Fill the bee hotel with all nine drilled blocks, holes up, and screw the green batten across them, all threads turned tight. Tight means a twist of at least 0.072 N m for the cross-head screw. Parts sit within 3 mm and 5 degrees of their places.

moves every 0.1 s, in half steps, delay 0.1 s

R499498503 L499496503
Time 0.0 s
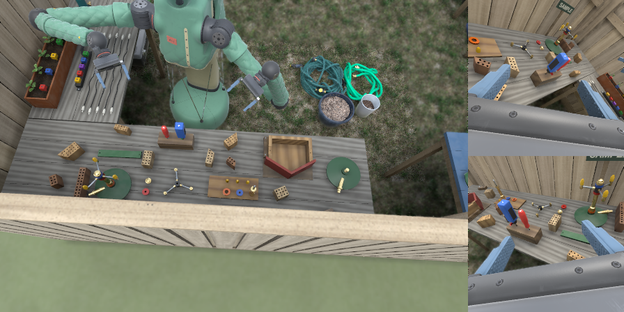C569 R366785450542540418413492452110e242796561 L510788431426534443433463565110e585885497

R499494503 L499494503
R499484503e500490496 L499484503e499488498
R499472503e500476496 L499472503e498474501
R500460504e501464497 L499460503e498462501
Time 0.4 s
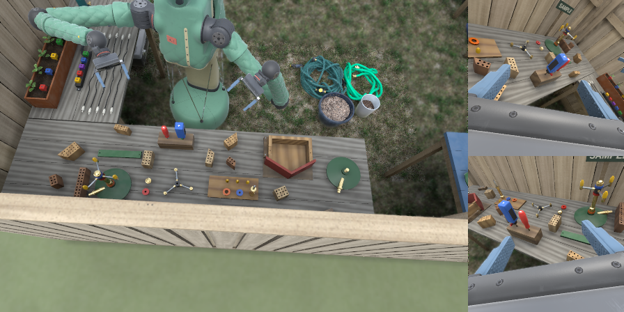C569 R366782449542540418413493452110e242793561 L510785431426534443433463564110e585882497

R498452505e500460496 L498450505e501454497
R499442503e501456493 L499440503e505444493
R498446501e501456493 L499446503e504448495
R499456503e502460495 L499456503e500458500
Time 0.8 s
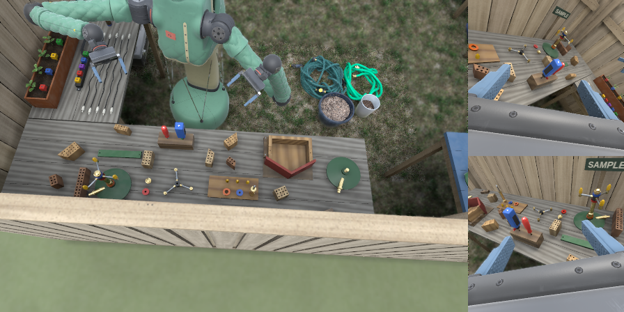C569 R366773450542540418413493452110e242786561 L510776431426534442433463564110e586873496

R499456503e500460496 L497456504e498460501
R499454503e500460496 L497454504e497458499
R499456503e500460496 L499456503e497458499
R499452503e500458496 L499452503e501454497
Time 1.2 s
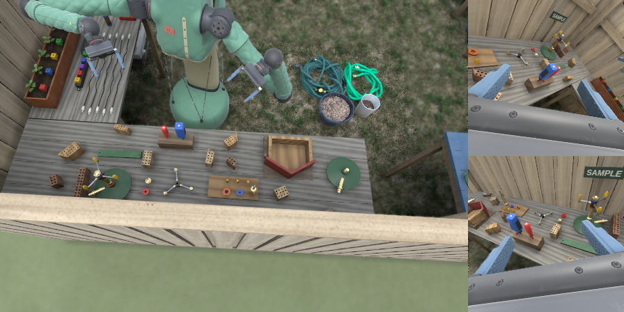C569 R366763450542540418413493452110e242774561 L510766431426534443433463564110e586862496

R499454503e500462496 L499454503e501456497
R497456504e500462496 L499454503e499458498
R497458504e500462496 L499458503e498460501
R499456503e500460496 L498454505e500458500
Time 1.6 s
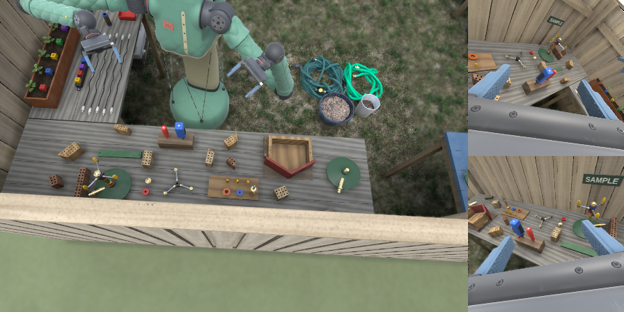C569 R366753450542540418413493452110e242765561 L510756431426534443433463564110e586853496

R500458504e502462495 L498456505e498460501
R500460504e500462496 L499458503e496462502
R499466503e499464498 L499466503e493470504
R499476503e501476497 L499476503e495480503
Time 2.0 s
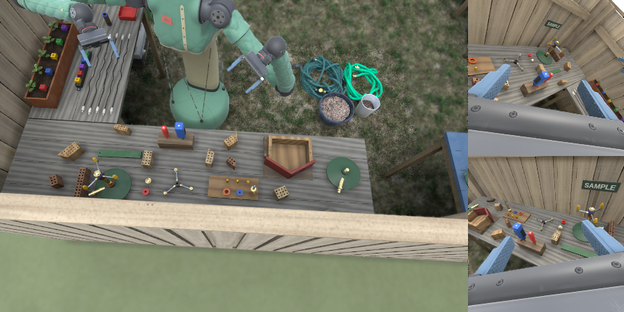C569 R367745450542540418413492452110e242756561 L510748431426534443433463565110e585845497

hold
hold
hold
hold
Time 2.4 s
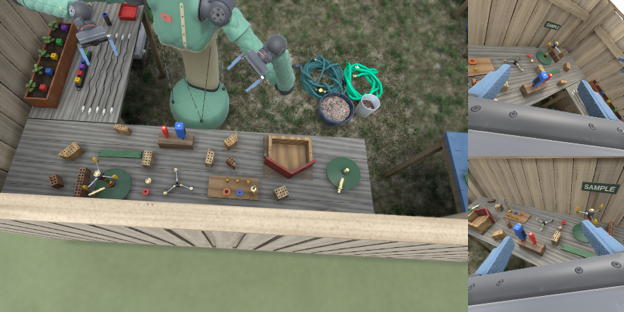C569 R366744450542540418413493452110e242755561 L510747431426534443433463565110e585844497

hold
hold
B502506504
B506515510
B510524516
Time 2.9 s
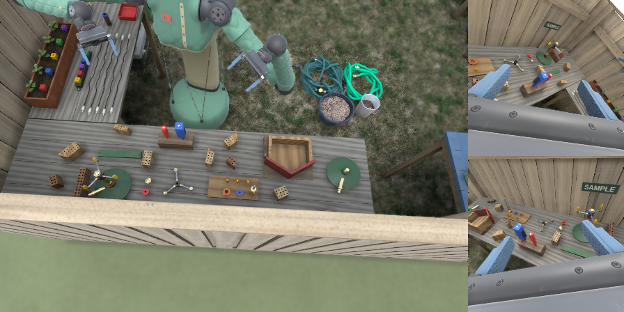C569 R367744449542540418413493451110e243755560 L511747431426534442433463564110e586844497

B513532520
R510498497 B515541526
B518549531
B519554535
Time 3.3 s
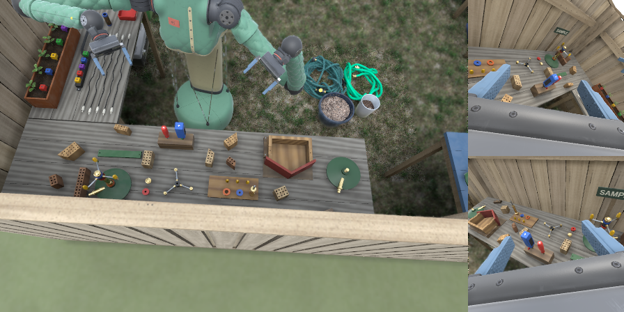C569 R391745434548540422417493445110e262755532 L536747426430534437428463559110e609844498

B521557537
B521557537
B521558538
B520556537
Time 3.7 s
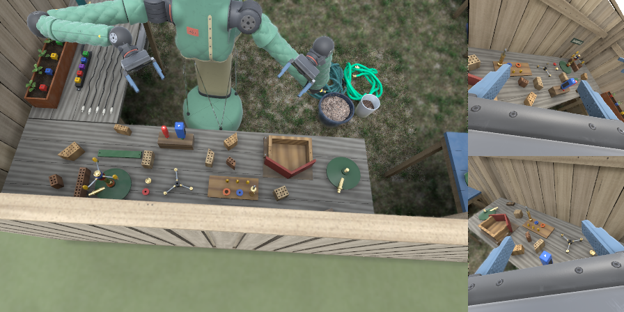C569 R430744416556540427423493436110e291755499 L575747424437534430422463551110e641844503

B519552534
B518548531
B515540526
B512531521
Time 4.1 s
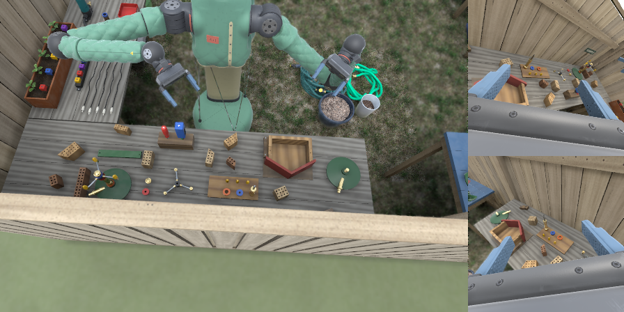C569 R467744403563540433430492429110e318755474 L610748425444534424418463543110e666843510

B508522515
B505513509
hold
hold
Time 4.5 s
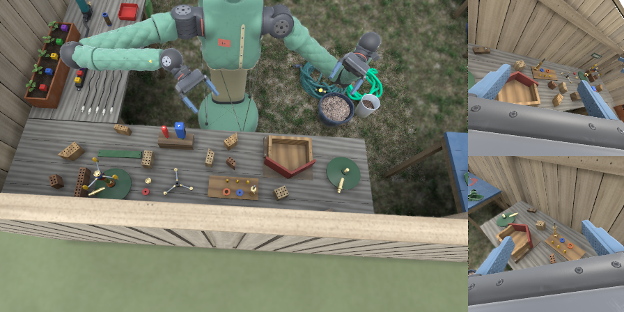C569 R481744399565540436432492427110e326755467 L623747427447534422416463540110e674843513

hold
hold
hold
R501498502
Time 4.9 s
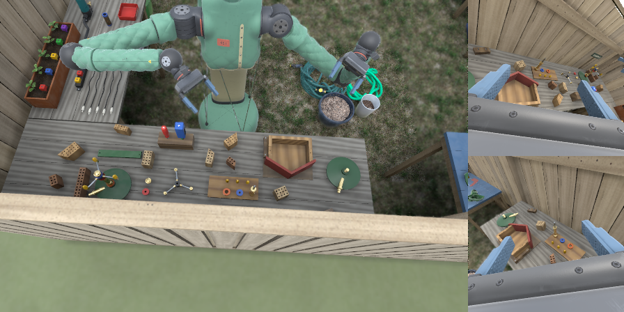C569 R480744399565540436432493427110e327755466 L622747427448534422416463540110e673844513

R498494501499500498500 L497496504
R495488498498502496500
R495484494495502494500
R495478489494502492500e501494502
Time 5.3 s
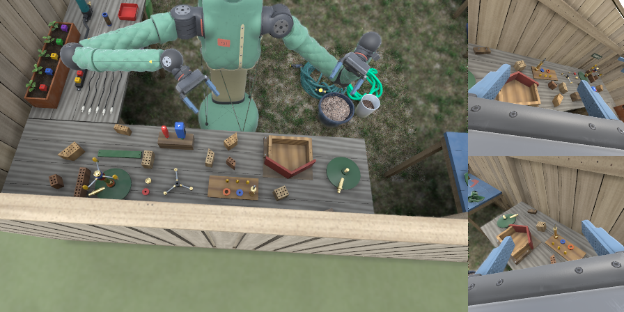C569 R480743399566539435432493427110e327755466 L623747427447534422416463540110e673844513

R497470486493504490500e500490500
R496462484489504488500e501490502
R494458480486504487500e498498501
R494454479486502485500e501494502
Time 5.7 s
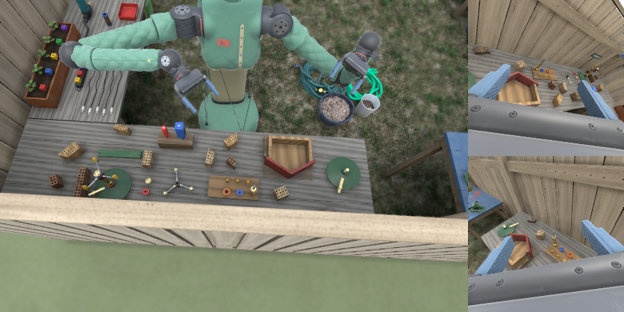C569 R480737395567528431430493429110e326753468 L622747427447534422416463540110e673844513

R494448479485502483500e499490503
R491440482483500480500e499488507
R493438486481498480500e496492506
R491436487481498480500e496490506
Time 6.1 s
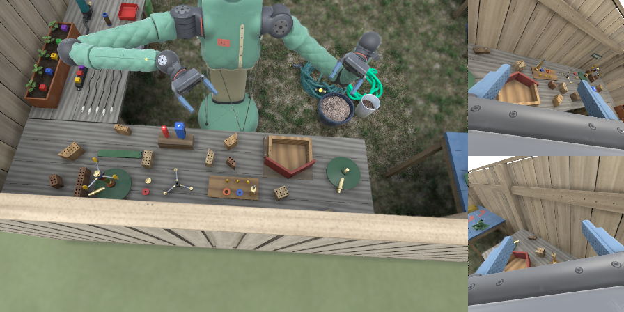C569 R478726390569511428428494431110e326751470 L622747427447534422416463540110e673844513

R490436489479496481500e496492506
R491434496477492482500e499488507
R490436498478490484500e497488508
R488438504478486487500e497488511
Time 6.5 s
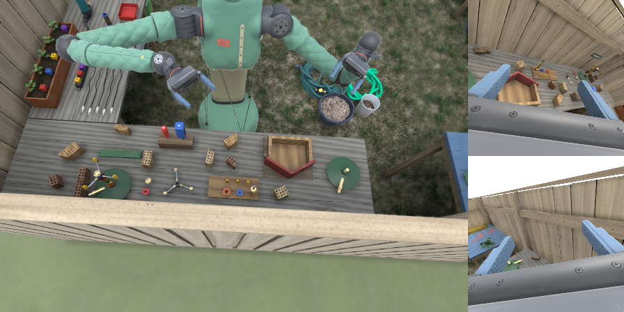C569 R477714388571494430430493429110e325748472 L622747427447534422416463540110e673844513

R489444510478484491500e496486513
R489452514479482495500e497486513
R493460517481482498500e495488512
R491470518481480503500e497490511
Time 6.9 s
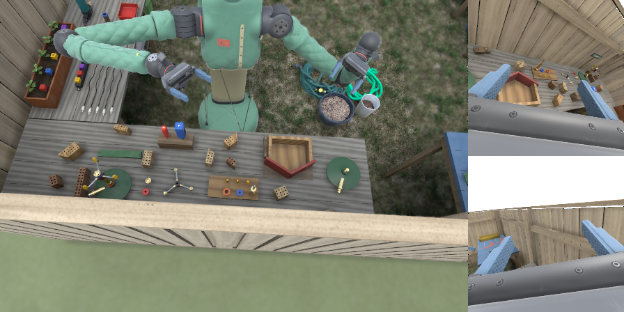C569 R475703389578478441438486423110e323745476 L622747427447534422416463540110e673844513

R491482518484480508500e497492511 L499498503
R489494517488482515500
R484506513491484518500e496492513
R482516509494484523500e495494512
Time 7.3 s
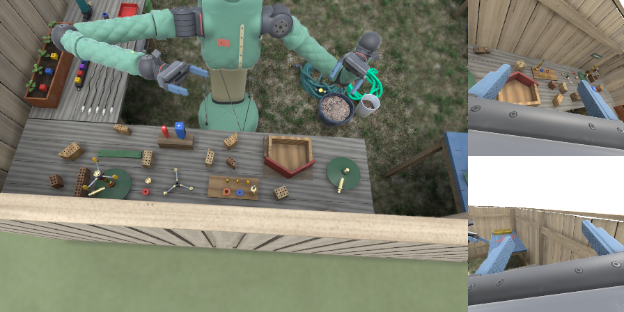C569 R474699392588479457452471417110e321741482 L622747427447534422416463540110e673844513

R478530500497488529500e497492511
R470538493499494534500e496492513
R461546486505498536500e497492513
R451554478508504538500e497490515
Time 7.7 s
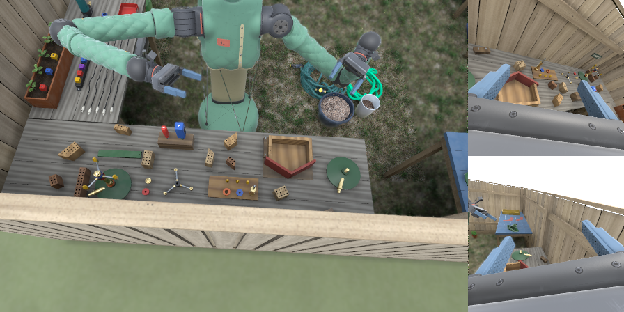C569 R468707391593499464466462414110e320740486 L622747427447534422416463540110e673844513

R443556471509510540500e497488515
R433558465511516539500e497490515
R420556458513522538500e497490515
R408554452513526538500e497492513
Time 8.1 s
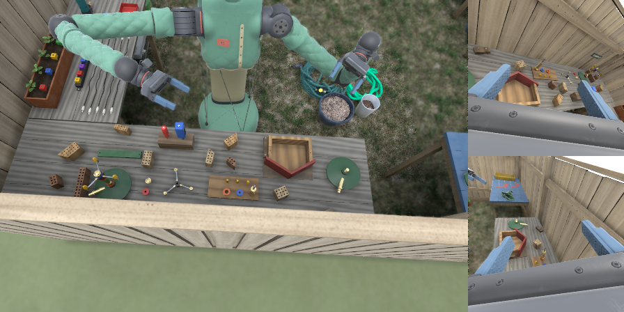C569 R455719384586527457470460413110e318738491 L622747427448534422416463540110e673844513

R397550452513532538500
R390546453514538536500
R385538455514540531500
R378530455511544530500e500490509
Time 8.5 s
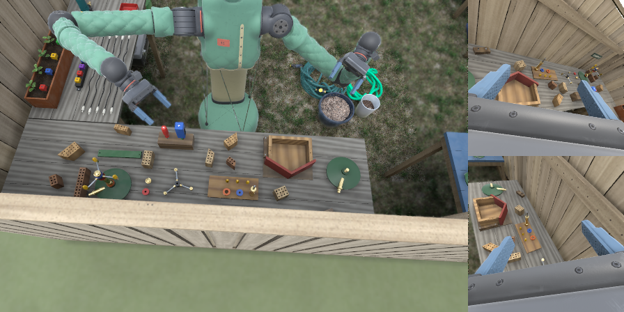C569 R433730374564552443460460418110e317738496 L622747427448534422416463540110e673844513

R374524459510546529500e499488512
R375514467508548525500e500488509
R376508473506548521500e499494507
R379502479503548519500e499494507
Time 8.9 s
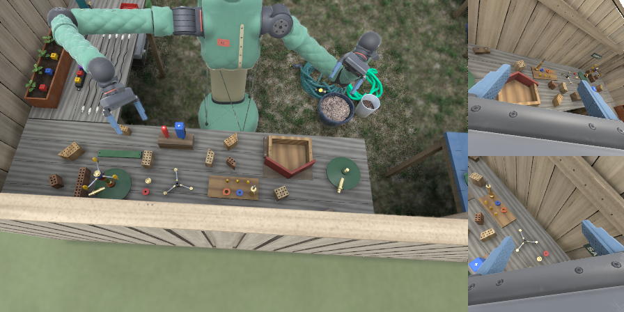C569 R406735366531566432442457431110e316738500 L622747427448534422416463540110e673844513

R384498485500546518500e500496504
R392494490499544516500e502492504
R398488494500542513500e500492504
R410486499498538510500e501494502
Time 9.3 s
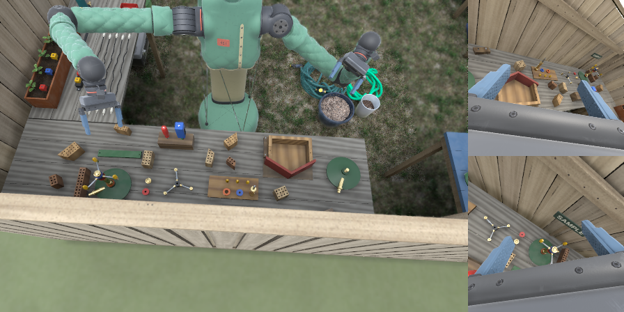C569 R380736363499569428427450453110e315738503 L622747427448534422416463540110e673844513

R420486502496534509500e501494502
R427486506496532509500e501494502
R438486507497528508500e502492499
R450488508496522506500e503494496
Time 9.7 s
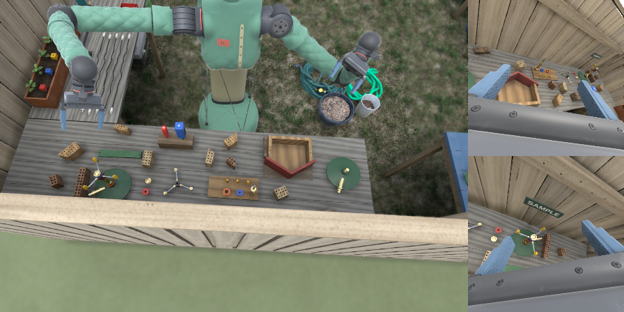C569 R363733363477567429421444474110e314738504 L622747427448534422416463540110e673844513

R461488507496518505500
R470488507497514504500
R480492506499510503500
R491494505499506503500
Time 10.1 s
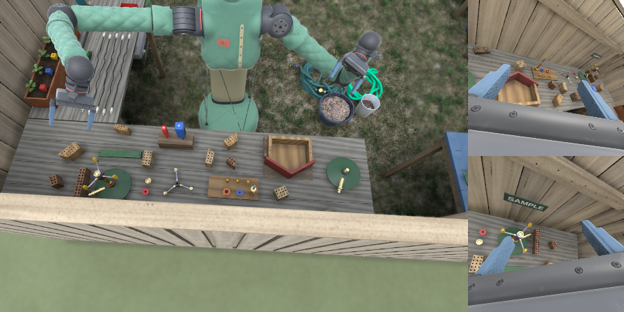C569 R355732364466564431420441484110e314739505 L622747427448534422416463540110e673844513

R497496504498502501500
hold
hold
R502496504
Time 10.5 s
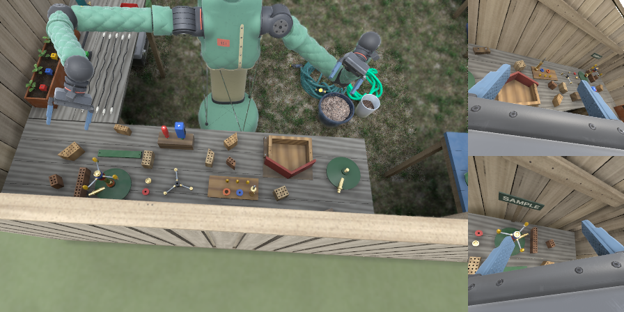C569 R354731364465564431420441486110e314739505 L622747427448534422416463540110e673844513

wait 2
R505494504
R505492504
R505494504
hold
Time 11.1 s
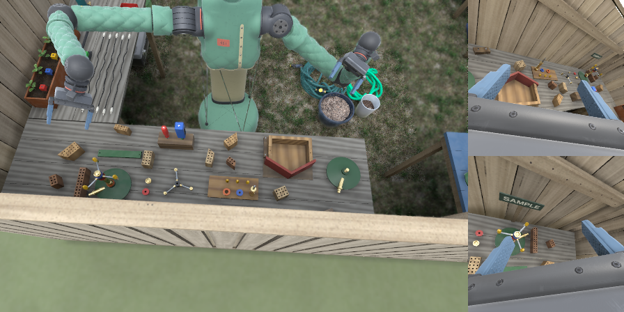C569 R354731364465564431420441486110e314739505 L622747427448534422416463540110e673844513

hold
R478526496502500499460
R453558488504500498460e493536499
R431584484507500496460
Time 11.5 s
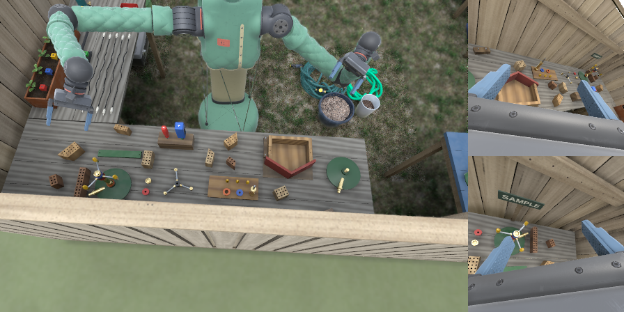C569 R350737363465565432420442485110e313743506 L622747427447534422416463540110e673844513

R418600479512500496500
R412606477512502496500
R412606477513502498469
R410606478513502498500
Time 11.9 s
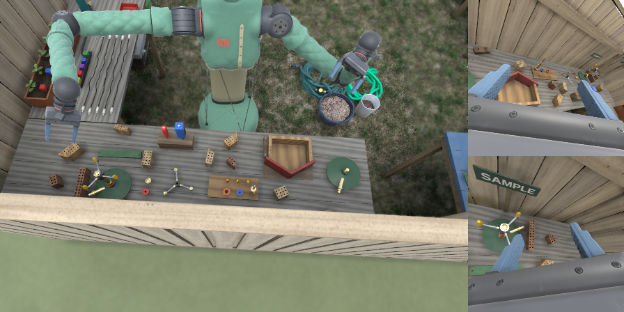C569 R331760358466572439418445481066e311752508 L622747427448534422416463540110e673844513

R412602477512502501500e501506493
R414602477508502503500
R414600477506504504500
R413606479512502501500
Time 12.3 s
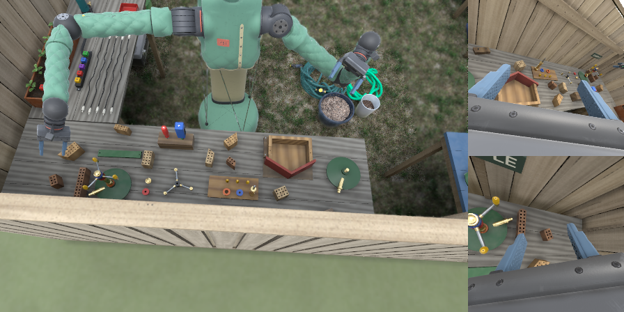C569 R312783353465576445418446478066e311755507 L622747427448534422416463540110e673844513

R416604480518502495500e512484458
R418606481525502487500e520470438
R422606484533500481500
R433598487537500476500
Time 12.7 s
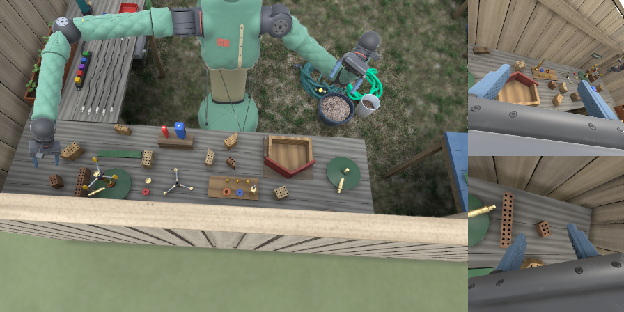C569 R295804349470585457415456472066e313753501 L622747427448534422416463540110e673844513

R444592491540500473500
R453584495540500473500
R462578497536500475500
R470572499534500478500e570528370
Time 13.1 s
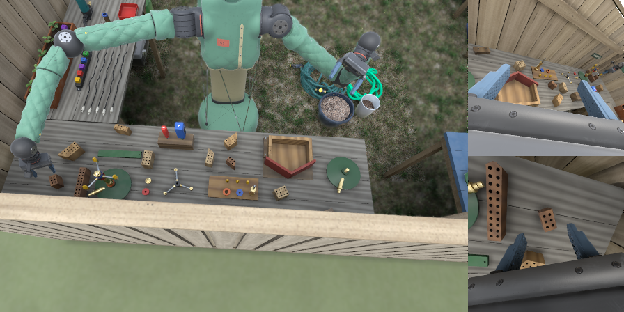C569 R283825347489598485409484463066e321750480 L622747427448534422416463540110e673844513

R479564502525500483500
R489556501513500491500e544552424
R496540505505502497500e524550463
R501516506
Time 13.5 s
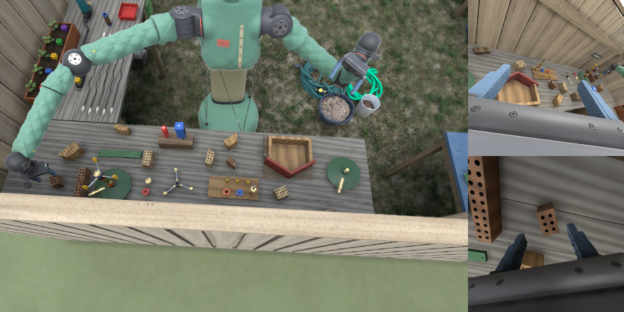C569 R279840346500600500408500461066e331759460 L622747426448534422416463540110e673844513

hold
hold
hold
hold
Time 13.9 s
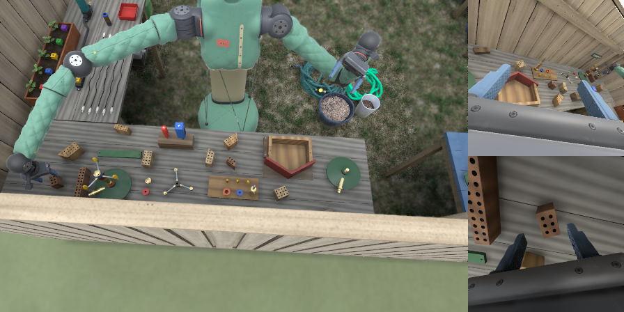C569 R279841346500600500408500462066e331760460 L622747427448534422416463540110e673844513

R496518505500496500500
R493538508500492500500
R495546507
R498542505498496501500
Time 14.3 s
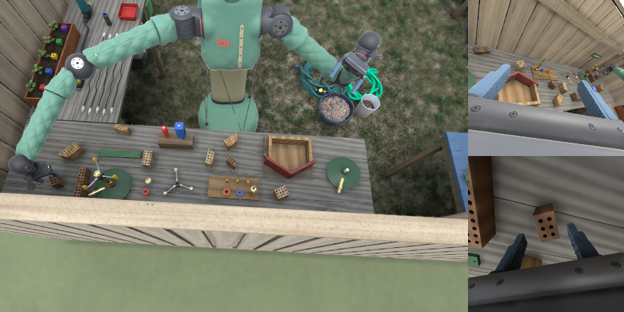C569 R277848347500600500409501459066e331764458 L622747427448534422416463540110e673844513

R500528504
R502514504
R504502503
hold
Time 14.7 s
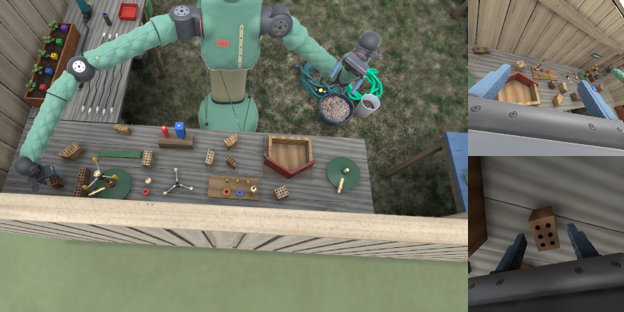C569 R277853347500600500409500458066e332766458 L622747427448534422416463540110e673844513

hold
R502496504501500502460
R502496504501500502460
R504494503500500500460
R504494503500500500471
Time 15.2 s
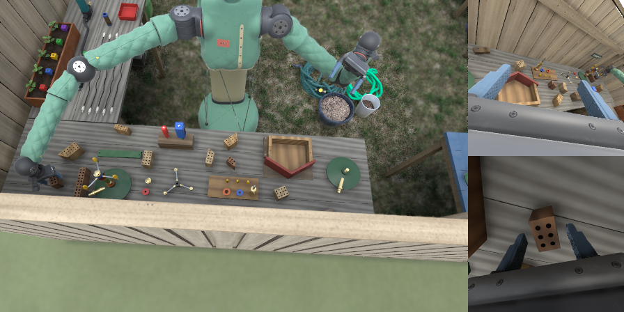C569 R277853347499600500409500458054e332766458 L622747427448534422416463540110e673844513

hold
R502494504
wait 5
R504492503
hold
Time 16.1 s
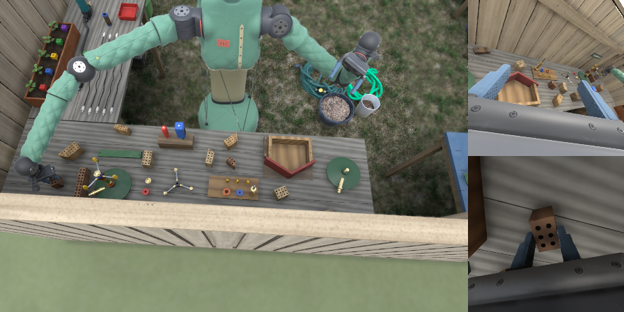C569 R277853347500600500409500458036e332766458 L622747427448534422416463540110e673844513

hold
hold
R502466504
R505438506
R517420520500496500500
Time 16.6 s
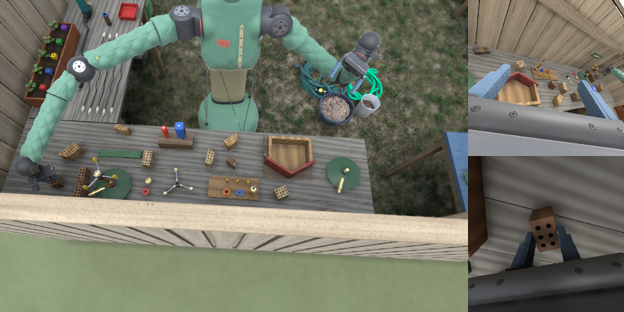C569 R277849347499600500409500458036e331763459 L622747426448534422416463540110e673844513

R533420539500490500500e466472551
R555428559499484498500
R573440577499478498500
R587448591502474499500
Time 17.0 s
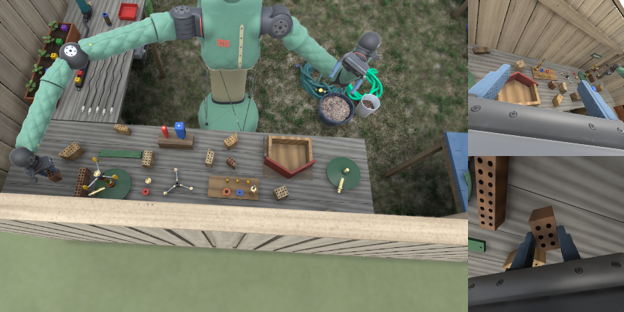C569 R286834356499600499414499450036e320757480 L622747427447534422416463540110e673844513

R605452599502470499500
R615458603501466497500
R623462608501464497500
R625466604502464499500
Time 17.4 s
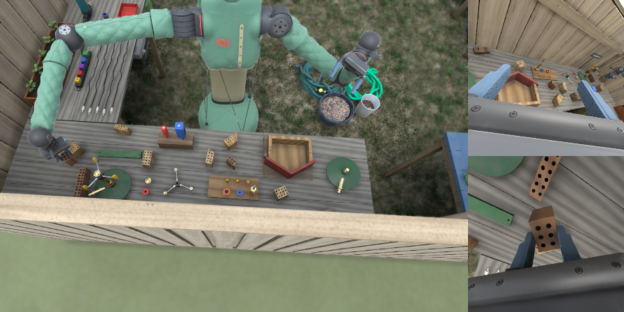C569 R308825376499600499427499431036e311763506 L622747427448534422416463540110e673844513

R628472601504464498500
R635474597504462498500
R638474594502462499500
R637476587501462497500
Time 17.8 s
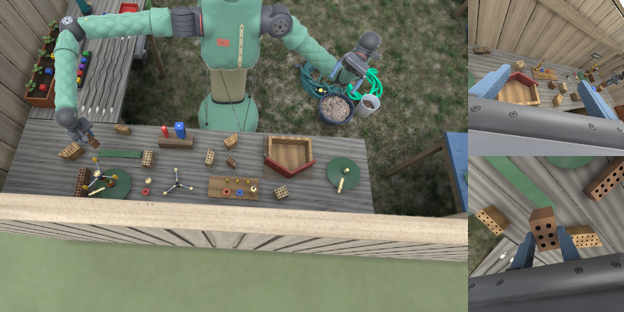C569 R336820396499600499448499414036e308769521 L622747427448534422416463540110e673844513

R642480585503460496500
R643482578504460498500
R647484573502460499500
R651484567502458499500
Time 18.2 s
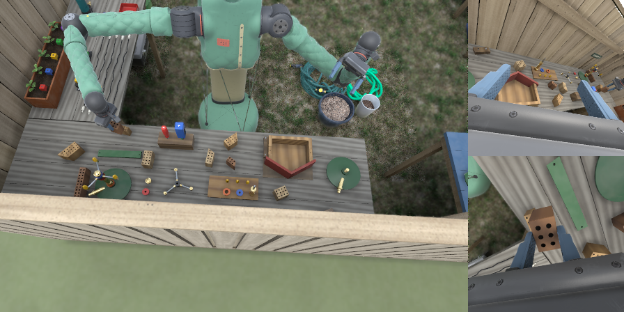C569 R365816413499600499475499403036e308770524 L622747427448534422416463540110e673844513

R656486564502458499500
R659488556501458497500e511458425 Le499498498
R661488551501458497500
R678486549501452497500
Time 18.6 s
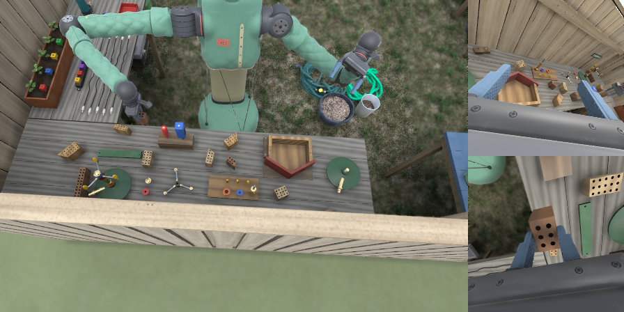C569 R395813423499600499501499400036e310763512 L622747427448534422416463540110e673844513

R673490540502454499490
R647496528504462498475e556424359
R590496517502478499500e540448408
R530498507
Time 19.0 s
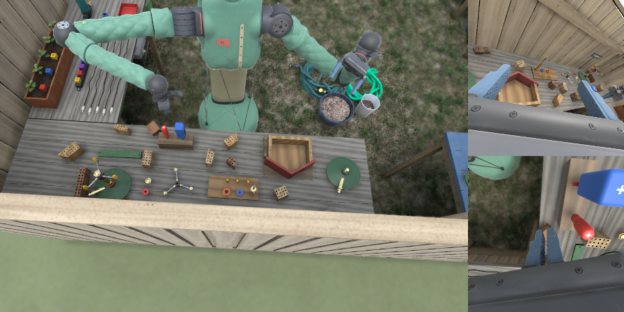C569 R429812430499600500533500406000e318748487 L622747426447534422416463540110e673844513

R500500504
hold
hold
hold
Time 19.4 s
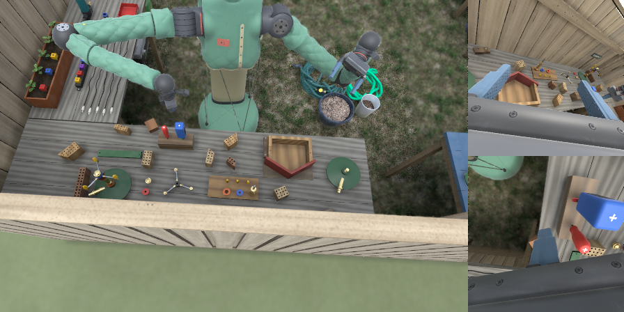C569 R431812431500600500533500406000e318748487 L622747427448534422416463540110e673844513

R470496495493510499540
R435498488484522495540
R408510478474540489540
R398526467468554485540
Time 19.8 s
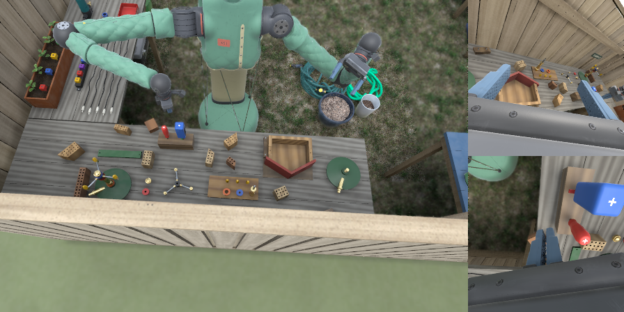C569 R422812428502600492522492403026e312758503 L623748426447534422416463540110e673844513

R399540469467564479540
R407550476467570474527
R419556496474572466500e491582649
R431560519481568458500e505586655
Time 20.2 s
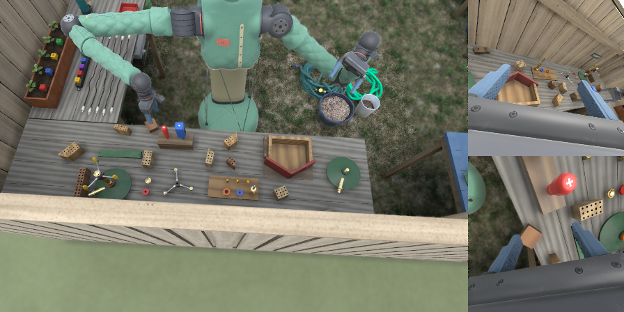C569 R401821423508594466472470409082e308776535 L622747427448534422416463540110e673844513

R447562536487562453500e517586655 L502498504
R458564550492554450500e530582655
R468564557494548449500e542580656
R479566556494538454500e549568639
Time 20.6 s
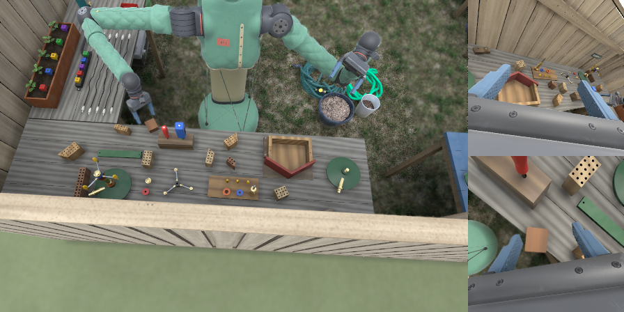C569 R390835431522585452427482434082e315795570 L622747427447534422416463540110e673844513

R491568547495530460500e547550609
R498560523498518474500e519508551
R505548504e493472499
R504526495501500497500e486472480
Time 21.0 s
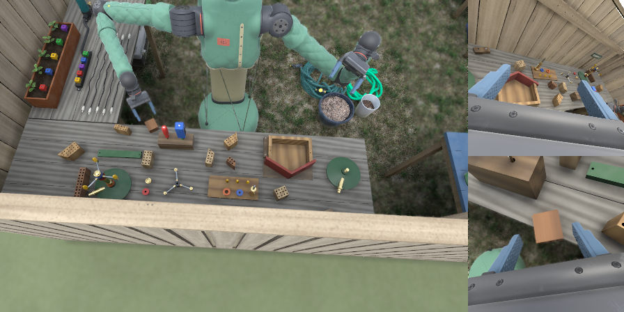C569 R389849439532577445414500449082e320798583 L622747427448534422416463540110e673844513

Re495492489
hold
R500496504
hold
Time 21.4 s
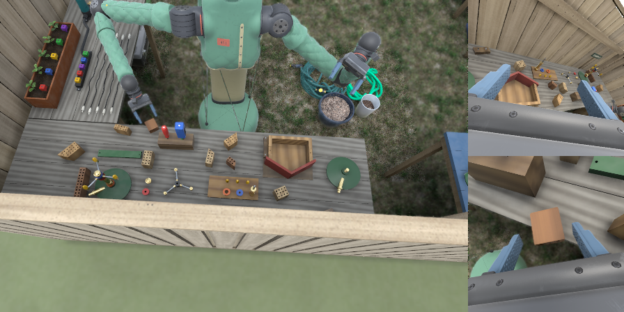C569 R389851438533577445414501449082e320797583 L622747427447534422416463540110e673844513

R501498502
R500500500
R498500501
R496500502
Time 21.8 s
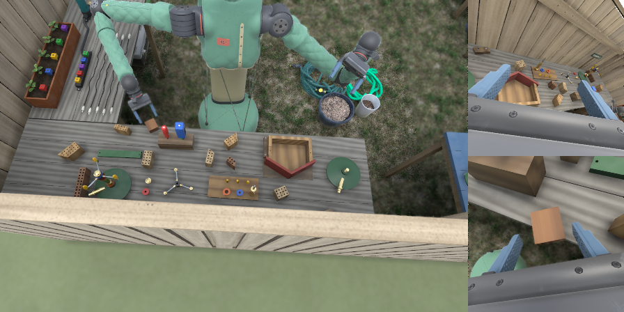C569 R389852438533577445414501449082e320797583 L622747427448534422416463540110e673844513

hold
hold
hold
R506518495498502501500e486478473
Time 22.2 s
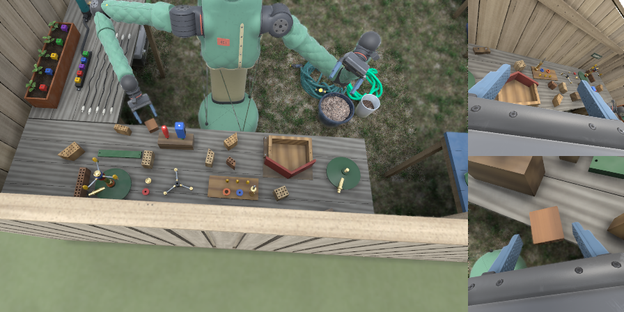C569 R388852438533577445414500449082e320797583 L622747427448534422416463540110e673844513

R512538487e475458450
R512546485e472454440
R509542487e476458440
R507530492e483468453
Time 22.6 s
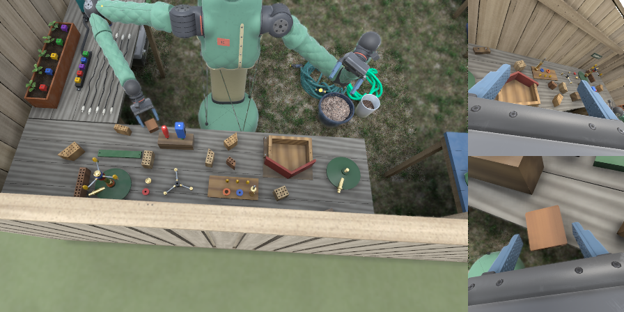C569 R391861435532577444413500450082e314788572 L622747427448534422416463540110e673844513

R504518495e489480465
R502508499e494490476
Re495494487
hold
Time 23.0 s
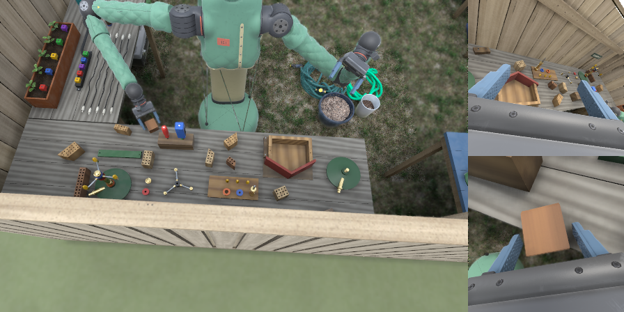C569 R391864434532577444413500450082e313785569 L622747427448534422416463540110e673844513

R503496501500500500462
hold
hold
R499498503
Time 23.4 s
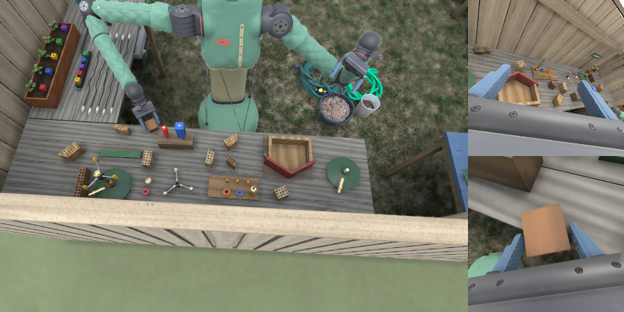C569 R391864434532577444413500450056e313785568 L622747427448534422416463540110e673844513

hold
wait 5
R499498503
hold
hold
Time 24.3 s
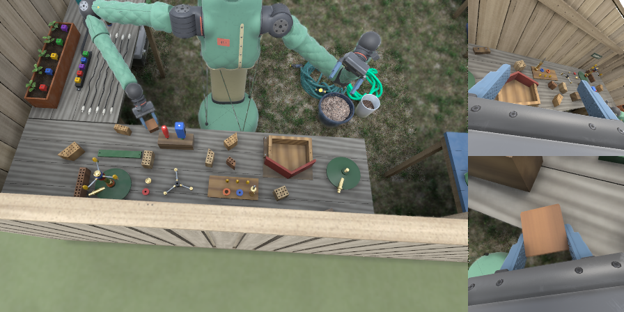C569 R391864434532577444413500450056e313785569 L622747427448534422416463540110e673844513

hold
R498470501e496478493
R497448499504502503500e495468489
R500454496513510507500
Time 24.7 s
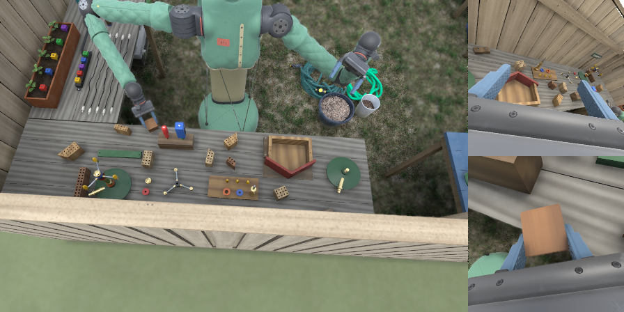C569 R391859434531578445413500450056e312782569 L622747427448534422416463540110e673844513

R498472492522520511500
R495484489532528515500
R494486488539534516500
R495488487542536517500
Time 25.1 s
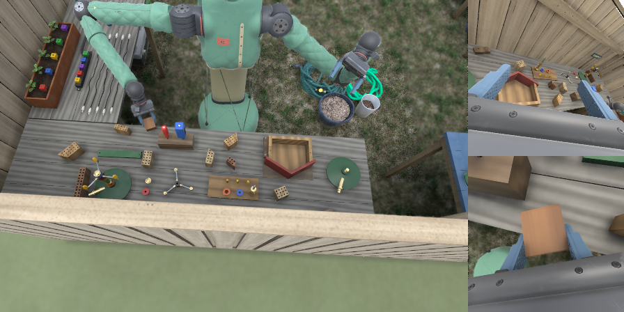C569 R390855431514590460405501468056e309778553 L622747427448534422416463540110e673844513

R496486488543534514500
R497486490546536510500
R495488491546536506500
R495488491547536503500
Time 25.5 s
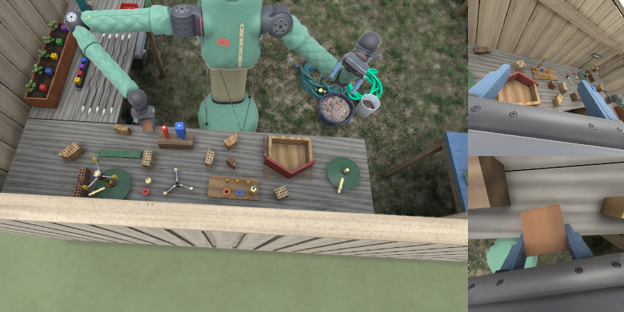C569 R389853429501599489400500494056e308772529 L622747427448534422416463540110e673844513

R497490490547536500500
R499492489546534497500
R498492487546534494500
R497492490545536491500
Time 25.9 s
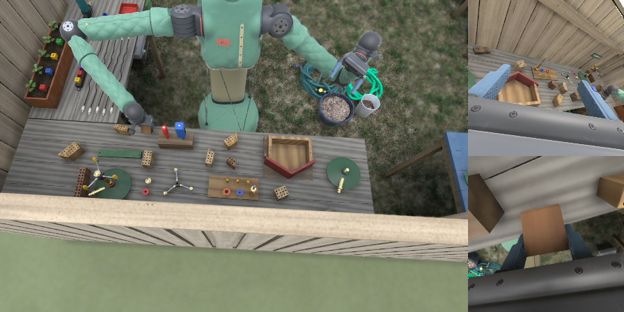C569 R388852426505597523402500520056e310768510 L622747427448534422416463540110e673844513

R497494490544536489500
R498496492542536485500e514488444 Le501500497
R498496492541534484500
R498496492539534480500
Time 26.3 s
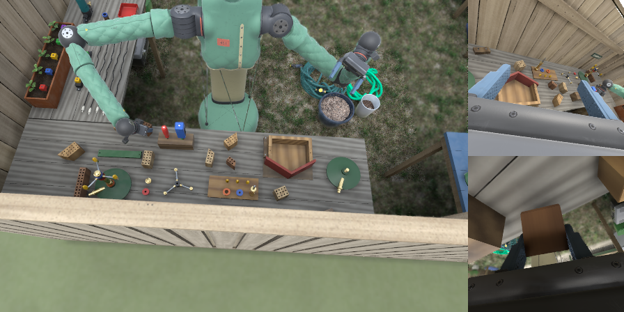C569 R388852424522586546410500543056e312767502 L622747427448534422416463540110e673844513

R499500494538534478500
R500504496530528480500
R501510497521522485500
R501518502511512490500
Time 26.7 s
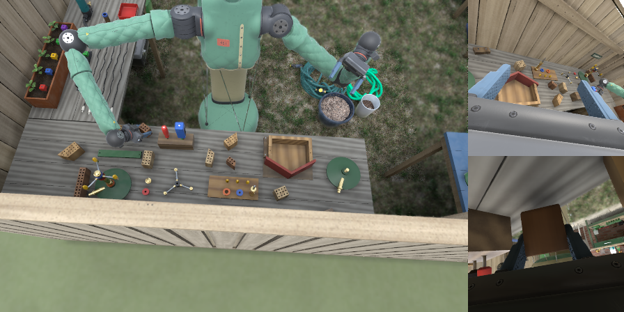C569 R387853422547566558422500563056e313768497 L622747427448534422416463540110e673844513

R500524504504504495500
R501526502
R501524502500500500516
R501514502
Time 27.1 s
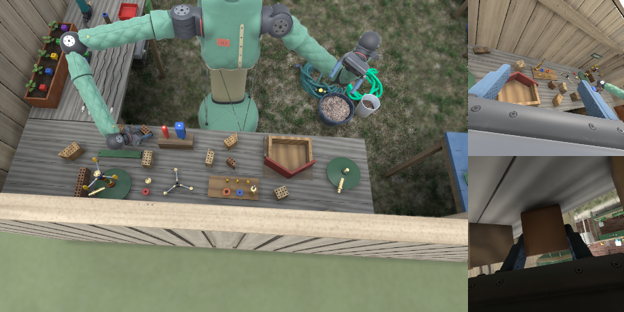C569 R387858422550564559424500564056e314769495 L622747427448534422416463540110e673844513

R501504502
hold
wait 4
R501496502
hold
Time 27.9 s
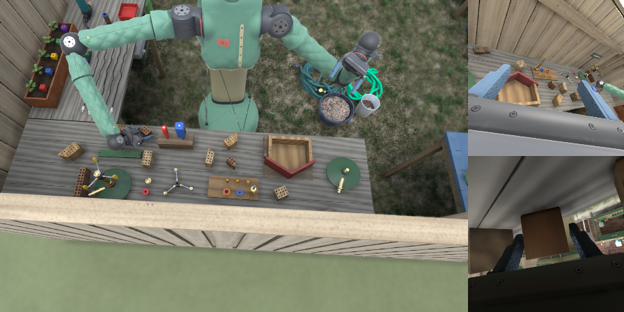C569 R387860422550564559424500564072e314769494 L622747427448534422416463540110e673844513

hold
R502496504
hold
R501492502
R498468496
R494442492496498500500
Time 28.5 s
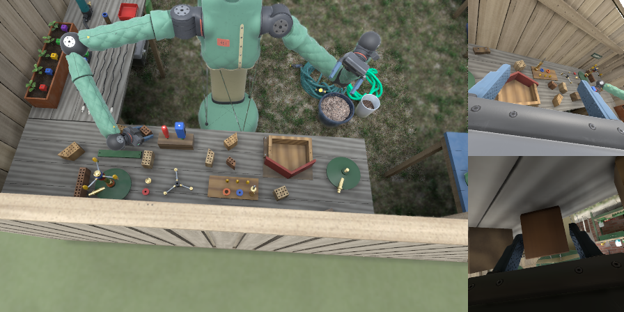C569 R387859422550564559424500565072e314769495 L622747427448534422416463540110e673844513

R494428492483488497500e497486515
R495430496470476495500e496484522
R497440499451460491500e491490531
R501456502436444490494
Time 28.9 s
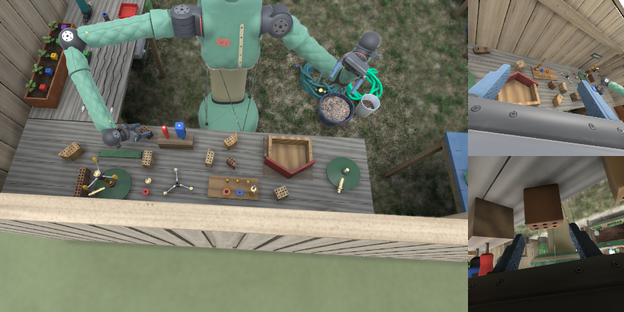C569 R386846420546570555418509557072e312767500 L622747427448534422416463540110e673844513

R502466504434434493500
R502474504436428499500
R502478504441424503500
R504480503446422508500
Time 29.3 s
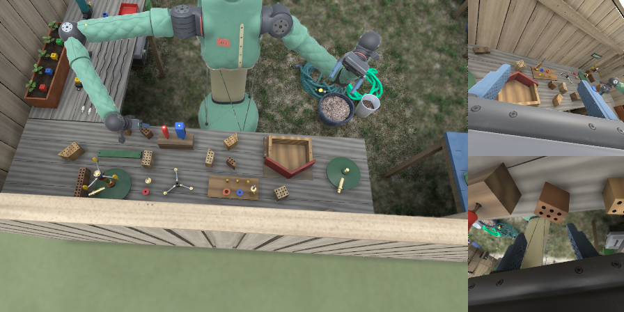C569 R386838421525592531404527496066e309768513 L622747427448534422416463540110e673844513

R504486503449418515500
R504494503455422518500
R502514504470442515500
R499530503485468510500
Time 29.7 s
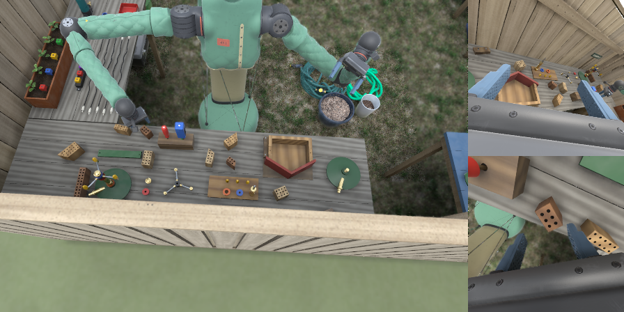C569 R386836421503600505422506438066e309769519 L622747427448534422416463540110e673844513

R501524502494486505500
hold
hold
hold
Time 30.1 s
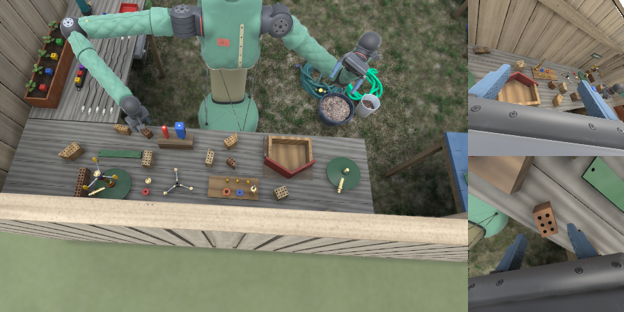C569 R386841421500600501429500430066e309769518 L622747427448534422416463540110e673844513

hold
R501498502
hold
R500500500
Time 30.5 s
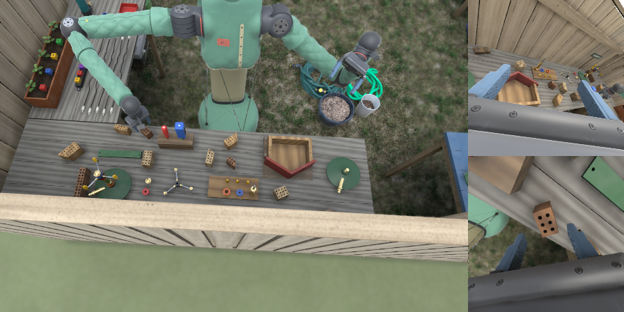C569 R386841421500600501428500430066e309769518 L622747427448534422416463540110e673844513

hold
R499498503
hold
hold
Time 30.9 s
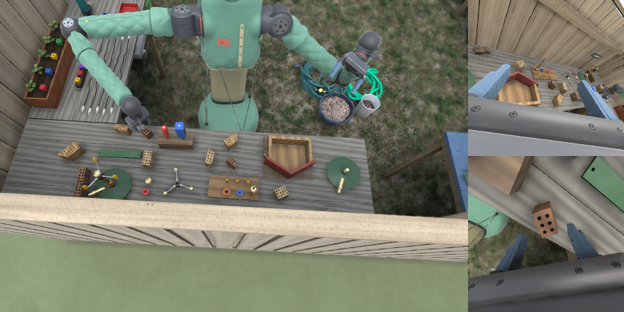C569 R386841421500600501428500430066e309769518 L622747427448534422416463540110e673844513

R500516504499492498500
R500536504497486499500
R500546504498486501500
R501542502500492500500
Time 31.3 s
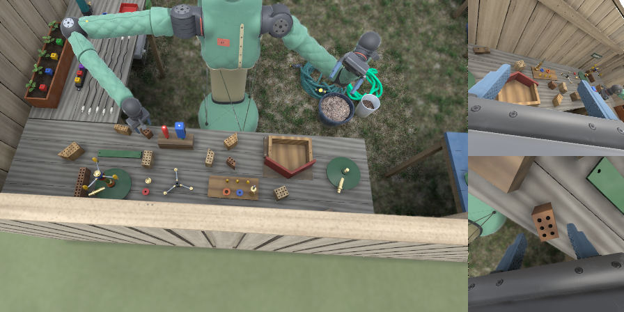C569 R386846421500600500433500426066e308770519 L622747427448534422416463540110e673844513

R499532503500496500500
R499518503
hold
R501498502
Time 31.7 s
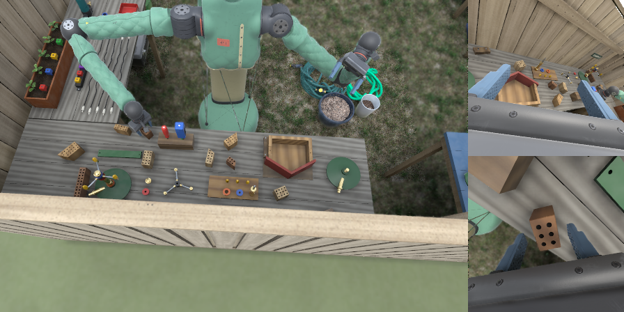C569 R386853421500600500435500424066e309770517 L622747427448534422416463540110e673844513

R501496502500500500460
R501498502500500500460
R501498502500500500460
R501498502500500500480
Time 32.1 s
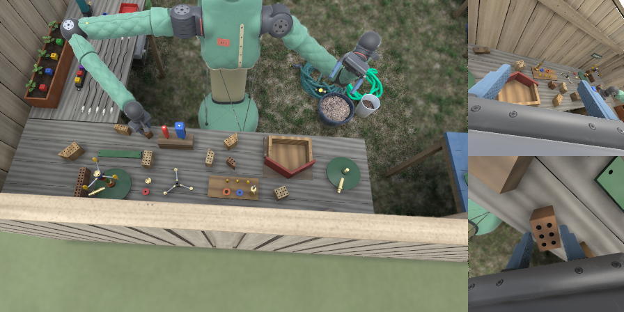C569 R386853421500600500435500424036e309770517 L622747427448534422416463540110e673844513

hold
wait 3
R501468502
R501436502
R503404501
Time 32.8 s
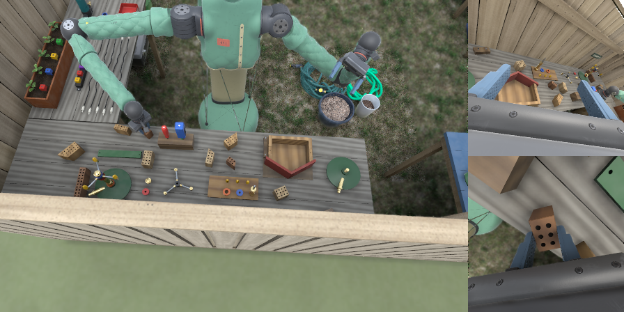C569 R386851421500600500435500424036e309770517 L622747427448534422416463540110e673844513

R508382503500498500500
R519370502500492500500
R530364498500488500500
R545368495500486500500
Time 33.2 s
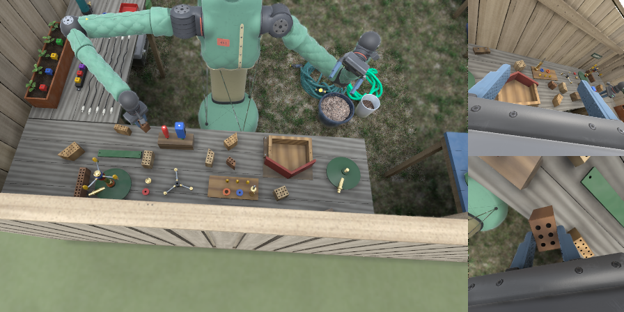C569 R388827421500600500437500422036e308768519 L622747427448534422416463540110e673844513

R560374494500480500500e513456433 Le500502500
R576386495500474500500
R598378495500466500500
R615390493501460502500
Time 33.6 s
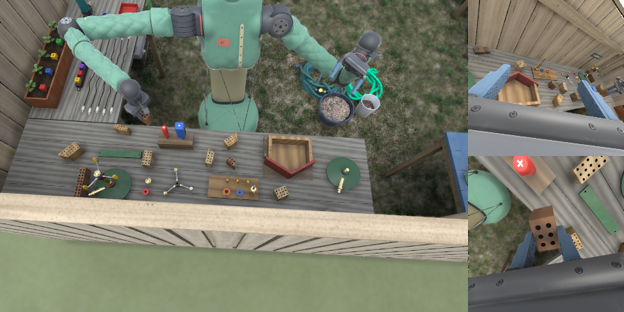C569 R401800419500600499450500413036e312758503 L622747427448534422416463540110e673844513

R622418492500458500500e548420383
R627440489502456499500e556422381
R631452489500454500500e568424378
R636468489500454500500e576434376
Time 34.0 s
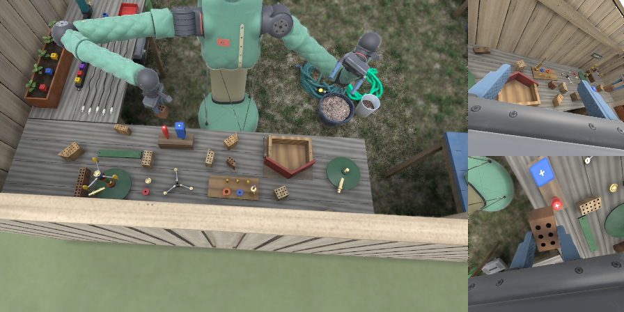C569 R428783416500600500480500402036e323741478 L622747427448534422416463540110e673844513

R634478490499454498500e582442384
R636488489501452497500e593450383
R639498490499452498500e604460382
R638506488499452498500e610470385
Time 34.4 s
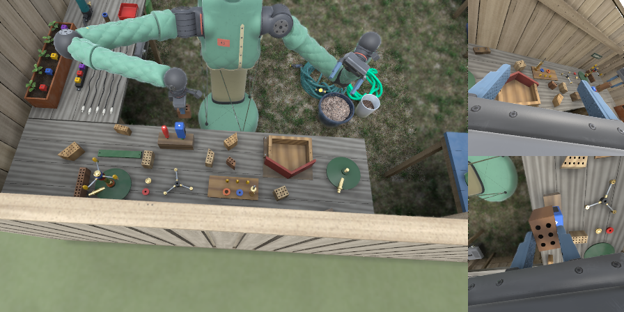C569 R453780414500600500510500401036e336732460 L622747427448534422416463540110e673844513

R633512488499452498500e614478393
R633518488499452498500e620488396
R631524489499454498500e622498404
R631530489499454498500e626508409
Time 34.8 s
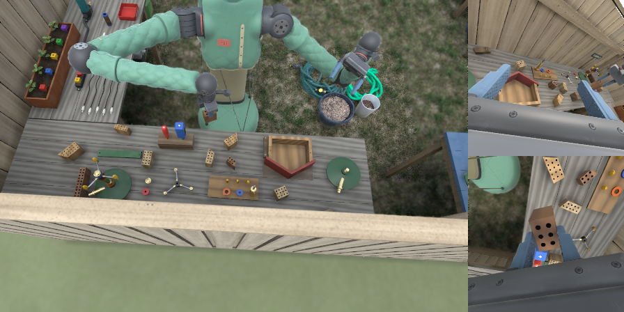C569 R486783410499600500548500413036e366725432 L623747427448534422416463540110e673844513

R630532487499454498500e630514416
R630538487499454498500e631522422
R627542489499454498500e631528431
R627546489499454498500e632536437
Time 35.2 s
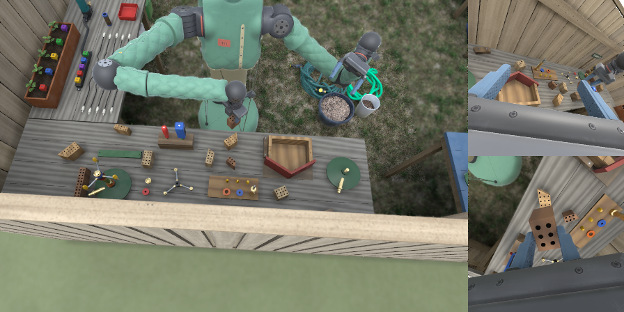C569 R511790407499600500572501431036e386726419 L623747427448534422416463540110e673843513

R624550488499456498500e632540446
R622554487499456498500e629544454
R622558487499456498500e630550460
R615564488499460498500e625554468
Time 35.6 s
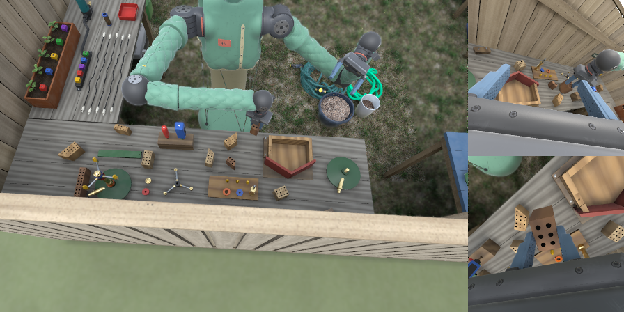C569 R543802404499600500593501463036e420735406 L623747427448534422416463540110e673843513

R611570488499462498500
R597576488499464498500
R580582490499470498500
R548572493497482499500
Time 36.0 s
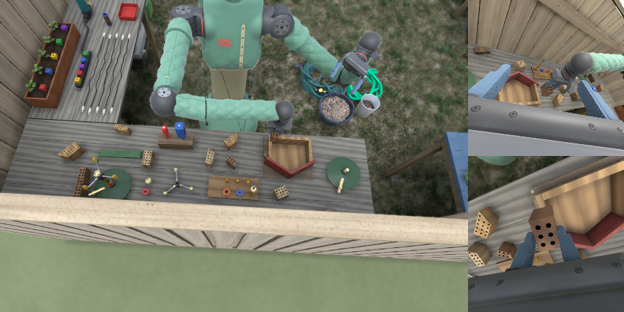C569 R566818401499600501599501490036e442746401 L623747427447534422416463540110e673843513

R518556495497492499500
R498528496
R496510500
R496498502
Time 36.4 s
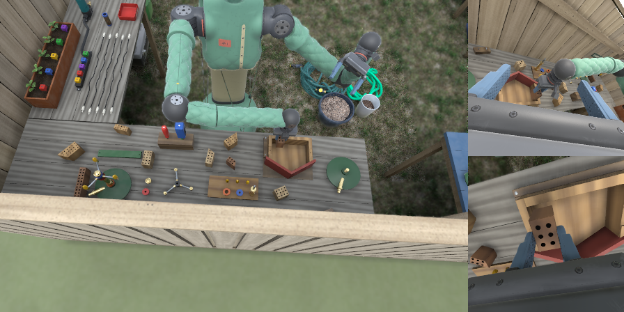C569 R570828400500600500600500495036e445751401 L622747427448534422416463540110e673843513

hold
hold
hold
R496496500
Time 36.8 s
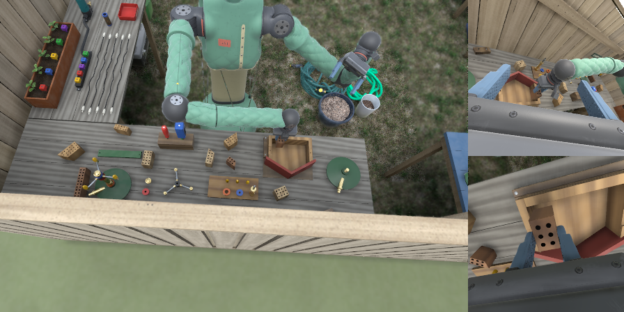C569 R571828400500600500600500495036e446751401 L623747427447534422416463540110e673843513

R494496501
hold
hold
hold
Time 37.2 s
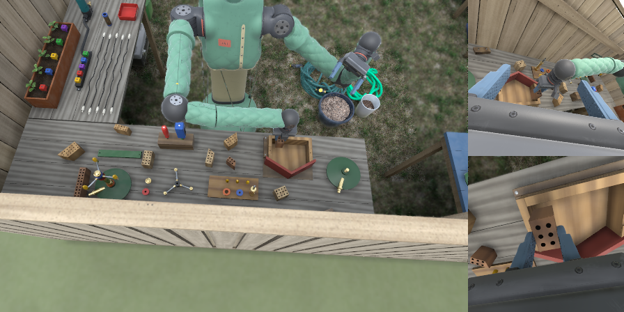C569 R570828400500600500600500495036e445751401 L623747427448534422416463540110e673843513

R498512501
R498530501
R499550503
R500560504e514538497
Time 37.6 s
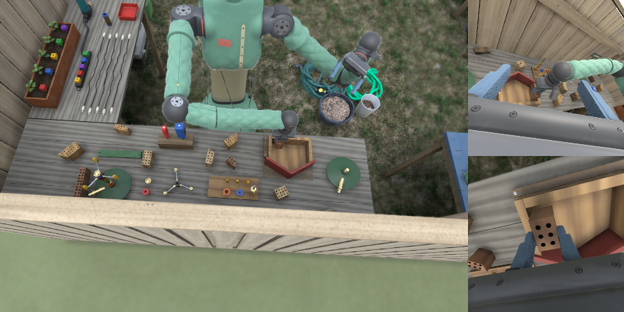C569 R570834400500600500600500495036e446755400 L623747427447534422416463540110e673843513

R498564505e517538498
R497556508
R497540508
R498522505
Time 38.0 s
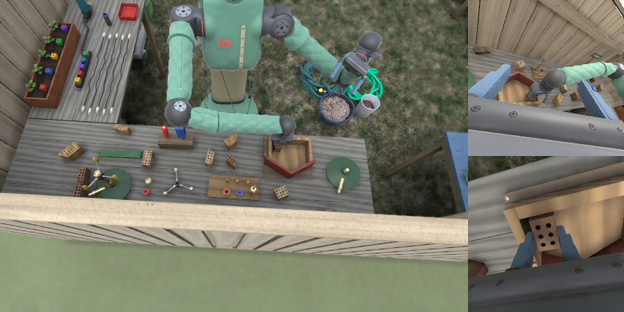C569 R570847401500600500600500495036e447761400 L623747427448534422416463540110e674843512

R497510504
R497504504
hold
hold
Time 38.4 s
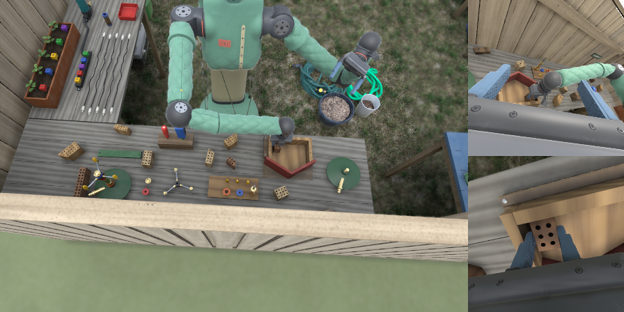C569 R570849401500600500600500495036e447762400 L623747427447534422416463540110e674843512

R498498501
R498500501500500500510
R498500501500500500504
hold
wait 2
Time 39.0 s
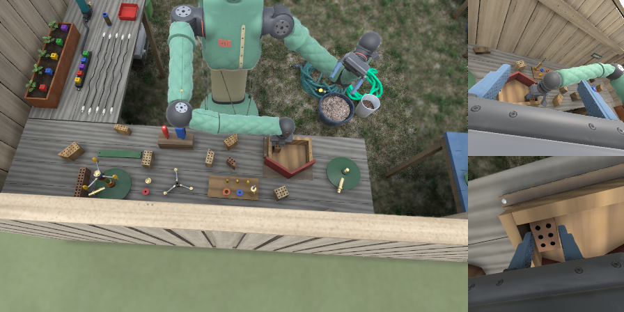C569 R570849401499600500600501495040e448762400 L623747427447534422416463540110e674843512

hold
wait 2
R499468503
R496438500499500498500
R477420489491504491500
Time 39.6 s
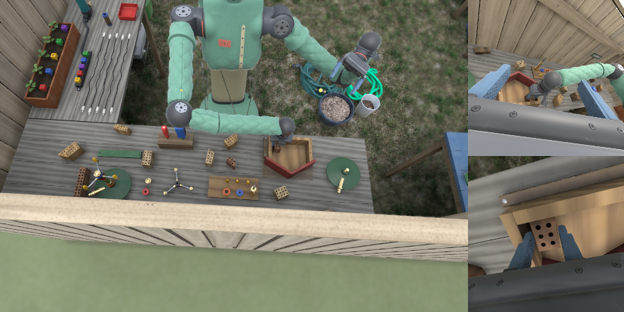C569 R570847401499600500600501495040e448761400 L623747427447534422416463540110e674843512

R452416477483510484519
R426420461474518475500
R402428449466524468500
R386442444462526465500
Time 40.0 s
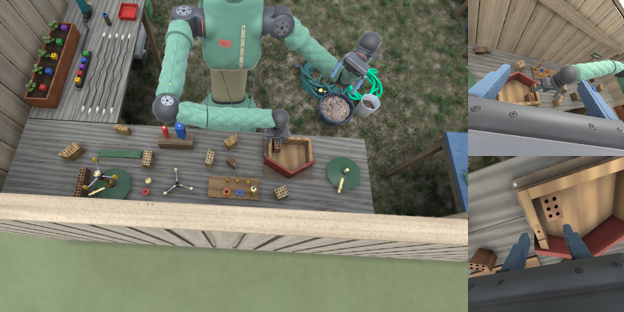C569 R559829395513598484598485487059e423749402 L623747427447534422416463540110e674843512

R382450446461526468500
R381458451463526472500e360498538
R377460453464528473500
R370462456465530475500
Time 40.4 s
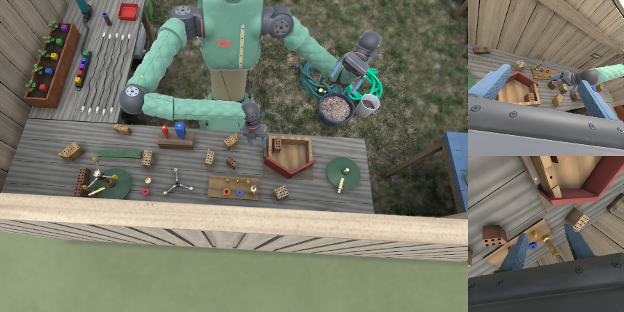C569 R533819384528584454588458477059e390748412 L622747427447534422416463540110e673843513

R369470464469528480500
R366474470476528483500e387528560
R364478475485528488500e396518564
R360482481494528492500e403512570
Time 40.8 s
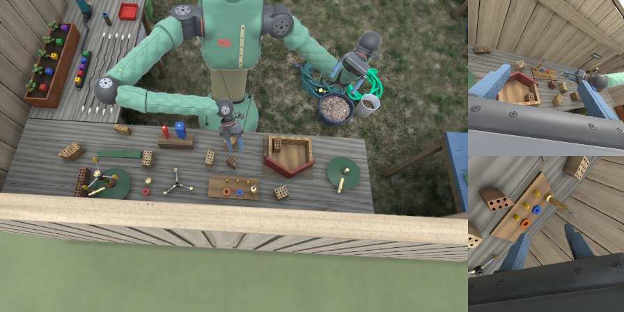C569 R505813376526568432575441470059e364753426 L622747427447534422416463540110e673843513

R359484487500530496500e407510572
R360486495503530496500e415508575
R360488499502530495500e416508581
R358492503502530495500e418514587
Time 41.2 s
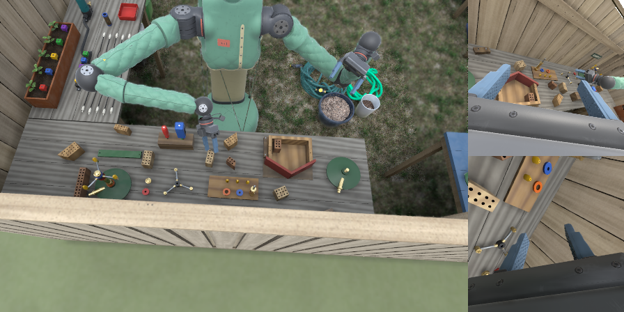C569 R475810374514567427564438455059e343754444 L623747427447534422416463540110e673844513

R356494508502530495500e419518593
R358498516501530497500e425516595
R356500522501530497500e428518602
R361500526500530496500e436524603
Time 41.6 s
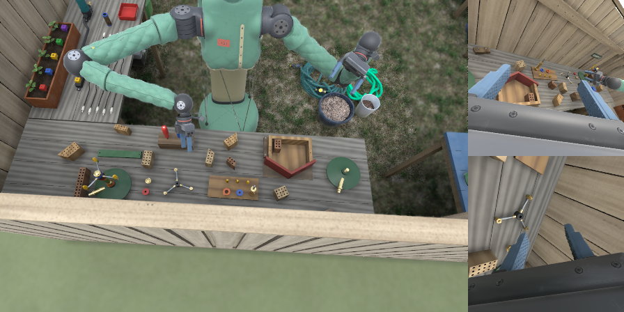C569 R445809377500567426550436442059e326758467 L622747427447534422416463540110e673844513

R359502532502532495500e439524610
R364506538504530495500e449520607
R364510545509530495500e455524610
R366508550518530495500e461514608
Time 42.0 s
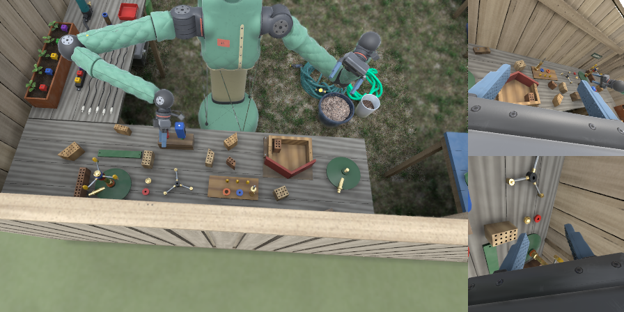C569 R415811384487569429533436431059e314763493 L622747427447534422416463540110e673843513

R372518557528530493500
R373522563534530487500
R380526568539528484500
R381530574542530481500
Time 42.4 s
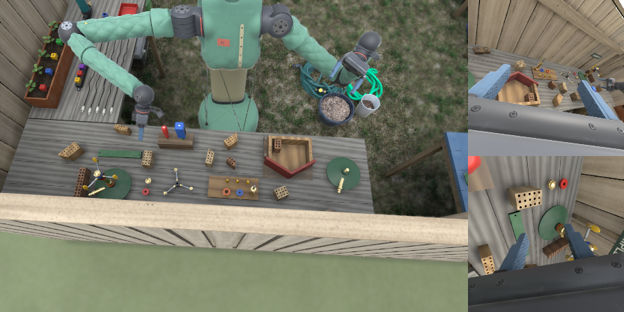C569 R391814395479581445515448416059e310766511 L622747427447534422416463540110e673844513

R384534577543530478500
R392540578544528475500
R397548580544526475500
R414560573537522476500e501518555
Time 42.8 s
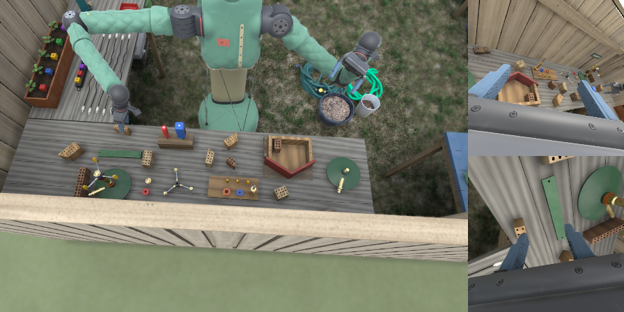C569 R367822411486596477489475404059e308771531 L622747427447534422416463540110e673844513

R433570559530518480500
R462566535518512486500
R486554516
R498530505
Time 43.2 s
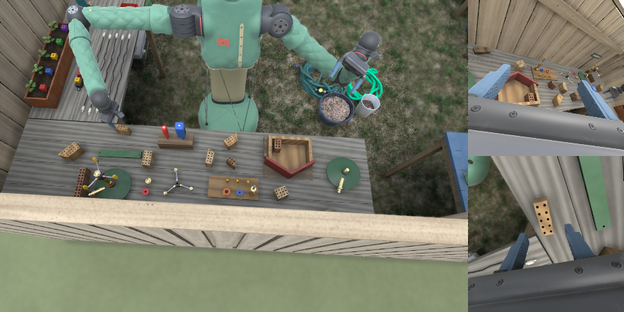C569 R352838424500600500474500403059e308773542 L622747427448534422416463540110e673844513

hold
hold
hold
R501496502
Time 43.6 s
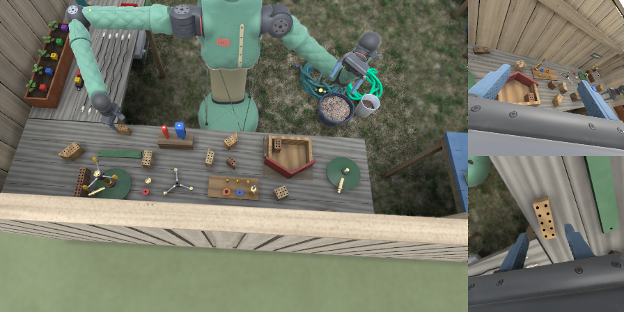C569 R352841424500600500474500403059e308773542 L622747427448534422416463540110e673844513

hold
R503496501
R504496500
hold
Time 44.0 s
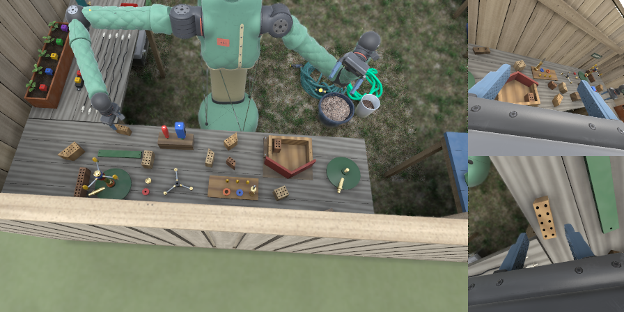C569 R352841424500600500474500403059e308773542 L622747427448534422416463540110e673844513

R504496503
hold
hold
R501518502502498499500
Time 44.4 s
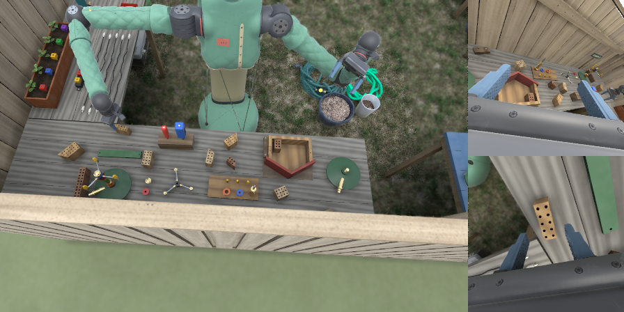C569 R352840424500600500474500403059e308773542 L622747427448534422416463540110e673844513

R501538502
R501548502500498500500
R503544501
R504530503
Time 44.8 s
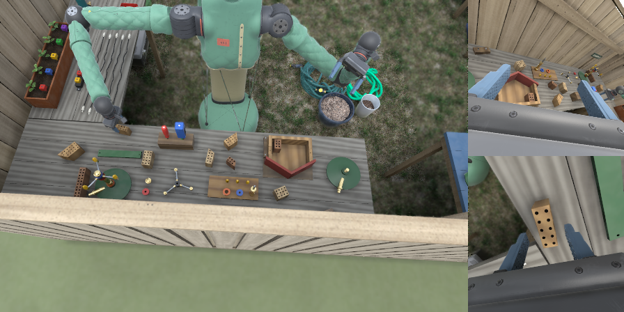C569 R352849424500600500476500403059e308772540 L622747427448534422416463540110e673844513

R502518504
hold
hold
R501496502500500500460
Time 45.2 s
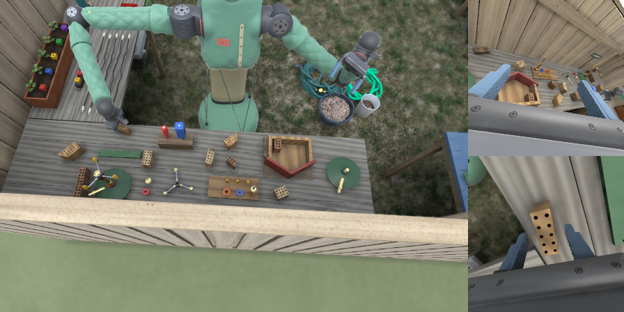C569 R352853424500600500476500403059e308772539 L622747427448534422416463540110e673844513

R501498502501500502460
R501498502501500502460
R503496501500500500479
hold
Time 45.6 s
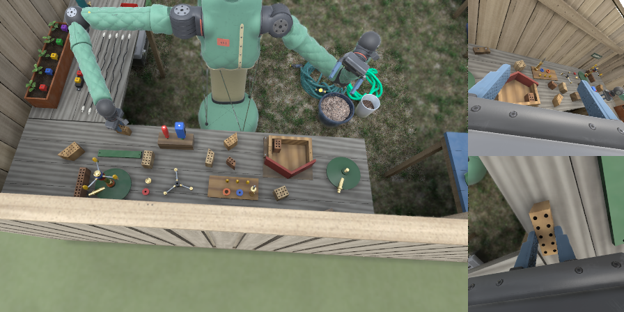C569 R352853424500600501476501403028e308772539 L622747427448534422416463540110e673844513

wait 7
R500496504
hold
R502496504
hold
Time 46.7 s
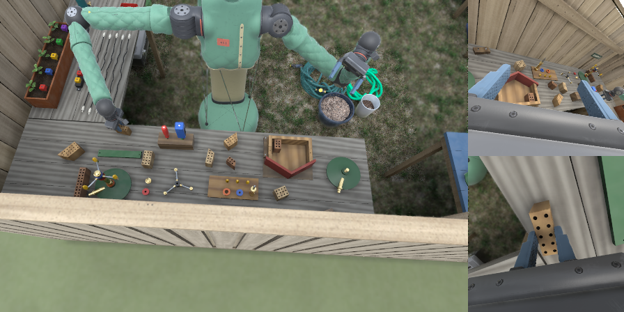C569 R352853424500600501476501403028e308772539 L622747427448534422416463540110e673844513

hold
R501468502e500504500
R503436501e500508504
R509404500500498500500
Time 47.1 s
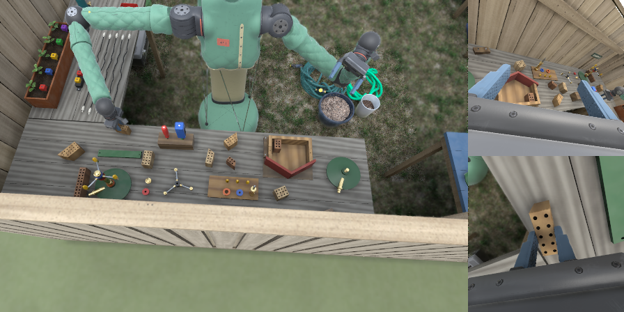C569 R352847424500600501476501403028e308773541 L622747427448534422416463540110e673844513

R518386500500496500500
R536376500500492500500
R555376497500490500500
R576388495500486500500
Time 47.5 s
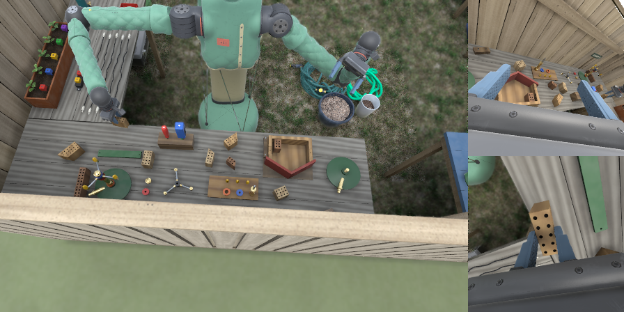C569 R357825424500600500480500402028e308773540 L622747427448534422416463540110e673844513

R592396491500482500500
R605408491500478500500
R614422491500478500500
R622434492500476500500
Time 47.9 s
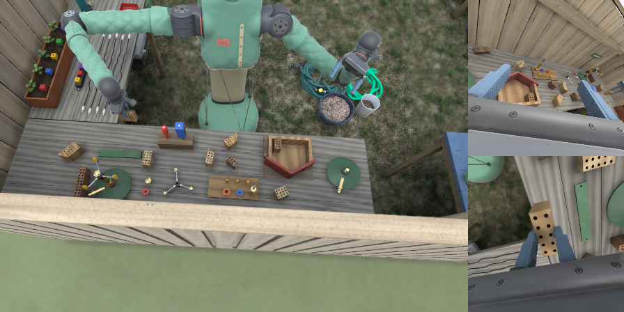C569 R380803421500600500495500400028e308767522 L622747427448534422416463540110e673844513

R626442492500474500500e522460385
R628452491502474499500e527454381
R634456490500474500500e535446374
R633466488499474498500e545448374
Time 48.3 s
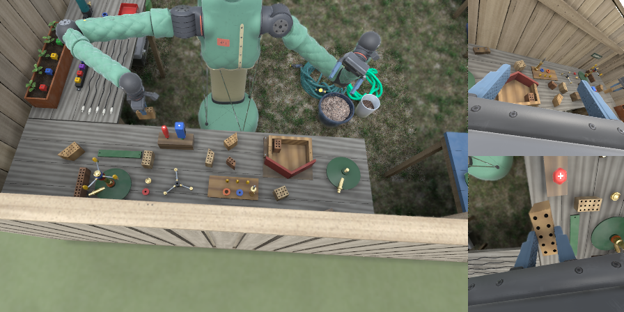C569 R408793418499600500515500401028e313758498 L622747427448534422416463540110e673844513

R631470489499474498500e553450374
R632476491502474499500e562450372
R634480490500472500500
R636484489499472498500
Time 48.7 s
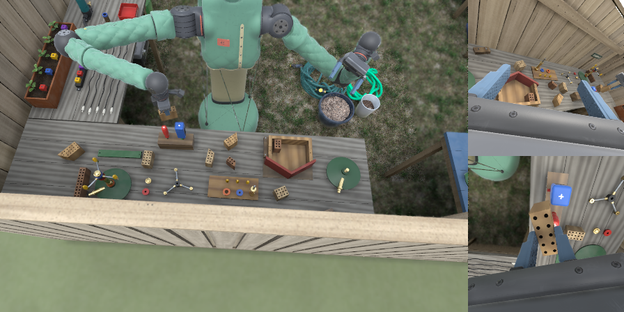C569 R436788415499600501534501406028e325747471 L622747427448534422416463540110e673844513

R636486489499474498500e590458378
R632492491499474498500e596464384
R634494490499472498500e604470386
R634498490499472498500e611476392
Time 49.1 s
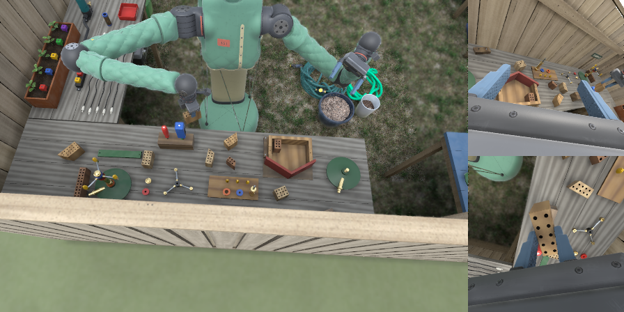C569 R466786412499600500552501415028e345738446 L623747427448534422416463540110e673844513

R631500489499474498500e617480400
R633502488499472498500e624486405
R630504487500472500500e626490413
R633508488499472498500e632498419
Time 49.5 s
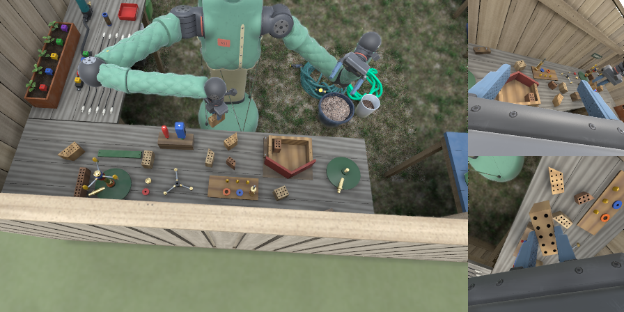C569 R495787408499600500569501427028e371733426 L623747427448534422416463540110e673844513

R631510489499474498500e632502428
R629514488499474498500e631510435
R627514489499474498500e631514444
R629518488499474498500e635516451
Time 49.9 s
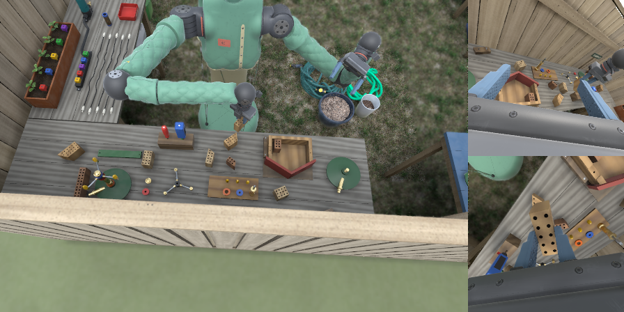C569 R524790405499600500582501442028e398733412 L623747427448534422416463540110e673843513

R630520487499474498500e640520458
R628522486499474498500e633524466
R630526487499472498500e638528472
R626530487499474498500e633532479
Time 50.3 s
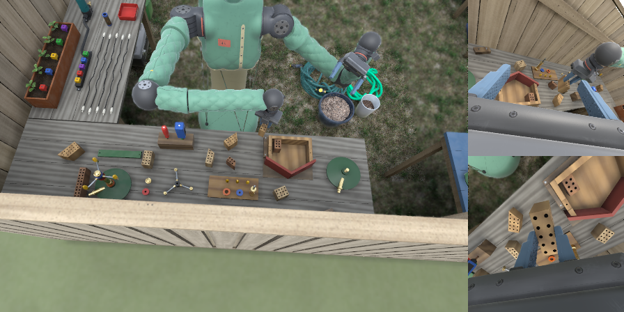C569 R552796402499600500592501460028e426737404 L623747427448534422416463540110e673843513

R626534487499474498500e639538485
R626540487499474498500e638540493
R623544486499474498500e632542500
R622552487499474498500
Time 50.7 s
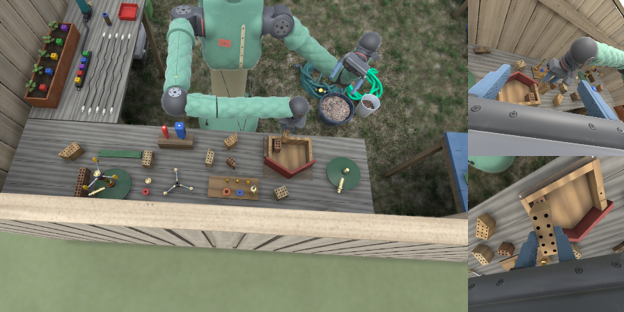C569 R577803399499600500597501476028e447741402 L623747427448534422416463540110e673843513

R613560487499476498500
R599572488499480498500
R578578490497484499500
R541570493497490499500
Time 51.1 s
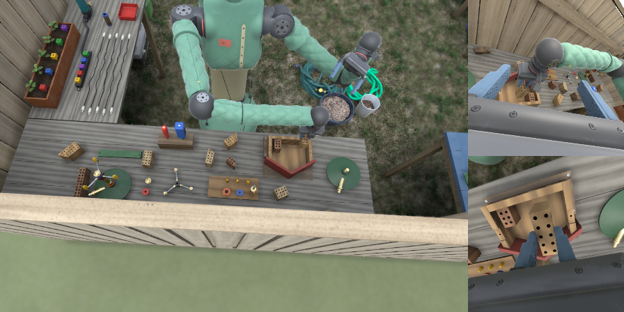C569 R601818397499600501600501492028e472751404 L623747427447534422416463540110e673843513

R512556496
R495530496
R495508498
hold
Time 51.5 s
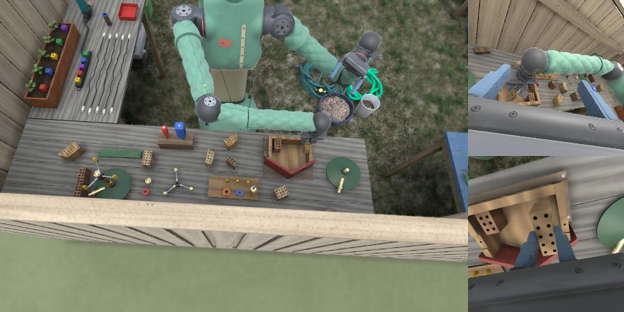C569 R605828396500600500600500496028e479758405 L622747427448534422416463540110e673843513

hold
hold
R496496502
R496504502
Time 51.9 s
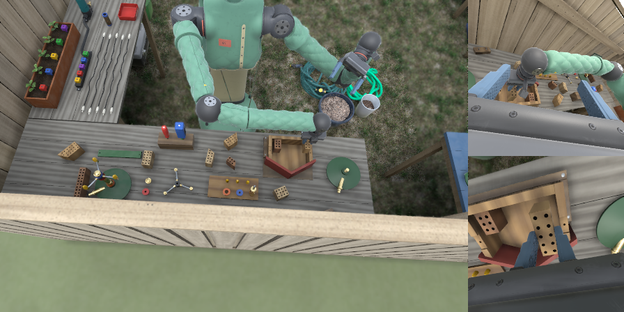C569 R605828396499600500600500495028e479758405 L623747427447534422416463540110e673843513

R494518501
R495538503
R497556504
R498566505
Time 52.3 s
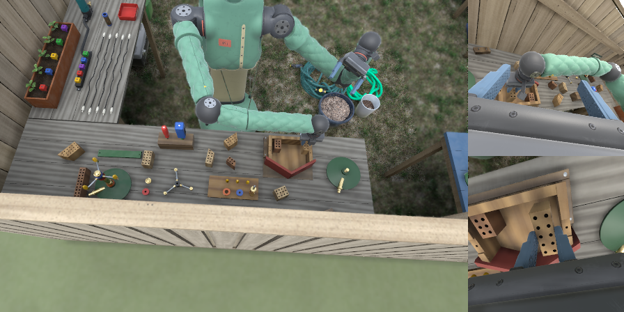C569 R604836396500600500600500495028e479763404 L623747427448534422416463540110e673843513

R498562505
R497546508499500498500
R497532508
R498516505
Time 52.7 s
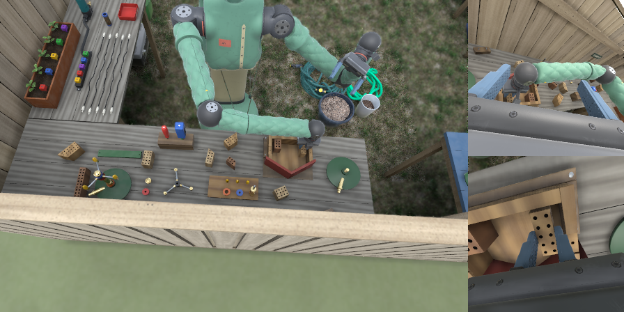C569 R604848397500600500600500495028e479769404 L623747427447534422416463540110e673843513

R497506504
R496500502
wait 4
R496498502
R495498503
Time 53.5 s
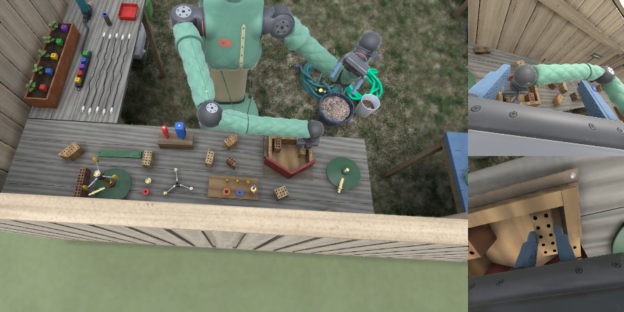C569 R604849397500600500600500495028e479770404 L623747427447534422416463540110e673843513

hold
R496498502
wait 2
R498498501
R501498502500500500510
R501498502500500500504
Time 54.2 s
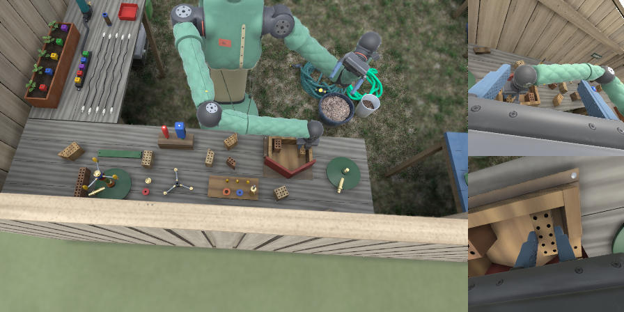C569 R604849397500600500600500495028e480769405 L623747427447534422416463540110e673843513

hold
hold
hold
hold
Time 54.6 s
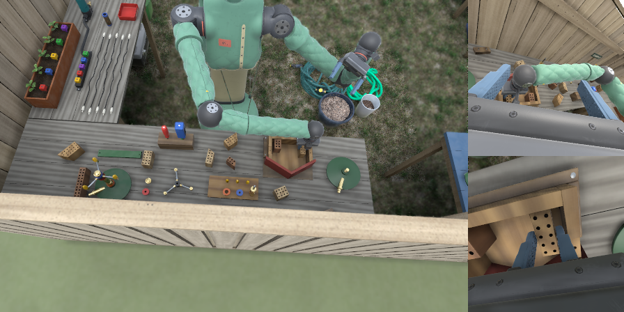C569 R604849397500600500600500495032e480770405 L623747427447534422416463540110e673843513

hold
R498468501
R495440498498500496500
R478428489484504486500
R456434475468508473518
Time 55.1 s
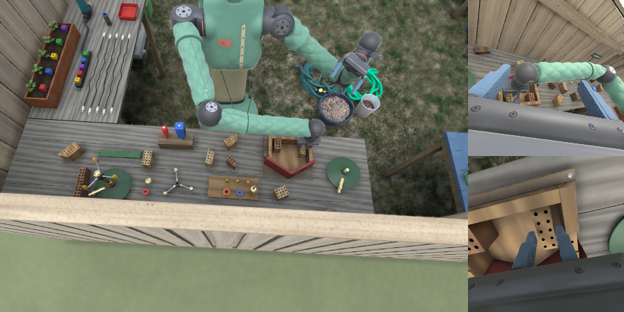C569 R604841396502600498600498495032e475763403 L623747427447534422416463540110e673843512

R429442458455510460500
R411448444448514450500e357446483 L492496502499500498460
R395456439446516447500e347464491 L471498492502500495460
R387462441452514450500 L443498482503500487460
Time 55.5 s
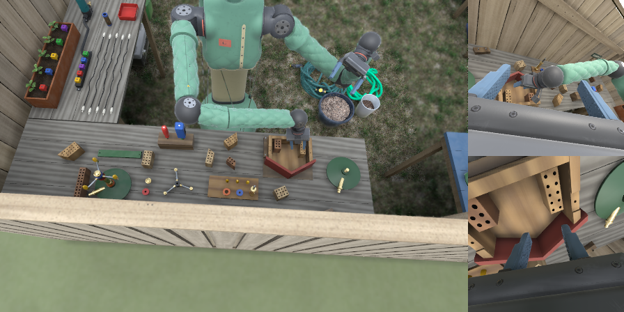C569 R588830386529588463594466492050e444752401 L621747427448534422416464540110e674841512

R387472445464512460500 L417506473503500471463
R390476448474514471500 L400516466503502453500
R407482458482512482500e404530511 L409518470502504452500e555380490
R431488470491508491500e440512510 L437516483502506461500e536406486
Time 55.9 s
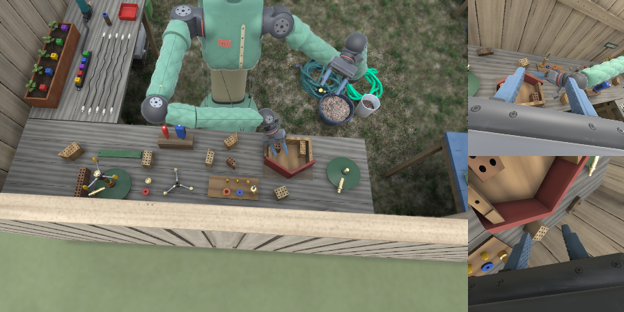C569 R564825375545566439581441495050e415758403 L603750420457548423410485540067e686819510

R452494480497506499500 L456514489502506470500e525424487
R459496485498506501500 L463512490502506472500e527418495
R456494484498508501500 L461510490502506472500e527410495
R453494483500508500500 L459510490502506472500e510432470
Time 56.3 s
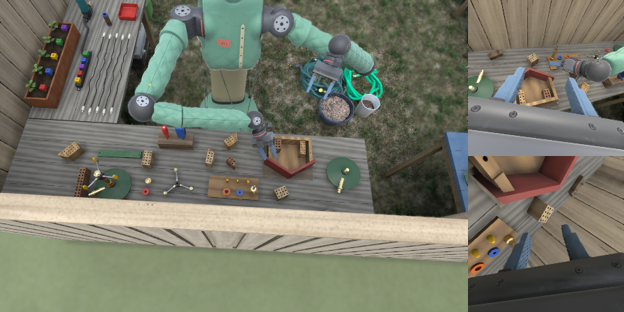C569 R554824371543563435579439493050e406757405 L594754417467558426410505544067e692800509

R447492480501506502500 L451512487501508470500e491474435
R438494475499508503500 L443518482501512466500e474500405
R434494473498510501500 L441522481501516462500e461508392
R433492474498510501500 L439522482501516462500
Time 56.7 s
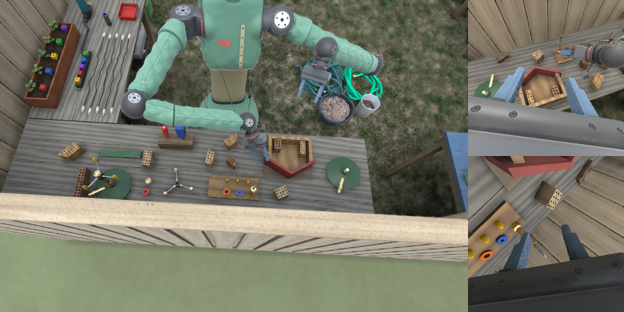C569 R542823366538563433579440489050e397756408 L583758413476565428418526550067e687796491

R420492471499510503500 L428528478500522455500
R394490460499514503500 L404538470498532443500
R373492450499516503500e420494536 L385548464495542437500
R363492447498518505500e422488540 L377554462491550439500
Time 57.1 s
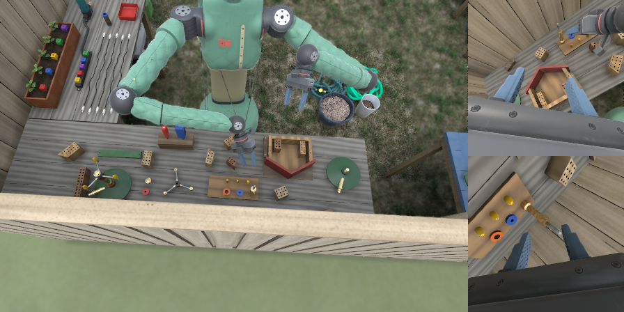C569 R522822358531564429579441482050e381755415 L566766407488570430444553564067e671795463

R366492449500518509500e432488539 L380556463491554446500e441488420
R371494449502520513500e445488537 L385558464489556452500e453480439
R371492449503520514500e450486534 L387558463489558456500e450496442
R367494451503520514500e448490535 L384564463488562459500
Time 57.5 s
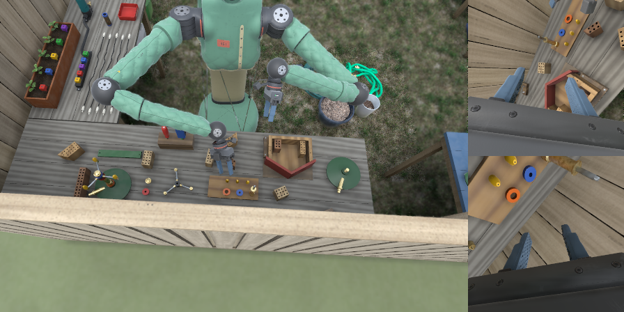C569 R494821347517566426580447471050e366751424 L540779399488569429498571570067e658792447

R364492448501520515500e455490534 L382570462490564458500
R366494449498518514500e458498533 L386572466494564458500
R368490448497516511500e456506533 L386576466502566456500
R368490448495516507500e454506537 L390578469510568454500
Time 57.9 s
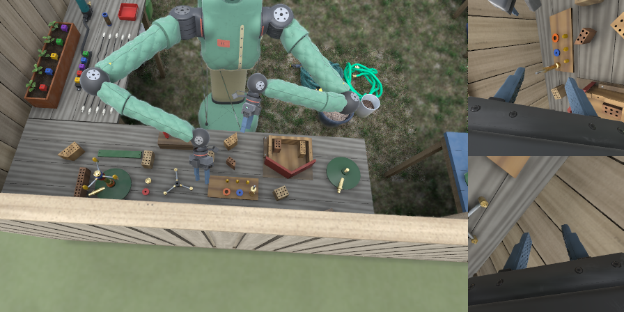C569 R468820337502567426580455461050e358749432 L518792392479570432545569557067e648794438

R372492451491512505500e456508538 L397582474518568452500
R371488449490510503500e456512541 L403588478526570451500
R378484450492508502500 L411586480535570451500
R390486455494504501500 L420588485543568453500
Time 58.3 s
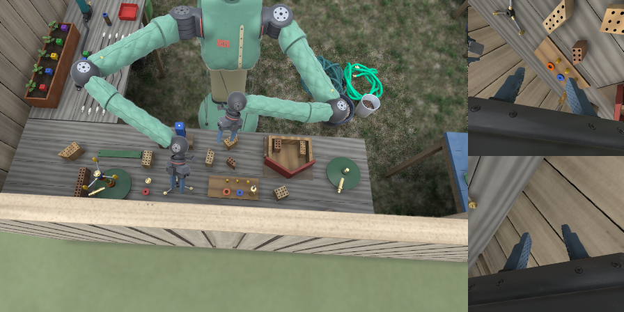C569 R436819325492562422577455455050e344751445 L493813385479588457591534524067e624789421

R412486464496502500500 L431588488546562458500
R442488478497502499500 L447586493545552466500
R472490489e503502496 L467576497535538476500
Re507498492 L485564501520522487500
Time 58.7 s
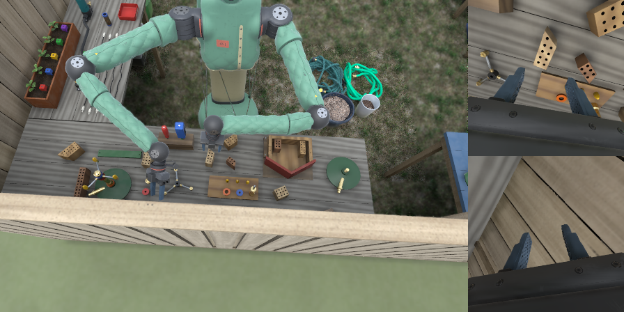C569 R419817318491561421576454455050e339752450 L479833383497600494599503488067e602789413

L497542504
R505496504 L502518504
hold
L499496503500500500500
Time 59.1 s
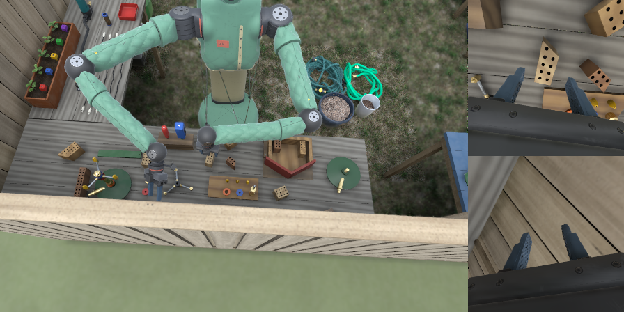C569 R418817318490560421577454455050e339752450 L478841383500600500598500482067e600792413

hold
hold
hold
R508494503 L505496502
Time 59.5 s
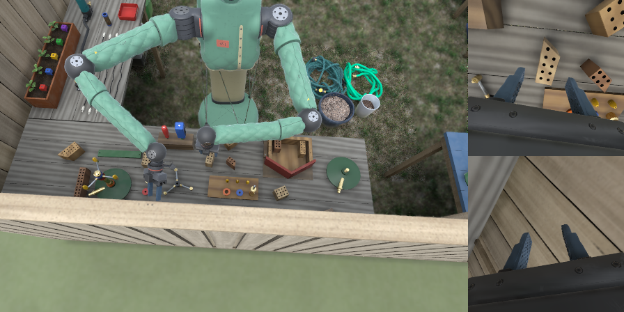C569 R418817317490561421576454455050e339752450 L477841383500600500598500482067e600792413

R510494502 L505494504
L504494503
hold
hold
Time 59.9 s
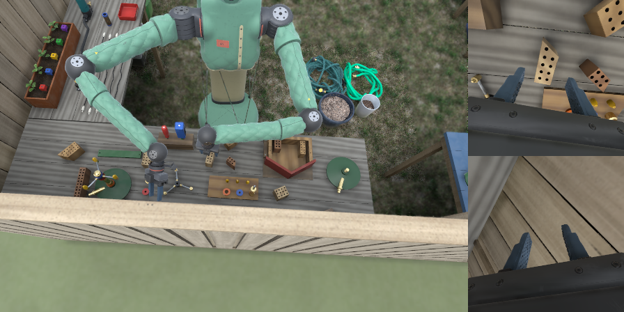C569 R419817317490561421576454455050e339752450 L478840383500600500598500482067e600792413

hold
L501518502
L503540501
L503550501
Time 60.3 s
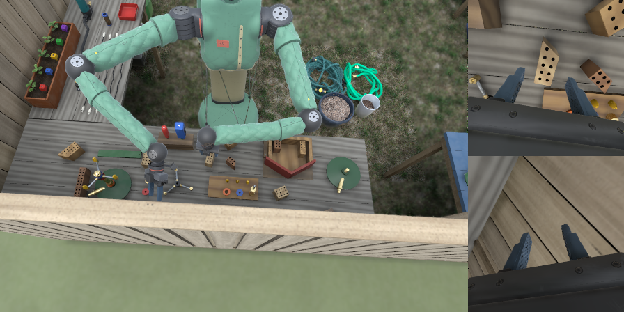C569 R419817317490561421576454455050e339752450 L478843383500600500598500482067e600792413

L503544501
L501532502
L502518504
L502506504
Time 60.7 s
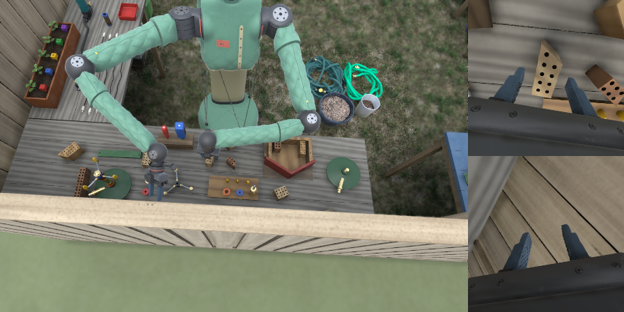C569 R419817317490561421576454455050e339752450 L478852382500600500598500482067e600798414

hold
hold
L501496502498500501460
L501496502498500501460
L503496501500500500460
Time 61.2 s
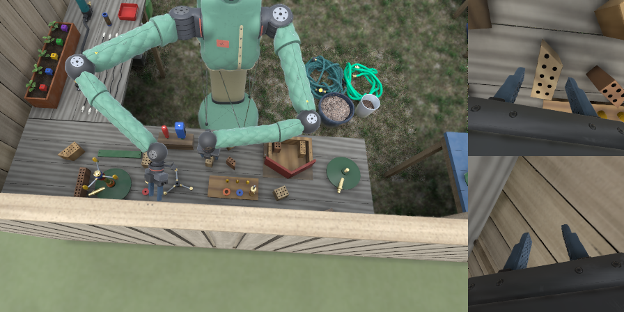C569 R419817317490561421576454455050e339752450 L478853382500600500598500482065e600798414

hold
hold
L502498504
hold
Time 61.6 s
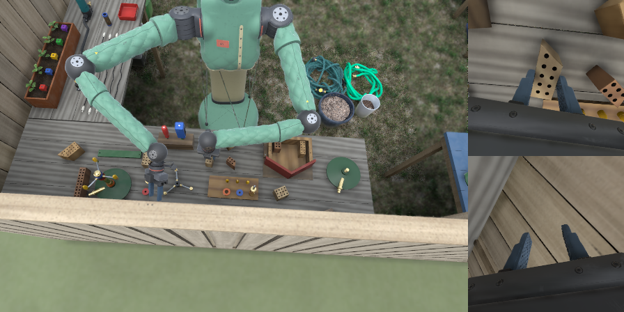C569 R419817317490561421576454455050e339752450 L478853382500600500598500482036e600798414

hold
L501468502e489498497
L504438503500498500500
L521414503500480500500
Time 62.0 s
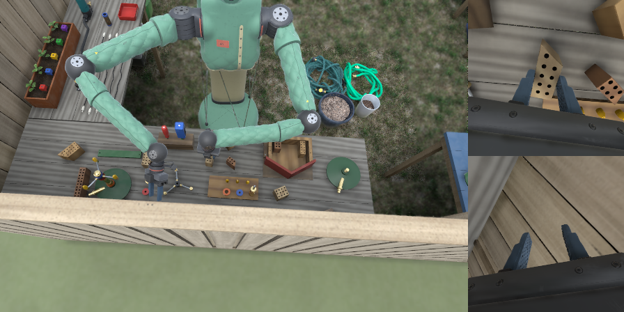C569 R419817317490561421576454455050e339752450 L478847382500600500598500483036e600796414

L545406504500458500500
L567416504500434500500
L584430506500416500500
L592446505500406500500
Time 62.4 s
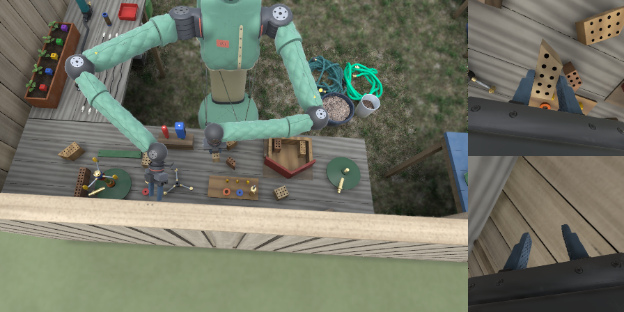C569 R419817317490560421576454455050e339752450 L488831382500600499598500519036e608790415

L594456504500406500500
L592462505500406500500
L592466505502404499500e571478533
L589472504502408499500e572462535
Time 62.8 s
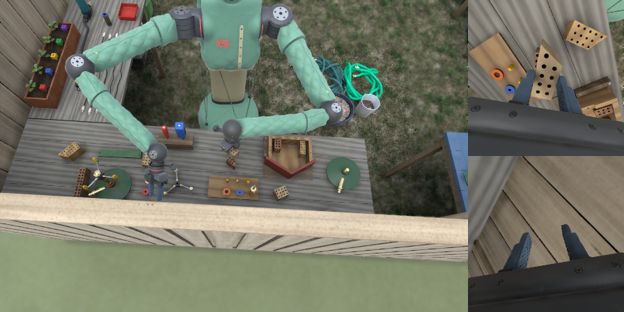C569 R419817317490561421576454455050e339752450 L510822383500600500555500583036e628786423

L592474505500408500500e569470539
L590478506500408500500
L592480505500406500500
L589484504500408500500
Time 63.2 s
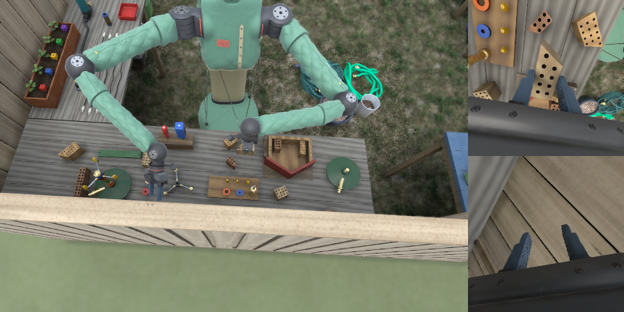C569 R419817317490561421576454455050e339752450 L530818383500600500490500600036e644781433

L594488504500404500500
L590492506500406500500
L590496506500406500500
L592502505500408500500
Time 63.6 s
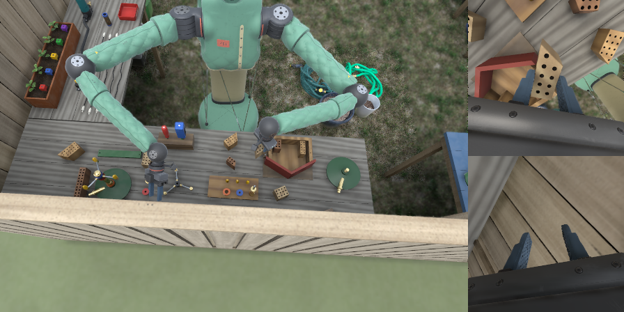C569 R419817317490561421576454455050e339752450 L547816383500600500434499575036e655781441

L591508503500408500500e550502553
L585520504500414500500
L574532505499424498500
L545542504499454498500
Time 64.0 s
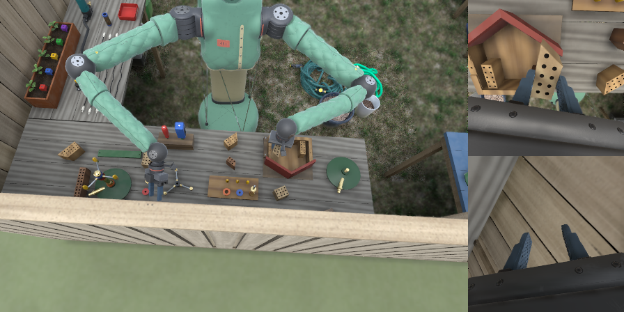C569 R419817317490561421576454455050e339752450 L567821383500600500401500513036e669782457

L520544503500480500500
L503526501
L499508503
hold
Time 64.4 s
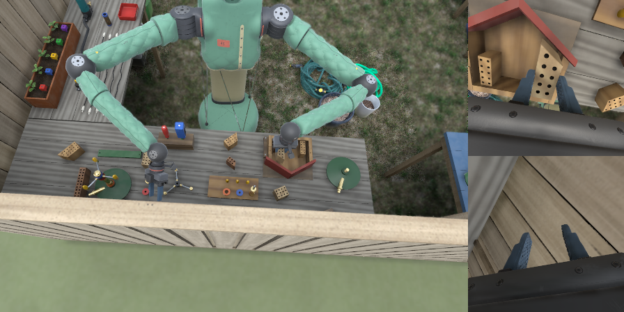C569 R419817317490561421576454455050e339752450 L570828383500600500400500504036e670785459

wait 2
L501496502
hold
L498496501
hold
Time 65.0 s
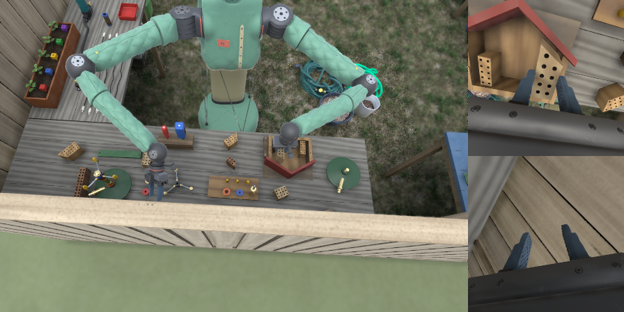C569 R419817317490561421576454455050e339752450 L569828383500600500400500504036e670785459

hold
hold
L504514503
L506532504502500499500
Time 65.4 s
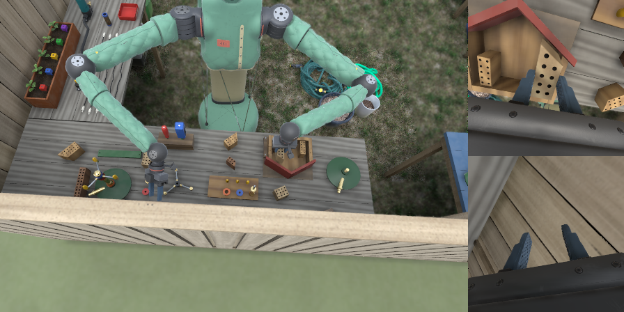C569 R419817317490561421576454455050e339752450 L569828383500600500400500504036e670785459

L505552504
L502562504
L501564506
L502554508e496520500
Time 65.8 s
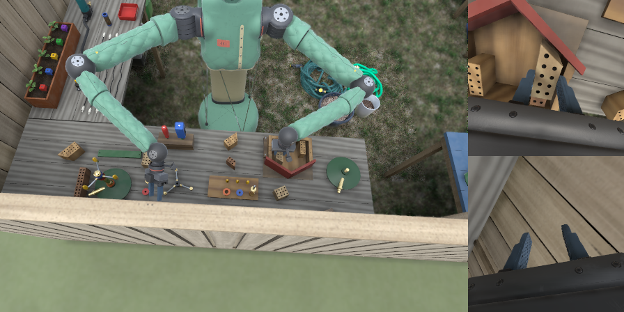C569 R419817317490561421576454455050e339752450 L570840384500600501400500504036e670790460

L500540509
L501522506
L501510506
L502504504
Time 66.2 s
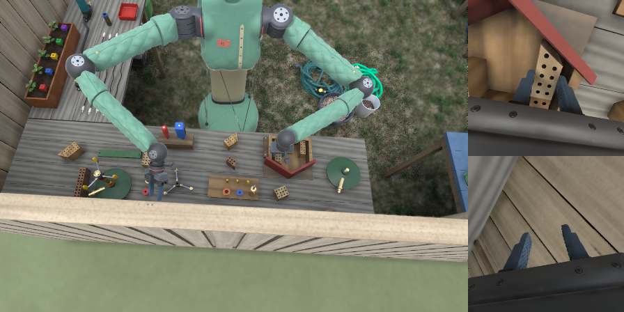C569 R419817317490561421576454455050e339752450 L570848385500600501400500504036e671793461

L501500502
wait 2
L501498502500500500510
L501498502500500500504
hold
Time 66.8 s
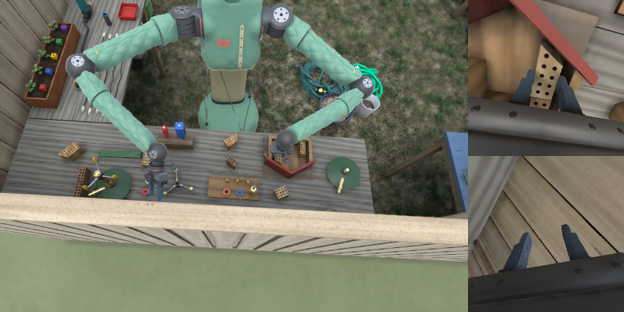C569 R419817317490561421576454455050e339752450 L570849385500600501400500504036e671793461

hold
hold
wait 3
L499468503
L496440500497498499500
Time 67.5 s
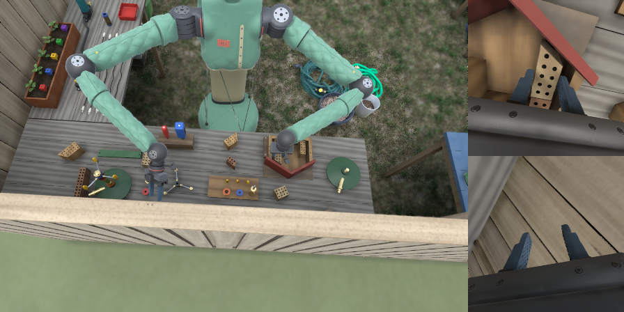C569 R419817317490561421576454455050e339752450 L570848385500600501400500504040e671792461

L470430495487488502500
L438436489477474503519
L401446483468460507500
L373454475464448514500e436512427
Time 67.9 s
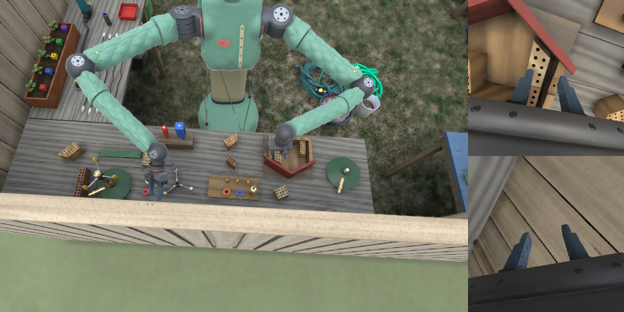C569 R419817317490560421576454455050e339752450 L561835383499599489400498491040e666790455

L362470476475444517500
L355480480489442522500
L358494485511440517500
L361506492531440511500
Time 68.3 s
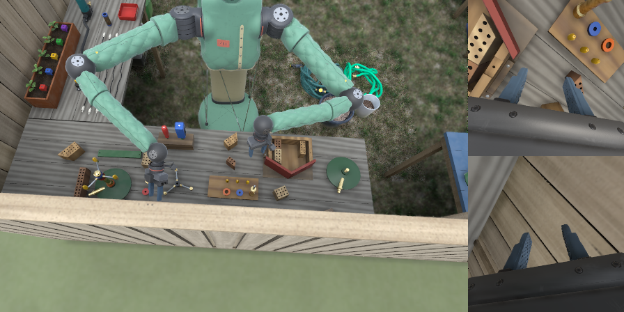C569 R419817317490561421576454455050e339752450 L531830378495597474414483453059e646796436

L379520497538448503500e364528414
L405532499535460498500
L447540502521476496500
L479542504508490498500
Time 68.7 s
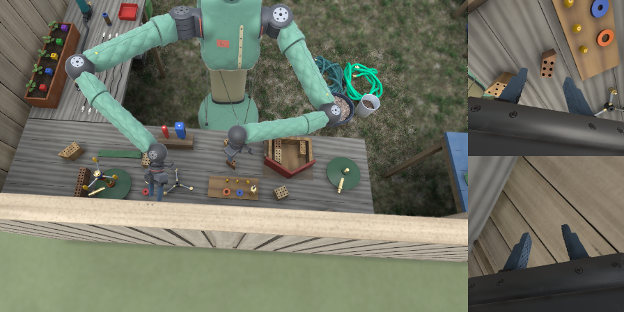C569 R419817317490561421576454455050e339752450 L507835377499600498436498423059e623801424

L501524502
L504506503
hold
hold
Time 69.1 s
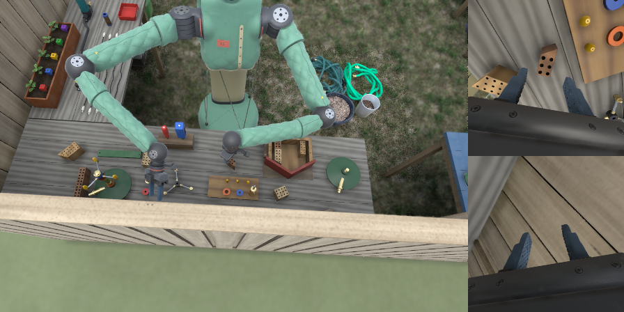C569 R419816317490560421576454455050e339752450 L506840378500600500437500422059e622803424

L502520499
L506542499
L507550501
L506542499
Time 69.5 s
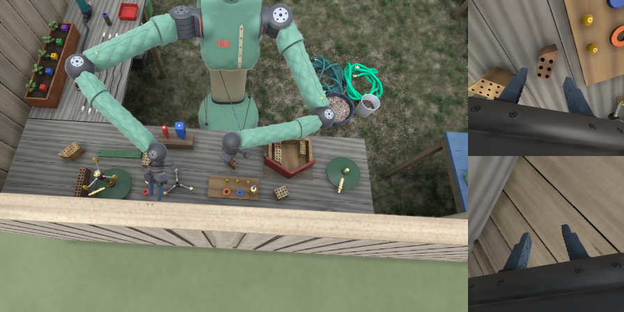C569 R419817317490561421576454455050e339752450 L506846377500600500437500422059e622807425

L503530501
L502520504
hold
L501500502
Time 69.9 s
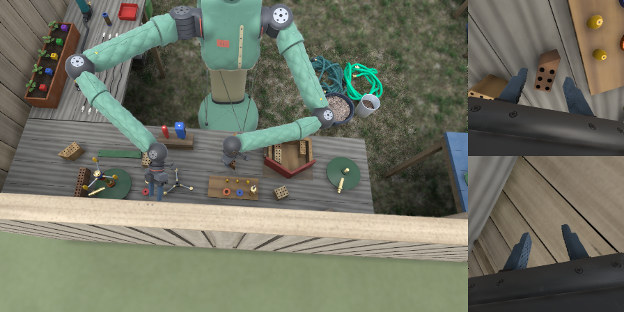C569 R419817317490561421576454455050e339752450 L506853377500600500437500422059e622809426

L501496502501500502460
L501496502501500502460
L504496503500500500460
L502498504500500500481
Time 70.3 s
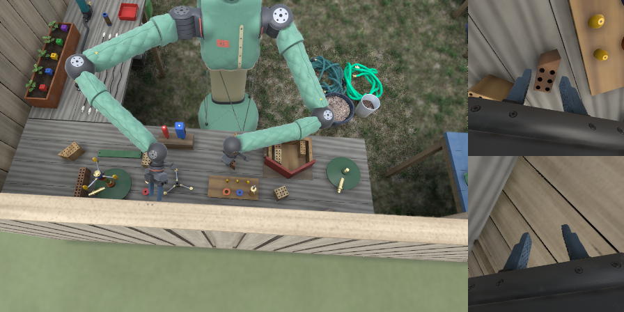C569 R419817317490561421576454455050e339752450 L506853377499600500437500422028e623809426

hold
L501498502
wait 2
L501470502
L505440502
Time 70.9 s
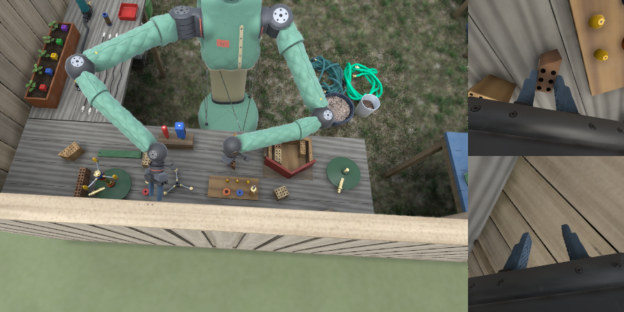C569 R419817317490561421576454455050e339752450 L506853377500600501437500422028e622808426

L522420504498506501500
L546420506500512500500
L572424506500520500500
L593436506500526500500
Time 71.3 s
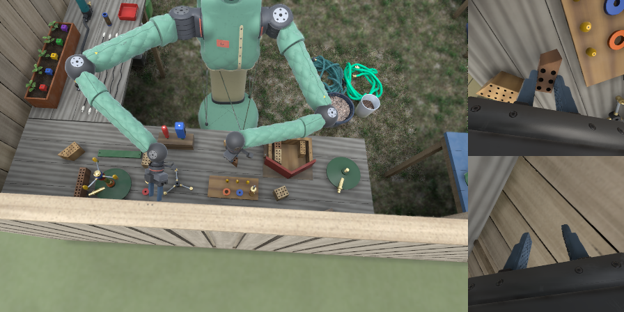C569 R419817317490561421576454455050e339752450 L513837377500600500433500426028e630800427

L604446505500528500500
L606452506500528500500
L607458508500530500500
L607464508500530500500
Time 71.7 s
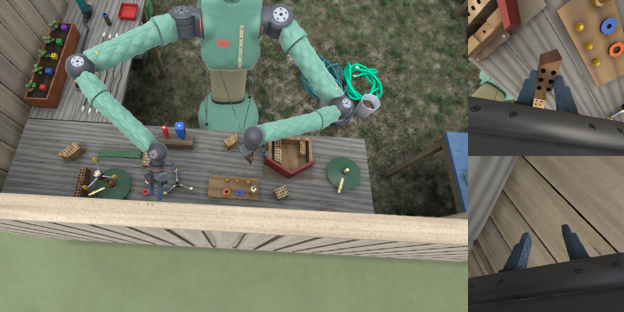C569 R419817317490560421576454455050e339752450 L532827378499600500420499439028e643795434

L612468508500530500500
L610470509500530500500
L612474508499530498500
L615478506499532498500e558478560
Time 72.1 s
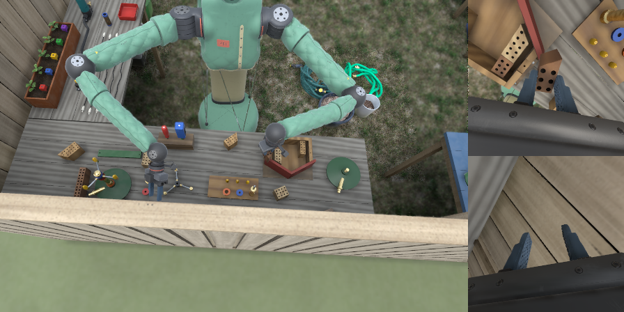C569 R419817317490561421576454455050e339752450 L558820379499600500408499462028e663788451

L611484506502532499500e552480559
L615486506502532499500
L614494507500530500500
L614502507500530500500
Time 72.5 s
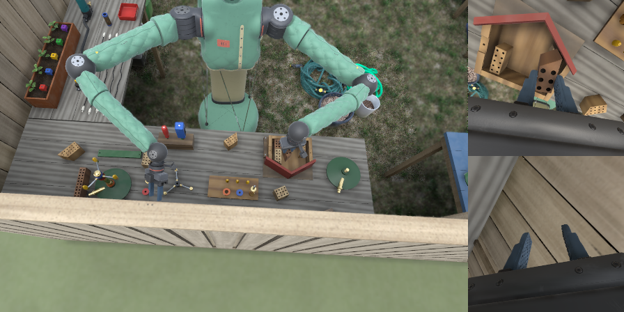C569 R419817317490561421576454455050e339752450 L582817379500600500401500484028e675784466

L603520508500528500500
L587534507499524498500
L551544503499514498500
L521544503500506500500
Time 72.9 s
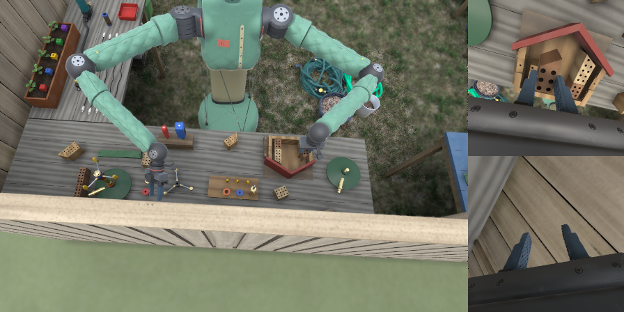C569 R419817317490560421576454455050e339752450 L601821380500600500400500502028e682784476

L501526502500502500500
L498506501
hold
hold
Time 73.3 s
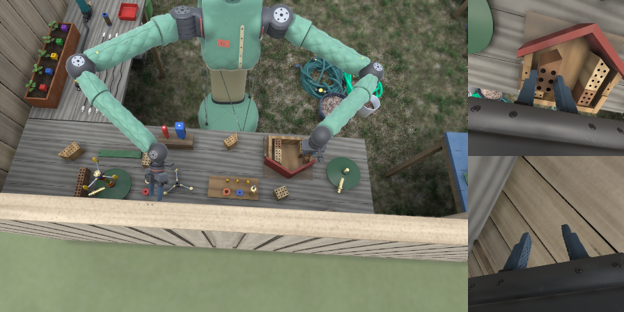C569 R419817317490561421577454455050e339752450 L604828380500600500400500505028e683786478

hold
L500512504
L500530504
L500550504
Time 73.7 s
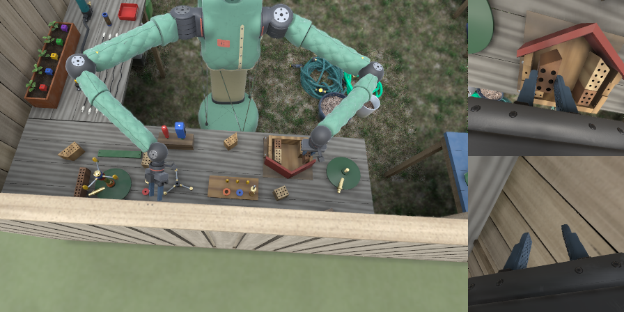C569 R419817317490560421576454455050e339752450 L604830380500600500400500505028e683787479

L499562503e492520493
L500564504e493520495
L499556507e493522495
L500540509e495516496
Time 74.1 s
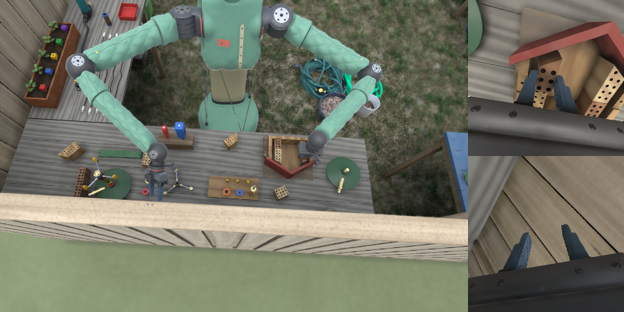C569 R419817317490561421576454455050e339751450 L604842381500600501400500505028e683790480

L501524506e495514494
L500508504e494512492
L499504503e492510488
Le494502488
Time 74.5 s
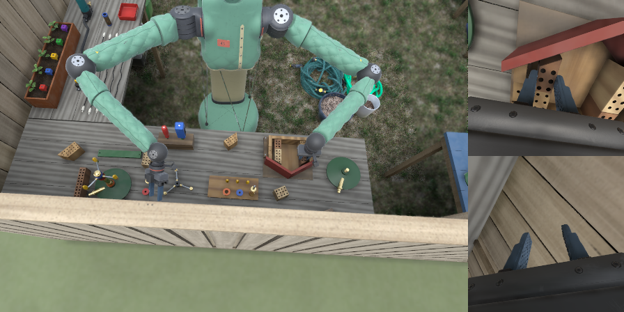C569 R419817317490560421577454455050e339752450 L604848382500600500400500505028e683792481

hold
hold
hold
hold
L498496501500500500510
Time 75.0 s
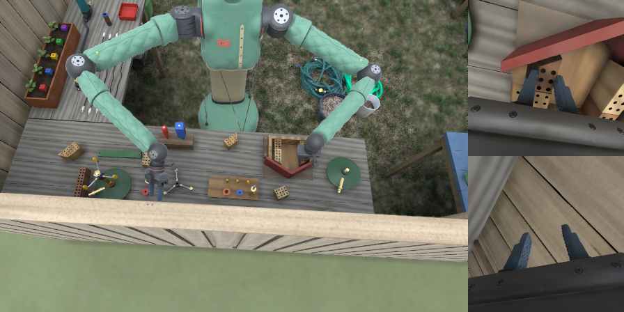C569 R419817317490561421576454455050e339752450 L604849381500600500400500505028e683792481

L498496501500500500504
hold
hold
hold
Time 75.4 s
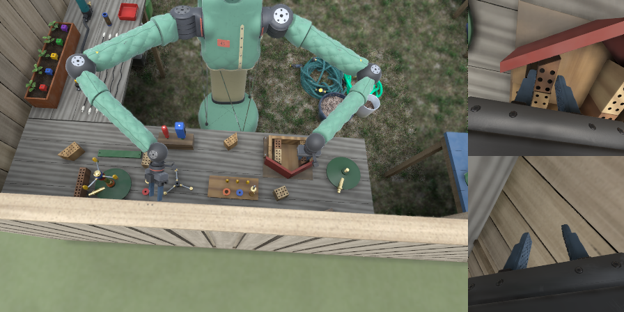C569 R419817317490561421577454455050e339752450 L604849381500600501400500505032e683792481

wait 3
L499470503
L497444499497502499500
L488436481492514497500
L474442457484528495540
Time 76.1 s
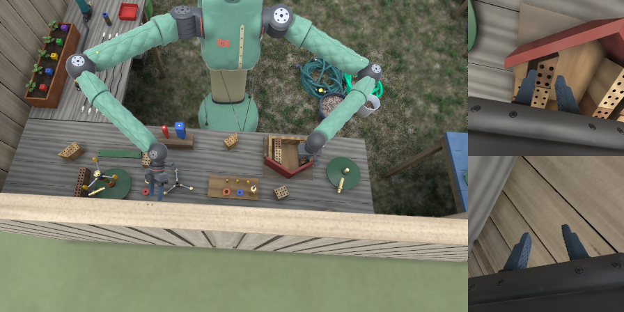C569 R419817317490561421577454455050e339752450 L604843381500600500400500505032e683790480

L455450424475546490540
L438458401471562488540
L428468391479572486540
L426480390491574487500
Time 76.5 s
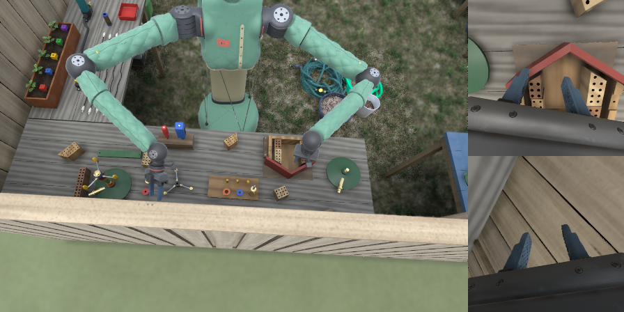C569 R419817317490561421576454455050e339752450 L593832364503598481410511542074e674789465

L423490393509574491500
L429500404523572493500
L439512419528562497500
L455526442524546499500
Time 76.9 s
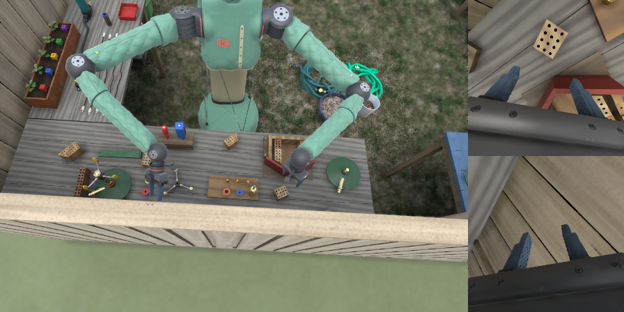C569 R419817317490561421576454455050e339752450 L577832341501600490445509583082e655788443

L476536470516528501500
L491538491507512501500
L501524502
hold
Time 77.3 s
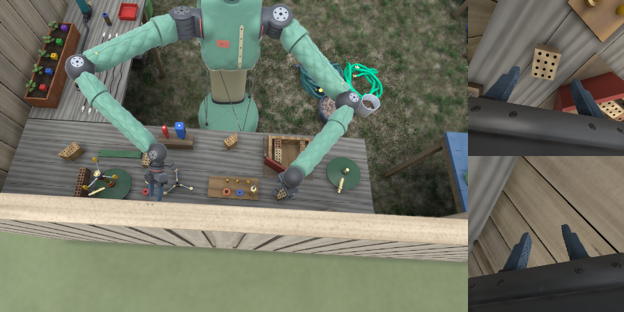C569 R419817317490561421576454455050e339752450 L572838335500600501460499592082e648790437

hold
hold
L505520502
L508542503
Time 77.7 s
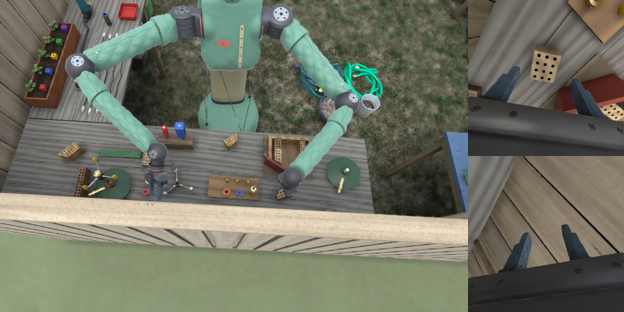C569 R419817317490561421576454455050e339752450 L572840335500600500460499592082e648790437

L508550503499500498500
L505542502e488514495
L504532503e487512493
L504518503
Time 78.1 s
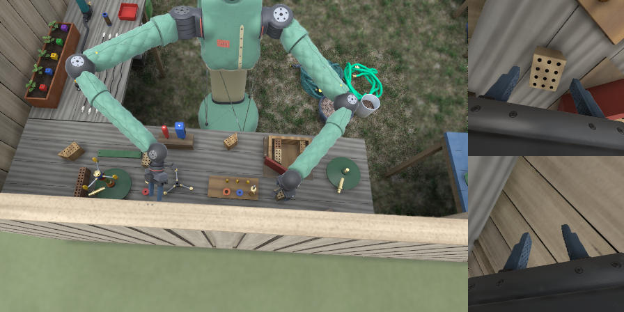C569 R419817317490561421576454455050e339752450 L573850335501600500460500592082e648794438

L501508502
hold
hold
L501496502500500500460
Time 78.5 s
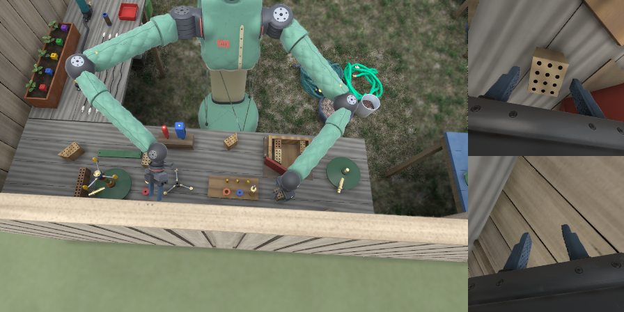C569 R419817317490561421576454455050e339752450 L573852335501600500460500592082e648794438

L501496502500500500460
L502498504498500501460
hold
hold
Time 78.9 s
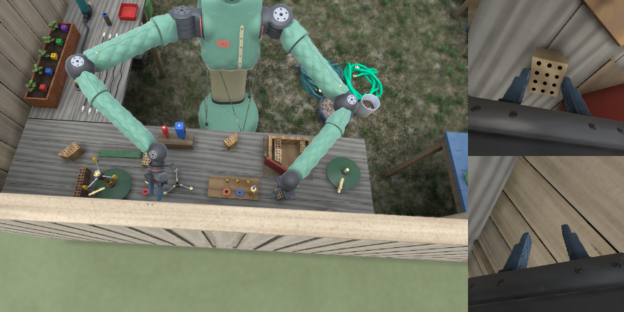C569 R419817317490561421576454455050e339752450 L573852335500600499460501592052e648794438

hold
L501498502
hold
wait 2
L502470504
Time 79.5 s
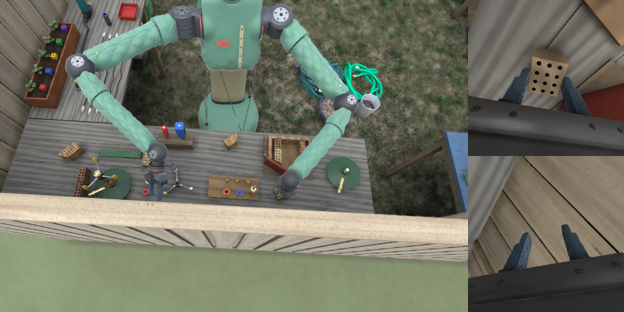C569 R419817317490561421576454455050e339752450 L573852335501600500460500592052e648794438

L502440504500498500500
L503408505
L505394513500494500500
L509388527500488500500
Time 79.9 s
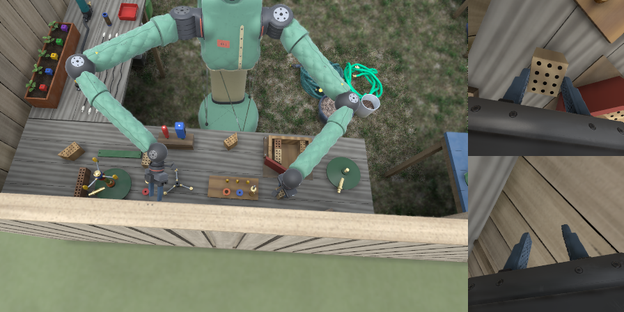C569 R419817317490561421576454455050e339752450 L573839336501600500459501591052e650788438

L512396541501482502500
L518408558501472502500
L523424571500466500500
L526442577500462500500
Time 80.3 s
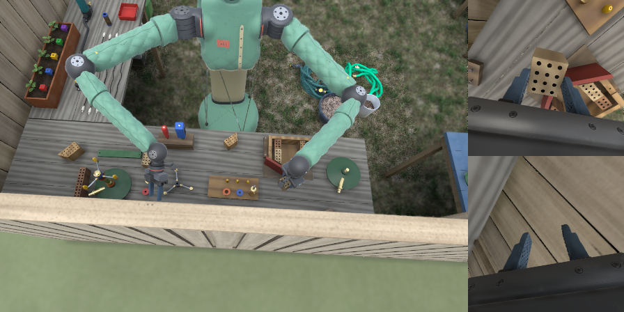C569 R419817317490561421576454455050e339752450 L576818345500600499444501583052e658781444

L525460579503462501500
L526474581503460501500
L525484579500460500500
L526492581500460500500
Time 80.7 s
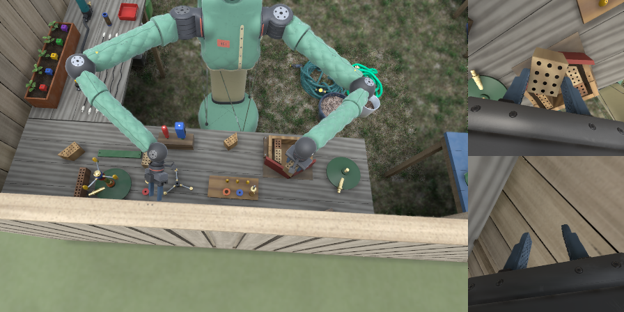C569 R419817317490561421576454455050e339752450 L582810362500600500423500564052e668779455

L524498582501460502500
L525506579501460502500
L526514581502460499500e536502553
L525522579502462499500
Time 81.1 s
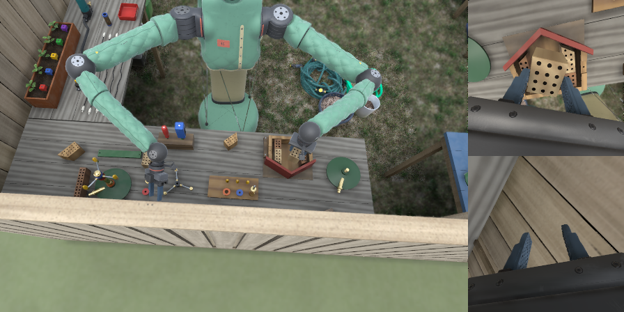C569 R419817317490561421576454455050e339752450 L586810377500600499409500542052e675780464

L522528579501462502500
L522540579501462502500
L521550568500466500500
L515554546500478500500
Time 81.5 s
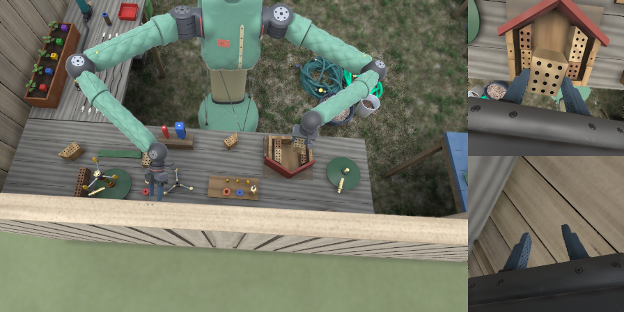C569 R419817317490560421576454455050e339752450 L592818395500600500401500511052e685781482

L506548521
L501526506
L498508501
L498496501500498500500
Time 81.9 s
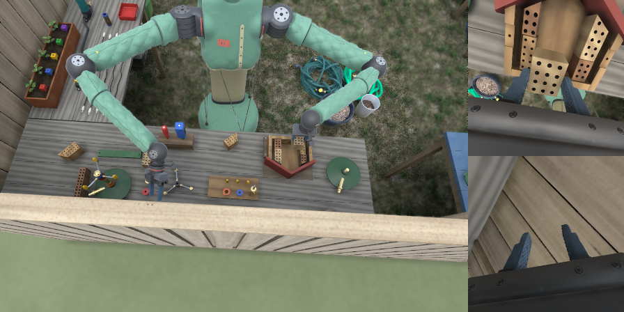C569 R419817317490561421577454455050e339752450 L594827399500600500400500505052e686783485

hold
L499494503500500500500
L499498503
L498514501
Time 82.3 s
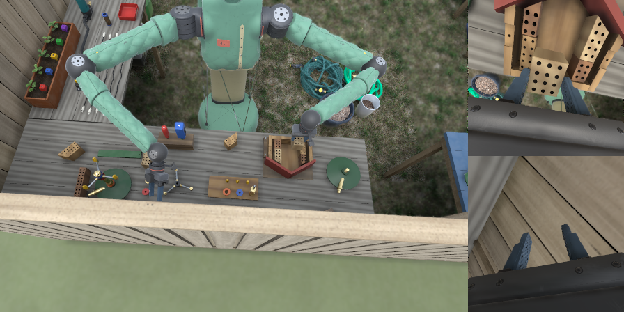C569 R419817317490561421577454455050e339752450 L594827399499600500400499504052e686783485

L500534500499502498500
L501552502
L500564504
L499562507e495516496
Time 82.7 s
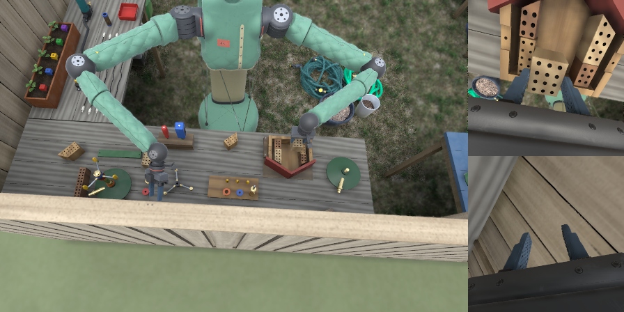C569 R419817317490561421576454455050e339752450 L594836399500600500400500505052e686787485

L503554510e497514499
L508532507
L513514504
L517502503
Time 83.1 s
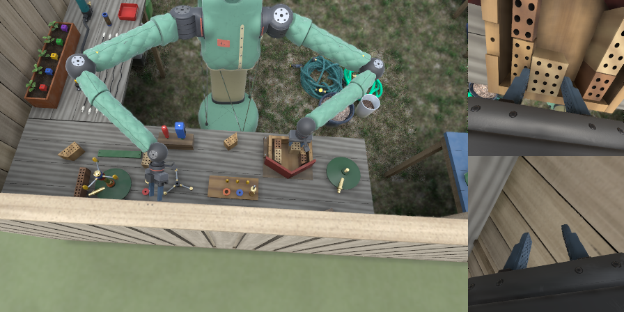C569 R419817317490561421577454455050e339752450 L594846400500600500400500505052e686789487

L517498503
L513496503
L508496503
hold
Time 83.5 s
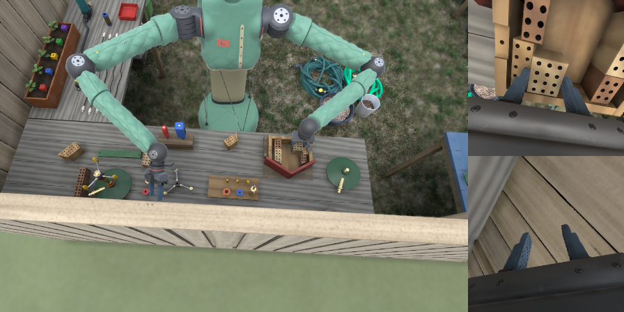C569 R419817317490561421576454455050e339752450 L598847400500600500400500505052e688788489

hold
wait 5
L497498504500500500510
L497498504500500500505
hold
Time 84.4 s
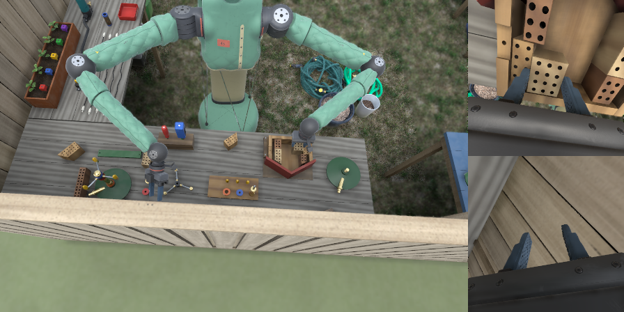C569 R419817317490561421577454455050e339752450 L598847400500600500400500505062e688788489

hold
hold
hold
hold
hold
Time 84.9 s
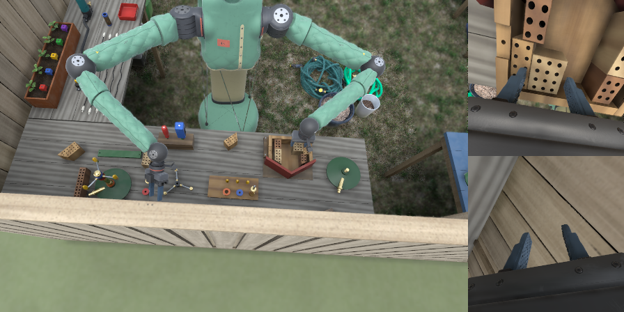C569 R419817317490561421576454455050e339752450 L598847400500600500400500505057e688788489

hold
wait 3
R478478514501500497533 L503466501499500498500
R452456529502504495500 L511436495492498497500
R424438550503510487500 L538422478467490488500
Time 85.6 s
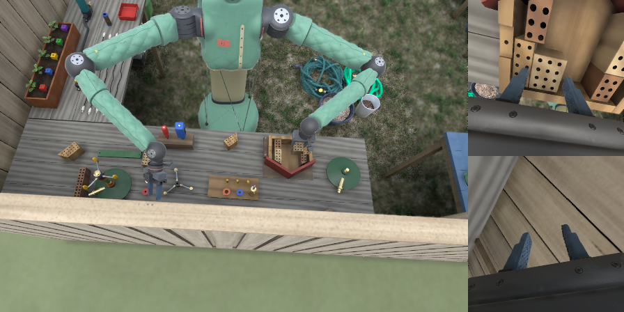C569 R415813320490561422575453454051e335751455 L599841399501600498400501505057e688786490

R412436565503518480500 L572428461442480478500
R404442576505526475500e447504581 L602438448430472477500
R403452579507532470500e451506584 L625448436427468481500
R402464581505540466500e455516584 L636462433441468485500
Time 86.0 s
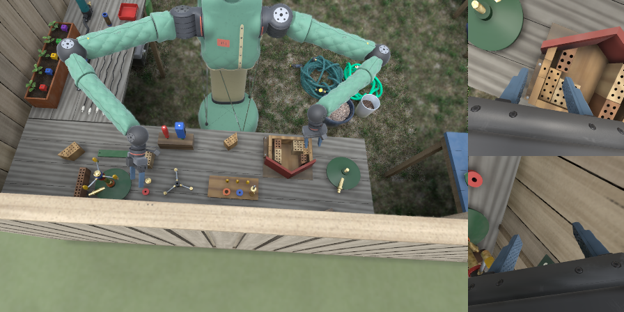C569 R395800336488565425556442441083e323752475 L619827388519587455402512482057e694780506

R398472581501548463500e460524584 L639472434455470491500
R393478581497556463500 L638478436470470498500
R393482581493560465500 L636480442479472499500
R387488582486564464500 L639480442479474499500e501494502
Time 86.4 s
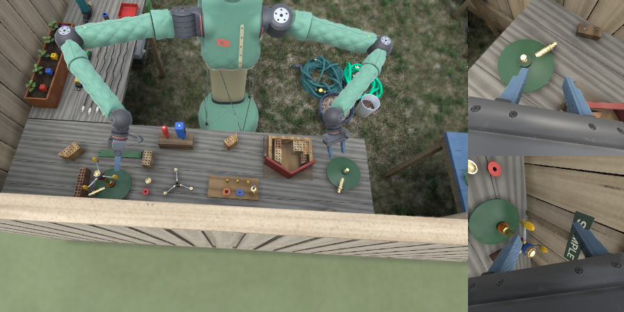C569 R373796353478568430512431429083e313759497 L648822374534573441409508459057e696779514

R385494579480566465500 L635478444477478498500
R379502575476570461500 L632476446477484498500
R382504567473570460500 L617480452479488497500
R383514562473570456500 L592482460485492497500
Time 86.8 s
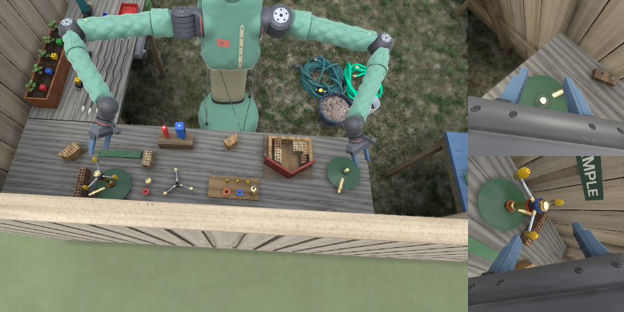C569 R348796369463565434459424449083e309767517 L675818362542563435415501447057e697778516

R382522556476570449500 L562486473492496497500
R385528547483566444500 L529492487
R391534542491564439500 L510496497
R399540536499564437500
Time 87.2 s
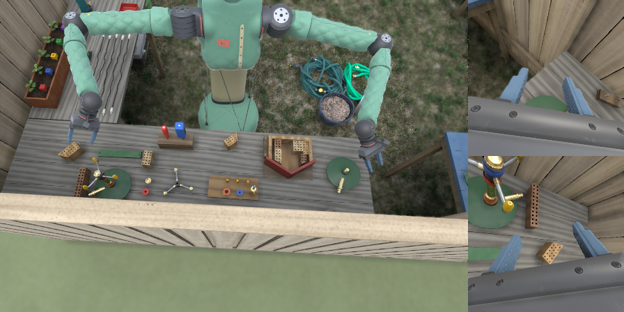C569 R327801379459571443420442486083e308771529 L683816358543561433416500445057e697778516

R407544529506562441500
R412550525516564443500
R417554522523564443500
R420564519529564447500
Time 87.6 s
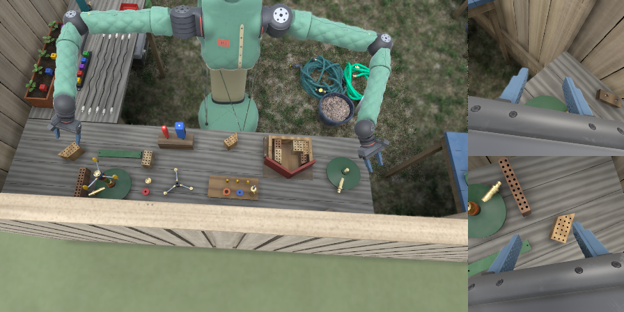C569 R304814386476592469406487533083e308771529 L683816358544561433416500445057e697778515

R427574515534560453500
R441582512535552462500e510480419
R455590509531540473500e511482420
R477576507518522486500e509486444 Le499500489
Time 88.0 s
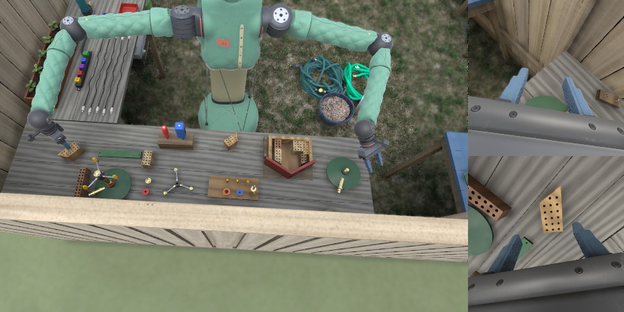C569 R292829388496600494422501562083e308768519 L683816358544561433416500445057e697778515

R492556506507508496500
R500522504
hold
hold
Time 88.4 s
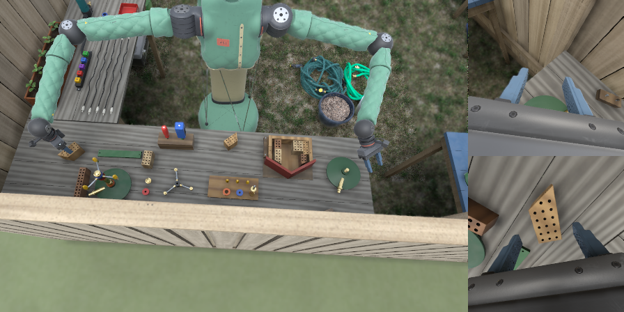C569 R290840389500600500426500567083e309767513 L683816358544561433416500445057e697777516

R503498501500500500500
hold
R501496502
R499494503 L503498501
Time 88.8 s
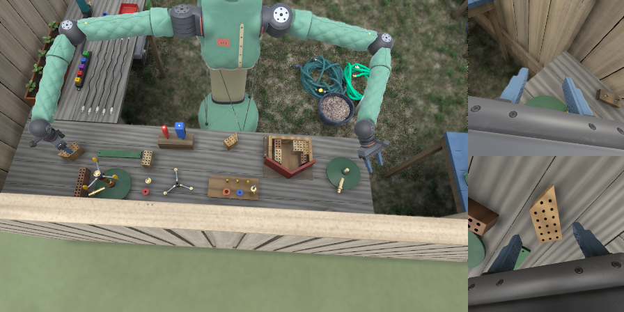C569 R290840389500600500426500567083e309767513 L683816358544561433416500445057e697777515

R499494503 L505498502
hold
hold
hold
R501516502
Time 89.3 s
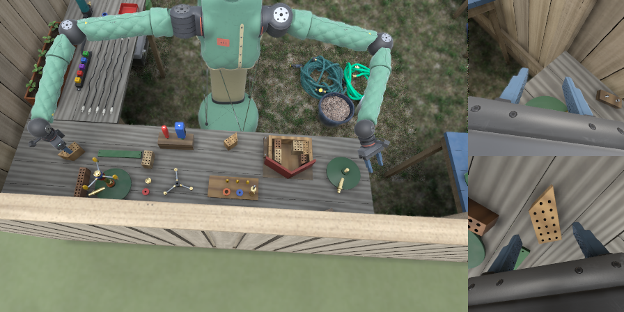C569 R290840389500600500426500567083e309767513 L683816358544560433416500445057e697777515

R502538504500502500500
R504546503
R503540501
R503530501498500501500
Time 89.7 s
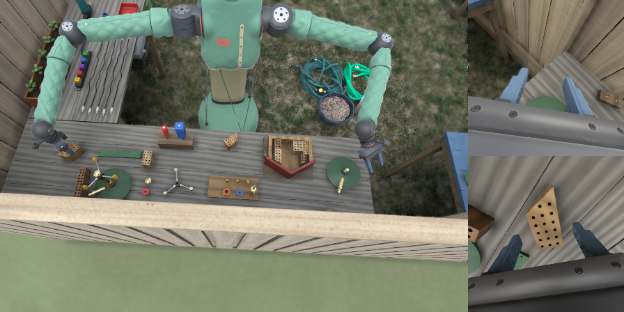C569 R290848389500600500427500568083e310768511 L683817358544561433416500445057e697777515

R501518502
hold
hold
R504496503500500500460
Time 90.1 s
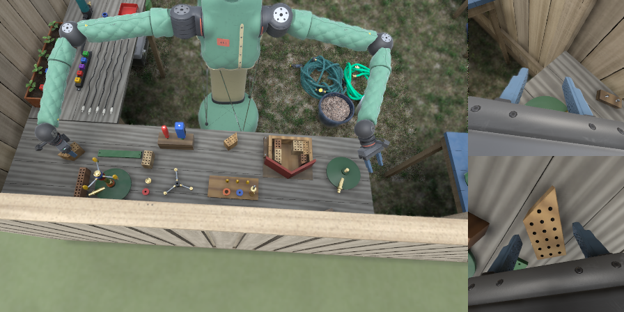C569 R290852389500600500427500568083e310768511 L683816358544560433416500445057e697777515

R504496503500500500460
R501496502500500500464
hold
hold
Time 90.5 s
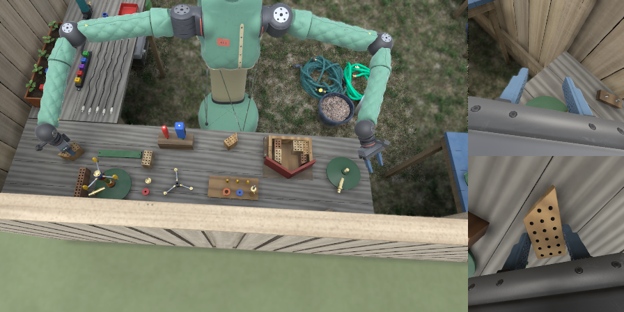C569 R290852389500600500427500568052e310768511 L683816358544561433416500445057e697777515

hold
R503468501500500500490
R504436503
R511402503
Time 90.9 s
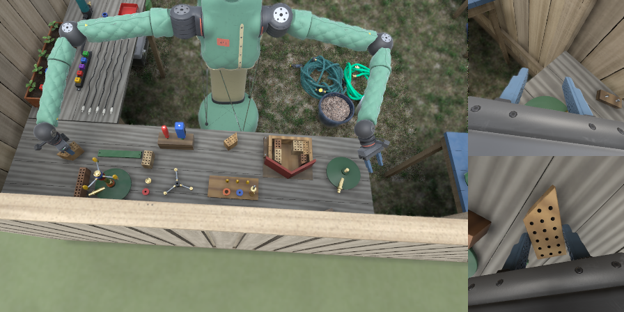C569 R290849388500600500427500568052e310768511 L683816358544561433416500445057e697777515

R524378503
R552366500500496500500
R579368500500494500500
R605382498500494500500 L501500502
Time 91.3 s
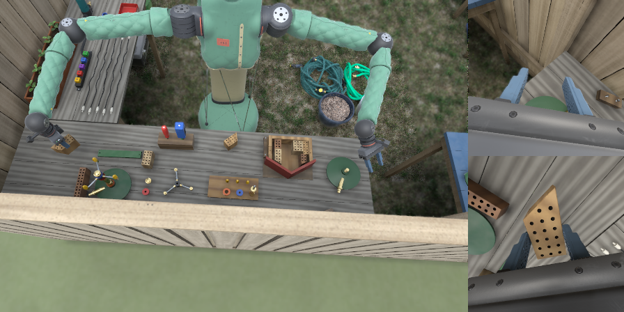C569 R297824388500600500425500567052e309767515 L683816358544560433416500445057e697777516

R627396498500492500500
R639418499500490500500
R646432500502490499500
R655442500502490499500e510470454 Le499504489
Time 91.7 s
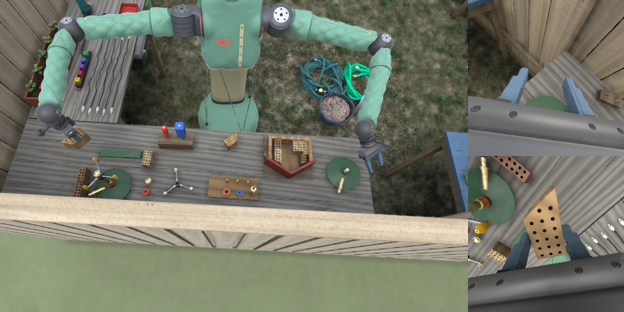C569 R324804387500600499422500562052e309765514 L683817358544561433416500445057e697777515

R655452500499490498500e514466448
R671456500499488498500e517462437
R674462501500488500500e522460428
R668470499502490499500
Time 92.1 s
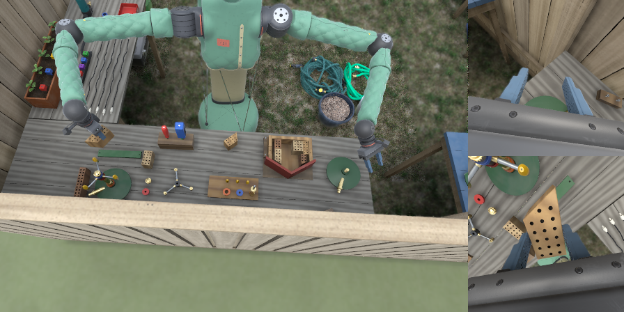C569 R356795386500600500417500556052e311760505 L683817358544560433416500445057e697778516

R664478500502490499500
R659484500499488498500
R662488500499488498500e543458404
R662490500501490497500e551454398
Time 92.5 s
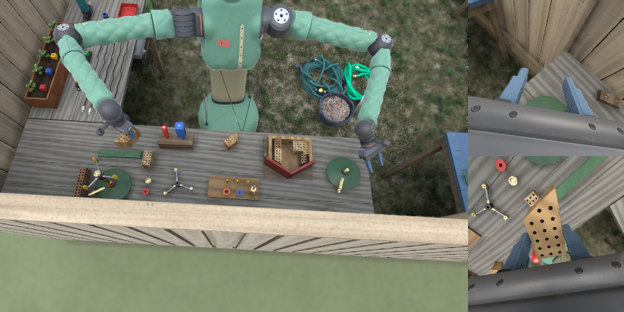C569 R395791385500600500413500548052e318750486 L683817358544561433416500445057e697778516

R662494500500490500500e560452393
R664498500500490500500e569456389
R661500499499488498500e578458388
R657502500501488497500e585462389
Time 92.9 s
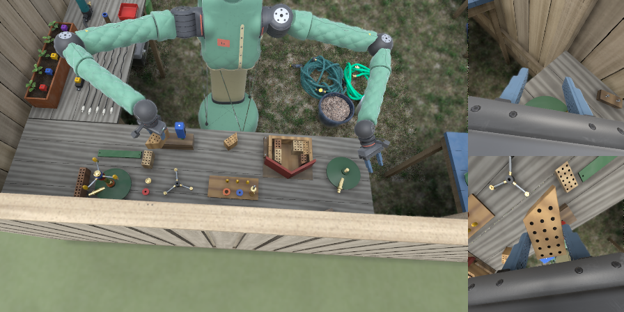C569 R429790384499600500409500541052e331740464 L684817358544561433416500445057e697778516

R656506501502490499500e595470387
R657508500499490498500e606472387
R661510499499490498500e614474390
R661512499499490498500e623478394
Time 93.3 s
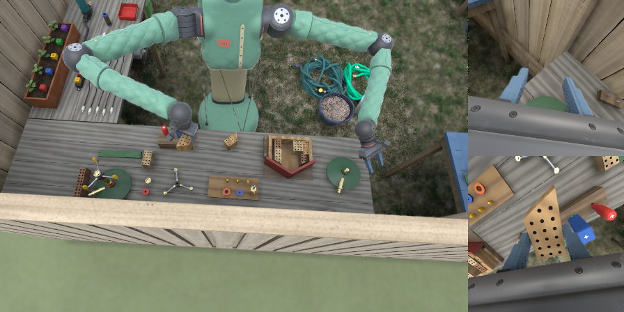C569 R463793383500600500406500534052e351733442 L684817358544561433416500445057e697778516

R657512500499490498500e629486401
R657514500499488498500e634492407
R655516500501488497500e641500412
R657520500502490499500e651502418
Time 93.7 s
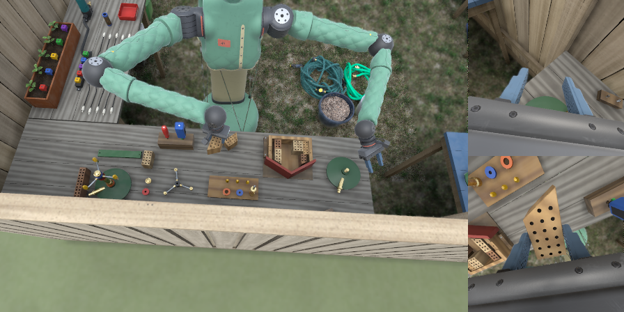C569 R497796382500600500404500526052e378729423 L684817358544561433416500445057e697778516

R657522499499490498500e654506428
R657524499499490498500
R657524499499490498500
R655528500499490498500
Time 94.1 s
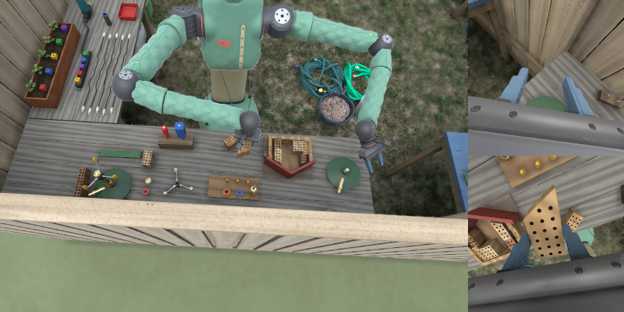C569 R531801381500600501402499519052e408730410 L684817358544561433416500445057e697778516

R653532501499490498500
R653534501499490498500e665534472
R652536499499490498500e666536483
R650542500499490498500
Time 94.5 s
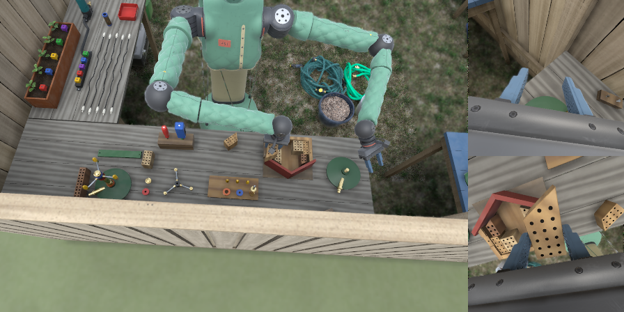C569 R560808380499600501401499513052e432734404 L684817358544561433416500445057e697778516

R646550500499490498500
R621552499499490498500
R592552500
R551550499497496499500
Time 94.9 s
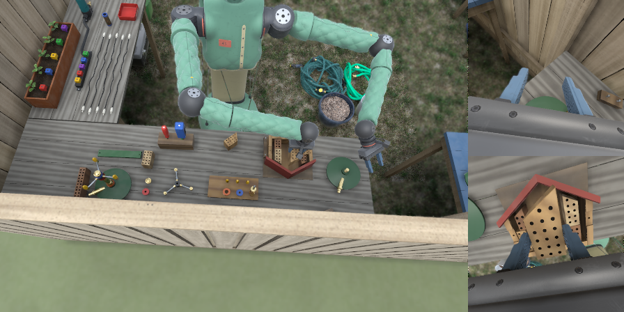C569 R591821379500600501400500506052e467745404 L684817358543561433416500445057e697778516

R520544499
R502524499499500498500
hold
hold
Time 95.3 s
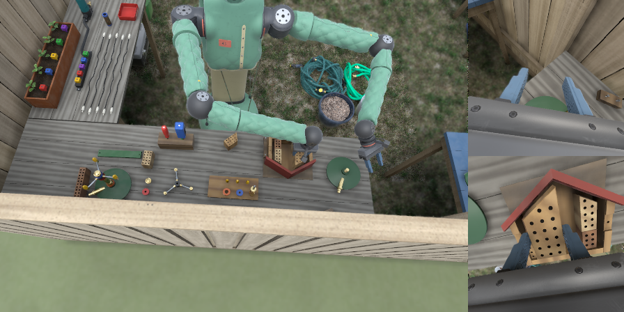C569 R594827379500600500400500505052e470748404 L683817358544561433416500445057e697778516

hold
hold
hold
R496496502
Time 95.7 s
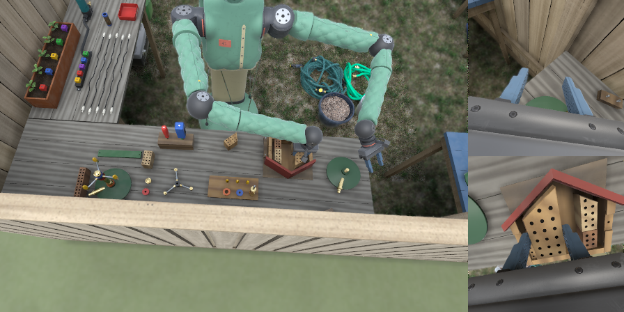C569 R594827379500600500400500505052e471748404 L684817358544561433416500445057e697778516

R495496503
R495496503
hold
hold
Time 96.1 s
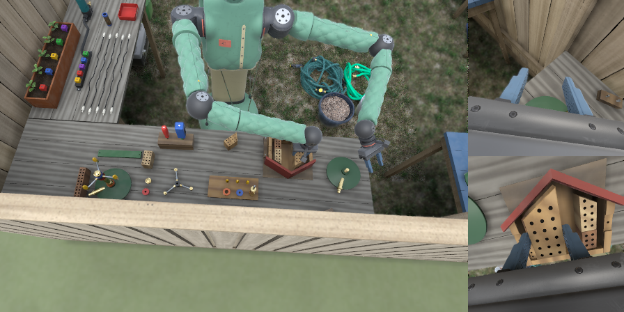C569 R593827379500600500400500505052e470748404 L684817358543561433416500445057e697778516

hold
R496514502
R496534505
R496552506
R498560505
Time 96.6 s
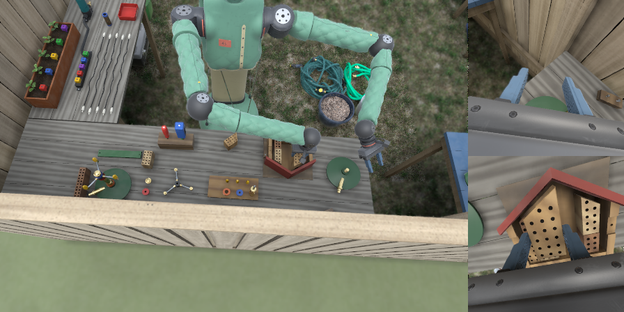C569 R593835379500600500400500505052e471752403 L684817358543561433416500445057e697778516

R499560507
R501554511
R506530508
R510514506
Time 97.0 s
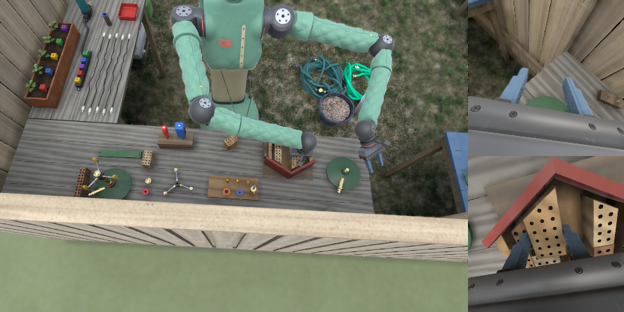C569 R594847380500600500400500505052e472759403 L684817358543561433416500445057e697778516

R513498503
R512496501
R509496500
R505496502
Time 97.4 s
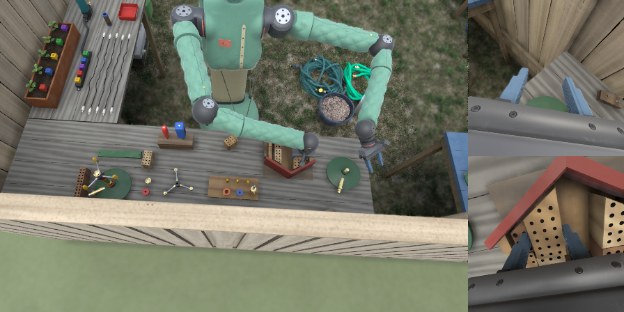C569 R597847380500600500400500505052e475760404 L684817358543561433416500445057e697778516

hold
R499496503
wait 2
R499494503
R499494503500500500510
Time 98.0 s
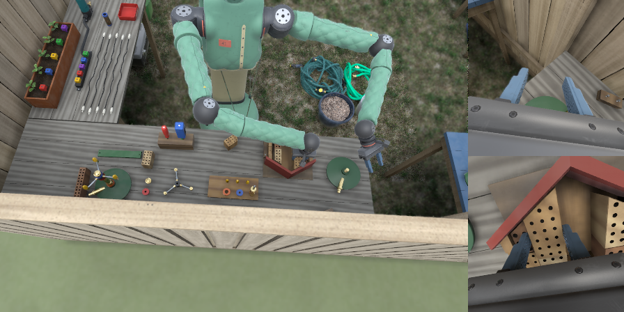C569 R597847380500600500400500505052e476760404 L684817358543561433416500445057e697778516

R498496501500500500505
hold
hold
hold
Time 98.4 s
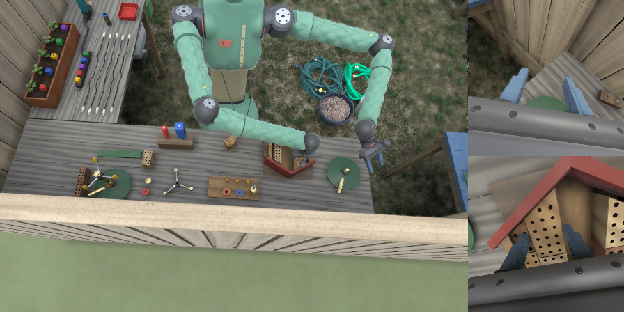C569 R597847380500600500400500505057e476760404 L684817358544561433416500445057e697778516

hold
R496468502499498498500
R491440505496494497500
R466428508486476489500
R438432514474454480517
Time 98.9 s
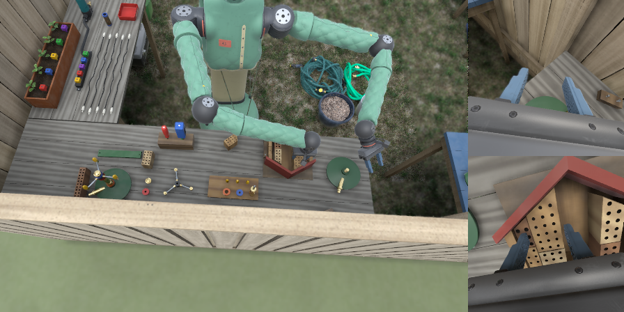C569 R597841380501600499400501503057e474756404 L684817358543561433416500445057e697778516

R412440518464438478500
R399452522455428482500e369448495
R394462525450424490500
R393470528448426500500
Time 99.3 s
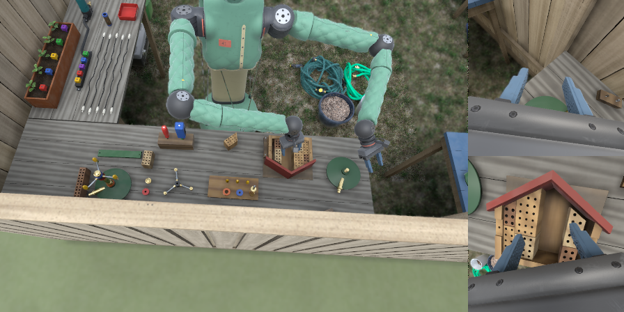C569 R580829384519595477409509459074e447743402 L683817358544560433416500445057e697778516

R388478530449424510500e390450518
R386484531455426521500e407444525
R377490536469424536500e422430533
R376496539487428549500e444424535
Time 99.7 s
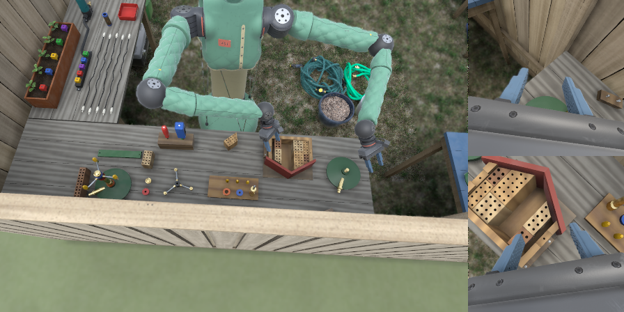C569 R554824391532585458452477416074e417726409 L684817358543561433416500445057e697778516

R380502539500430554500e452432533
R385508539510430551500e459450530
R388516537519432546500
R393518537524434542500
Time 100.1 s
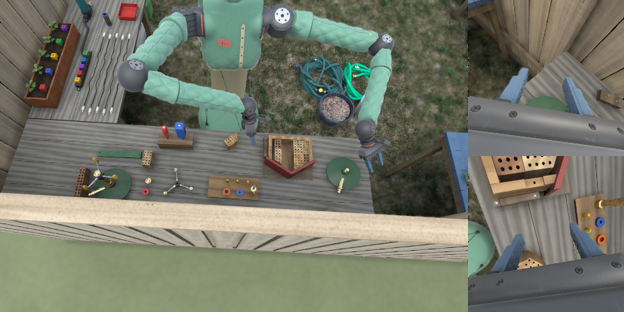C569 R529825400518594472511470405074e405714416 L684817358543561433416500445057e697778516

R399528536527436536500
R407542534528442528500e464538496
R430552527524456521500e485542488
R465550515514476511500e504542482
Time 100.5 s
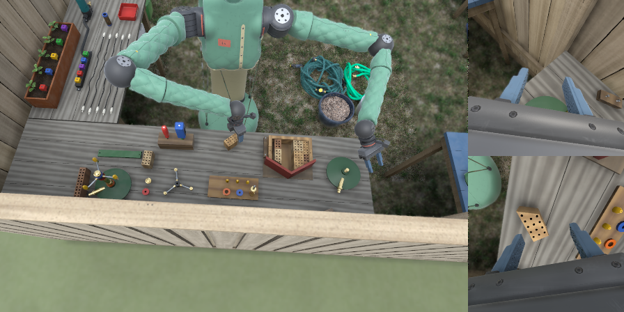C569 R509833407503600495557495418074e396719418 L684817358544561433416500445057e697778516

R489538505506492504500e513534482
R496518502
hold
hold
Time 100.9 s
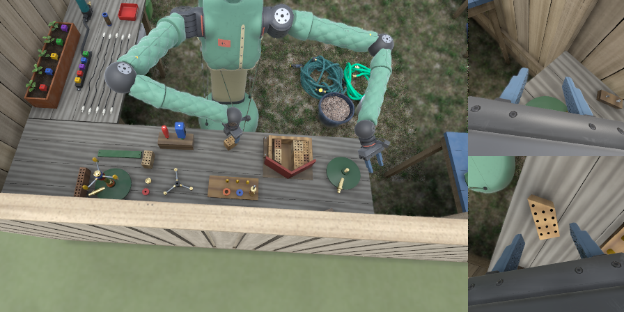C569 R507840408500600500562500422074e397722416 L684817358543561433416500445057e697778516

R497518504500502500500
R497540504
R498548501500502500500
R498544501
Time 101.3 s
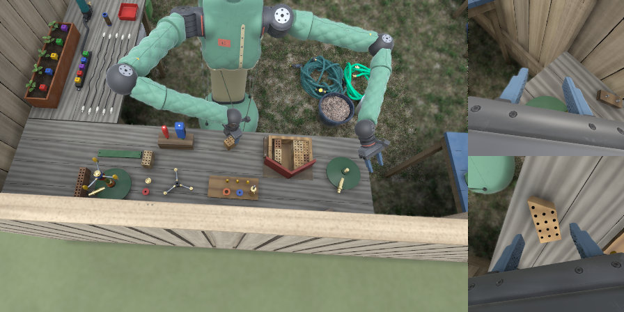C569 R507844408500600500562500421074e398725415 L684817358544561433416500445057e697778516

R497532504
R497518504e515514490
R499506503
hold
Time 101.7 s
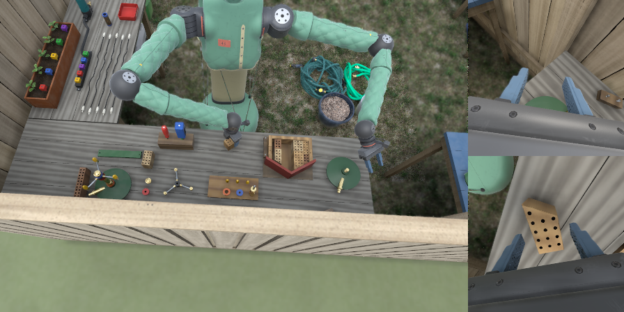C569 R507852408500600500561500421074e400729413 L684817358543561433416500445057e697777516

hold
R496498502500500500460
R496498502500500500460
R498498501500500500460
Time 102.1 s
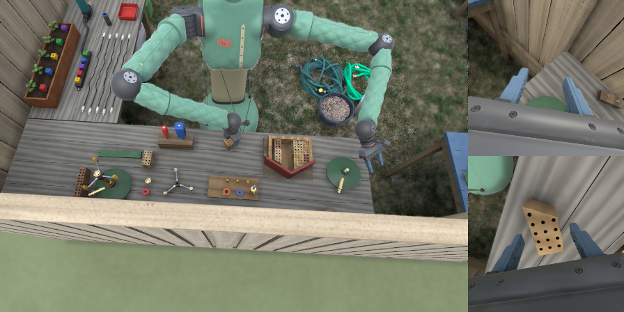C569 R507852408500600500561500421066e400729413 L684817358543561433416500445057e697777516

R498498501499500498478
hold
hold
hold
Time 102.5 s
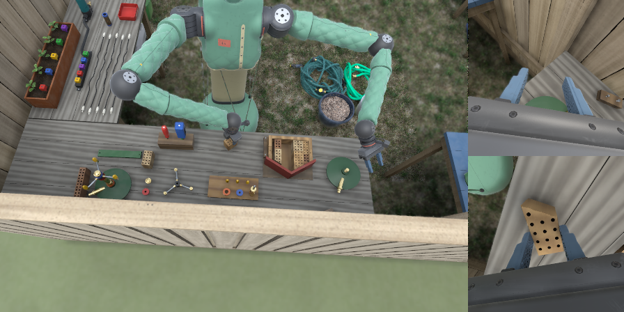C569 R507852408500600500561500421044e399729413 L684817358543561433416500445057e697777516

hold
R499470503
R501442502500502500500
R512420496500512500500e506462512
R529410492500528500500e522456509
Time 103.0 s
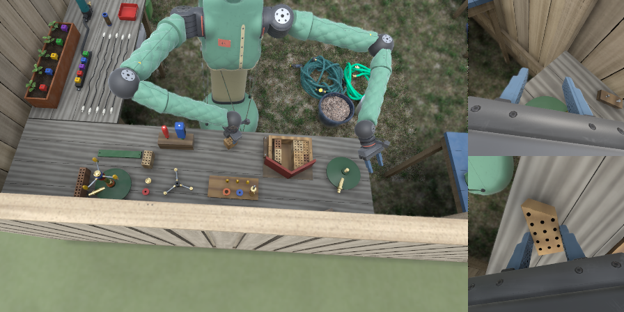C569 R507845408500600500560500420044e398723415 L684817358543561433416500445057e697778516

R557410480500552500500e552456500
R583420469500572500500e580460493
R597436462500584500500e597468488
R599450461498586501500e604474488
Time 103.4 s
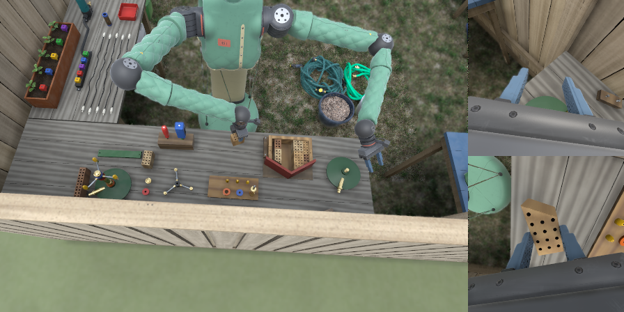C569 R518829403500600500529500404044e407715416 L684817358544561433416500445057e697778516

R597456462497588499500e607476490
R595466465499588498500e609482494
R593472466499586498500e610488496
R598476463499588498500e618492498
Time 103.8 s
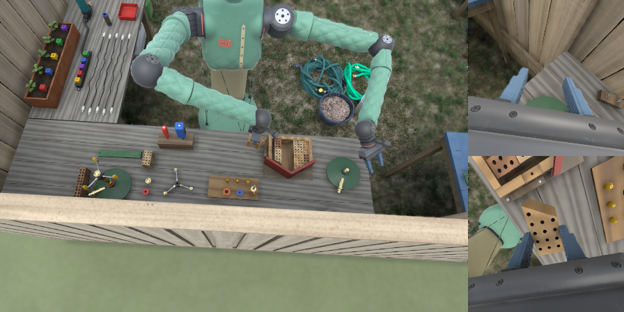C569 R542820393500600501458500409044e433707415 L684817358543561433416500445057e697778516

R599482461497588499500
R599490461498588501500
R597498462500588500500
R592506464499584498500
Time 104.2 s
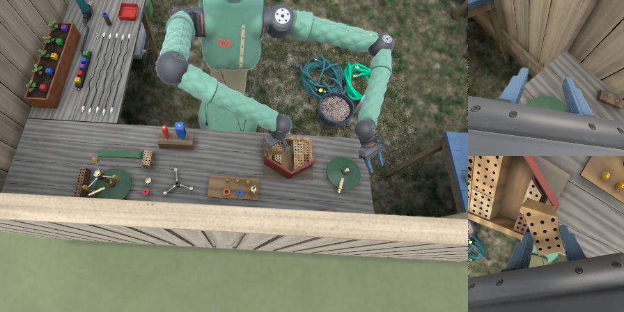C569 R564817384499600501411500454044e457705416 L684817358544561433416500445057e697778516

R577518470497572499500
R562530477497560499500e598536504
R536540486499536498500e571540498
R512540496499514498500e543542492
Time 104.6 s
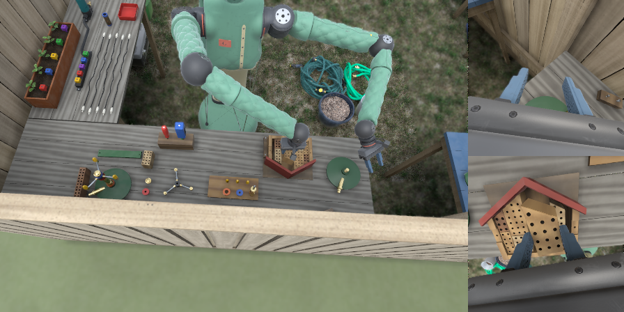C569 R580823378500600500400500502044e474709417 L684817358543561433416500445057e697778516

R496524502
R495506503500500500500
hold
hold
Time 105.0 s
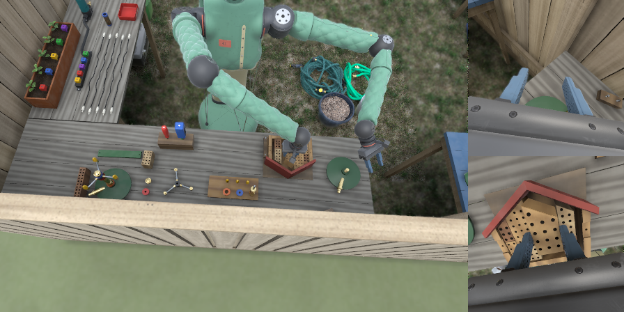C569 R580827378500600500400500504044e475710417 L684817358544561433416500445057e697778516

R499512503
R498532501e511554478
R498554501e506576468
R496564500e512576471
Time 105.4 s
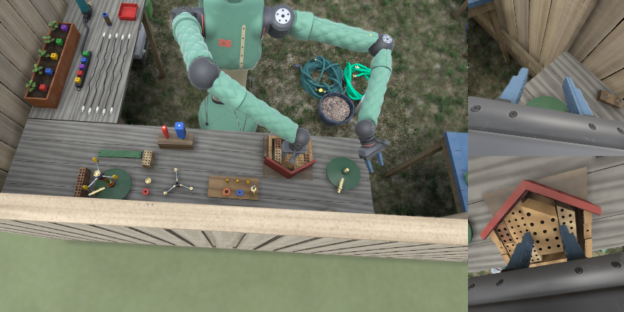C569 R581831378500600500400500504044e475713415 L684817358543561433416500445057e697778516

R496562502e521566480
R496554505e512566480
R489530505e499556480
R482512505e489544483
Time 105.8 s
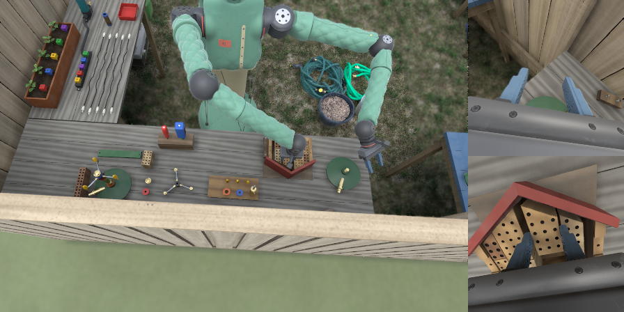C569 R580845377500600501400500504044e475724411 L684817358543561433416500445057e697778516

R479500504e489530488
R481498503e496520493
R485496501e504516495
R490498503e507518496
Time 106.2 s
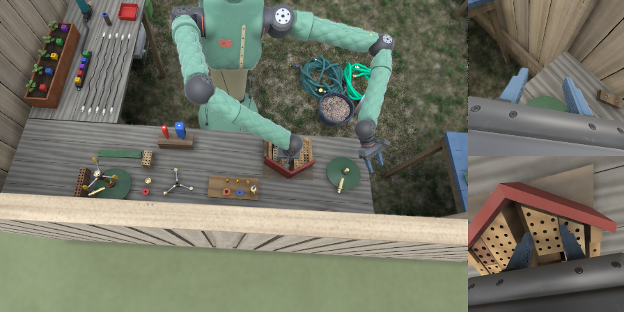C569 R577847378500600500400500504044e471727409 L684817358544561433416500445057e697778516

Re509522495
R496496502
hold
hold
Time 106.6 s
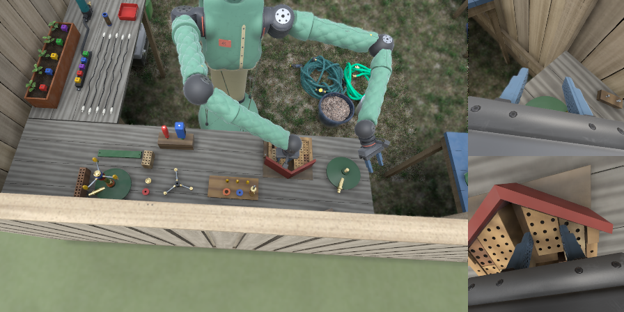C569 R576847378500600500400500504044e470727409 L684817358543561433416500445057e697778516

R497496504498500501510
R497496504498500501505
hold
hold
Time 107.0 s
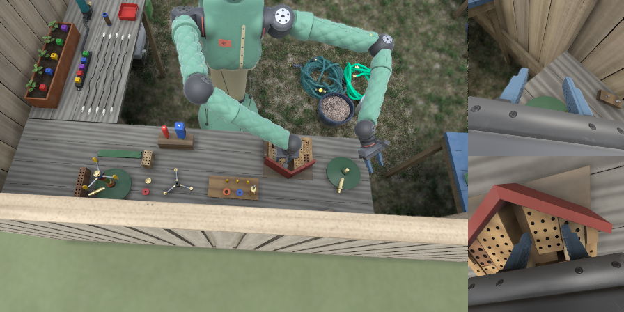C569 R576847378500600500400500504054e470727409 L684817358543561433416500445057e697778516

R498498501
hold
hold
hold
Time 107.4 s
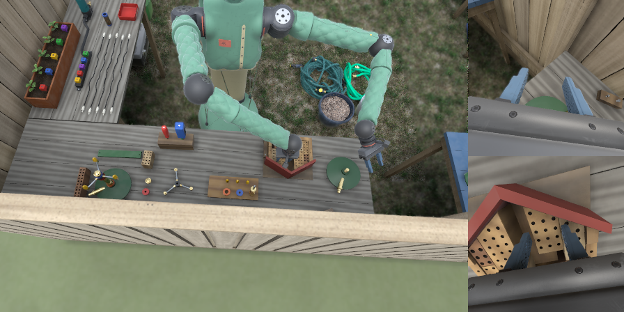C569 R576847378500600500400500504049e470727409 L684817358543561433416500445057e697778516

R496468502499500498500
R489442497495500496500
R461430484485502488500
R429436471470502477526
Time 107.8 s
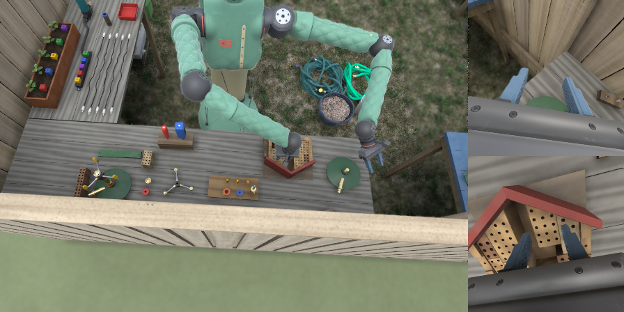C569 R573838376504600495400504505049e464719410 L684817358543561433416500445057e697778516

R400442459458500470500
R385452455451500469500
R397464465459502476500
R412472473465502484500e479436538
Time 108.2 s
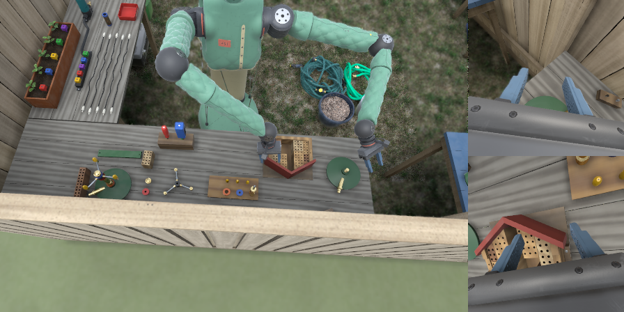C569 R551828368523590464403525501075e445697420 L683816358544560433416500445057e697778516

R417480475469502487500e456474516
R409480475468502490500e402520489
R392480472464504491500e367550478 L496496500500500500500
R379478474462504492500e366552488 L491492500
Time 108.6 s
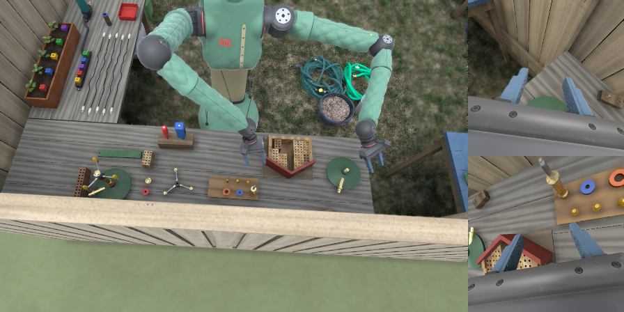C569 R535825363528579446405531496075e433694422 L684817358543561433416500445057e697778516

R367478478465506498500e377542500
R361478483473508505500e375544510
R364484489485508510500e385536521
R360490490492508515500e405512533
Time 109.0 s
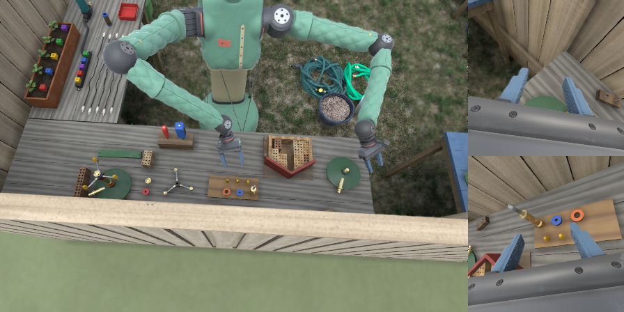C569 R506821359525565429405530494075e402702424 L683817358543561433416500445057e697777516

R357492492495508516500e424490541
R353494499497508517500e432482546
R351496502499510516500e426492549
R349498508502510517500e403520552
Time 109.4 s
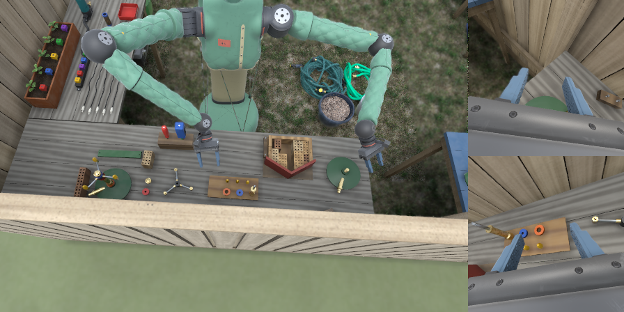C569 R477820359514565426402519498075e381702434 L684817358543561433416500445057e697778516

R350502514510510520500e386542558
R349508521523508518500e385550565
R354510525533506517500e397546571
R358512530543506514500e405554569
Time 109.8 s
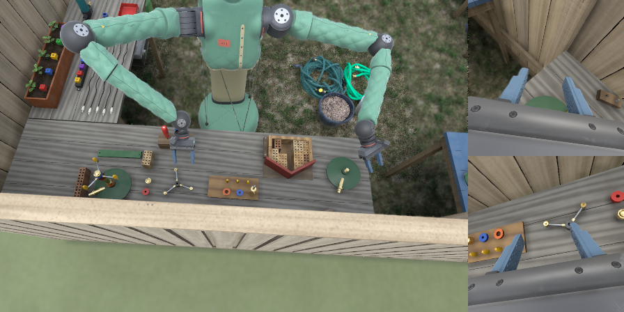C569 R441821363499577436400504506075e350710455 L683817358543561433416500445057e697778516

R362518537550506510500e404582567
R363520540555504506500e407606563
R360528547559502501500e414626560
R372534548556502496500e436622546
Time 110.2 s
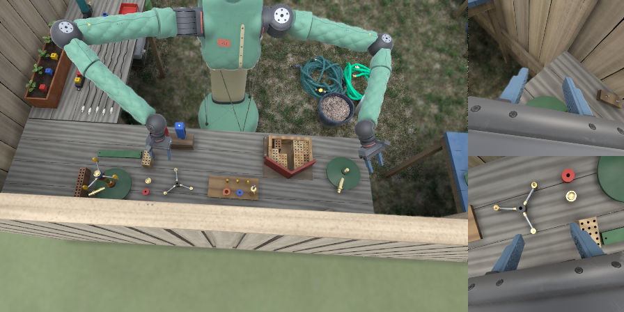C569 R412826372495595470400497509075e329732472 L684817358543561433416500445057e697778516

R386544545553502493500e453610535
R417548536541500493500e476584515
R453550522524500494500e490566498
R485540510508500498500e499542489
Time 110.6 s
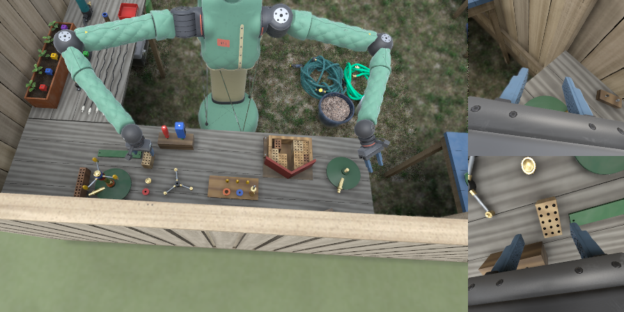C569 R394837379501600499400501509075e320752479 L683817358543561433416500445057e697778516

R496522505
R499504503
hold
hold
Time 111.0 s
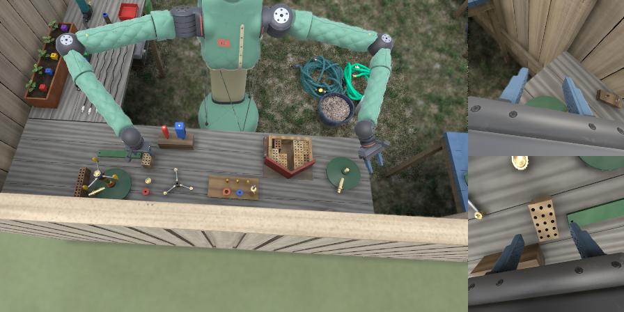C569 R393840380500600500400500509075e320755480 L683817358543561433416500445057e697778516

hold
hold
R500500500
hold
R501498502
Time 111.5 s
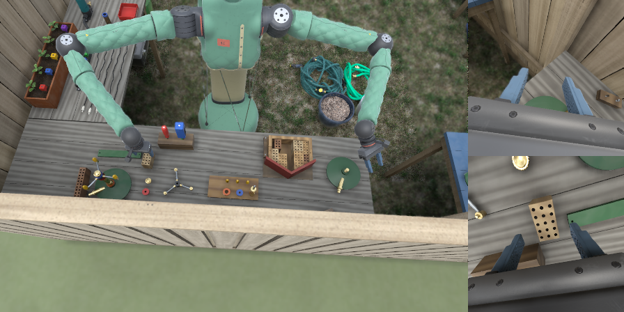C569 R393840379500600500400500509075e320755479 L684817358543561433416500445057e697778516

hold
hold
R499518503
R499540503
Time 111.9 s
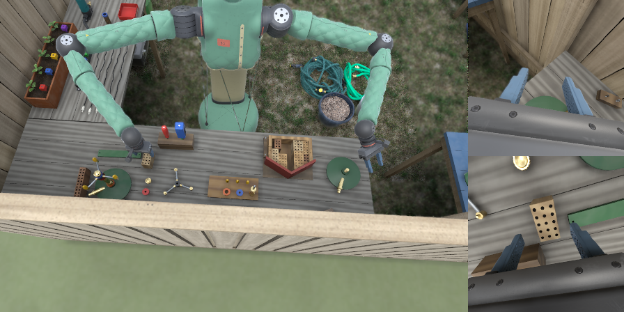C569 R394840379500600500400500509075e320755479 L684817358543561433416500445057e697778516

R497550504
R496544502
R499532503
R499520503500500500500
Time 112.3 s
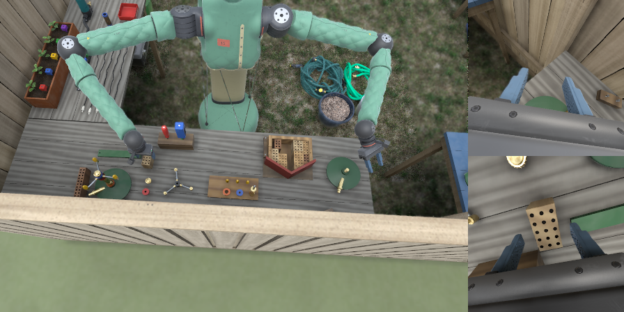C569 R393849380500600500400500509075e321757477 L684817358543561433416500445057e697778516

hold
R499500503
R499498503500500500460
R499498503500500500460
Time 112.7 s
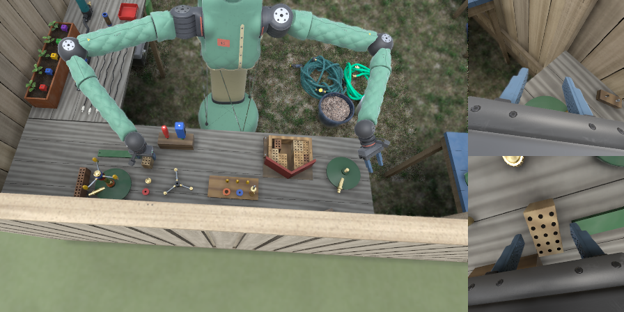C569 R393852380500600500400500509075e321758477 L684817358543561433416500445057e697778516

R498498501500500500460
R498498501500500500479
hold
hold
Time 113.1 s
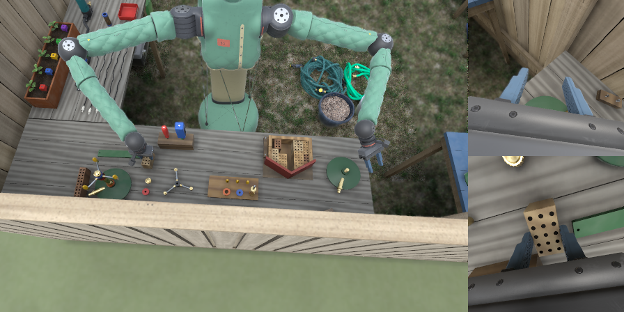C569 R393852380500600500400500509044e321758477 L684817358543561433416500445057e697778516

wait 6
R499498503
hold
hold
R499470503e505484493
R502442504
R521426505
R545430509
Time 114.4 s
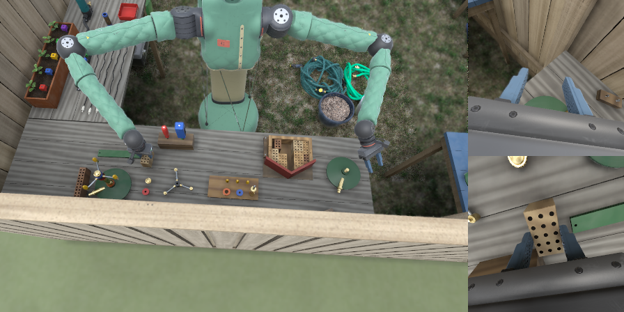C569 R395843380500600500400500509044e321755478 L684817358543561433416500445057e697778516

R580434511
R609442512e541462434
R624450515500498500500e552456422
R627456516e557462419
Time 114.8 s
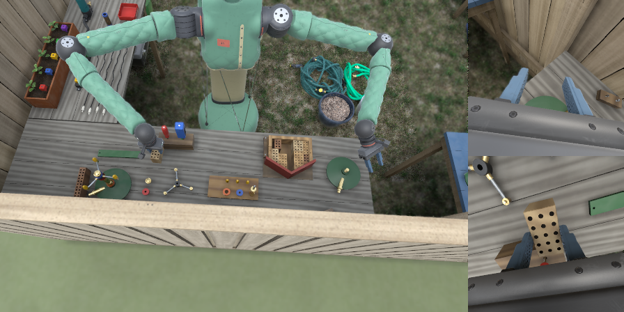C569 R417831382500600500400500508044e327748467 L684817358543561433416500445057e697778516

R628462518e565468415
R631466519e573468411
R630470517e577466413
R630472517e586466413
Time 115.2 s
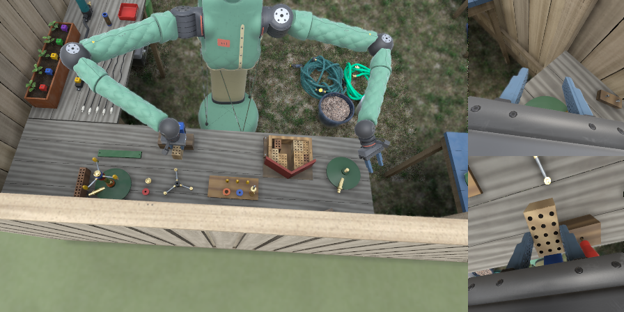C569 R442825384500600500400500508044e337742455 L684817358543561433416500445057e697778516

R628474518500498500500e591470415
R630476517e596478415
R633478518e604478418
R633480518e610478421
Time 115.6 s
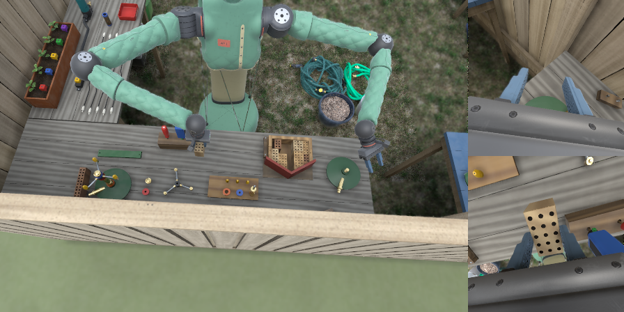C569 R474819387499600500400499507044e360733434 L684817358543561433416500445057e697778516

R633482518499498498500e617480427
R633482518e620484432
R633484518e625490436
R634486517e629492441
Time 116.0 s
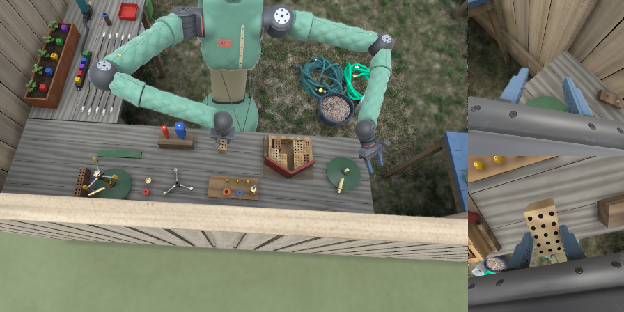C569 R502816390499600500400499506044e384728420 L684817358543561433416500445057e697778516

R634488517e632496446
R630490517e632500455
R633490518499498498500e637504460
R633494519e637508466
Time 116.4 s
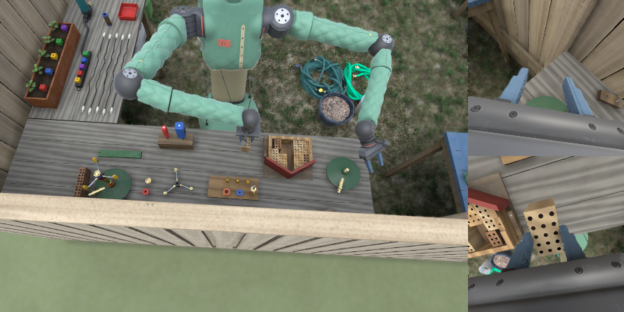C569 R532815393499600500400499506044e411726410 L684817358543561433416500445057e697778516

R633498519e638512472
R633502518e641522477
R629508515e639524485
R627514516499498498500e637530491
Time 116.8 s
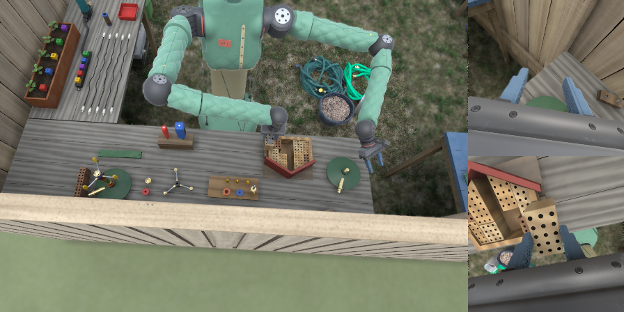C569 R561816396500600500400499506044e439728406 L684817358543561433416500445057e697778516

R613526514e625538494
R590538513e606546496
R548542507e565542496
R517540503e540538495
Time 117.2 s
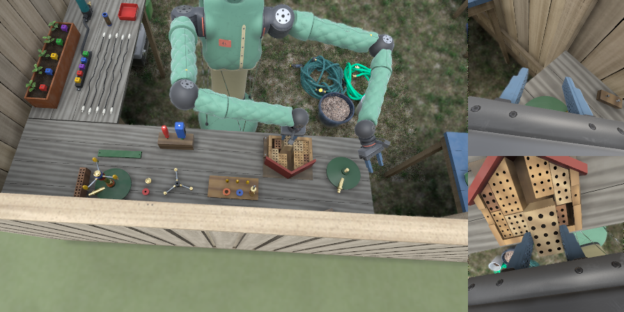C569 R581824398500600500400500505044e458733405 L684817358543561433416500445057e697778516

R497524499
hold
R496496502500500500500
hold
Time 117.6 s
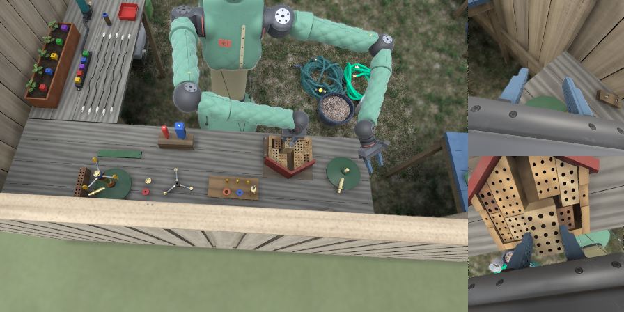C569 R581827398500600500400500505044e459735404 L683817358543561433416500445057e697778516

R499498503
R497508504
R497516504
R497516504
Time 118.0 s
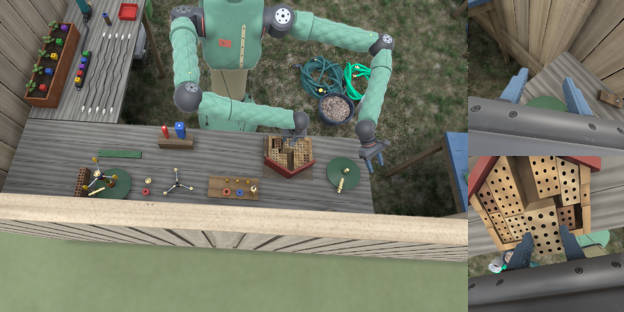C569 R581830398500600500400500505044e460737404 L684817358543561433416500445057e697778516

R497510504
R497506504
R497502504
R497508504
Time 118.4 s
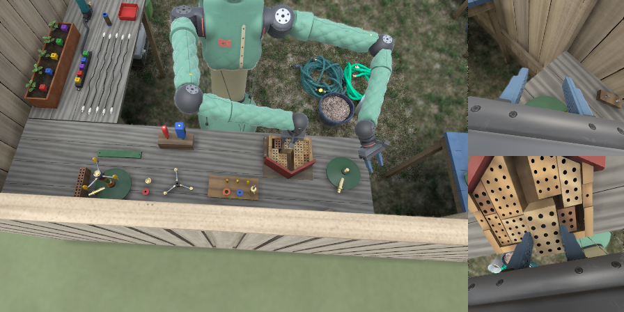C569 R581832398500600500400500505044e460738404 L684817358543561433416500445057e697778516

R497516504
R497534504
R497548504
R497552504
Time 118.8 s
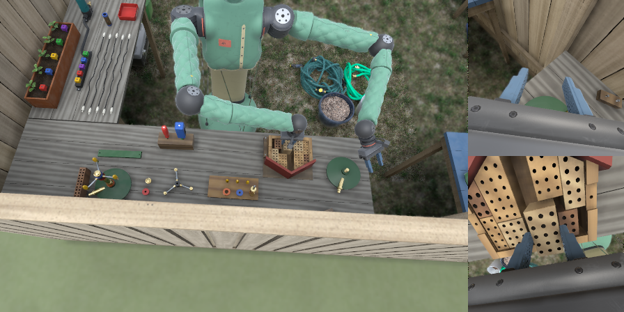C569 R581838398500600499400500505044e461740404 L684817358543561433416500445057e697778516

R495546503
R490528503
R484512504
R482500505
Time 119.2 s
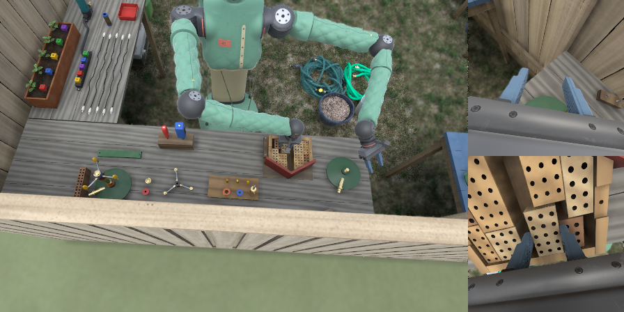C569 R580847398500600500400500505044e461746403 L684817358543561433416500445057e697778516

R482498505
R487496505
R490496503
hold
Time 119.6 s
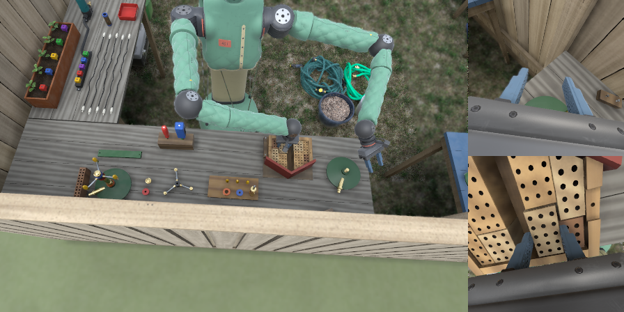C569 R577847398500600500400500505044e459745402 L684817358543561433416500445057e697778516

hold
R497496504
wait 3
R497496504500500500510
R496496505500500500505
hold
R497498504
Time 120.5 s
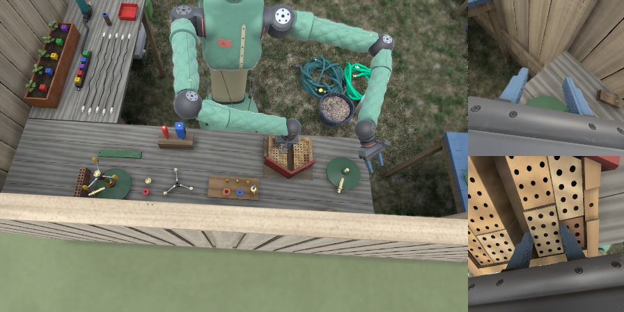C569 R577847398500600500400500505046e458745402 L684817358543561433416500445057e697778516

R498498501
hold
hold
hold
hold
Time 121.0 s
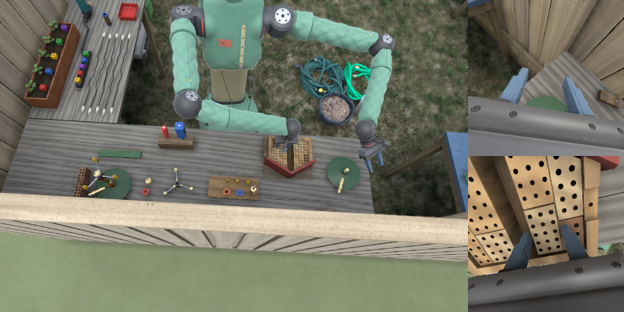C569 R577847398500600500400500505049e458745402 L684817358543561433416500445057e697778516

R496470502
R488442499496500497500
R462426488484500486500
R430424477471500474514
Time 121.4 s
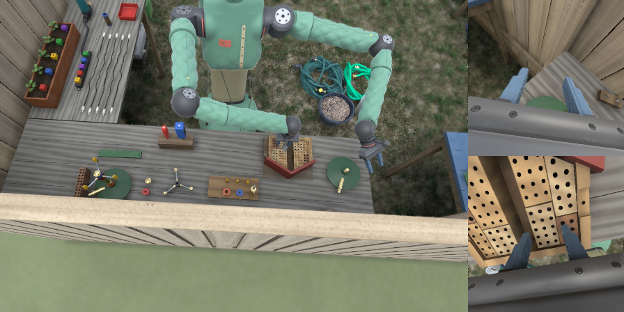C569 R574838397504600495400504505049e452739403 L684817358543561433416500445057e697778516

R403424469462500470500e370432515
R387426463457500468500
R383432463454500472500
R379436461453500474500
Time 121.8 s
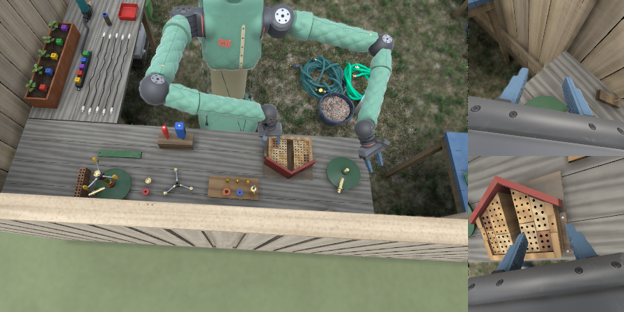C569 R554824391523592469403524500063e428727407 L683816358543561433416500445057e697778516

R377440462454502481500e363488536
R374444463458504488500e372494540
R369444464461504495500e378498547
R368448466467506501500e387498551
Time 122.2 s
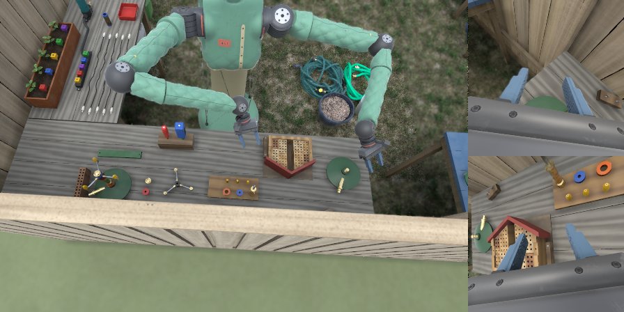C569 R528812383533574441407535492063e396722416 L684817358543561433416500445057e697778516

R364452466478508509500e398486559
R362456467487508514500e406476566
R363458469493508517500e412474570
R364462471496508518500e419480570
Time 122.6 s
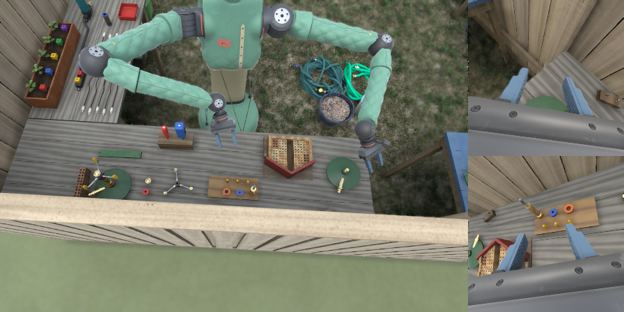C569 R495801376523566429404525492063e366717435 L684817358543561433416500445057e697778516

R361464470497508520500e422488571
R360464468497508520500e413524567
R358466469497510520500e415534566
R357470470496510518500e420550563
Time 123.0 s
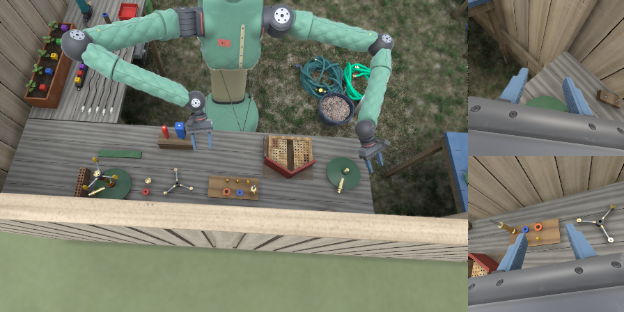C569 R465794369510567426401511498063e347720453 L684817358543561433416500445057e697778516

R361468470496508518500e427548564
R357472470498508519500e435538567
R359474471498508519500e446540561
R359474471498508519500e448554556
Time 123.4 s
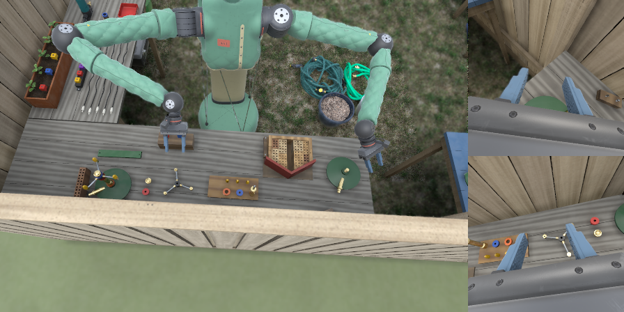C569 R436789363497566425400498503063e331730469 L684817358543561433416500445057e697778516

R357478470500508518500e452552556
R355482471500508518500e462536553
R358484472499508516500e471528549
R357486470499508516500e473536543
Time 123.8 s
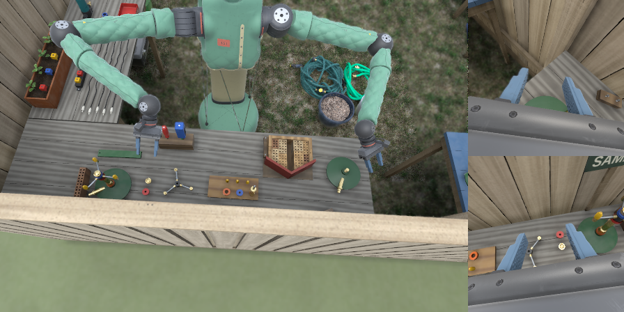C569 R405785357484565426401485508063e321740484 L684817358543561433416500445057e697778516

R359488471499508516500e477546534
R358494472501508515500e481538530
R356500473509508513500e486524525
R357506474518506509500e494508514
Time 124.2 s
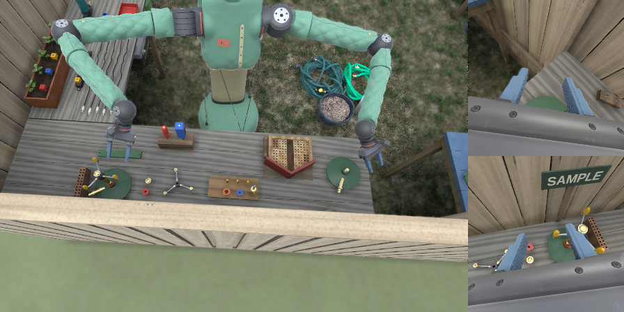C569 R374784351473566429404474513063e316748493 L684817358543561433416500445057e697778516

R363514478528504502500
R364522480538504496500
R369532481545504491500
R374540481548504484500e523474448
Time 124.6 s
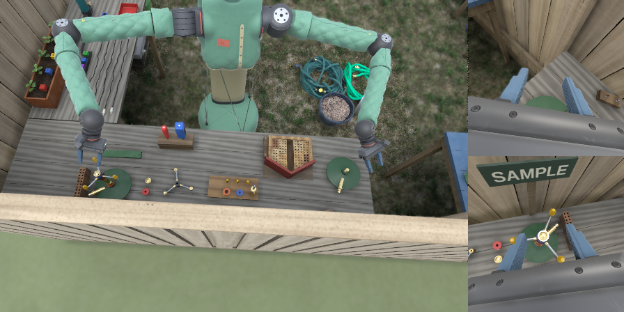C569 R349788347473580446404473509063e315749494 L683817358543561433416500445057e697778516

R380554485550502479500e530472435
R390564487549500477500
R399584491548500475500
R418596493542500476500
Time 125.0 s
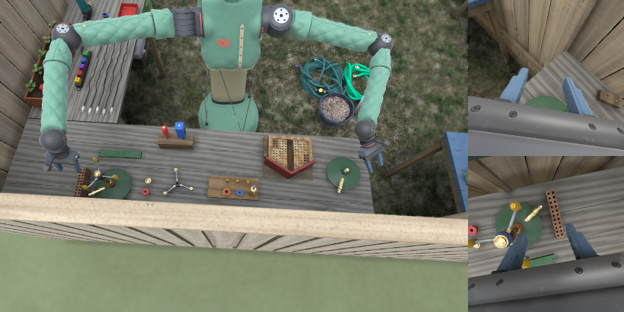C569 R323802343488597479401488502063e320746484 L683817358543561433416500445057e697778516

R442612496529500483500
R463614499520500490500e537532427
R479596502e527528443
R495564503502500499500
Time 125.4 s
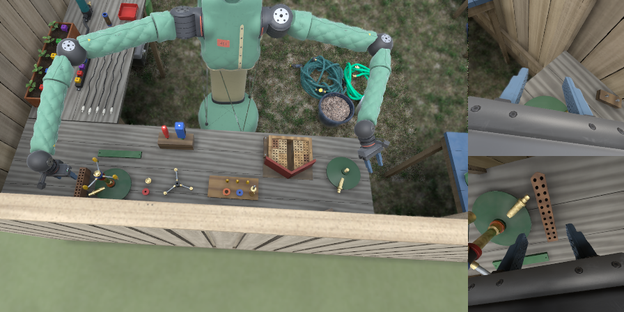C569 R311828342500600500400500501063e327751467 L683817357543561433416500445057e697778516

R500532504
hold
hold
R503496501
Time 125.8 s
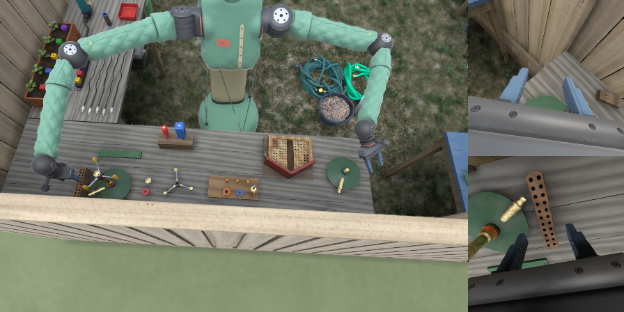C569 R311833342500600500400500501063e327753467 L683816358543561433416500445057e697778516

hold
hold
R502494504
hold
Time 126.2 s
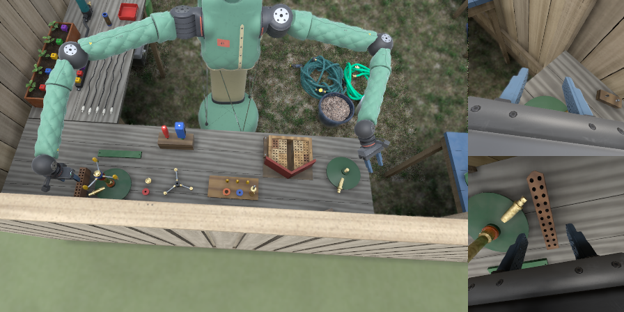C569 R311833342500600500400500501063e327753467 L683817358543561433416500445057e697778516

hold
hold
hold
R504518503
R504540503
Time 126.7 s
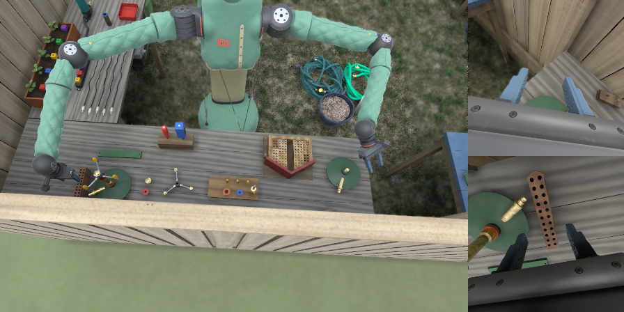C569 R311832342500600500400500501063e327753467 L683817358543561433416500445057e697778516

R502556504
R501558502
R502558504501500502500
R502548504
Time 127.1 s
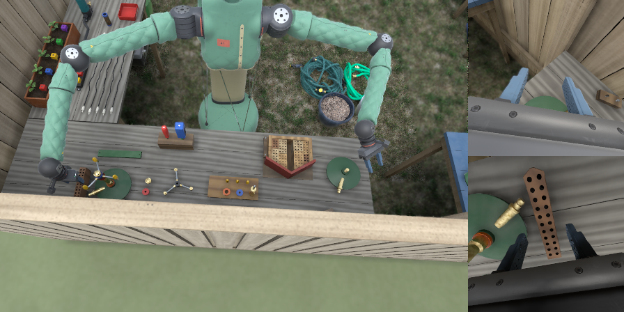C569 R312844342500600500400500501063e328757465 L683817358543561433416500445057e697778516

R502532504
R500516504
R501504502
hold
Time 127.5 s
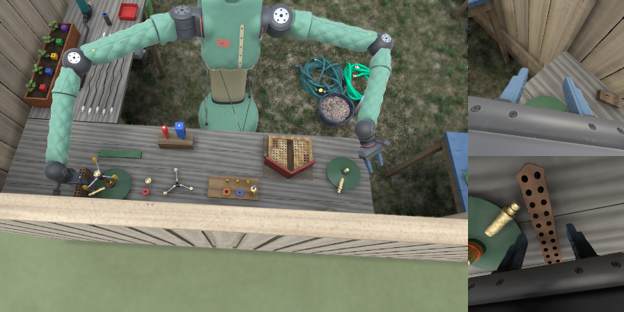C569 R312852342500600501400500501063e328760463 L683817358543561433416500445057e697778516

hold
R500498504500500500460
R500498504500500500460 L501498502
R499496503500500500460
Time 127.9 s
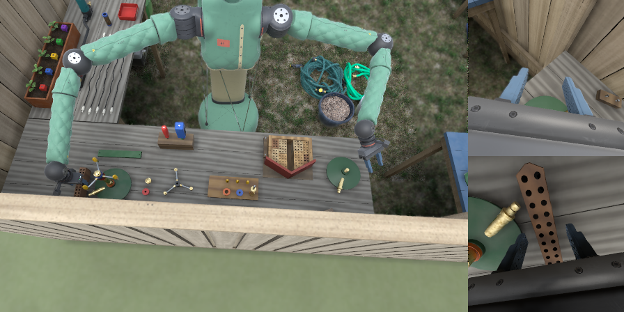C569 R312852342500600501400500501062e328760463 L683817358543561433416500445057e697778516

R501496502500500500468
hold
hold
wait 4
R501472502e512488487
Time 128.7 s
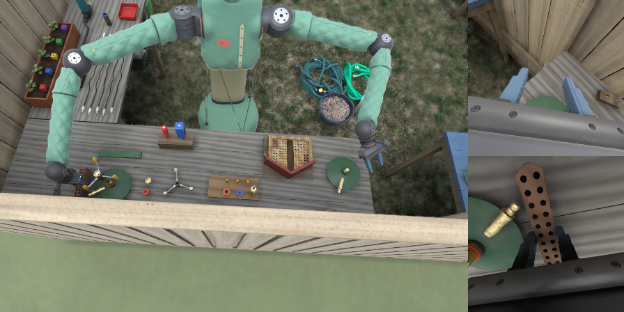C569 R312852342500600501400500501032e329760463 L683817358543561433416500445057e697778516

R501446502
R501424502
R501420506
R502416504
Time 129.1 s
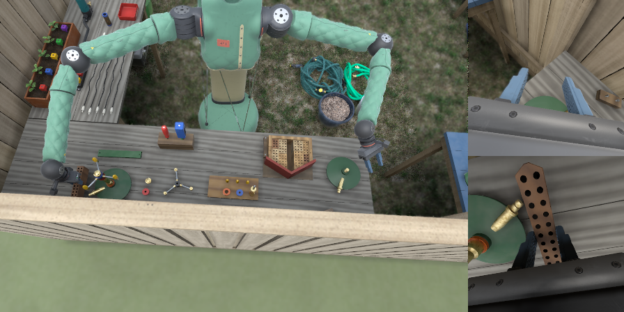C569 R312844342500600501400500501032e328756465 L683817358543561433416500445057e697778516

R501420502
R503420501
R503416501e512474487
R505396502e512466489
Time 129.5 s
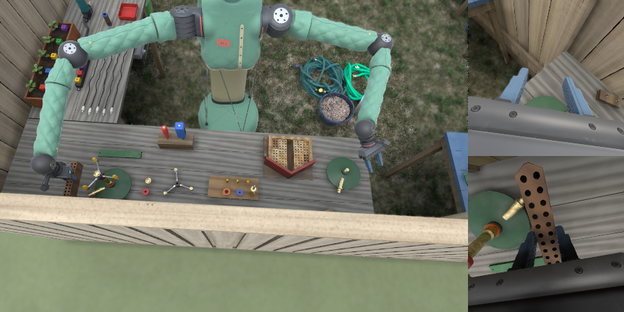C569 R312825342500600501400500501032e327750468 L683817358543561433416500445057e697778516

R512372505e512460489
R531356509e513452495
R551348512e514450497
R578354516e514452497
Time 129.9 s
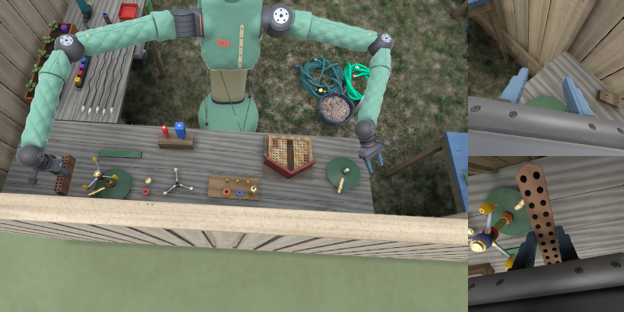C569 R316799343500600500400500501032e327740471 L683816358543561433416500445057e697778516

R602370520500500500500e514456497
R624392522e516456496
R638410524499500498500
R646432527
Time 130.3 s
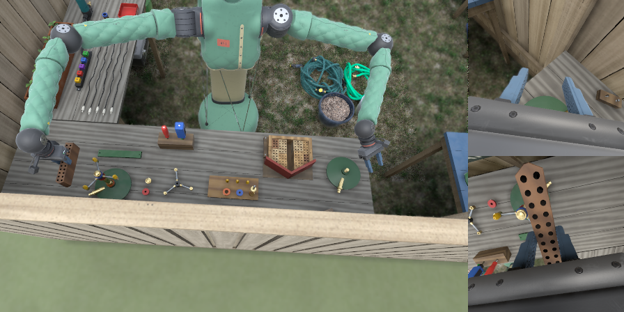C569 R335776346499600500400499501032e328733473 L683817358543561433416500445057e697778516

R652448530e521470480
R657464530e526468476
R661474530499502498500e531468468
R663484529e536470461
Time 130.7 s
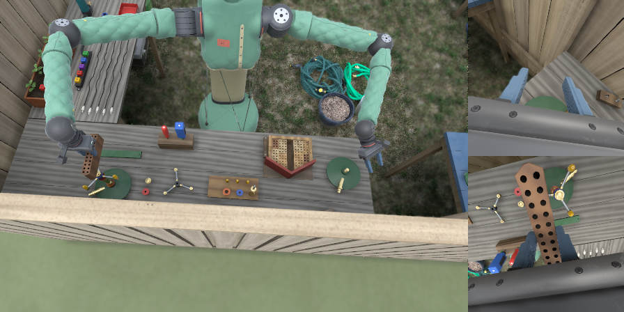C569 R366764351499600499400499501032e330727472 L683817358543561433416500445057e697778516

R664492531e540472455
R662500532e546470450
R662508532e552468444
R661514530e559470439
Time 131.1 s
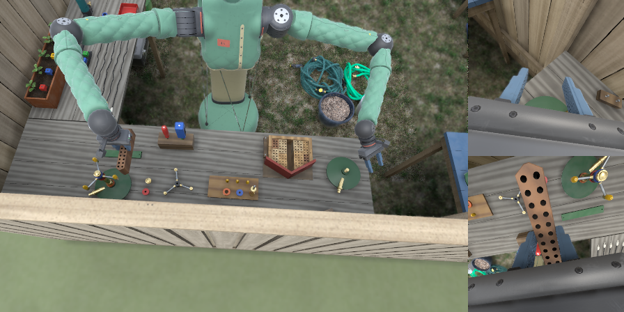C569 R401762356500600499400500502032e336721466 L684817358543561433416500445057e697778516

R659516529499500498500e564470436
R661522530e573472431
R659524531499502498500e579474430
R658530532e588476426
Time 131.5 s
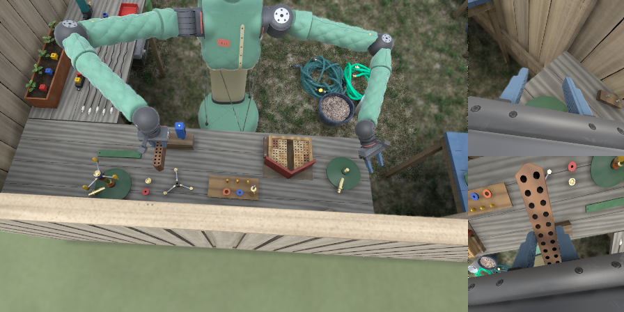C569 R439767362500600498400500502032e352712452 L684817358543561433416500445057e697778516

R657532530e594478425
R657536530499500498500e602482423
R654538529e609486424
R655540531e618490424
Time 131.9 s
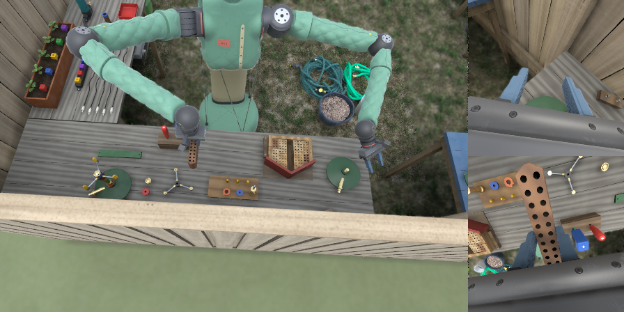C569 R473774368499600498400499503032e370707438 L684817358543561433416500445057e697778516

R656542533e626494426
R653546532499502498500e632502428
R654550529e638508432
R651550528e643512438
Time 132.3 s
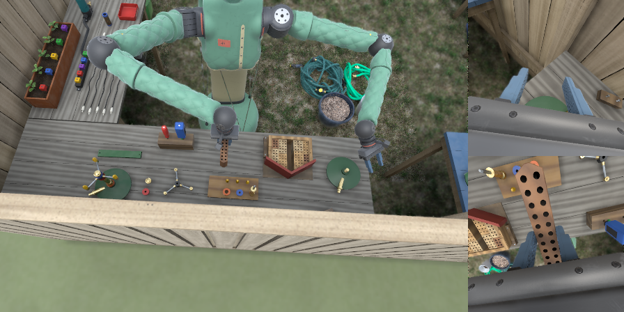C569 R502782372499600497400499504032e389705428 L684817358543561433416500445057e697778516

R650552529499500498500
R651554531
R651560531
R647562528497500499500
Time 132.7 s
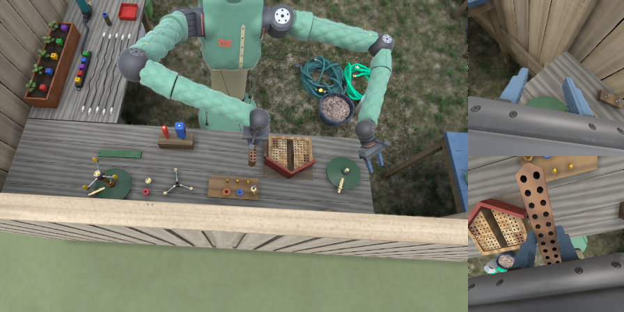C569 R539795378499600497400500504032e425708415 L684817358543561433416500445057e697778516

R645566529e658544471
R645572529e661554476
R635574527e651564484
R618578525
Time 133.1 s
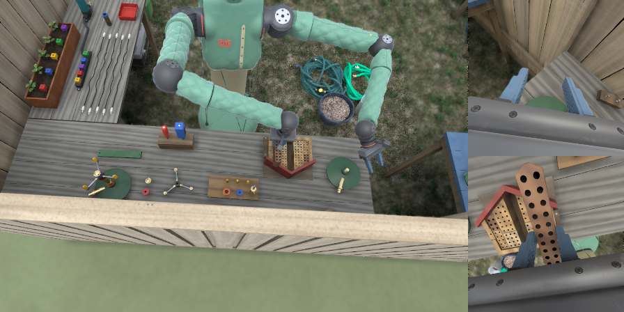C569 R569809383499600496400499504032e455716411 L684817358543561433416500445057e697778516

R593576520499502498500
R556566512
R522550507
R502528504
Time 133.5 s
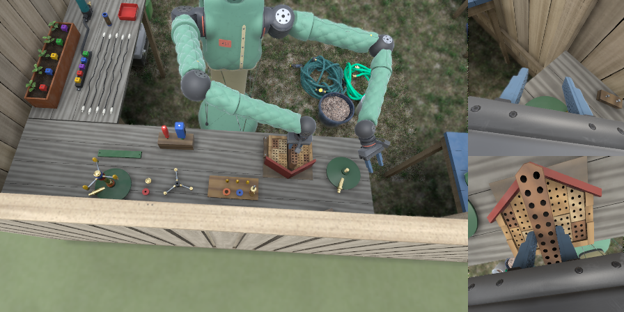C569 R587825386499600496400499505032e469725409 L684817358543561433416500445057e697778516

hold
hold
hold
hold
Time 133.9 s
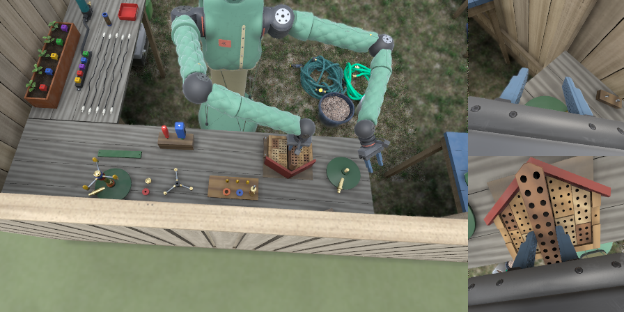C569 R587827386500600496400500505032e470726409 L684817358543561433416500445057e697778516

hold
R496496502
R495496503
R495496503
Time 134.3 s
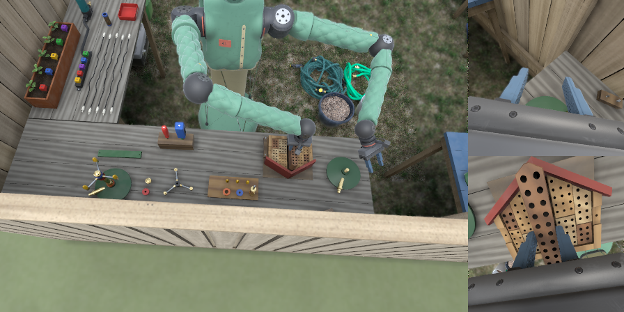C569 R587828386500600496400500505032e469726409 L684817358543561433416500445057e697778516

hold
hold
hold
R499502503
R499510503499498498500
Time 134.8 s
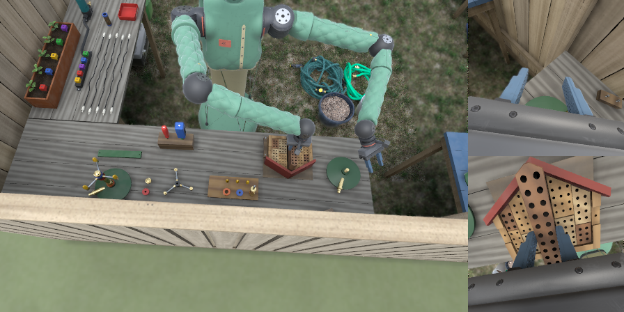C569 R586828386500600496400500505032e469726409 L684817358543561433416500445057e697778516

R497512504
R496510502
R497504504
R497500504
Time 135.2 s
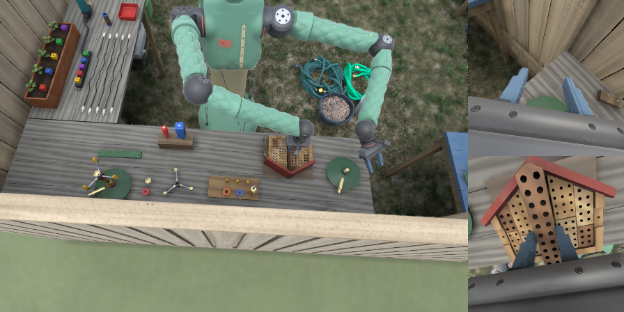C569 R586831386500600496400500504032e469728408 L684817358543561433416500445057e697778516

R497502504503500501500
R498506501506500499500
R497514499506500499500
R497522499
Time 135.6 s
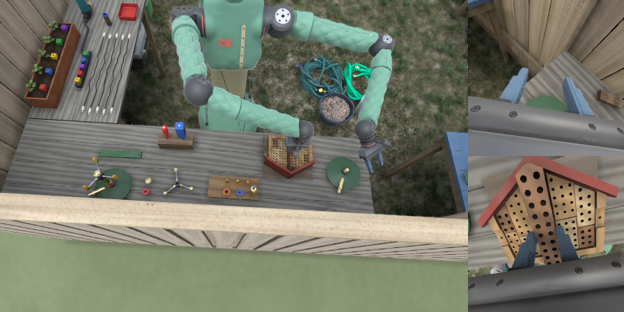C569 R587833386501600499400501504032e469731407 L684817358543561433416500445057e697778516

R498532501
R499538503500500500500
R499540503
R496540502
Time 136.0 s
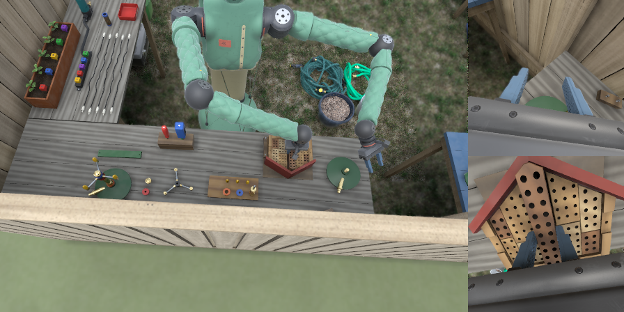C569 R587841386500600500400500504032e471736406 L684817358543561433416500445057e697778516

R496526502
R496510502
R499502503
R499500503
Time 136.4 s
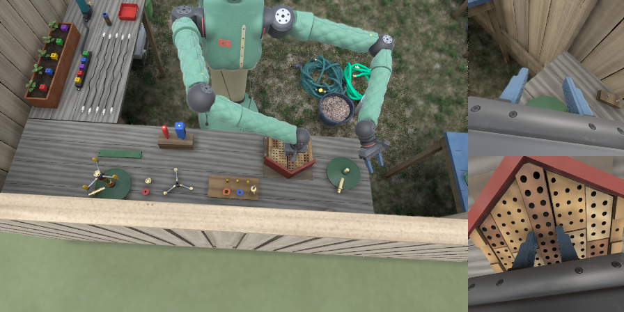C569 R586847386500600500400500504032e472739406 L684817358543561433416500445057e697778516

hold
hold
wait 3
R496498502500500500510
R496498502500500500505
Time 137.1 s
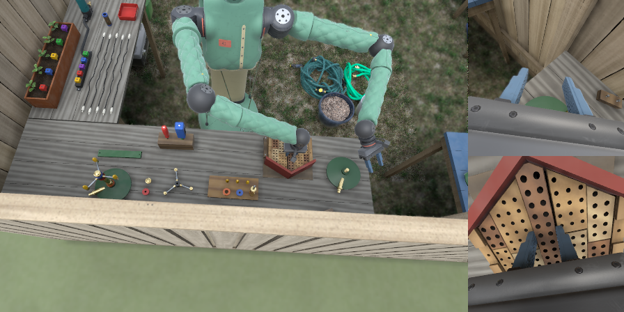C569 R587847386500600500400500504032e472739406 L684817358543561433416500445057e697778516

hold
hold
hold
hold
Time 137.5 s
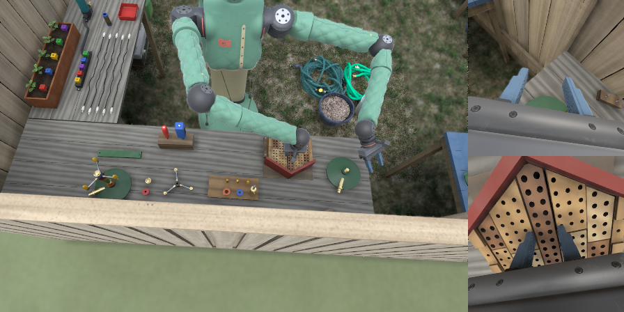C569 R586847386500600500400500504037e472739406 L684817358543561433416500445057e697778516

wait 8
R496472502
R492446497496502497500
R467436479486508489500e466454504
R437446460476512483533
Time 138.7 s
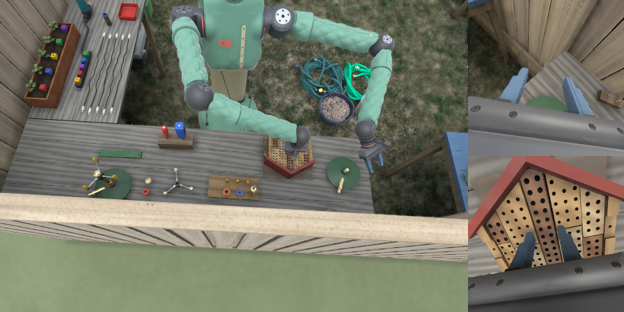C569 R585840385502600498400502505037e470736406 L684817357543561433416500445057e697778516

R410454443465518475500
R394464433459522469500
R385468433457524468500
R385472437459522469500
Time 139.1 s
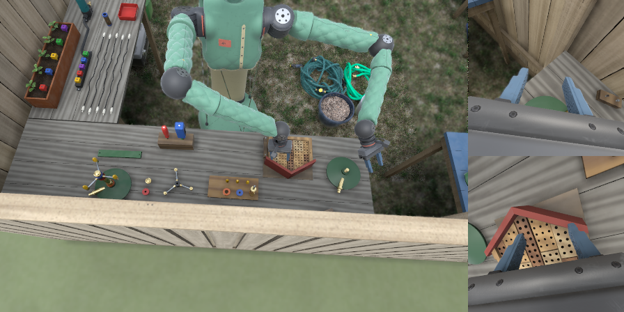C569 R563831371520592466405527517070e444715410 L683817358543561433416500445057e697778516

R382476441459522469500
R377480444461522468500
R373482450465522471500e356564495
R368484453470522473500e358572503
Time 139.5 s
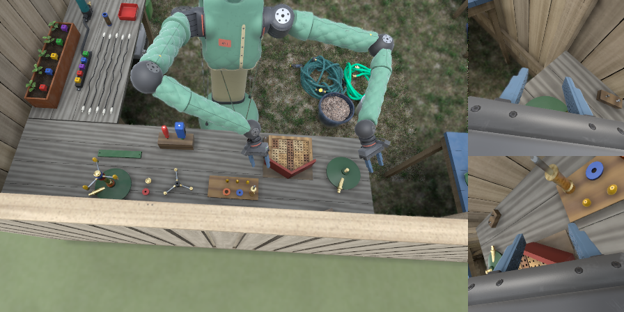C569 R537827359530573439417552521070e414718412 L684817358543561433416500445057e697778516

R366486461479524481500e372558514
R366490467490524489500e395536522
R368492475497524495500e407520529
R368496480500524496500e396546533
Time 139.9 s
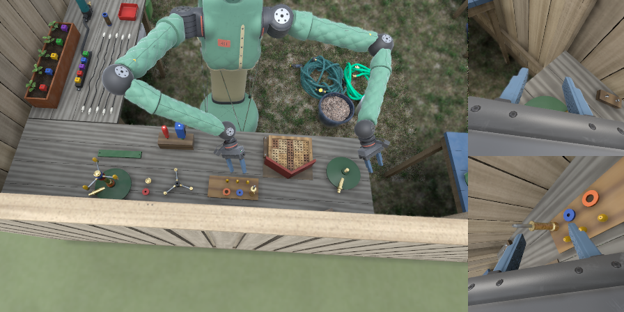C569 R508825352525564427427562529070e388726419 L684817358543561433416500445057e697777516

R369498486503524496500e375594537
R363502487503524496500e371614546
R359502491502524495500e387586556
R360502498502524495500e399572563
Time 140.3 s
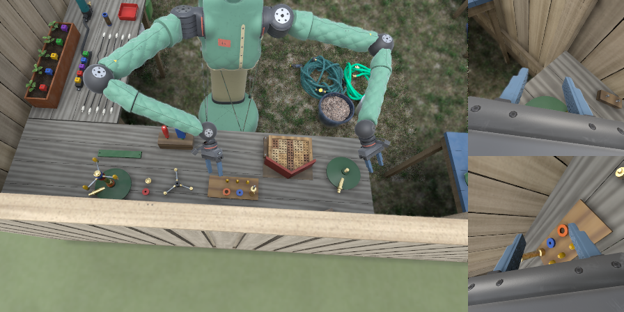C569 R479826350515564425436564542070e360744431 L683817358543561433416500445057e697778516

R361500506501526497500e410554566
R360504511501526497500e420536568
R359504514500526496500e424522575
R359504518500526496500e429518577 Le497504486
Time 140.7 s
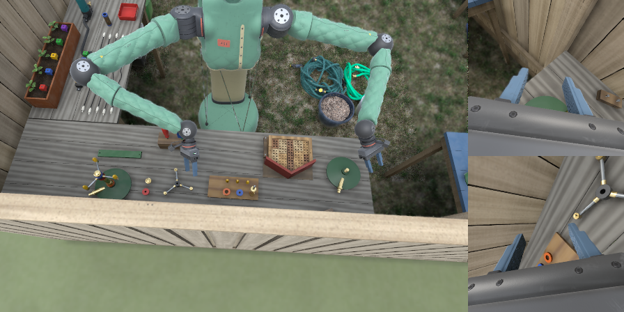C569 R450826351502565424446565554070e341752448 L684817358543561433416500445057e697778516

R358510525504526498500e434520578
R358508530507526501500e443512577
R357516537515530508500e458508562
R363514543525534514500e470498547
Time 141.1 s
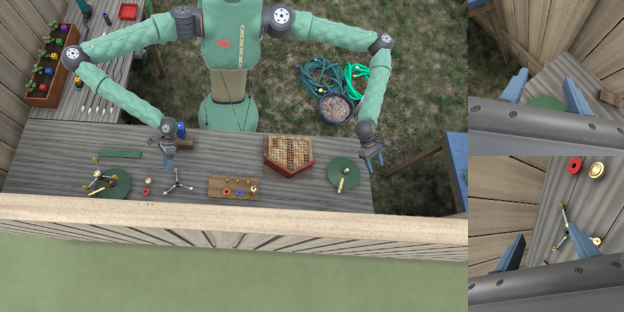C569 R419829358487569429458561567070e327756467 L684817358543561433416500445057e697778516

R365518549532536519500e482494531
R364520554535540525500e487496522
R364518558537542528500e493496513
R365520565537542533500e497496504
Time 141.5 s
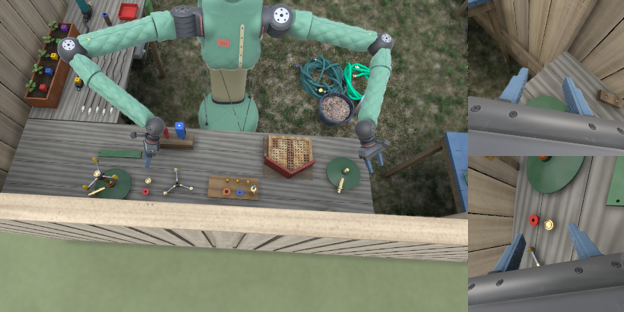C569 R391834370458579455472536589070e322755475 L684817358543561433416500445057e697778516

R365524569536542535500e501498497
R368524572535540538500e504500491
R383530566530536536500e508506485
R401536557524530533500e507510483
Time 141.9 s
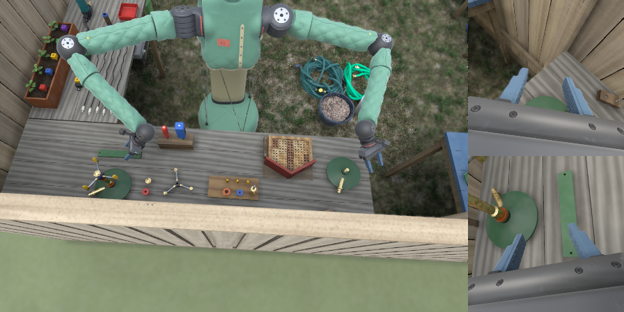C569 R364840385431572490494508599070e321756477 L684817358543561433416500445057e697778516

R431540537516520523500
R462538517508508512500
R483528506
hold
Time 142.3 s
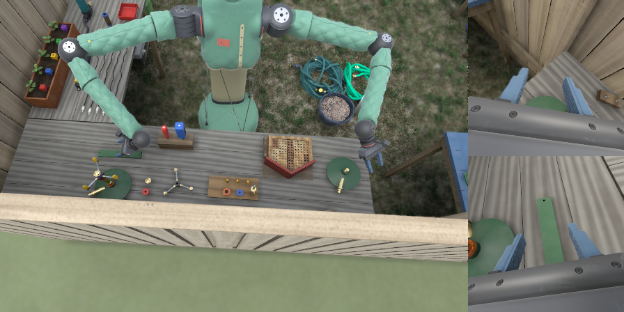C569 R354848390424564502502500600070e321759476 L683817358543561433416500445057e697777516

R501500502
hold
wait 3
R500498500
hold
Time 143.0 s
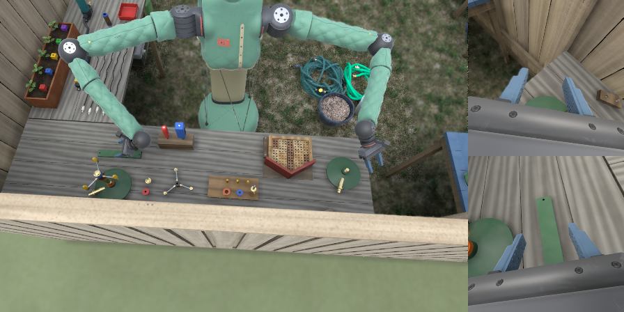C569 R354849390424564502502500600070e321759476 L684817358543561433416500445057e697777516

hold
R493514504
R487532505500502500500
R481546503e503530489
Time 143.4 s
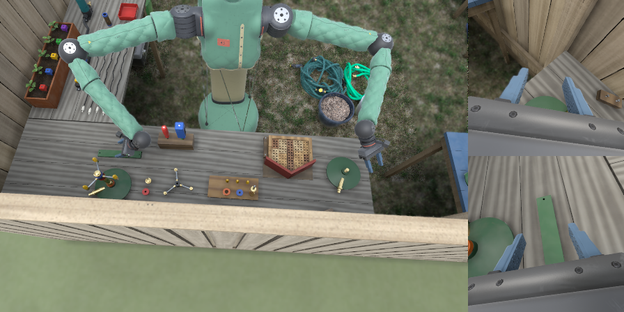C569 R353851390424564502502500600070e321760476 L684817358543561433416500445057e697777516

R479550502
R479548504
R483538502
R489526501
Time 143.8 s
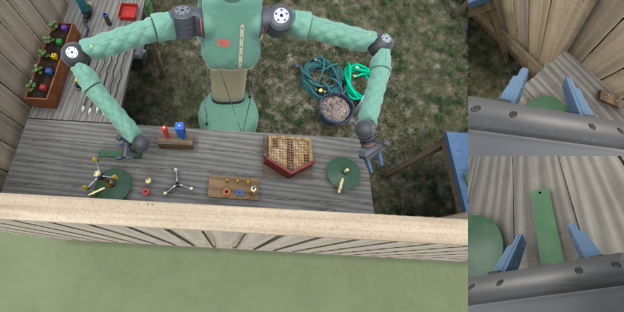C569 R350860390423564503503500600070e321764475 L684817358543561433416500445057e697778516

R495516503
hold
hold
R498498501500500500460
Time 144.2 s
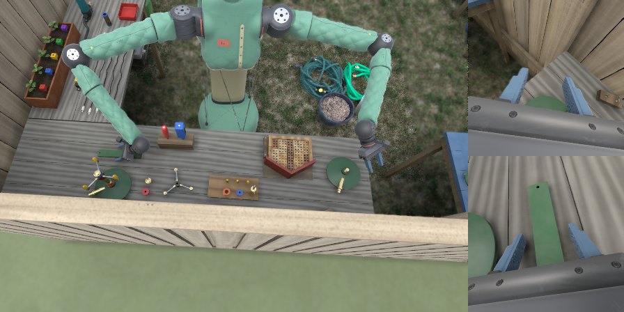C569 R348864390423564502503500600070e322766475 L684817358543561433416500445057e697778516

R498498501500500500460
R499498503500500500460
hold
R498498501500500500479
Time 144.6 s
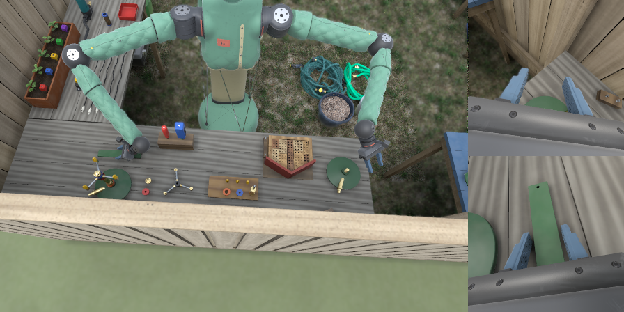C569 R348864390423564502503500600039e322766475 L684817358543561433416500445057e697778516

R498498501
hold
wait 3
R499470503
R499438503
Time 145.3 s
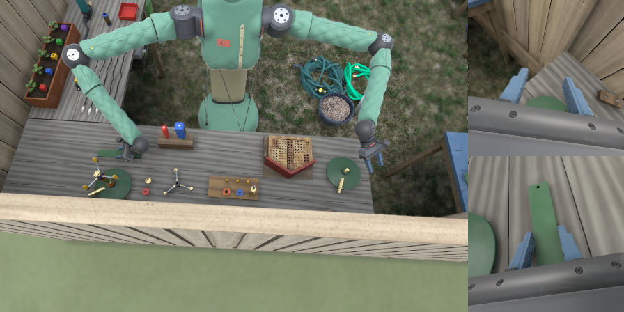C569 R348864390423564503503500600039e321766476 L684817358543561433416500445057e697778516

R504404503500498500500e490474521
R508386503500496500500e492470520
R521368501500492500500e492468520
R531368500501488502500e498470510
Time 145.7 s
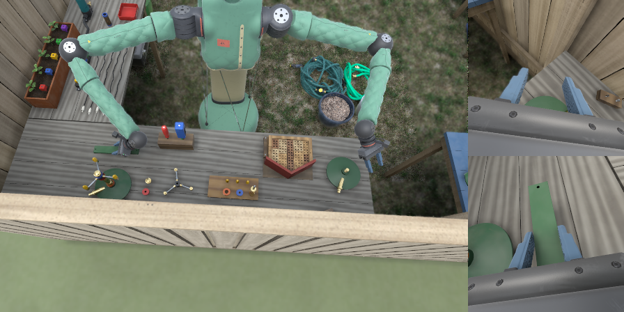C569 R349847390424565501501500600039e319762481 L683817358543561433416500445057e697778516

R548374498501482502500e501470502
R564380499501476502500e507468492
R580390498503470501500
R595402497503464501500
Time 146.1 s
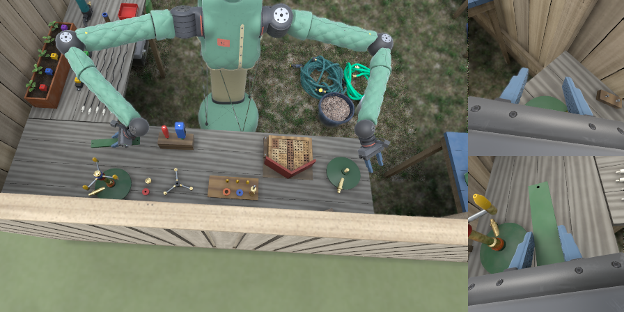C569 R362817389424564489485499599039e318754485 L684817358543561433416500445057e697778516

R608416496502458499500
R617428496500454500500e527458457
R626440496501452502500e532454448
R631452496503450501500e536456443
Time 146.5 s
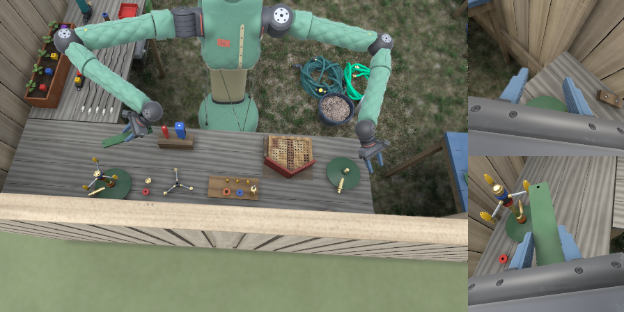C569 R386800387431564466455498589039e323745477 L684817358543561433416500445057e697778516

R633464497502450499500e540460442
R638470497502448499500e547458438
R638480497501446502500e550462436
R640488498501446502500e553470432
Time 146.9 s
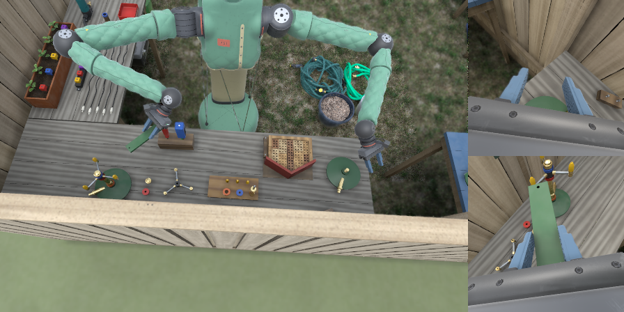C569 R415792386447564444425496566039e331737466 L684817358543561433416500445057e697778516

R643494499502446499500e555474432
R641498500502446499500e560474433
R641504500500446500500e562480432
R646508500500446500500e569486429
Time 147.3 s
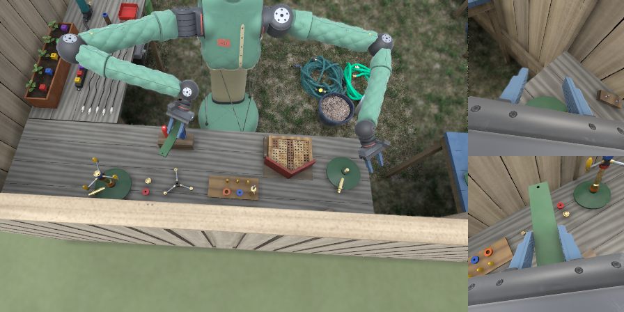C569 R442791385469564430407494536039e339732455 L684817358543561433416500445057e697778516

R647512501500446500500e572488430
R643516503501446502500e571494432
R646520504500446500500e573502431
R641520504500446500500e573510436
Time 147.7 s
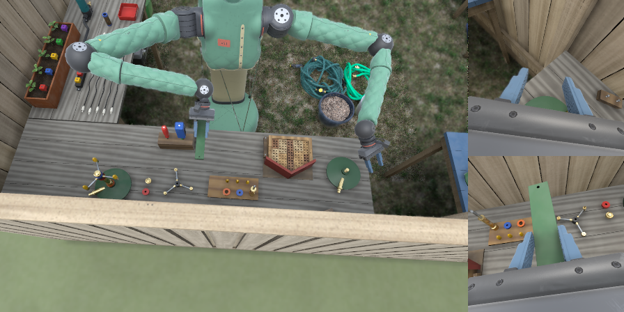C569 R478794385501564424401492493039e358728438 L684817358543561433416500445057e697778516

R642524506500446500500e577512436
R639528508500448500500e581514439
R640532507498446501500e584518439
R640534507497446499500e585522443
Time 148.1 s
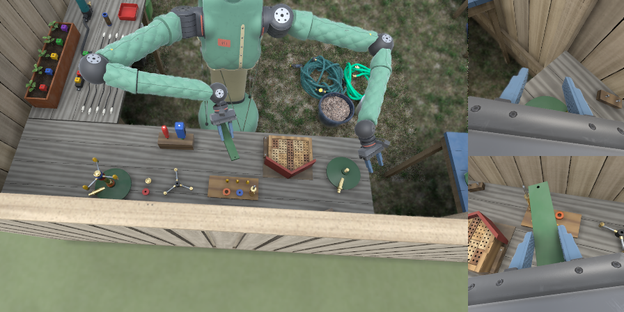C569 R508800386528565429411491456039e374729425 L684817358543561433416500445057e697778516

R641536509499446498500e591522445
R638538510500448500500e592526446
R633542511498450501500e595528449
R633544511497450499500e604524454
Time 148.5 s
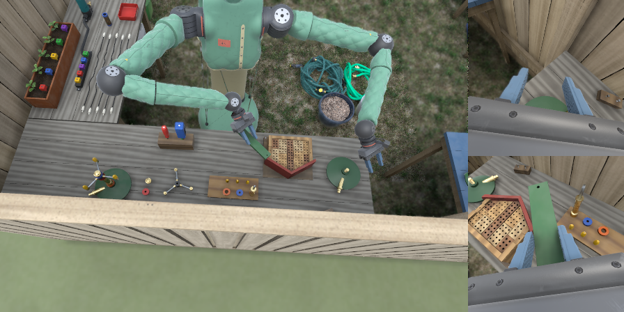C569 R539808387552565445434489425039e392733414 L684817358543561433416500445057e697778516

R632548511499448498500e611518459
R630552512499448498500e620512463
R626558510497452499500e628502469
R619564509497454499500e643496476
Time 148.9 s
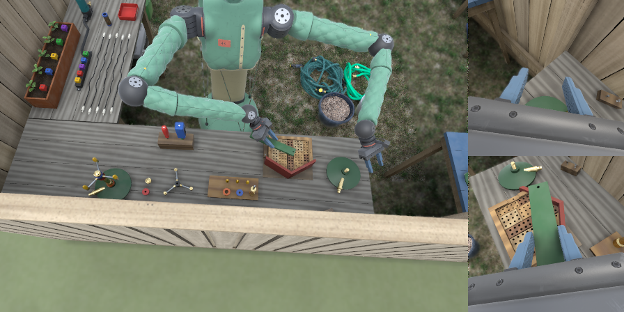C569 R564818389568564464462488408039e409734408 L684817358543561433416500445057e697777516

R606568509499458498500
R585568508500466500500
R549562504500480500500
R519550502499492498500
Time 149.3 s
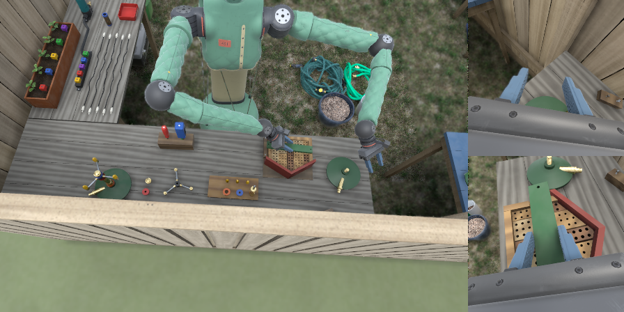C569 R589834390576564487494487401039e439734404 L684817358543561433416500445057e697777516

R498526501
R494508501
hold
R500498504
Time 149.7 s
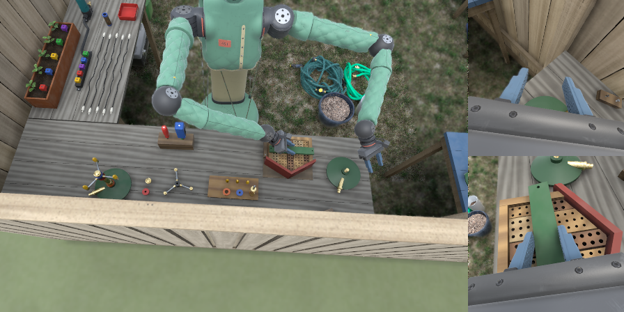C569 R589839390576563488495487401039e438740403 L683817358543561433416500445057e697777516

hold
hold
hold
R495496503
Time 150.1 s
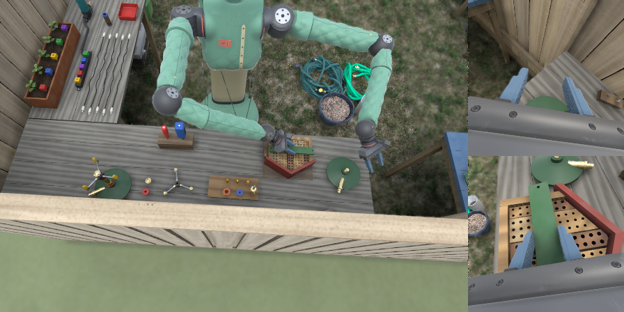C569 R590839390576564488495487401039e438740403 L684817358543561433416500445057e697778516

hold
hold
hold
R499508503e528490502
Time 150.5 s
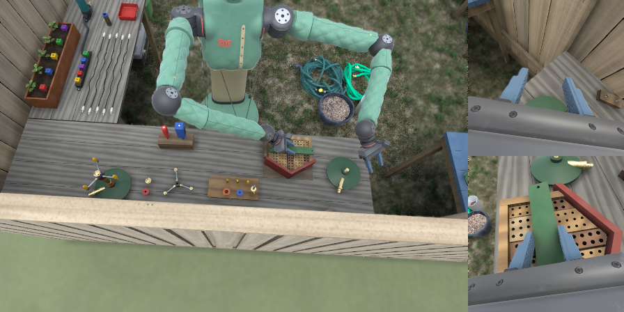C569 R589839390576564488495487401039e438740403 L684817358543561433416500445057e697777516

R499516503e529502499
R497514504498500501500e521510498
R497510504e517510498
R498504505503500501500e522500500
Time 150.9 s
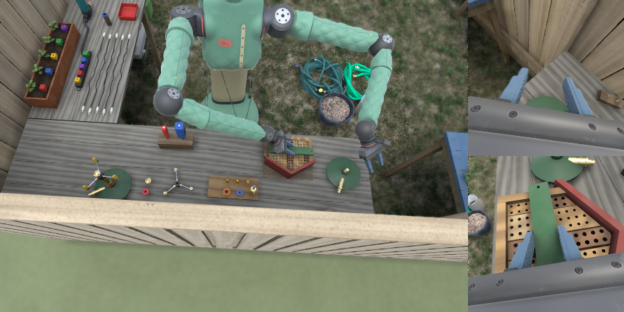C569 R589843390576564488495487401039e439742402 L684817358543561433416500445057e697778516

R498500505504498500500e526486502
R498500505511498499500e539468507
R497502504515500499500
R499502503515500499500
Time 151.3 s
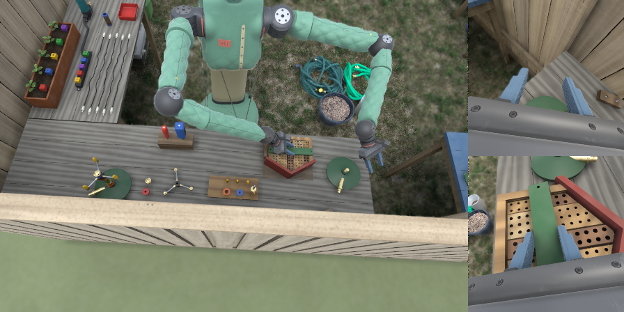C569 R589844391576564492496493400039e442738403 L684817358543561433416500445057e697777516

R499502503512500501500
R496500502
hold
hold
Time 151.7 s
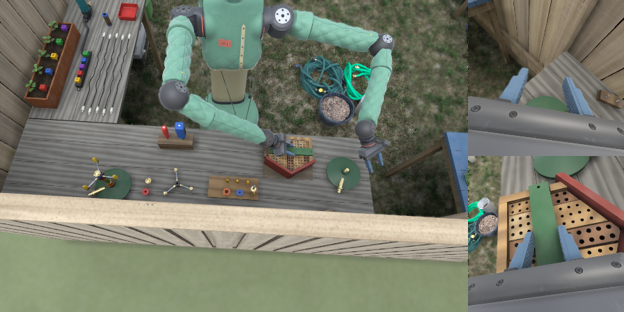C569 R590844390577564496496500400039e446732404 L684817358543561433416500445057e697777516

hold
hold
hold
R498500505
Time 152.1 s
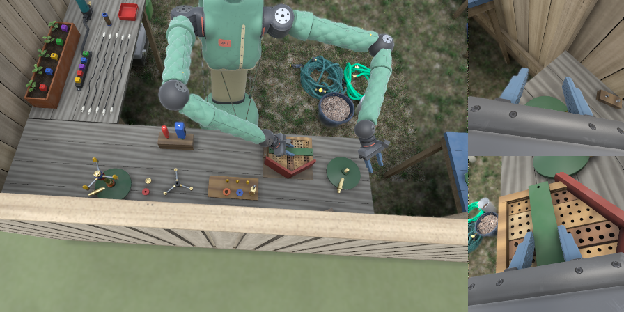C569 R589844390576564496496500400039e446732404 L684817358543561433416500445057e697777516

hold
hold
hold
hold
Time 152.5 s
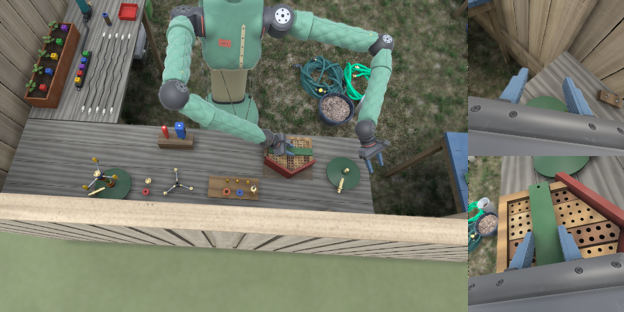C569 R589844390576564496496500400039e446732404 L684817358543561433416500445057e697777516

R499500503500500500513
hold
hold
hold
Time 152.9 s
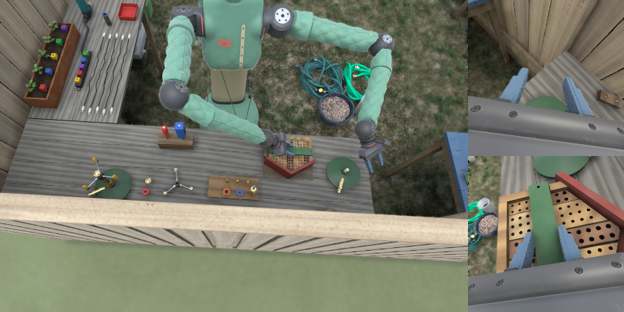C569 R590844390576564496496500400039e446732404 L684817358543561433416500445057e697777516

hold
hold
R497500504
hold
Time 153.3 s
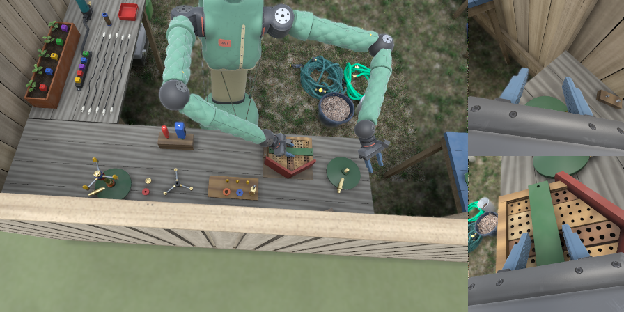C569 R590844390576565496496500400052e446732404 L684817358543561433416500445057e697777516

hold
hold
R497498504
R497494504 L495498498500500500469
R496470502500502500500 L472508476502498504500
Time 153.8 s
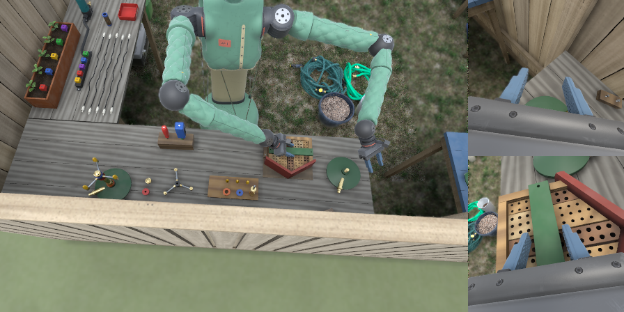C569 R589844390576565496496500400052e446732404 L684817357543561433416500445055e697777515

R489444497499506503500 L447518449505498509500
R463438481494526510500e482456514 L422526427506494517500
R433440465487548518500 L409530414506490526500
R400450450488564515500e411532494 L398528406505486531500e450540371
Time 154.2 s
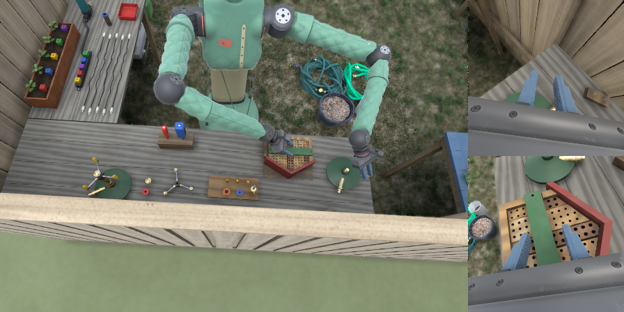C569 R582833386569569479477494403052e437726406 L669823343538569438419492442026e691784496

R379454438491574509500e411534496 L396528402502484535500e442538373
R371464436497574499500e412534500 L397528404504482538500e433540373
R372468438504568491500e412532504 L402534409509478540500e423540371
R376474442505560488500e412532509 L408540417525474541500e407526357
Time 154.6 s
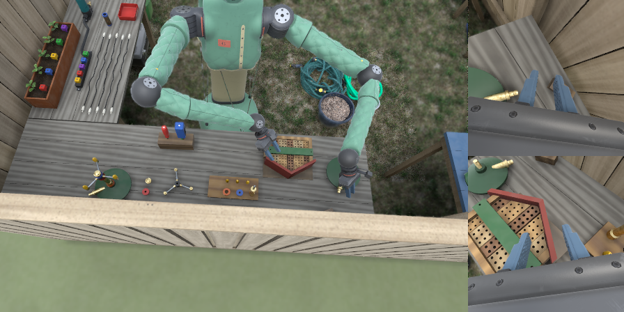C569 R555824372548569447431493428052e414732408 L647831322525580446433474430026e677791471

R383478447503550487500e423528512 L413542430543474541500e393492348
R390478451499544489500e429524514 L419544443554476540500e382472347
R403478455495532491500e440520515 L437540460554480531500e375478364
R416478462495526494500e446516514 L451544474551484526500
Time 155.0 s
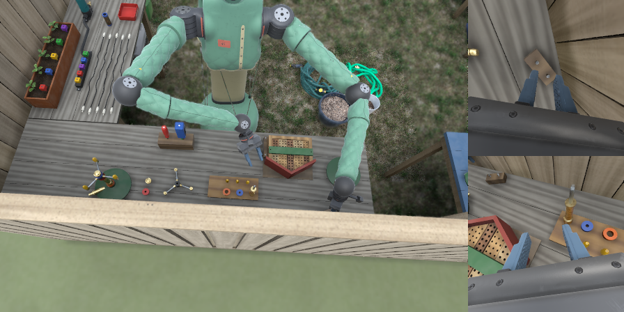C569 R535821363536567435413499451052e400735411 L632840310509597478452485414026e662788449

R431480470495518496500e455510514 L468546485535490516500
R447484480e466508513 L485548497517496507500
R473488491e485506505 L499528503504498503500
R490492498500502500500e499508498
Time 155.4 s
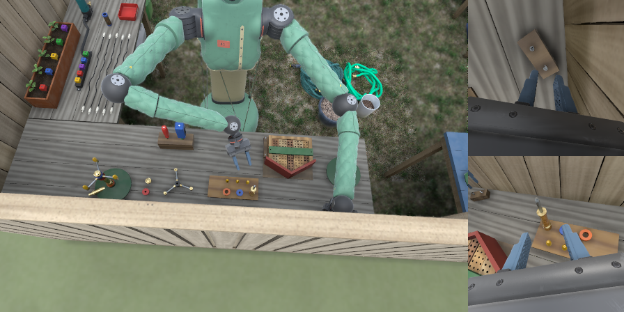C569 R521817357531564430408500460052e388735416 L626851307499600500458500409026e644790434

Re508510494
hold
hold
L496496502
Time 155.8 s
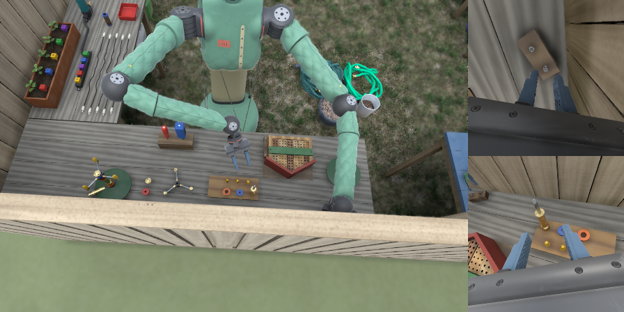C569 R521817356530564429408500461052e388736416 L626851307499600500458500409026e644790434

L496494505
R498496501 L496494505
hold
hold
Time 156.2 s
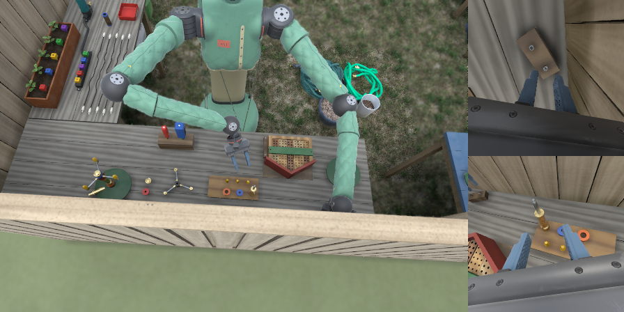C569 R521817356530564429408500461052e388736416 L626851307500600500458499409026e644790434

hold
hold
L497510504
L499526503502502499500
L499532503
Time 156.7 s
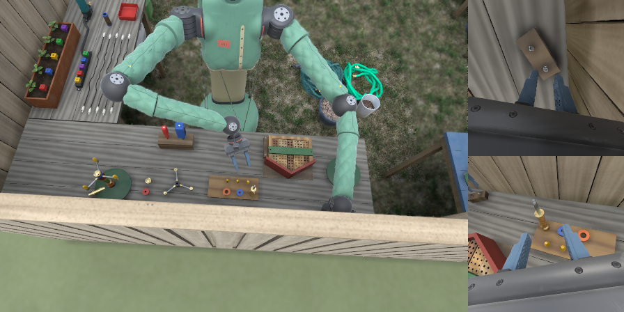C569 R521817356530564429408500461052e388736416 L626854307500600500458500409026e643791434

L498526501
L497520504
L497510504
L497502504
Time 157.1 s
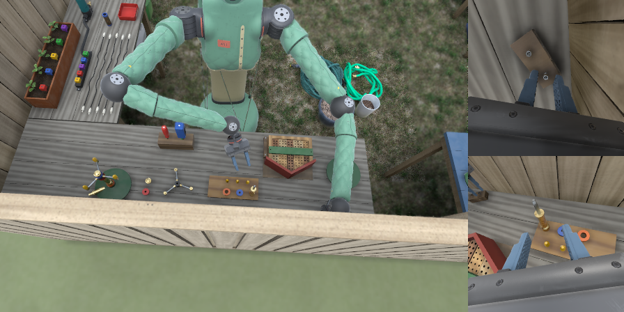C569 R521817356530564429408500461052e388736416 L626859307500600501457501410026e642793433

hold
L496496502499500498474
hold
L499496503
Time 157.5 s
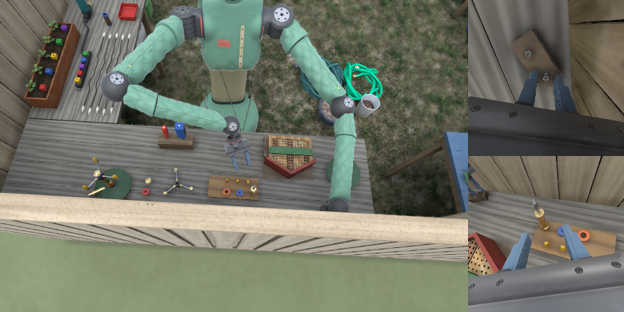C569 R521817356530564429408500461052e388736416 L626859307500600500457500410015e642794433

L499496503
hold
hold
L497470504
L497442511500502500500
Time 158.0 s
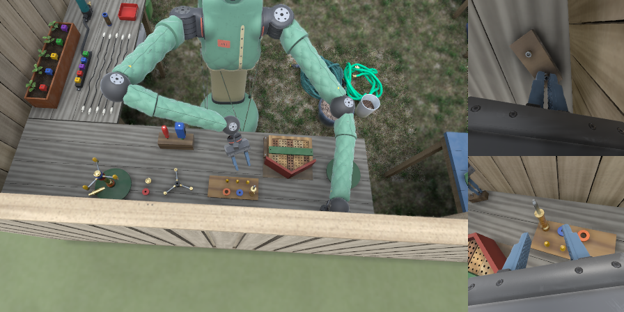C569 R521817356530564429408500461052e388736416 L626859307501600500457501410008e643793434

L493424535500504500500
L489424562500508500500
L487432581501510502500
R499496503 L485442593501512502500
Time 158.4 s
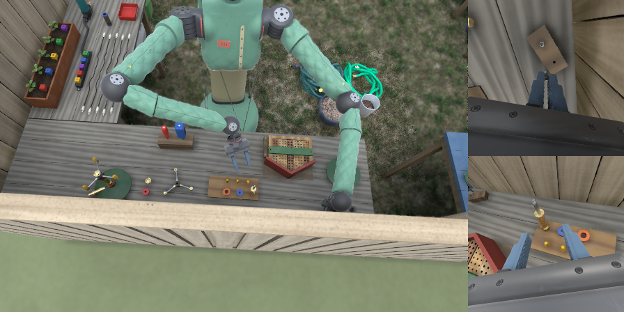C569 R521817356530564429408500461052e388735416 L625844316501600500453500411008e655788443

L483452599501512502500
L479458600501514502500
L479462603501514502500
L479464605503514501500
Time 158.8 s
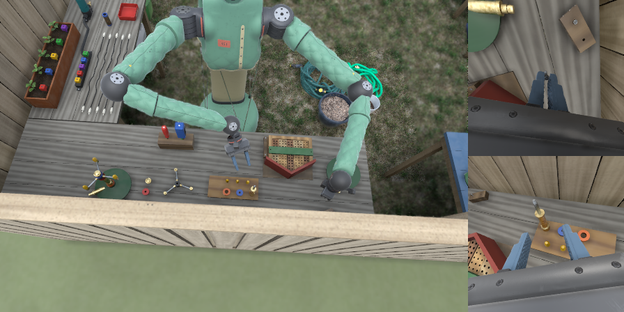C569 R521817356530564429408500461052e388736416 L622836334500600499446499416008e666786454

L482468606503514501500e541488553
L479472609501514502500
L480476611501514502500
L479482609503514501500
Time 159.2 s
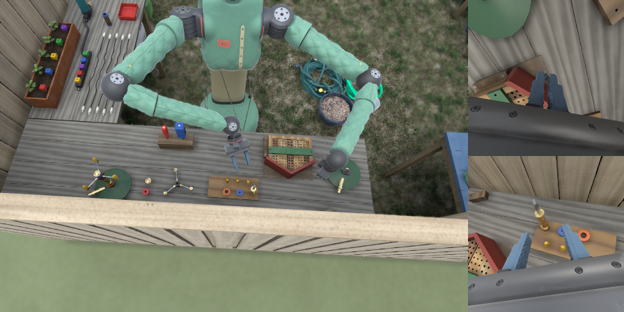C569 R521817356530564429408500461052e388736416 L618829359500600499437499422008e680783473

L479488609502514499500
L481498608500514500500
L483512599501514502500
L485526580503512501500
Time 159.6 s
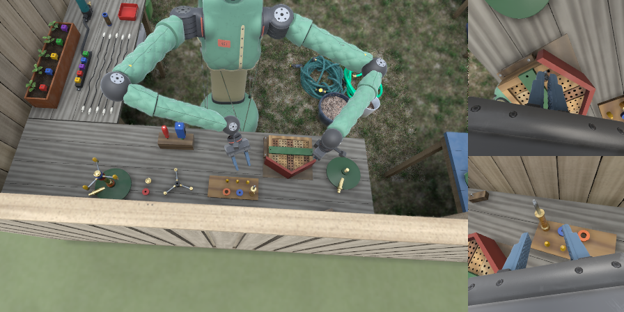C569 R521817356530564429408500461052e388736416 L615828381500600499430499429008e688782487

L489538548
L495540521
L498526505
hold
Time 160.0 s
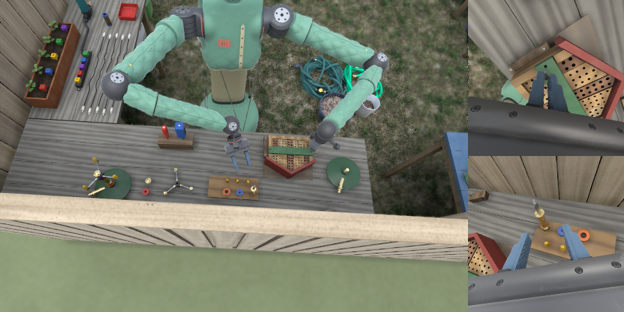C569 R521817356530564429408500461052e388736416 L614836390500600500427500432008e689784491

hold
hold
hold
L498502501498502501500
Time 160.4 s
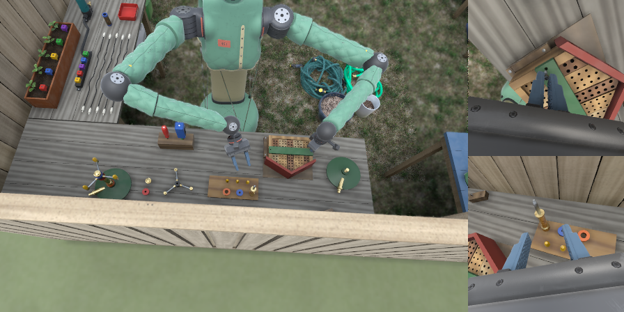C569 R521817356530564429408500461052e388736416 L614837390500600500427500432008e689784492

L499506498
L499504498e497498490
Le496496488
L499496503
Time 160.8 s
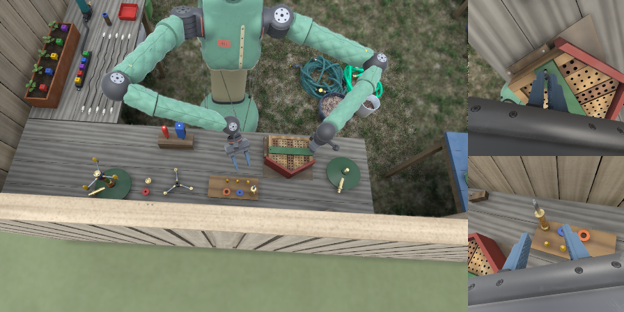C569 R521817356530564429408500461052e388736416 L614838389499600500426499433008e689783492

hold
hold
L498504501
L498510501502500499500
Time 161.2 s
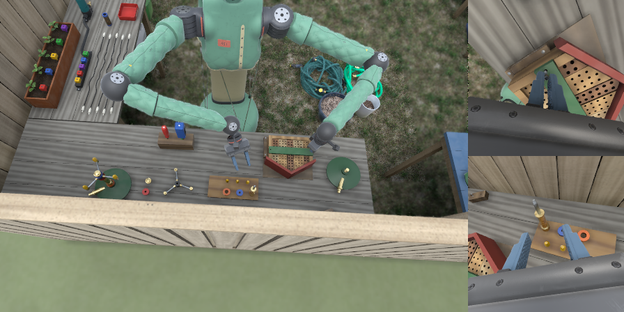C569 R521817356530564429408500461052e388736416 L614838390499600500426499433008e689783492

L499508503
hold
hold
hold
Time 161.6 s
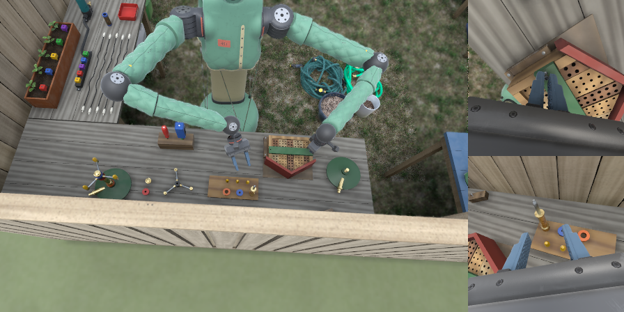C569 R521817356530564429408500461052e388736416 L614840390500600500426500433008e689784492

L496502500
L496508500
L496510500
L496508502498498501500
hold
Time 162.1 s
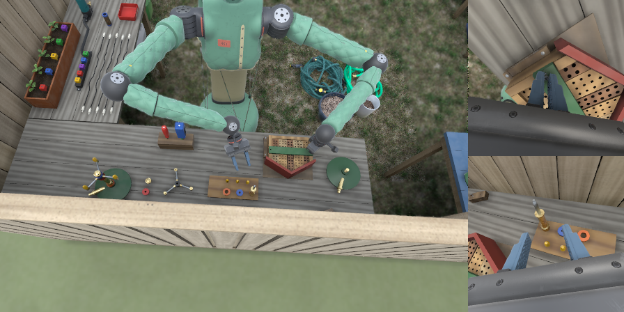C569 R521817356530564429408500461052e388736416 L614842389500600500426500433008e689785491

hold
L497498504500500500510
hold
hold
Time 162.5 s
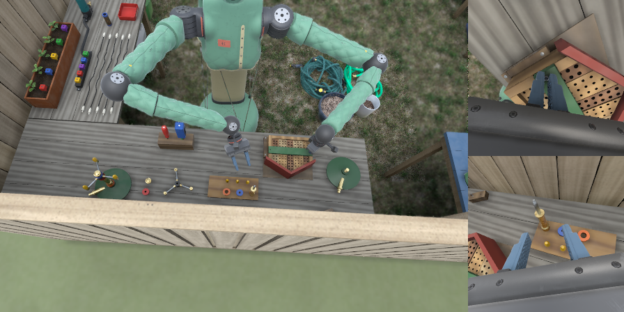C569 R521817356530564429408500461052e388736416 L614843389499600500427499432014e689785492

hold
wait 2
R470498493500502500500e487504505 L500468500499500498500
R437498483500506500500e461506516 L501442493496500497500
R410496474499512498500e451508523 L506436468487496496500
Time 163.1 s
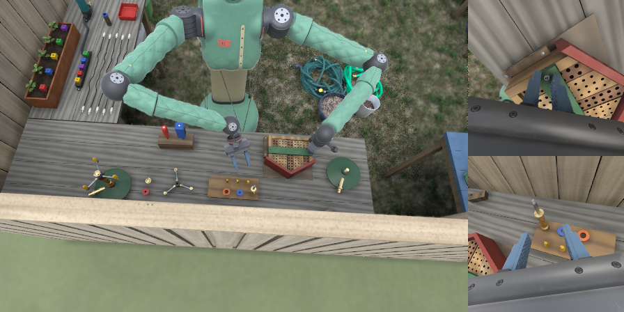C569 R519817356530564429408500461052e386736416 L614841389499600500427499432018e689784491

R402496471499518498500e449510524 L513450442478492493508
R404498470500518500500e455510523 L523466421470490490500
R409500470500516500500e460510523 L531478408465488489500
R430498477500512500500 L533488402464486491500
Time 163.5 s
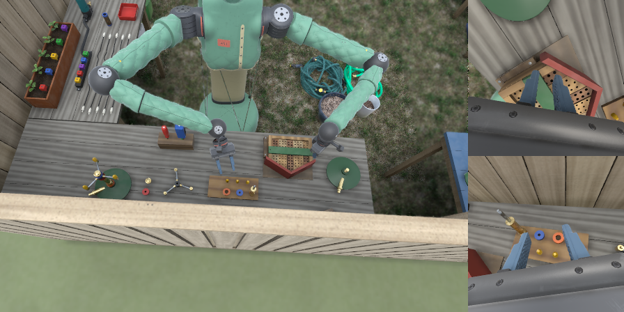C569 R499817350522564426404501472052e373736423 L617830377504599485430492429026e688782489

R449496483 L532492396462486492500
R471496492 L532496392466486495500
L533502389473486496500
L530508392490486503500
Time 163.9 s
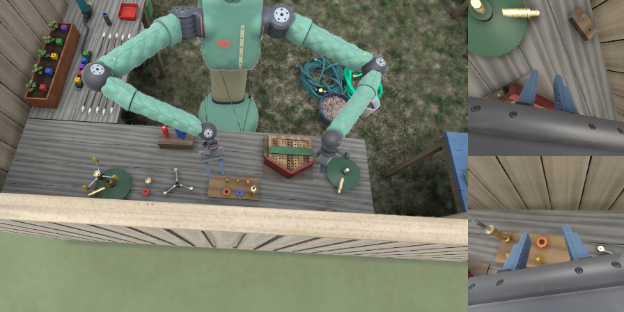C569 R488817346518564425403501477052e366738428 L625829352512591460437476426026e684786480

L530516397507486510500e447516410
L527520403520486512500e437510398
L525524409527486513500e424508386
L523530418532488515500
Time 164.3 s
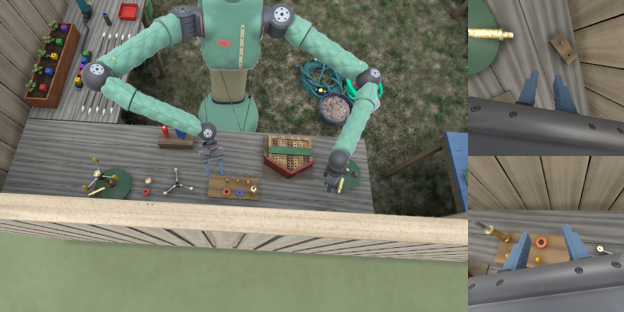C569 R488817346518564425403500477052e366737428 L630832332510593466446477419026e676787467

R497494504 L521530426534488514500
L519542436533488512500
L514550444530490510500
L510552466519494506500
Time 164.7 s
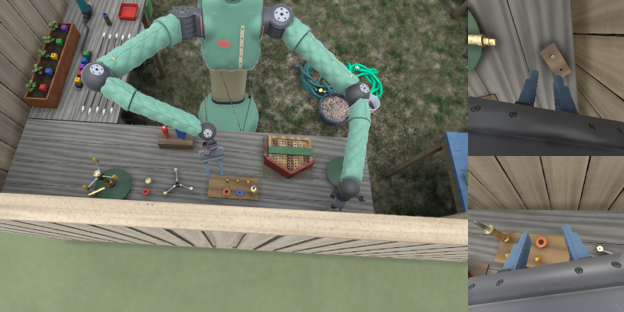C569 R488817346518564425403500477052e366737428 L635841316502600491455493411026e659788446

L502546490508498503500
L502528504
hold
hold
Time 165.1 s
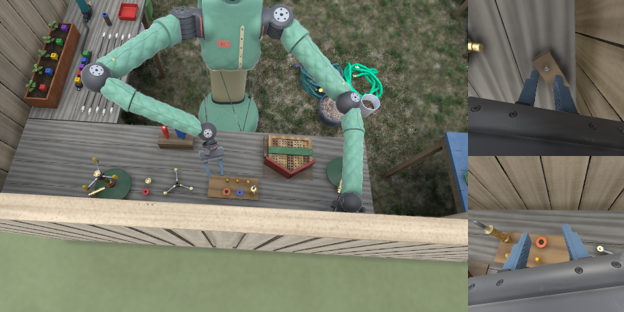C569 R488817346518564425403500477052e366737428 L637850311499600500457500410026e650791439

hold
hold
hold
L498512501
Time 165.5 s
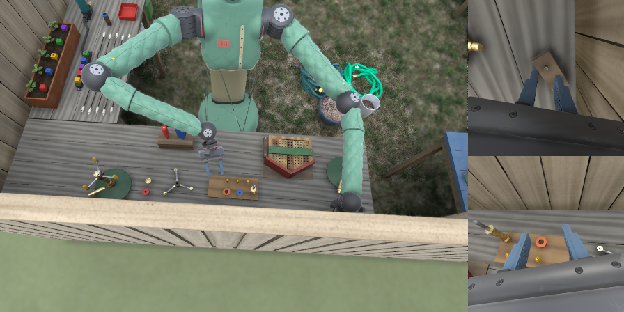C569 R488817346518564425403500477052e366737428 L636850311500600500457500410026e649791438

L498528501
L498534501
L498528501
L499520503
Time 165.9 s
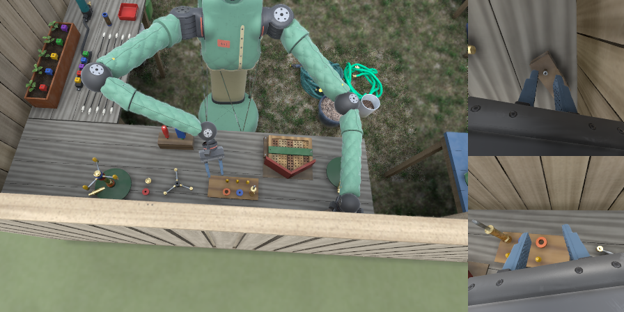C569 R488817346518564425403500477052e366737428 L636857310499600500457500410026e648794438

L499510503
hold
hold
L497496504499500498474
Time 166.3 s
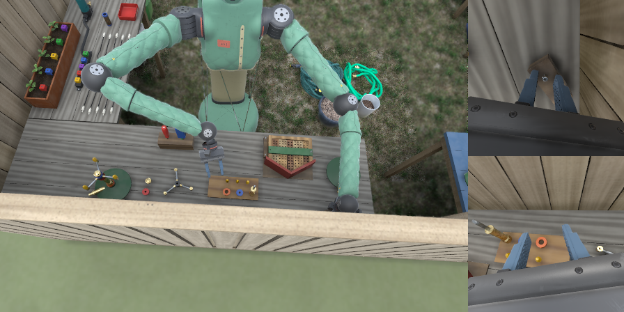C569 R488817346518564425403500477052e366737428 L637860310500600500457500410026e648795438

hold
hold
hold
hold
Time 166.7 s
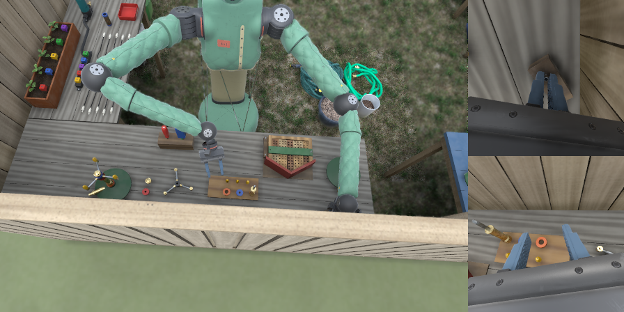C569 R488817346518564425403500477052e366737428 L636860311500600500457500410008e648795438

hold
L497466504
L493436508500502500500
L475416526500510500500
L452420547500518500500
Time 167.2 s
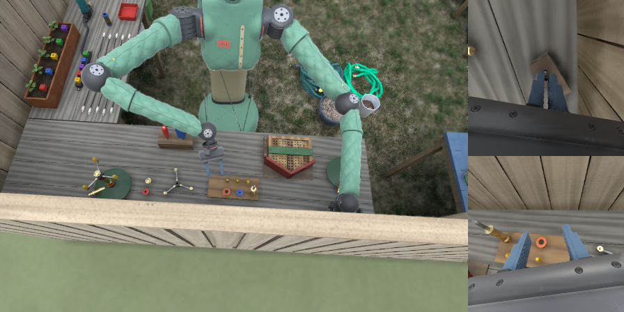C569 R488817346518564425403500477052e366737428 L636851312500600500456500410008e651791440

L440428562500524500500
L429438572503530501500
L425450577503532501500
L421456578501532502500
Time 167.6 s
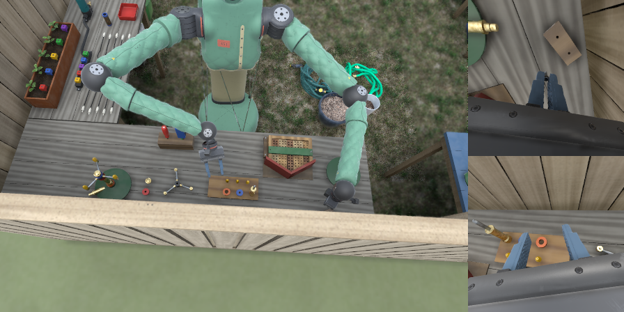C569 R488817346518564425403500477052e366737428 L625839323501600499442500418008e659788446

L421460578501532502500
L419464579503534501500
L418468582503534501500
L417472583501534502500
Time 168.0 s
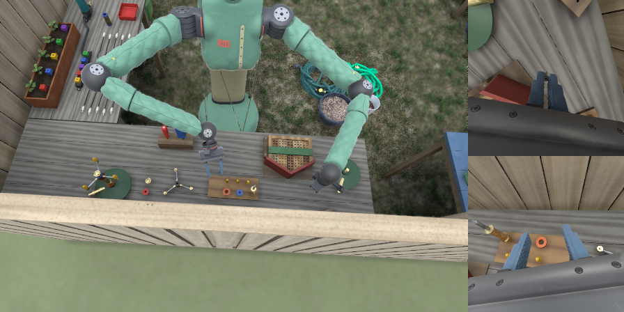C569 R488817346518564425403500477052e366737428 L607830342501600500422500437008e667786455

L418474582501534502500
L417478583503536501500
L418482585503534501500
L418486582501534502500
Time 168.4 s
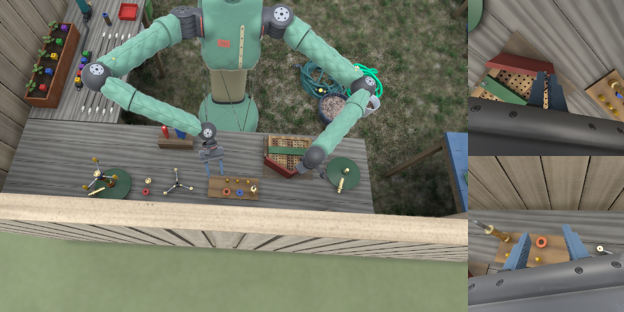C569 R488817346518564425403500477052e366737428 L592826357500600500410500456008e669786457

L416490586500536500500e495502494
L417496583500534500500e489504488
L417502583503534501500e485512483
L418512582503534501500e485516483
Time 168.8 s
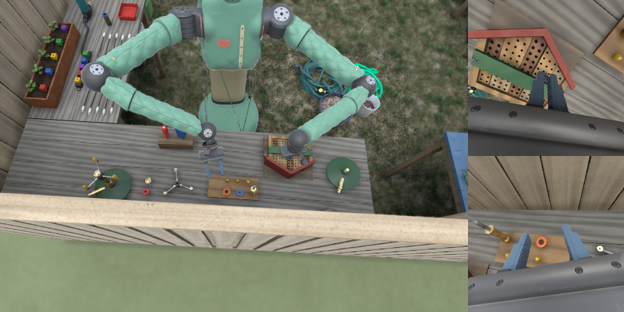C569 R488817346518564425403500477052e366737428 L574825377500600499402500482008e669786458

L429526572501530502500
L439542560501524502500
L462550540500516500500
L484546517
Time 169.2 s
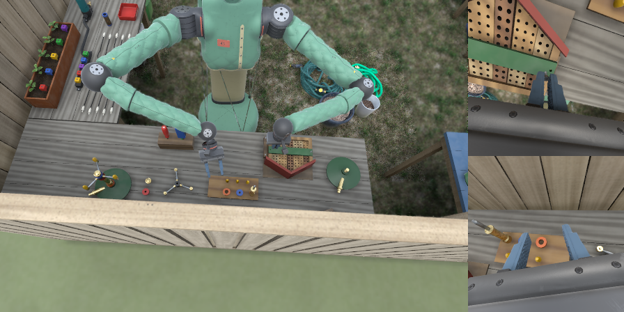C569 R488817346518564425403501477052e366737428 L561830390500600500400500501008e667790456

L496528505
hold
hold
hold
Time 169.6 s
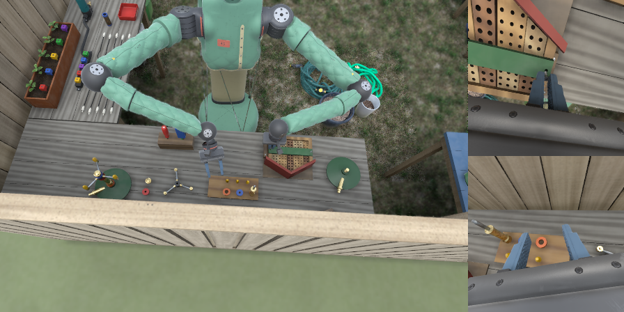C569 R488817346518564425403500477052e366737428 L559837392500600500400500504008e667793457

L496502502500502500500
L498508501
L498512501
L499510503
L499504503
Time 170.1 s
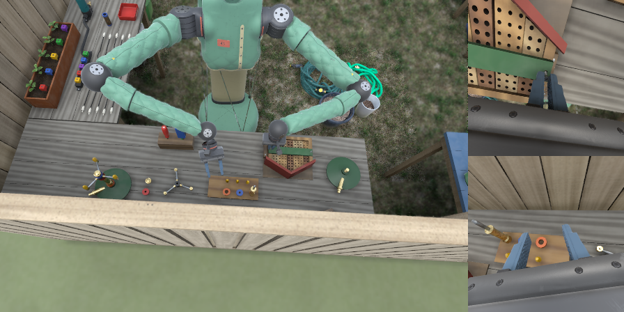C569 R488817346518564425403501477052e366737428 L559839392500600500400500505008e667794457

hold
hold
L499506503502500499500
L501512502
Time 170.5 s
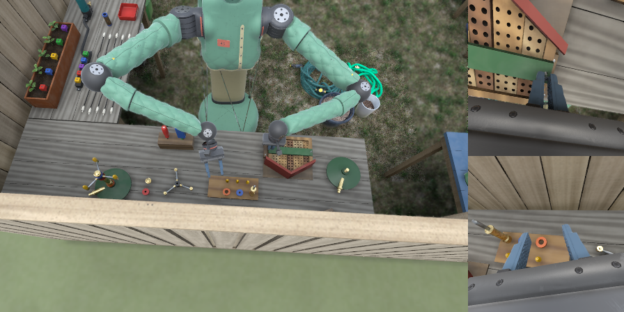C569 R488817346518564425403500477052e366737428 L559841392500600500400500505008e667794457

L500514500
L498510501
hold
hold
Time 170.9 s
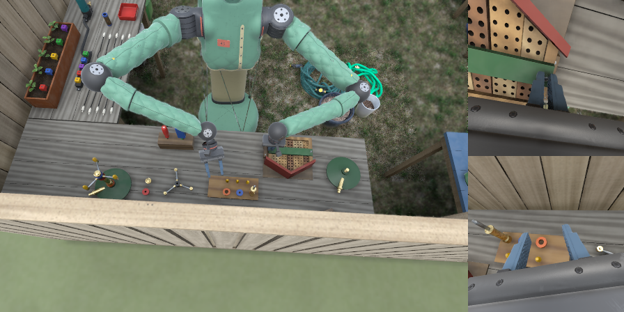C569 R488817346518564425403500477052e366737428 L559843392500600501400500505008e666795457

L499500503500500500510
hold
hold
hold
hold
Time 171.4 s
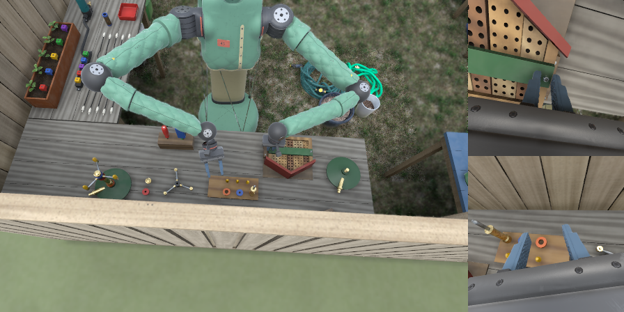C569 R488817346518564425403500477052e366737428 L559843392500600501400500505018e667795457

hold
R470486490500502500500 L495466503497500499500
R442476478500504500500e472496521 L488436504493500499500
R419468469498508501500e467490528 L458422510474500502500
R410466465498510501500e466490531 L424422519453500504540
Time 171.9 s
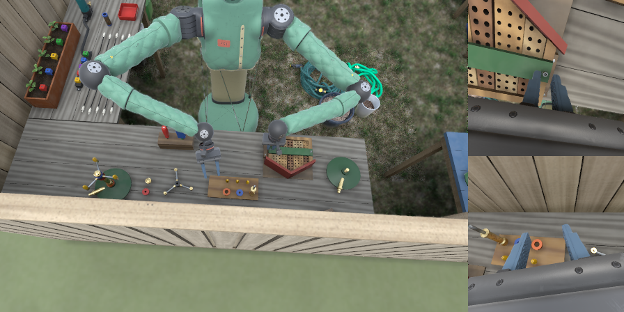C569 R480814342516564425402500479052e360735433 L557835392500600496400500505018e666792455

R408466464500514500500e467498528 L396428526439500509540
R407464462498516501500e471498526 L379438531438500514540
R406466461498518501500e474496524 L368448536445502519535
R406466461498518501500e476498523 L363454540454504524500
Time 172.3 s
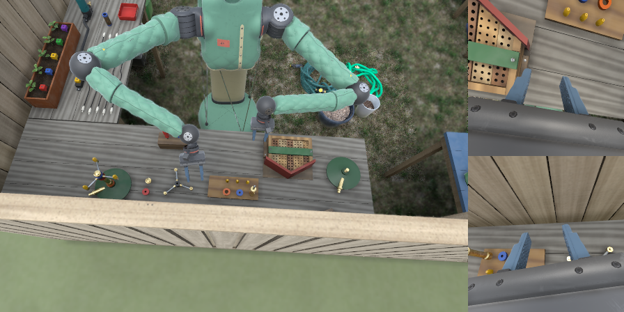C569 R460807335508563423401500489052e351734441 L535821398492589455400494506058e658793447

R408464461499518498500e479502520 L365460544464506527500
R409462463497518499500e479502520 L363468548474508529500
R410462465497518499500e484500517 L364472549489508526500
R408464464497516499500e484502517 L361478553499508521500
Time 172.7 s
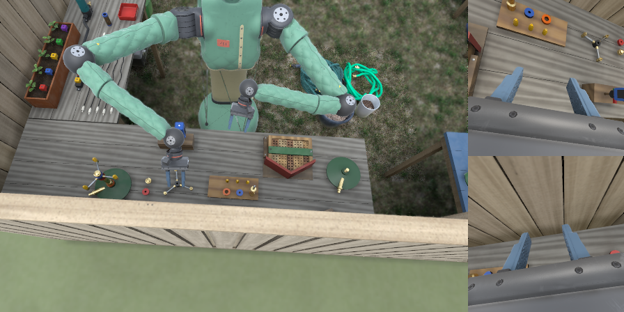C569 R440800326498562422400500502052e345733448 L505813408474573437404477513072e638801432

R412464464496512502500e487502514 L364484551505504511500
R418464468496510502500e491502509 L368488549505502502500
R438472475498506501500e496502505 L373492547502498495500
R458478483 L381496543496494488500
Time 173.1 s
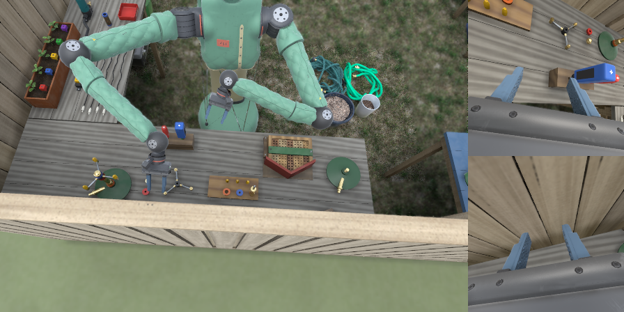C569 R421794318491561421401500511052e341733453 L476811418468573440405471515072e604803417

R478486493 L388500537488490481500e328472449
R496490500 L392504530479488477500e324458459
L400512524471488474500e333428468
L412524513468486473500e346380475
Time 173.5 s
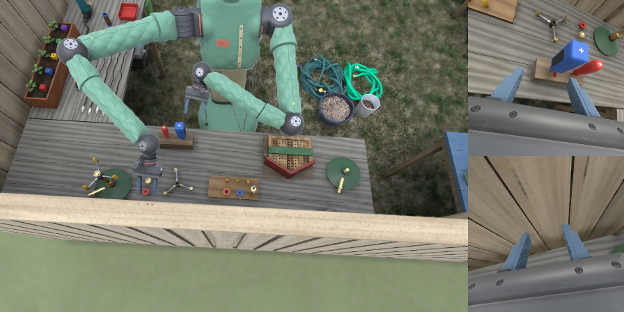C569 R416792317491561421401500511052e340733454 L455811425481571432402483510072e575797409

L437532496472488481500e386374488
L466536482483494489500e437398496
L494528479e487448500
R505500502500502500500e508510489 L505514488500500500500e502484499
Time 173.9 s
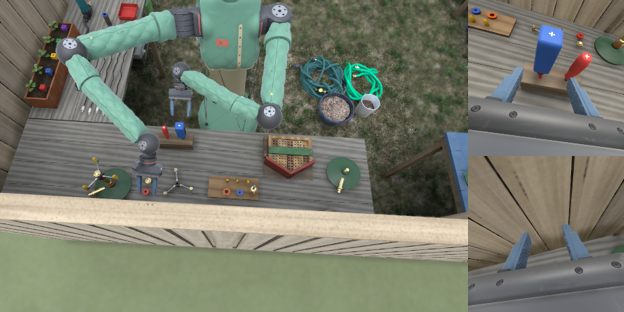C569 R416792317491561421401500511052e340732454 L440819424497557418400500504072e549771407

R505494502
hold
hold
hold
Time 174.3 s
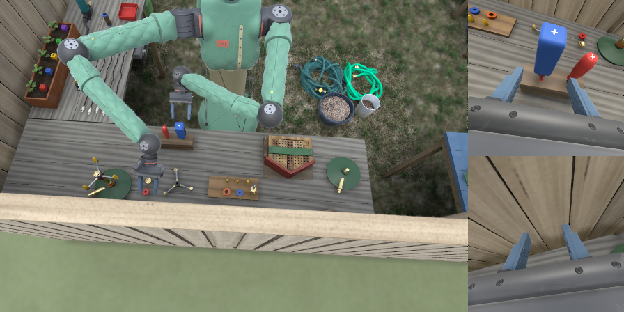C569 R417792317490561421401500512052e340733454 L440820423497557418400500504072e549770407

hold
R506496504 L504498503
L505498502
hold
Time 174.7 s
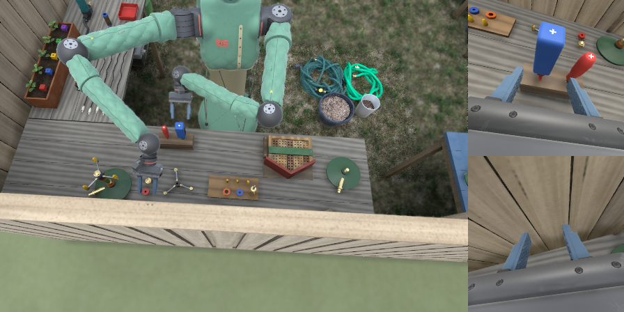C569 R417792317491561421401500512052e340733454 L440820423497557418400500504072e549770407

hold
R502494504
hold
L503508487e506484499
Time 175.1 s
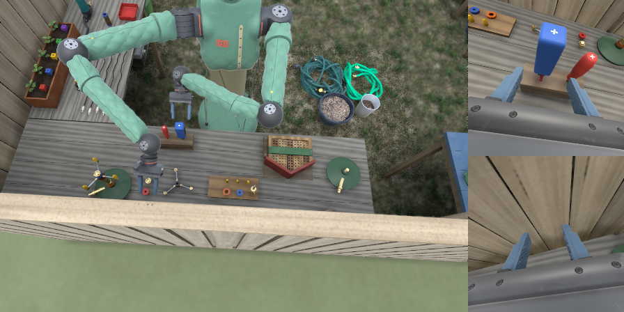C569 R417792317491561421401500512052e340733454 L440820423497557418400500504072e549770407

L504522469e511462499
L503530453e504440500
L502536447e497430504
L500532448e494432505
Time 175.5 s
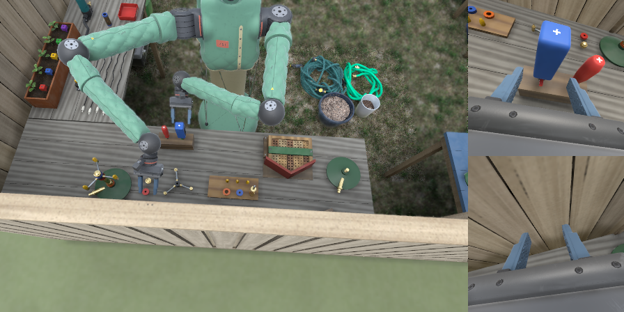C569 R417792317491561421401500512052e340733454 L440825417497557418400500504072e550763407

L501532459e497474504
L500516469e504498500
L503512480e502510499
L503506492e504512498
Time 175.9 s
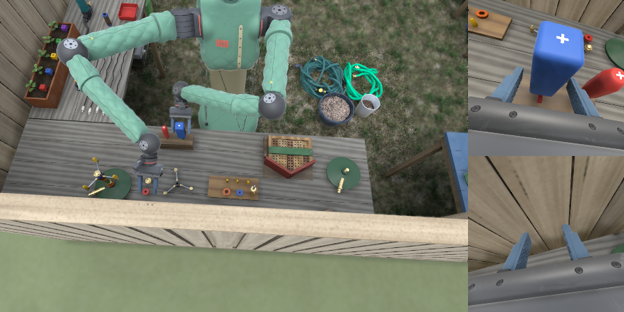C569 R417792317491561421401501512052e340733454 L440832407497557418400500504072e550753407

L502498499500500500500
hold
L502496504500500500460
L502498504500500500460
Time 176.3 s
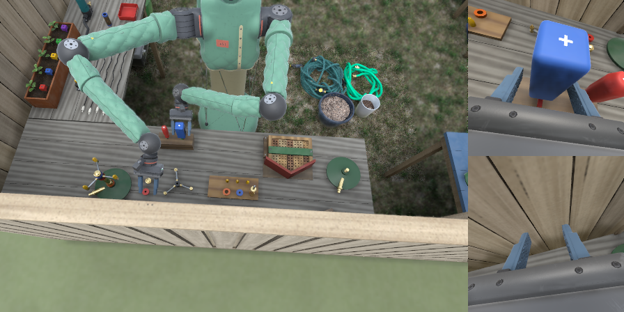C569 R417792317491561421401500512052e340733454 L440833405497557418400500504072e550754407

L501498502500500500460
hold
hold
hold
hold
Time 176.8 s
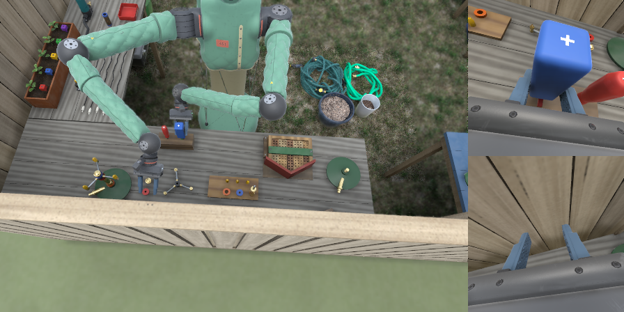C569 R417792317491561421401500512052e340733454 L440833405497558418400500504042e550754407

hold
hold
L503496501
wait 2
L502468504
L502440504
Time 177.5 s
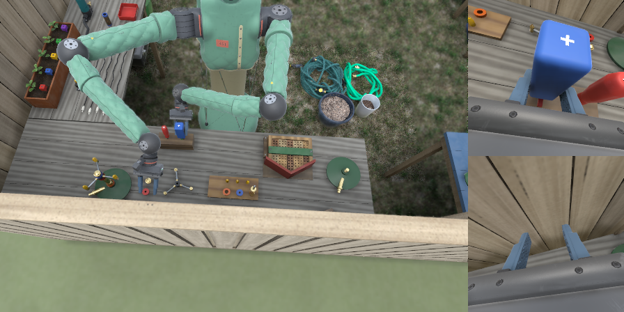C569 R417792317491561421401500512052e340733454 L440833405497558419400500504042e550754407

L501424502
L504420503e512460505
L513420503e519456506
L527424500498498501500e534458505
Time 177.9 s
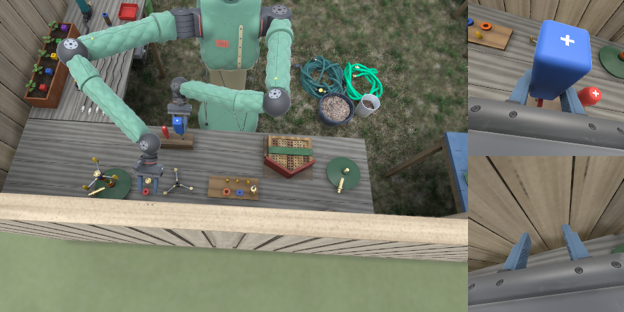C569 R417792317491561421401500512052e340733454 L441815405497558418400500504042e554743408

L559432497500496500500
L591440494500494500500
L611450493500492500500e604474510
L613460492500492500500e604478514
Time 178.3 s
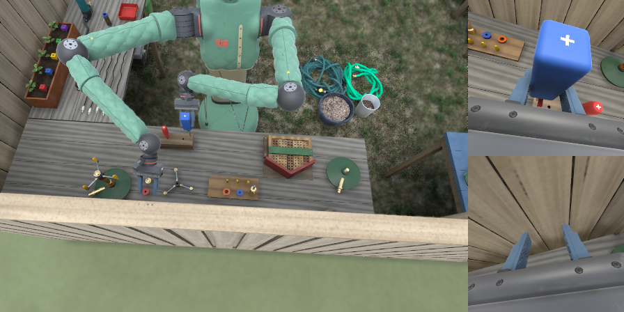C569 R417792317491561421401500512052e340733454 L454804404499558418400500501042e566737409

L615466493499490498500e607484517
L615472493499490498500e609492521
L614476491500492500500e611490529
L617478492500492500500e618492534
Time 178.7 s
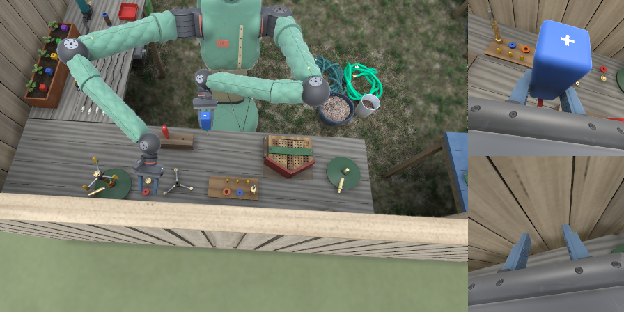C569 R417792317491561421401501512052e340733454 L479798401504558419400500495042e589732413

L617480492500492500500e612498539
L617480492498492501500e613500546
L619482491498490501500e616502551
L615486493500490500500e609508555
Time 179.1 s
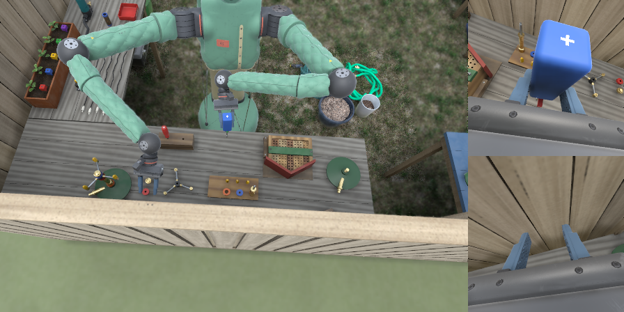C569 R417792317491561421401500512052e340733454 L504794398509558419401499489042e615730422

L615486493499492498500e611510563
L618488494499492498500e610512570
L618488494500492500500e609516577
L618490494500492500500e604520581
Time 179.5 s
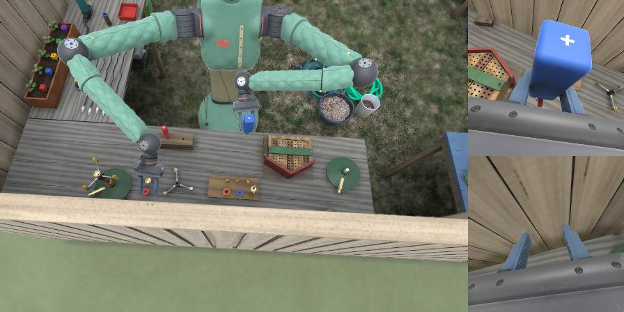C569 R417792317491561421401501512052e340733454 L532792395514558420402500482042e646731440

L617492492500492500500e597524585
L619494491500490500500e595526589
L615496493500490500500e586530589
L615496493500492500500e582532595
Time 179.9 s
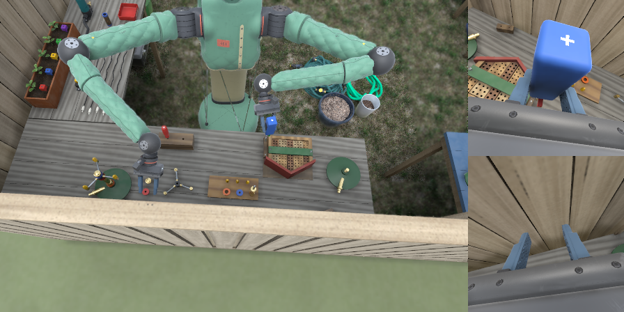C569 R417792317491561421401500512052e340733454 L553792393519558421403500477042e663734454

L618498494500492500500e578536600
L618500494498492501500e569536600
L615504493497492499500e559540593
L617506492499492498500e551544591
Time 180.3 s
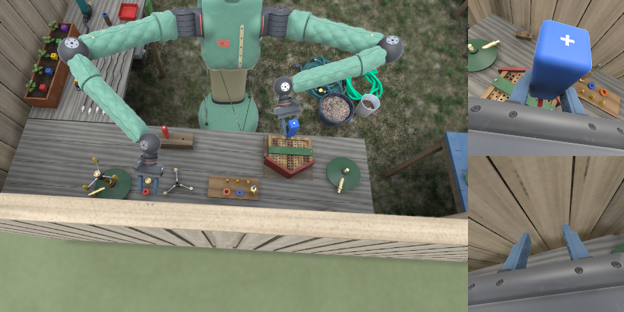C569 R417792317491561421401500512052e340733454 L582793390524558422404500471042e684743482

L615512493500492500500e543542588
L613516492500492500500e539540586
L607526495500492500500e528542573
L594536495500492500500e524536560
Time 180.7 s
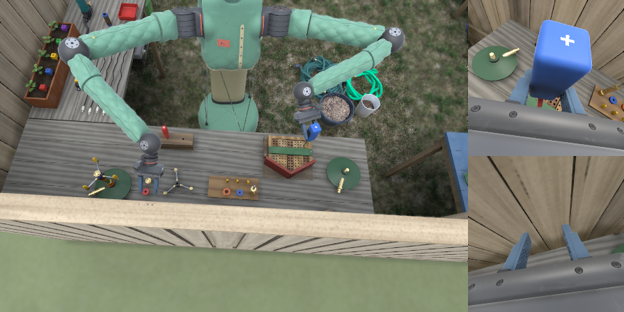C569 R418792317491561421401500512052e340733454 L606797388528558424406500465042e693752502

L566544498e510526533
L531542500
L505524502
hold
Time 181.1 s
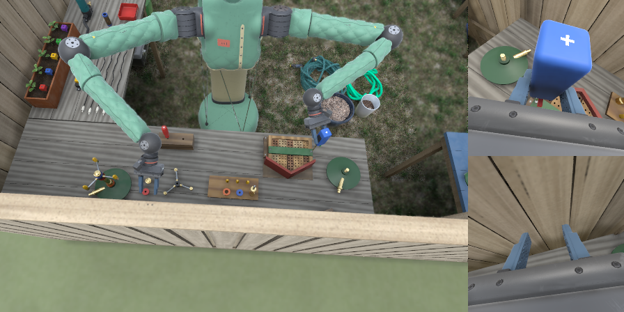C569 R418792317490561421401500512052e340733454 L616806387530558424407500463042e695757509

hold
hold
hold
hold
L496496502
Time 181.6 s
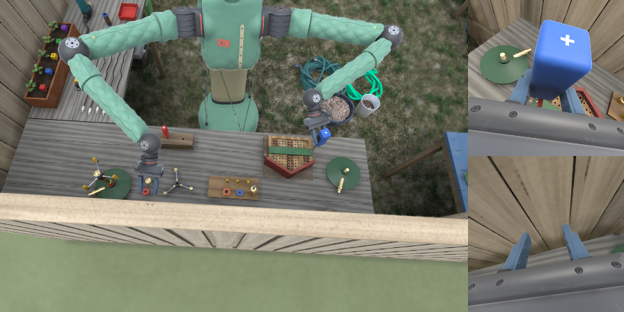C569 R418792317490561421401500512052e340733454 L615806387530558424407500463042e695757509

hold
L496494502
hold
hold
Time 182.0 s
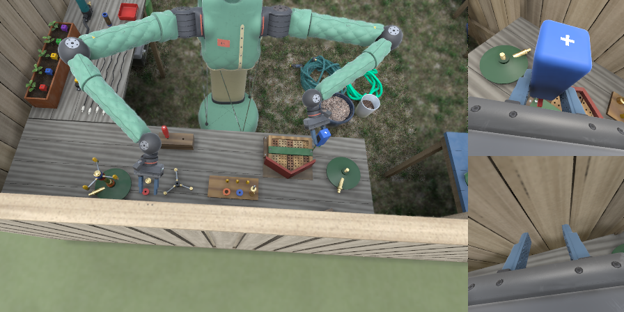C569 R418792317490561421401500512052e340733454 L615806387530558424407500463042e695757508

L497496504
L499500503497498499500
L499504503
L498508501
L498510501
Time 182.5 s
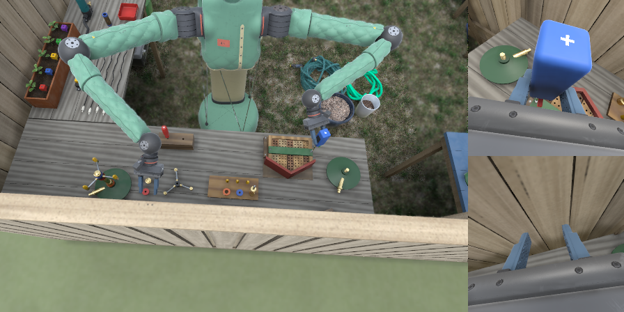C569 R418792317490561421401500512052e340733454 L615807387531558424407500462042e695757508

L499508503
L499506503
L499508503
L500510500
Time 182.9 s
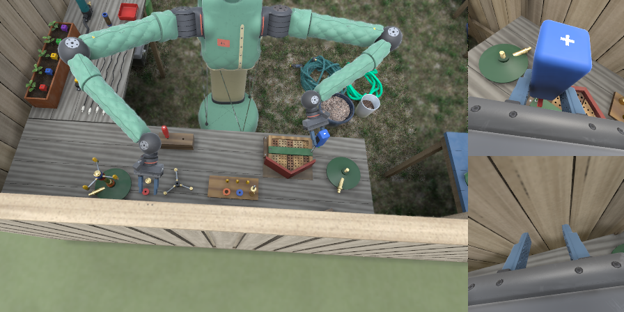C569 R417791317491561421401500512052e340733454 L615809387531558424407500462042e695758507

L500514500
hold
hold
hold
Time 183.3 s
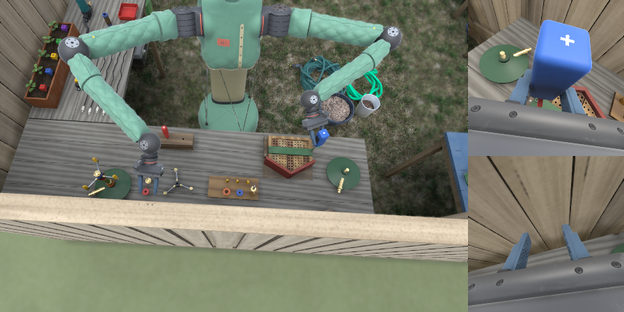C569 R417792317491561421401500512052e340733454 L614809387531557424407500462042e695758507

hold
hold
hold
L500512500
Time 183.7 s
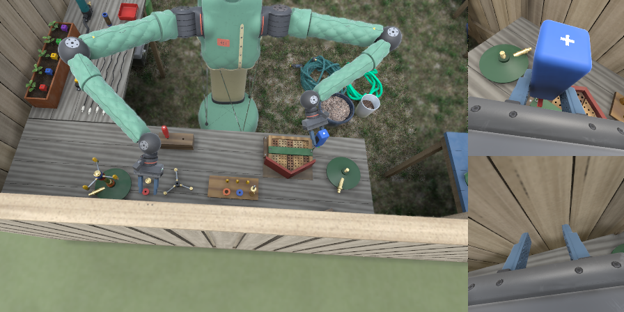C569 R417792317491561421401500512052e340733454 L614809387531557424407501462042e695758507

hold
L500512500
L500514500
hold
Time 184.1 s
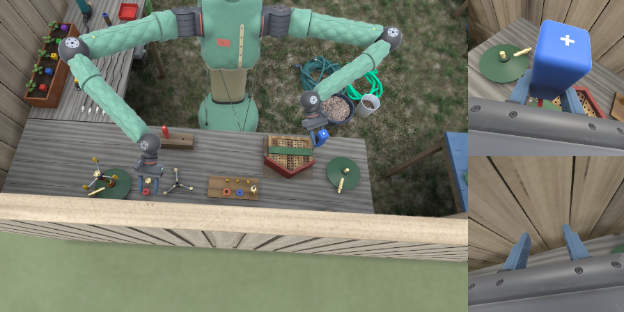C569 R417792317491561421401500512052e340733454 L614810387532557424407501462042e695758506

hold
L500514500
hold
L500514500
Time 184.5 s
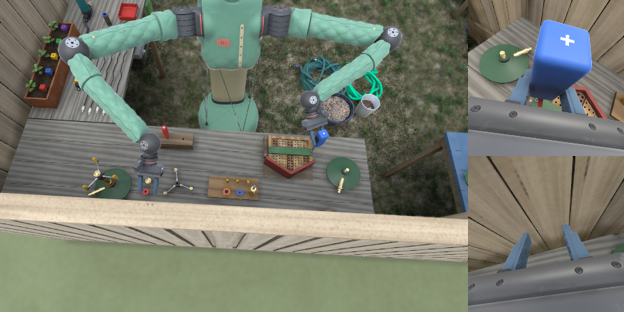C569 R417792317491561421401500512052e340733454 L614810387532557424407501462042e695758506

hold
L501516502
hold
hold
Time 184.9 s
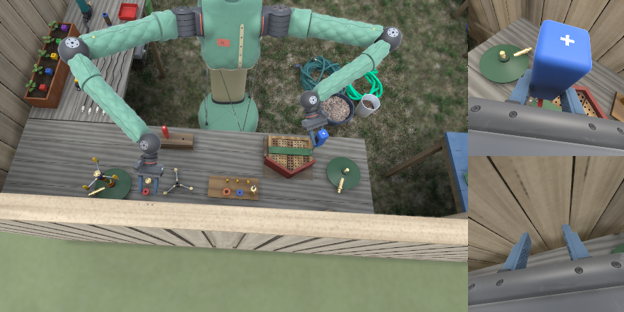C569 R417792317491561421401500512052e340733454 L614810387532556424407501462042e695758506

L502516499
R501498502
hold
hold
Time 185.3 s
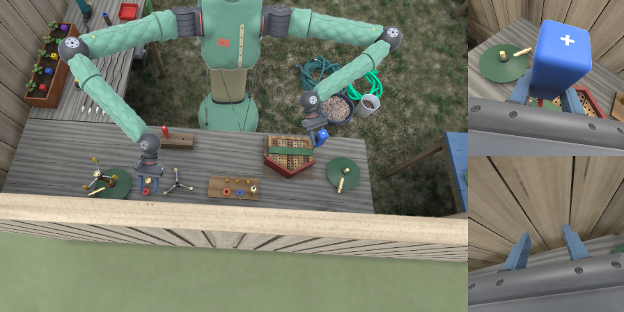C569 R417792317491561421401500512052e340733454 L614810387532556424407501462042e695758506

hold
hold
hold
hold
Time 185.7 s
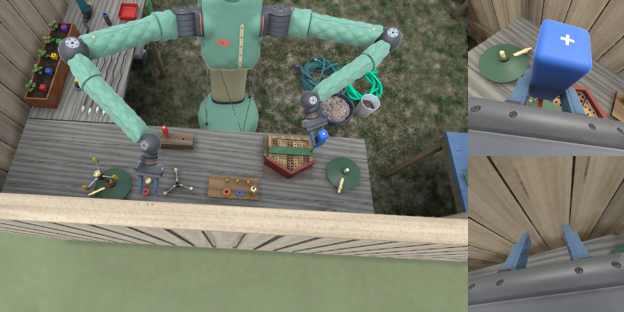C569 R417792317491561421401500512052e340733454 L614811387531556424407501462042e695759506

hold
hold
hold
hold
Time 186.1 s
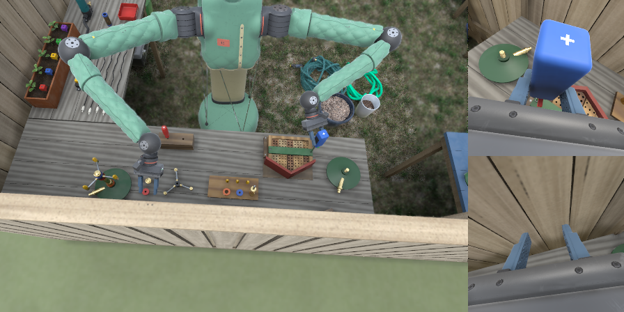C569 R417792317491561421401500512052e340733454 L614811387532557424407501462042e695759506

hold
hold
hold
hold
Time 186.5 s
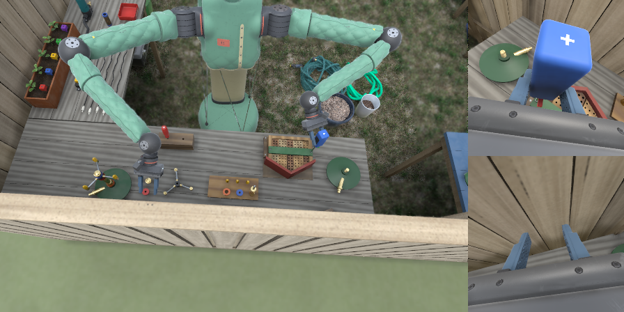C569 R417792317491561421401500512052e340733454 L615811387532557424408500461042e695758506

hold
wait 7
L499504503500500500500
L497498504500498500500
L499496503500494500500
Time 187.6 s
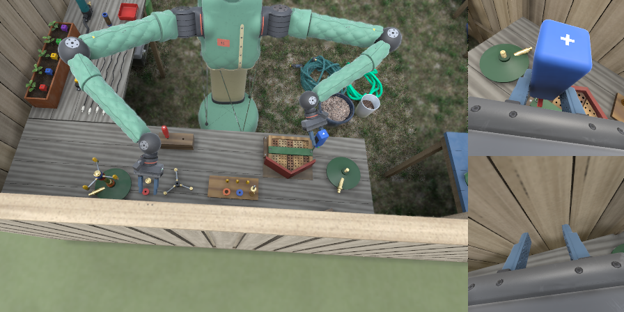C569 R417792317490561421401500512052e340733454 L614811387533556424408501461042e694758505

L499494503498490501500
L500494504498486501500
L500492504498486501500
L499486503
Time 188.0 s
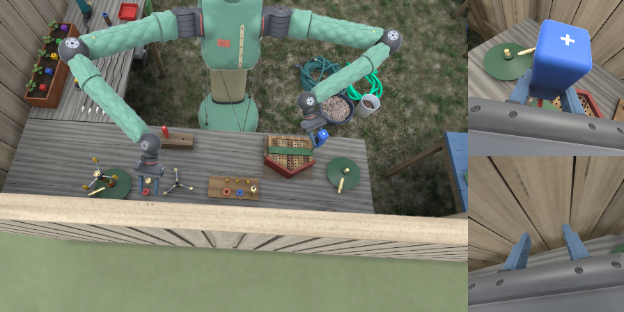C569 R418792317490561421401500512052e340733454 L615810387539556427412500453042e693757501

L499480503
L499484503e493488486
hold
hold
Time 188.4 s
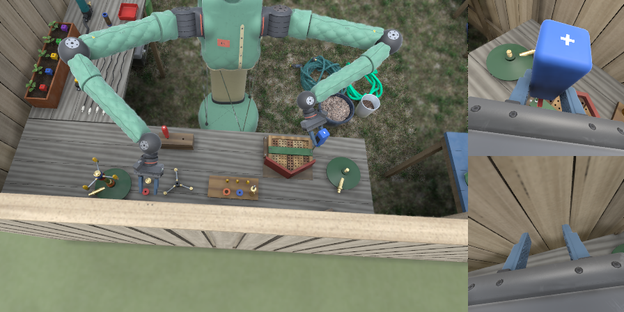C569 R418792317490561421401500512052e340733454 L615808387540556428412500452042e693756501

hold
hold
L493472504
L484452504
L454448503500502500500
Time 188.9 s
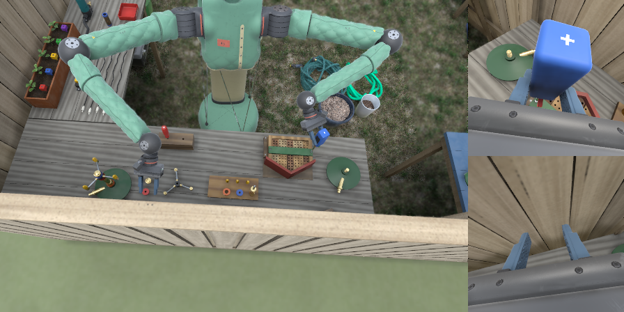C569 R418792317490561421401500512052e340733454 L614807387540556428412500452042e693755501

L423456503500504500500e473462429
L403468504500506500500e461460410
L394478504500506500500e454466400
L394488504502506499500e450470398
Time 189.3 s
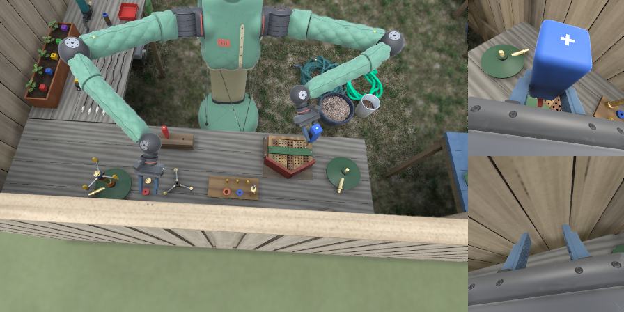C569 R418792317490561421401500512052e340733454 L600798388538557427411500454042e688749490

L395492506500508500500e445472400
L394498507501508502500e437476398
L396506508501508502500e434480401
L403518504e432492402
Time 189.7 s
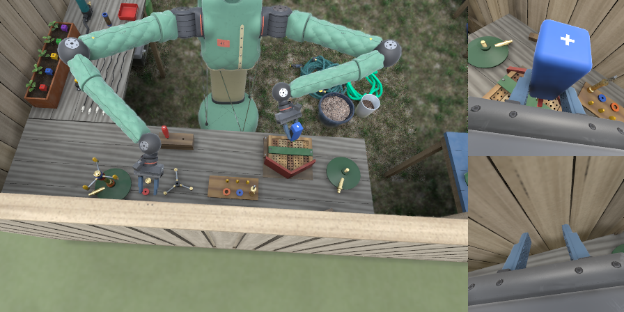C569 R417792317490561421401500512052e340733454 L575797389533557425409500459042e673741465

L417530504500506500500e436504414
L446536505e456516440
L478534505e479520468
L496520505e493514486
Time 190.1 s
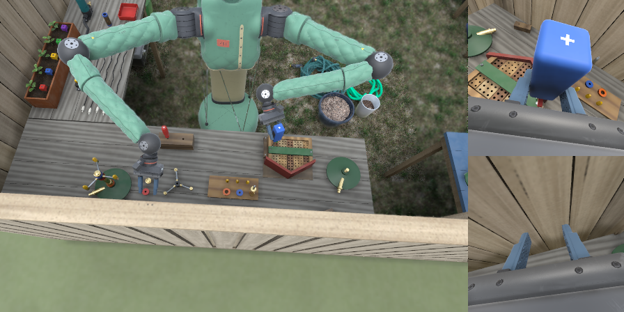C569 R417792317491561421401501512052e340733454 L560804390531558424407500462042e663743452

hold
hold
hold
hold
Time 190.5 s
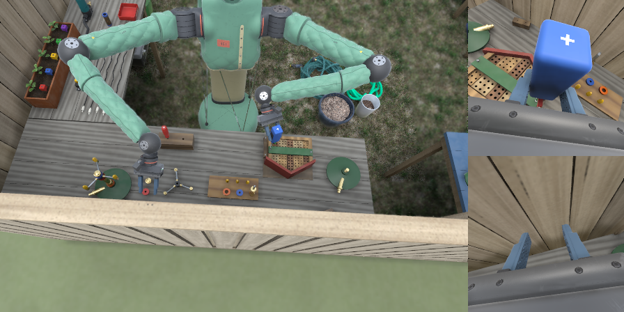C569 R417792317491561421401500512052e340733454 L559806390530558424407500463042e663743452

hold
L504498503
L505498502
hold
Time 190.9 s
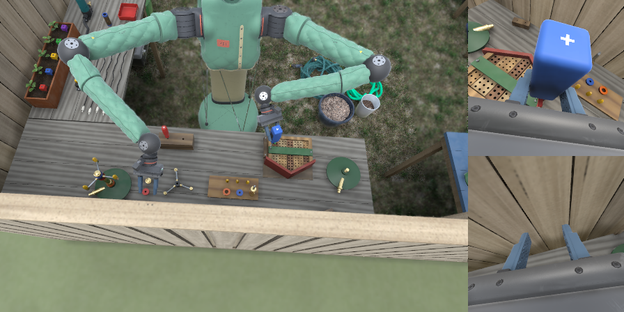C569 R417792317491561421401500512052e340733454 L559806390531558424407500463042e663743452

L504496503
hold
hold
L501502502501500502500
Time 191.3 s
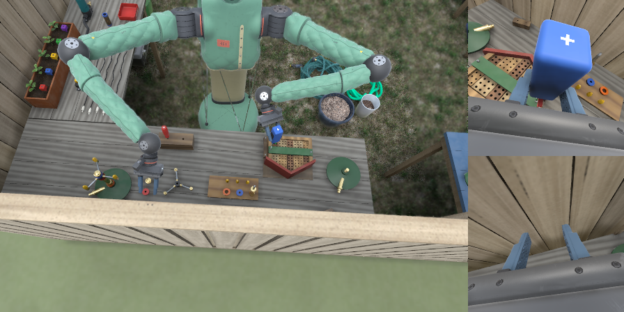C569 R417792317491561421401500512052e340733454 L560806390531558424407500463042e663743452

L501506502
L502510504
L502510504
L502508504
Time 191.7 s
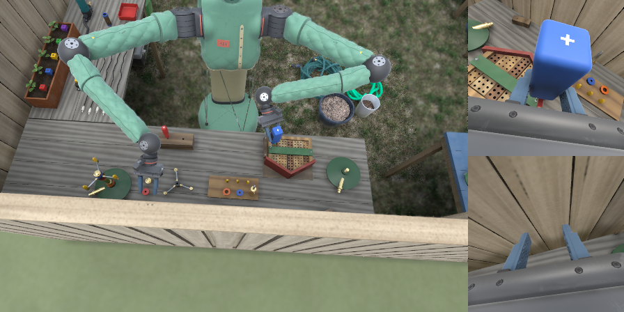C569 R417792317491561421401500512052e340733454 L560808390530558425407500463042e663745452

L502506504
L502508504
L502512504
hold
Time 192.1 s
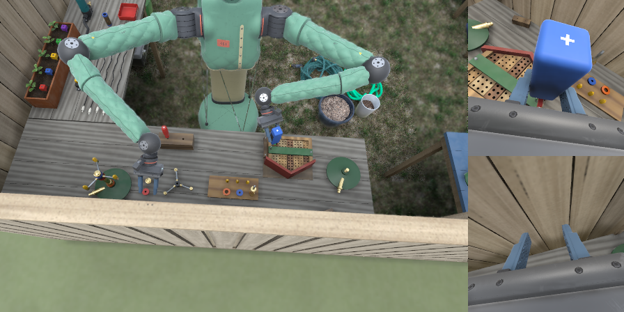C569 R417792317491561421401501512052e340733454 L560809390531557424407500462042e663746451

hold
hold
hold
hold
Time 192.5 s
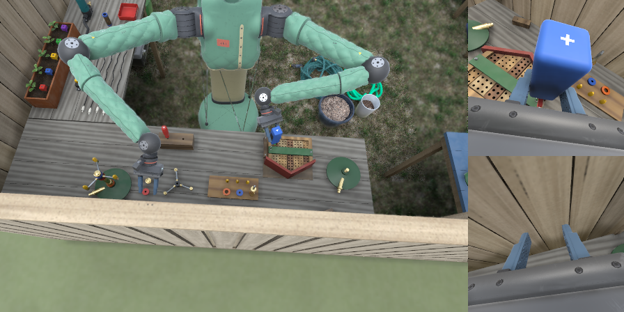C569 R417792317491561421401500512052e340733454 L560810390531557424407500462042e663746451

hold
hold
hold
L501512502
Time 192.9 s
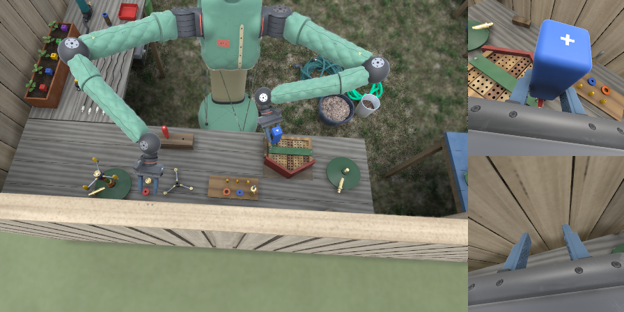C569 R417792317491561421401500512052e340733454 L560810390531557424407500462042e663746451

hold
hold
L504512503
hold
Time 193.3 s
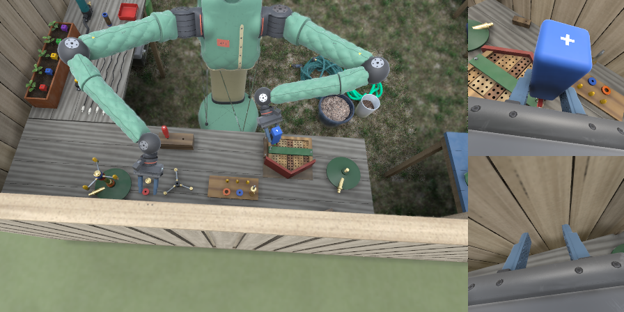C569 R417792317491561421401500512052e340733454 L560810390531557424407500462042e663746451

L504512503
L501514502
hold
hold
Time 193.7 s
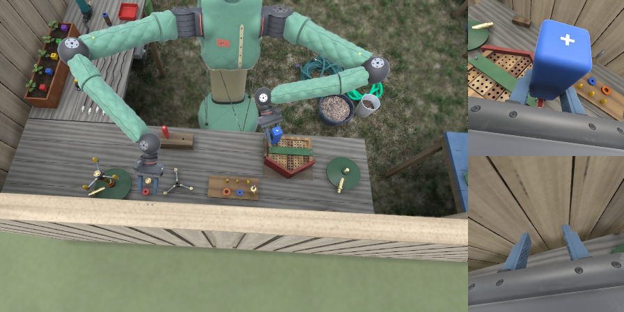C569 R417792317491561421401500512052e340733454 L560810390531557424407500462042e663746451

L503514501
hold
L504514503
hold
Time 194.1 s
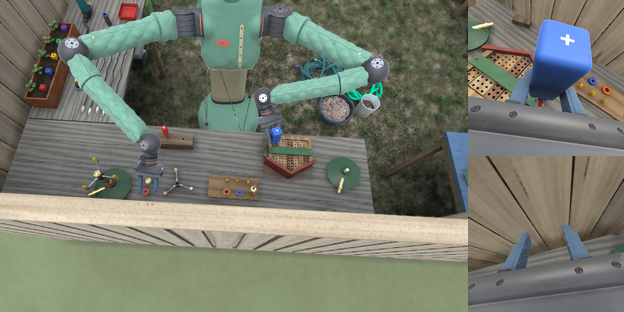C569 R417792317491561421401500512052e340733454 L560810390531557424407500462042e663747451

hold
L503514501
hold
hold
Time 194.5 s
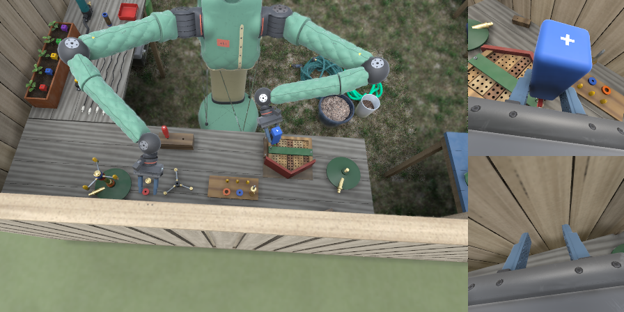C569 R417792317491561421401500512052e340733454 L560811390531557424407500462042e663747451

hold
hold
hold
hold
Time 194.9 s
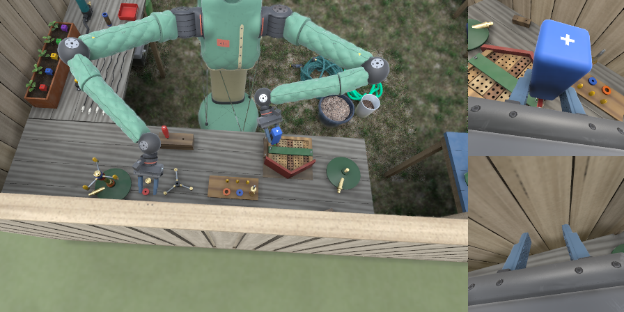C569 R417792317491561421401500512052e340733454 L560811390531557424408500462042e663747451

hold
hold
hold
hold
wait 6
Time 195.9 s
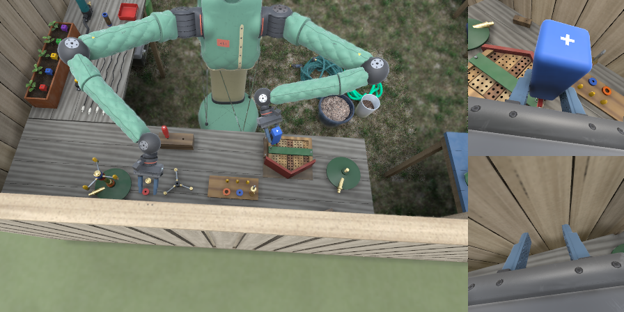C569 R417792317491561421401500512052e340733454 L560811390531557424408500462042e663747451

L502504504501502502500
L502498504501500502500e496496497
L502496504501494502500
L502496504500490500500
L500494504500488500500
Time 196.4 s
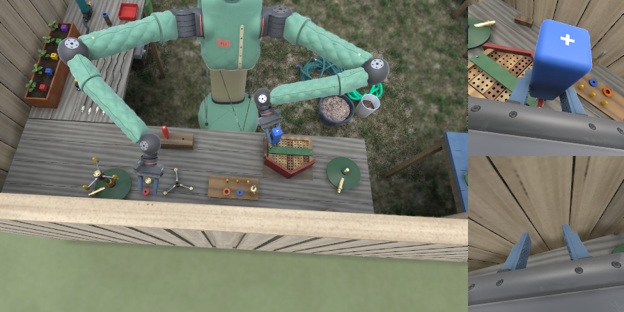C569 R417792317491561421401500512052e340733454 L560811390534557426409500458042e661746449

L502492504500486500500
L503486505
L502482504
L502484504
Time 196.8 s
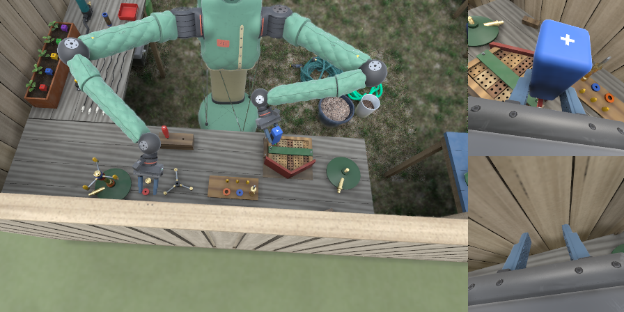C569 R417792317491561421401501512052e340733454 L560809390539557428412500453042e659745448

hold
hold
hold
L495470503
L482442505498502501500e488474495
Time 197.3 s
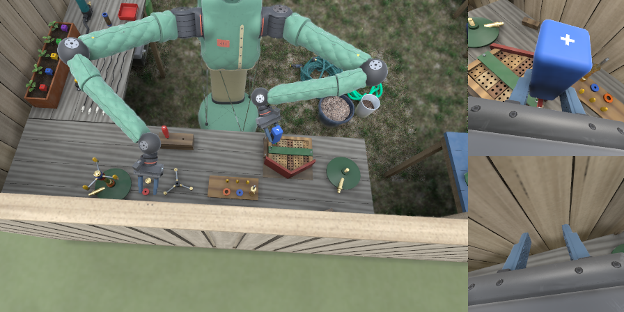C569 R417792317491561421401500512052e340733454 L560808390539558428412500453042e659744448

L451432509498506501500e465464475
L419440512500510500500e438460453
L399456513500512500500e422470439
L389468512500514500500e413480435
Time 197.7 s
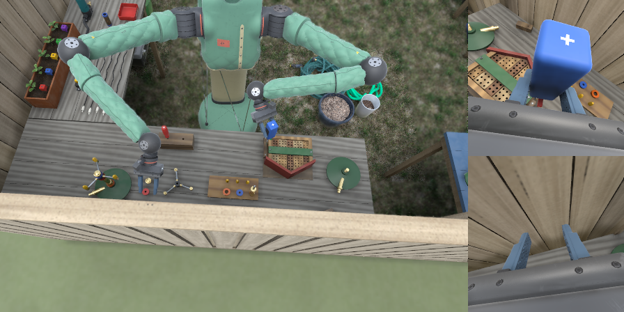C569 R417792317490561421401500512052e340733454 L547795392535557426410499457042e648735440

L387480513500514500500e406462438
L387486515500516500500e394442446
L390488518500514500500e398460449
L388492519500514500500e399488448
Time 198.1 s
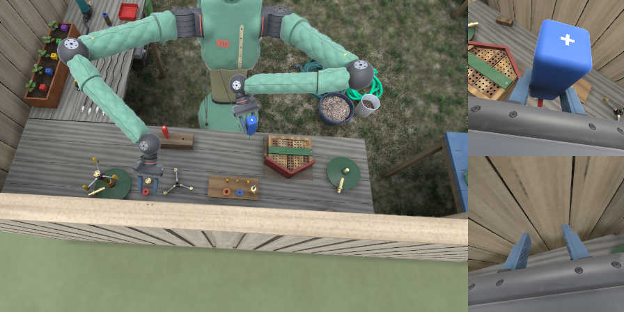C569 R417792317491561421401500512052e340733454 L523792394527558423406500467042e626725428

L387496517498516501500e400500450
L387500513498516501500e400504454
L387502515500516500500e399508457
L385506516500514500500e399510460
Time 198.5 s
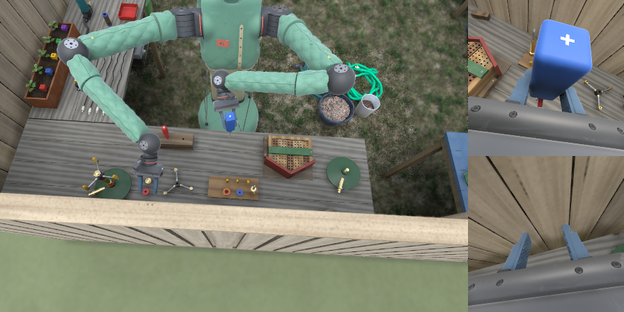C569 R417792317491561421401500512052e340733454 L501792397519557420403500476042e609724421

L389508516500514500500e400514466
L387512517500514500500e399520469
L389516516499516503500e404522475
L389520516499516503500e401524478
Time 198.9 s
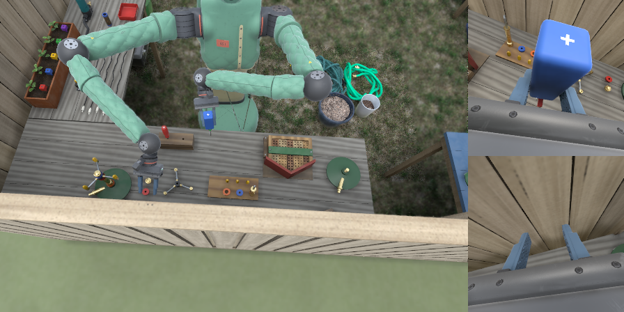C569 R417792317491561421401500512052e340733454 L476794400512558419401501486042e586726414

L394526516500514500500e405526481
L395534515500514500500e402534485
L402546514500514500500e408544486
L417556513498512501500e422544488
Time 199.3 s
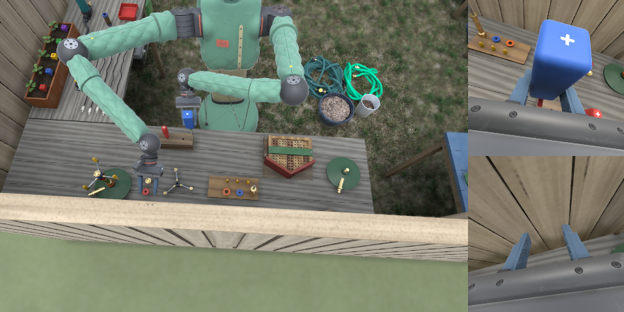C569 R417792317491561421401500512052e340733454 L449802404501558419400500498042e560732411

L451556509e448544491
L480550506e473538491
L499528503501502502500
hold
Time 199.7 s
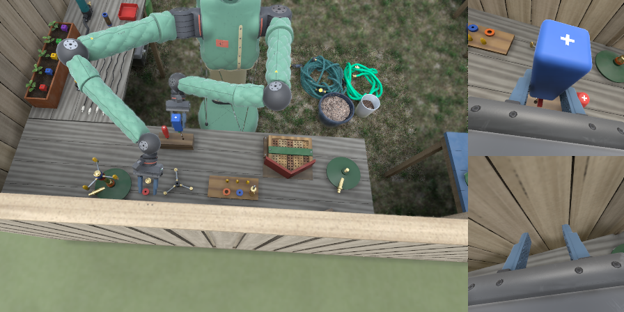C569 R417792317491561421401501512052e340733454 L440813405498558418400500502042e552738410

L504496503500500500500
hold
hold
hold
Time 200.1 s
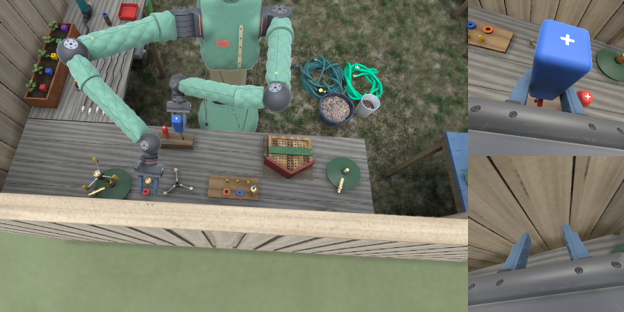C569 R417792317491561421401500512052e340733454 L440814405497558419400500503042e552739409

L504504503
L503512501
L503520501
L502526504
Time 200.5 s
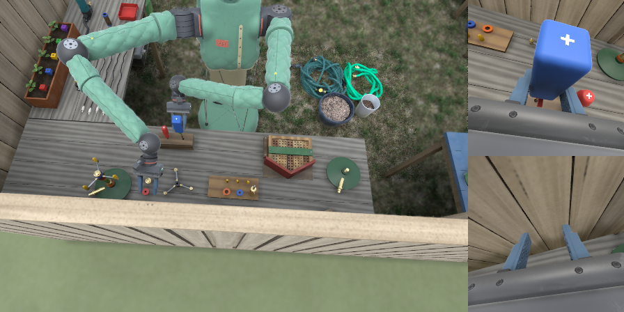C569 R417792317491561421401500512052e340733454 L440817405497558419400500503042e551741409

L502542504
L502552504e482540496
L502550504e487536496
L500540504e489532497
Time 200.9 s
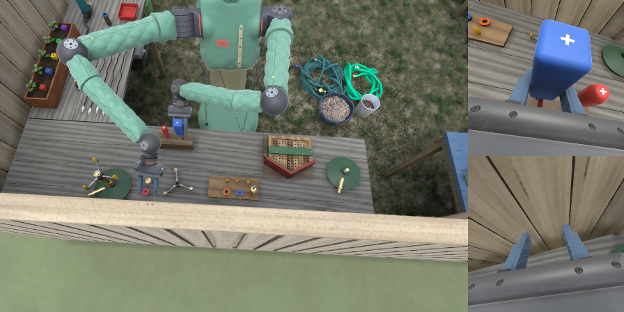C569 R417792317491561421401500512052e340733454 L440827405498558419400500503042e549747408

L502526504e490524498
L502512504e495516498
hold
hold
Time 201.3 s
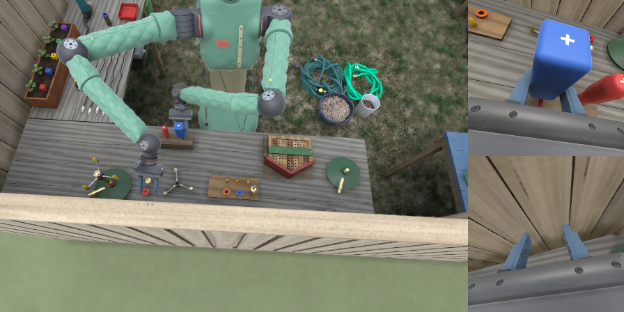C569 R417792317491561421401500512052e340733454 L440832405498558419400500503042e548749408

hold
L501496502
hold
L501496502498500501526
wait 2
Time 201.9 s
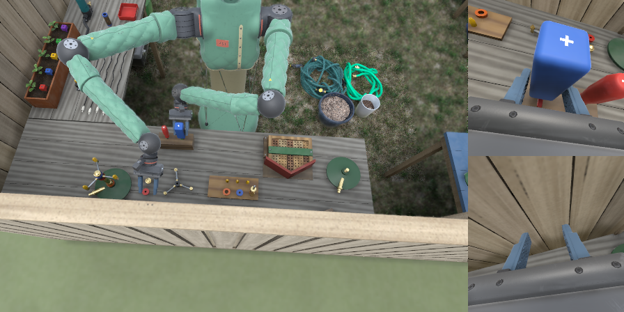C569 R417792317491561421401500512052e340733454 L440832405498558418400500503061e548749408

hold
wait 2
L502482526
L502464548
L501456560
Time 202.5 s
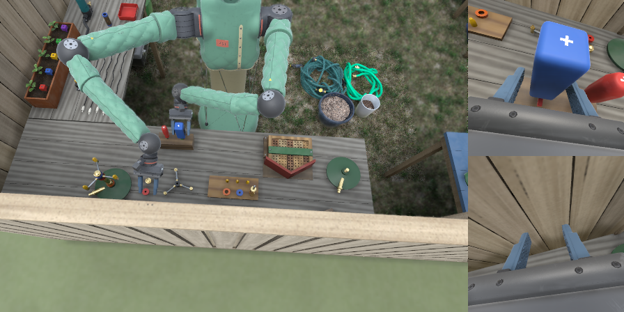C569 R417792317491561421401500512052e340733454 L440830408497558418400500503068e547748408

L502452562
L508436550504500503500e508474503
L517420538507504510500e539466502
L537420519512510519500
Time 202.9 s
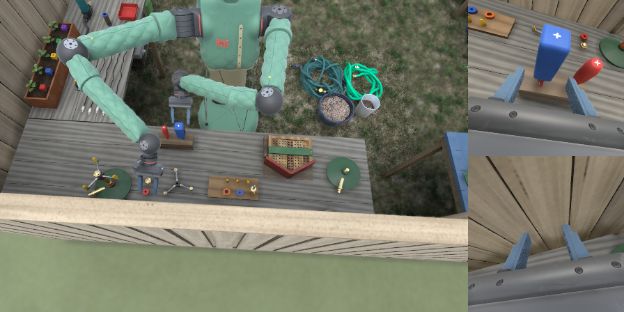C569 R417792317491561421401501512052e341733454 L441818419496559419400498504068e549742409

L556426500517512525500
L574440478518514527500
L583458464515514526500e675524514
L588472453510510520500e669522524
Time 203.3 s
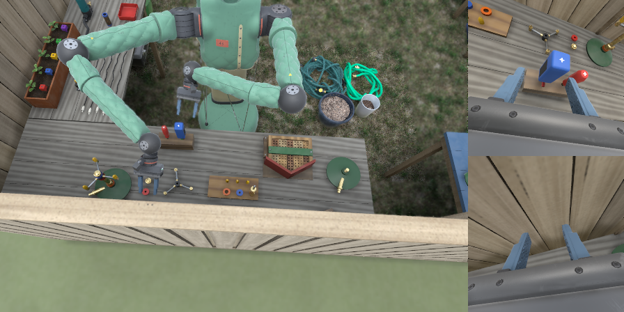C569 R417792317491561421401500512052e341733454 L451806419480565427402482511068e573741409

L591480445506506512500e654518534
L593484441501500502500e631508536
L594488438496496493500e604498537
L597492435495494489500e598498538
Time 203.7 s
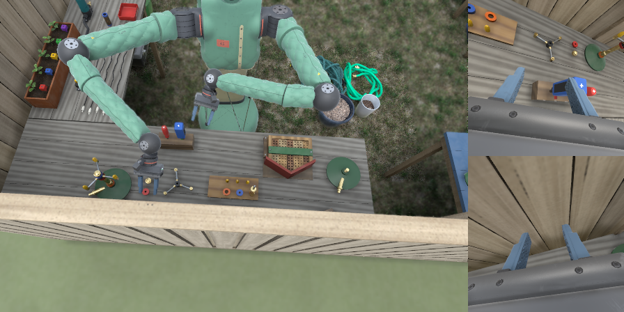C569 R417792317491561421401500512052e340733454 L473801405472567431405473514068e611742417

L600494436495494491500e593500542
L600492436496496493500e591502546
L600492436497498495500e593508549
L599490438e590510553
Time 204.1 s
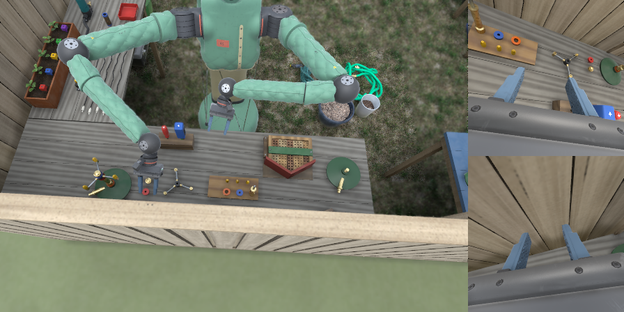C569 R417792317491561421401501512052e340733454 L490800392477566429403479511068e626741424

L594486443e584512554
L576484455e563508544
L554486470501500502500e541504533
L529488485e520502517
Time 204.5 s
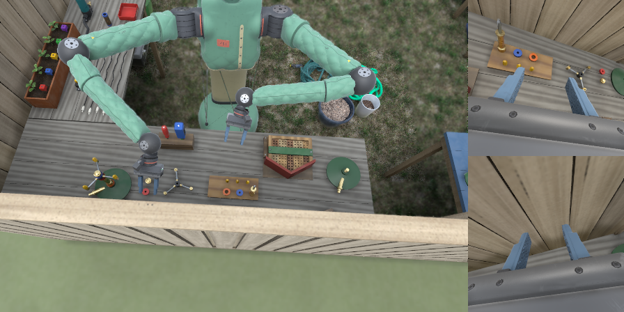C569 R417792317491561421401500512052e340733454 L511798378478566428403480511068e647742437

L510494497e505510502
Le495508496
hold
hold
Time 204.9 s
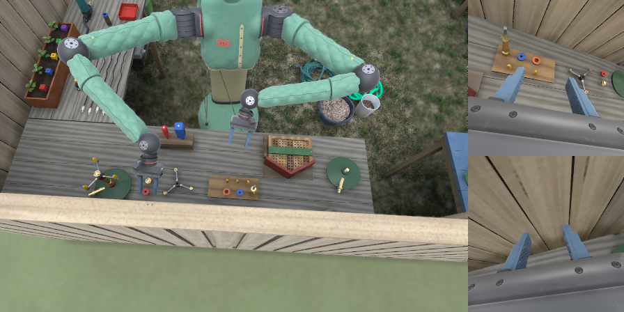C569 R417792317491561421401501512052e340733454 L513797377478566429403480511068e648742438

hold
hold
hold
L502496504
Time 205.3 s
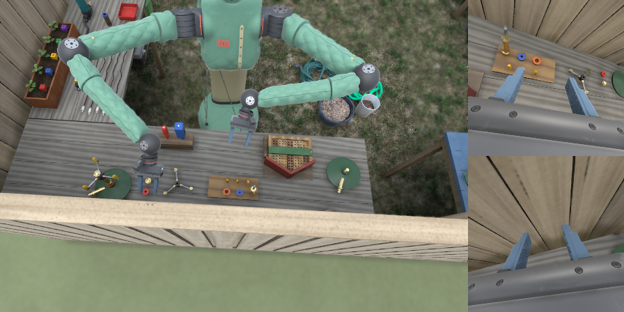C569 R417792317491561421401500512052e340733454 L513797377478566429403480511068e648742438

hold
hold
L502498504
hold
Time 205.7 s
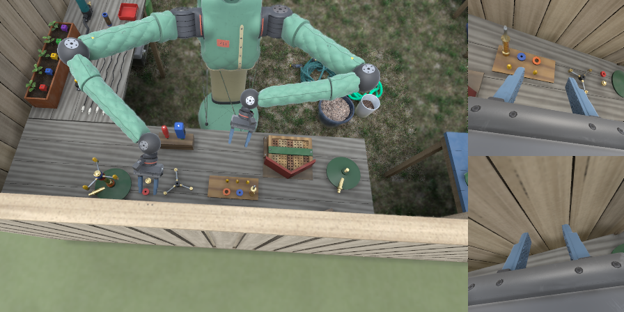C569 R417792317491561421401500512052e340733454 L513797377478566429403480511068e648742438

hold
hold
hold
hold
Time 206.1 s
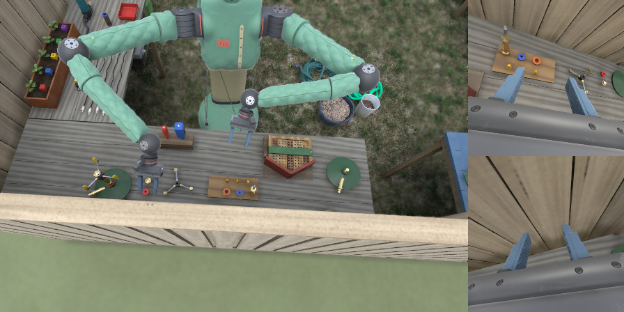C569 R417792317491561421401500512052e340733454 L513797377478566429403480511068e648742438

done
